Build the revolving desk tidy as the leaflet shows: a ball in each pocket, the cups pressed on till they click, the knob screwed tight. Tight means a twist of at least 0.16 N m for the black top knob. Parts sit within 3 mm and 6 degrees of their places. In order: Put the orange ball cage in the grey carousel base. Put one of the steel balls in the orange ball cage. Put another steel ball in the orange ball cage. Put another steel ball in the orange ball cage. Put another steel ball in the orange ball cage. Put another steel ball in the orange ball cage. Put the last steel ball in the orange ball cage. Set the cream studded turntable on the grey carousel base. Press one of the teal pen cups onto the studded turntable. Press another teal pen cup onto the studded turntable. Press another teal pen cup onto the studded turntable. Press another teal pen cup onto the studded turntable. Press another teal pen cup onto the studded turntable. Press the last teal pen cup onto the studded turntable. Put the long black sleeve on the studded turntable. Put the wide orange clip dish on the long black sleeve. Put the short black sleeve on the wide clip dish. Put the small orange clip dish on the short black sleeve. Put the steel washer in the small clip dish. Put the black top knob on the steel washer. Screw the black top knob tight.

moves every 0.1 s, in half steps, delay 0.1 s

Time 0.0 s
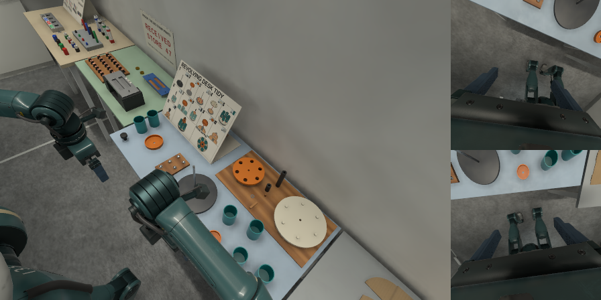C551 R481635291500600501574500433110e529607240 L416640340499600499574500433110e342580335

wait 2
L496498505500498500500
L492498510502494499500
L487496516502492496500
L482494523502488496500e474510491
L476494529503484493500e469512487
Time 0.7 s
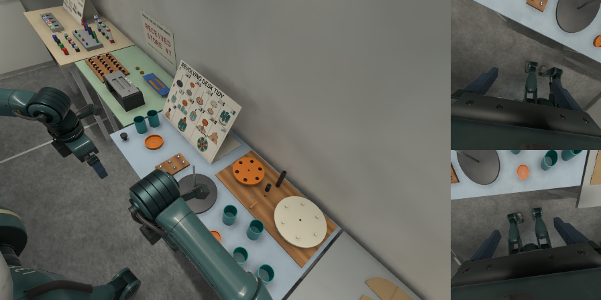C551 R481635291500600501574500433110e529607240 L414640342501600500577499437110e339582335

L473494534503482493500e463520489
L468496537503480493500e461526490
L462498539501478492500e458532488
L460500540500476490500e456540489
L460504540500476490500e457546491
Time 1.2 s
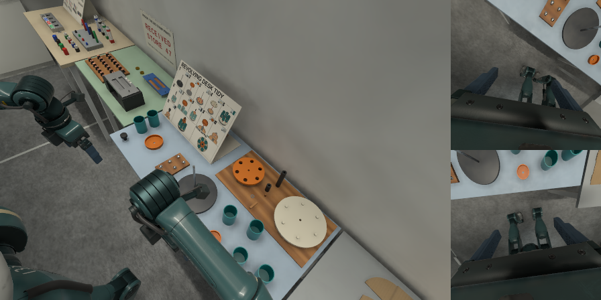C551 R481635291500600501574500433110e529607240 L405639352508600503587494452110e330588332

L460510538500476490500e461552493
L464516535498476490500e464558498
L470522533495478489500e471562503
L476528532493482490500e479566508
L485534528493484490500e486570512
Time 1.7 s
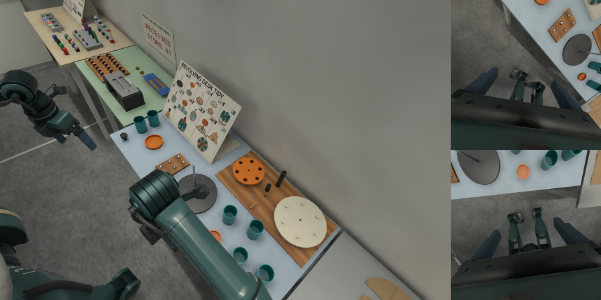C551 R481635291500600501574500433110e529607240 L396643361518598503594484471110e320603331

L494536523493486493500e494566516
L505536521493490493500e506562523
L517538517494494495500e513564530
L528536515495496496500e526560533
L538532512497498500500e534554537
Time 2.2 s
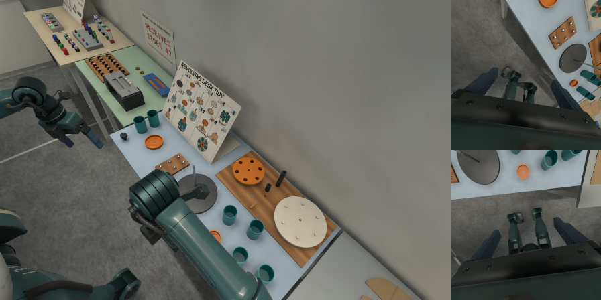C551 R481635291500600501574500433110e529607240 L398652367525597498595476482110e319621336

L543526509498500501500e542546542
L547520508501504504500e546532541
L551514506503506505500e549520539
L552508505505506507500e554510538
L551504503509506509500e554504535
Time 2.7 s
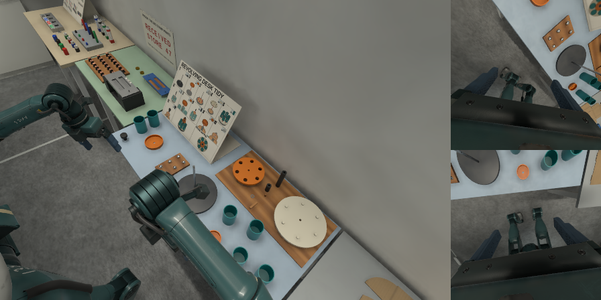C551 R481635291500600500574500433110e529607240 L410658369522598498595478479110e330631346

L548500505511506509500e548492530
L544496503511506509500e548484527
L539492504511506509500e546482524
L537490504513506508500e541482520
L529488504513504508500e536484516
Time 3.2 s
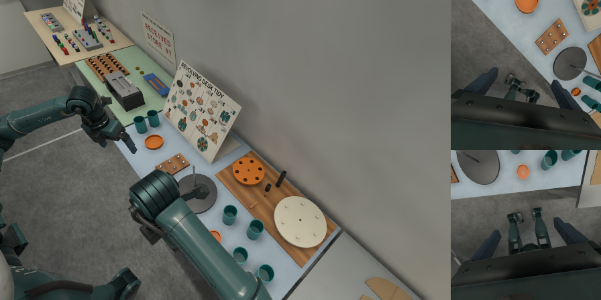C551 R481635291500600500574500433110e529607240 L422657370513599507595490472110e344629354

Re500498500 L525488504513502508500e534482513
L521488505512502506500e529482509
L517490503509502506500e522484507
L511492502508502504500e518486505
L507494503e507494503
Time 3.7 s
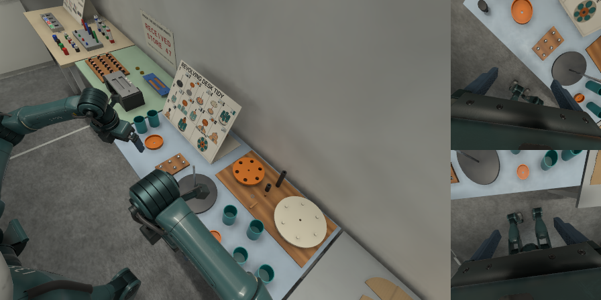C551 R481635291500600501574500433110e529607240 L428654372506598517595499469110e352625357

L503498500e503498500
Le500500500
L500500500
hold
hold
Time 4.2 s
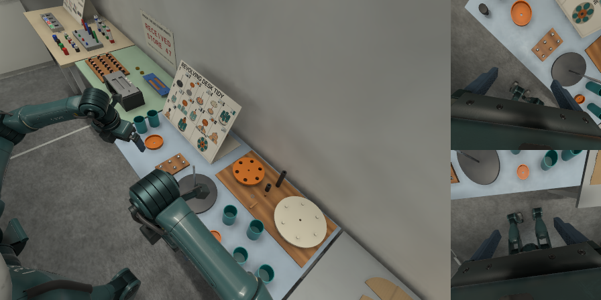C551 R481635291500600501574500433110e529606240 L428653372506598518595500469110e354624358

R500498500 L500498500
R500486500e500488500 L500488500e500484500
R500472500e500474500 L500472500e500468500
R500460500e500460500 L500458500e500458500
R500450500e498452501 L500448500e503454500
R500444500e498450501 L500444500e504452502
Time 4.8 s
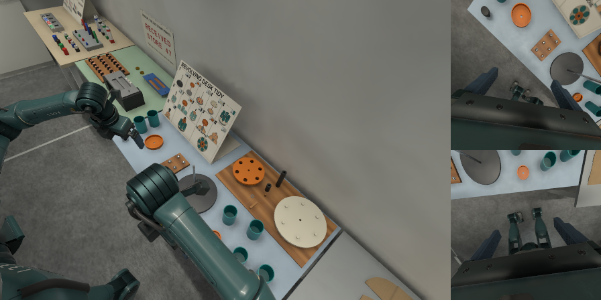C551 R481629291500600501574500433110e529601240 L428648372506598518595500469110e354618358

R500450500e498452501 L500450500e503454500
R500454500e500454500 L500454500e500454500
R500454500e500456500 L500456500e500454500
R500456500e500456500 L500456500e500454500
R500458500e500458500 L500460500e500458500
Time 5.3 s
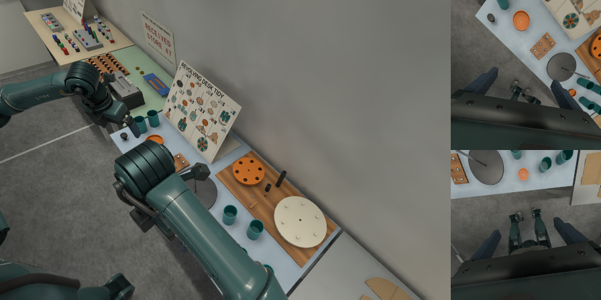C551 R481616291500600500574500433110e528589241 L428634372506598518595500469110e354606358

R500458500e500458500 L500458500e500458500
R500458500e500458500 L500460500e500458500
R500462500e500458500 L500462500e500458500
R500470500e502462499 L499470498e497460500
R500484500e502478499 L500482500e497474502
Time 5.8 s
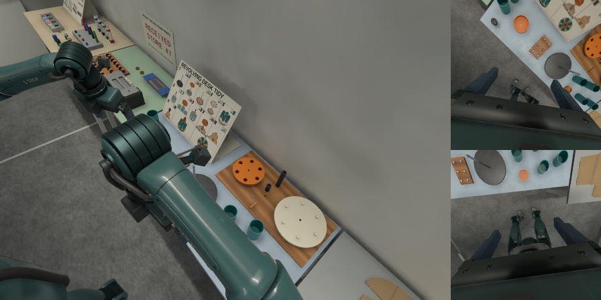C551 R481604291500600501574500433110e528577240 L428623372506598518595500469110e354594358

L500494500
hold
hold
hold
hold
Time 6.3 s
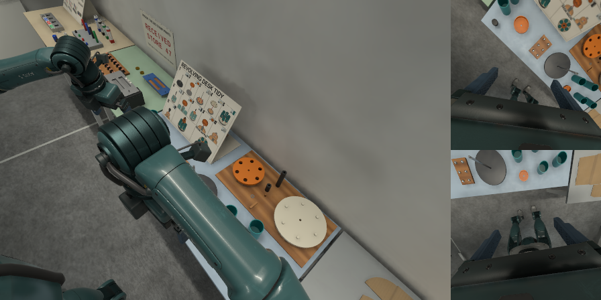C551 R481603291500600501574500433110e529575240 L428621372506598518595500469110e353591358

B503499501
B514497503
B528494507
B542491510
B552489512
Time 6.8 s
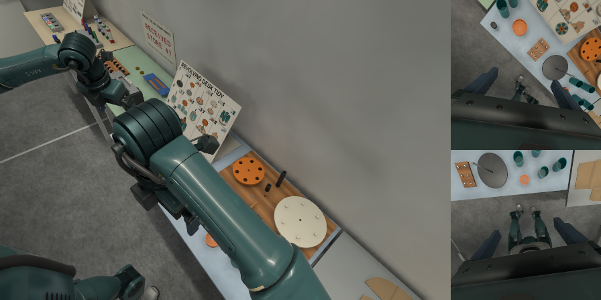C551 R486602296500600501575500434110e533574245 L432621376506598518595499470110e357591360

B558488514
B559488514
B556489514
B549490512
B538492509
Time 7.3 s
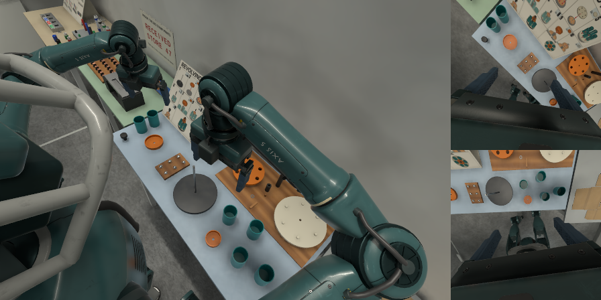C551 R508603319500600500578500438110e557574269 L450621396505598518597500475110e375591376

B524495506
B510498503
hold
hold
hold
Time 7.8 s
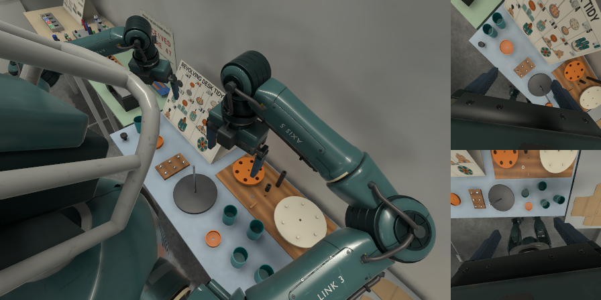C551 R513602325500600500579500439110e566575279 L455621402505598518597500477110e382591382

hold
hold
hold
hold
R512520512502518499487e505490485 L517518497500500500485
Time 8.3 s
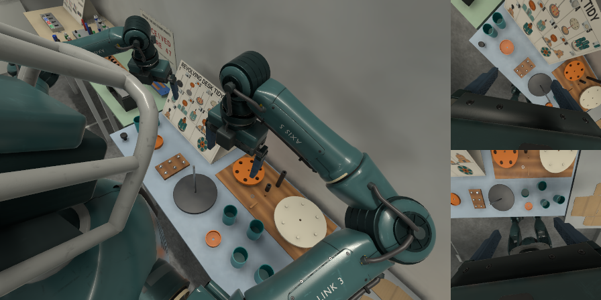C551 R513602325500600501579500439110e565574279 L455621402505598518597500477110e381591382

R524542525503538501468e506482478 L536538495500500500462
R533556536505560501500e509496481 L553556492
R539564542507574500461e510514489 L561564489500500500460
R539566542507582500500 L566570489500500500460
R535562540508586502464 L568572490500500500460
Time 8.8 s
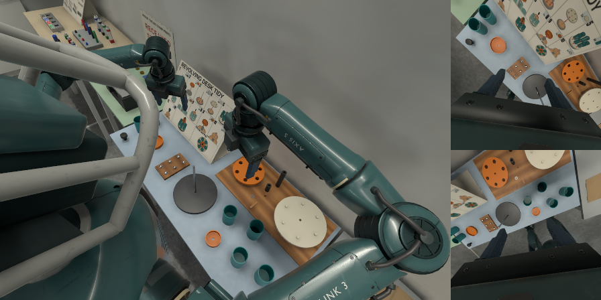C551 R521615333501600504542503409078e567574275 L467634400505598518597500477078e389594385

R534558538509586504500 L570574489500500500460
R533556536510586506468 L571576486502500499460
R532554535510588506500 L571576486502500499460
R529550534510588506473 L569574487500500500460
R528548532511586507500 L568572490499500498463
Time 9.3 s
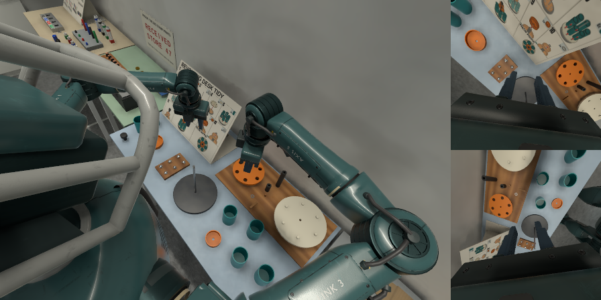C551 R530631343503599511463511408033e569581275 L485654397504598519597500477033e406602387

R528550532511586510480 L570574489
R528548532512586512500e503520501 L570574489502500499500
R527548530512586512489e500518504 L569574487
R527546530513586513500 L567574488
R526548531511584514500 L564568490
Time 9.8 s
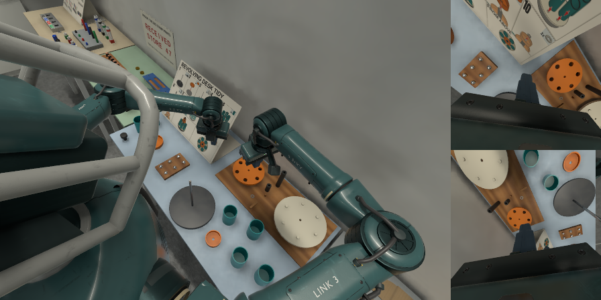C551 R538644352504598518408511463000e570587276 L504674393504598519597500477000e424612384

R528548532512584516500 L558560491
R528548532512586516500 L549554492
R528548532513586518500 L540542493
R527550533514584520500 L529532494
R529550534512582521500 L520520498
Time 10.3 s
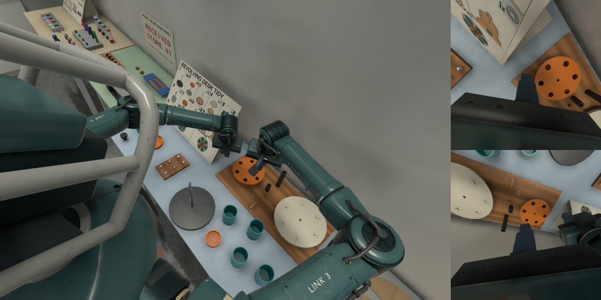C551 R545657360506597525408495540000e569595278 L517688391505598519597500477000e440619378

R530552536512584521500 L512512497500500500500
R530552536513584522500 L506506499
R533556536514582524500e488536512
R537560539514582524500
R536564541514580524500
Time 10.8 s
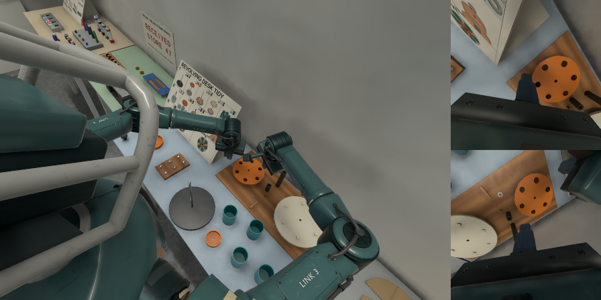C551 R554672370507595531464473589000e567606280 L519690391505598519597500477000e443620375

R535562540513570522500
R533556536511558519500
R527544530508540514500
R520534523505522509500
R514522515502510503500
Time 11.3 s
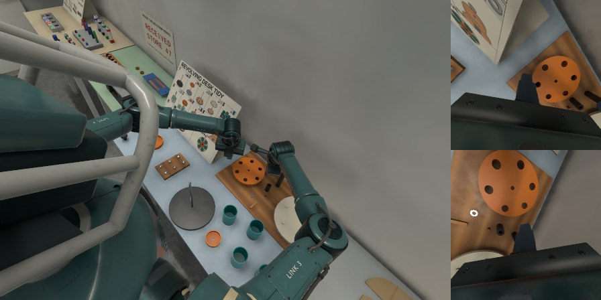C551 R562686379508593536519463591000e560616286 L519690391505598519597500477000e443620375

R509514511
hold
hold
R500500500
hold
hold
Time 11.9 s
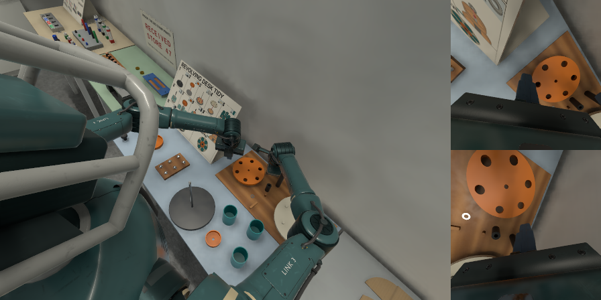C551 R564689381509593536521463590000e557618289 L519690391505598519597500477000e443620375

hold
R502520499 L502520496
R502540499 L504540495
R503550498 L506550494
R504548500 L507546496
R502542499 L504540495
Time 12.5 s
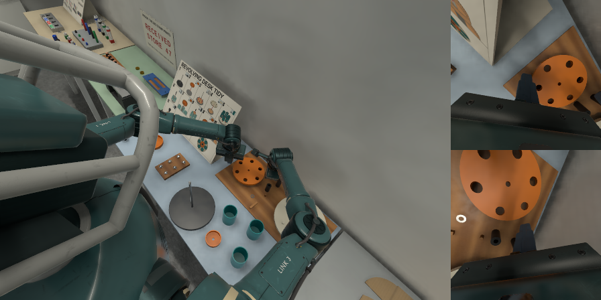C551 R564697380508593536521463590000e555622290 L520698390504598519597500477000e445623373

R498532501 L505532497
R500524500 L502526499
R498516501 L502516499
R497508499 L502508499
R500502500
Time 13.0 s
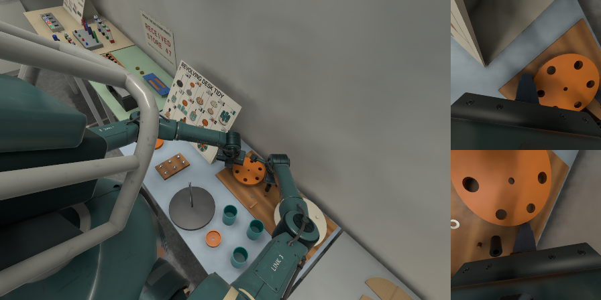C551 R564704380508593536521463590000e550626291 L521705389505598519597500477000e448627370

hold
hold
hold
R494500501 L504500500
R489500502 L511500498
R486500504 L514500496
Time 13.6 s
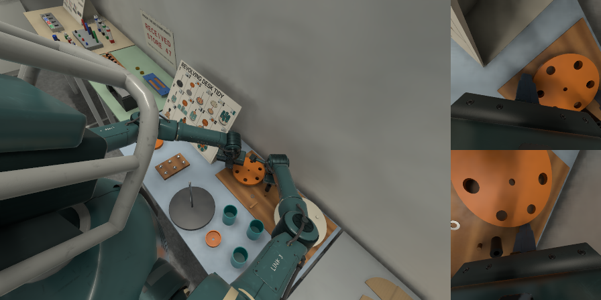C551 R563704381509593536521463590000e550626292 L522706389505598519597500477000e448627369

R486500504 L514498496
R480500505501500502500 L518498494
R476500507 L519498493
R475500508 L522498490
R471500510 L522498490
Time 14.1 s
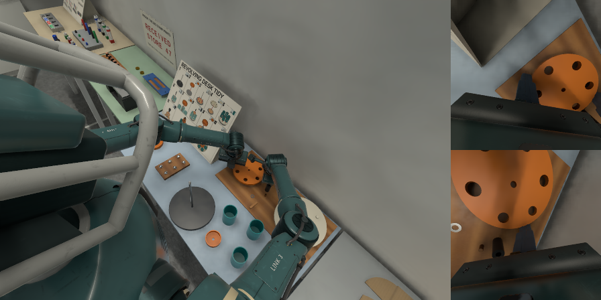C551 R563704380511593536522463590000e550626292 L523705390502598519597502477000e451627367

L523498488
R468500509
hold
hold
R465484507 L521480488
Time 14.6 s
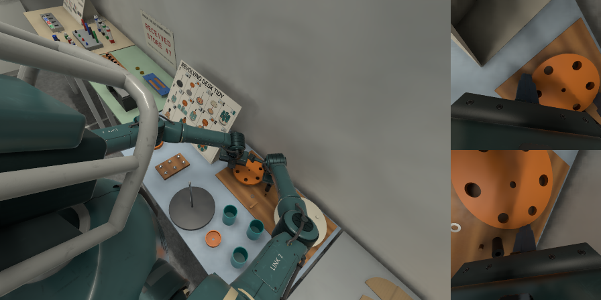C551 R563704380512593535523463590000e550626292 L523706390502598520597503477000e452627367

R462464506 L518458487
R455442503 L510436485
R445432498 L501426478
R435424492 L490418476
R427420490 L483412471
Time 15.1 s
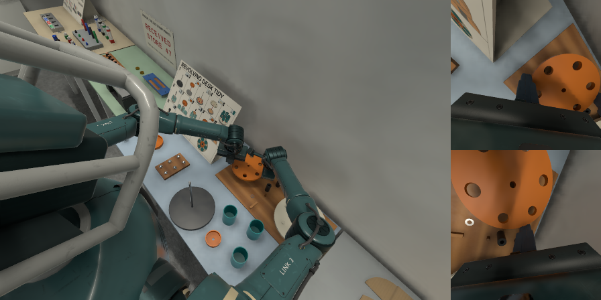C551 R560692379513593535523463590000e556621289 L520694388501598520597503477000e447622372

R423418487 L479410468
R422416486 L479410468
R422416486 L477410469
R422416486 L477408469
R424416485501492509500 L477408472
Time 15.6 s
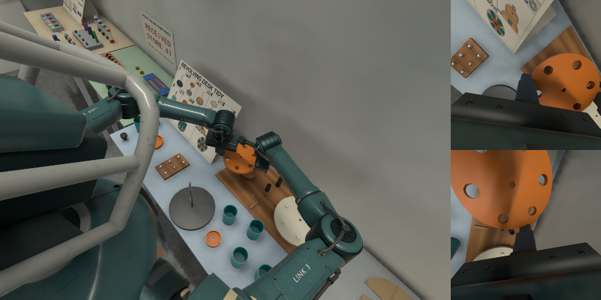C551 R549670374513593536523462590000e563611284 L508672382501598520597504477000e434612381

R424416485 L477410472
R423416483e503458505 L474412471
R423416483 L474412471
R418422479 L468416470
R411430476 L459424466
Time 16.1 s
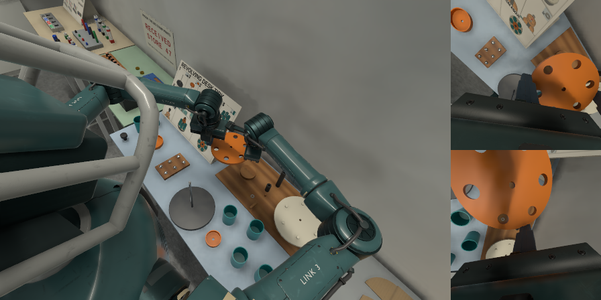C551 R537649368513593535523462590000e565600283 L497650376501598520597503477000e425603386

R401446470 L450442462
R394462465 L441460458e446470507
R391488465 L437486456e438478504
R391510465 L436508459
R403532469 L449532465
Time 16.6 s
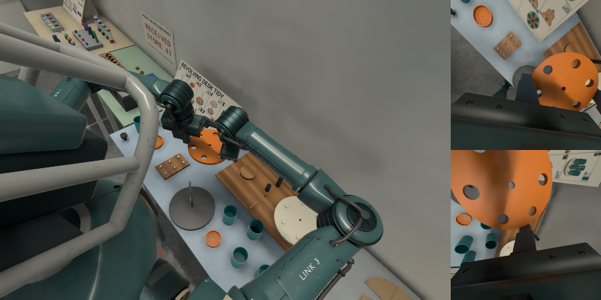C551 R518639359513593536523462590000e563594286 L478641367501598520597503477000e410596388

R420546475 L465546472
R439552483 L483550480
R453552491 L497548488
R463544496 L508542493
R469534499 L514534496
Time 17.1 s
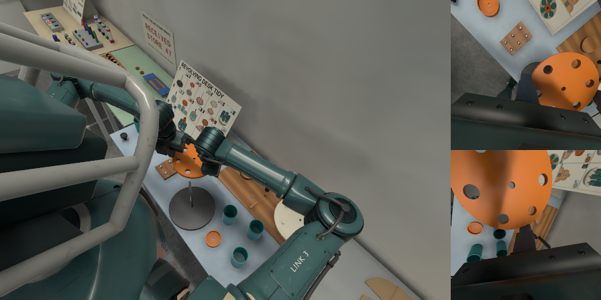C551 R507652355512593535523463590000e560600290 L467653362501598519597503477000e400601387

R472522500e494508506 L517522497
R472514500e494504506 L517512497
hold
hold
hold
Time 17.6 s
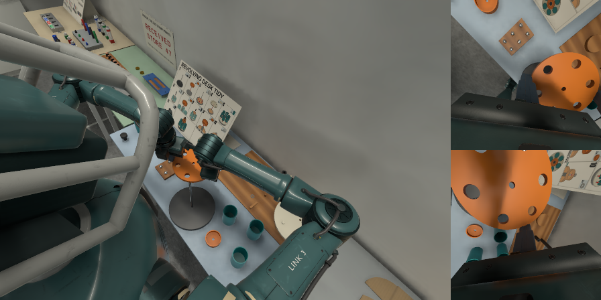C551 R507656354512593535523463590000e560602291 L467658362501598519597503477000e399604386

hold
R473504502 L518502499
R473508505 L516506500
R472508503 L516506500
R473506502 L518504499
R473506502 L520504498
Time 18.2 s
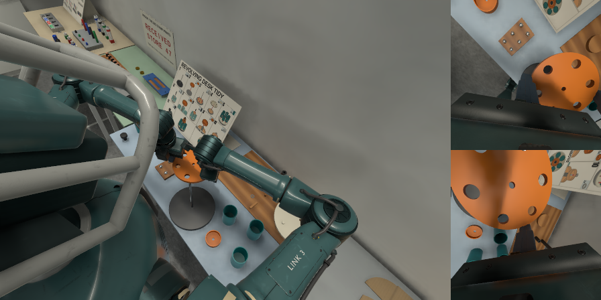C551 R507658355512593535523463590000e559603291 L466659362501598519597503477000e399605386

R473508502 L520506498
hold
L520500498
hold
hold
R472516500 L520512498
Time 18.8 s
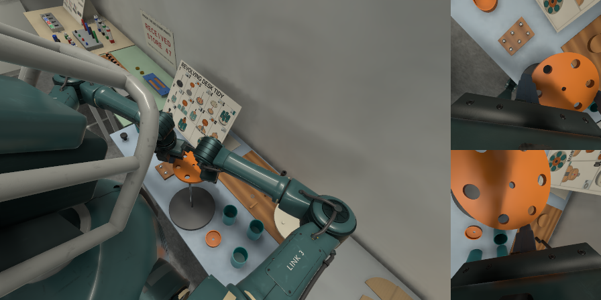C551 R507660355513593535523462590000e559604291 L466661362501598518597503477000e399606386

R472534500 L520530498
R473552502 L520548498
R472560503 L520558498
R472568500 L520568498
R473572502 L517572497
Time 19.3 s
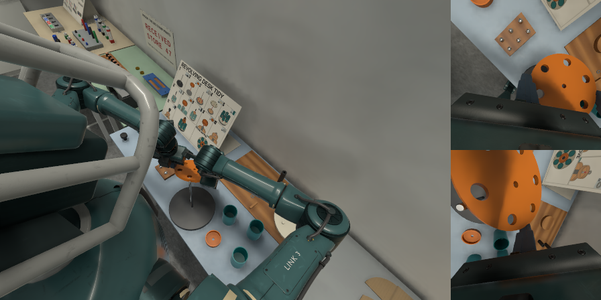C551 R507670355512593535523463590000e558610291 L466671362501598518597503477000e398610385

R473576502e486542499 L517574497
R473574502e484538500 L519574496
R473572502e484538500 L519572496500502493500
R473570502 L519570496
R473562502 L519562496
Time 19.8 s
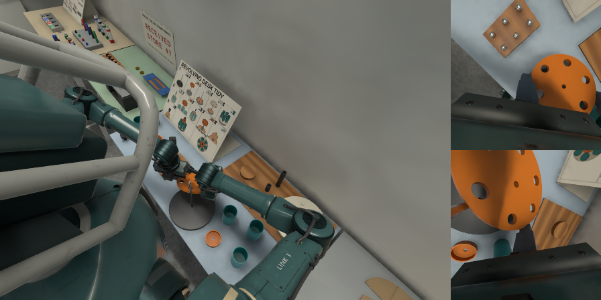C551 R507690355512593535522463590000e555620290 L466691362501598519597503477000e399619383

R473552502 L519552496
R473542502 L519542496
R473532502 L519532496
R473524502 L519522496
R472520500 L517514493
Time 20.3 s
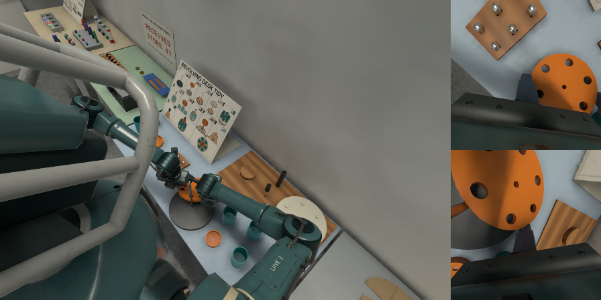C551 R507703355512593536522462590000e552627289 L466705363502598519597503477000e401625381

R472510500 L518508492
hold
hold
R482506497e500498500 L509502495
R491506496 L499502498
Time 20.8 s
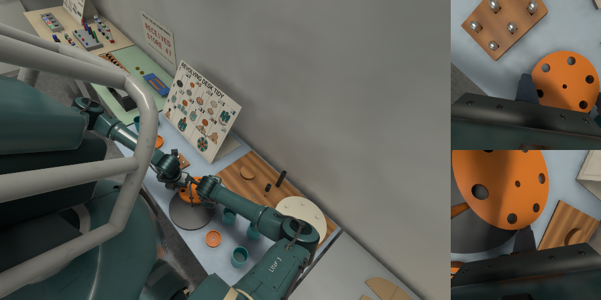C551 R507705355512592536522462590000e552629288 L467707363502598520597502477000e401626380

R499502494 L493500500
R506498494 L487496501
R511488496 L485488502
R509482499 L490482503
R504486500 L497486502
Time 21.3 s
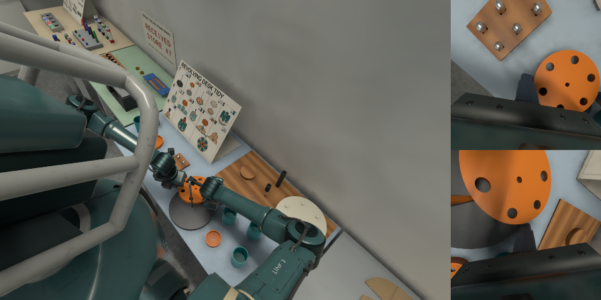C551 R508704354509593536521463590000e554627287 L464705363505598518597500477000e397625380

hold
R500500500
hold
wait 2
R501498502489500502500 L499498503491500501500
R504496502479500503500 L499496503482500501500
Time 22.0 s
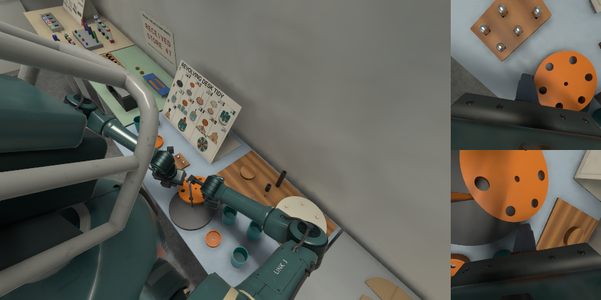C551 R508703354508593535521464591000e555626286 L464704363505598518597500476000e396624381

R503494505474500504500 L500494504478500502500
R503494505473500505500 L502494503478500502500
R502494503473500505500 L501494506479500503500
R504494502473502505500 L500494504477500504500
R504494502473502502500 L500494504476500503500
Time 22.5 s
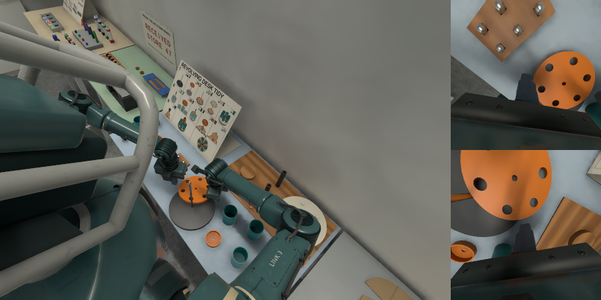C551 R509701355505599512523487597000e551623292 L464702364502600498597497477000e394621381

R503492505474500504500 L500494504478500502500
R502492503473500505500 L500494504482500501500
R502492503473500505500 L499496503485500502500
R502492503477500504500
R502494503480500502500
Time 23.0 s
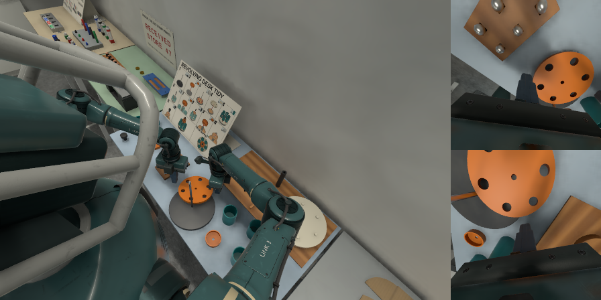C551 R510699356501599487523513596000e543622299 L464701365500598481597495478000e393620382

R501496502
hold
R500500500500500500500
hold
hold
R496514500 L502514496e511500503
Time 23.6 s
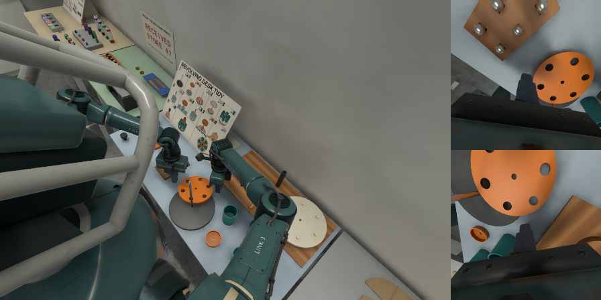C551 R510699356500598480523519595000e539622302 L464701365500598481597495478000e394620382

R493526500 L507526491e514508501
R492528498 L507528491
R494522497 L503524494
R496516498 L502516496
R499512498 L501512497
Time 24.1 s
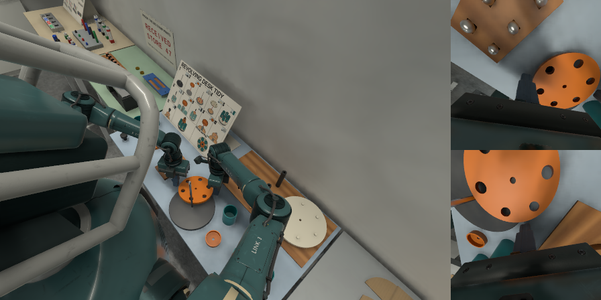C551 R508704356500598480523519595000e537625302 L465706364500598481597495478000e396622381

hold
hold
hold
R498500501 L504500500
R492500502 L509500499
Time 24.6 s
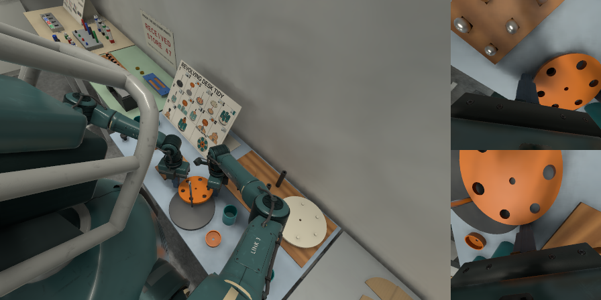C551 R508705355500598480523519595000e536626302 L465708363500598481597495478000e397622381

R488502503 L512500497
R485502502 L514498496
R485500502 L515498498
R480500502 L519498496499500498500
R479502503 L521498497
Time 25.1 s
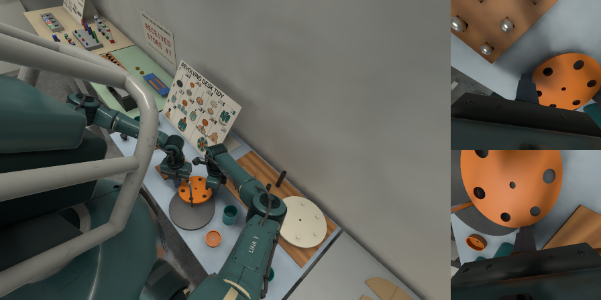C551 R507705356502598480524519595000e535626303 L466708363498598481597497478000e399623381

R476502503
R474502504 L523498496
hold
hold
hold
R475492513 L524488505
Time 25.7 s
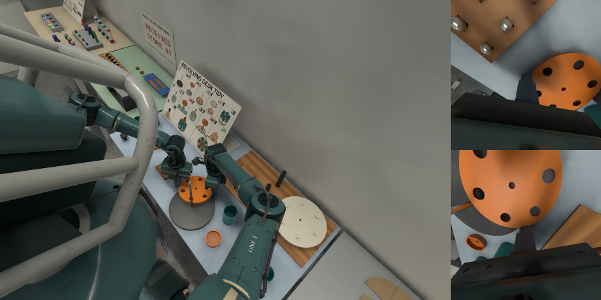C551 R507705356503598480524519595000e534626303 L467708363497598481597499478000e400623382

R476480521 L525476515
R476464526507498508500 L526458520505500492500
R475450524513498506500 L525442518509500492500
R475432517517500506500 L525422511514500492500
R476418510518498508500 L524408505515500491500
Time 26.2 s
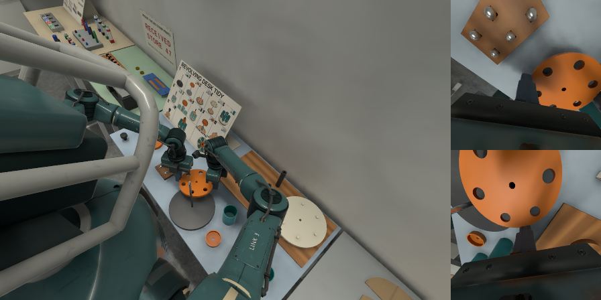C551 R508697361504599485524514596000e535622305 L467700368496599486597500477000e399620383

R475412505519498509500 L522402498517500493500
R474408504518498508500 L522398498517500493500
R474404504514498508500 L521396497511500491500
R473404505 L521398497505500492500
R473404505504498507500 L520400498
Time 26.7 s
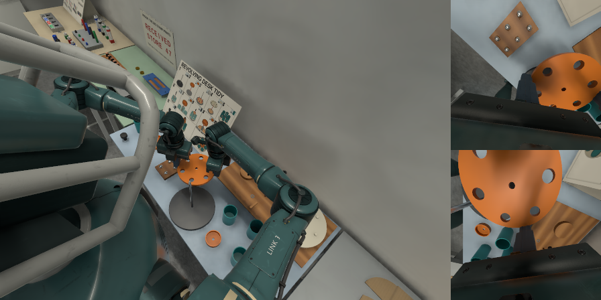C551 R508674361503600498525501597000e547611301 L468675369497600500597503478000e397610385

R474408499 L519402493499502491500
R471420478 L517414469e503462505
R468438454501496509500 L512436446
R468464438 L512464430
R466490432 L512488426
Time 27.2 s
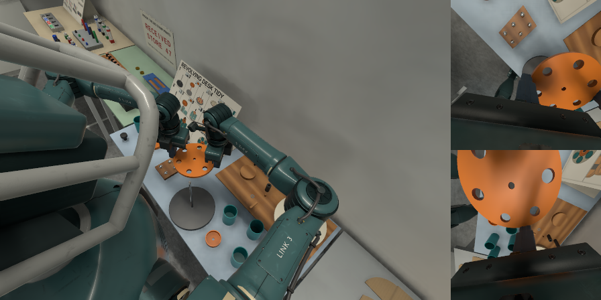C551 R507654355504600499525500597000e552600299 L467655363497600500597503477000e397600386

R468506438 L510502431
R468510447 L512506442
R471512459 L515508454
R472512468 L515510463
R473508479 L517506474
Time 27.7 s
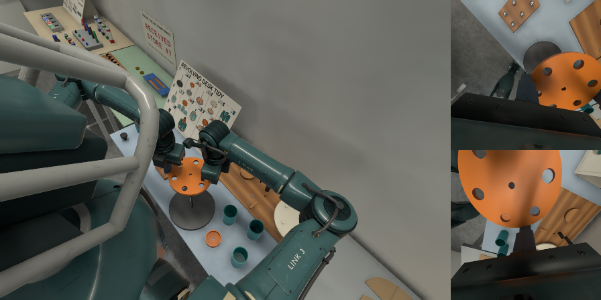C551 R505656341504600499525500597000e559601292 L465657348497600500597503477000e402602387

R474504487 L518502483
hold
hold
hold
R476504503 L520500498
R474508504 L518506499
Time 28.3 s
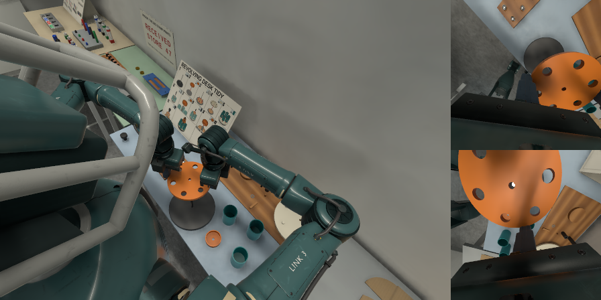C551 R505657338504600499524500597000e560602291 L465658345497600500597503477000e404603387

R474508504 L518506499
R474506504 L520504498
R476508503 L520504498
R476510503 L522506498
hold
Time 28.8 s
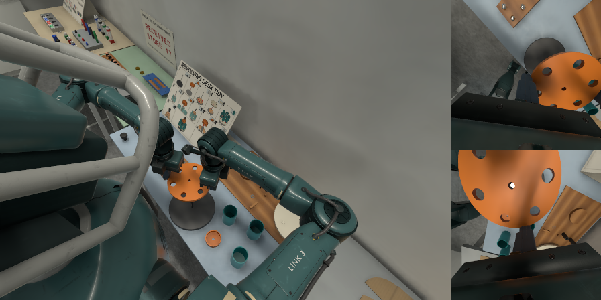C551 R504660338504600499524500597000e559603291 L464661346496600500597503477000e403604387

R476502503 L520498498
hold
hold
R475514501 L521512497
R475532501 L520530498
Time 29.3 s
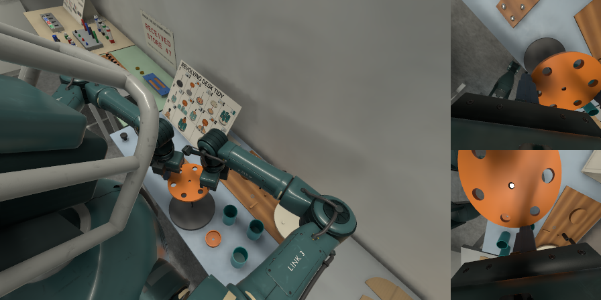C551 R505661339504600499524500597000e559604291 L464662346497600500597503477000e403605387

R476550503 L521546499
R476560503 L521556499
R475568501 L521566497
R475574501 L521572497
R474576504 L520574498
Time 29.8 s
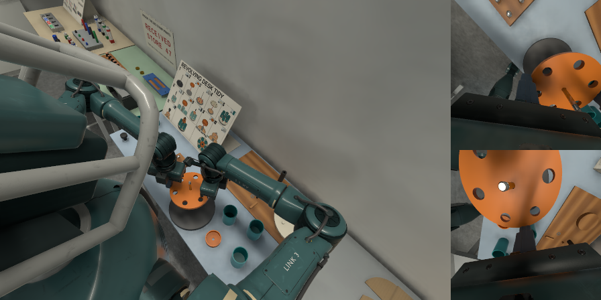C551 R505676338504600499525500597000e558611290 L465677346496600500597503477000e403612385

R474576504 L520574498e509528492
R473574502 L520572498e511528491
R473572502 L522568498500500493500
R474564504 L521562497
R474554504 L521550497
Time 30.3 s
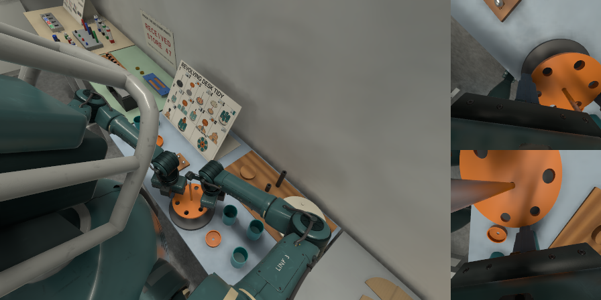C551 R505696338504600499524501597000e555621290 L464697346496600500597504477000e404620383

R474544504 L521540497
R473534502 L522532498
R474522504 L521520497
R474514504 L521510497
R474506504 L521504497
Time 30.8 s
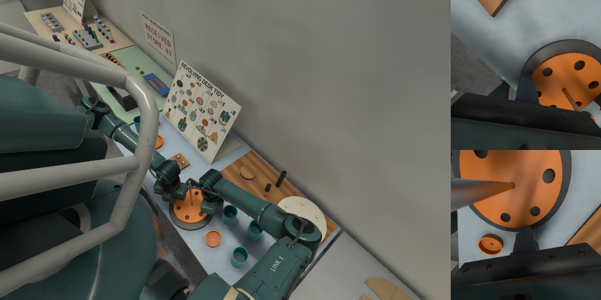C551 R505706338504600499524500597000e552627289 L464707346496600500597504477000e405626381

hold
hold
R482498501 L512504500
R491498501e507494496 L503504501
R500498500 L495502503
R506494499 L489498504
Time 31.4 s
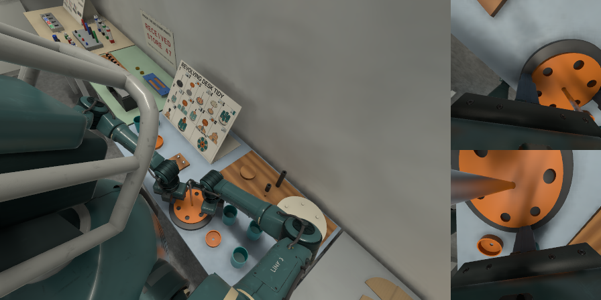C551 R505707338502600499524500597000e553627289 L464707346498600500597502477000e404625381

R511486498 L486490504
R511480498 L489482502
L496486500
R502496499
hold
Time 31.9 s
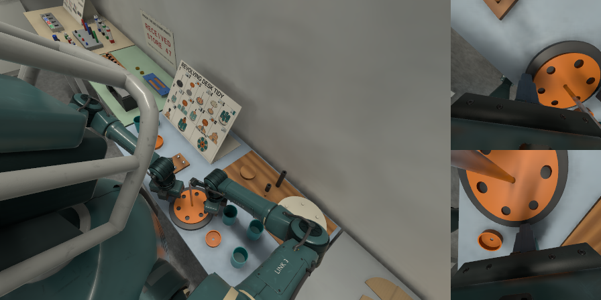C551 R507704338500600500523500597000e555625287 L462704346500600500597500477000e400624381

hold
R500474500 L495484512499498498514
R502446499 L490470527497494499518
R514426492 L484474551493488500500
R533424481 L477488572488482500518
R557438466 L473492581487478501500
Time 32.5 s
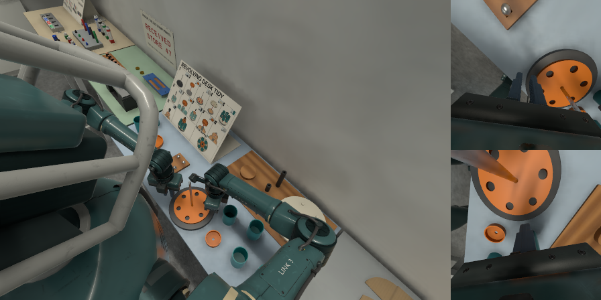C551 R508694337500600500523500597000e558620286 L460700352500600497598499482018e395619382

R576460452 L475492580487478501500
R589474445e554464419 L477492572487480501500
R590480444 L480494561489482502500
R590480447 L485496549492486502500
R591480446 L487498540494490501500
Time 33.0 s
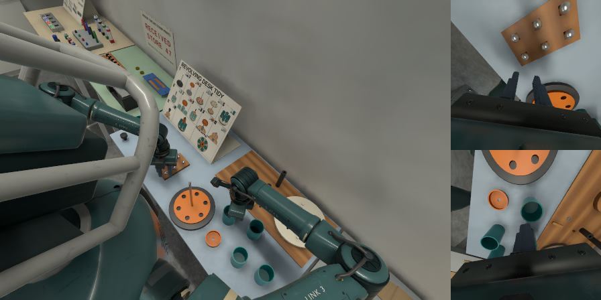C551 R527682325500600500523500597000e572611268 L454698371501599485600499501030e384613381

R589480445 L492498526
R583482448 L495498515
R576484455
R565486461
R553488468
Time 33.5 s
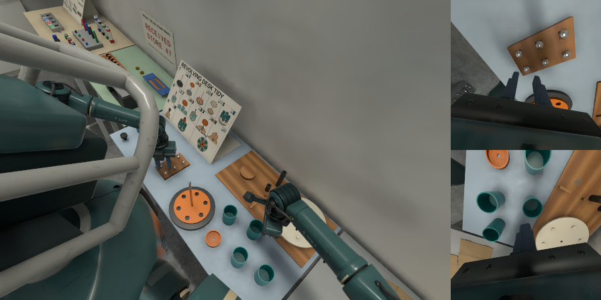C551 R550677311500600500523500597000e578605245 L452698378501599483600500505030e383612380

R541490476
R528494484e500490477
R517498490e500492488
Re500496493
R502500499
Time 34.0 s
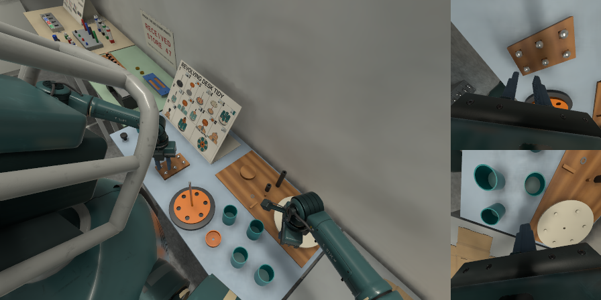C551 R560675305500600500523500597000e578602236 L452698378501599483600500505030e383612380

hold
hold
hold
L500516500
L502532499
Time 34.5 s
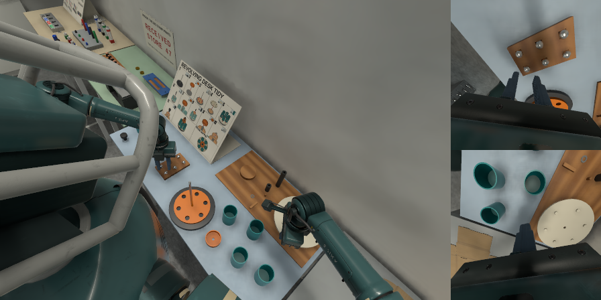C551 R560675305500600499523500597000e578602235 L452698378501599483600500505030e383612380

L502536499
L500528500
L499520498
L500514500
L500508500
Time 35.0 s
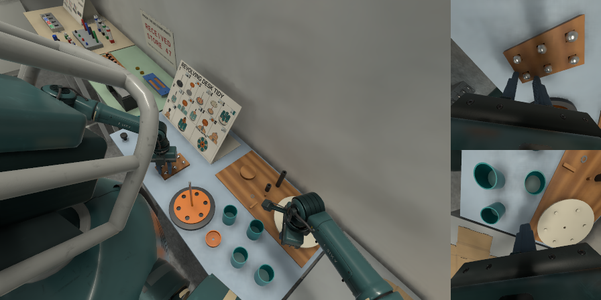C551 R560675305500600499523500597000e578602235 L452706377501599483600500505030e385616380

hold
L500500500
L500500500500498500478
hold
L500500500500500500500
hold
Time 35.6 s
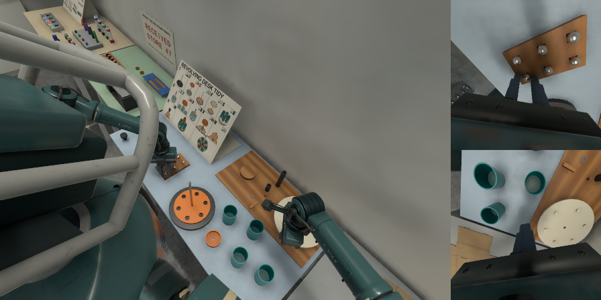C551 R560675305500600499523500597000e578602235 L452706377501599483600500506018e385616380

hold
hold
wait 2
L500480500
L503458498
L521448488500498500500
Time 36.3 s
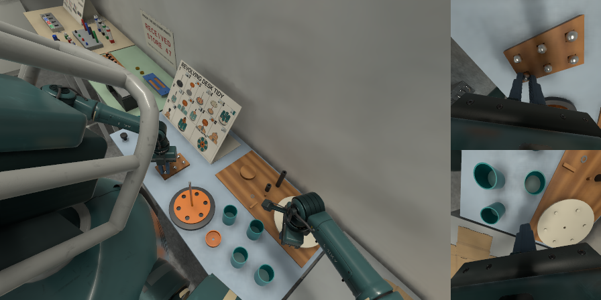C551 R560675305500600499523500597000e578602235 L452704377501599483600500505014e385616380

L539450472500496500500
L561458457498494501500e544494516
L574468449498492501500
L579474444500492500500
L580478443499492498500
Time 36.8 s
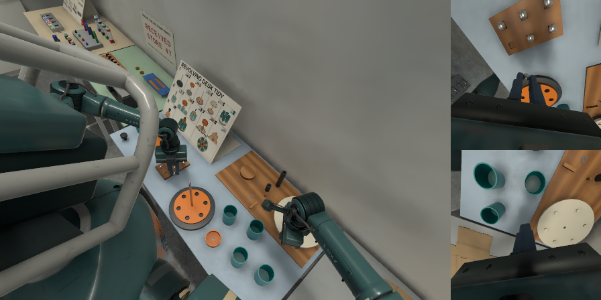C551 R560675305500600499523501597000e578603235 L466692368502598483599500511014e392613383

L579484444499494498500
L574494449500494500500
L560514460500494500500
L544532469499494498500
L525540483499496498500
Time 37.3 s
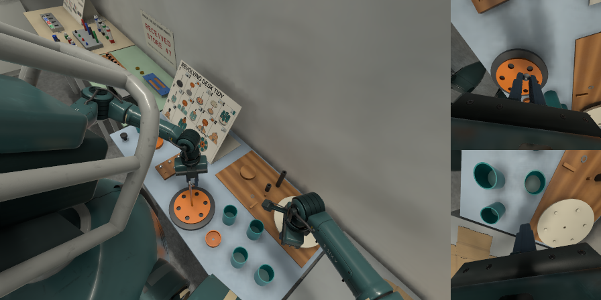C551 R560675305500600499523500597000e578603235 L484692355503598483599500516014e411618384

L509538492500496500500
L503528498
L500518500
L500508500
hold
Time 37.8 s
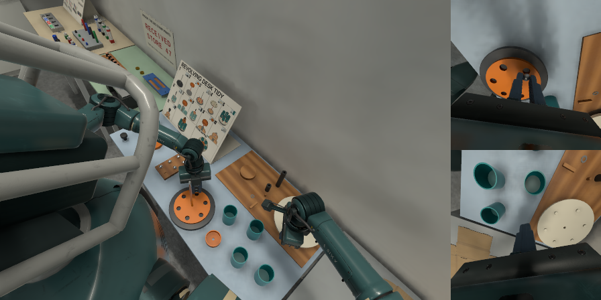C551 R560675305500600499523500597000e578603235 L487699354503598483598500519014e415623382

hold
hold
L501512502
L499524503
L498526501
L498518501500500500515
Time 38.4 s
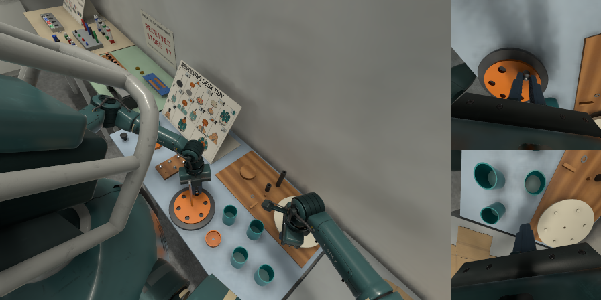C551 R560675305500600499523500597000e578603235 L487702354503598483598500519014e416624382

L500508500500500500508
hold
L500500500
hold
hold
L487486517503494501500
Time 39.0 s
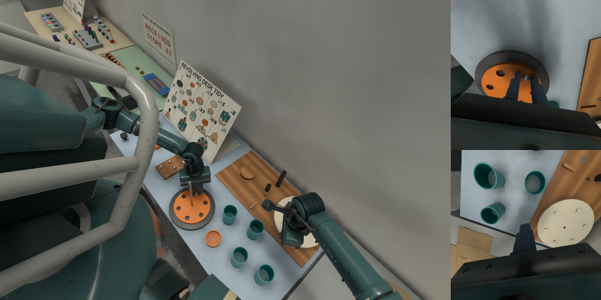C551 R560675305500600499523500597000e578603235 L487704354503598483598500519022e416625381

L473474532505486504505
L457478553508476505500
L447488564510468506507
L441494570510466506500e444472508
L441494570510466506500e446474504
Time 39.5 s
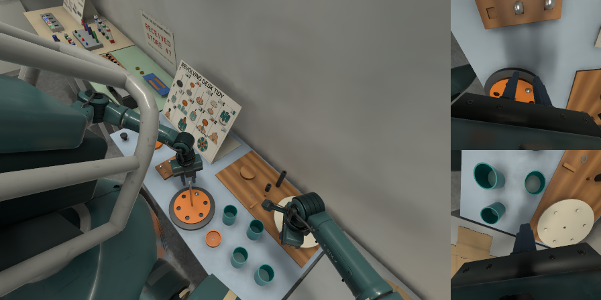C551 R560675305500600500523500597000e578603235 L477700366503599490593501538029e407621383

L444494566510466506500
L446494562509468504500
L454494553508474502500
L464496542508478502500
L477498528
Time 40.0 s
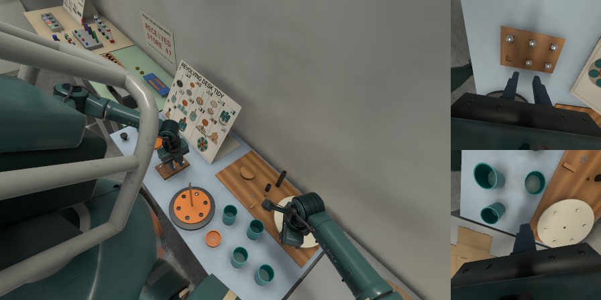C551 R560675305500600499523500597000e578602235 L463699382501600498579500562029e393616383

L487498517503494501500
L493498509
hold
hold
hold
L501516502
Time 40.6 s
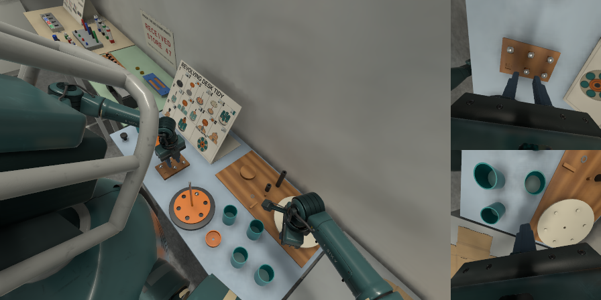C551 R560675305500600499523500597000e578602235 L460698385500600500576499565029e390614382

L501532506
L500536504
L499530503
L500522500
L500514500
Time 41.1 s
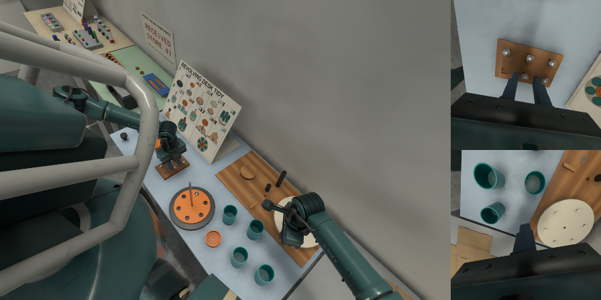C551 R560675305500600499523500597000e578602235 L460705386500600500576500565029e392617382

L500508500
hold
L500500500
L500498500500500500478
hold
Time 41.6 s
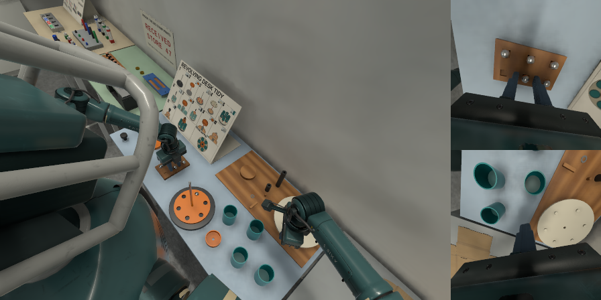C551 R560675305500600499523500597000e578602235 L460707386500600500576499565029e393618382

hold
hold
hold
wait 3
L500480500
L500460496500504500500
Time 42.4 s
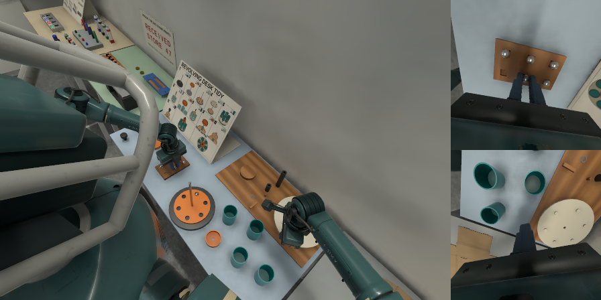C551 R560675305500600499523500597000e578602235 L460707386500600500576499565014e393618382

L501452478500524500500
L500460456498544501500
L499474440501552502500
L502488429501554502500
L507496426500556500500e519498505
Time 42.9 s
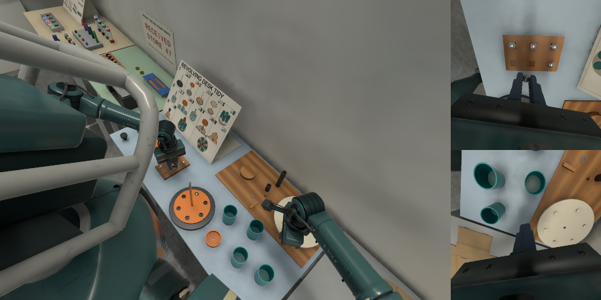C551 R560675305500600499523500597000e578602235 L460697378500600500590499543014e390614382

L516496428498552501500
L528494430498536501500
L540494430500520500500
L548498439500508500500
L548506451
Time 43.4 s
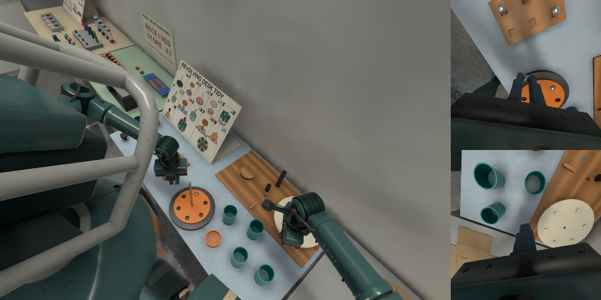C551 R560675305500600499523500597000e578603235 L466695359500600500600500506014e399616384

L536516467
L523524480
L509524492
L502516496
L500508500
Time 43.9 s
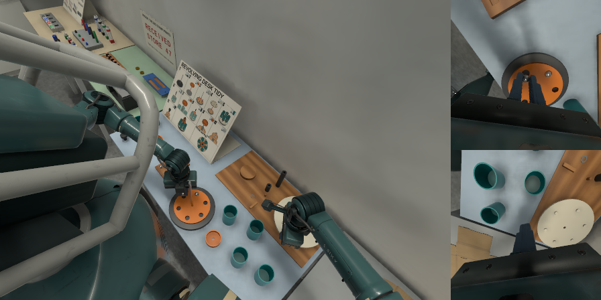C551 R560675305500600499523500597000e578603235 L474699351500600500600500506014e410622383

hold
L500500500
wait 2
L500510500
L500522500
L500522500
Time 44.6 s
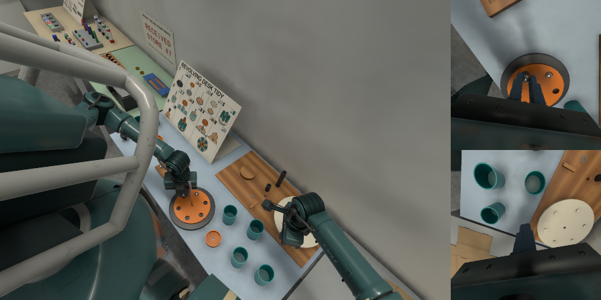C551 R560675305500600499523500597000e578603235 L474701351500600500600500506014e410622383

L500514500500500500514
L500508500500500500508
hold
L500500500
hold
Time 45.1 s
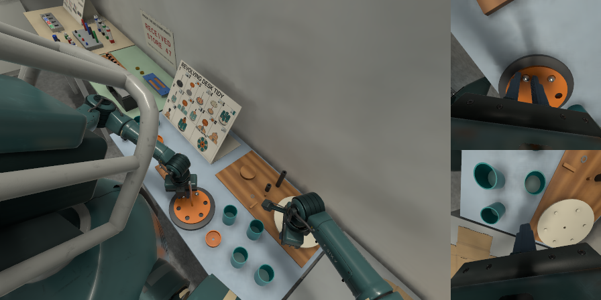C551 R560675305500600499523500597000e578603235 L474705350500600500600500506022e410624382

hold
L498474501
L492452507502498499504
L471454529505492501500
L448474554508486502505
L449492579511484503500
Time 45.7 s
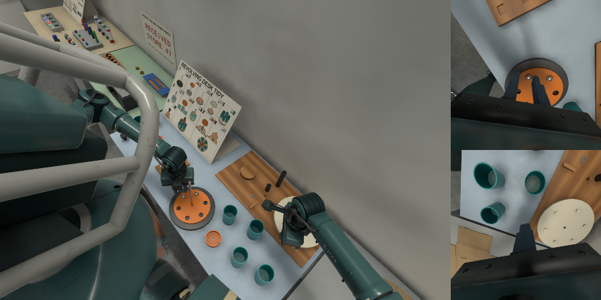C551 R560675305500600500523500597000e578603235 L470697355499600503600500510029e407620383

L463502594511484503500
L487504600511484503500
L508504600511484503500
L517504588510486501500
L520502577507488500500e522492506
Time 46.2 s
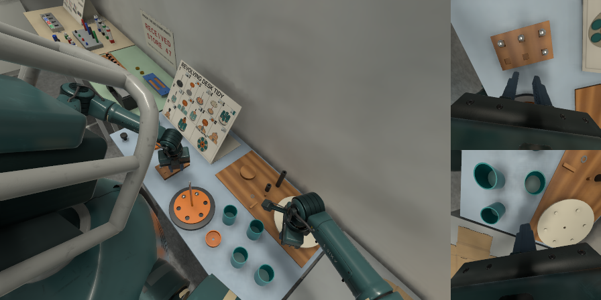C551 R560675305500600499523500597000e578603235 L465697379496599512597501524029e397615384

L517502560507490500500
L514500547507492500500
L510502529
L507500519
hold
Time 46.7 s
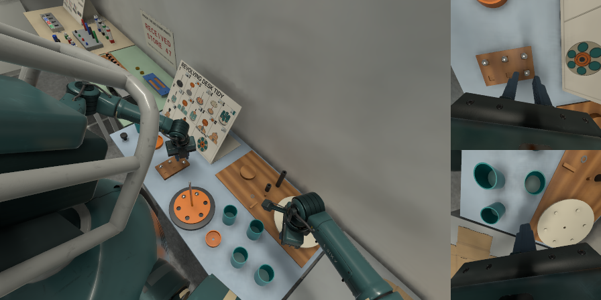C551 R560675305500600499523500597000e578603235 L469698392495598517595500531029e402614385

hold
L500500500
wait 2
L501516497
L501532495
L502536496
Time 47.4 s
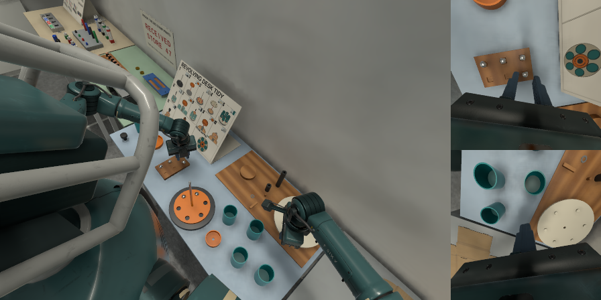C551 R560675305500600500523500597000e578603235 L469699393495598517595500531029e402615385

L502530499
L500522500
L499516498
hold
hold
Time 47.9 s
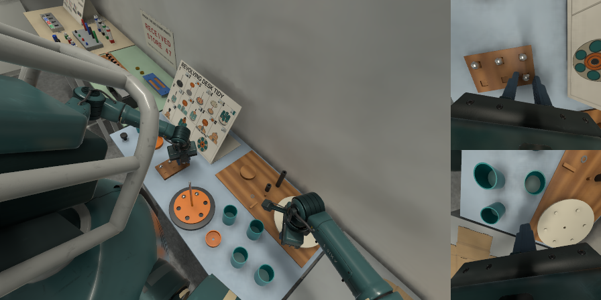C551 R560675305500600499523500597000e578603235 L469706392495598517595500531029e404619384

hold
L500500500500500500478
hold
hold
hold
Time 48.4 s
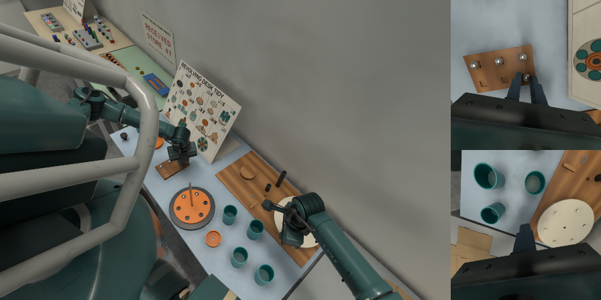C551 R560675305500600499523500597000e578603235 L469706392495598517595500531015e404619384

hold
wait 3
L500478500
L500458496500502500500
L493452476500516500500
L484462454498532501500
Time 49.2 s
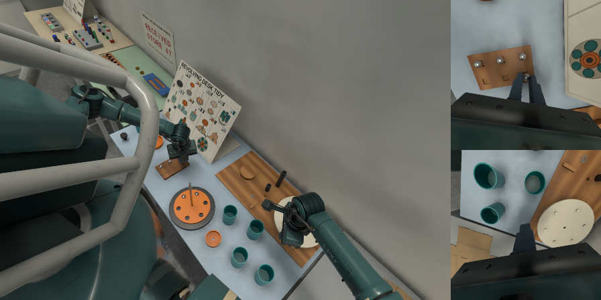C551 R560675305500600499523500597000e578603235 L469702392495598517595499530014e403617384

L481478440498542501500
L479492438498546501500
L481498437498548501500
L482498438500548500500
L481498437500548500500
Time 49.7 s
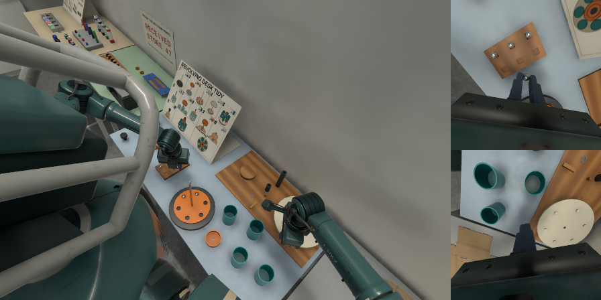C551 R560675305500600499523500597000e578603235 L465696377501599516600500493014e396613384

L480498431500546500500
L484498419502538499500e504502500
L493498409503530501500e522514501
L511494408501516502500e549526501
L527496412e569536499
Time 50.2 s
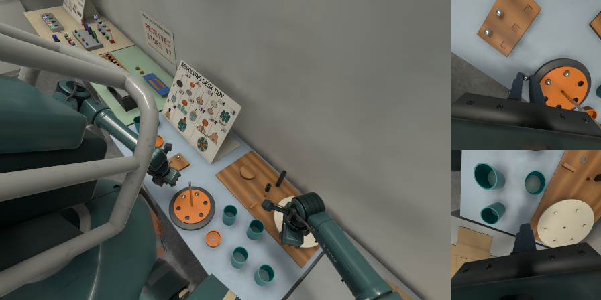C551 R560675305500600499523500597000e578603235 L461696357508598516590500457014e395615384

L539500428e577534496
L543506442
L533516462499500498500
L521524476
L511522487
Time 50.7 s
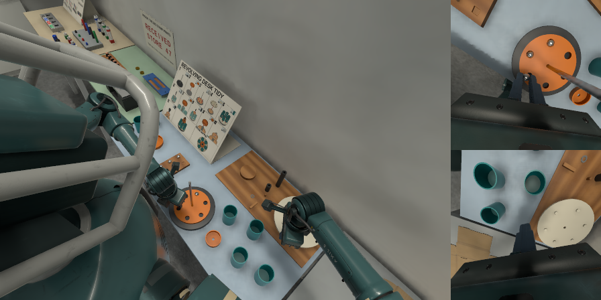C551 R560675305500600499523500597000e578603235 L469696340508598516589500455014e413623382

L502516496
L500510500
hold
L500500500
hold
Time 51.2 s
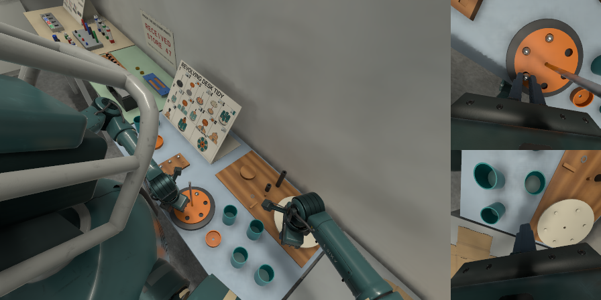C551 R560675305500600499523500597000e578603235 L471700338508598515589499455014e415626381

hold
L500510500
L500522500
L500522500
L503514501500500500514
L501506502500500500508
L500502500
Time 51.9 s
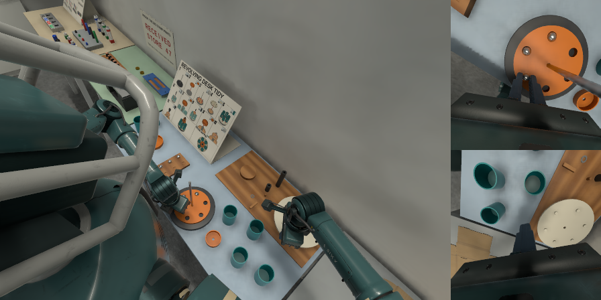C551 R560675305500600499523500597000e578603235 L471704338508598515589499455019e415627380

hold
hold
hold
L498476501
L494452510500500500504
L483454538
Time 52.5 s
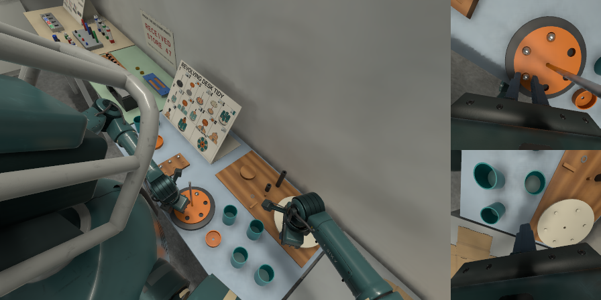C551 R560675305500600499523500597000e578603235 L471701338508598515589499455023e415627381

L468474568
L459490587500496500500
L457500588498486501504
L462504578495456499500
L469504562490428499500
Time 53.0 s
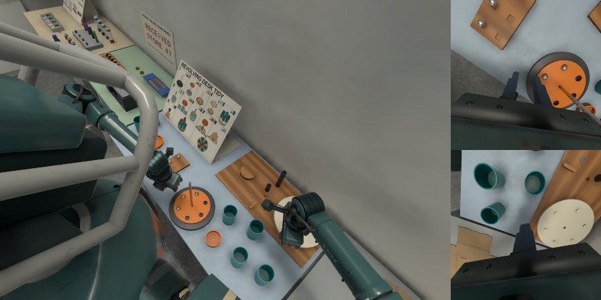C551 R560675305500600500523500597000e578603235 L461696357507599515593499462030e398616384

L473504549491416501500
L476502542493412500500
L477502539494412501500e484498496
L476504538497412502500e489496497
L478502538499412503500
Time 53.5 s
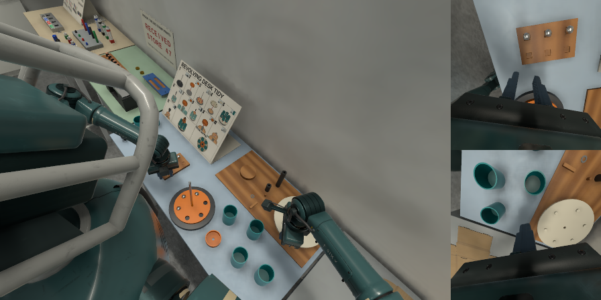C551 R560675305500600500523500597000e578603235 L455697370497600509592499539030e388615382

L477502537500412504500
L478502538500414504500
L477502539501414506500
L478502541504422507500
L478502538506436506500
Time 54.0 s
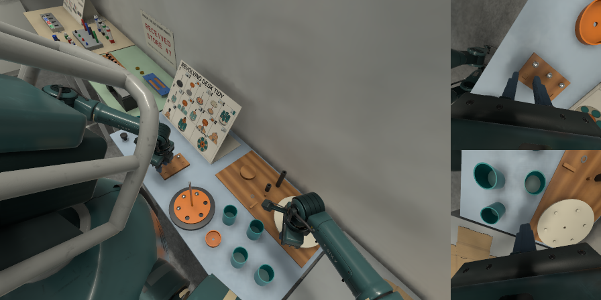C551 R560675305500600499523500597000e578602235 L448698380486599503535502594030e386616381

L484502528505458504500
L490500518502476503500
hold
L499500503500498500500
hold
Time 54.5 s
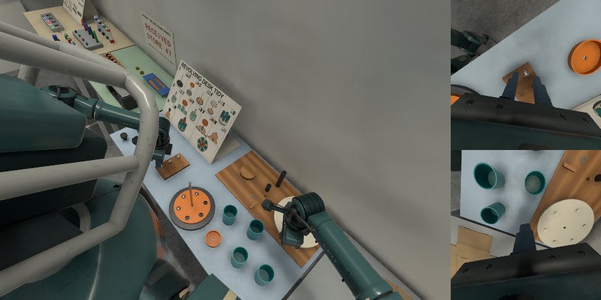C551 R560675305500600499523500597000e578602235 L445698385483598501508500600030e385616380

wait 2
L501518502
L501532502
L501536502
L501530502
L500522500
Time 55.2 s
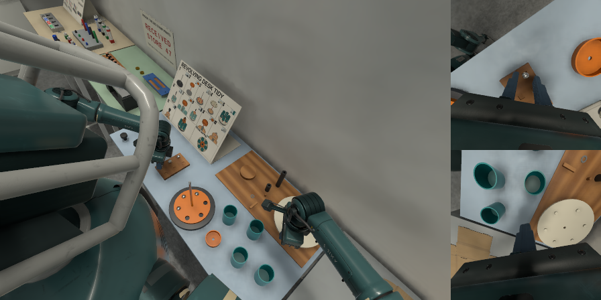C551 R560675305500600499523500597000e578602235 L446703386482598501508500600030e387618380

L500514500
L500508500
hold
hold
L500500500500500500478
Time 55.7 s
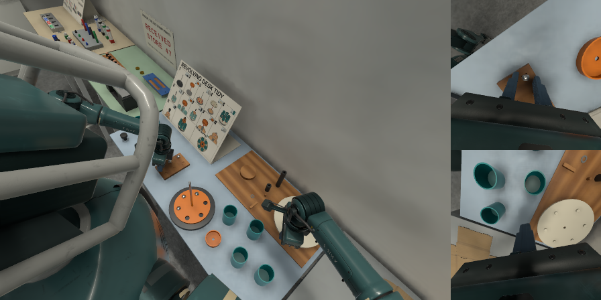C551 R560675305500600499523500597000e578602235 L446707386483598501508500600030e387620380

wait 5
L500500500500500500494
hold
hold
hold
hold
L500478500
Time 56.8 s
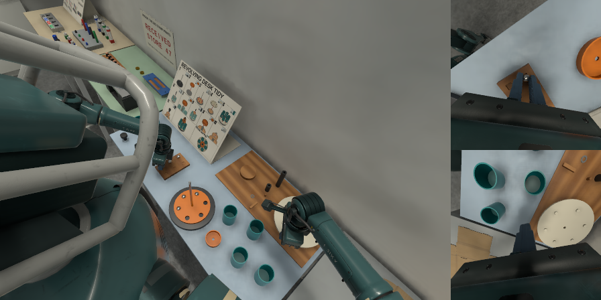C551 R560675305500600499523500597000e578602235 L446707386483598501508500600014e387620380

L505458497
L529452490
L553462480e540496513
L578478470e567504516
L592490467
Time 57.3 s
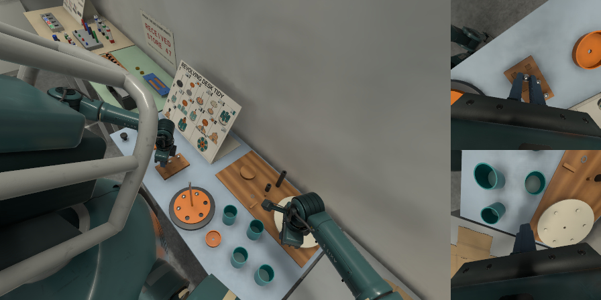C551 R560675305500600499523500597000e578603235 L451698384483599501508500600014e390618381

L598496465
L598496465
L594496466499510498500
L590498468501520497500
L588498469501528497500
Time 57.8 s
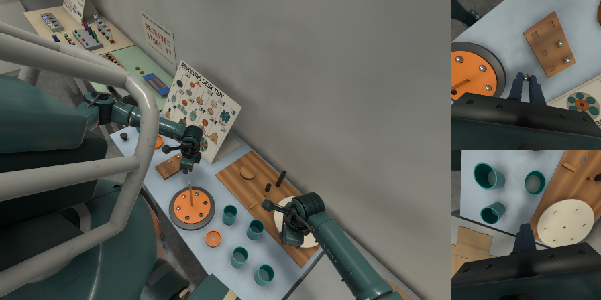C551 R560675305500600499523500597000e578603235 L476696375482598502510500599014e414622383

L585496466500532500500
L576496455500536500500
L566496442501536497500
L540494430501534497500
L511494421500534500500
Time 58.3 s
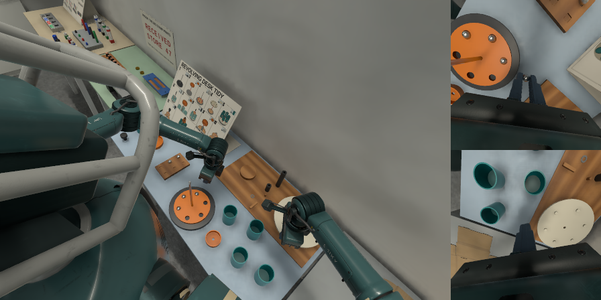C551 R560675305500600499523500597000e578603235 L498696364485599507539500592014e435623378

L490500424500532500500
L482506434500528500500
L483516452501522502500
L489524469499516503500
L494524485498510501500
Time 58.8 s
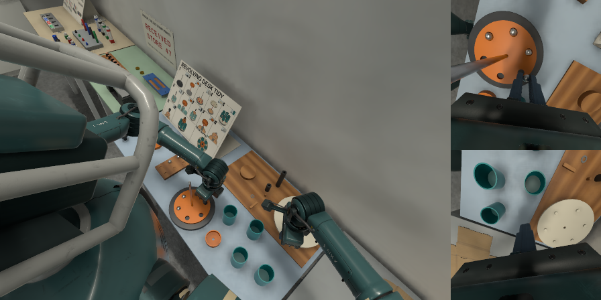C551 R560675305500600499523500597000e578603235 L497696346487599511562499578014e439625375

L498516497500506500500
L500508500
L500504500500502500500
L500500500
hold
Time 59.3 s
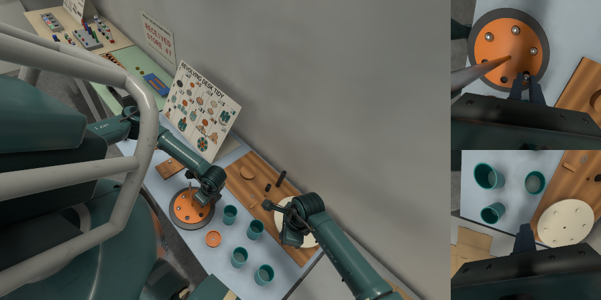C551 R560675305500600499523500597000e578603235 L496700344487598512567500574014e440627374

hold
hold
L499512503
L500522504
L499522503
L500514500500500500515
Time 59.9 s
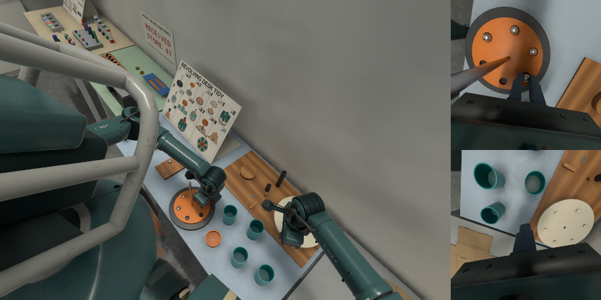C551 R560675305500600499523500597000e578603235 L496702345487598512567500574014e440628374

L500508500500500500508
hold
hold
hold
hold
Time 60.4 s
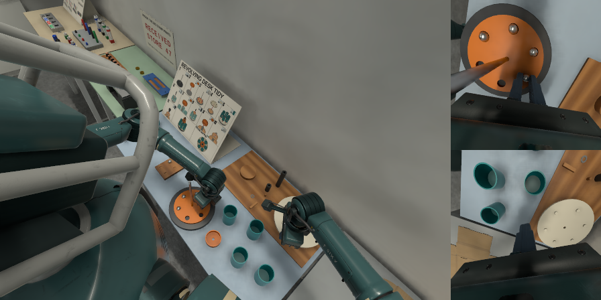C551 R560675305500600499523500597000e578603235 L496704345487598512567500574014e440629373

hold
hold
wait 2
L500476500
L502454508500500500503
L513454534498502497500
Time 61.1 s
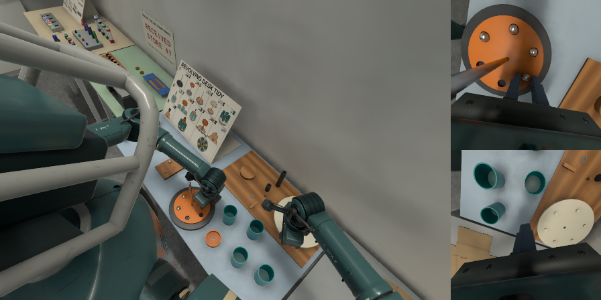C551 R560675305500600499523500597000e578603235 L496703345487598512567500574022e440628374

L522472564495504496504
L519490584495504496500
L508500593495504496506
L477506588495506496500
L448506577495506496500
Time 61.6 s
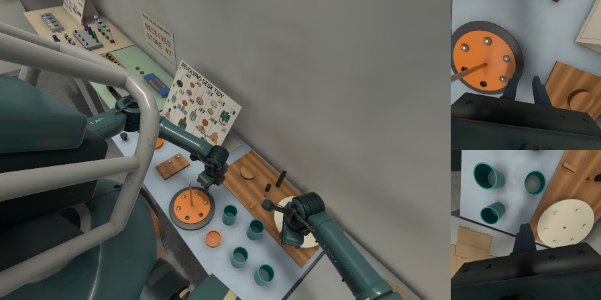C551 R560675305500600499523500597000e578603235 L499696362490599509569500572028e435622378

L427504564497506495500
L417502556496506493500
L411504550495504496500
L412504547495504496500
L415504548495506496500
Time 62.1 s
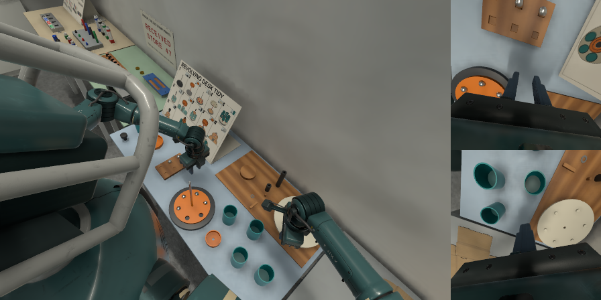C551 R560675305500600500523500597000e578603235 L481697379495600505573500569028e412619384

L420502545495504496500
L428502540495504496500
L439502534498504497500
L451502527499502498500
L461502521499502498500
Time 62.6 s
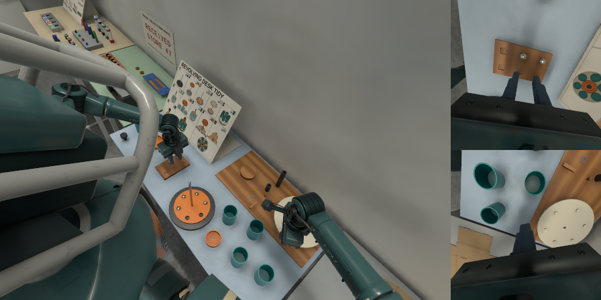C551 R560675305500600500523500597000e578603235 L461698390500600501575500566028e391615383

L474500515
L485500509
L493500504
hold
hold
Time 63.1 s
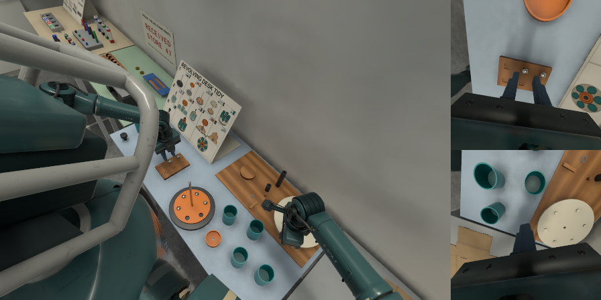C551 R560675305500600499523500597000e578603235 L454698393501600500576499565028e386613381

L498516501
L496532500
L497536499
L498528501
L500520500
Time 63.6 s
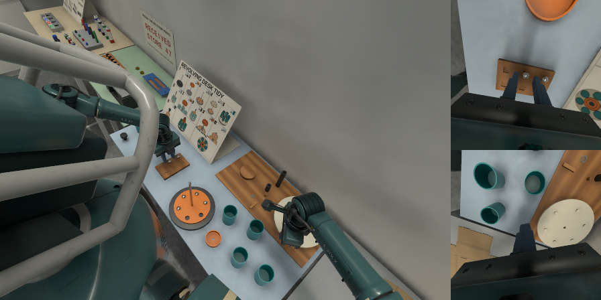C551 R560675305500600499523500597000e578603235 L454703393500600500576499565028e387615381

L500514500
L500508500
hold
hold
L500500500500500500479
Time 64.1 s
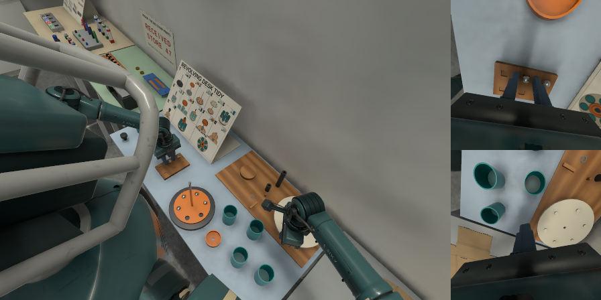C551 R560675305500600499523500597000e578603235 L454707393501600500576499565028e387617381

hold
hold
hold
hold
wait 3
L499478498
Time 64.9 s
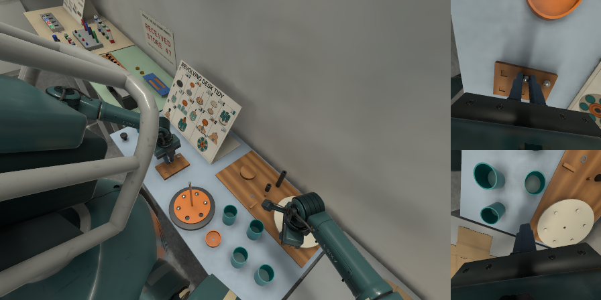C551 R560675305500600499523500597000e578603235 L454707393500600500576499565014e387617381

L500458493500502500500
L504454467500516500500e490476503
L508466439498530501500
L510482422499540503500
L509496418501546502500
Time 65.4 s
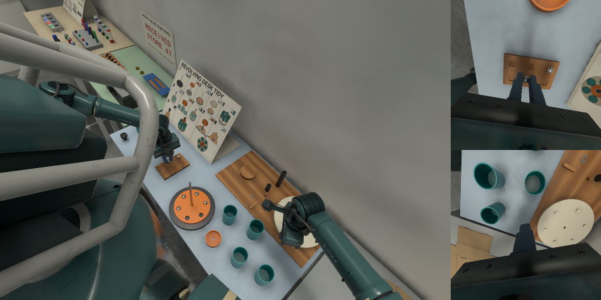C551 R560675305500600499523500597000e578603235 L454698387501600500583499556014e385613381

L509502420500546500500
L510504422498546501500
L509504429498546501500
L509502432500548500500
L507502433500546500500
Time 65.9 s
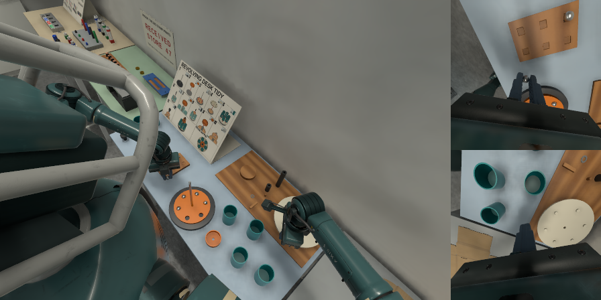C551 R560675305500600499523500597000e578603235 L457698366500600500599500517014e389615382

L510502434500546500500
L508502435500546500500
L508502435500546500500e540508504
L508502435500546500500
L510500434500546500500
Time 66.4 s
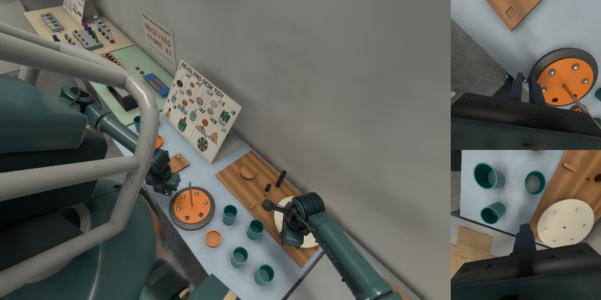C551 R560675305500600499523500597000e578603235 L459699348500600500596500474014e397618383

L509502429498546501500
L514502429498548501500
L527504431500548500500
L542504438500546500500
L558504464500540500500
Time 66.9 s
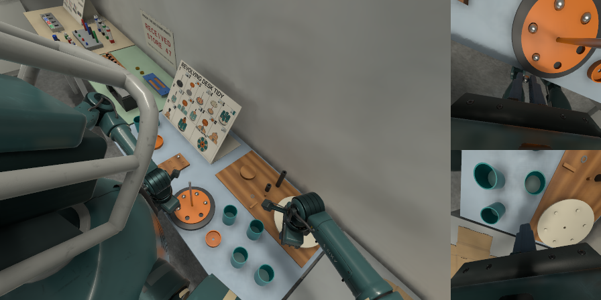C551 R560675305500600499523500597000e578602235 L463699330500600500576499435014e412623382

L564504495500534500500
L558504512500524500500
L545504517500514500500
L530502515
L518500510499502498500
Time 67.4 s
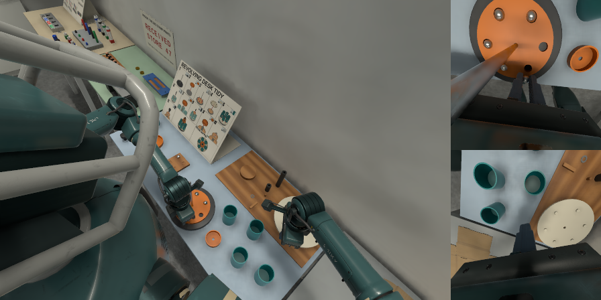C551 R560675305500600499523500597000e578602235 L477700328500600500555500417014e428623380

hold
hold
hold
hold
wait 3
L499512498
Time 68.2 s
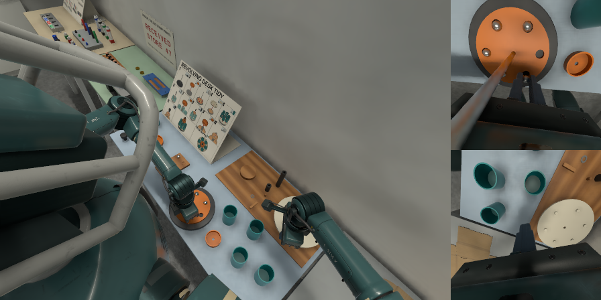C551 R560675305500600499523500597000e578602235 L480700329500600499555499416014e428623380

L499522498
L499522498
L500514500500500500515
L499508498500500500508
hold
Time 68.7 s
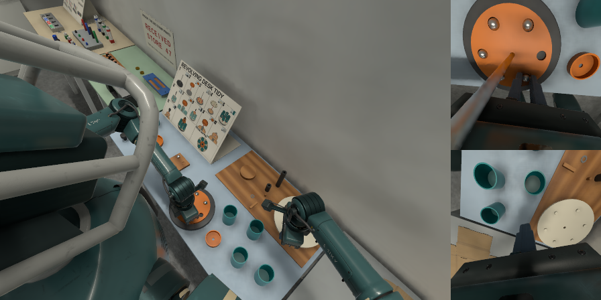C551 R560675305500600499523500597000e578602235 L479705329500600500555499416021e428625379

hold
hold
hold
L498476501
L491452501500498500500
L462454506503490501503
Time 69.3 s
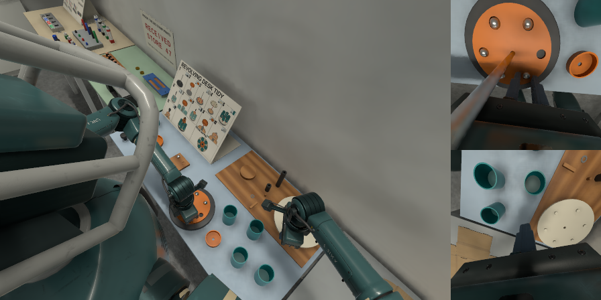C551 R560675305500600499523500597000e578602235 L479701329501600500555499416022e428624379

L429474514504482500504
L409492526504474500500
L407502536504470500506
L431506560506468499500
L456504582506466499500
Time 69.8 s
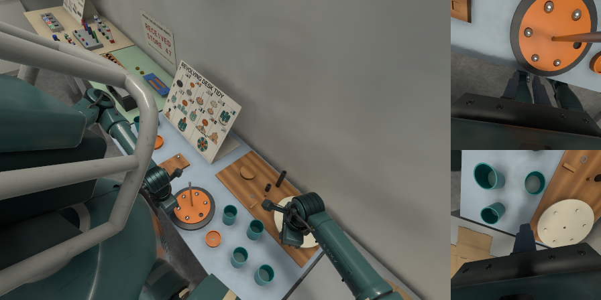C551 R560675305500600500523500597000e578602235 L460697335501600503571502429028e411620383

L482502595508466498500
L498502599508464498500
L509500597507464496500
L511500598505466497500
L512500600507466496500
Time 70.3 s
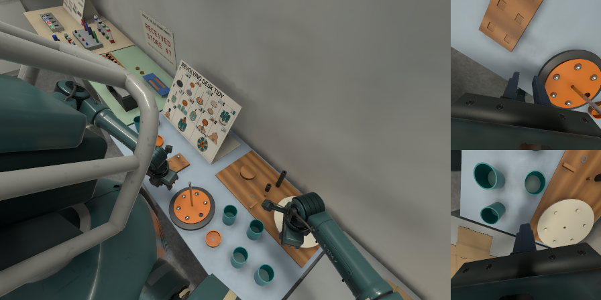C551 R560675305500600500523500597000e578602235 L457697360501599510590503456028e394614383

L513502601506466494500
L512502602506468494500e497488502
L512500600506470494500e502488503
L511500589505476497500
L510500576505482497500
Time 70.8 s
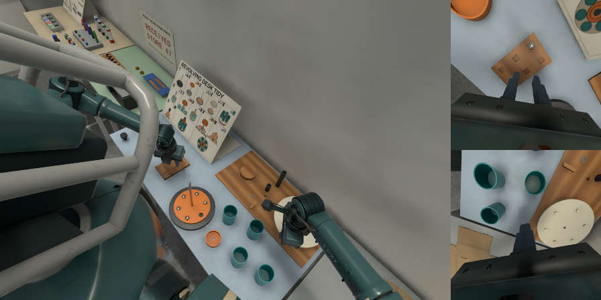C551 R560675305500600499523500597000e578603235 L460698387502599515599501484028e392611384

L508500560503488498500
L506500545501494497500
L504500530
L502500520502498499500
hold
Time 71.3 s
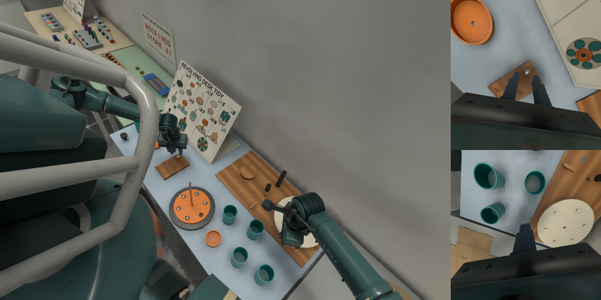C551 R560675305500600499523500597000e578603235 L462698400502599517600500492028e393610384

hold
hold
hold
L502516499
L503532498
L503536498
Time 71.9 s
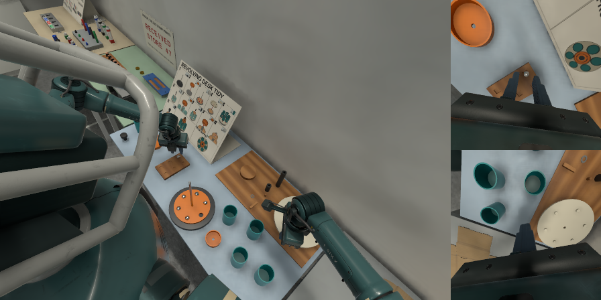C551 R560675305500600499523500597000e578603235 L462699400502598518600499493028e394611384

L502530499
L502522499
L500516500
hold
hold
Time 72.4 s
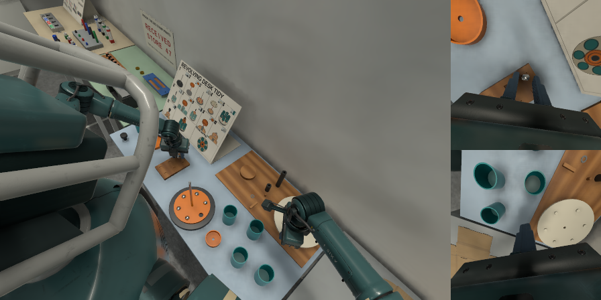C551 R560675305500600499523500597000e578603235 L463706400502598518600500493028e397615384

L500500500500500500480
hold
hold
hold
hold
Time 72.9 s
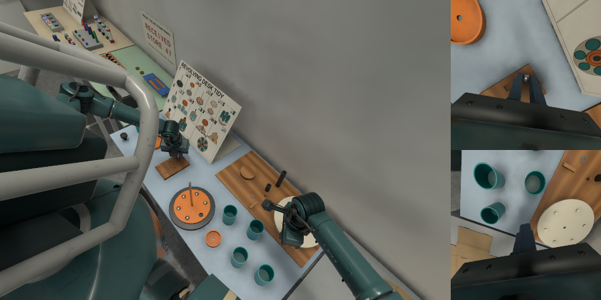C551 R560675305500600499523500597000e578603235 L463707400502598518600500492014e397615384

hold
L500500500500500500494
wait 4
L508484493
L520468483500502500500
L542460468
L557464455498502501500
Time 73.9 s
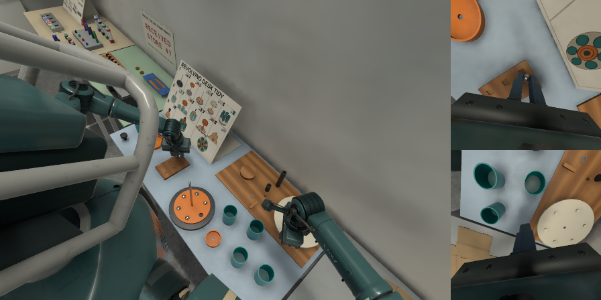C551 R560675305500600499523500597000e578603235 L465702398502598518600500492014e397614384

L570464445498504501500
L574462440500504500500
L576460436e569492503
L576460439500502500500e572492499
L574462437498504501500e574490496
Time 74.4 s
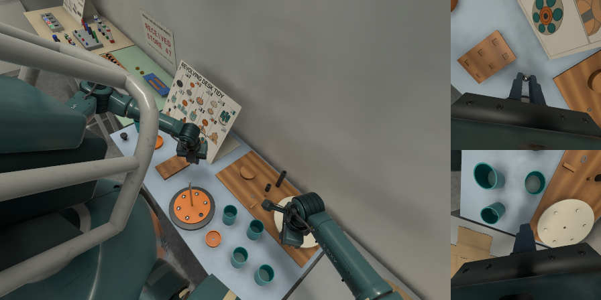C551 R560675305500600499523501597000e578603235 L484692383502598518599500489014e411613385

L571460435500504500500e574492491
L559456428500504500500
L546450421499504498500
L526448418
L506446415500502500500
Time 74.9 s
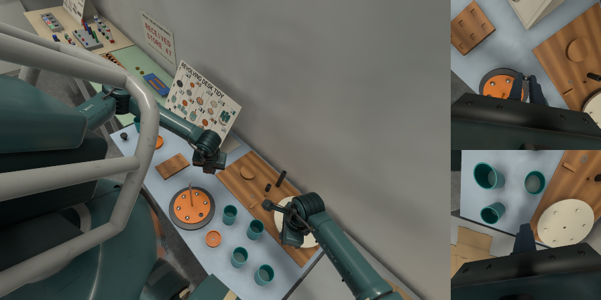C551 R560675305500600499523500597000e578603235 L500680364503598517599499486014e430610384

L487446415500504500500
L476448412
L469460412498504501500
L470480413
L475524431499504503500
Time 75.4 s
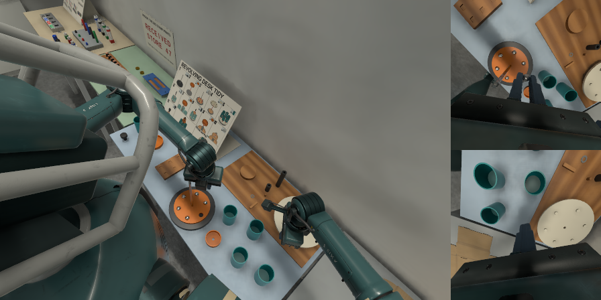C551 R560675305500600499523500597000e578603235 L495668341504598517599499483014e437606382

L481568453
L490592476500502500500
L498596492499502498500
L500586500500504500500
L501574502
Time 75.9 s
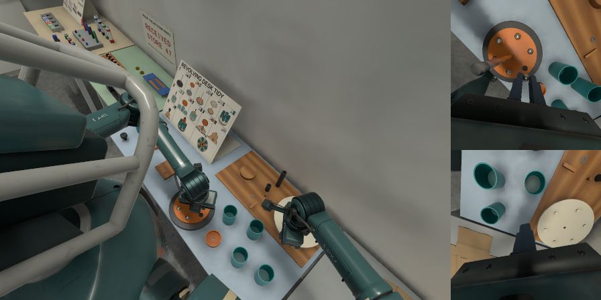C551 R560675305500600499523500597000e578603235 L492687332503599517598500481014e441616378

L501558502
L498546501
L500530500
L500520500
hold
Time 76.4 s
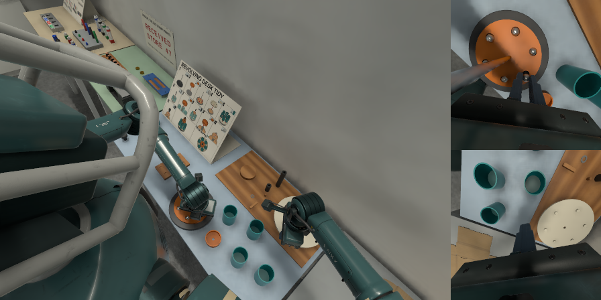C551 R560675305500600499523500597000e578603235 L492699332503598517598500480014e441623375

L500502500
hold
hold
L500512500
L501522502
L501522502
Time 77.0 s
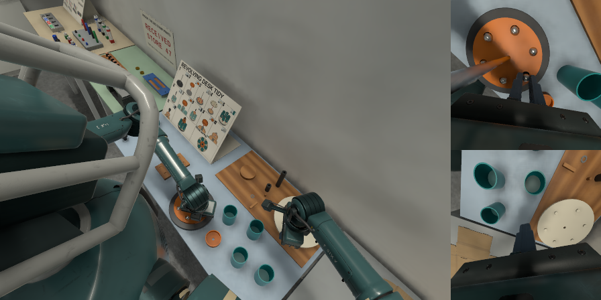C551 R560675305500600499523500597000e578603235 L492702332503599517598500480014e441624375

L500514500500502500514
L500506500500500500508
L500502500
hold
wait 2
R500480500 L490482487
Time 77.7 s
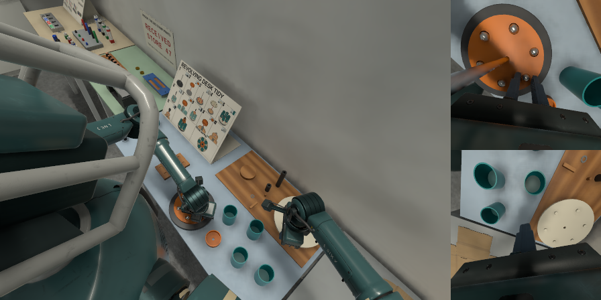C551 R560675305500600499523500597000e578603235 L492704332503598517598500480022e441626374

R500460500 L479466473
R500456500 L468462458
R500464500 L463470452
R502476499 L464478454
R502486499 L471484463
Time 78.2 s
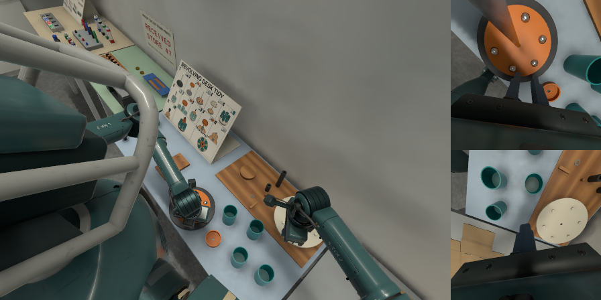C551 R560667305500600500523500597000e578600234 L486697324504598517598500480022e441625374

R500494500 L481488476
L489492486
hold
R500500500
hold
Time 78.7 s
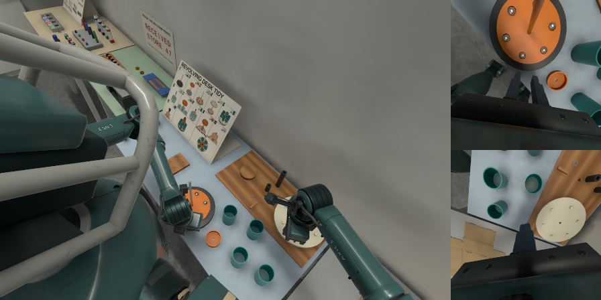C551 R560665305500600500523500597000e578599234 L482694318503598517598500480022e443626373

hold
L499500498 B499500495
B499501481
B500502463
L502500499 B500502449
B500502443
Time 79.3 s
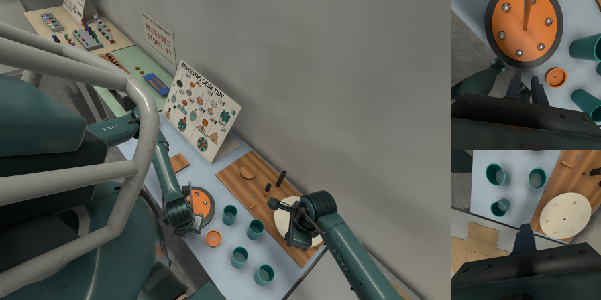C551 R561665299500600499528500596000e576599227 L484694316504599517597500474022e448626373

B500502447
B500502462
B500501481
hold
hold
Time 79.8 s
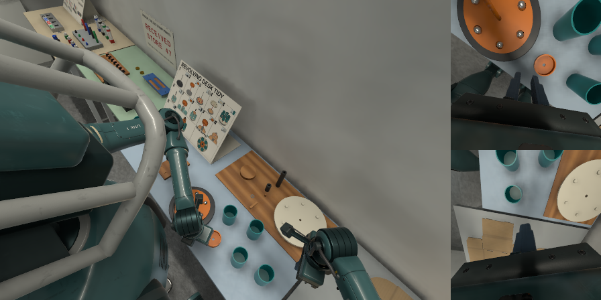C551 R565665281500600500543500590000e568599208 L491694311507599516591500459022e465626372

hold
hold
R517510509500466500500 L506476503500502500497
R530520518500434500500 L518456511501504499492
R534524523500418500500 L548464526502508496500
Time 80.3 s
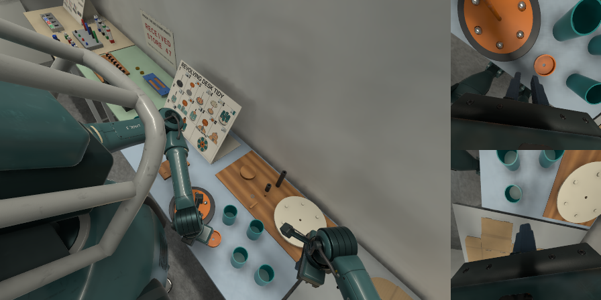C551 R566666282500600500535500594000e568600209 L491693311507599516591500459021e465625373

R533522521501414501500 L575482540503512494495
R530520518501412501500 L590492550506518492500
R528520515501412499500e504500516 L597494552506522489500
R526518514501412499500e504498516 L598494554508524488500
R526516517501412499500e504500516 L597494552510524488492
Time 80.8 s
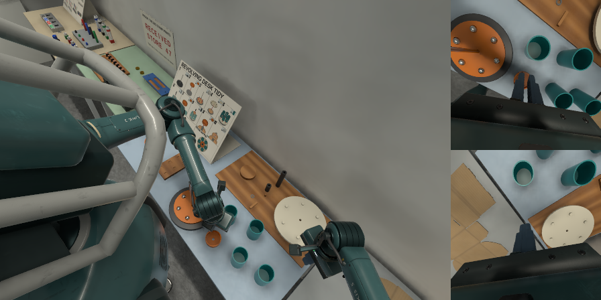C551 R575672287500600499459501591000e569602215 L510687321515597518585496447008e466616375

R525516515500412500500e503504519 L597494552510526488500
R525516515500412500500e502506517 L597492552510526488500
R522514515503412500500e502504517 L597492552512526486500
R522516515503412500500 L597494552515526486500
R524514514501414499500 L597494552513524488500
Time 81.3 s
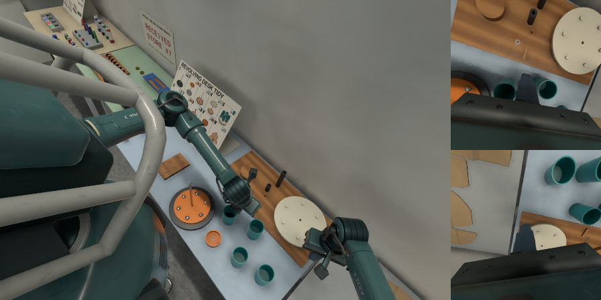C551 R581676291500600500406500533000e570602220 L537686336530593522570494429000e470610374

R522516512500412500500 L597494552513522488500
R524516514500412500500 L594494549512520489500
R524516514500412500500 L590496548512520489500
R522514515501412499500 L580502543509516492500
R524516514501412499500 L568510535509512495500
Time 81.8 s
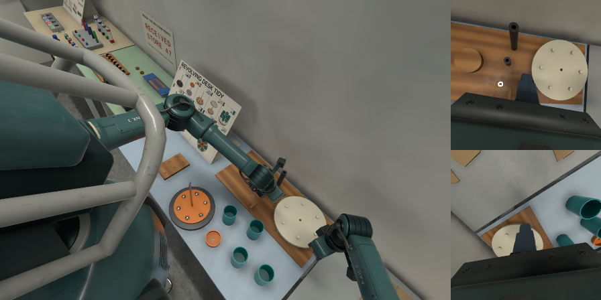C551 R587680295500600500411500455000e571604226 L562684349544586525554497416000e476609369

R525516515501412499500 L551518526507508496500
R525516515500414500500e500502527 L533526518503504497500
R526516517500412500500 L517524509
R529518517500412500500 L504518502
R529520517501412499500 L501510499
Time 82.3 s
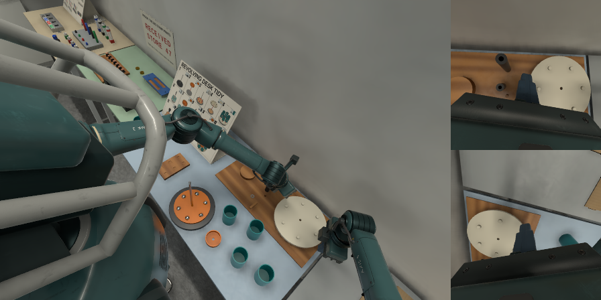C551 R594684299500600500471500404000e570606232 L574689356548584526548500412000e481614361

R530520518503414500500
R532522520500422500500
R530520518500434500500 L499500499
R522514515501460499500
R514510509
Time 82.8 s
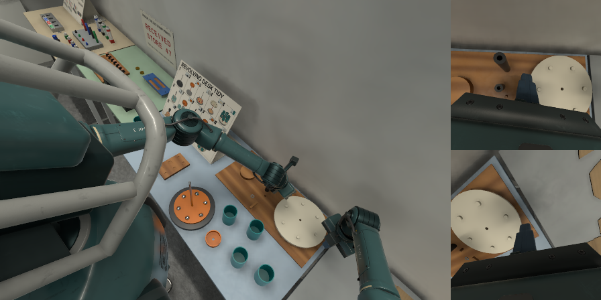C551 R602690304499600500542500409000e569610242 L574690356548584526548500412000e481615360

R507504505
hold
hold
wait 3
L501500501
hold
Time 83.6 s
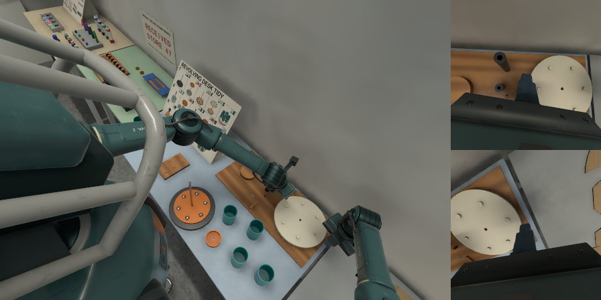C551 R604691305500600500548500412000e568611244 L574690356548584526548500412000e481615360

hold
hold
R499520499 L499520499
R497540497 L499542499
R497550497 L499554499
R499548499 L501550499
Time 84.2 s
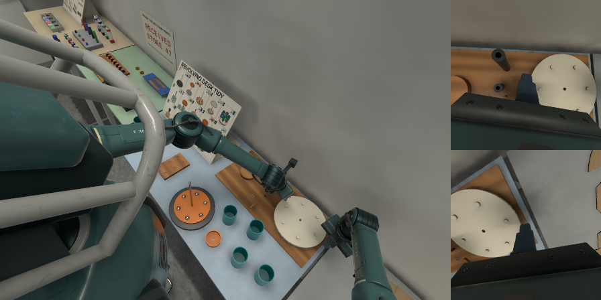C551 R604695304500600500548500412000e568613245 L574694356548584526548500412000e481617359

R497542500 L500544497
R497534500 L500536497
R497524503 L500526497
R499514501 L500518500
R499508501 L501508499
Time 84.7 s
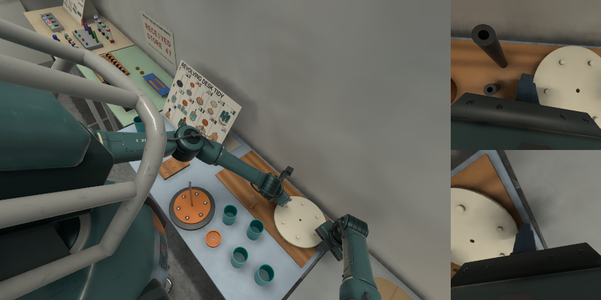C551 R603705304500600500548500412000e565619248 L574705355548584526548500412000e482624353

hold
L500500500
hold
hold
R498500504 L503500497
R495500510 L506500492
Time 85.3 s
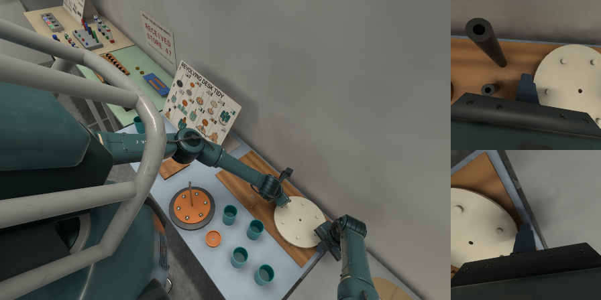C551 R603706305500600500548500412000e565620248 L575706355548584526548500412000e482625352

R492500512 L508500488
R491500511 L508500488
R491500511 L508500488
R489500515 L509500483
R488500519 L511500479
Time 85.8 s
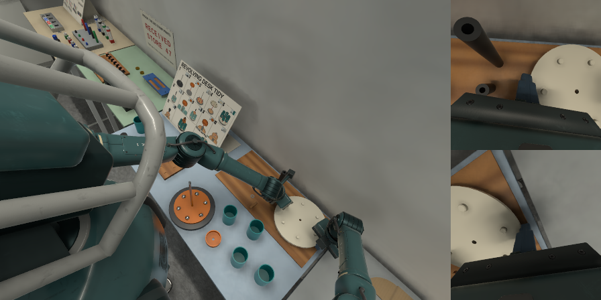C551 R602706306501600499547499412000e565620250 L576706354547584527549501413000e484625349

R486500521 L512500475
R485500522 L512500472
R485500525 L511500471
hold
hold
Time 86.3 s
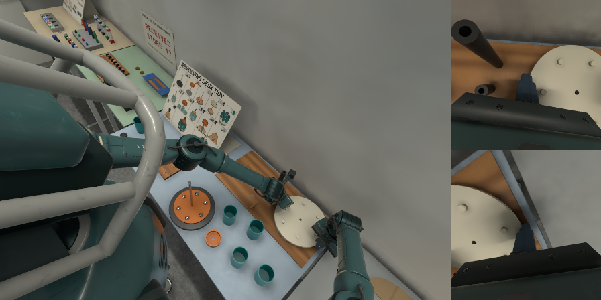C551 R602706307501600498547498412000e564620251 L577706354546584529549502413000e485625346

hold
R482482522 L510482469
R479464522 L507462469
R472442520506500503500 L504442469494506497500
R465430516506504503500 L500432465494510497500
R453420511506508503500 L496420463494516497500
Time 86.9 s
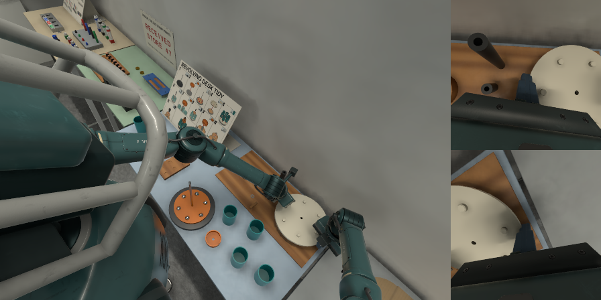C551 R600700306501600498546497411000e566616247 L576700354546584529549503413000e484621352

R443416506506512503500 L493414463493522495500
R436412504506514503500 L490412463493524495500
R436410504507516505500 L490412463494522497500
R438408503507516505500 L490410463494522497500
R438410503506516503500 L487412460493524495500
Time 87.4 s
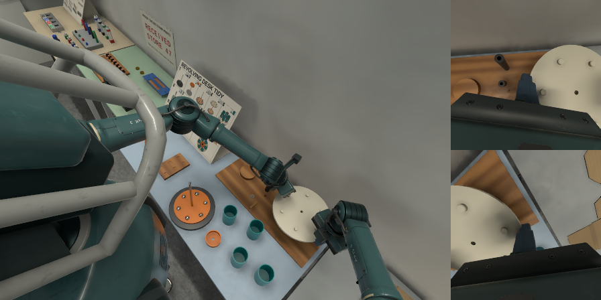C551 R589680303502600498533497406000e571605234 L571679353549584522537503407000e478606366

R432414503504516504500 L480416458493524495500
R425418498506516503500 L473422456494524497500
R415428494506516503500 L462430453494524497500
R407442491506516503500 L451444450494524497500
R400460489506516503500e498478480 L441462448493524498500e479484519
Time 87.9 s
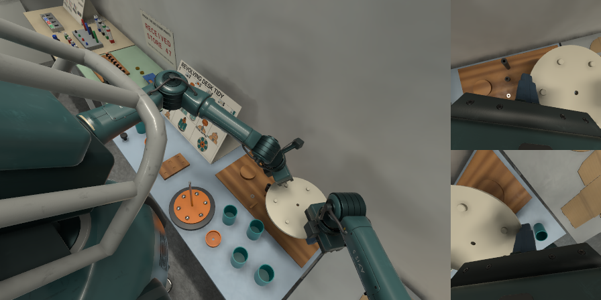C551 R573660297502600497517497401000e571596225 L564659349553584513520503402000e470594376

R399474487506516503500 L438478448493524498500e459484529
R406484489507514502500 L440490449493522498500e465492524
R413490491507514502500 L444494451493520498500
R427494494507512502500 L452498454494516500500
R438496497506508503500 L459500459496514498500
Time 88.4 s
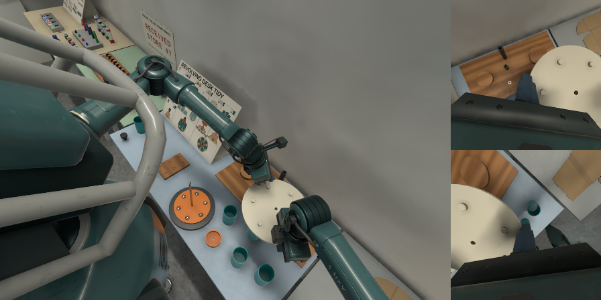C551 R549654291501600498501498400000e571593221 L548653343554584504504502400000e459589384

R453494502504504502500 L465500465
R466494504 L469498466
R477496508 L477498469
R485496511 L486498473
R494496514
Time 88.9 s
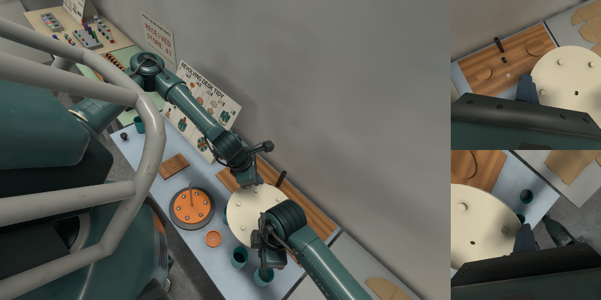C551 R537654287500600497497497400000e571593223 L540653339554584502499502400000e455589386

hold
hold
B498502504
B493509515
B487517527
L493498480 B484521535
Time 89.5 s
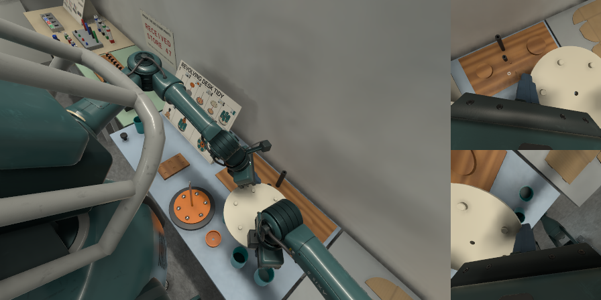C551 R535654289500600497498497400000e570593225 L537654340554584503501503400000e450589387

B485520533
B489514522
hold
hold
hold
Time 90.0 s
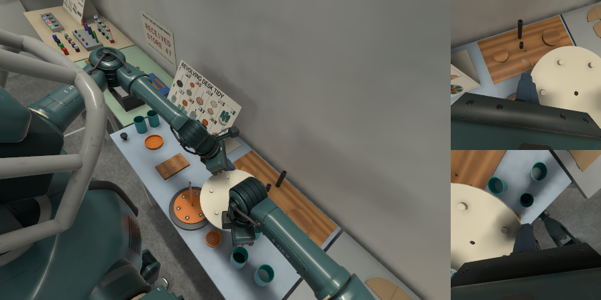C551 R521654299500600497508497400000e563593239 L518653351554584507510502401000e429589389

hold
hold
hold
hold
hold
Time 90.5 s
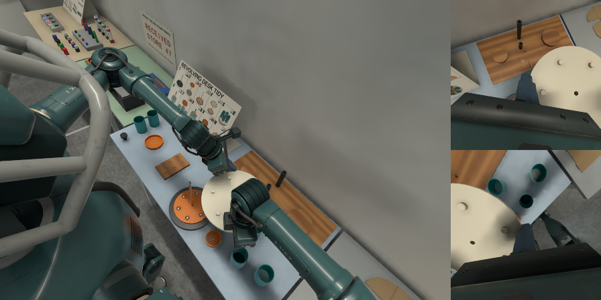C551 R522654298500600497507497400000e563593238 L519653350554584507510502401000e430589389

hold
R492478519 L493482480
R484460522 L485464484
R475444526 L476446488
R467438529 L470440493
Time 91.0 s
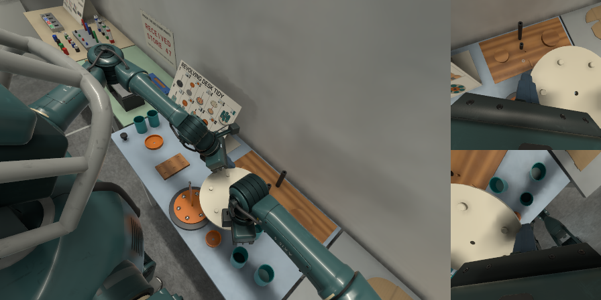C551 R520649299500600497507497400000e563592240 L517649351554584507510502401000e428587389

R453442537 L454444502
R436452545 L437456509
R422474553 L425478516
R416496555e474484599 L418500521
R415510553 L418516521
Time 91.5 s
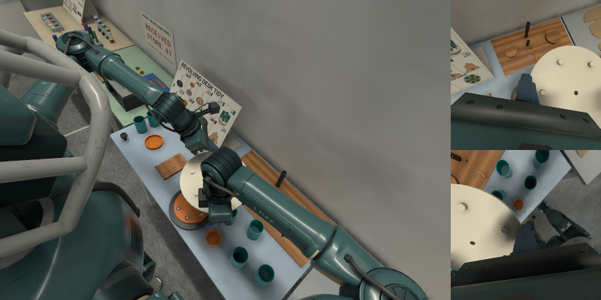C551 R505639307500600497508497400000e560585256 L502639358554584507510502401000e410582392

R418520551 L422524518
R430532547 L432536513
R447542539 L449548508
R464546532 L467552499
R478546524 L481550492
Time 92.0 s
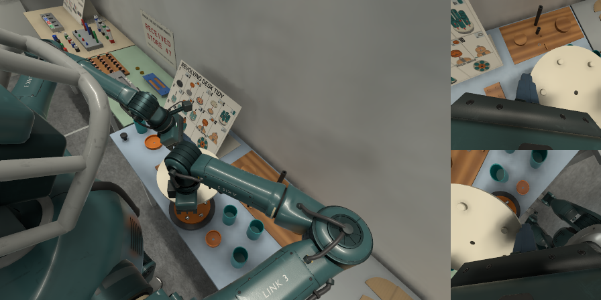C551 R487648315500600497508497400000e552587277 L484647366554584506509502400000e387588392

R489538518 L490542487e497514500
R495530516 L495536484e506510501
R498520514 L500524483
R498510514 L501514482
R498504514 L501506482
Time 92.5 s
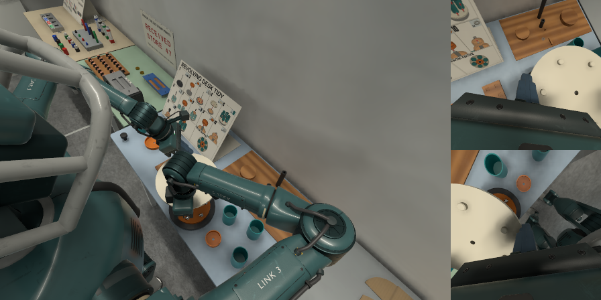C551 R485657316500600497508497400000e550593281 L482657367554584506509502400000e385592392

L501502482
hold
hold
R501500514 L504504482
R505506516 L505510484
R505508516 L505512484
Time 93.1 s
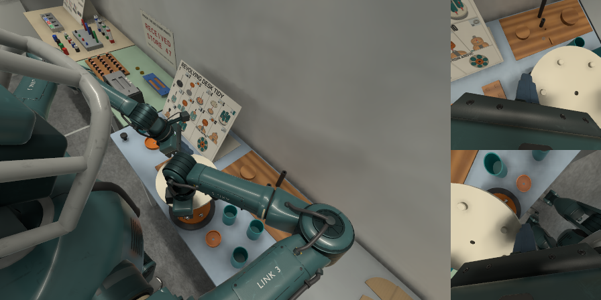C551 R485658316500600497508497400000e550594281 L482657367554584507509502400000e385593392

R504506515 L505510484
R502502516 L504506482
R501502514 L501506482
R501506514 L501508482
R498508514 L501510482
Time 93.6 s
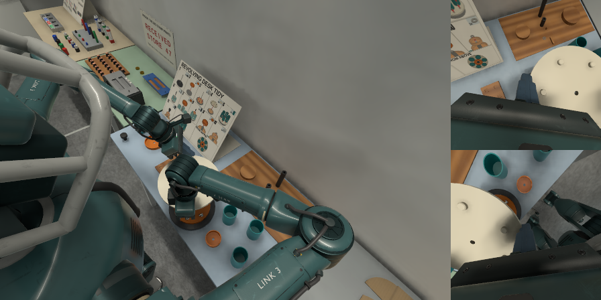C551 R486660316500600497508497400000e550595281 L483660368554584507509502400000e386594392

L501508482
hold
R501496514
hold
R501498514 L501502482
R501510514 L501514482
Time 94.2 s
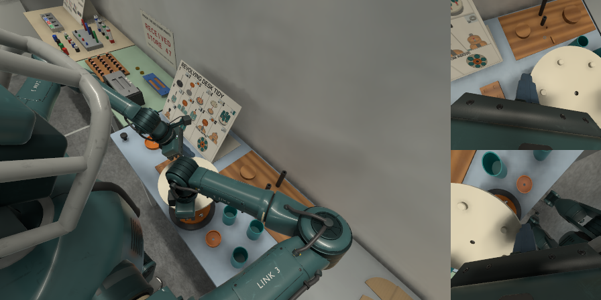C551 R486662316500600497508497400000e550596281 L483661368554584507510502400000e387595392

R498526514 L501530482
R498542514 L500546483
R501560514506500501500 L497568482
R499572516 L502576483
R498566514 L501570482
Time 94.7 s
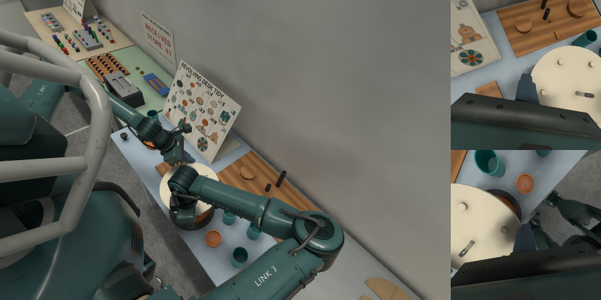C551 R486673317500600498508498400000e549601281 L483672368554584506509501400000e388599392

R500568513e492534503 L501572482
R501570514e489532506 L501574482
R501568514 L501572482
R498562514 L501566482
R498554514 L501556482
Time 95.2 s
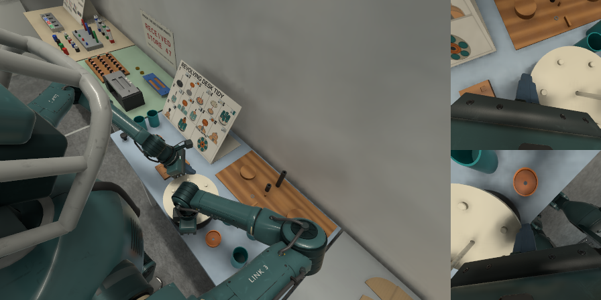C551 R486692316500600498508498400000e547611282 L483691368554584506509501400000e392610392

R498548514 L501550482
R501538514 L501540482
R498528514 L501532482
R498518514 L501522482e516510498
R498512514 L501516482e513504500
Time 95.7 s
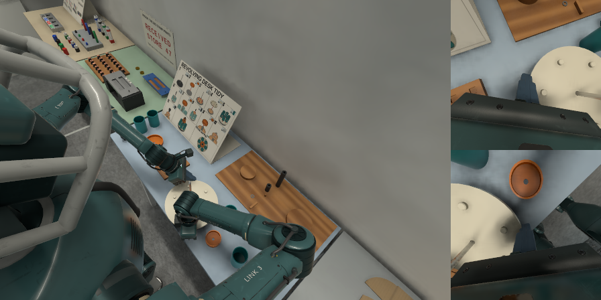C551 R486703316500600498508498400000e545619282 L483702368554584506509501400000e394617390

Le507504500
hold
L501500482496502501500
hold
hold
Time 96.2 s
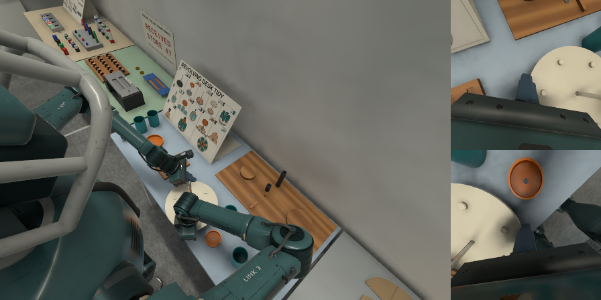C551 R486705316500600498508498400000e544620282 L483704368554584506509501400000e395617390

R501496504 L500500493
R502496496 L498500501
R503496490 L499496508
R504494485 L499492516
R502488486 L498488514500500500500
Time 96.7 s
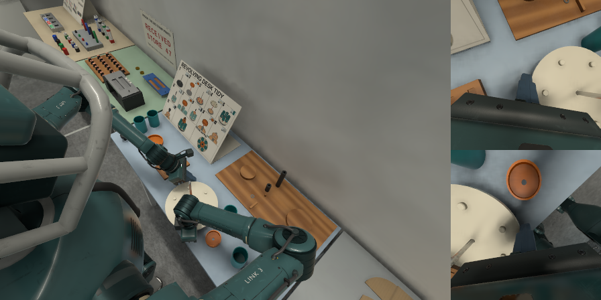C551 R487704315500600500508500400000e545620280 L483703369554584504508500400000e395616391

R500482490 L499482508
R501486494 L498486504
L498496501
hold
hold
R512482493 L488484511497496502514
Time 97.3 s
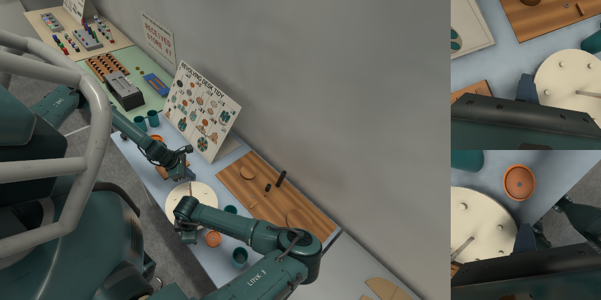C551 R487701313500600500508500400000e547618279 L483701370554584504508500400000e394614391

R528462484 L476470525494490505518
R553456471 L456472545486476511500
R571462458 L440484560476460518521
R583464451 L432490566472450523500
R587464450e543446401 L435492563472446526516
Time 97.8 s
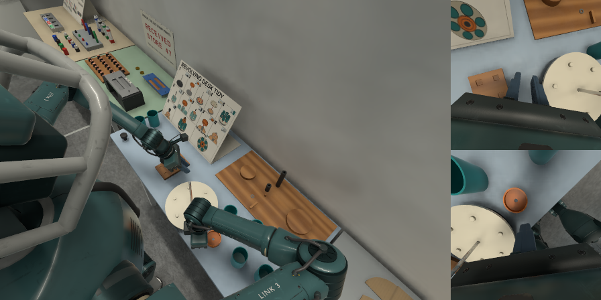C551 R497693307500600500508500400000e555610269 L474696379547588504525491404026e387606392

R589464449e533448396 L437492559475442526500
R589462449e522454392 L438492558477440527516
R586464448e512458392 L439492555482440526500
R584466452500500500540 L437492556483440525518
R573468458500500500540 L435492560486440525500
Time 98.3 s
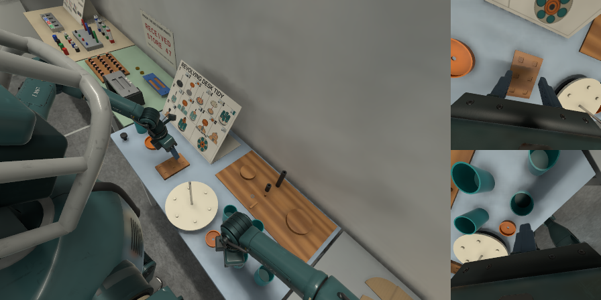C551 R521683294500600500508500400000e563597240 L457693395523597502574484434055e380600391

R564472462499500498540 L432488566490442527508e494486499
R553478471499500498540 L428488571494452522500e488486497
R541484477 L426488575498464517500e481490494
R528488484 L423488577500480510500e474492492
R517492490 L426486578
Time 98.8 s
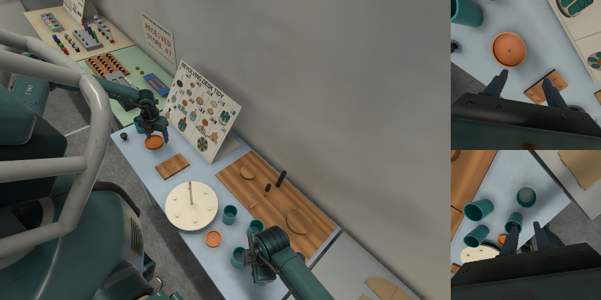C551 R537676284500600501508501400036e561593219 L438691413502600500597498477071e376598389

L428486578500500500500
R503500500 L432488573
L439488565
L447490557
L457492547
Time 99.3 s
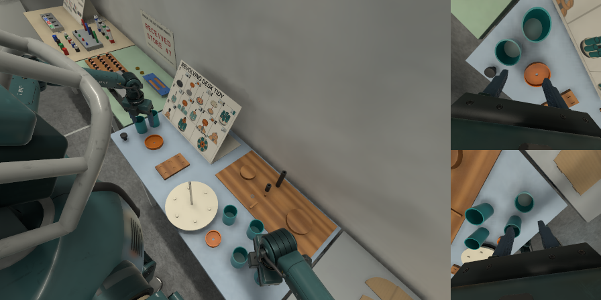C551 R539675283500600500508500400049e560593217 L419687432500600500598500479071e370597387

L465494536
L478496524
L488498514
L495500506
hold
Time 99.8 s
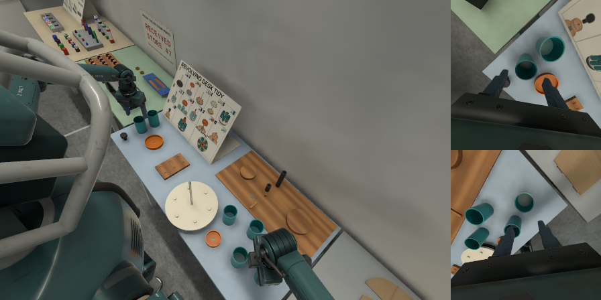C551 R539675283500600500508500400049e560593217 L411686441500600500598500479071e370598387

L500500500
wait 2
L502522503
L504544505
L504550505
L502542503
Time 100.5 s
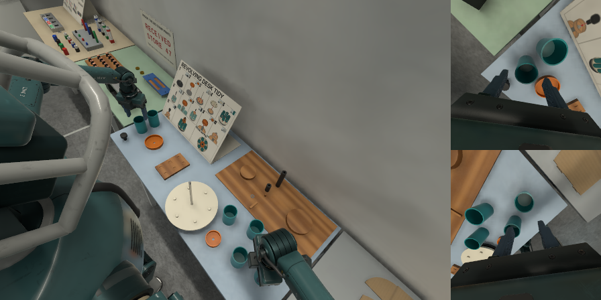C551 R539675283500600500508500400049e560593217 L412690442500600500598500479071e373600388

L501532502
L499522498
L500510500
hold
L500500500
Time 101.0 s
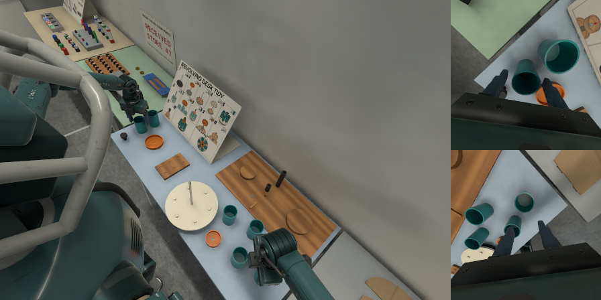C551 R539675283500600500508500400049e560593217 L412698442500600500598500479071e376603389

L500500500500500500470
hold
hold
hold
hold
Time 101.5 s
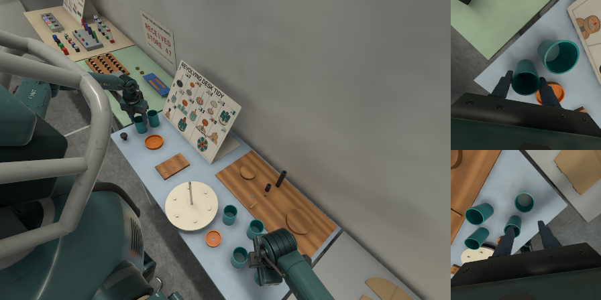C551 R539675283500600500508500400049e560593217 L412698442500600500598500479051e376603389

hold
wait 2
L500478497
L502456493500502500500
L516450471500510500500e471470491
L529458446500520500500
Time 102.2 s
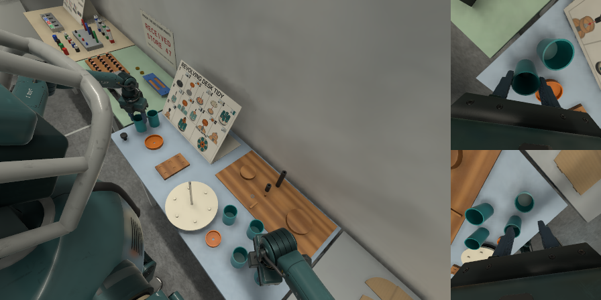C551 R539675283500600500508500400049e560593217 L412693442500600500598500479050e374601388

L542472429500530500500
L544484422498534501500
L543490421498536501500
L541490425500536500500
L538492430500536500500
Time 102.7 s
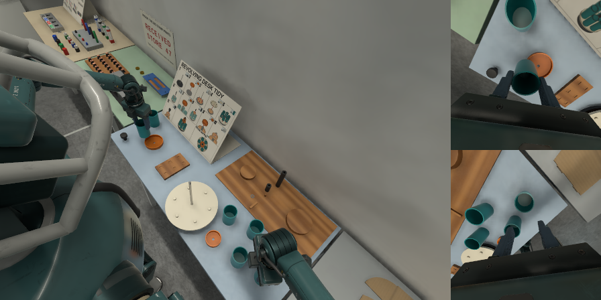C551 R539675283500600500508500400049e560593217 L422686424500600500589500454050e367597385

L538492434500538500500
L538492437500538500500e509492506
L535492439500536500500
L534494438498536501500
L532494439498536501500
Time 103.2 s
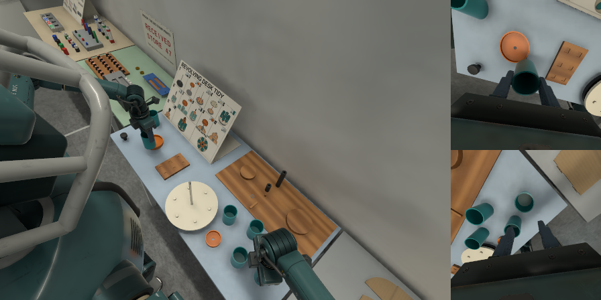C551 R539675283500600500508500400049e560592217 L432684406500600501568501427050e367596386

L533494441500536500500
L533494441500536500500
L533492441500536500500
L533492441499536498500
L533492441500536500500
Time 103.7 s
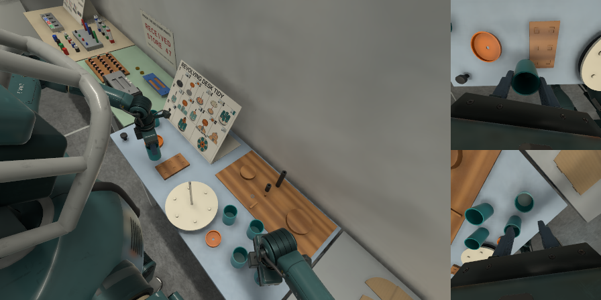C551 R539675283500600500508500400049e560592217 L441682390500600501540501408050e373596388

L535494439498536501500e542492516
L535492437498536501500
L537492435500536500500
L537492433500538500500
L539492429499536498500
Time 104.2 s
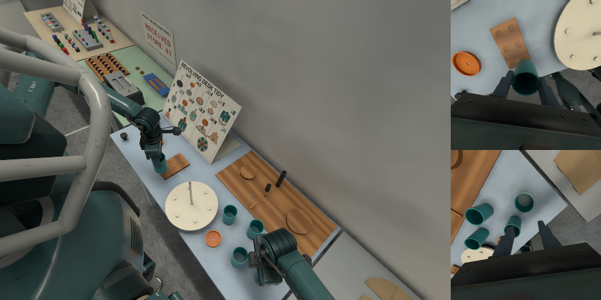C551 R539675283500600500508500400049e560592217 L450680374500600500507500400050e384595392

L543492423499536498500
L544492422500534500500e588498507
L541496425500530500500e588498502
L536504434500524500500
L526514448500516500500
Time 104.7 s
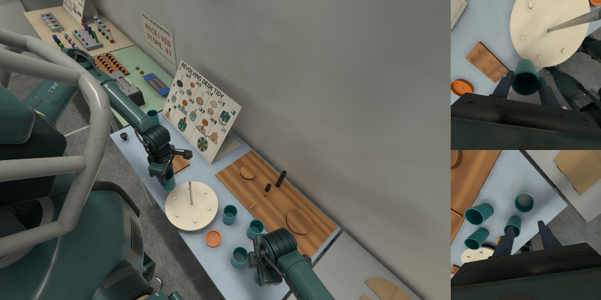C551 R539675283500600500508500400049e560592217 L461678354500600500475500403050e404595394

L520520463499510498500
L511520482
L504516495
L500508500
hold
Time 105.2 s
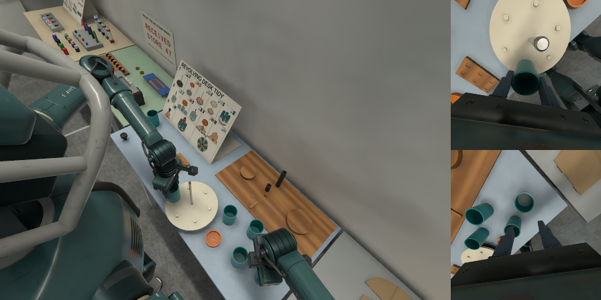C551 R539675283500600500508500400049e560592217 L466683346501600500467500406050e414598393

L500500500
hold
hold
L500512500501500502500
L500522500
L500520500
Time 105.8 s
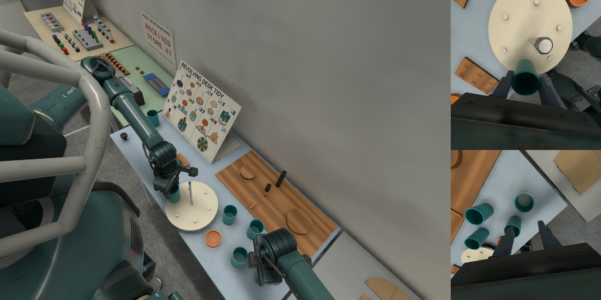C551 R539675283500600500508500400049e560592217 L466685346500600500467500406050e415599393

L500512500
L502512499
L500512500
L500510500
L500510500
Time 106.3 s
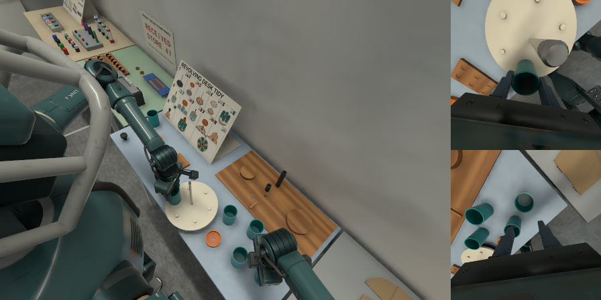C551 R539675283500600500508500400049e560592217 L466688346500600500467500406050e416601392

hold
hold
L500506500
L500502500
L500500500
L500498500500502500500
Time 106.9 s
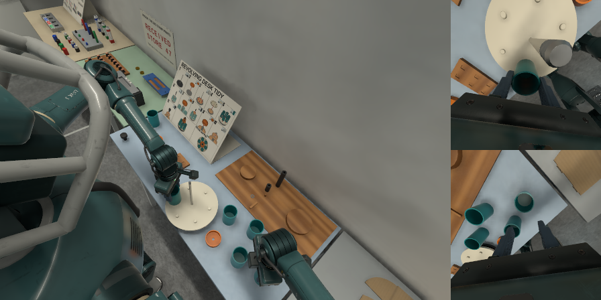C551 R539675283500600500508500400049e560592217 L466688346500600500467500405050e416602392

hold
hold
L499500498500500500514
L499500498500500500509
hold
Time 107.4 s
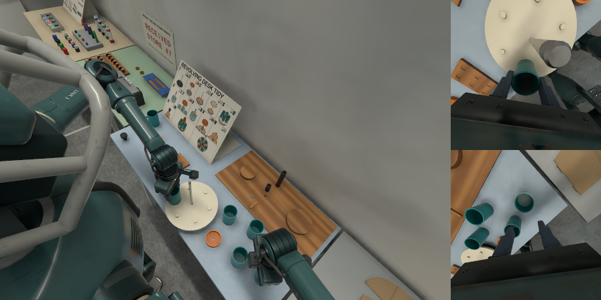C551 R539675283500600500508500400049e560592217 L466688346500600500467500406052e416601392

hold
hold
hold
L500474500
L500450503500500500503
L493442518500496500500
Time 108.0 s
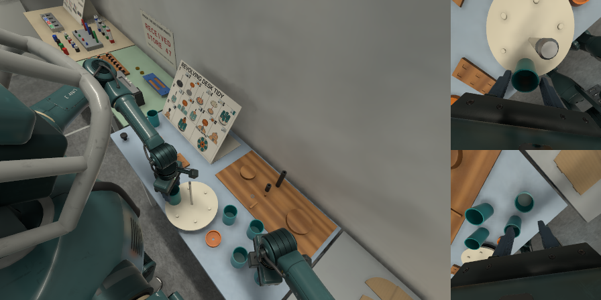C551 R539675283500600500508500400049e560592217 L466684346500600500467500406059e415600393

L486450538500488500500
L476472568500476500500
L465496591500464500503
L463508597500456500500e412494498
L464510596500452500500e424492494
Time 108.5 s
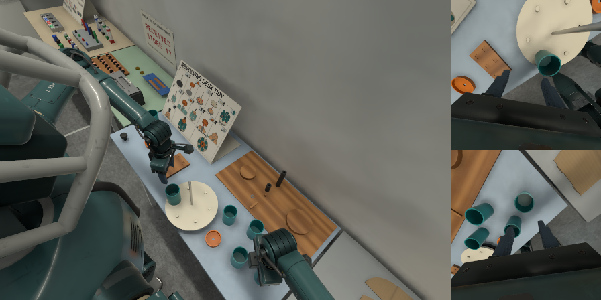C551 R539675283500600500508500400049e560592217 L460677361500600500487500401065e400594394

L467508589500452500500e434498492
L468508584500452500504
L471506581500450500500
L471508579500450500500
L470508577500452500500
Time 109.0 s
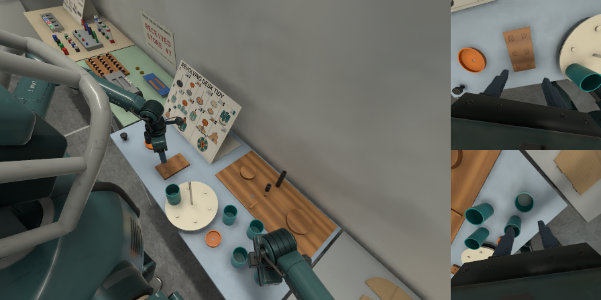C551 R539675283500600500508500400049e560593217 L451679384500600500532500405069e383594391

L470508574500452500500
L473506575500452500500
L473506575500452500503
L473506575501452502500
L470508574501450502500e497498500
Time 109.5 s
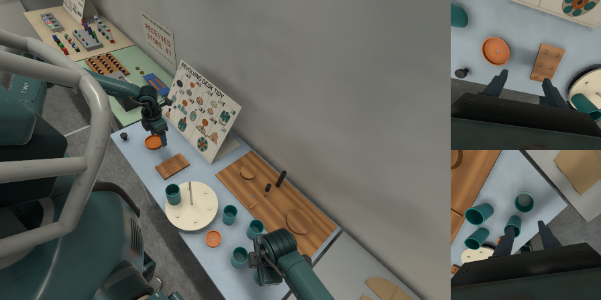C551 R539675283500600500508500400049e560593217 L444681404500600499570499429072e376596389

L470508577500450500500
L471506579500452500500
L471508581500452500500
L469508585502452499500
L467508589502452499500
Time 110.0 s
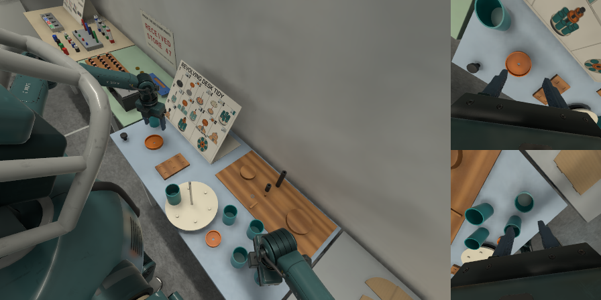C551 R539675283500600500508500400049e560592217 L436683425500600499594500467072e377596390

L465508591500456500500
L469508585500462500500
R500500500 L472506576500470500500
L476506562500480500500
L483504548503488500500
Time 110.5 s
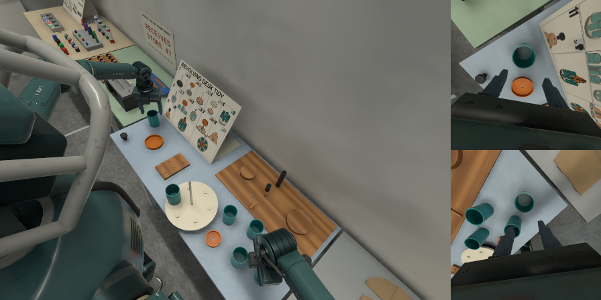C551 R539675283500600500508500400049e560592217 L427685447500600499600500502072e385600392

L487504532503494500500
L492502519
L497500510
hold
hold
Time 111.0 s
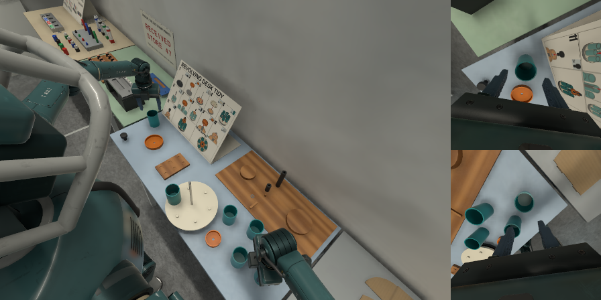C551 R539675283500600500508500400049e560592217 L425685454500600500600500505072e390603393

hold
L500522503
L501544504
L501552504
L501544502
L500532500
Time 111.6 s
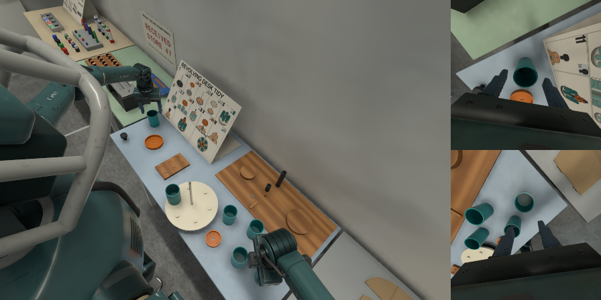C551 R539675283500600500508500400049e560592217 L425693454500600500600500505072e394608392

L500520500
L500510500
L500504500
hold
L500500500500500500469
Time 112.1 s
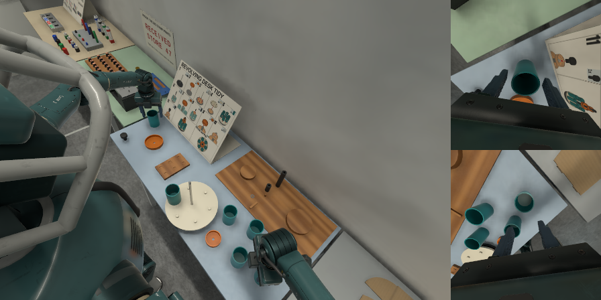C551 R539675283500600500508500400049e560592217 L425698454500600500600500505072e397611392

hold
hold
hold
hold
hold
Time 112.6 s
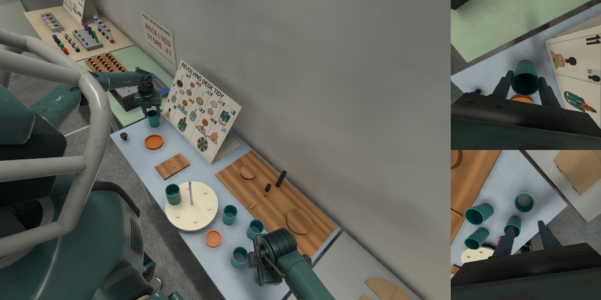C551 R539675283500600500508500400049e560592217 L425698454500600500600500505051e397611392

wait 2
L500478500
L504456495
L515450474500506500500e461450504
L529458446500512500500
L542470422500516500500
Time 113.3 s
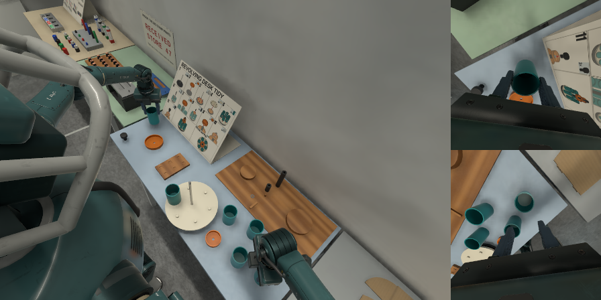C551 R539675283500600500508500400049e560592217 L426691452500600500600500504051e392605393

L549482411498518501500
L552490406497518500500
L551490407499518498500
L551490405500518500500
L551490405498518501500
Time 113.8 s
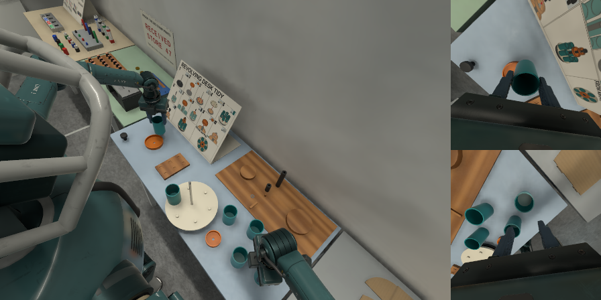C551 R539675283500600500508500400049e560592217 L439686430500600500599500488051e382598391

L552490406498518501500e514486505
L552490409500518500500
L551490407500520500500
L551490405497520500500
L552490406497518500500
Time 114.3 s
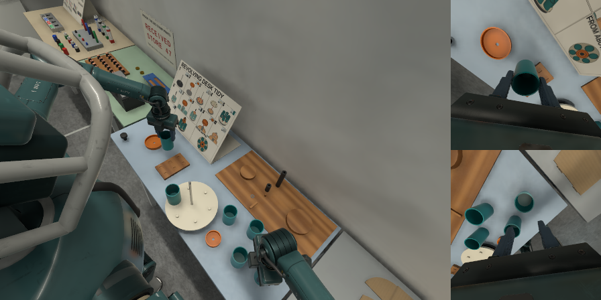C551 R539675283500600500508500400049e560592217 L452683405500600501596501471051e386595392

L551490407500518500500
L551490405500518500500e554494505
L551490405500518500500e564494505
L549490409500518500500e570498500
L549492411499518498500e570500498
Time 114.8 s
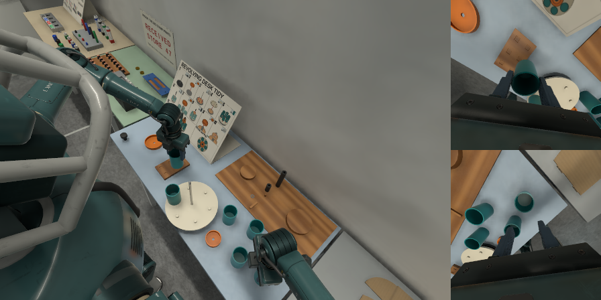C551 R539675283500600500508500400049e560592217 L466680380500600501590500456051e399594394

L543498421499514498500e566502496
L537504433498512501500
L527514450498510501500
L518522464
L511520482
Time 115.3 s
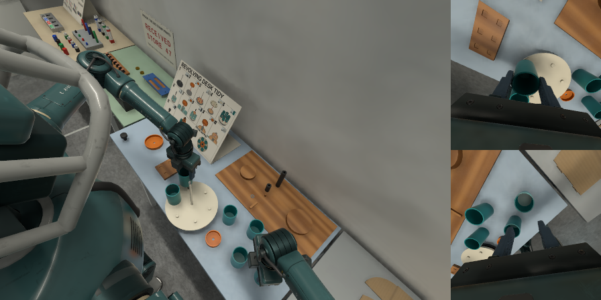C551 R539675283500600500508500400049e560592217 L477681360499600500583501444051e416595393

L504516495
L500510500
L500504500500502500500
L500500500
hold
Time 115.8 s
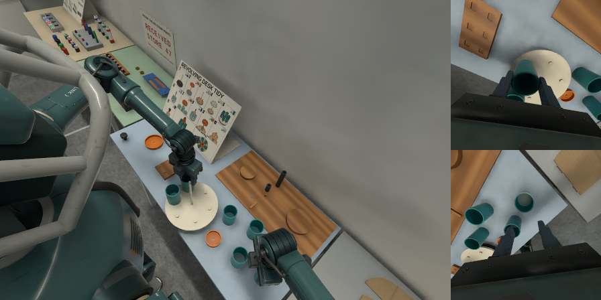C551 R539675283500600500508500400049e560592217 L478684358500600500583500444051e419598392

hold
L501504502
L505510504
L504514502
L501512502
L500512500
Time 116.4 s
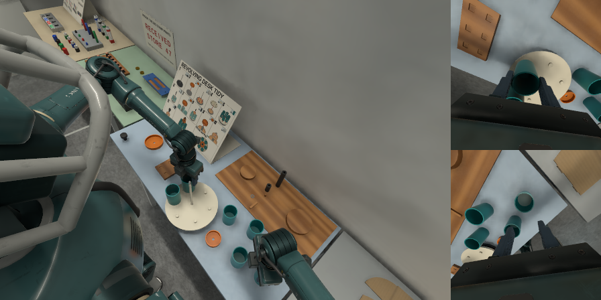C551 R539675283500600500508500400049e560592217 L479686359500600500582500443051e419599392

L500512500
L500510500
L500508500
L500508500
hold
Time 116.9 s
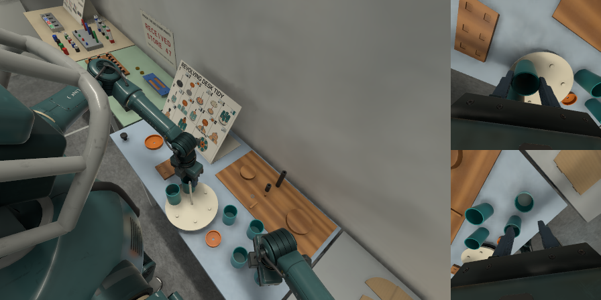C551 R539675283500600500508500400049e560592217 L479688359500600500582500443051e420600392

hold
L499504498
L499500498
hold
L502498499
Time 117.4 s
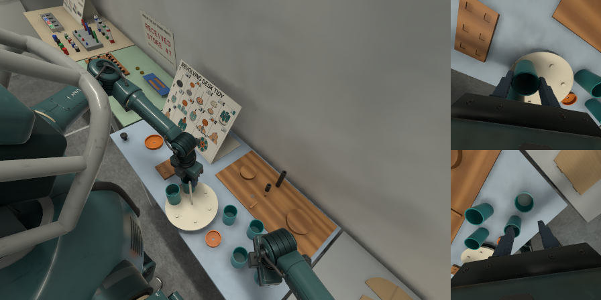C551 R539675283500600500508500400049e560592217 L479688359500600500582500443051e420600392

hold
hold
L502498499500498500515
L500498500500498500509
L500500500500500500500
hold
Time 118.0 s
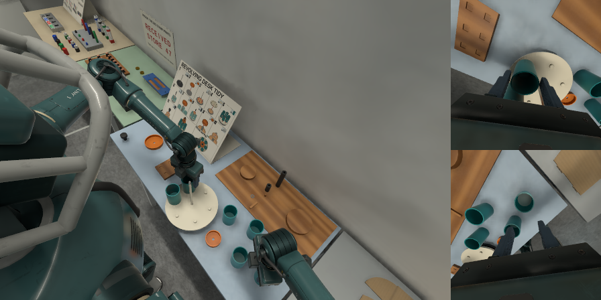C551 R539675283500600500508500400049e560592217 L479688359500600500583500444060e420600392

hold
hold
R486514515500486500515 L497474500
R474526532500472500523 L497450502
R468534541500464500500 L488442514
R468534541500464500500 L474448529
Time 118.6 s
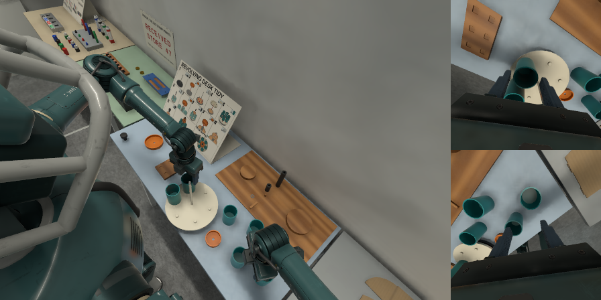C551 R535679287500600500521500402063e562593223 L478681359500600500582500443060e418597392

R472528536500470500500 L457450547
R476522528500476500500 L444452559e413466507
R484514519500484500500 L439454565
R491510512500492500500 L437454566
R496504505 L437454566
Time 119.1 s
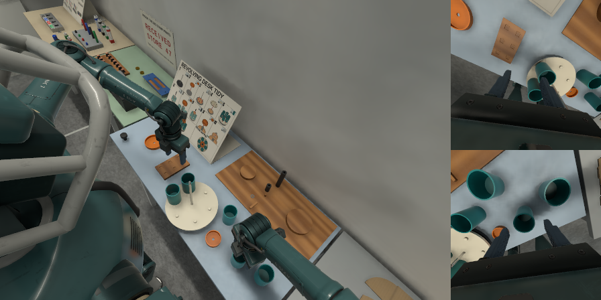C551 R529685295500600500542500409072e563596237 L465668373500600500582500443060e399589394

L437454569
L437452569
L437452566
R500500500 L439454565
L442458563
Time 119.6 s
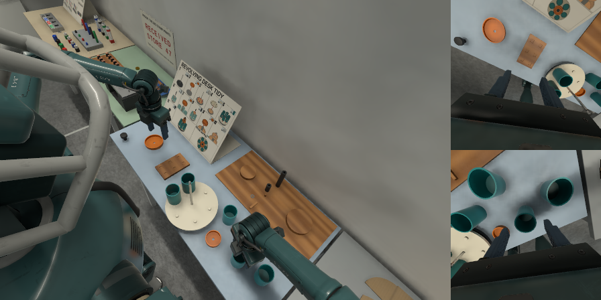C551 R529685295500600500543500410072e563597238 L449655391500600500582500443060e376587389

L451464554
L457468547
L466474538
L473478530
L482486519
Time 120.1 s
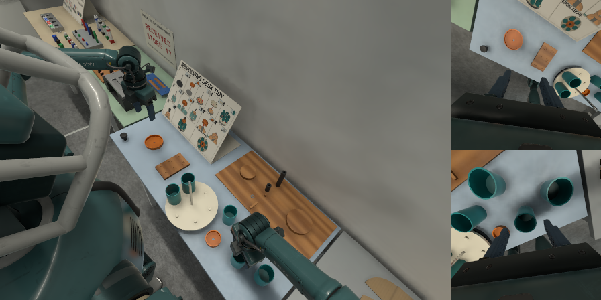C551 R529685295500600500543500410072e563597238 L437646404500600500582500443060e365588384

L490492513
hold
hold
hold
R498522501
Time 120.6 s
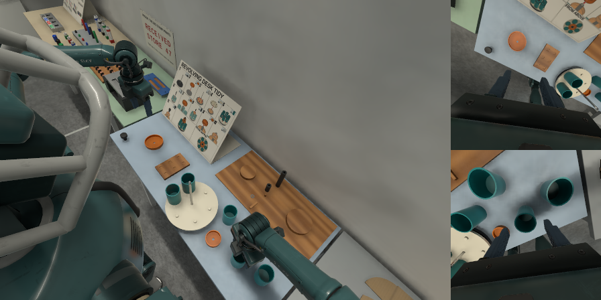C551 R529685295500600500543500410072e563597238 L435645406500600500583500444060e363589383

R496542501
R496546501
R498538501
R500530500
R500520500
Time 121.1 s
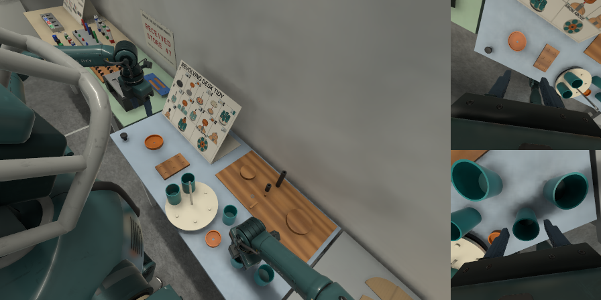C551 R529695296500600500543499410072e563601241 L435645406500600500583500444060e363588383

R500510500
hold
hold
R500500500500500500470
hold
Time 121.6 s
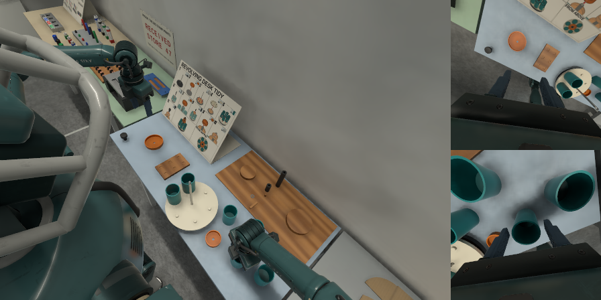C551 R529697296500600500543500410071e563603242 L435645406500600500583500444060e363588383

hold
hold
hold
hold
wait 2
R500478500e504480495
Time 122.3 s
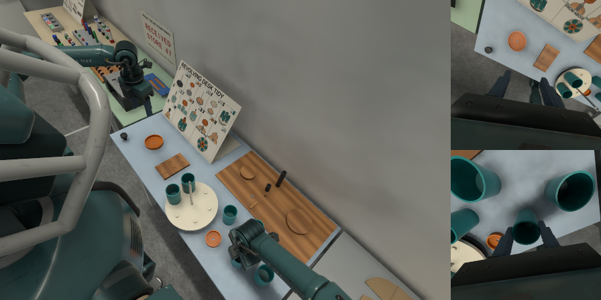C551 R529697296500600500543500410050e563603242 L435645406500600500583500444060e363588383

R500456500500498500500
R492438506500494500500
R480432513500490500500
R455444526500482500500
R429464542500476500500
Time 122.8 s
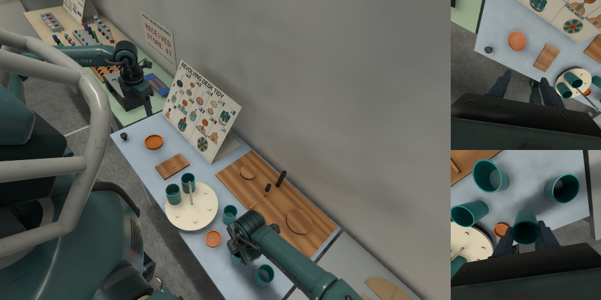C551 R526683298500600500548500412050e563596241 L435645406500600500583500444060e363589383

R418482551500472500500e485496601
R412490553498472501500e477500607 Le499494498
R413492554500472500500e471506601
R414492552501472502500e463504597
R415492553501472502500
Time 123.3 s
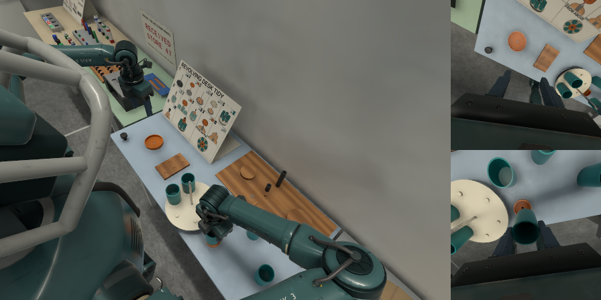C551 R503679311500600500569499427050e558596266 L435645406500600500583500444060e363588383

R415494553500472500500
R417494552500474500500
R421496548501476502500
R431502541501478502500
R442508536501480502500
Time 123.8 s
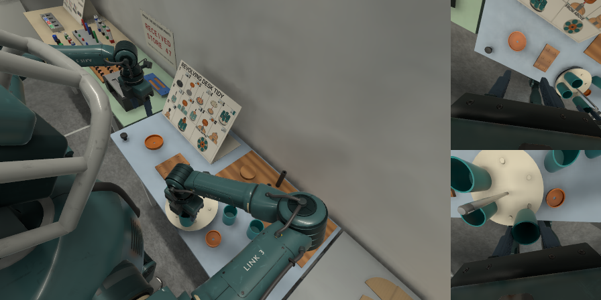C551 R481678325500600500584500446050e544598289 L435645406500600500583500444060e363588383

R456516528500484500500
R470520517500490500500
R486520508
R495514504
R498508501
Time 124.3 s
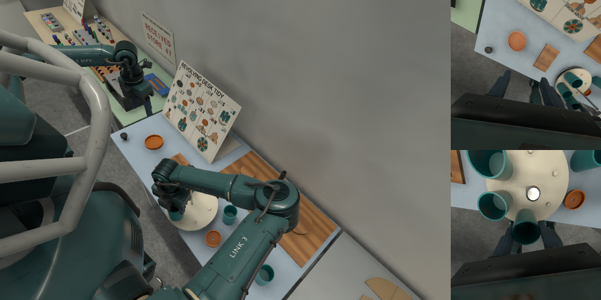C551 R473682330500600499589500454050e535601297 L435645406500600500583500444060e363588383

hold
hold
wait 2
R501508502
R502516503
R501518502
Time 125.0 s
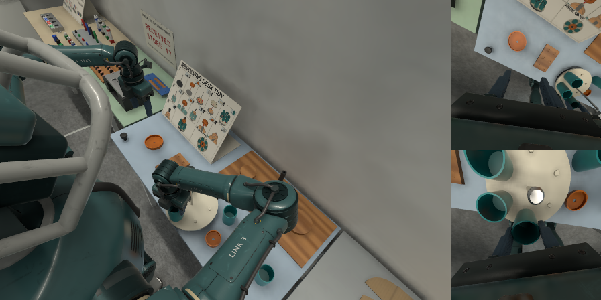C551 R473684330500600500589500454050e534602297 L435645406500600500583500444060e363588383

R500514500
R500512500
R500510500
R500510500
R500508500
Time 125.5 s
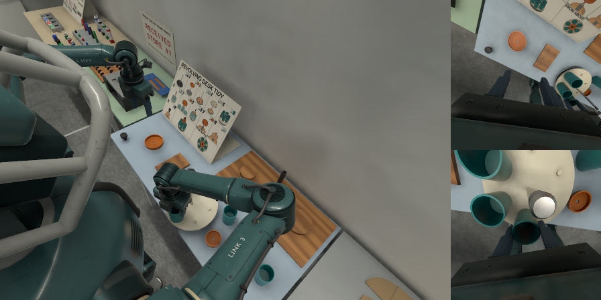C551 R473687330500600500589500454050e534605298 L435645406500600500583500444060e363588383

R502508499
hold
hold
R502504499
R502500499
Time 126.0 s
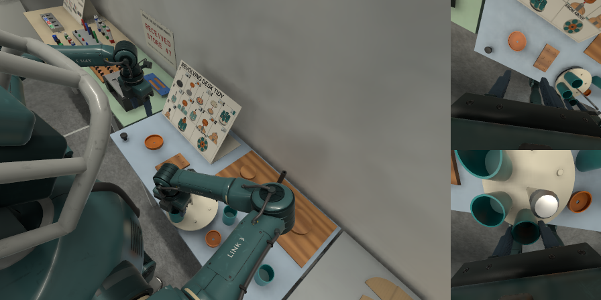C551 R473687330500600500589500454050e534605298 L435645406500600500583500444060e363588383

R502498499
hold
R500498500
R500498500500500500500
hold
hold
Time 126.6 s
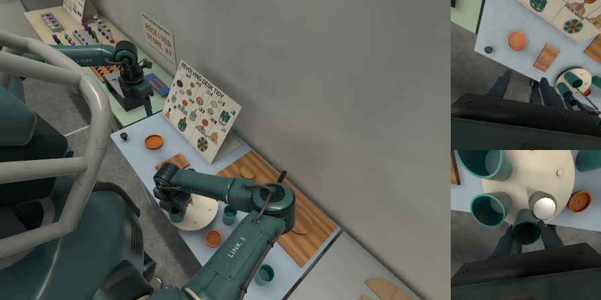C551 R473687330500600500589500455050e534605298 L435645406500600500583500444060e363588383

R500498500500500500514
R500498500500500500510
hold
hold
hold
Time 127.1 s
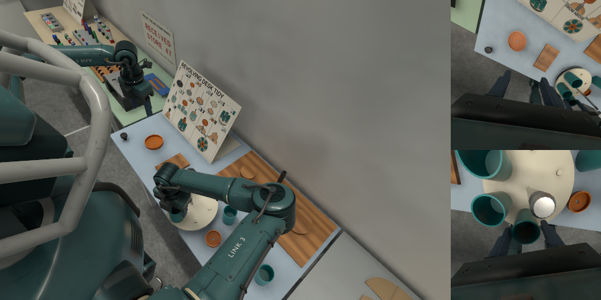C551 R473687330500600500589500455060e534605298 L435645406500600500583500444060e363588383

hold
R500476500
R503452498500502500503
R518444494500506500500
R537454490500514500505
R564478482500524500500 L500500500
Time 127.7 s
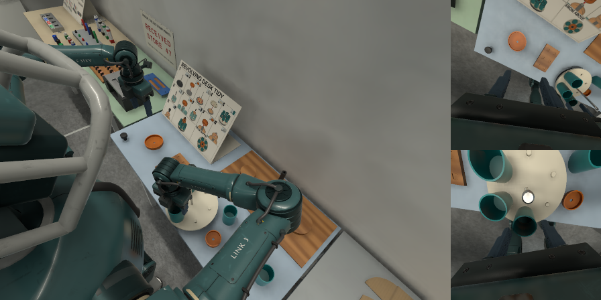C551 R474679330500600500588500453063e536600296 L435645406500600500583500444060e363588383

R585502477500534500504
R596514479500538500500
R597518483500538500500
R595522494500536500500
R594524505500536500500
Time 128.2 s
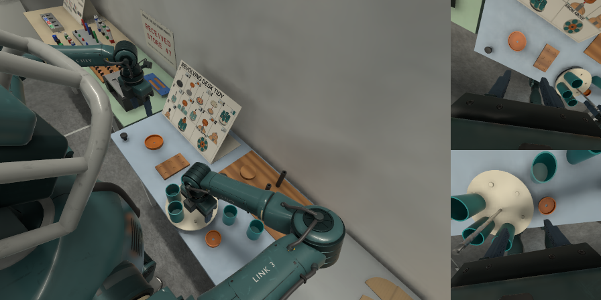C551 R496678325500600500571500429072e550598280 L435645406500600500583500444060e363588383

R585524517499534498500
R572522526499530498500e508504484
R556518528500524500500
R542514526500520500500
R526510518
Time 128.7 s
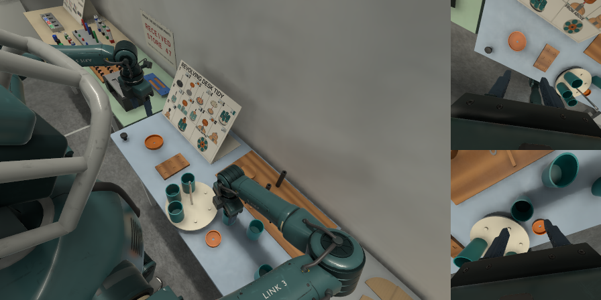C551 R517684329500600500547500412072e555600272 L435645406500600500583500444060e363588383

R515506514
hold
hold
R500500500
hold
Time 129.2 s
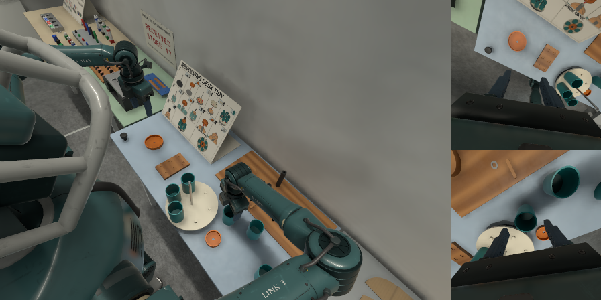C551 R521686332500600500543500410072e554601273 L435645406500600500583500444060e363588383

hold
R502520499
R503540500
R500546500
R500538500
R500528500
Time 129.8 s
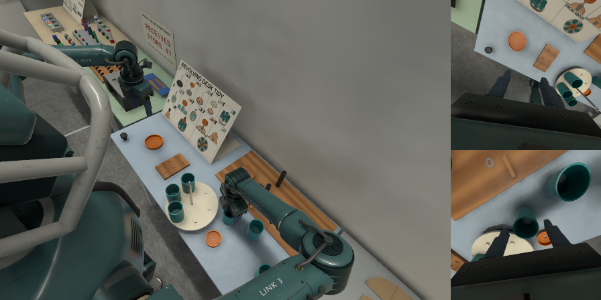C551 R521693332500600500543500410072e554605274 L435645406500600500583500444060e363588383

R500520500
hold
hold
hold
R500500500500502500470
hold
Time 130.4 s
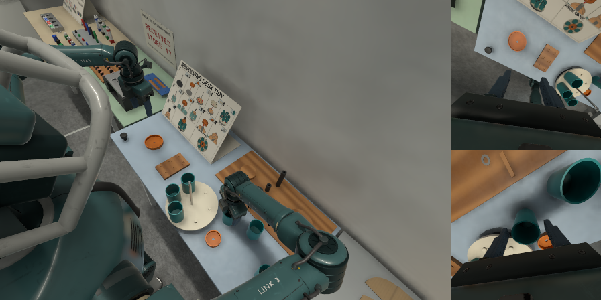C551 R521697332500600500543500410072e553607274 L435645406500600500583500444060e363588383

R500500500500500500500
hold
hold
hold
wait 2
R500478500
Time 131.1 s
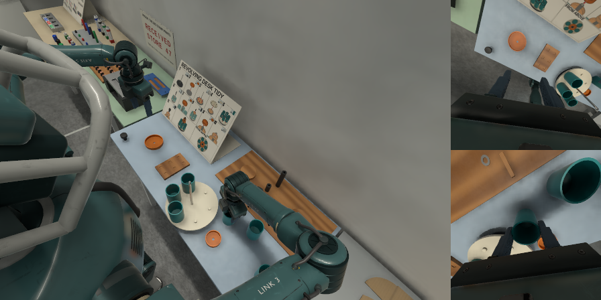C551 R521697332500600500543500410051e553607274 L435645406500600500583500444060e363588383

R498456501
R493436508
R484432515
R463442537
R442460556
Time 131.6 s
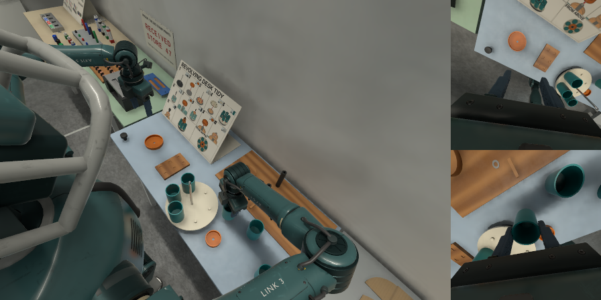C551 R520685334500600500543500410051e554601274 L435645406500600500583500444060e363588383

R433478564e454490572
R435488563e450498567
R442496556
R450504547
R462514536
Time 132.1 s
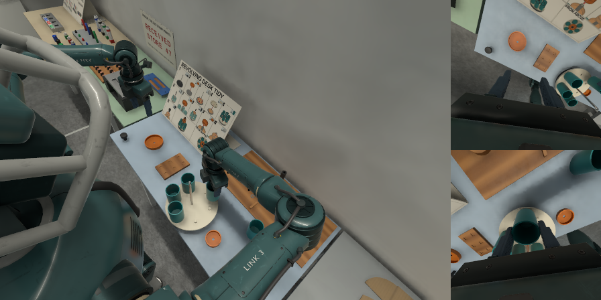C551 R503679349500600499543500410051e542600290 L435645406500600500583500444060e363587383

R473520525
R487520512
R496514505
R500508500
hold
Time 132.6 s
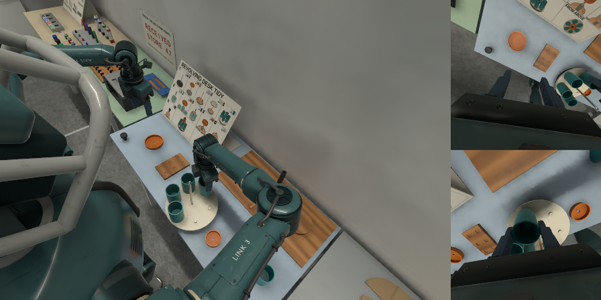C551 R497683355500600500543500410051e536604296 L435645406500600500583500444060e363587383

hold
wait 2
R503506500
R503514500
R502516499
R500512500
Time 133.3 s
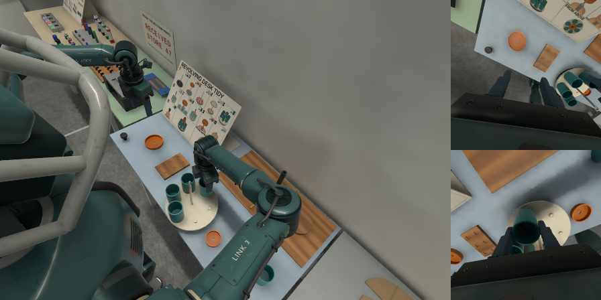C551 R498685355500600500543500410051e536605296 L435645406500600500583500444060e363587383

R500512500
R499512498
R499510498
R500510500
R500510500
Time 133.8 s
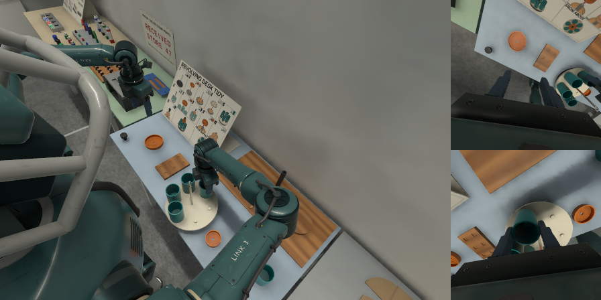C551 R498687355500600500543500410051e535606296 L435645406500600500583500444060e363587383

hold
hold
R502506499
R502502499
R502500499
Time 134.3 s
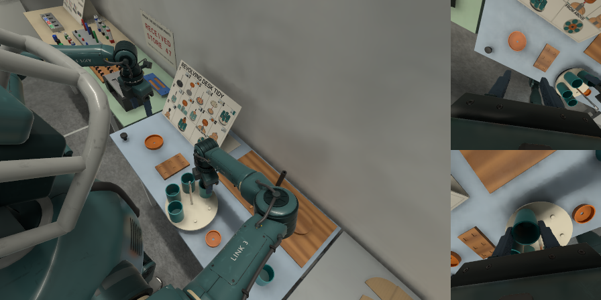C551 R498687355500600500543500410051e535606296 L435645406500600500583500444060e363587383

R500498500
hold
hold
R500500500500500500514
R500500500500500500509
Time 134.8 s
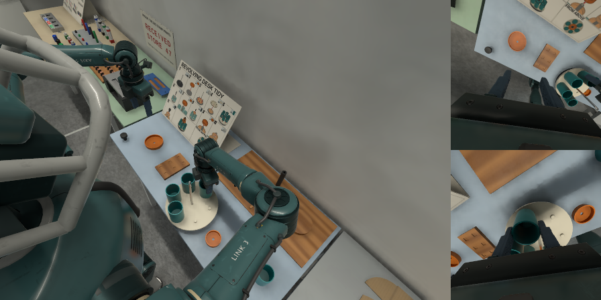C551 R498687355500600500543500410051e535606296 L435645406500600500583500444060e363587383

hold
hold
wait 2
R500474500
R502450496500500500503
R511442484500498500500
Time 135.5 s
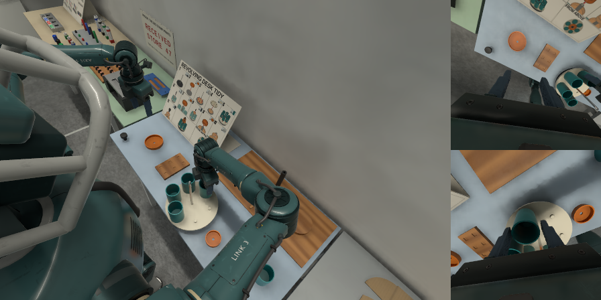C551 R498685355500600500543500410060e536605296 L435645406500600500583500444060e363587383

R523452468500494500506
R541476445500490500500
R556500424500488500503
R562512412500488500500
R562514412500486500503
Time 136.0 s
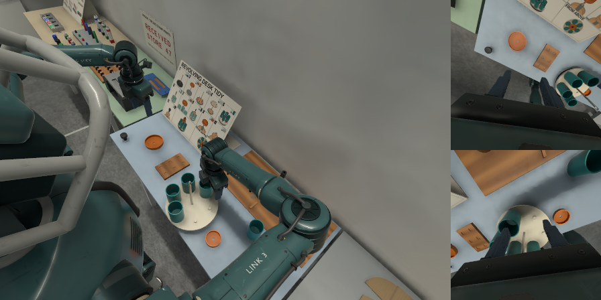C551 R506676344500600500549500413069e547598285 L435645406500600500583500444060e363587383

R562514412498486501500
R562514412498486501500e542488412
R562514412499486498500
R563514414499486498500
R564514412498486501500
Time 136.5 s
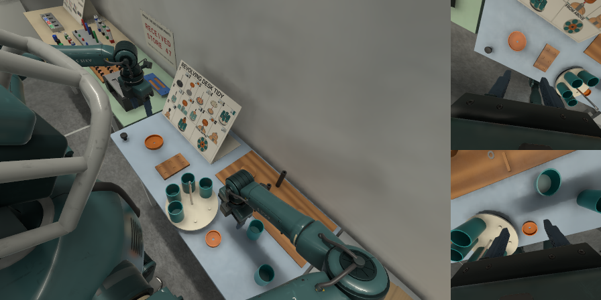C551 R522680320500600501559501420072e559596262 L435645406500600500583500444060e363588383

R563514414498486501500
R562514412499486498500
R558514417499486498500
R552512426500488500500
R547510435500490500500e492494426
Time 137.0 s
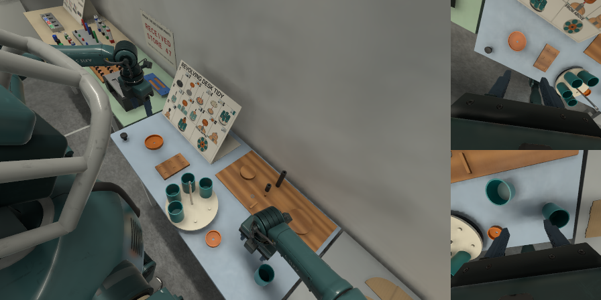C551 R539683297500600500570500428072e563596234 L435645406500600500583500444060e363588383

R538508447500492500500
R527506460500494500500
R520504473
R512502483
hold
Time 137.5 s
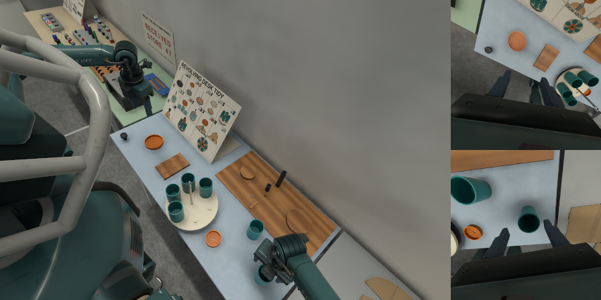C551 R548685284500600501574501433072e561595219 L435645406500600500583500444060e363588383

hold
hold
R501522494
R503542490
R504546492e500526503
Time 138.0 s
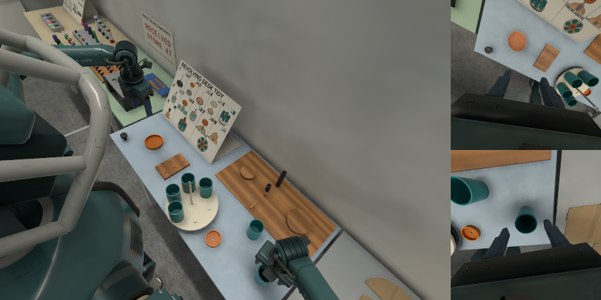C551 R549687283500600500574500433072e561596218 L435645406500600500583500444060e363588383

R502538496e499528506
R499530498
R500520500
hold
hold
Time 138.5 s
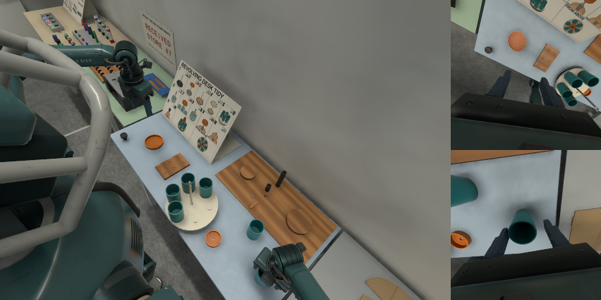C551 R549696281500600500574500433072e561601220 L435645406500600500583500444060e363588383

R498500501
R498500501500500500470
hold
hold
hold
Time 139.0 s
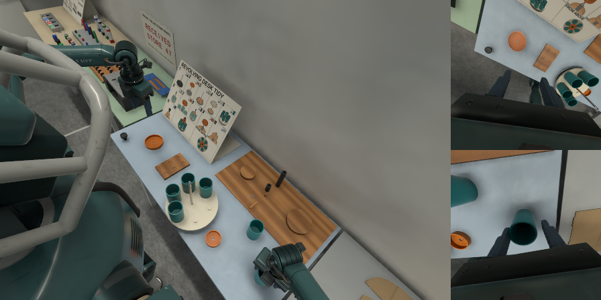C551 R549697282500600500574500433058e561601220 L435645406500600500583500444060e363588383

hold
hold
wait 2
R490486507500496500500
R478472517500492500500
R457470532500480500500
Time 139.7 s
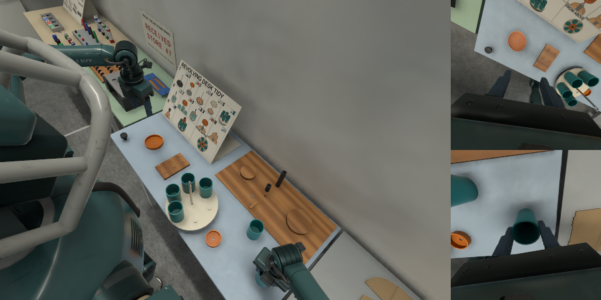C551 R548696282500600500575500434050e561601220 L435645406500600500583500444060e363588383

R441476544500470500500
R433480550500462500500
R431482551500456500500
R434482549500454500500e504494576
R437482546500456500500e502490576
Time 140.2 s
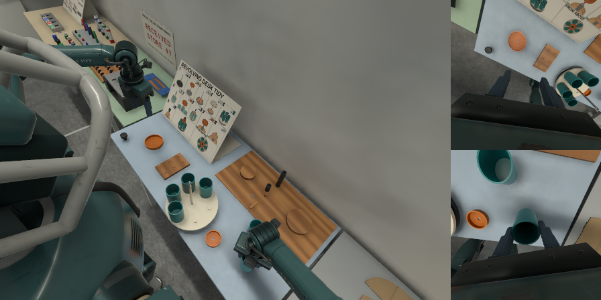C551 R534689293500600500591500457050e563600234 L435645406500600500583500444060e363588383

R442484543500456500500
R444484542500454500500
R444482542501456502500
R442484543501456502500
R442484546500456500500
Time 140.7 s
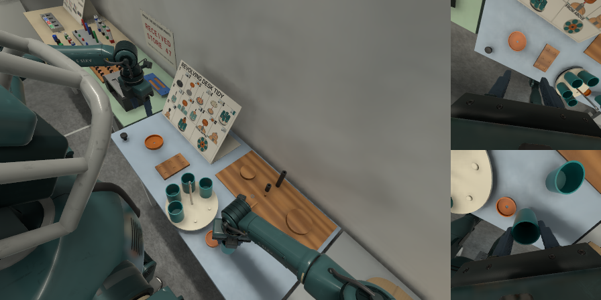C551 R518685305500600500600500498050e561599253 L435645406500600500583500444060e363588383

R439484545500456500500
R437482546500456500500
R436482548500456500500
R439488548501462502500
R442496543501470502500
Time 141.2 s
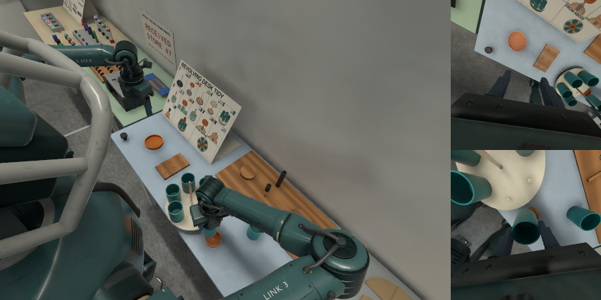C551 R501680317500600500592500538050e554598274 L435645406500600500583500444060e363588383

R453506535500478500500e467502552
R468514524500486500500
R484518512
R494516505
R498508501
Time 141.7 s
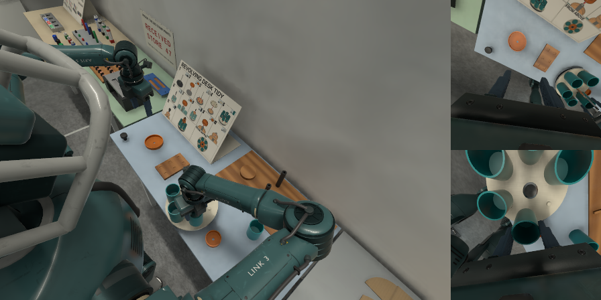C551 R490682325500600500584500554050e547599285 L435645406500600500583500444060e363588383

hold
hold
R502500499
hold
hold
hold
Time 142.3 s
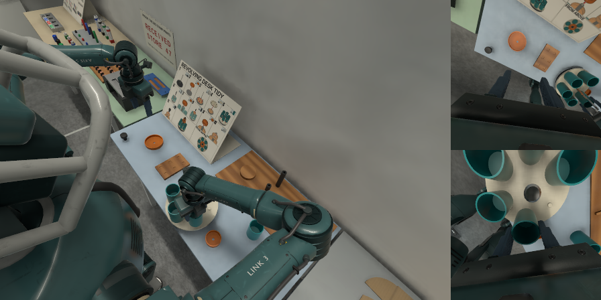C551 R490683325500600500584500554050e546600285 L435645406500600500583500444060e363588383

R500506500
R500512500
R500512500
R500510500
R500512500
R500512500
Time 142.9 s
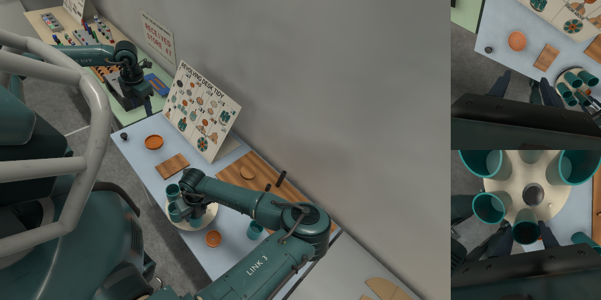C551 R490686325500600500584500554050e546602286 L435645406500600500583500444060e363588383

R500510500
R500508500
R500508500
hold
hold
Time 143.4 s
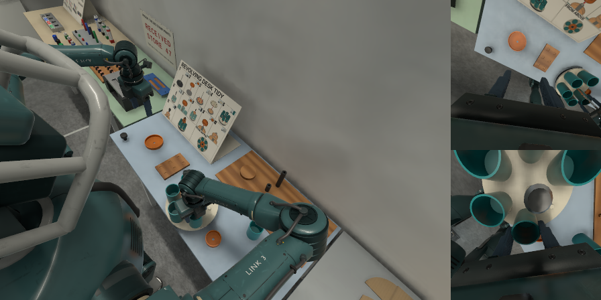C551 R490687326500600500584500554050e546603286 L435645406500600500583500444060e363588383

R502504499
R502500499
R502498499
hold
hold
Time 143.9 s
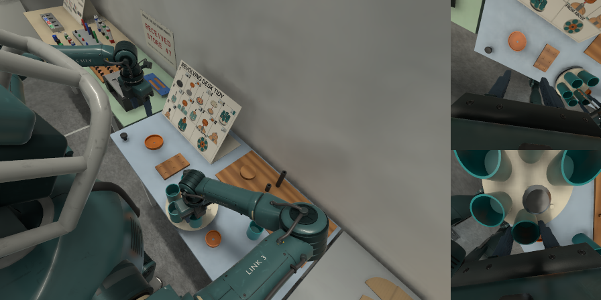C551 R490687326500600500584500554050e546603286 L435645406500600500583500444060e363588383

R499498498500500500514
R499498498500500500510
R500498500
hold
hold
hold
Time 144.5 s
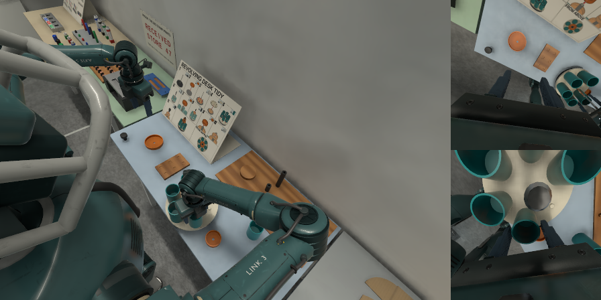C551 R490687326500600500584500554060e546602286 L435645406500600500583500444060e363588383

R500474500
R504450499500500500503
R520444497500506500500
R538456494500516500504
R564480492500534500500
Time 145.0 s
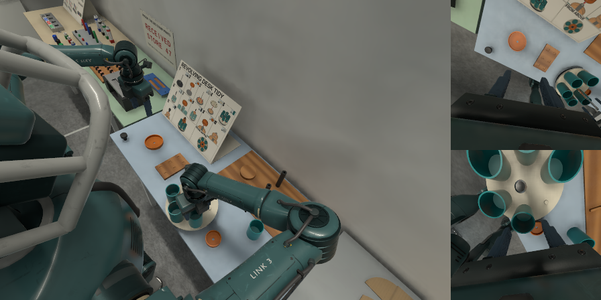C551 R493678325500600500586500552067e548597284 L435645406500600500583500444060e363588383

R583506491500548500504
R587518490500558500500
R582518489499560498500
R577516493499560498500
R574516492500558500500
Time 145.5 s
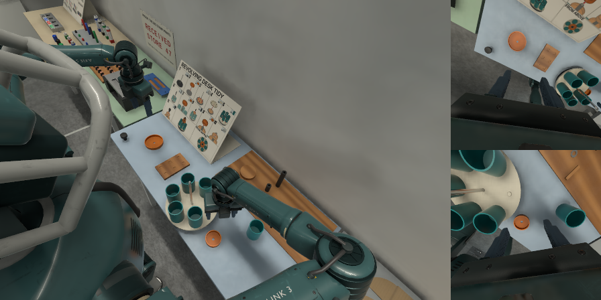C551 R514679323500600500600500507071e556597270 L435645406500600500583500444060e363588383

R576516491500560500500
R578516492500558500500
R577516493500554500500
R571516492500546500500e507502472
R562514494500534500500
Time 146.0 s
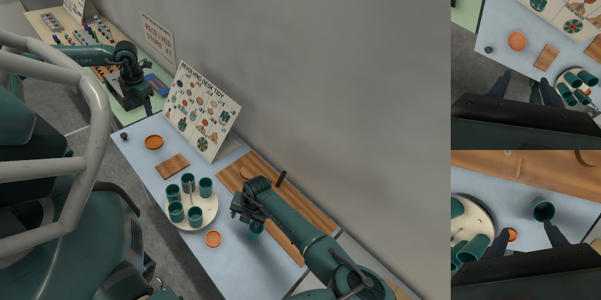C551 R534684320500600500590500456071e560599258 L435645406500600500583500444060e363588383

R549510496500522500500
R532506496499512498500
R519502498
R510502500
hold
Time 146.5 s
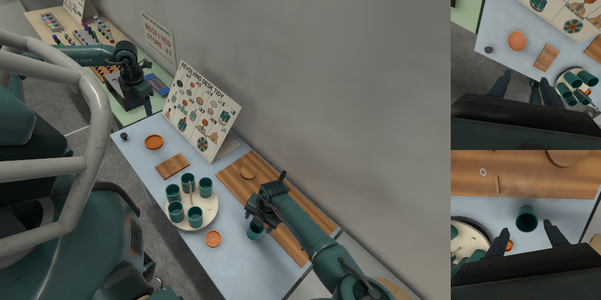C551 R544685319500600500582500443071e561600254 L435645406500600500583500444060e363588383

hold
hold
R502520499
R505540496
R503546498
R502538499
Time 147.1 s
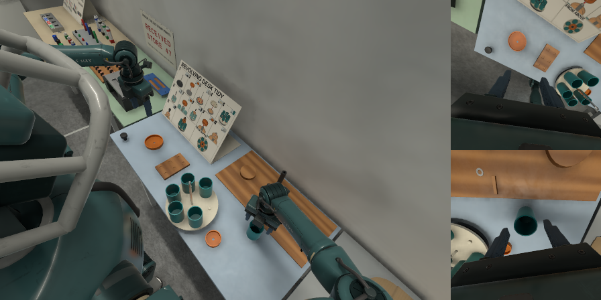C551 R545690319500600500582500443071e561602255 L435645406500600500583500444060e363588383

R500528500
R500520500
hold
R500504500
hold
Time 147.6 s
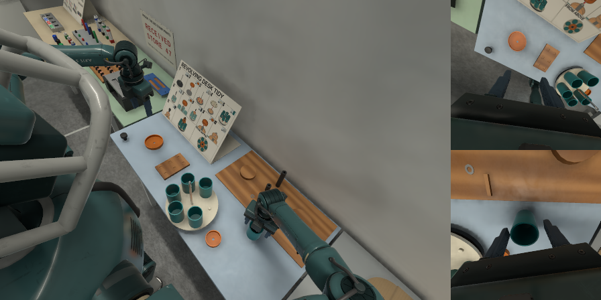C551 R545697319500600499582499443071e560606256 L435645406500600500583500444060e363588383

R500500500501500502471
hold
hold
hold
hold
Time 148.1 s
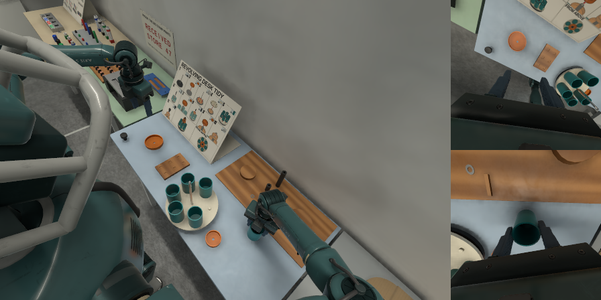C551 R545697319500600500582500443050e560606255 L435645406500600500583500444060e363588383

hold
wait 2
R498480501
R494458502500498500500
R479448508500492500500
R458452517499486498500
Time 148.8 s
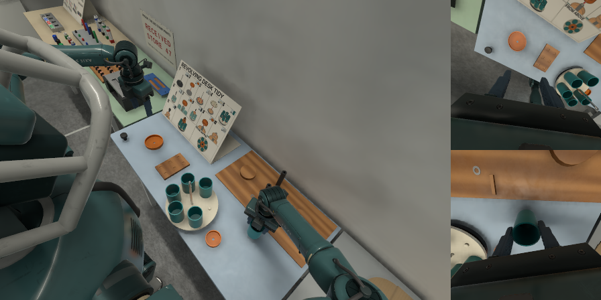C551 R544691319500600500583500444050e561604255 L435645406500600500583500444060e363588383

R433460530499482498500
R419472538500480500500
R413478540500478500500e479490565
R413478540500476500500e476488565
R414478539500478500500e472492566
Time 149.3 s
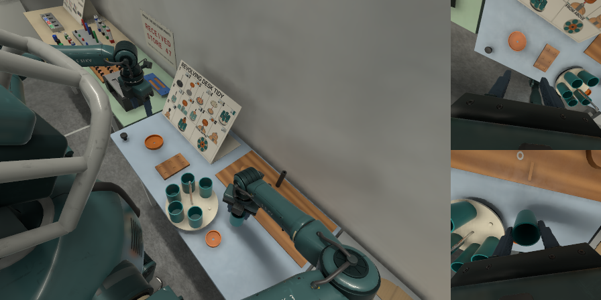C551 R525682328501600500592499460050e558600266 L435645406500600500583500444060e363588383

R419482535500480503500
R429490532500482503500
R440498527500484500500
R453510520500488500500
R466516515501492502500
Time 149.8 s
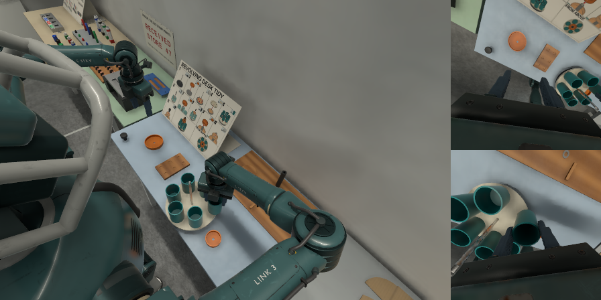C551 R506680337500600500597500476050e550599281 L435645406500600500583500444060e363588383

R484516509501496502500
R495514504
R500508500
hold
hold
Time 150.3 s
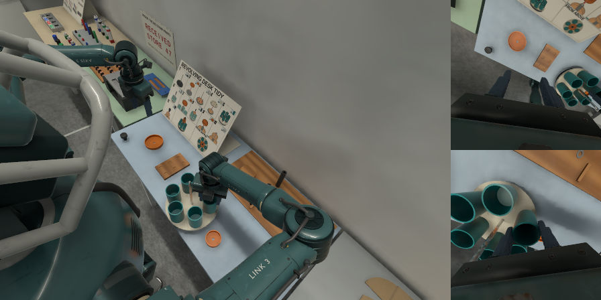C551 R502683338499600500598501479050e547602284 L435645406500600500583500444060e363588383

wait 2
R501508502
R501518504
R500518503
R498512501
R500510500
R500512500
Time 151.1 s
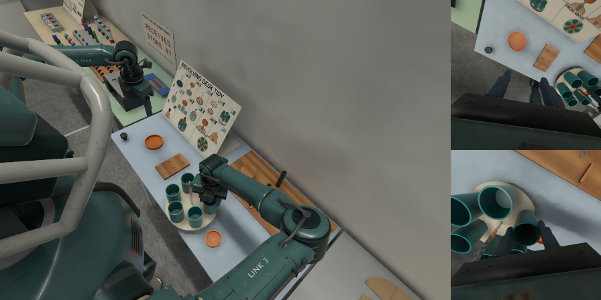C551 R503686339500600500598500479050e546604285 L435645406500600500583500444060e363588383

R500512500
R500510500
hold
R502510499
hold
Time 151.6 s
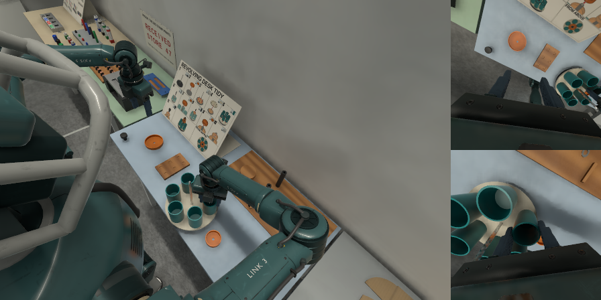C551 R502687339499600500598501479050e546605285 L435645406500600500583500444060e363588383

hold
R502506499
R502502499
R502500499
hold
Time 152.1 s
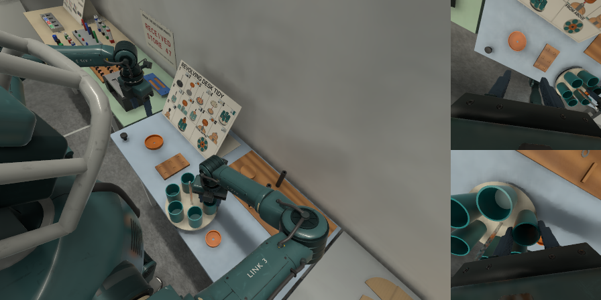C551 R503687339499600500598501479050e546605285 L435645406500600500583500444060e363588383

R500498500
hold
hold
R500500500500500500514
R500500500500500500510
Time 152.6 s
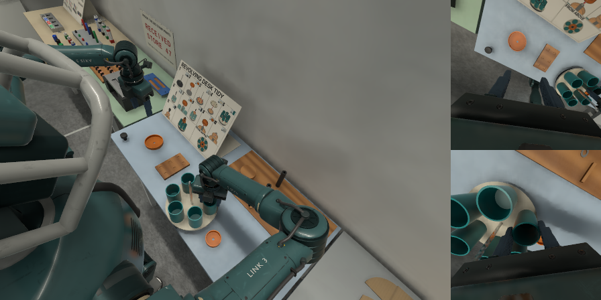C551 R503687339500600500598500479050e546604285 L435645406500600500583500444060e363588383

hold
hold
hold
hold
R500474500
R503452500500500500497
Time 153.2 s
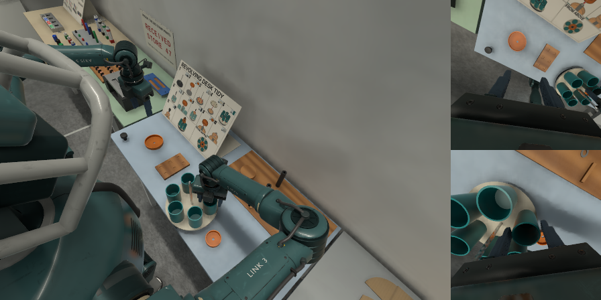C551 R503687339500600500598500479060e546604285 L435645406500600500583500444060e363588383

R522452509500504497500
R546468518502508496493
R571482532505516494500
R587494537507524490496
R590500540510528487500
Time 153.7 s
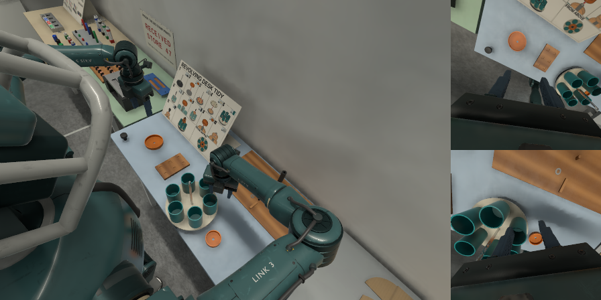C551 R514678344504600503595497470048e549599283 L435645406500600500583500444060e363588383

R589500539512530486496
R585500537513532488500
R582500536514530489500
R579500536514530489500
R578498534514530489500e496498508
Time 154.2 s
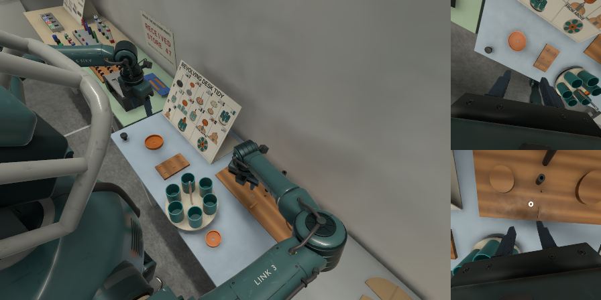C551 R537677354516598511583492445043e550599281 L435645406500600500583500444060e363588383

R579498536514530489500
R582498536517528490500
R585500537517528492500
R586498538517526492500
R576498536514522492500
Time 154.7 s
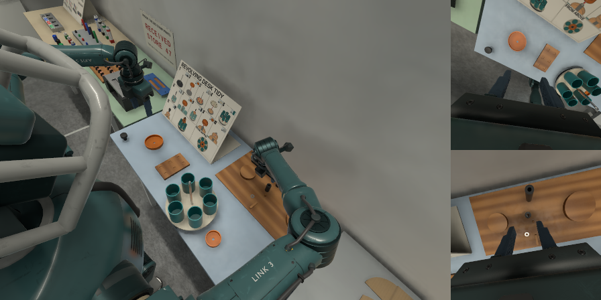C551 R559677363528594518564496424043e548600283 L435645406500600500583500444060e363588383

R564500530511518494500
R552498523508512497500
R542498519506506498500
R527500513
R514500509
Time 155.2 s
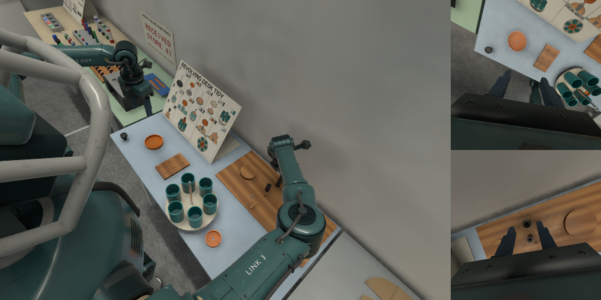C551 R574677370534592522554500416043e545604287 L435645406500600500583500444060e363588383

hold
R501500502
hold
hold
R503518500
R504534499
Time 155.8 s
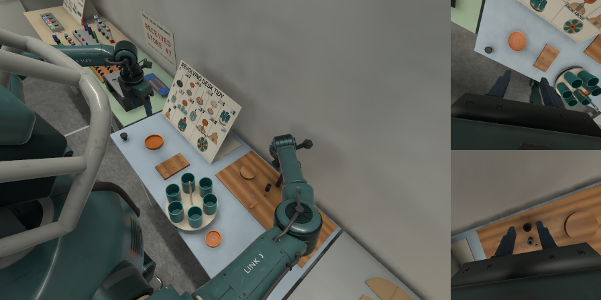C551 R575677371534591522555500416043e544605288 L435645406500600500583500444060e363588383

R503540500
R501532502
R500524500
R500516500
R500508500
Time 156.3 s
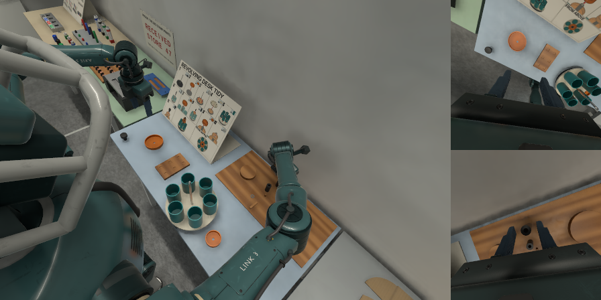C551 R576685371534592522555500416043e541610290 L435645406500600500583500444060e363588383

hold
hold
R500500500500500500467
hold
hold
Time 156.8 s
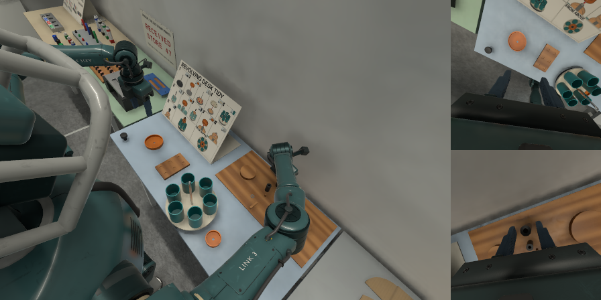C551 R576686371534591522555500416037e540611290 L435645406500600500583500444060e363588383

hold
hold
hold
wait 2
R500478500
R499454498
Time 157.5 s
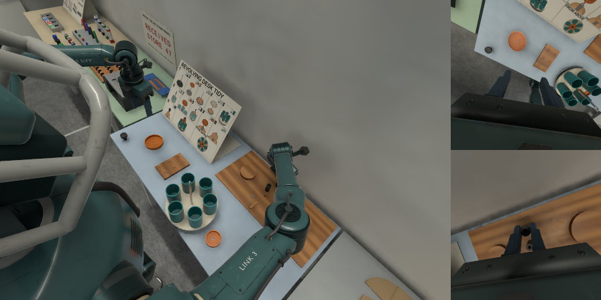C551 R576686371534591522555500416019e540611290 L435645406500600500583500444060e363588383

R489438496500498500500
R471436491500494500500
R444442485498488501500
R421450477497480502500
R407454475497474502500
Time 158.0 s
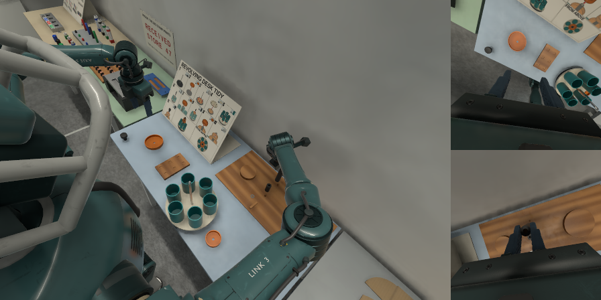C551 R569672369533591524559500419019e547600285 L435645406500600500583500444060e363588383

R403456473497472502500
R401458474496468505500
R401458474498466504500
R401458474497464502500
R401458474498464501500
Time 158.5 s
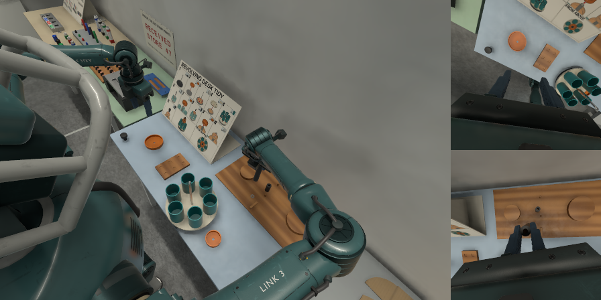C551 R544660362524592530578500438019e552590277 L435645406500600500583500444060e363588383

R401458474500464503500
R402458475501464502500e496468498
R401458474500464500500
R401458474502466499500
R404458474503470500500
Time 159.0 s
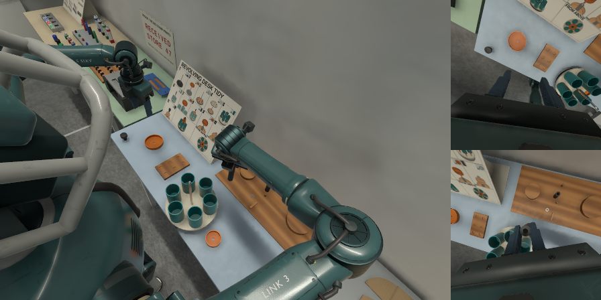C551 R518648355513592536594500466019e552582276 L435645406500600500583500444060e363588383

R408460476503472500500
R417464479502478499500
R428468481502482499500
R444474485500488500500
R456480488501492502500
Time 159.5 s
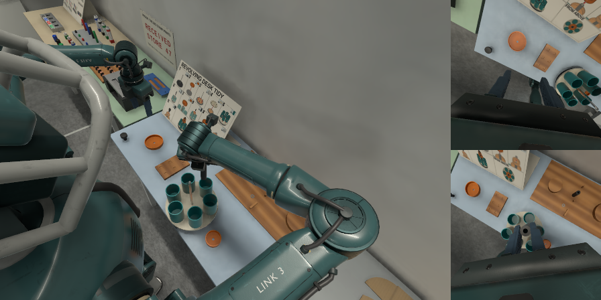C551 R494638349505591540599500489019e548576280 L435645406500600500583500444060e363588383

R471486491
R482492496
R492496499
R497500500
hold
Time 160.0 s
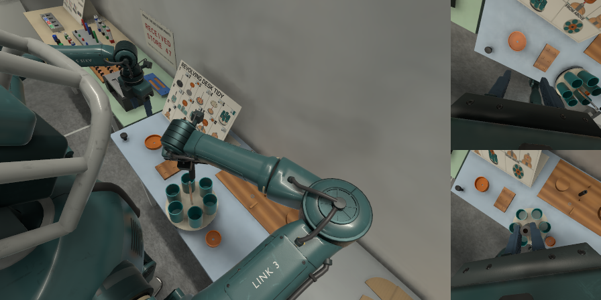C551 R487635347503591541600500492019e545574282 L435645406500600500583500444060e363588383

hold
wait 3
R497502492
R492504483
R491502482
R493502488
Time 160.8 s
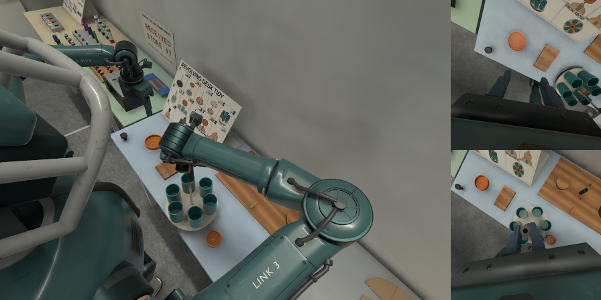C551 R486635345503591541600500492019e546574282 L435645406500600500583500444060e363588383

R496504495
R499506498
R500508500
R500510500
R499508498
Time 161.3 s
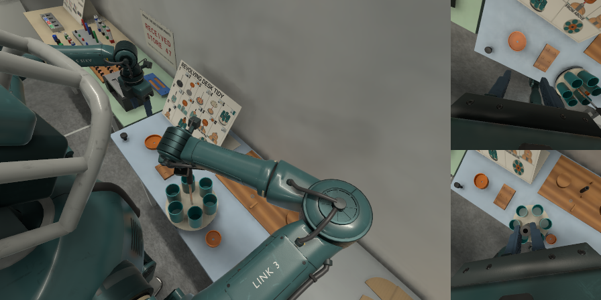C551 R485637344503591541600500492019e546574282 L435645406500600500583500444060e363588383

hold
R500500500
hold
R500502500
R500516500
R500534500
R500552500
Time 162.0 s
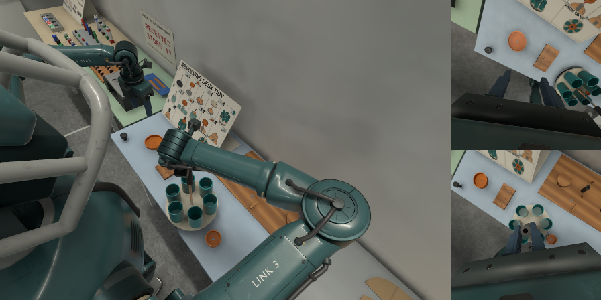C551 R485639344503591541600500492019e546575282 L435645406500600500583500444060e363588383

R500564500
R500572500
R500576500e495538516
R500576500
R500574500
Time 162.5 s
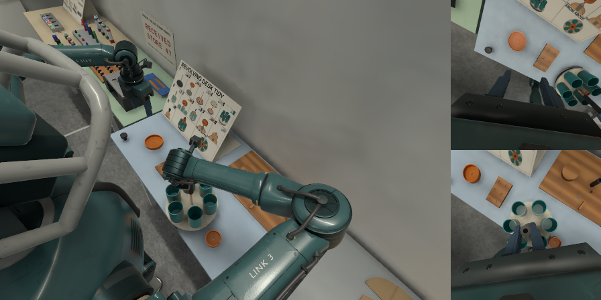C551 R485656344503591541600500492019e545585286 L435645406500600500583500444060e363588383

R500570500
R500562500
R500550500
R499540498
R500528500
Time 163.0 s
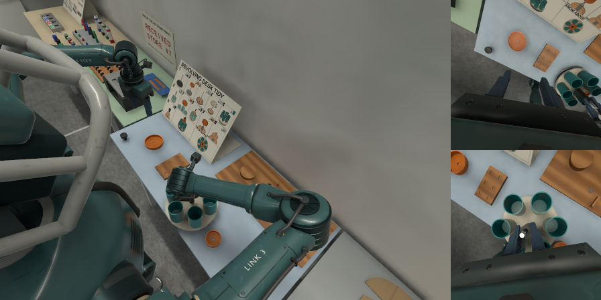C551 R485674344503591541600500492019e544596288 L435645406500600500583500444060e363588383

R500518500
hold
hold
hold
R500500500500500500514
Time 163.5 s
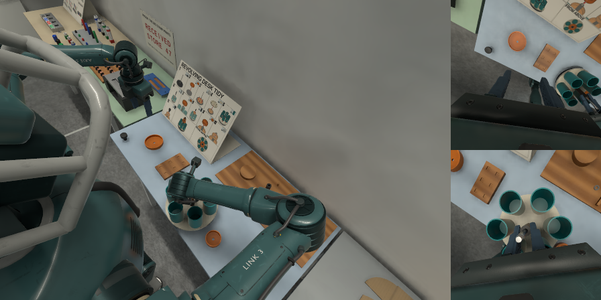C551 R485678344503591541600500492019e544599289 L435645406500600500583500444060e363588383

R500500500500500500511
hold
hold
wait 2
R500480500 L498522507500498500509
R502462496 L496548515500494500524
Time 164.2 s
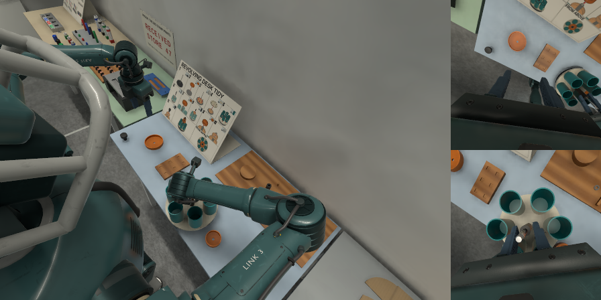C551 R485678344503591541600500492030e544599289 L435645406500600500583500444060e363588383

R508462477500504500500 L495570521500490500500
R516474451500506500500 L496580525500488500529
R524490425500508500500 L495588526502488499500
R530502410497512500500 L493592528502488499516
R541508407497514500500 L494592529500486500500
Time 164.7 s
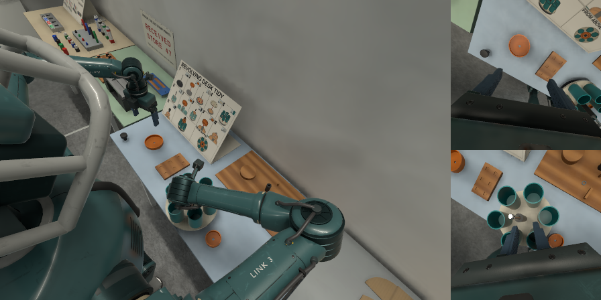C551 R488671334504591541599500489030e549594282 L434663411500600500587500451097e365591385

R557508413500514500500 L493594530500486500500
R574508425500512500500 L494592529502488499500e532516516
R586506441500512500500 L495586526502488499500
R594504455500512500500 L495574524502490499500
R599504466499512498500 L494564519500492500500
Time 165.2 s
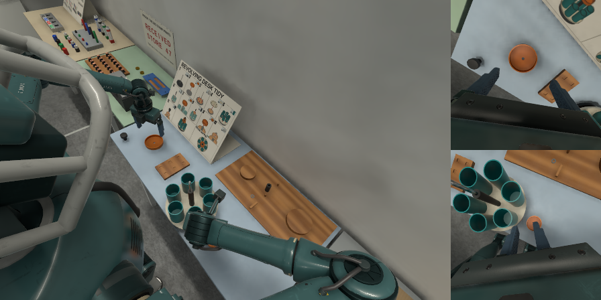C551 R505673313509591540597500477030e560593258 L432688419500600500592500461104e373596388

R600504471497512500500e511498380 L496550515500494500500
R601504472500514500500e501514377 L500538513502494499500
R600504471500514500500e492512389 L499526508
R597504473500512500500e486504411 L499516506
R586502478502510499500
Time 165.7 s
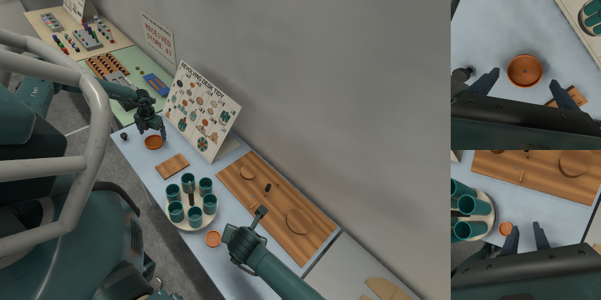C551 R532674304513592538594500466030e562593227 L431700422500600500594500467104e379601390

R575502480502510499500
R560502483499508498500 L500500500
R545502487e493508470
R528502491500502500500e493510478
R520500493
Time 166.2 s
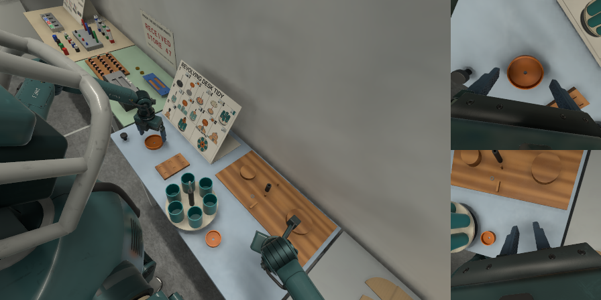C551 R550674299516591537591500459030e559594213 L431701423500600500594500467104e379602390

hold
R503500500
hold
hold
hold
L499516496
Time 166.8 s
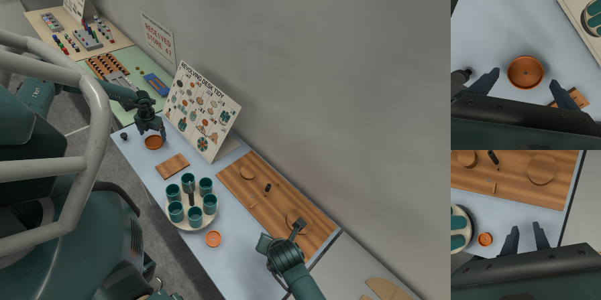C551 R552674298517591537591500459030e558595211 L431701423500600500594500467104e379601390

L498532494
L496538495
L499530498
L499522498
L500516500
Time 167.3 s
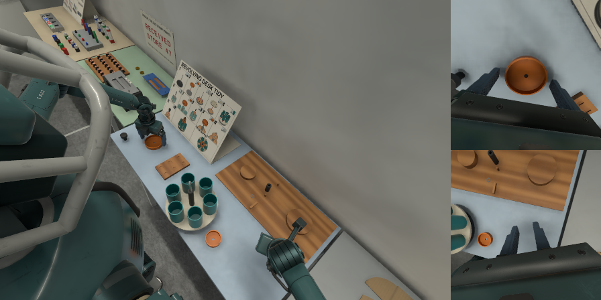C551 R552674298517591537591500459030e558595211 L430708422500600500594500467104e382604391

hold
L500502500
hold
L500500500500500500472
hold
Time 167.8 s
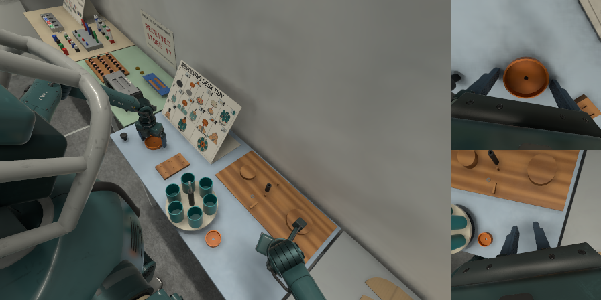C551 R552674298517591537591500459030e559595211 L430710422500600500594500467104e383606391

hold
hold
hold
hold
L500500500500500500492
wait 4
L507482492
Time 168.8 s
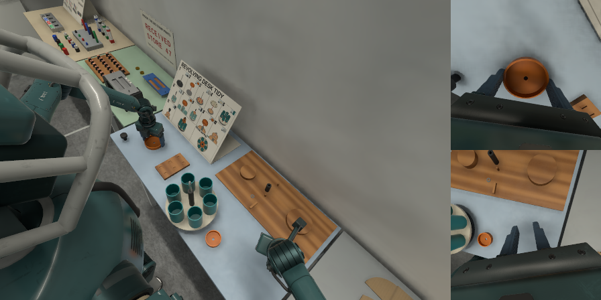C551 R552674298517591537591500459030e558595211 L430710422500600500594500467084e383606391

L516462481500502500500
L530452463500504500500
L543450448498506501500e500472503
L554448438498508501500e505472504
L557444433500508500500e511476504
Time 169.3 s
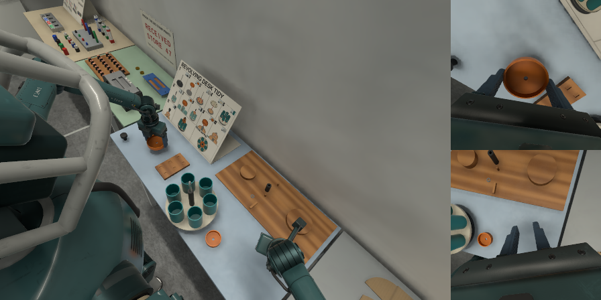C551 R552674298517591537591500459030e558595211 L438700413500600500593500464084e381601391

L556444431500508500500e516476505
L558444430498508501500
L559444429498508501500
L558444430500508500500
L556442431499508498500
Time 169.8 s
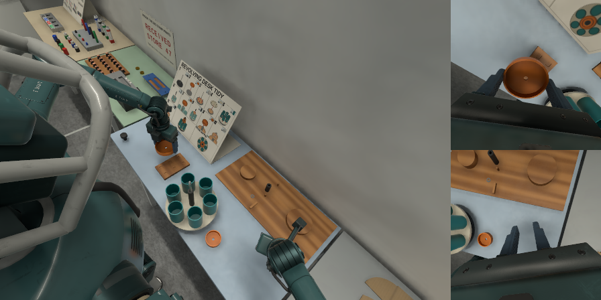C551 R552674298517591537591500459030e558595211 L453685395499600500590501457084e386595392

L556442428499508498500
L558444430500508500500
L559444429498508501500e564468502
L558442430498508501500e563470501
L558442430499508498500e566474496
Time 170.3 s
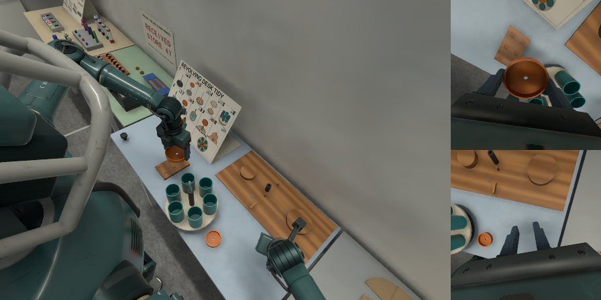C551 R552674298517591537591500459030e558595211 L468669376500600500587500450084e398589394

L556446431499508498500e568470492
R500500500 L554448435500508500500e569474489
L549454439498506501500e560476488
L542466446497506500500
L535484457
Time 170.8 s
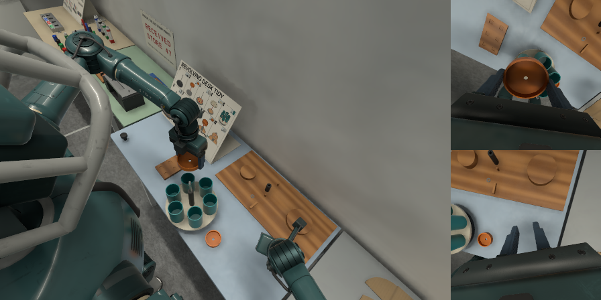C551 R552674298517591537591500459030e559595211 L483656359500600500583500445084e416581391

L526500468500502500500
L515510484
L506514495
L500510500
hold
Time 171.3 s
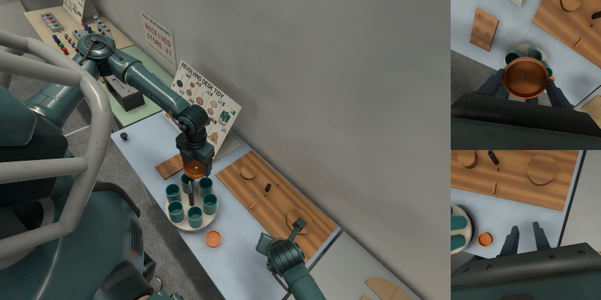C551 R552674298517591537591500459030e558595211 L487657354500600500583500444084e424581389

hold
hold
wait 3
L495502486
L490504473
L488504464
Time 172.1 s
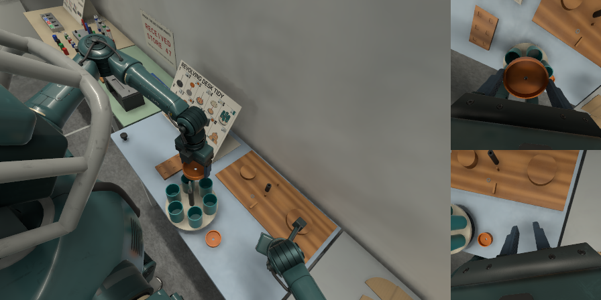C551 R552674298517591537591500459030e558595211 L487657352500600500583500444084e424581389

L487504462
L488504467
L490504473
L493504480
L495502486
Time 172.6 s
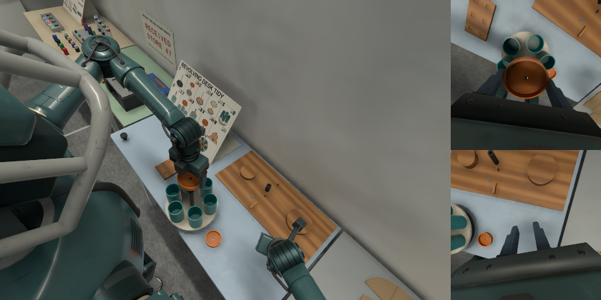C551 R552674298517591537591500459030e558595211 L484658343500600500583500444084e427581389

L497504492
L498506497
L500508500
L500510500
L500508500
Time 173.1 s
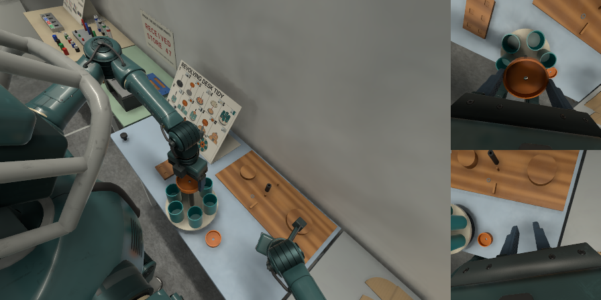C551 R552674298517591537591500459030e558595211 L483660342500600500583500444084e428582388

hold
hold
L500514500
L500532500
L500544500
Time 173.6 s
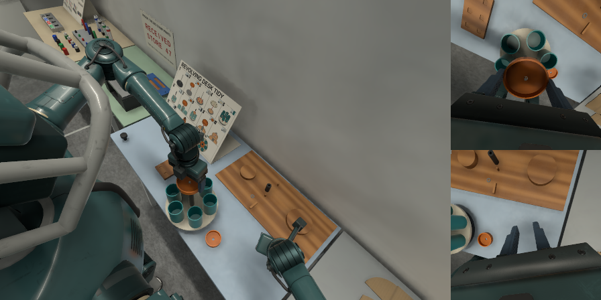C551 R552674298517591537591500459030e558595211 L483662342500600500583500444084e428583388

L501556502e512524499
L501562502
L501538502
L500524500
L500516500
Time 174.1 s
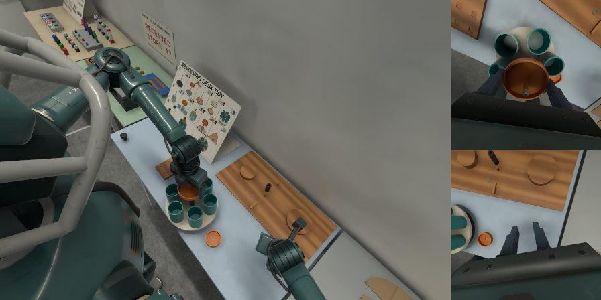C551 R552674298517591537591500459030e559595211 L483673342500600500583500444084e431589388

L500508500
hold
hold
L500500500500500500514
L500500500500500500512
hold
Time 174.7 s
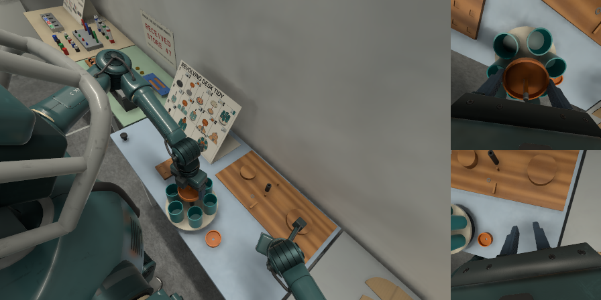C551 R552674298517591537591500459030e558595211 L483675342500600500583500444087e431590388

hold
hold
hold
R504506522498504501503 L500484500
R507514547497506502506 L500464500
R511520569494508505500 L500444503
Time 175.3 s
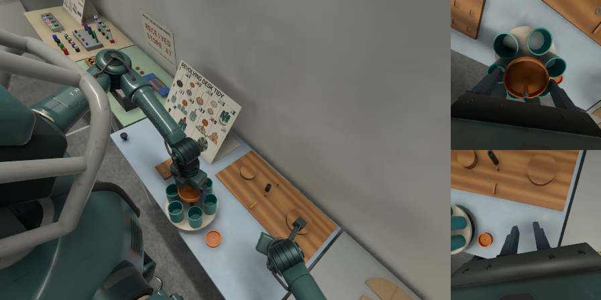C551 R553675300517592537591500458032e559595213 L483674342500600500583500444096e431590388

R512524580494510505503 L495434506
R514524589494512505500 L479434528
R515526591494512505503 L459444555
R515526594494512505500 L443460575500500500500e400478519
R515526594494512505500 L438476581e394488514
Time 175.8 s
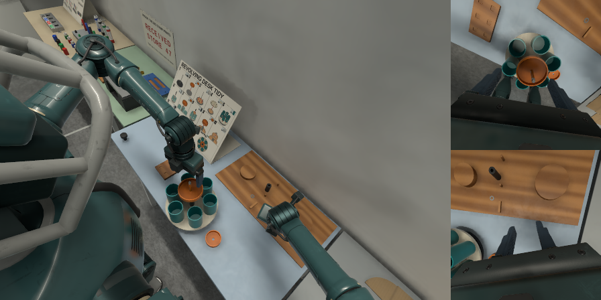C551 R556681322516594529586502449042e563597240 L479658348500600500583500444096e420581391

R515524594494514505500 L436482585e392498508
R516526592492514503500 L436484588e390506502
R515524591492512503500 L437484586e396506495
R514524586492512503500 L436484588
R514520576495510504500 L436482585
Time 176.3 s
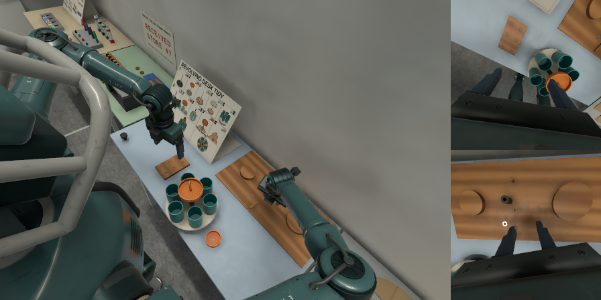C551 R560688346514597520579501439042e557603268 L462652370500600499583499444096e391581392

R513518565497508502500 L434482586
R511514552497506500500 L438482584
R507510540497504500500 L440484580
R505506526 L446486572
R505506516 L452488563
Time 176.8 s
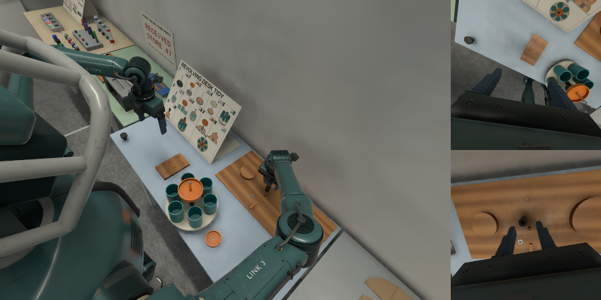C551 R563692363513598515575500433042e544611286 L445648392500600499582499443096e370586386

L463490550
L471492539
L480494527
L488496517
hold
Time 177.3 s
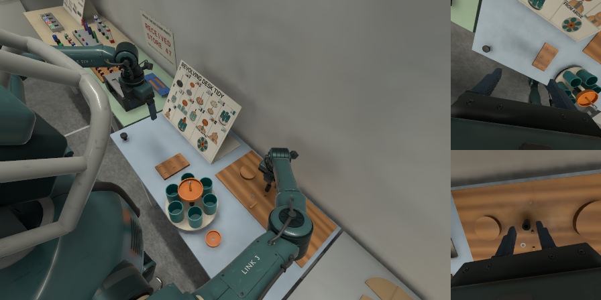C551 R563693365514598515575500433042e542612288 L435645405500600499583500443096e363588383

hold
hold
hold
R499518498 L500500500
R496536498
R496542498
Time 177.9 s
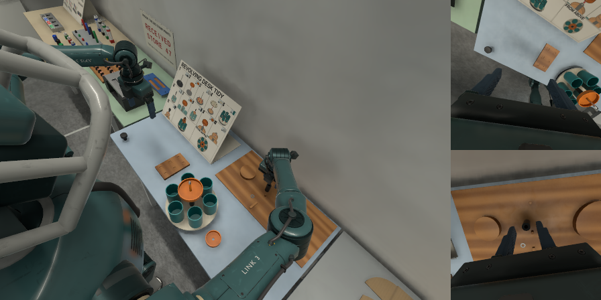C551 R563694364514598515575500433042e542613288 L435645406500600500583500444096e363588383

R497534500
R499526498
R500518500
hold
hold
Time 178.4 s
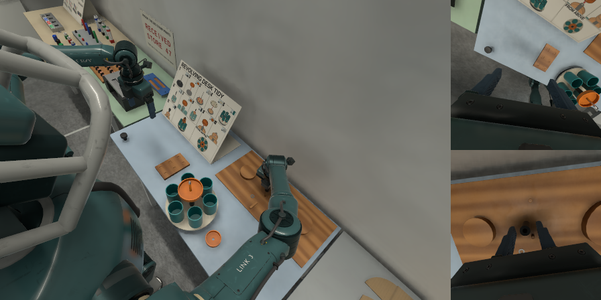C551 R563703364514598515575500433042e538618290 L435645406500600500583500444096e363588383

hold
R500500500500502500468
hold
R500500500500500500500
hold
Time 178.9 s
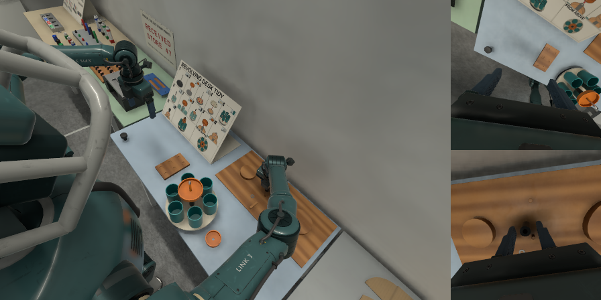C551 R563703364514598515574500433042e538618290 L435645406500600500583500444096e363588383

hold
R500500500
hold
hold
hold
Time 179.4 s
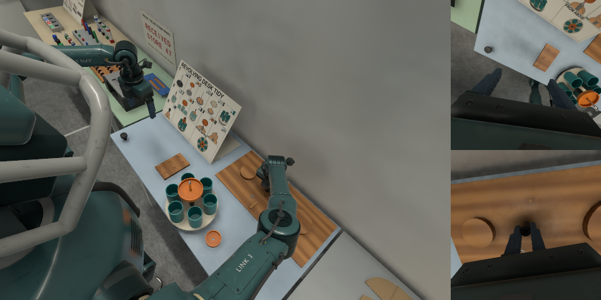C551 R563703364514598515574500433019e538618290 L435645406500600500583500444096e363588383

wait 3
R500478500
R497454500
R482442496500494500500
R460446490498488501500
R435446483498484501500
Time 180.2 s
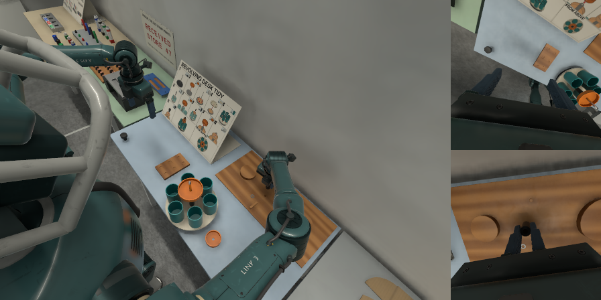C551 R561695364514598516575500434019e542613287 L435645406500600500583500444096e363588383

R418448481498480501500
R412448478498478501500
R409448478498476501500e513452490
R406448480498476501500 Le499492498
R406448480498476501500
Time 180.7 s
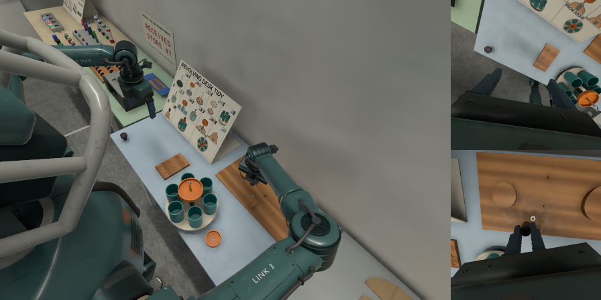C551 R540681359510598518586500449019e549600282 L435645406500600499583500444096e363588383

R407448479498476501500
R407446479498476501500
R406448480500476500500
R406448480500476500500
R408450481500478500500
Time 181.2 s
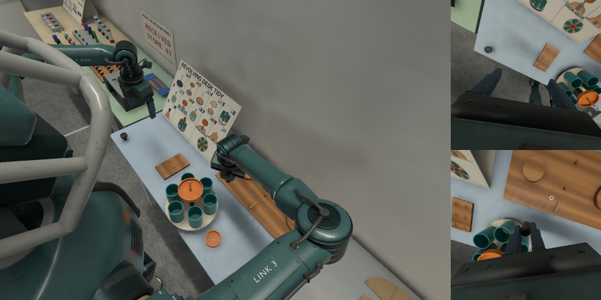C551 R516667354507598519595500469019e549590283 L435645406500600500583500444096e363587383

R413452480500478500500
R422456483501480502500
R434462484498482501500
R447470489500488500500
R458478491500492500500
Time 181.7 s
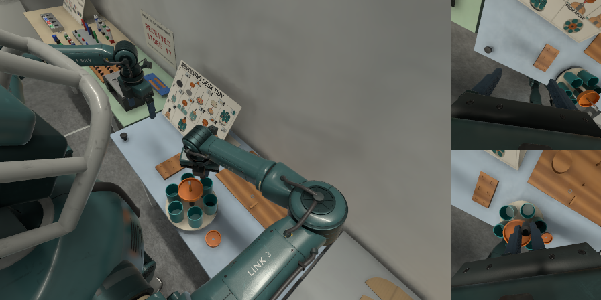C551 R494654349503598520599500488019e544583287 L435645406500600500583500444096e363587383

R471484494
R482490496
hold
R497498500500498500500
R500500500
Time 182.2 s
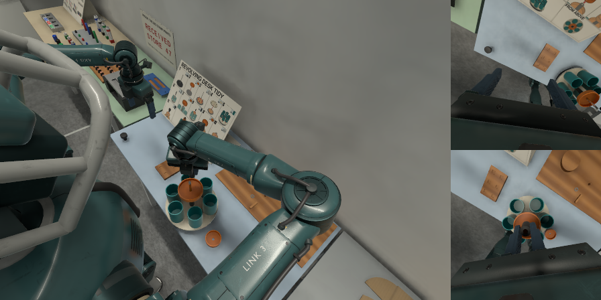C551 R487651347502598520600500492019e541581290 L435645406500600500583500444096e363587383

hold
hold
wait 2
R497504490
R495508479
R493508478
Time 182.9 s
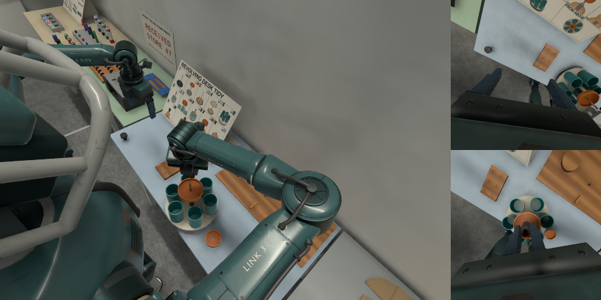C551 R486651347502598520600500492019e542581289 L435645406500600500583500444096e363587383

R495506484
R496506491
R498506497
R500508500
R500510500
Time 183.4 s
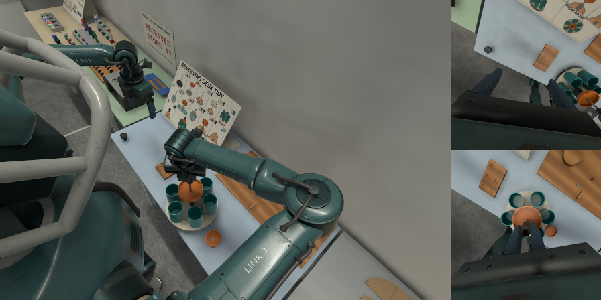C551 R485653343502598520600500492019e542582289 L435645406500600500583500444096e363587383

R500508500
hold
hold
hold
R500514500
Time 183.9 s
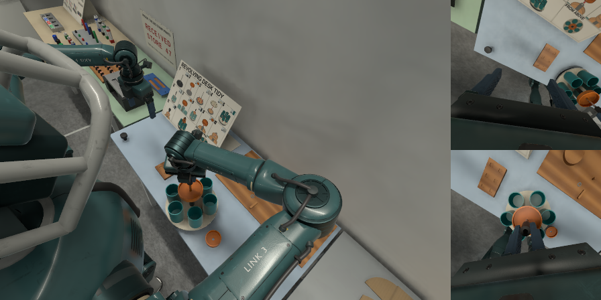C551 R485654343502598520600500492019e542583289 L435645406500600500583500444096e363587383

R500530500
R500540500
R500544500
R500540500
R500532500
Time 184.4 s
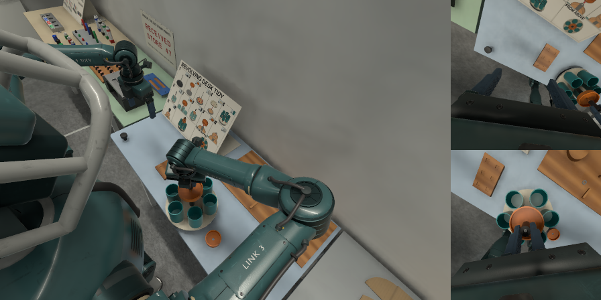C551 R485663343502598520600500492019e542587290 L435645406500600500583500444096e363587383

R500522500
R500516500
hold
hold
hold
R500500500500500500515
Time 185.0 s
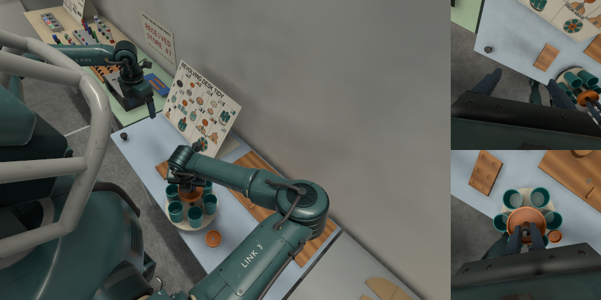C551 R485668343502598521600500492019e542590291 L435645406500600500583500444096e363587383

R500500500500500500511
hold
hold
hold
hold
R500480500e499480498
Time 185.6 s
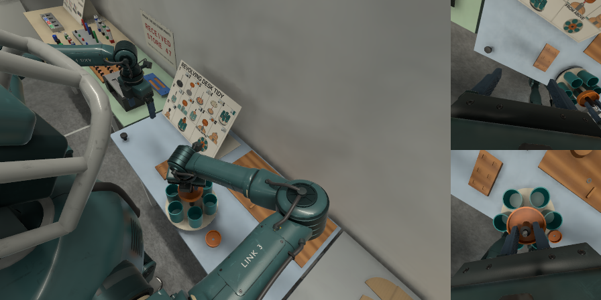C551 R485668343502598520600500492030e542590291 L435645406500600500583500444096e363587383

R502462496500500500511
R507468475498498501500
R513490450496494501523
R519516428492490499500
R524534415490488497523
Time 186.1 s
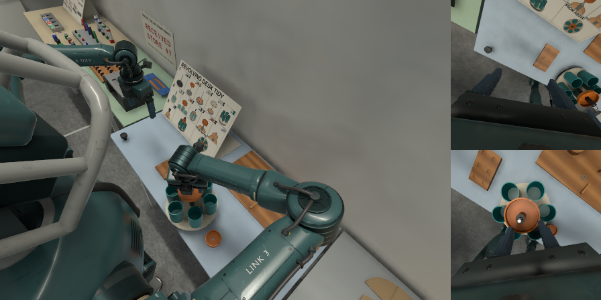C551 R487663336501598519600500495054e544585287 L435645406500600500583500444096e363587383

R529546411489488498500
R534550415490488500510
R546558431490488500500
R555564449489488498500
R557570470487488500500
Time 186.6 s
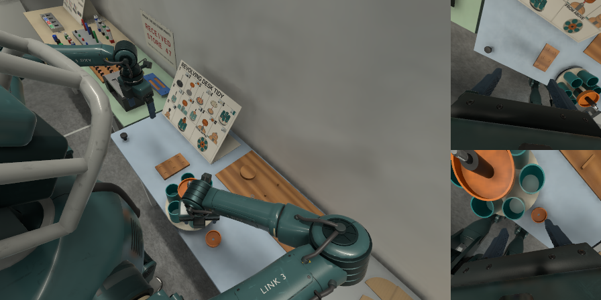C551 R497676315501600510600499507076e553590275 L435645406500600500583500444096e363587383

R553574488490488500500
R539572496493490500500
R523566498493492500500
R512554499494494499500e490524517
R504544499497494500500
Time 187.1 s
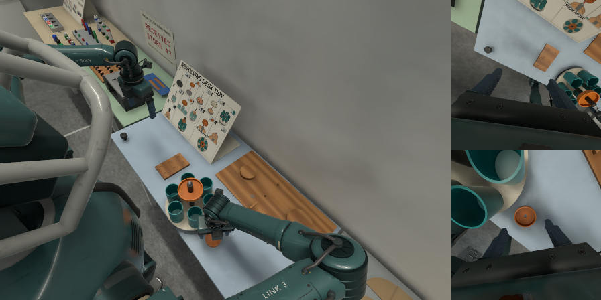C551 R507695312500600501599500516076e556599270 L435645406500600500583500444096e363587383

R501530502
R500518500
R500508500500500500500
hold
hold
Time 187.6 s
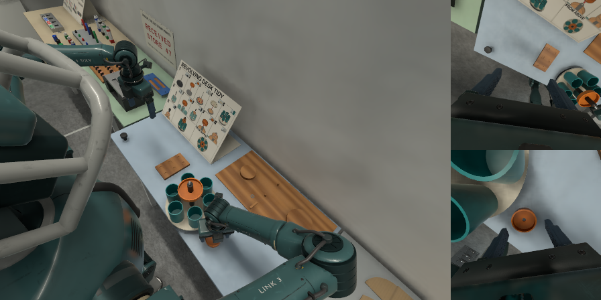C551 R508701312500600500598500518076e554603272 L435645406500600500583500444096e363587383

R495516504
R492534506
R495538504
R498532501
R500524500
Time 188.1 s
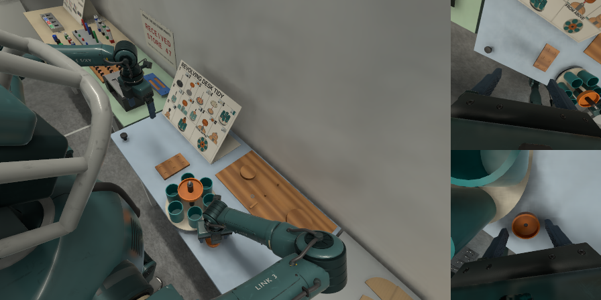C551 R507707313500600500598500518076e553607274 L435645406500600500583500444096e363587383

R500516500
R500508500
hold
hold
R500500500500500500472
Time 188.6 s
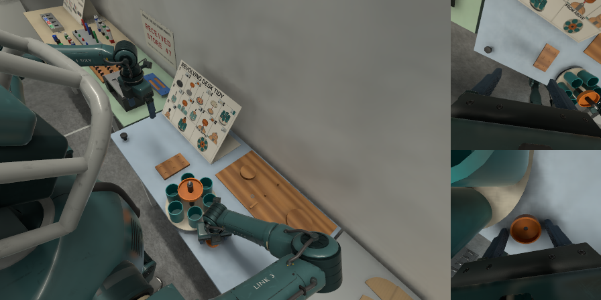C551 R507710313500600500598500518076e552610275 L435645406500600500583500444096e363587383

hold
hold
hold
hold
hold
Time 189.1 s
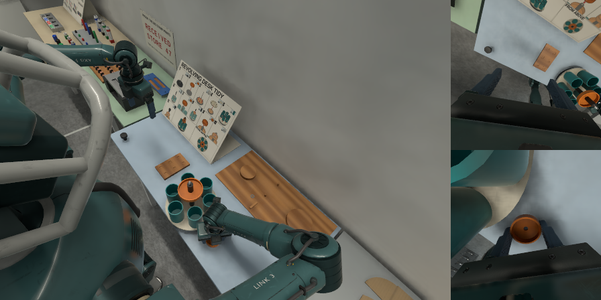C551 R507710313500600500598500518057e552610275 L435645406500600500583500444096e363587383

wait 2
R500476500
R500452500
R500428500
R498414501498502501500
R497402510498512501500
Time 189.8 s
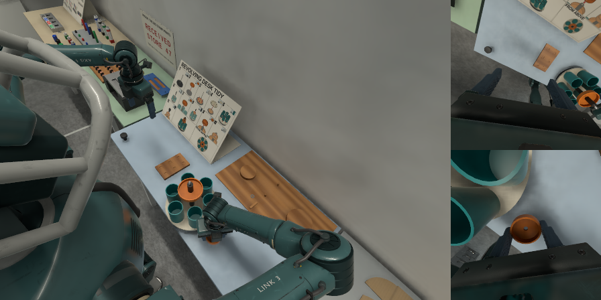C551 R507699313500600501598500518057e554604273 L435645406500600500583500444096e363587383

R495398516499526498500
R492406526499540498500
R488418534500550500500
R485434541498556501500e485464524
R483442545498558501500e483470528
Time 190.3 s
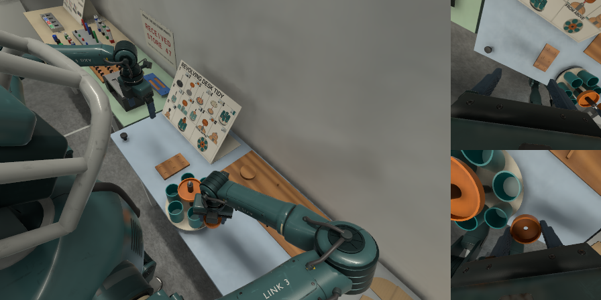C551 R504674319500600500599500486057e555590272 L435645406500600500583500444096e363587383

R481448549500556500500e481474529
R480452550500556500500
R481452554500556500500
R480456557500554500500
R478456561500552500500
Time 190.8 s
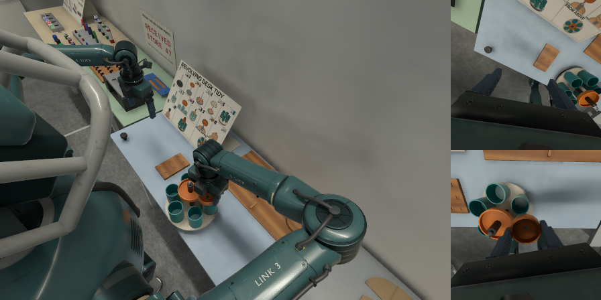C551 R499660333500600500578500438057e549583280 L435645406500600500583500444096e363587383

R478462558500546500500
R481478552502534499500
R485494541502520499500
R491506524500510500500
R497512510
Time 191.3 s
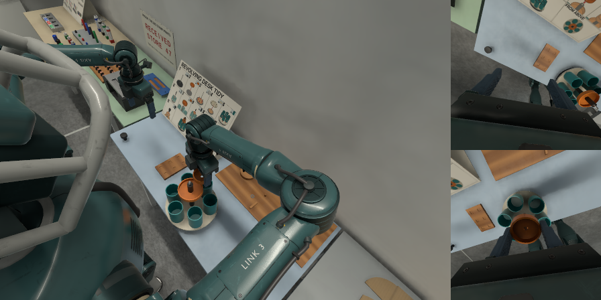C551 R495654346500600500555500416057e541581290 L435645406500600500583500444096e363587383

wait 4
R500500500
hold
hold
R482504493
R468508487
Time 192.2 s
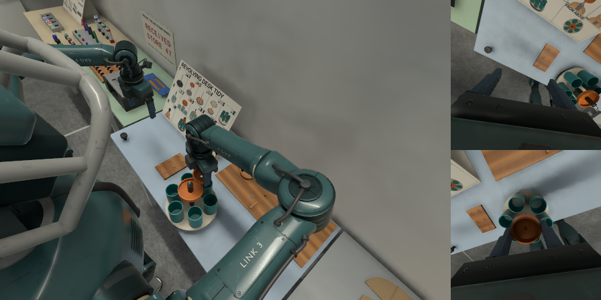C551 R494656346500600500554500416057e540582291 L435645406500600500583500444096e363587383

R462510486
R466508488
R474506489
R481504492
R490504497
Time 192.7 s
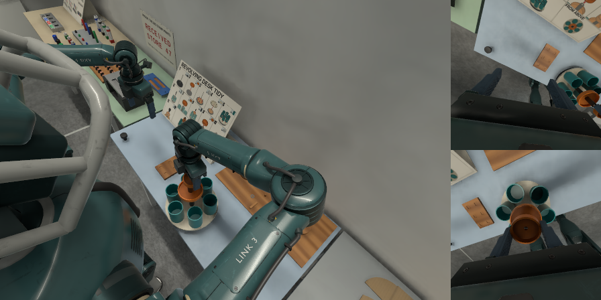C551 R486658343500600500554500416057e538582293 L435645406500600500583500444096e363587383

R497506500
R500508500
R500510500
R500508500
hold
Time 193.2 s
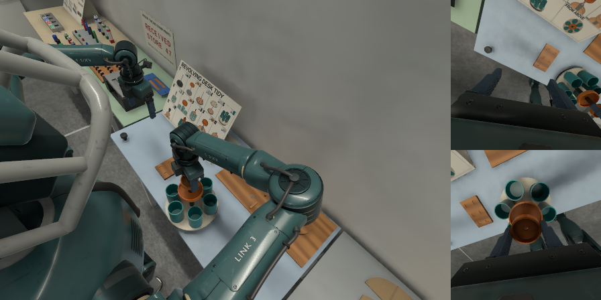C551 R485659343500600500554500416057e537583294 L435645406500600500583500444096e363587383

hold
hold
R500508500
R500516500
R500518500
R500512500
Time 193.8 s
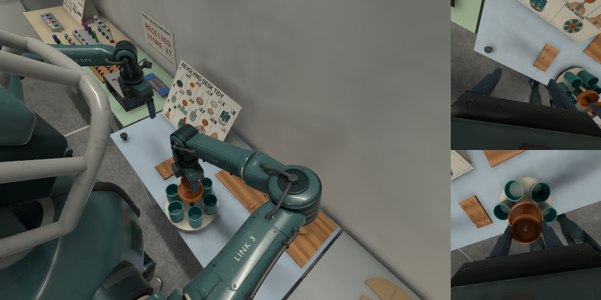C551 R485662343500600500554500416057e537584295 L435645406500600500583500444096e363587383

hold
hold
R500502500500500500515
R500502500500500500511
hold
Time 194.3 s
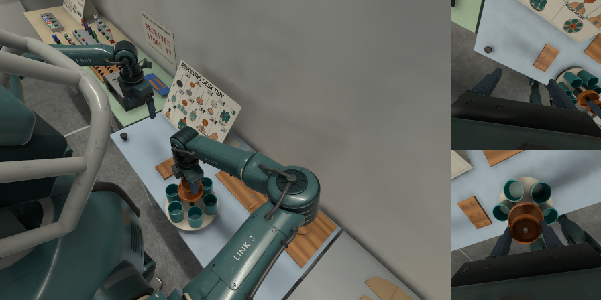C551 R485663343500600500554500416060e537585295 L435645406500600500583500444096e363587383

hold
hold
hold
R500484500
R503466500500500500494
R503446500e501466492
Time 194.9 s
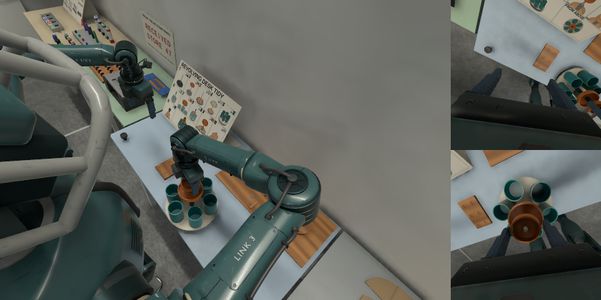C551 R485661343500600500554500416068e537585295 L435645406500600500583500444096e363587383

R508442501500502500488e502462489
R532468509500514500500
R558510514500528500492
R569542516500538500500
R566556516500544500493
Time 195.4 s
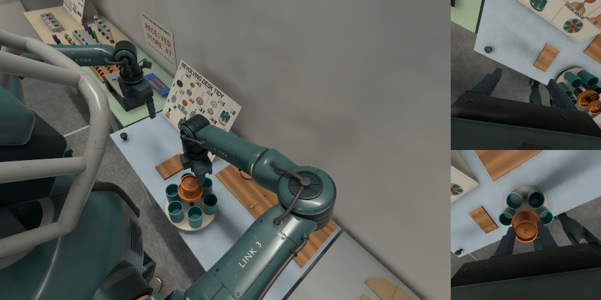C551 R493655345500600500542500409045e540580291 L435645406500600500583500444096e363587383

R564558515499546498500
R558554514500546500493
R555550514500546500500
R554550512500546500500
R551550512500544500500
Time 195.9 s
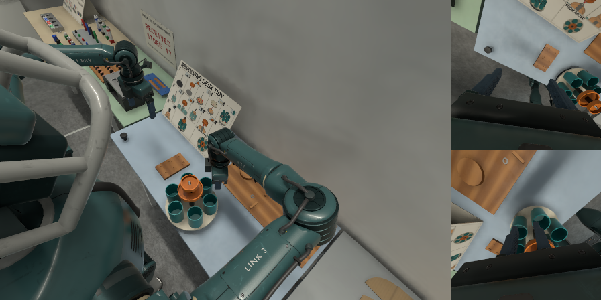C551 R509669348500600500501500400031e544588288 L435645406500600500583500444096e363587383

R551550512502544499500
R552548513502544499500
R552548513500546500500
R555550514500546500500
R555550514502544499500
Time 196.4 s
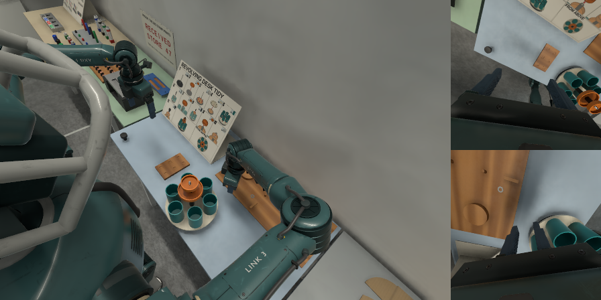C551 R524683352499600500460499408031e545597287 L435645406500600500583500444096e363587383

R558554514502544499500
R559556516500542500500
R558556514500536500500
R550548513500528500500
R540538510502520499500
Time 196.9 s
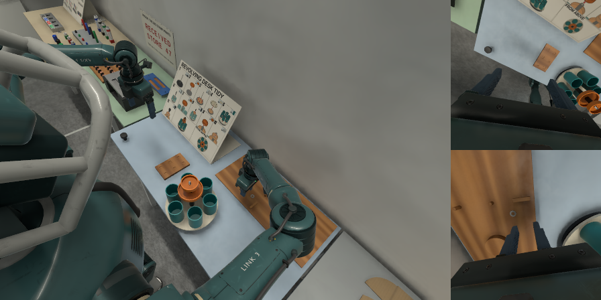C551 R539697355499600500430499429031e543608288 L435645406500600500583500444096e363587383

R532530509502512499500
R522520506
R514512505500502500500
hold
hold
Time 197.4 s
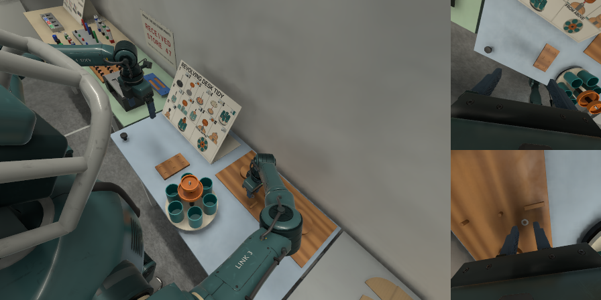C551 R546703357499600500424499435031e539614291 L435645406500600500583500444096e363587383

hold
R502500499
R502500499
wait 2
R505512496
R508522494
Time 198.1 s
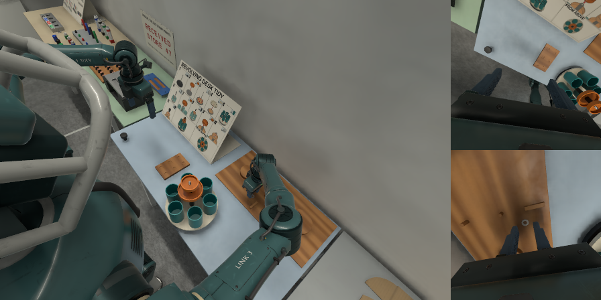C551 R546703357499600500424500435031e539615291 L435645406500600500583500444096e363587383

R505524494500502500500
R500518497
R500514500
R501510502
R500508500
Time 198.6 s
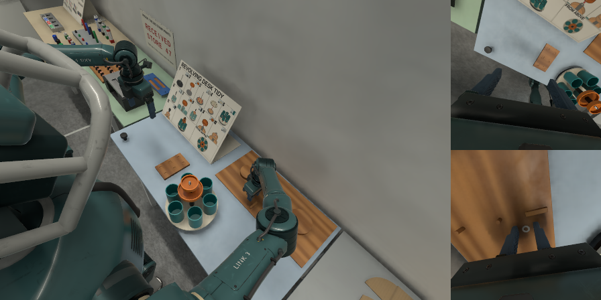C551 R547708356500600500423500436031e537618291 L435645406500600500583500444096e363587383

hold
R500510500
hold
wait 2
R500510500500500500482
hold
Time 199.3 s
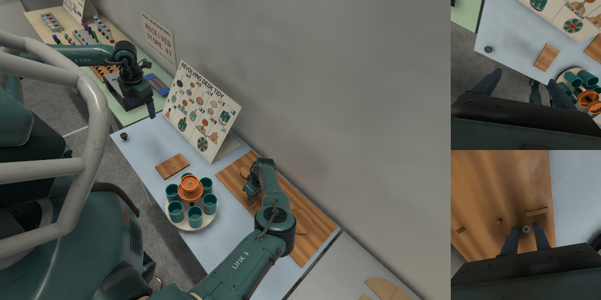C551 R547708356500600500423500436030e537618291 L435645405500600500583500444096e363587383

hold
hold
hold
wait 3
R498488497
R498464497498498501500
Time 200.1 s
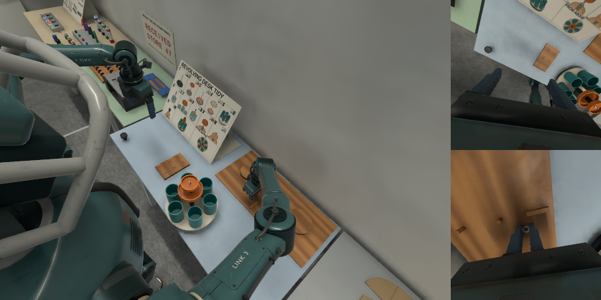C551 R547708356500600500423500436015e537618291 L435645406500600500583500444096e363587383

R493434498500494500500
R482418496500490500500e532436483
R462416489500480500500e531430482
R441426484500472500500e524436485
R428434481498466501500
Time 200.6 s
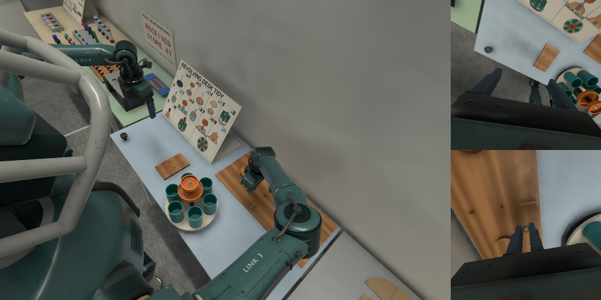C551 R541690354500600500431500428014e544605287 L435645406500600500583500444096e363587383

R427440482498464501500
R428446484498464501500
R432450483500464500500
R432450483500464500500
R434450484498464501500
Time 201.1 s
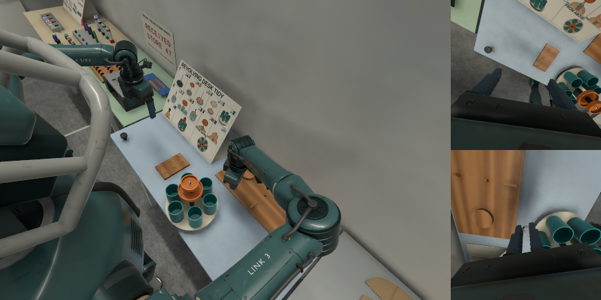C551 R522675350501600501458501409014e547593285 L435645406500600500583500444096e363587383

R431448484498464501500
R430448482498464501500
R428446484498466501500
R427448482500466500500
R432454483500472500500
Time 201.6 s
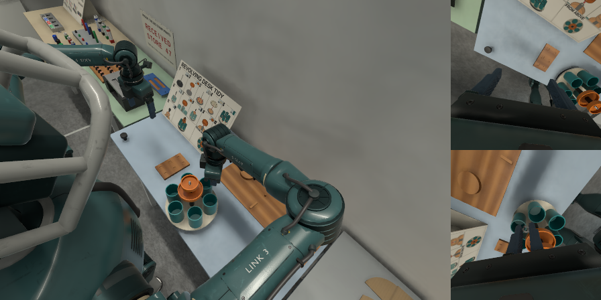C551 R503661346500600500489500401014e544584287 L435645406500600500583500444096e363587383

R438462484498478501500e479472515
R449480488498486501500
R460498493500492500500
R476510495500496500500
R492512499
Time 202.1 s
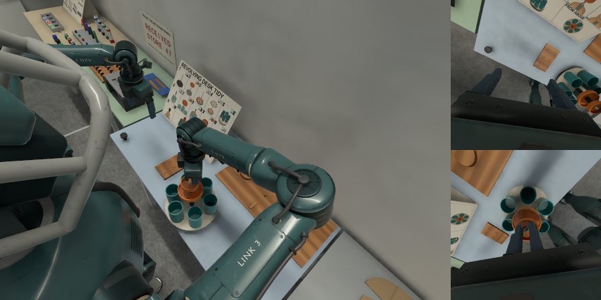C551 R489655342500600500505500400014e539579291 L435645406500600500583500444096e363587383

R500508500
hold
hold
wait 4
R491504502
R482508503
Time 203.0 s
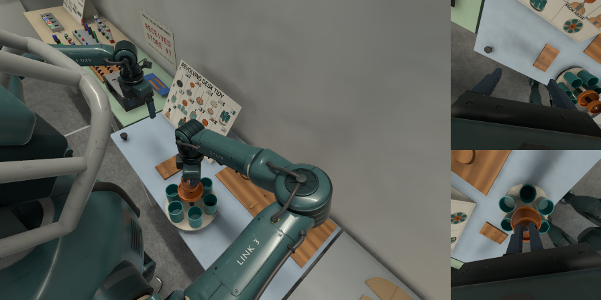C551 R489656342500600500505500400014e539579292 L435645406500600500583500444096e363587383

R482508503
R487506502
R494506502
R498506501
R500508500
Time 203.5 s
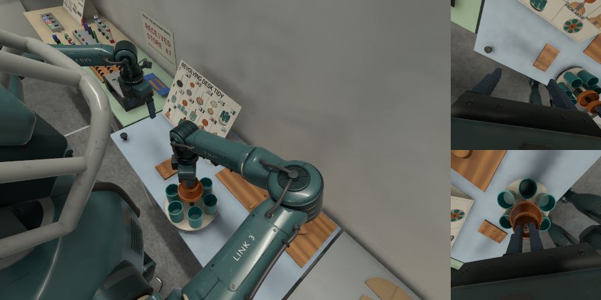C551 R485658343500600500505500400014e537581294 L435645406500600500583500444096e363587383

R500510500
hold
hold
hold
R500508500
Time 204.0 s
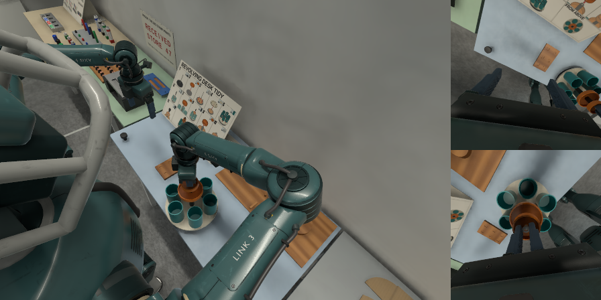C551 R485659343500600500505500400015e537581294 L435645406500600500583500444096e363587383

R500514500
R500514500
R500510500
hold
hold
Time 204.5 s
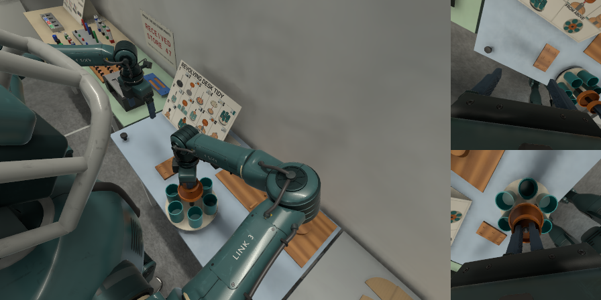C551 R485662343500600500505500400015e537583295 L435645406500600500583500444096e363587383

hold
R500500500500500500505
hold
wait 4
R500478500 L484520509500486500491
R502458496 L468542517500472500478
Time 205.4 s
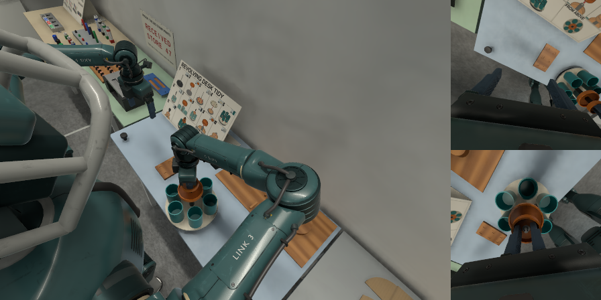C551 R485662343500600500505500400020e537583295 L435645406500600500583500444096e363587383

R517460480 L453560525500454500500
R536474458 L447568527500440500476
R556490438 L447570527500432500500
R568502427 L449566525500428500484
R572508419e557492413 L449564525500426500500
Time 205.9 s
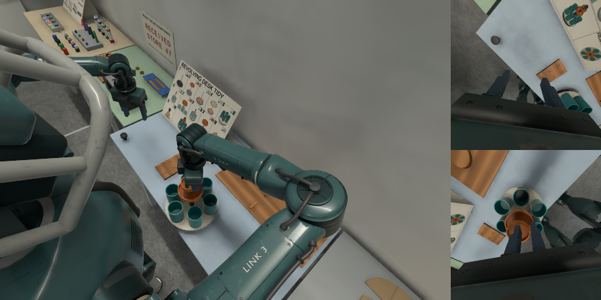C551 R492654335500600500505500400019e544578286 L423660412500600499599500484062e357593379

R572510419e552494406 L453562525502428499500
R574510418e546500401 L453562525502428499500
R574510418e542502392 L452562526500428500500
R572508419 L450562527500428500500
R572508419 L449566525500430500500
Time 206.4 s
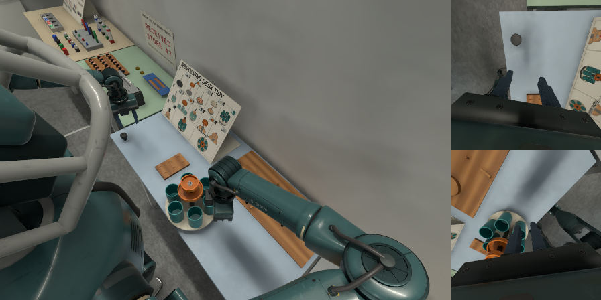C551 R512657313500600501505501400019e558577260 L410677418500600500587500550052e353595376

R572508419 L449566525500438500500
R570508420 L455558523500448500500
R562508429 L463546520502462499500
R555508439e490512410 L471538514500476500500
R544506452 L480526510500488500500
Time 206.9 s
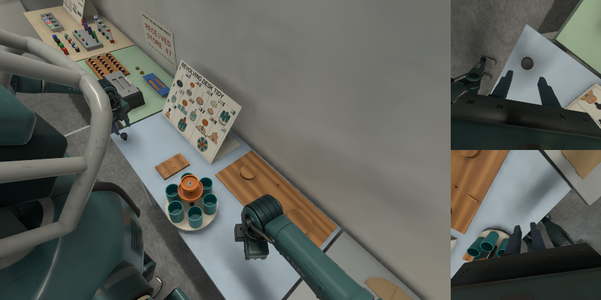C551 R530659292500600500505500400019e561582228 L398693424500600500550500587052e355597378

R535504464 L489516508
R524502475
R515500484500500500500
R507500492 L500500500
hold
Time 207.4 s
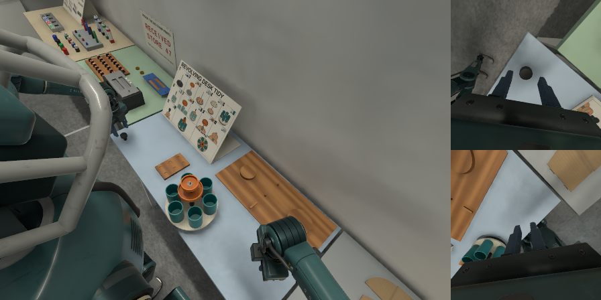C551 R539660283500600500505500400019e559585214 L395697426500600500545500589052e356598379

hold
L503518500
L504534499
L504538499
L503532500
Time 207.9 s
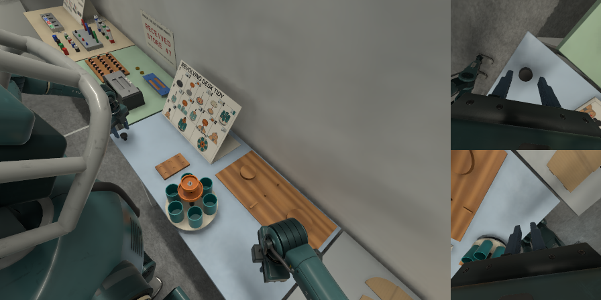C551 R539660283500600500505500400019e559585214 L395700426500600500545500589052e358598380

L500524500
L500516500
hold
L500502500
L500500500500500500470
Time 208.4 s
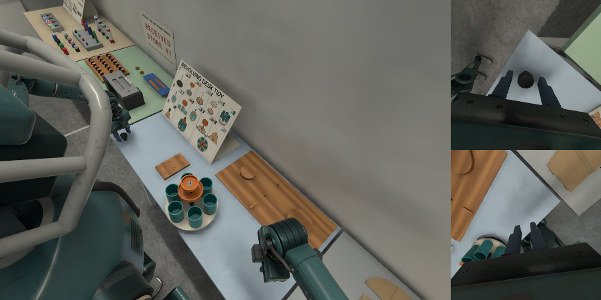C551 R539660283500600500505500400019e559585214 L395706426500600500545500589052e361600382

hold
hold
hold
hold
hold
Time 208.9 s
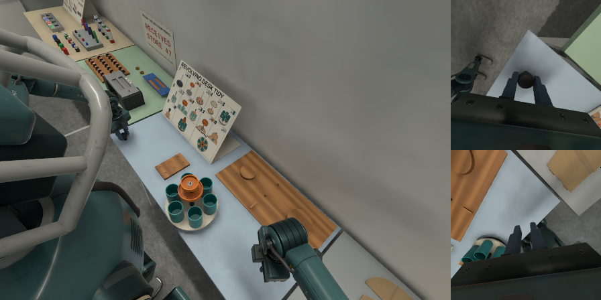C551 R539660283500600500505500400019e559585214 L395706426500600500545500589030e361600382

L500500500500500500492
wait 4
L508482491
L519466478500498500500
L537458460500492500500
L553458443500488500500
L564456435500484500500
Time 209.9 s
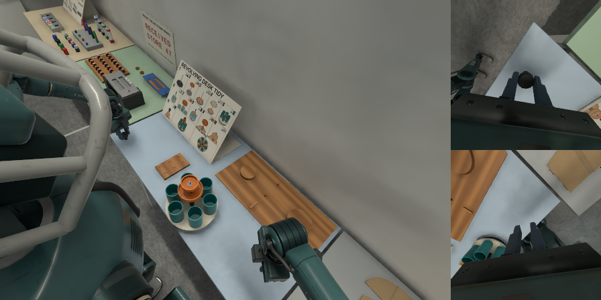C551 R539660283500600500505500400019e559585214 L400701421500600500543500590030e358598380

L568454430500480500500
L571454428498478501500
L569456429497478500500
L569456429499476498500
L569454429499474498500
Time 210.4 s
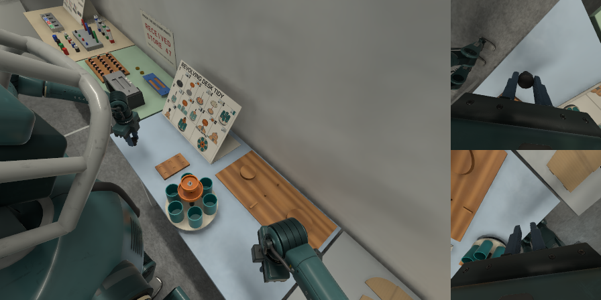C551 R539660283500600500505500400019e559585214 L418688403500600500526500596030e356597379

L569454429500474500500
L568454427498474501500
L570454426497472500500
L571454428499472498500
Re500502500 L569454429499472498500e571482532
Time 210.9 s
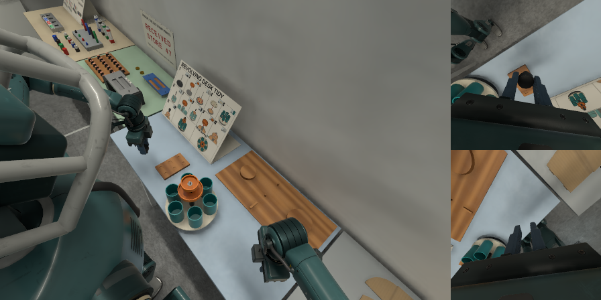C551 R539660283500600500505500400019e559585214 L436676384500600500502500600030e365596384

L571454428499472498500
L569454429498474501500
L570454426498474501500
L570452426499476498500
L570454426499478498500e602472509
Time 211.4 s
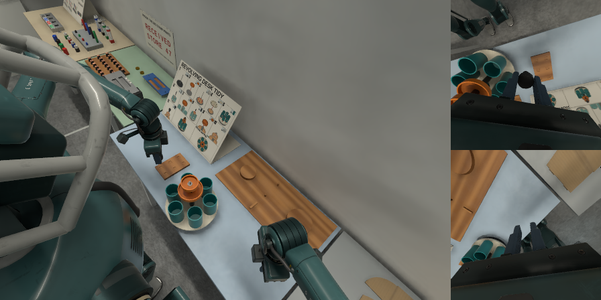C551 R539660283500600500505500400019e559585214 L455663365500600500478500598030e387591392

L568454427497478500500e603468501
L566456431498480501500
L561464438500484500500
L554472442499488498500
L541490455
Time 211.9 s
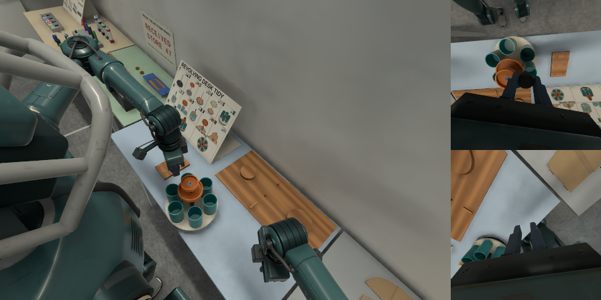C551 R539660283500600500505500400019e559585214 L473652347499600501460499592030e414584392

L531506467499496498500
L518514484
L508514494
L502508499500500500500
hold
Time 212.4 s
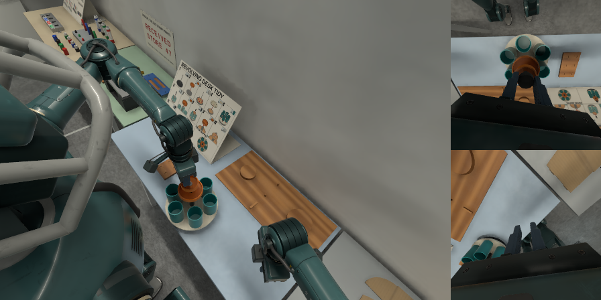C551 R539660283500600500505500400019e559585214 L480652339500600500457500590030e425584390

hold
hold
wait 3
L508504507
L515508514
L515508514
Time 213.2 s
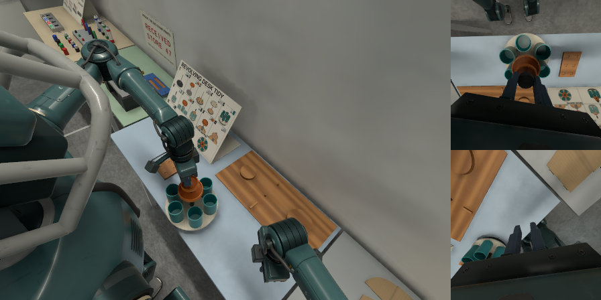C551 R539660283500600500505500400019e559585214 L481653340500600500457500590030e425585390

L511506512
L506506505
L503506500
L500512500
L500516500
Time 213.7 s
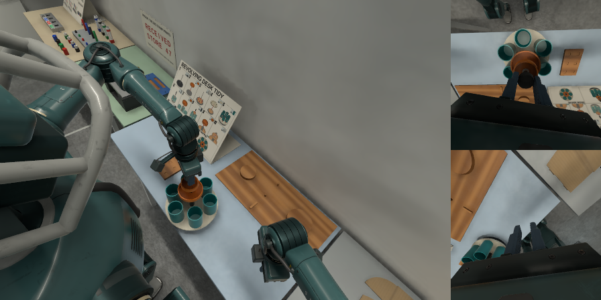C551 R539660283500600500505500400019e559585214 L483655342500600500457500590030e426586390

L500512500
hold
hold
L498502501500546500500e500498500
L498504501500592500500
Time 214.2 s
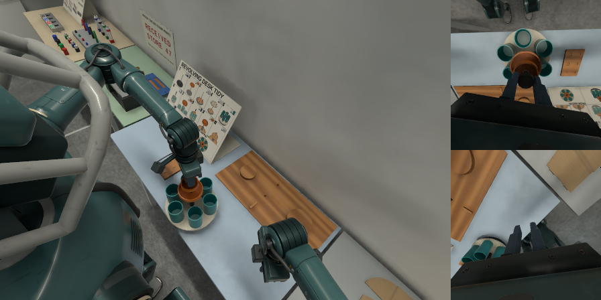C551 R539660283500600500505500400019e559585214 L483657342500600500460500592030e426587390

L498504501500610500500
L498504501502610499500
L500502503503612500500e502498499
L500502503503612500500
L500502503503612500500
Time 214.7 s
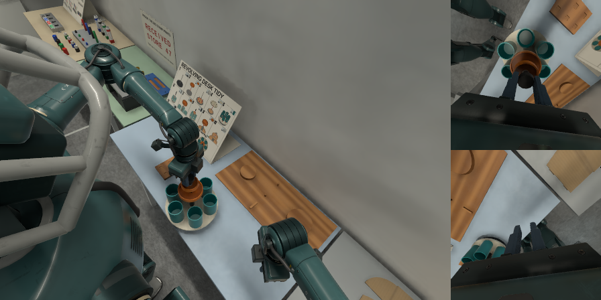C551 R539660283500600500505500400019e559585214 L483657342500600500556500583030e426587390

L500502500502612499500
L500502500502612499500e502496499
L500502500502612499500
L500504500503612498500
L500504500502612499500
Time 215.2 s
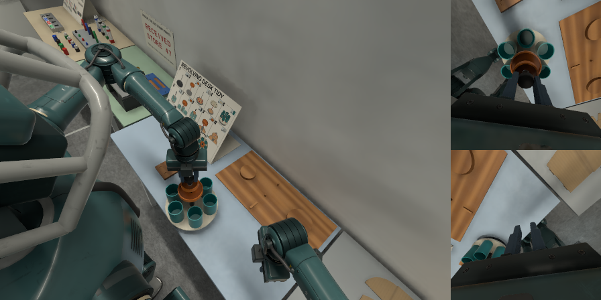C551 R539660283500600500505500400019e559585214 L483657342499600500600501495030e426587390

L500504500502614499500e500498500
L500504500502612499500
L500504500500612500500
L500504500500614500500
L500504500500614500500
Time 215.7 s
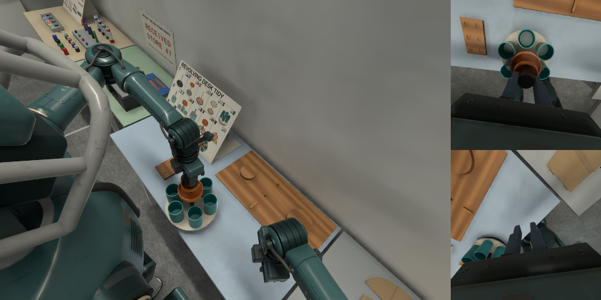C551 R539660283500600500505500400019e559585214 L483657342500600500547500412030e427587390

L500502500502612499500e500500500
L497502500502612499500
L498502501502604499500
L498502501503566500500
L498502501503526500500
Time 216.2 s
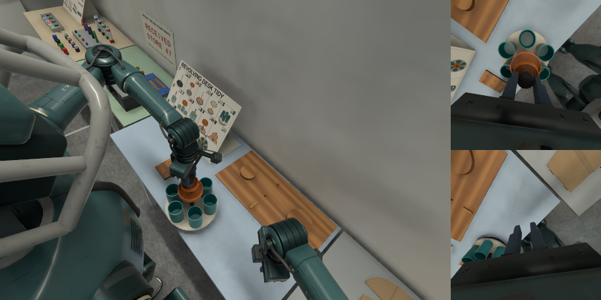C551 R539660283500600500505500400019e559585214 L483657342500600499454500411030e426588390

hold
hold
L498502501501498502515
L498502501501498502509
hold
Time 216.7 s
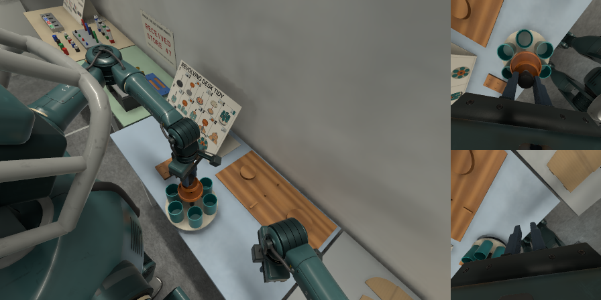C551 R539660283500600500505500400019e559585214 L483657342499600499449499414034e426588390

L500500500502500499500
hold
hold
L500500500500492500500
L500500500500454500500e502496499
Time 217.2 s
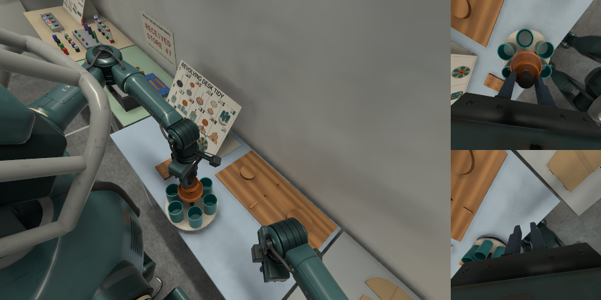C551 R539660283500600500505500400019e559585214 L483657342500600500450500413039e426588390

L500500500500412500500
L500500500499394498500
L500500500497390500500e499494498
Re500496503 L500500500498388501500
L500500500498388501500
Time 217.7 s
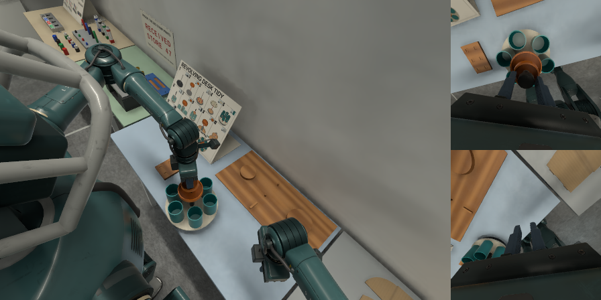C551 R539660283500600500505500400019e559585214 L483657342500600500530500405039e426587390

L500500500500388500500
L500502500500388500500
L500500500499390498500
L500500500499388498500
L500500500498388501500
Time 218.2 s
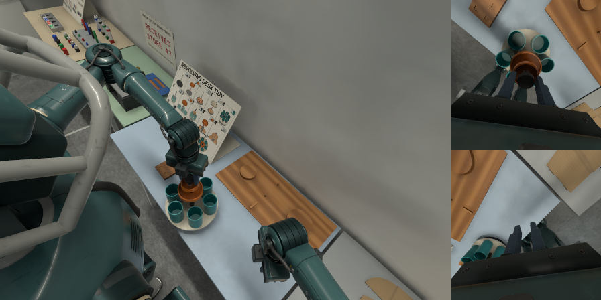C551 R539660283500600500505500400019e559585214 L483657342500600500597500477039e427587390

L500500500498388501500
L500500500500388500500e500496500
L500500500500388500500
L500500500499388498500
L500500500499388498500
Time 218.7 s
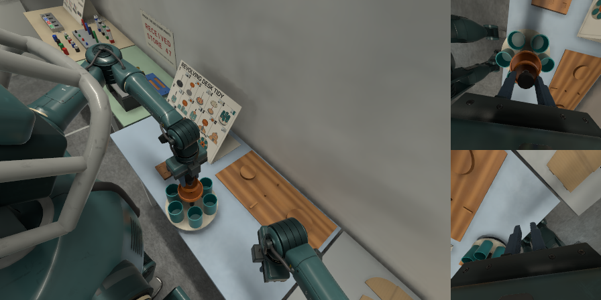C551 R539660283500600500505500400019e559585214 L483657342500600500570500571039e427587390

L500500500498388501500e500496500
L500500500498390501500
L500500500500388500500
L500500500500388500500
L500500500500390500500e500494500
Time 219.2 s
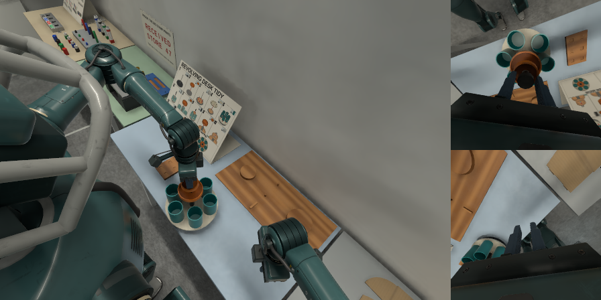C551 R539660283500600500505500400019e559585214 L483657342500600500475500597039e426587390

L500500500500390500500
L500500500497388500500
L500500500497388500500
L500500500500388500500
L500500500500390500500e503492498
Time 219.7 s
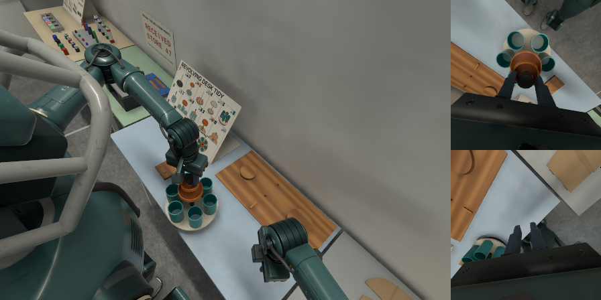C551 R539660283500600500505500400019e559585214 L483657342500600500404500528039e426587390

L500500500498388501500
L500500500498394501500
L500500500500434500500
L500500500500476500500
hold
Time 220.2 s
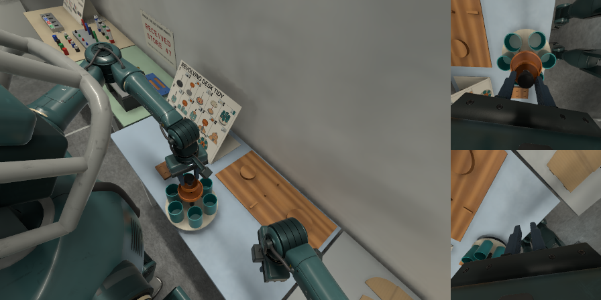C551 R539660283500600500505500400019e559585214 L483657342500600500413500450039e427586389

hold
L500500500500502500483
hold
hold
hold
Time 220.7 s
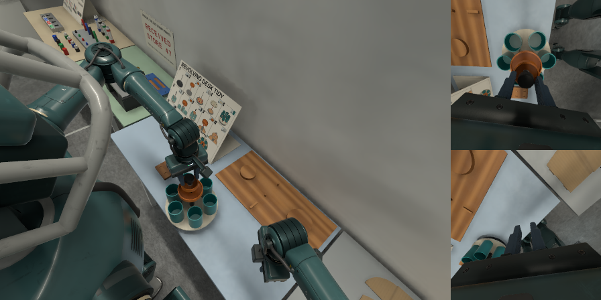C551 R539660283500600500505500400019e559585214 L483657342500600500413500451039e427586389

hold
hold
hold
hold
L500500500500524500492
L500500500500568500500
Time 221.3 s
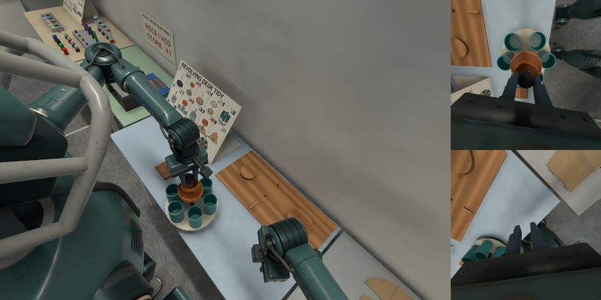C551 R539660283500600500505500400019e559585214 L483657342500600500413500451030e427586389

L500500500502600499500
L500500500502610499500e500498500
L500500500502612499500
L499500498502612499500
L499500498502612499500
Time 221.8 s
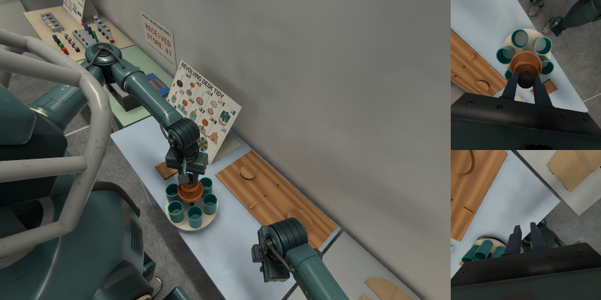C551 R539660283500600500505500400019e559585214 L483657342500600500405500531030e427587390

L497500500500612500500e497496500
L497500500500612500500
L497500500500610500500
L497500500500612500500
L497500500503612500500e503500500
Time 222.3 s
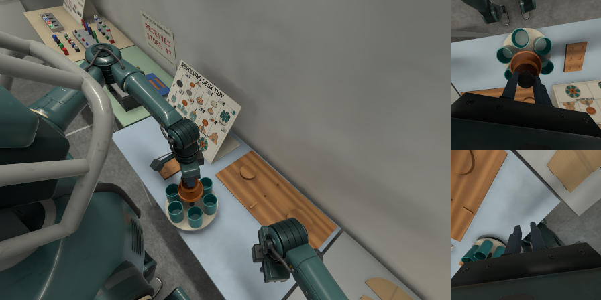C551 R539660283500600500505500400019e559585214 L483657342500600500477500597030e426587390

L498500501503612500500
L498500501503612500500
L498500501503612500500
L498500501503610500500e500498500
L498500501502610499500
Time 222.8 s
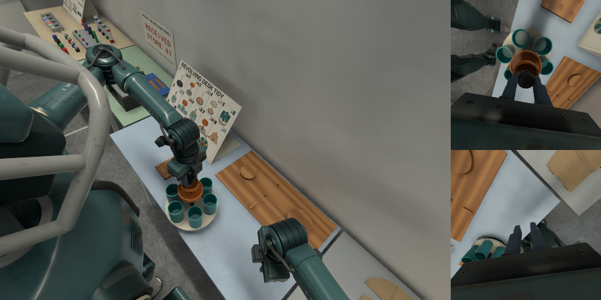C551 R539660283500600500505500400019e559584214 L483657342500600499572500570030e426588390

L498500501502612499500
L498500501502612499500e502496499
L498500501502612499500
L500500503502612499500
L500500503502612499500
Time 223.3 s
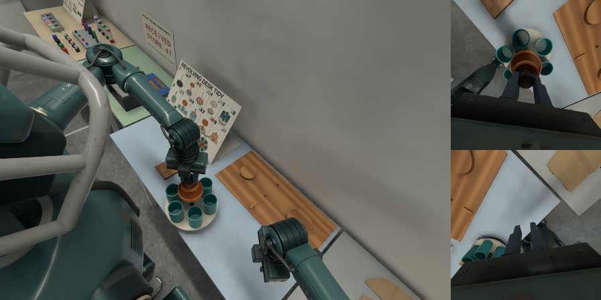C551 R539660283500600500505500400019e559584214 L483657342499600500597501475030e427587390

L500500503502612499500
L500500503500612497500e499498498
L501500502502612499500
L500500500502612499500
L500500500500610500500
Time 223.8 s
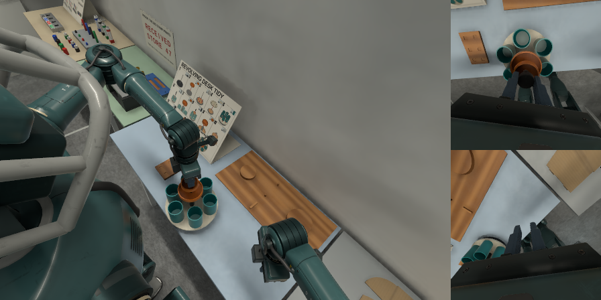C551 R539660283500600500505500400019e559584214 L483658342500600500528500404030e427588390

L500500500502612499500e500498500
L500500500502588499500
L500500500500544500500
hold
hold
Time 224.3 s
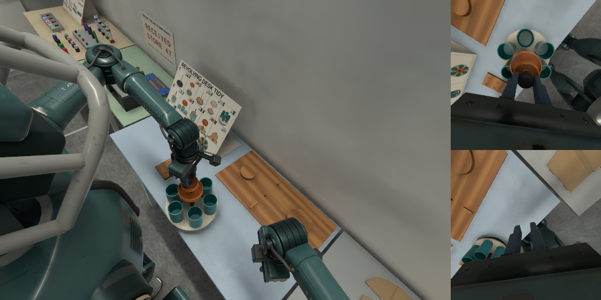C551 R539660283500600500505500400019e559584214 L483658342500600500451500413030e426588390

hold
L500500500500500500514
L500500500500500500509
hold
hold
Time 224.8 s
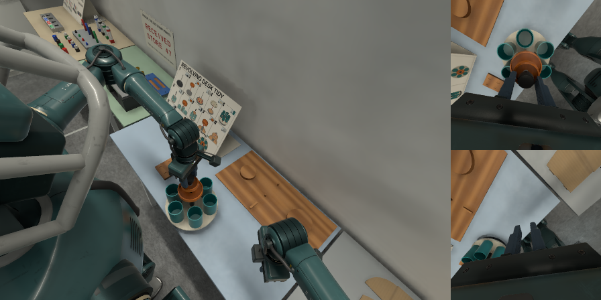C551 R539660283500600500505500400019e559584214 L483658342500600500450500413039e426588390

L500500500500476500500
L500500500500434500500
L500500500500402500500
L500500500500392500500
L500500500500392500500e502496499
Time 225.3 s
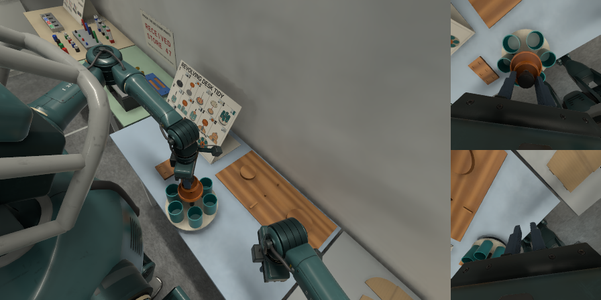C551 R539660283500600500505500400019e559584214 L483658342500600500500500400039e426588390

L500500500498390501500
L500500500497390500500
L500500500499390498500
L500500500500392500500
L500500500498392501500
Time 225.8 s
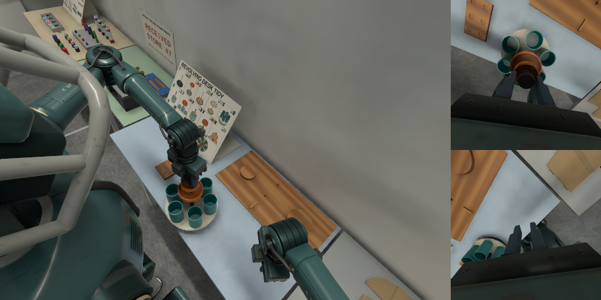C551 R539660283500600500505500400019e559584214 L483658342500600500585500447039e426589390

L500500500498392501500e498494501
L500500500500390500500
L500500500500390500500
L500500500499390498500
L500500500499392498500
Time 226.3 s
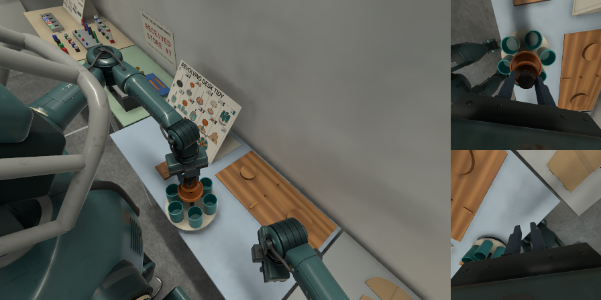C551 R539660283500600500505500400019e559584214 L483658342500600500590500543039e427589390

L500500500500392500500
L500500500498390501500e500496500
L500500500498390501500
L500500500500390500500
L500500500500390500500
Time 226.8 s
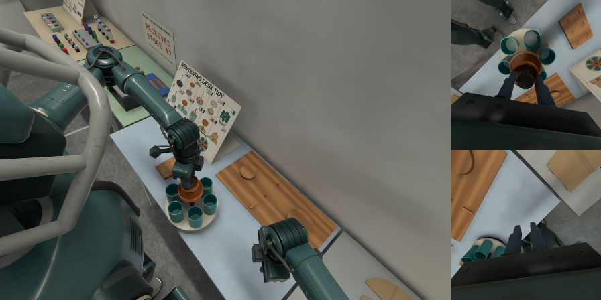C551 R539660283500600500505500400019e559584214 L483658342500600500512500599039e426589390

L500500500499392498500
L500500500499390498500
L500500500498392501500e500496500
L500500500498390501500
L500500500500392500500
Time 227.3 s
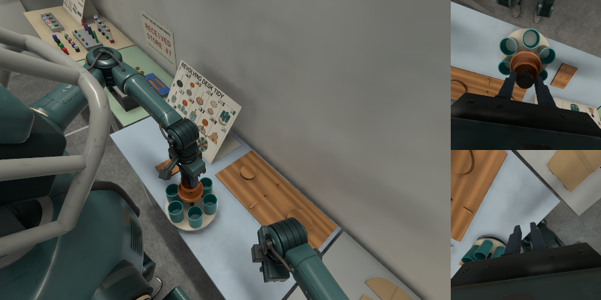C551 R539660283500600500505500400019e559584214 L483658342500600500423500564039e426590390

L500500500500390500500
L500500500498414501500
L500500500500456500500
L500500500500488500500
hold
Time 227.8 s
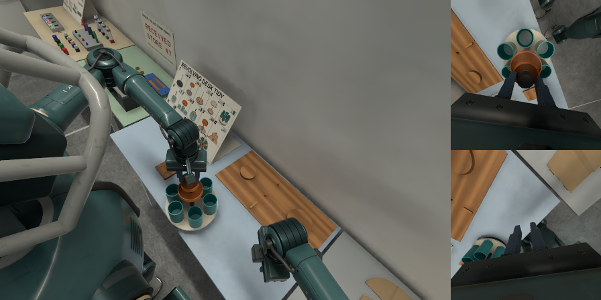C551 R539660283500600500505500400019e559584214 L483658342500600500400500499039e426590390

hold
L500500500500500500483
hold
hold
hold
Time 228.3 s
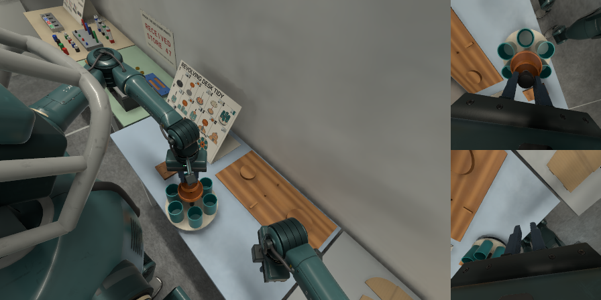C551 R539660283500600500505500400019e559584214 L483658342500600500400500499030e426590390

L500500500500526500500
L500500500500568500492
L500500500500598500500e500494500
L497500500502608499500
L497500500502610499500
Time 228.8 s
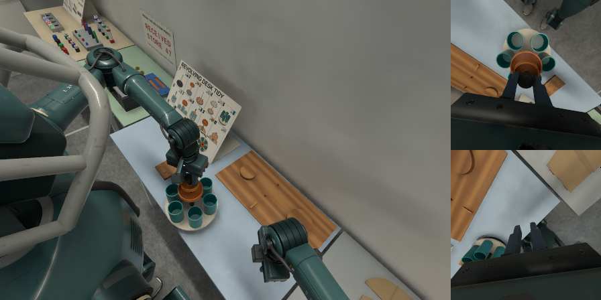C551 R539660283500600500505500400019e559584214 L483658342500600500413500548030e426590390

L497500500503610500500
L497500500501610502500
L497500500501610502500e500492500
L498500501503610500500
L498500501503610500500
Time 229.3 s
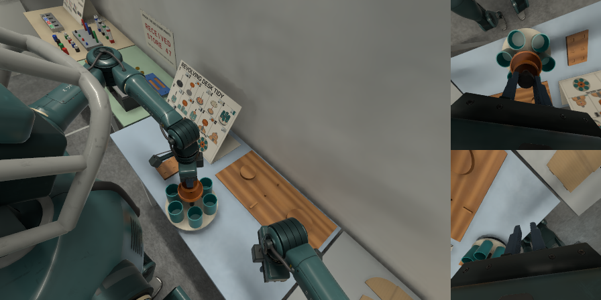C551 R539660283500600500505500400019e559584214 L483658342500600499495501600030e426589390

L498500501503610500500
L498500501503610500500
L498500501503610500500e504494499
Re501494504 L498500501503610498500
L498500501503610498500
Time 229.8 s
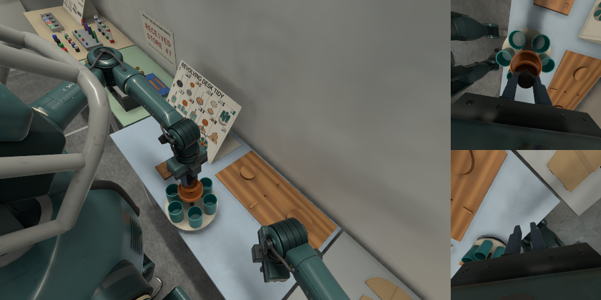C551 R539660283500600500505500400019e559584214 L483658342499600499581501558030e426589390

L498500501502610499500e499494498
Re499500498 L498500501502610499500
L498500501502610499500
L498500501502610499500
L500500503502610499500
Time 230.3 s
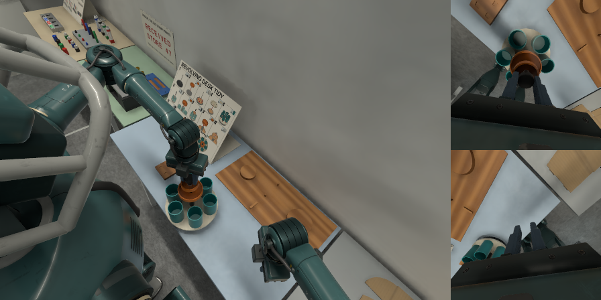C551 R539660283500600500505500400019e559584214 L483658342500600500592500462030e426588390

L500500503502610499500
L500500503502610499500
L498500501502610499500e502496499
L500500500502610499500
L500500500502610499500
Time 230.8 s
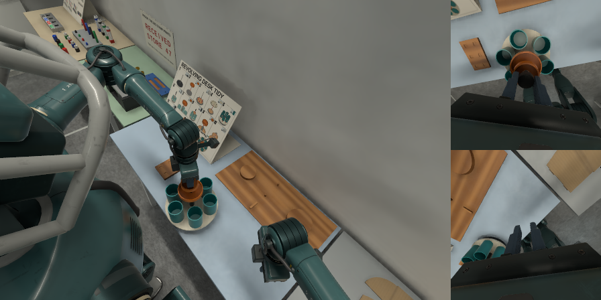C551 R539660283500600500505500400019e559583214 L483658342500600500517500401030e426589390

L500500500502610499500
L500500500503586500500
L500500500503544500500
hold
hold
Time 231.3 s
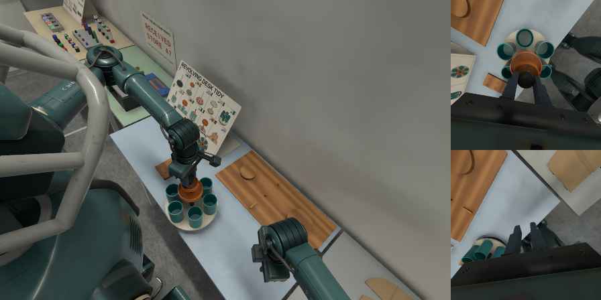C551 R539660283500600500505500400019e559583214 L483658342500600500450499414030e426589390

L500500500502500499514
L500500500502500499509
hold
hold
L500500500500492500500
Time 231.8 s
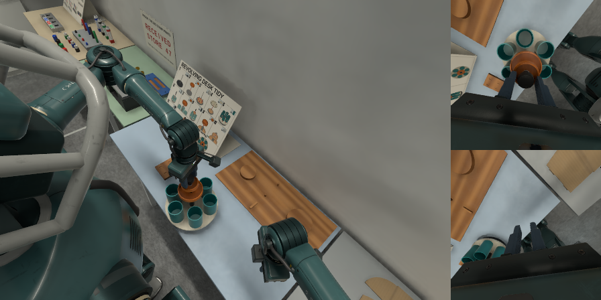C551 R539660283500600500505500400019e559583214 L483658342500600500450500414039e426589390

L500500500500454500500e502496499
L500500500500414500500
L500500500498396501500
L500500500497390500500
L501500502499390498500e497496500
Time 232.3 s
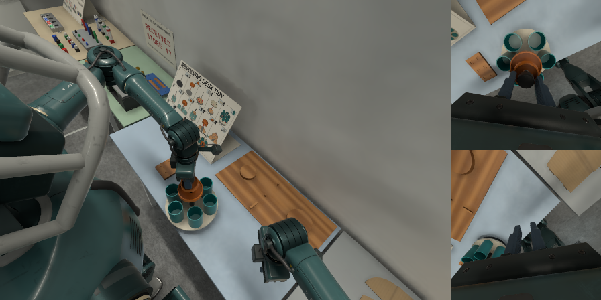C551 R539660283500600500505500400019e559583214 L483658342500600500509500400039e427589390

L500500500500390500500
L500500500498390501500
L500498500498392501500
L498500501500390500500
L500500500500390500500
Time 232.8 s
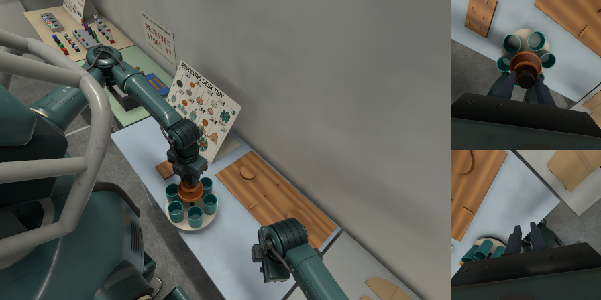C551 R539660283500600500505500400019e559584214 L483658342500600500589500454039e426589390

L500502500499390498500
L500502500499390498500e500498500
L500500500497390500500
L502500499498392501500
L500500500500392500500
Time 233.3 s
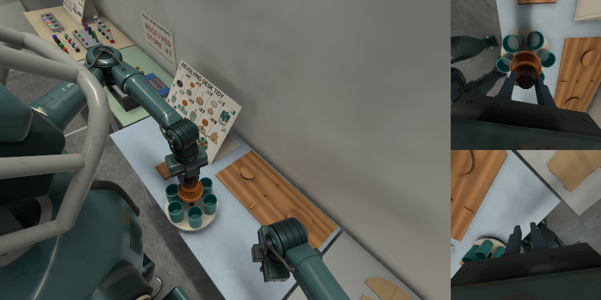C551 R539660283500600500505500400019e559583214 L483658342500600500586500551039e426589390

L500500500500390500500
L500500500500390500500e502496499
L500500500498390501500
L500500500499390498500
L500500500499392498500
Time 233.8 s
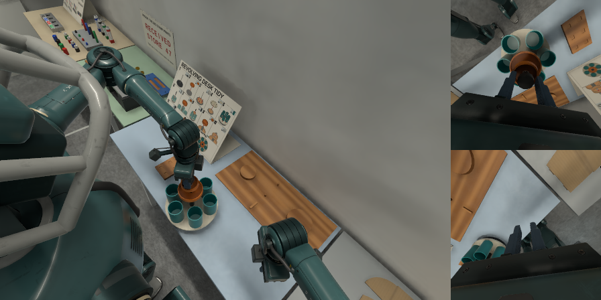C551 R539660283500600500505500400019e559584214 L483658342500600500503500600039e426589390

L500500500500390500500
L500500500498390501500e500496500
L500500500498392501500
L500500500500392500500
L500500500500390500500
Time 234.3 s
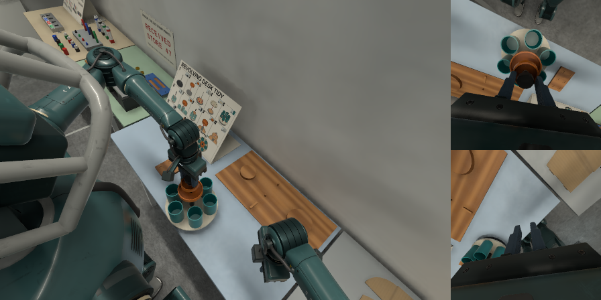C551 R539660283500600500505500400019e559584214 L483658342500600500417500556039e426590390

L500500500500398500500
L500500500500434500500
hold
hold
hold
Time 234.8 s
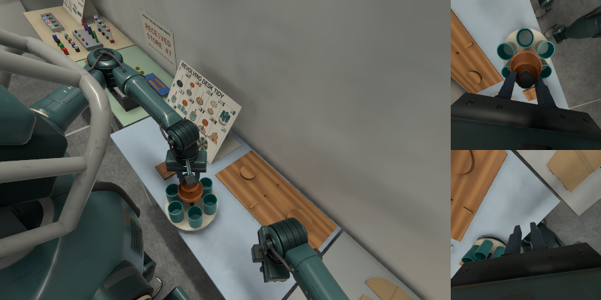C551 R539660283500600500505500400019e559584214 L483658342500600501400500500039e426590390

L500500500500500500483
hold
hold
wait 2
L498500501498500501491
L498500501500524500500
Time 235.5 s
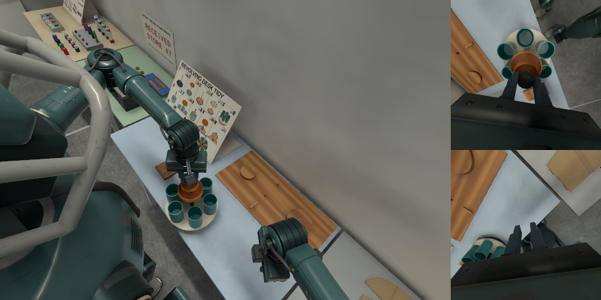C551 R539660283500600500505500400019e559584214 L483658342500600501400500500030e426590390

L498500501500568500500
L498500501500598500500
L498500501500608500500
L498500501503610500500e500492500
L498500501502610499500
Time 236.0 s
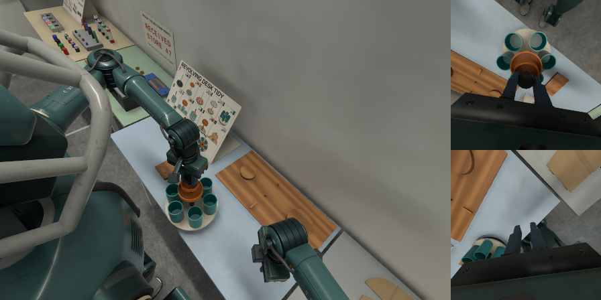C551 R539660283500600500505500400019e559584214 L483658342500600500418500557030e426591390

L498500501502610499500
L498500501503610500500
L498500501503610500500
L498500501503610500500e502496499
L498500501503610500500
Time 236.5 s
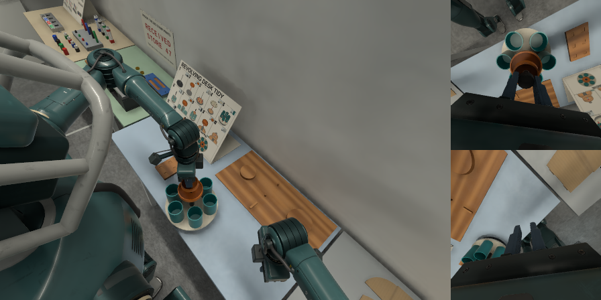C551 R539660283500600500505500400019e559585214 L483658342500600499505501600030e426591390

L498500501503610500500
L498500501502610499500e500490500
L498500501503612498500
L498500501503612498500
L498500501503608498500
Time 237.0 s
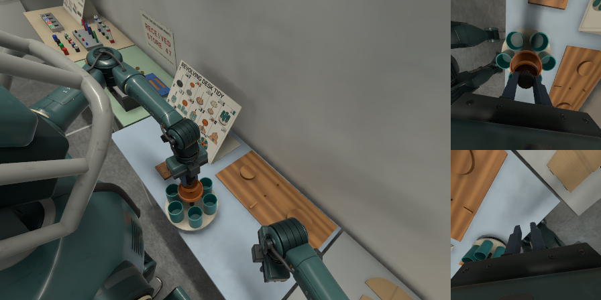C551 R539660283500600500505500400019e559585214 L483658342500600499587501549030e426590390

L498500501502610499500
L498500501502610499500
L498500501502610499500e500494500
L498500501502610499500
L498500501502610499500
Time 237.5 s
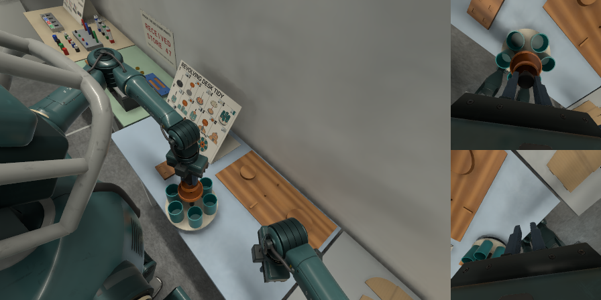C551 R539660283500600500505500400019e559584214 L483658342499600500588500453030e426590390

L498500501502608499500
L498500501500610500500
L498500501500610500500
L498500501500608500500e503494498
Re500502500 L500500500503610500500
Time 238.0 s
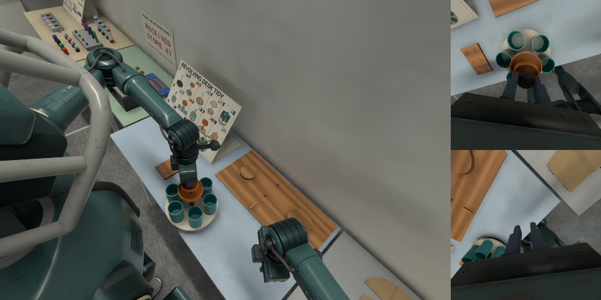C551 R539660283500600500505500400019e559584214 L483658342500600500507500400030e426590390

L500500500503586500500
L500500500500544500500
hold
hold
hold
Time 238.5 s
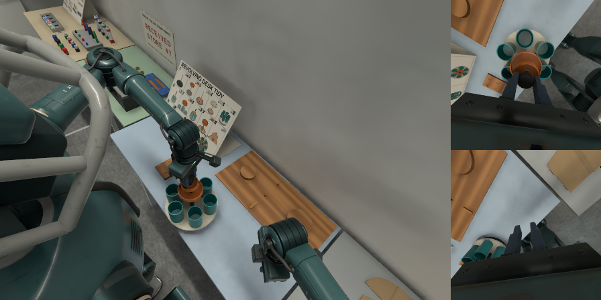C551 R539660283500600500505500400019e559584214 L483658342500600500450500413030e426590390

L500500500500500500514
L500500500500500500509
hold
hold
L500500500500476500500
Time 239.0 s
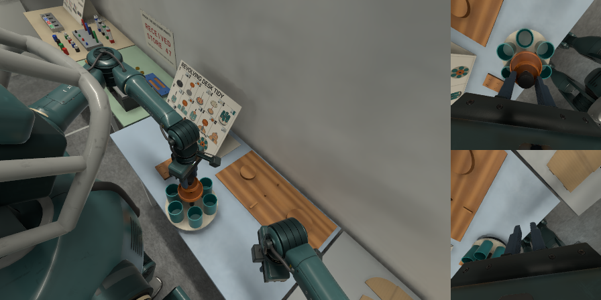C551 R539660283500600500505500400019e559584214 L483658342500600500450500413039e426590390

L500500500500434500500
L500500500500402500500e500496500
L500500500500392500500
L500498500500390500500
L500498500497392500500
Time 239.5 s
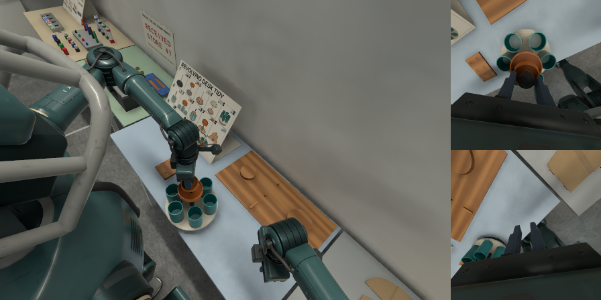C551 R539660283500600500505500400019e559585214 L483658342500600500510500400039e426589390

L500500500497390500500
L500502500498390501500e502494499
L500500500500390500500
L500500500500390500500
L500500500500390500500
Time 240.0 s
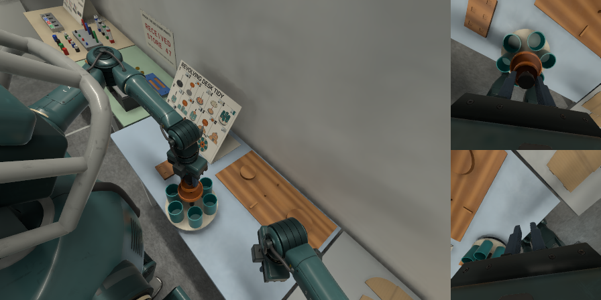C551 R539660283500600500505500400019e559585214 L483658342500600500589500455039e426589390

L500500500498390501500
L500500500499390498500
L500500500499392498500
L500500500500392500500e502498499
L500500500498390501500
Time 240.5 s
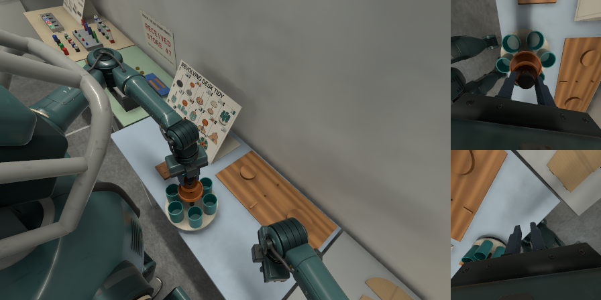C551 R539660283500600500505500400019e559585214 L483658342500600500586500551039e426590390

L500500500498390501500
L500500500500392500500
L500500500500392500500
L500500500499392498500e498496501
L500500500499390498500
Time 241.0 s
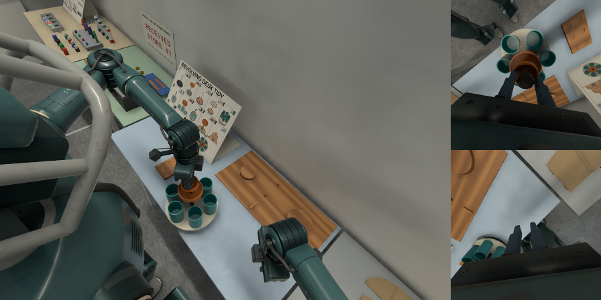C551 R539660283500600500505500400019e559585214 L483658342500600500503500600039e426591390

L500500500498390501500
R500502500 L500502500498390501500
L500500500500392500500e502498499
L500500500500390500500
L500498500498390501500
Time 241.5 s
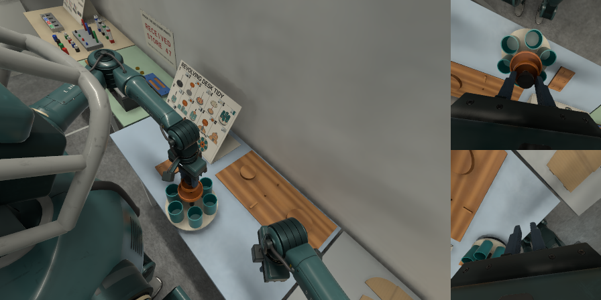C551 R539660283500600500505500400019e559584214 L483658342500600500417500556039e426591390

L500500500498416501500
L498500501500458500500
L500500500
hold
L500500500500500500500
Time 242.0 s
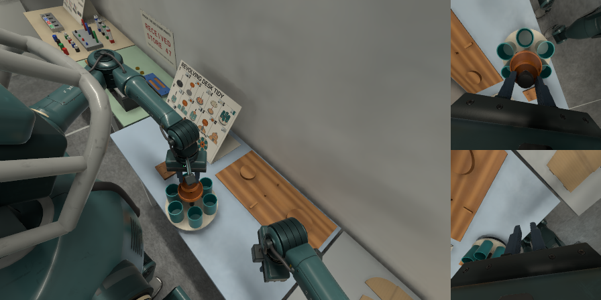C551 R539660283500600500505500400019e559584214 L483658342500600500400500500039e426591390

hold
hold
L500500500500500500483
hold
hold
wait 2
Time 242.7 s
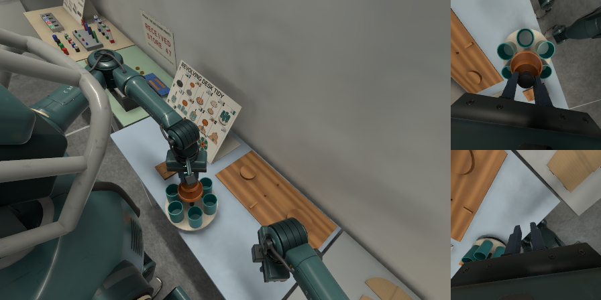C551 R539660283500600500505500400019e559584214 L483658342500600500400500499030e426591390

hold
L499500498500524500492
L499500498500566500500
L499500498500596500500e503494498
L499500498500606500500
L497500500502608499500
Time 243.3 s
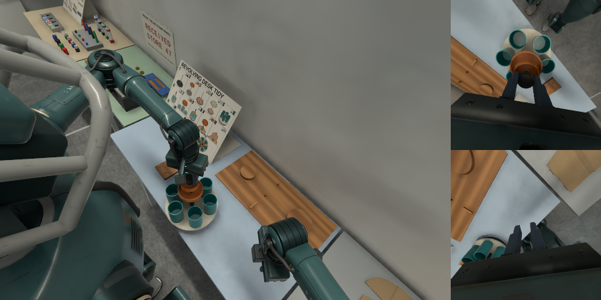C551 R539660283500600500505500400019e559584214 L483658342500600500408500539030e426591390

L497500500502608499500
L497500500501608502500
L497500500501608502500e500492500
L497500500503608500500
L497500500503608500500
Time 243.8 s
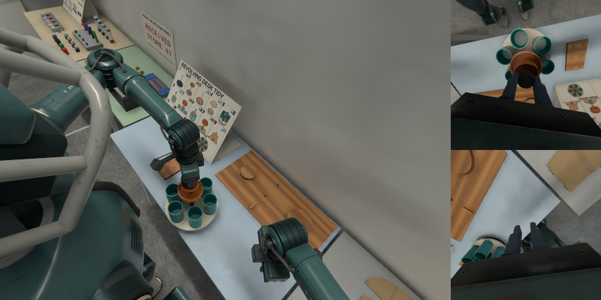C551 R539660283500600500505500400019e559585214 L483658342500600499481501598030e426590390

L498500501503606500500
L498500501503608500500
L498500501503608500500
L498500501503608500500e503492498
Re501496502 L498500501502608499500
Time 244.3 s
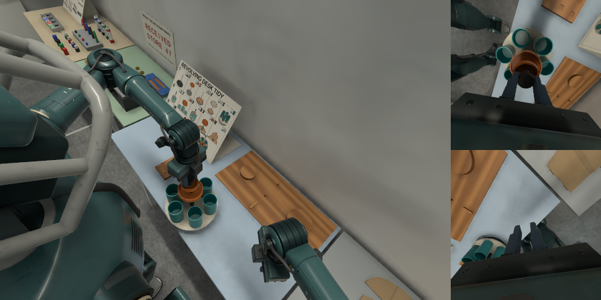C551 R539660283500600500505500400019e559585214 L483658342500600499571501570030e426591390

L498500501503608498500
L498500501503608498500
L500500503502608499500
L500500503502608499500
L500500503502608499500
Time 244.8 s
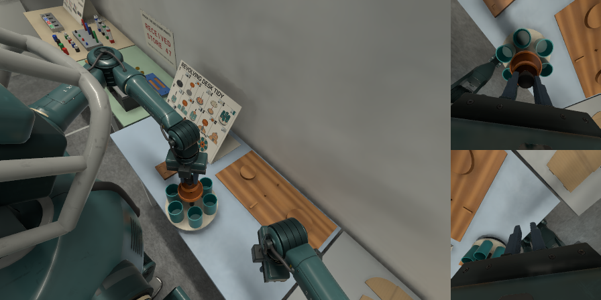C551 R539660283500600500505500400019e559584214 L483658342500600500598500480030e427589390

L500500503502608499500
L500500503502606499500
L500500503502598499500
L501500502500584500500e502496499
L501500502500566500500
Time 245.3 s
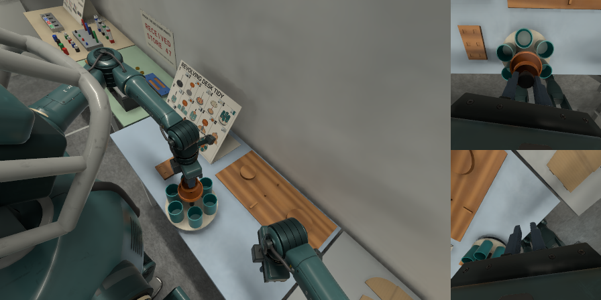C551 R539660283500600500505500400019e559584214 L483658342500600500539500408030e426590390

L500500500502550499500
L500500500502532499500
hold
hold
hold
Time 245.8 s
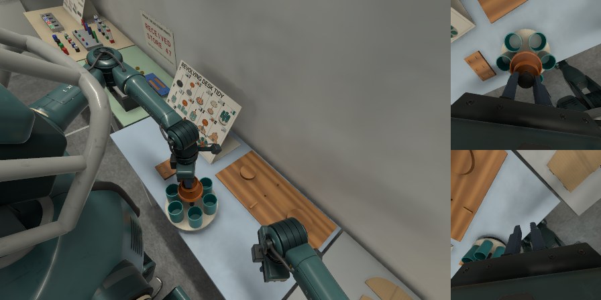C551 R539660283500600500505500400019e559584214 L483658342500600500502500400030e426590390

L500500500500502500514
L500500500500502500512
hold
hold
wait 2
L500476500
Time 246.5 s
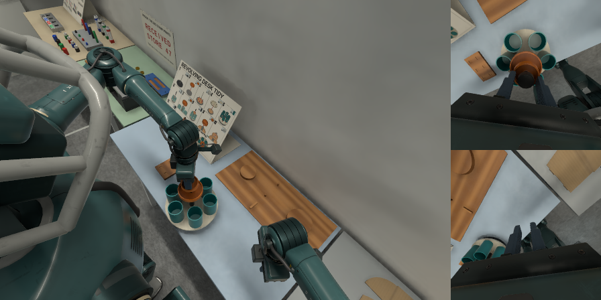C551 R539660283500600500505500400019e559584214 L483658342500600500501500400042e426590390

L498454504
L488452521500496500500
L475464541500490500500
L462478563500484500500
L454488579500482500500e415496513
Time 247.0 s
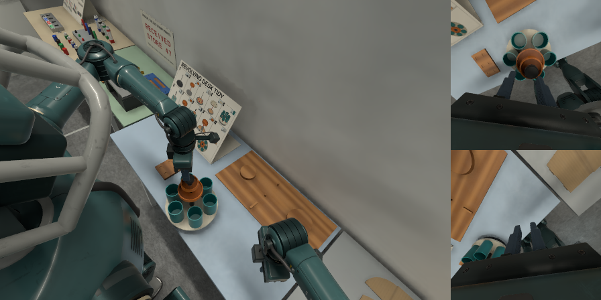C551 R539660283500600500505500400019e559584214 L480649346500600500504500400042e420585391

L449492585500480500500e407498509
L447492587500480500500e408502504
L449492585501480502500e413504500
L452492583501480502500e422506496
L456492572500482500500e434504492
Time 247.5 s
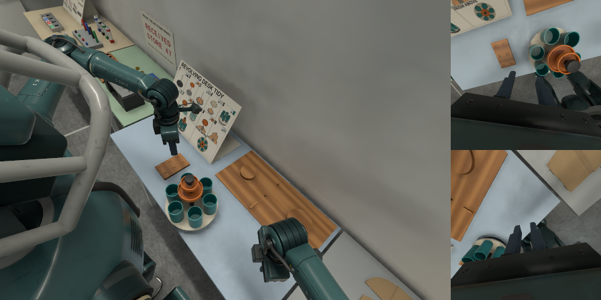C551 R539660283500600500505500400019e559585214 L467647368500600500522500402042e396586393

L464494562500486500500
L471496549501488502500
L477496537501490502500
L486496525
L492498516
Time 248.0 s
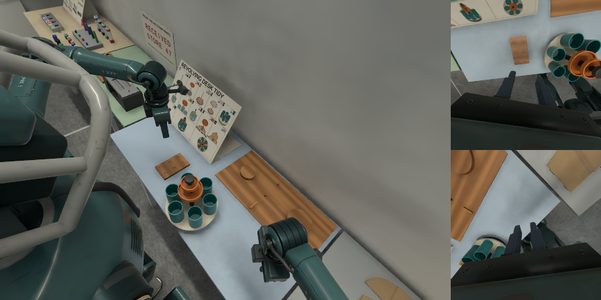C551 R539660283500600500505500400019e559585214 L458645383500600500535500406042e383587391

hold
L500500503
hold
hold
hold
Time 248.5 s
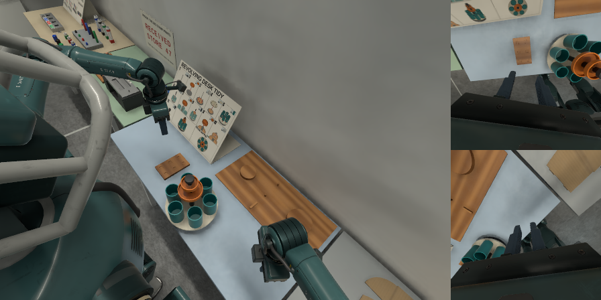C551 R539660283500600500505500400019e559585214 L457645385500600500535500406042e382587391

hold
hold
hold
hold
hold
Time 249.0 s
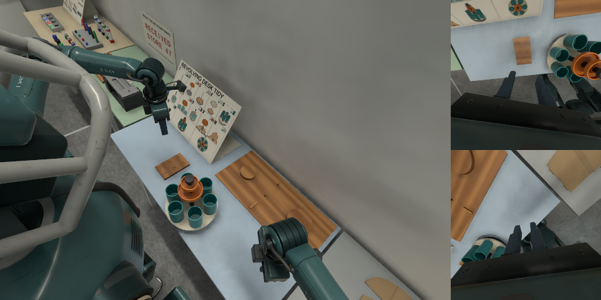C551 R539660283500600500505500400019e559585214 L457645385500600500535500406042e382587391

done
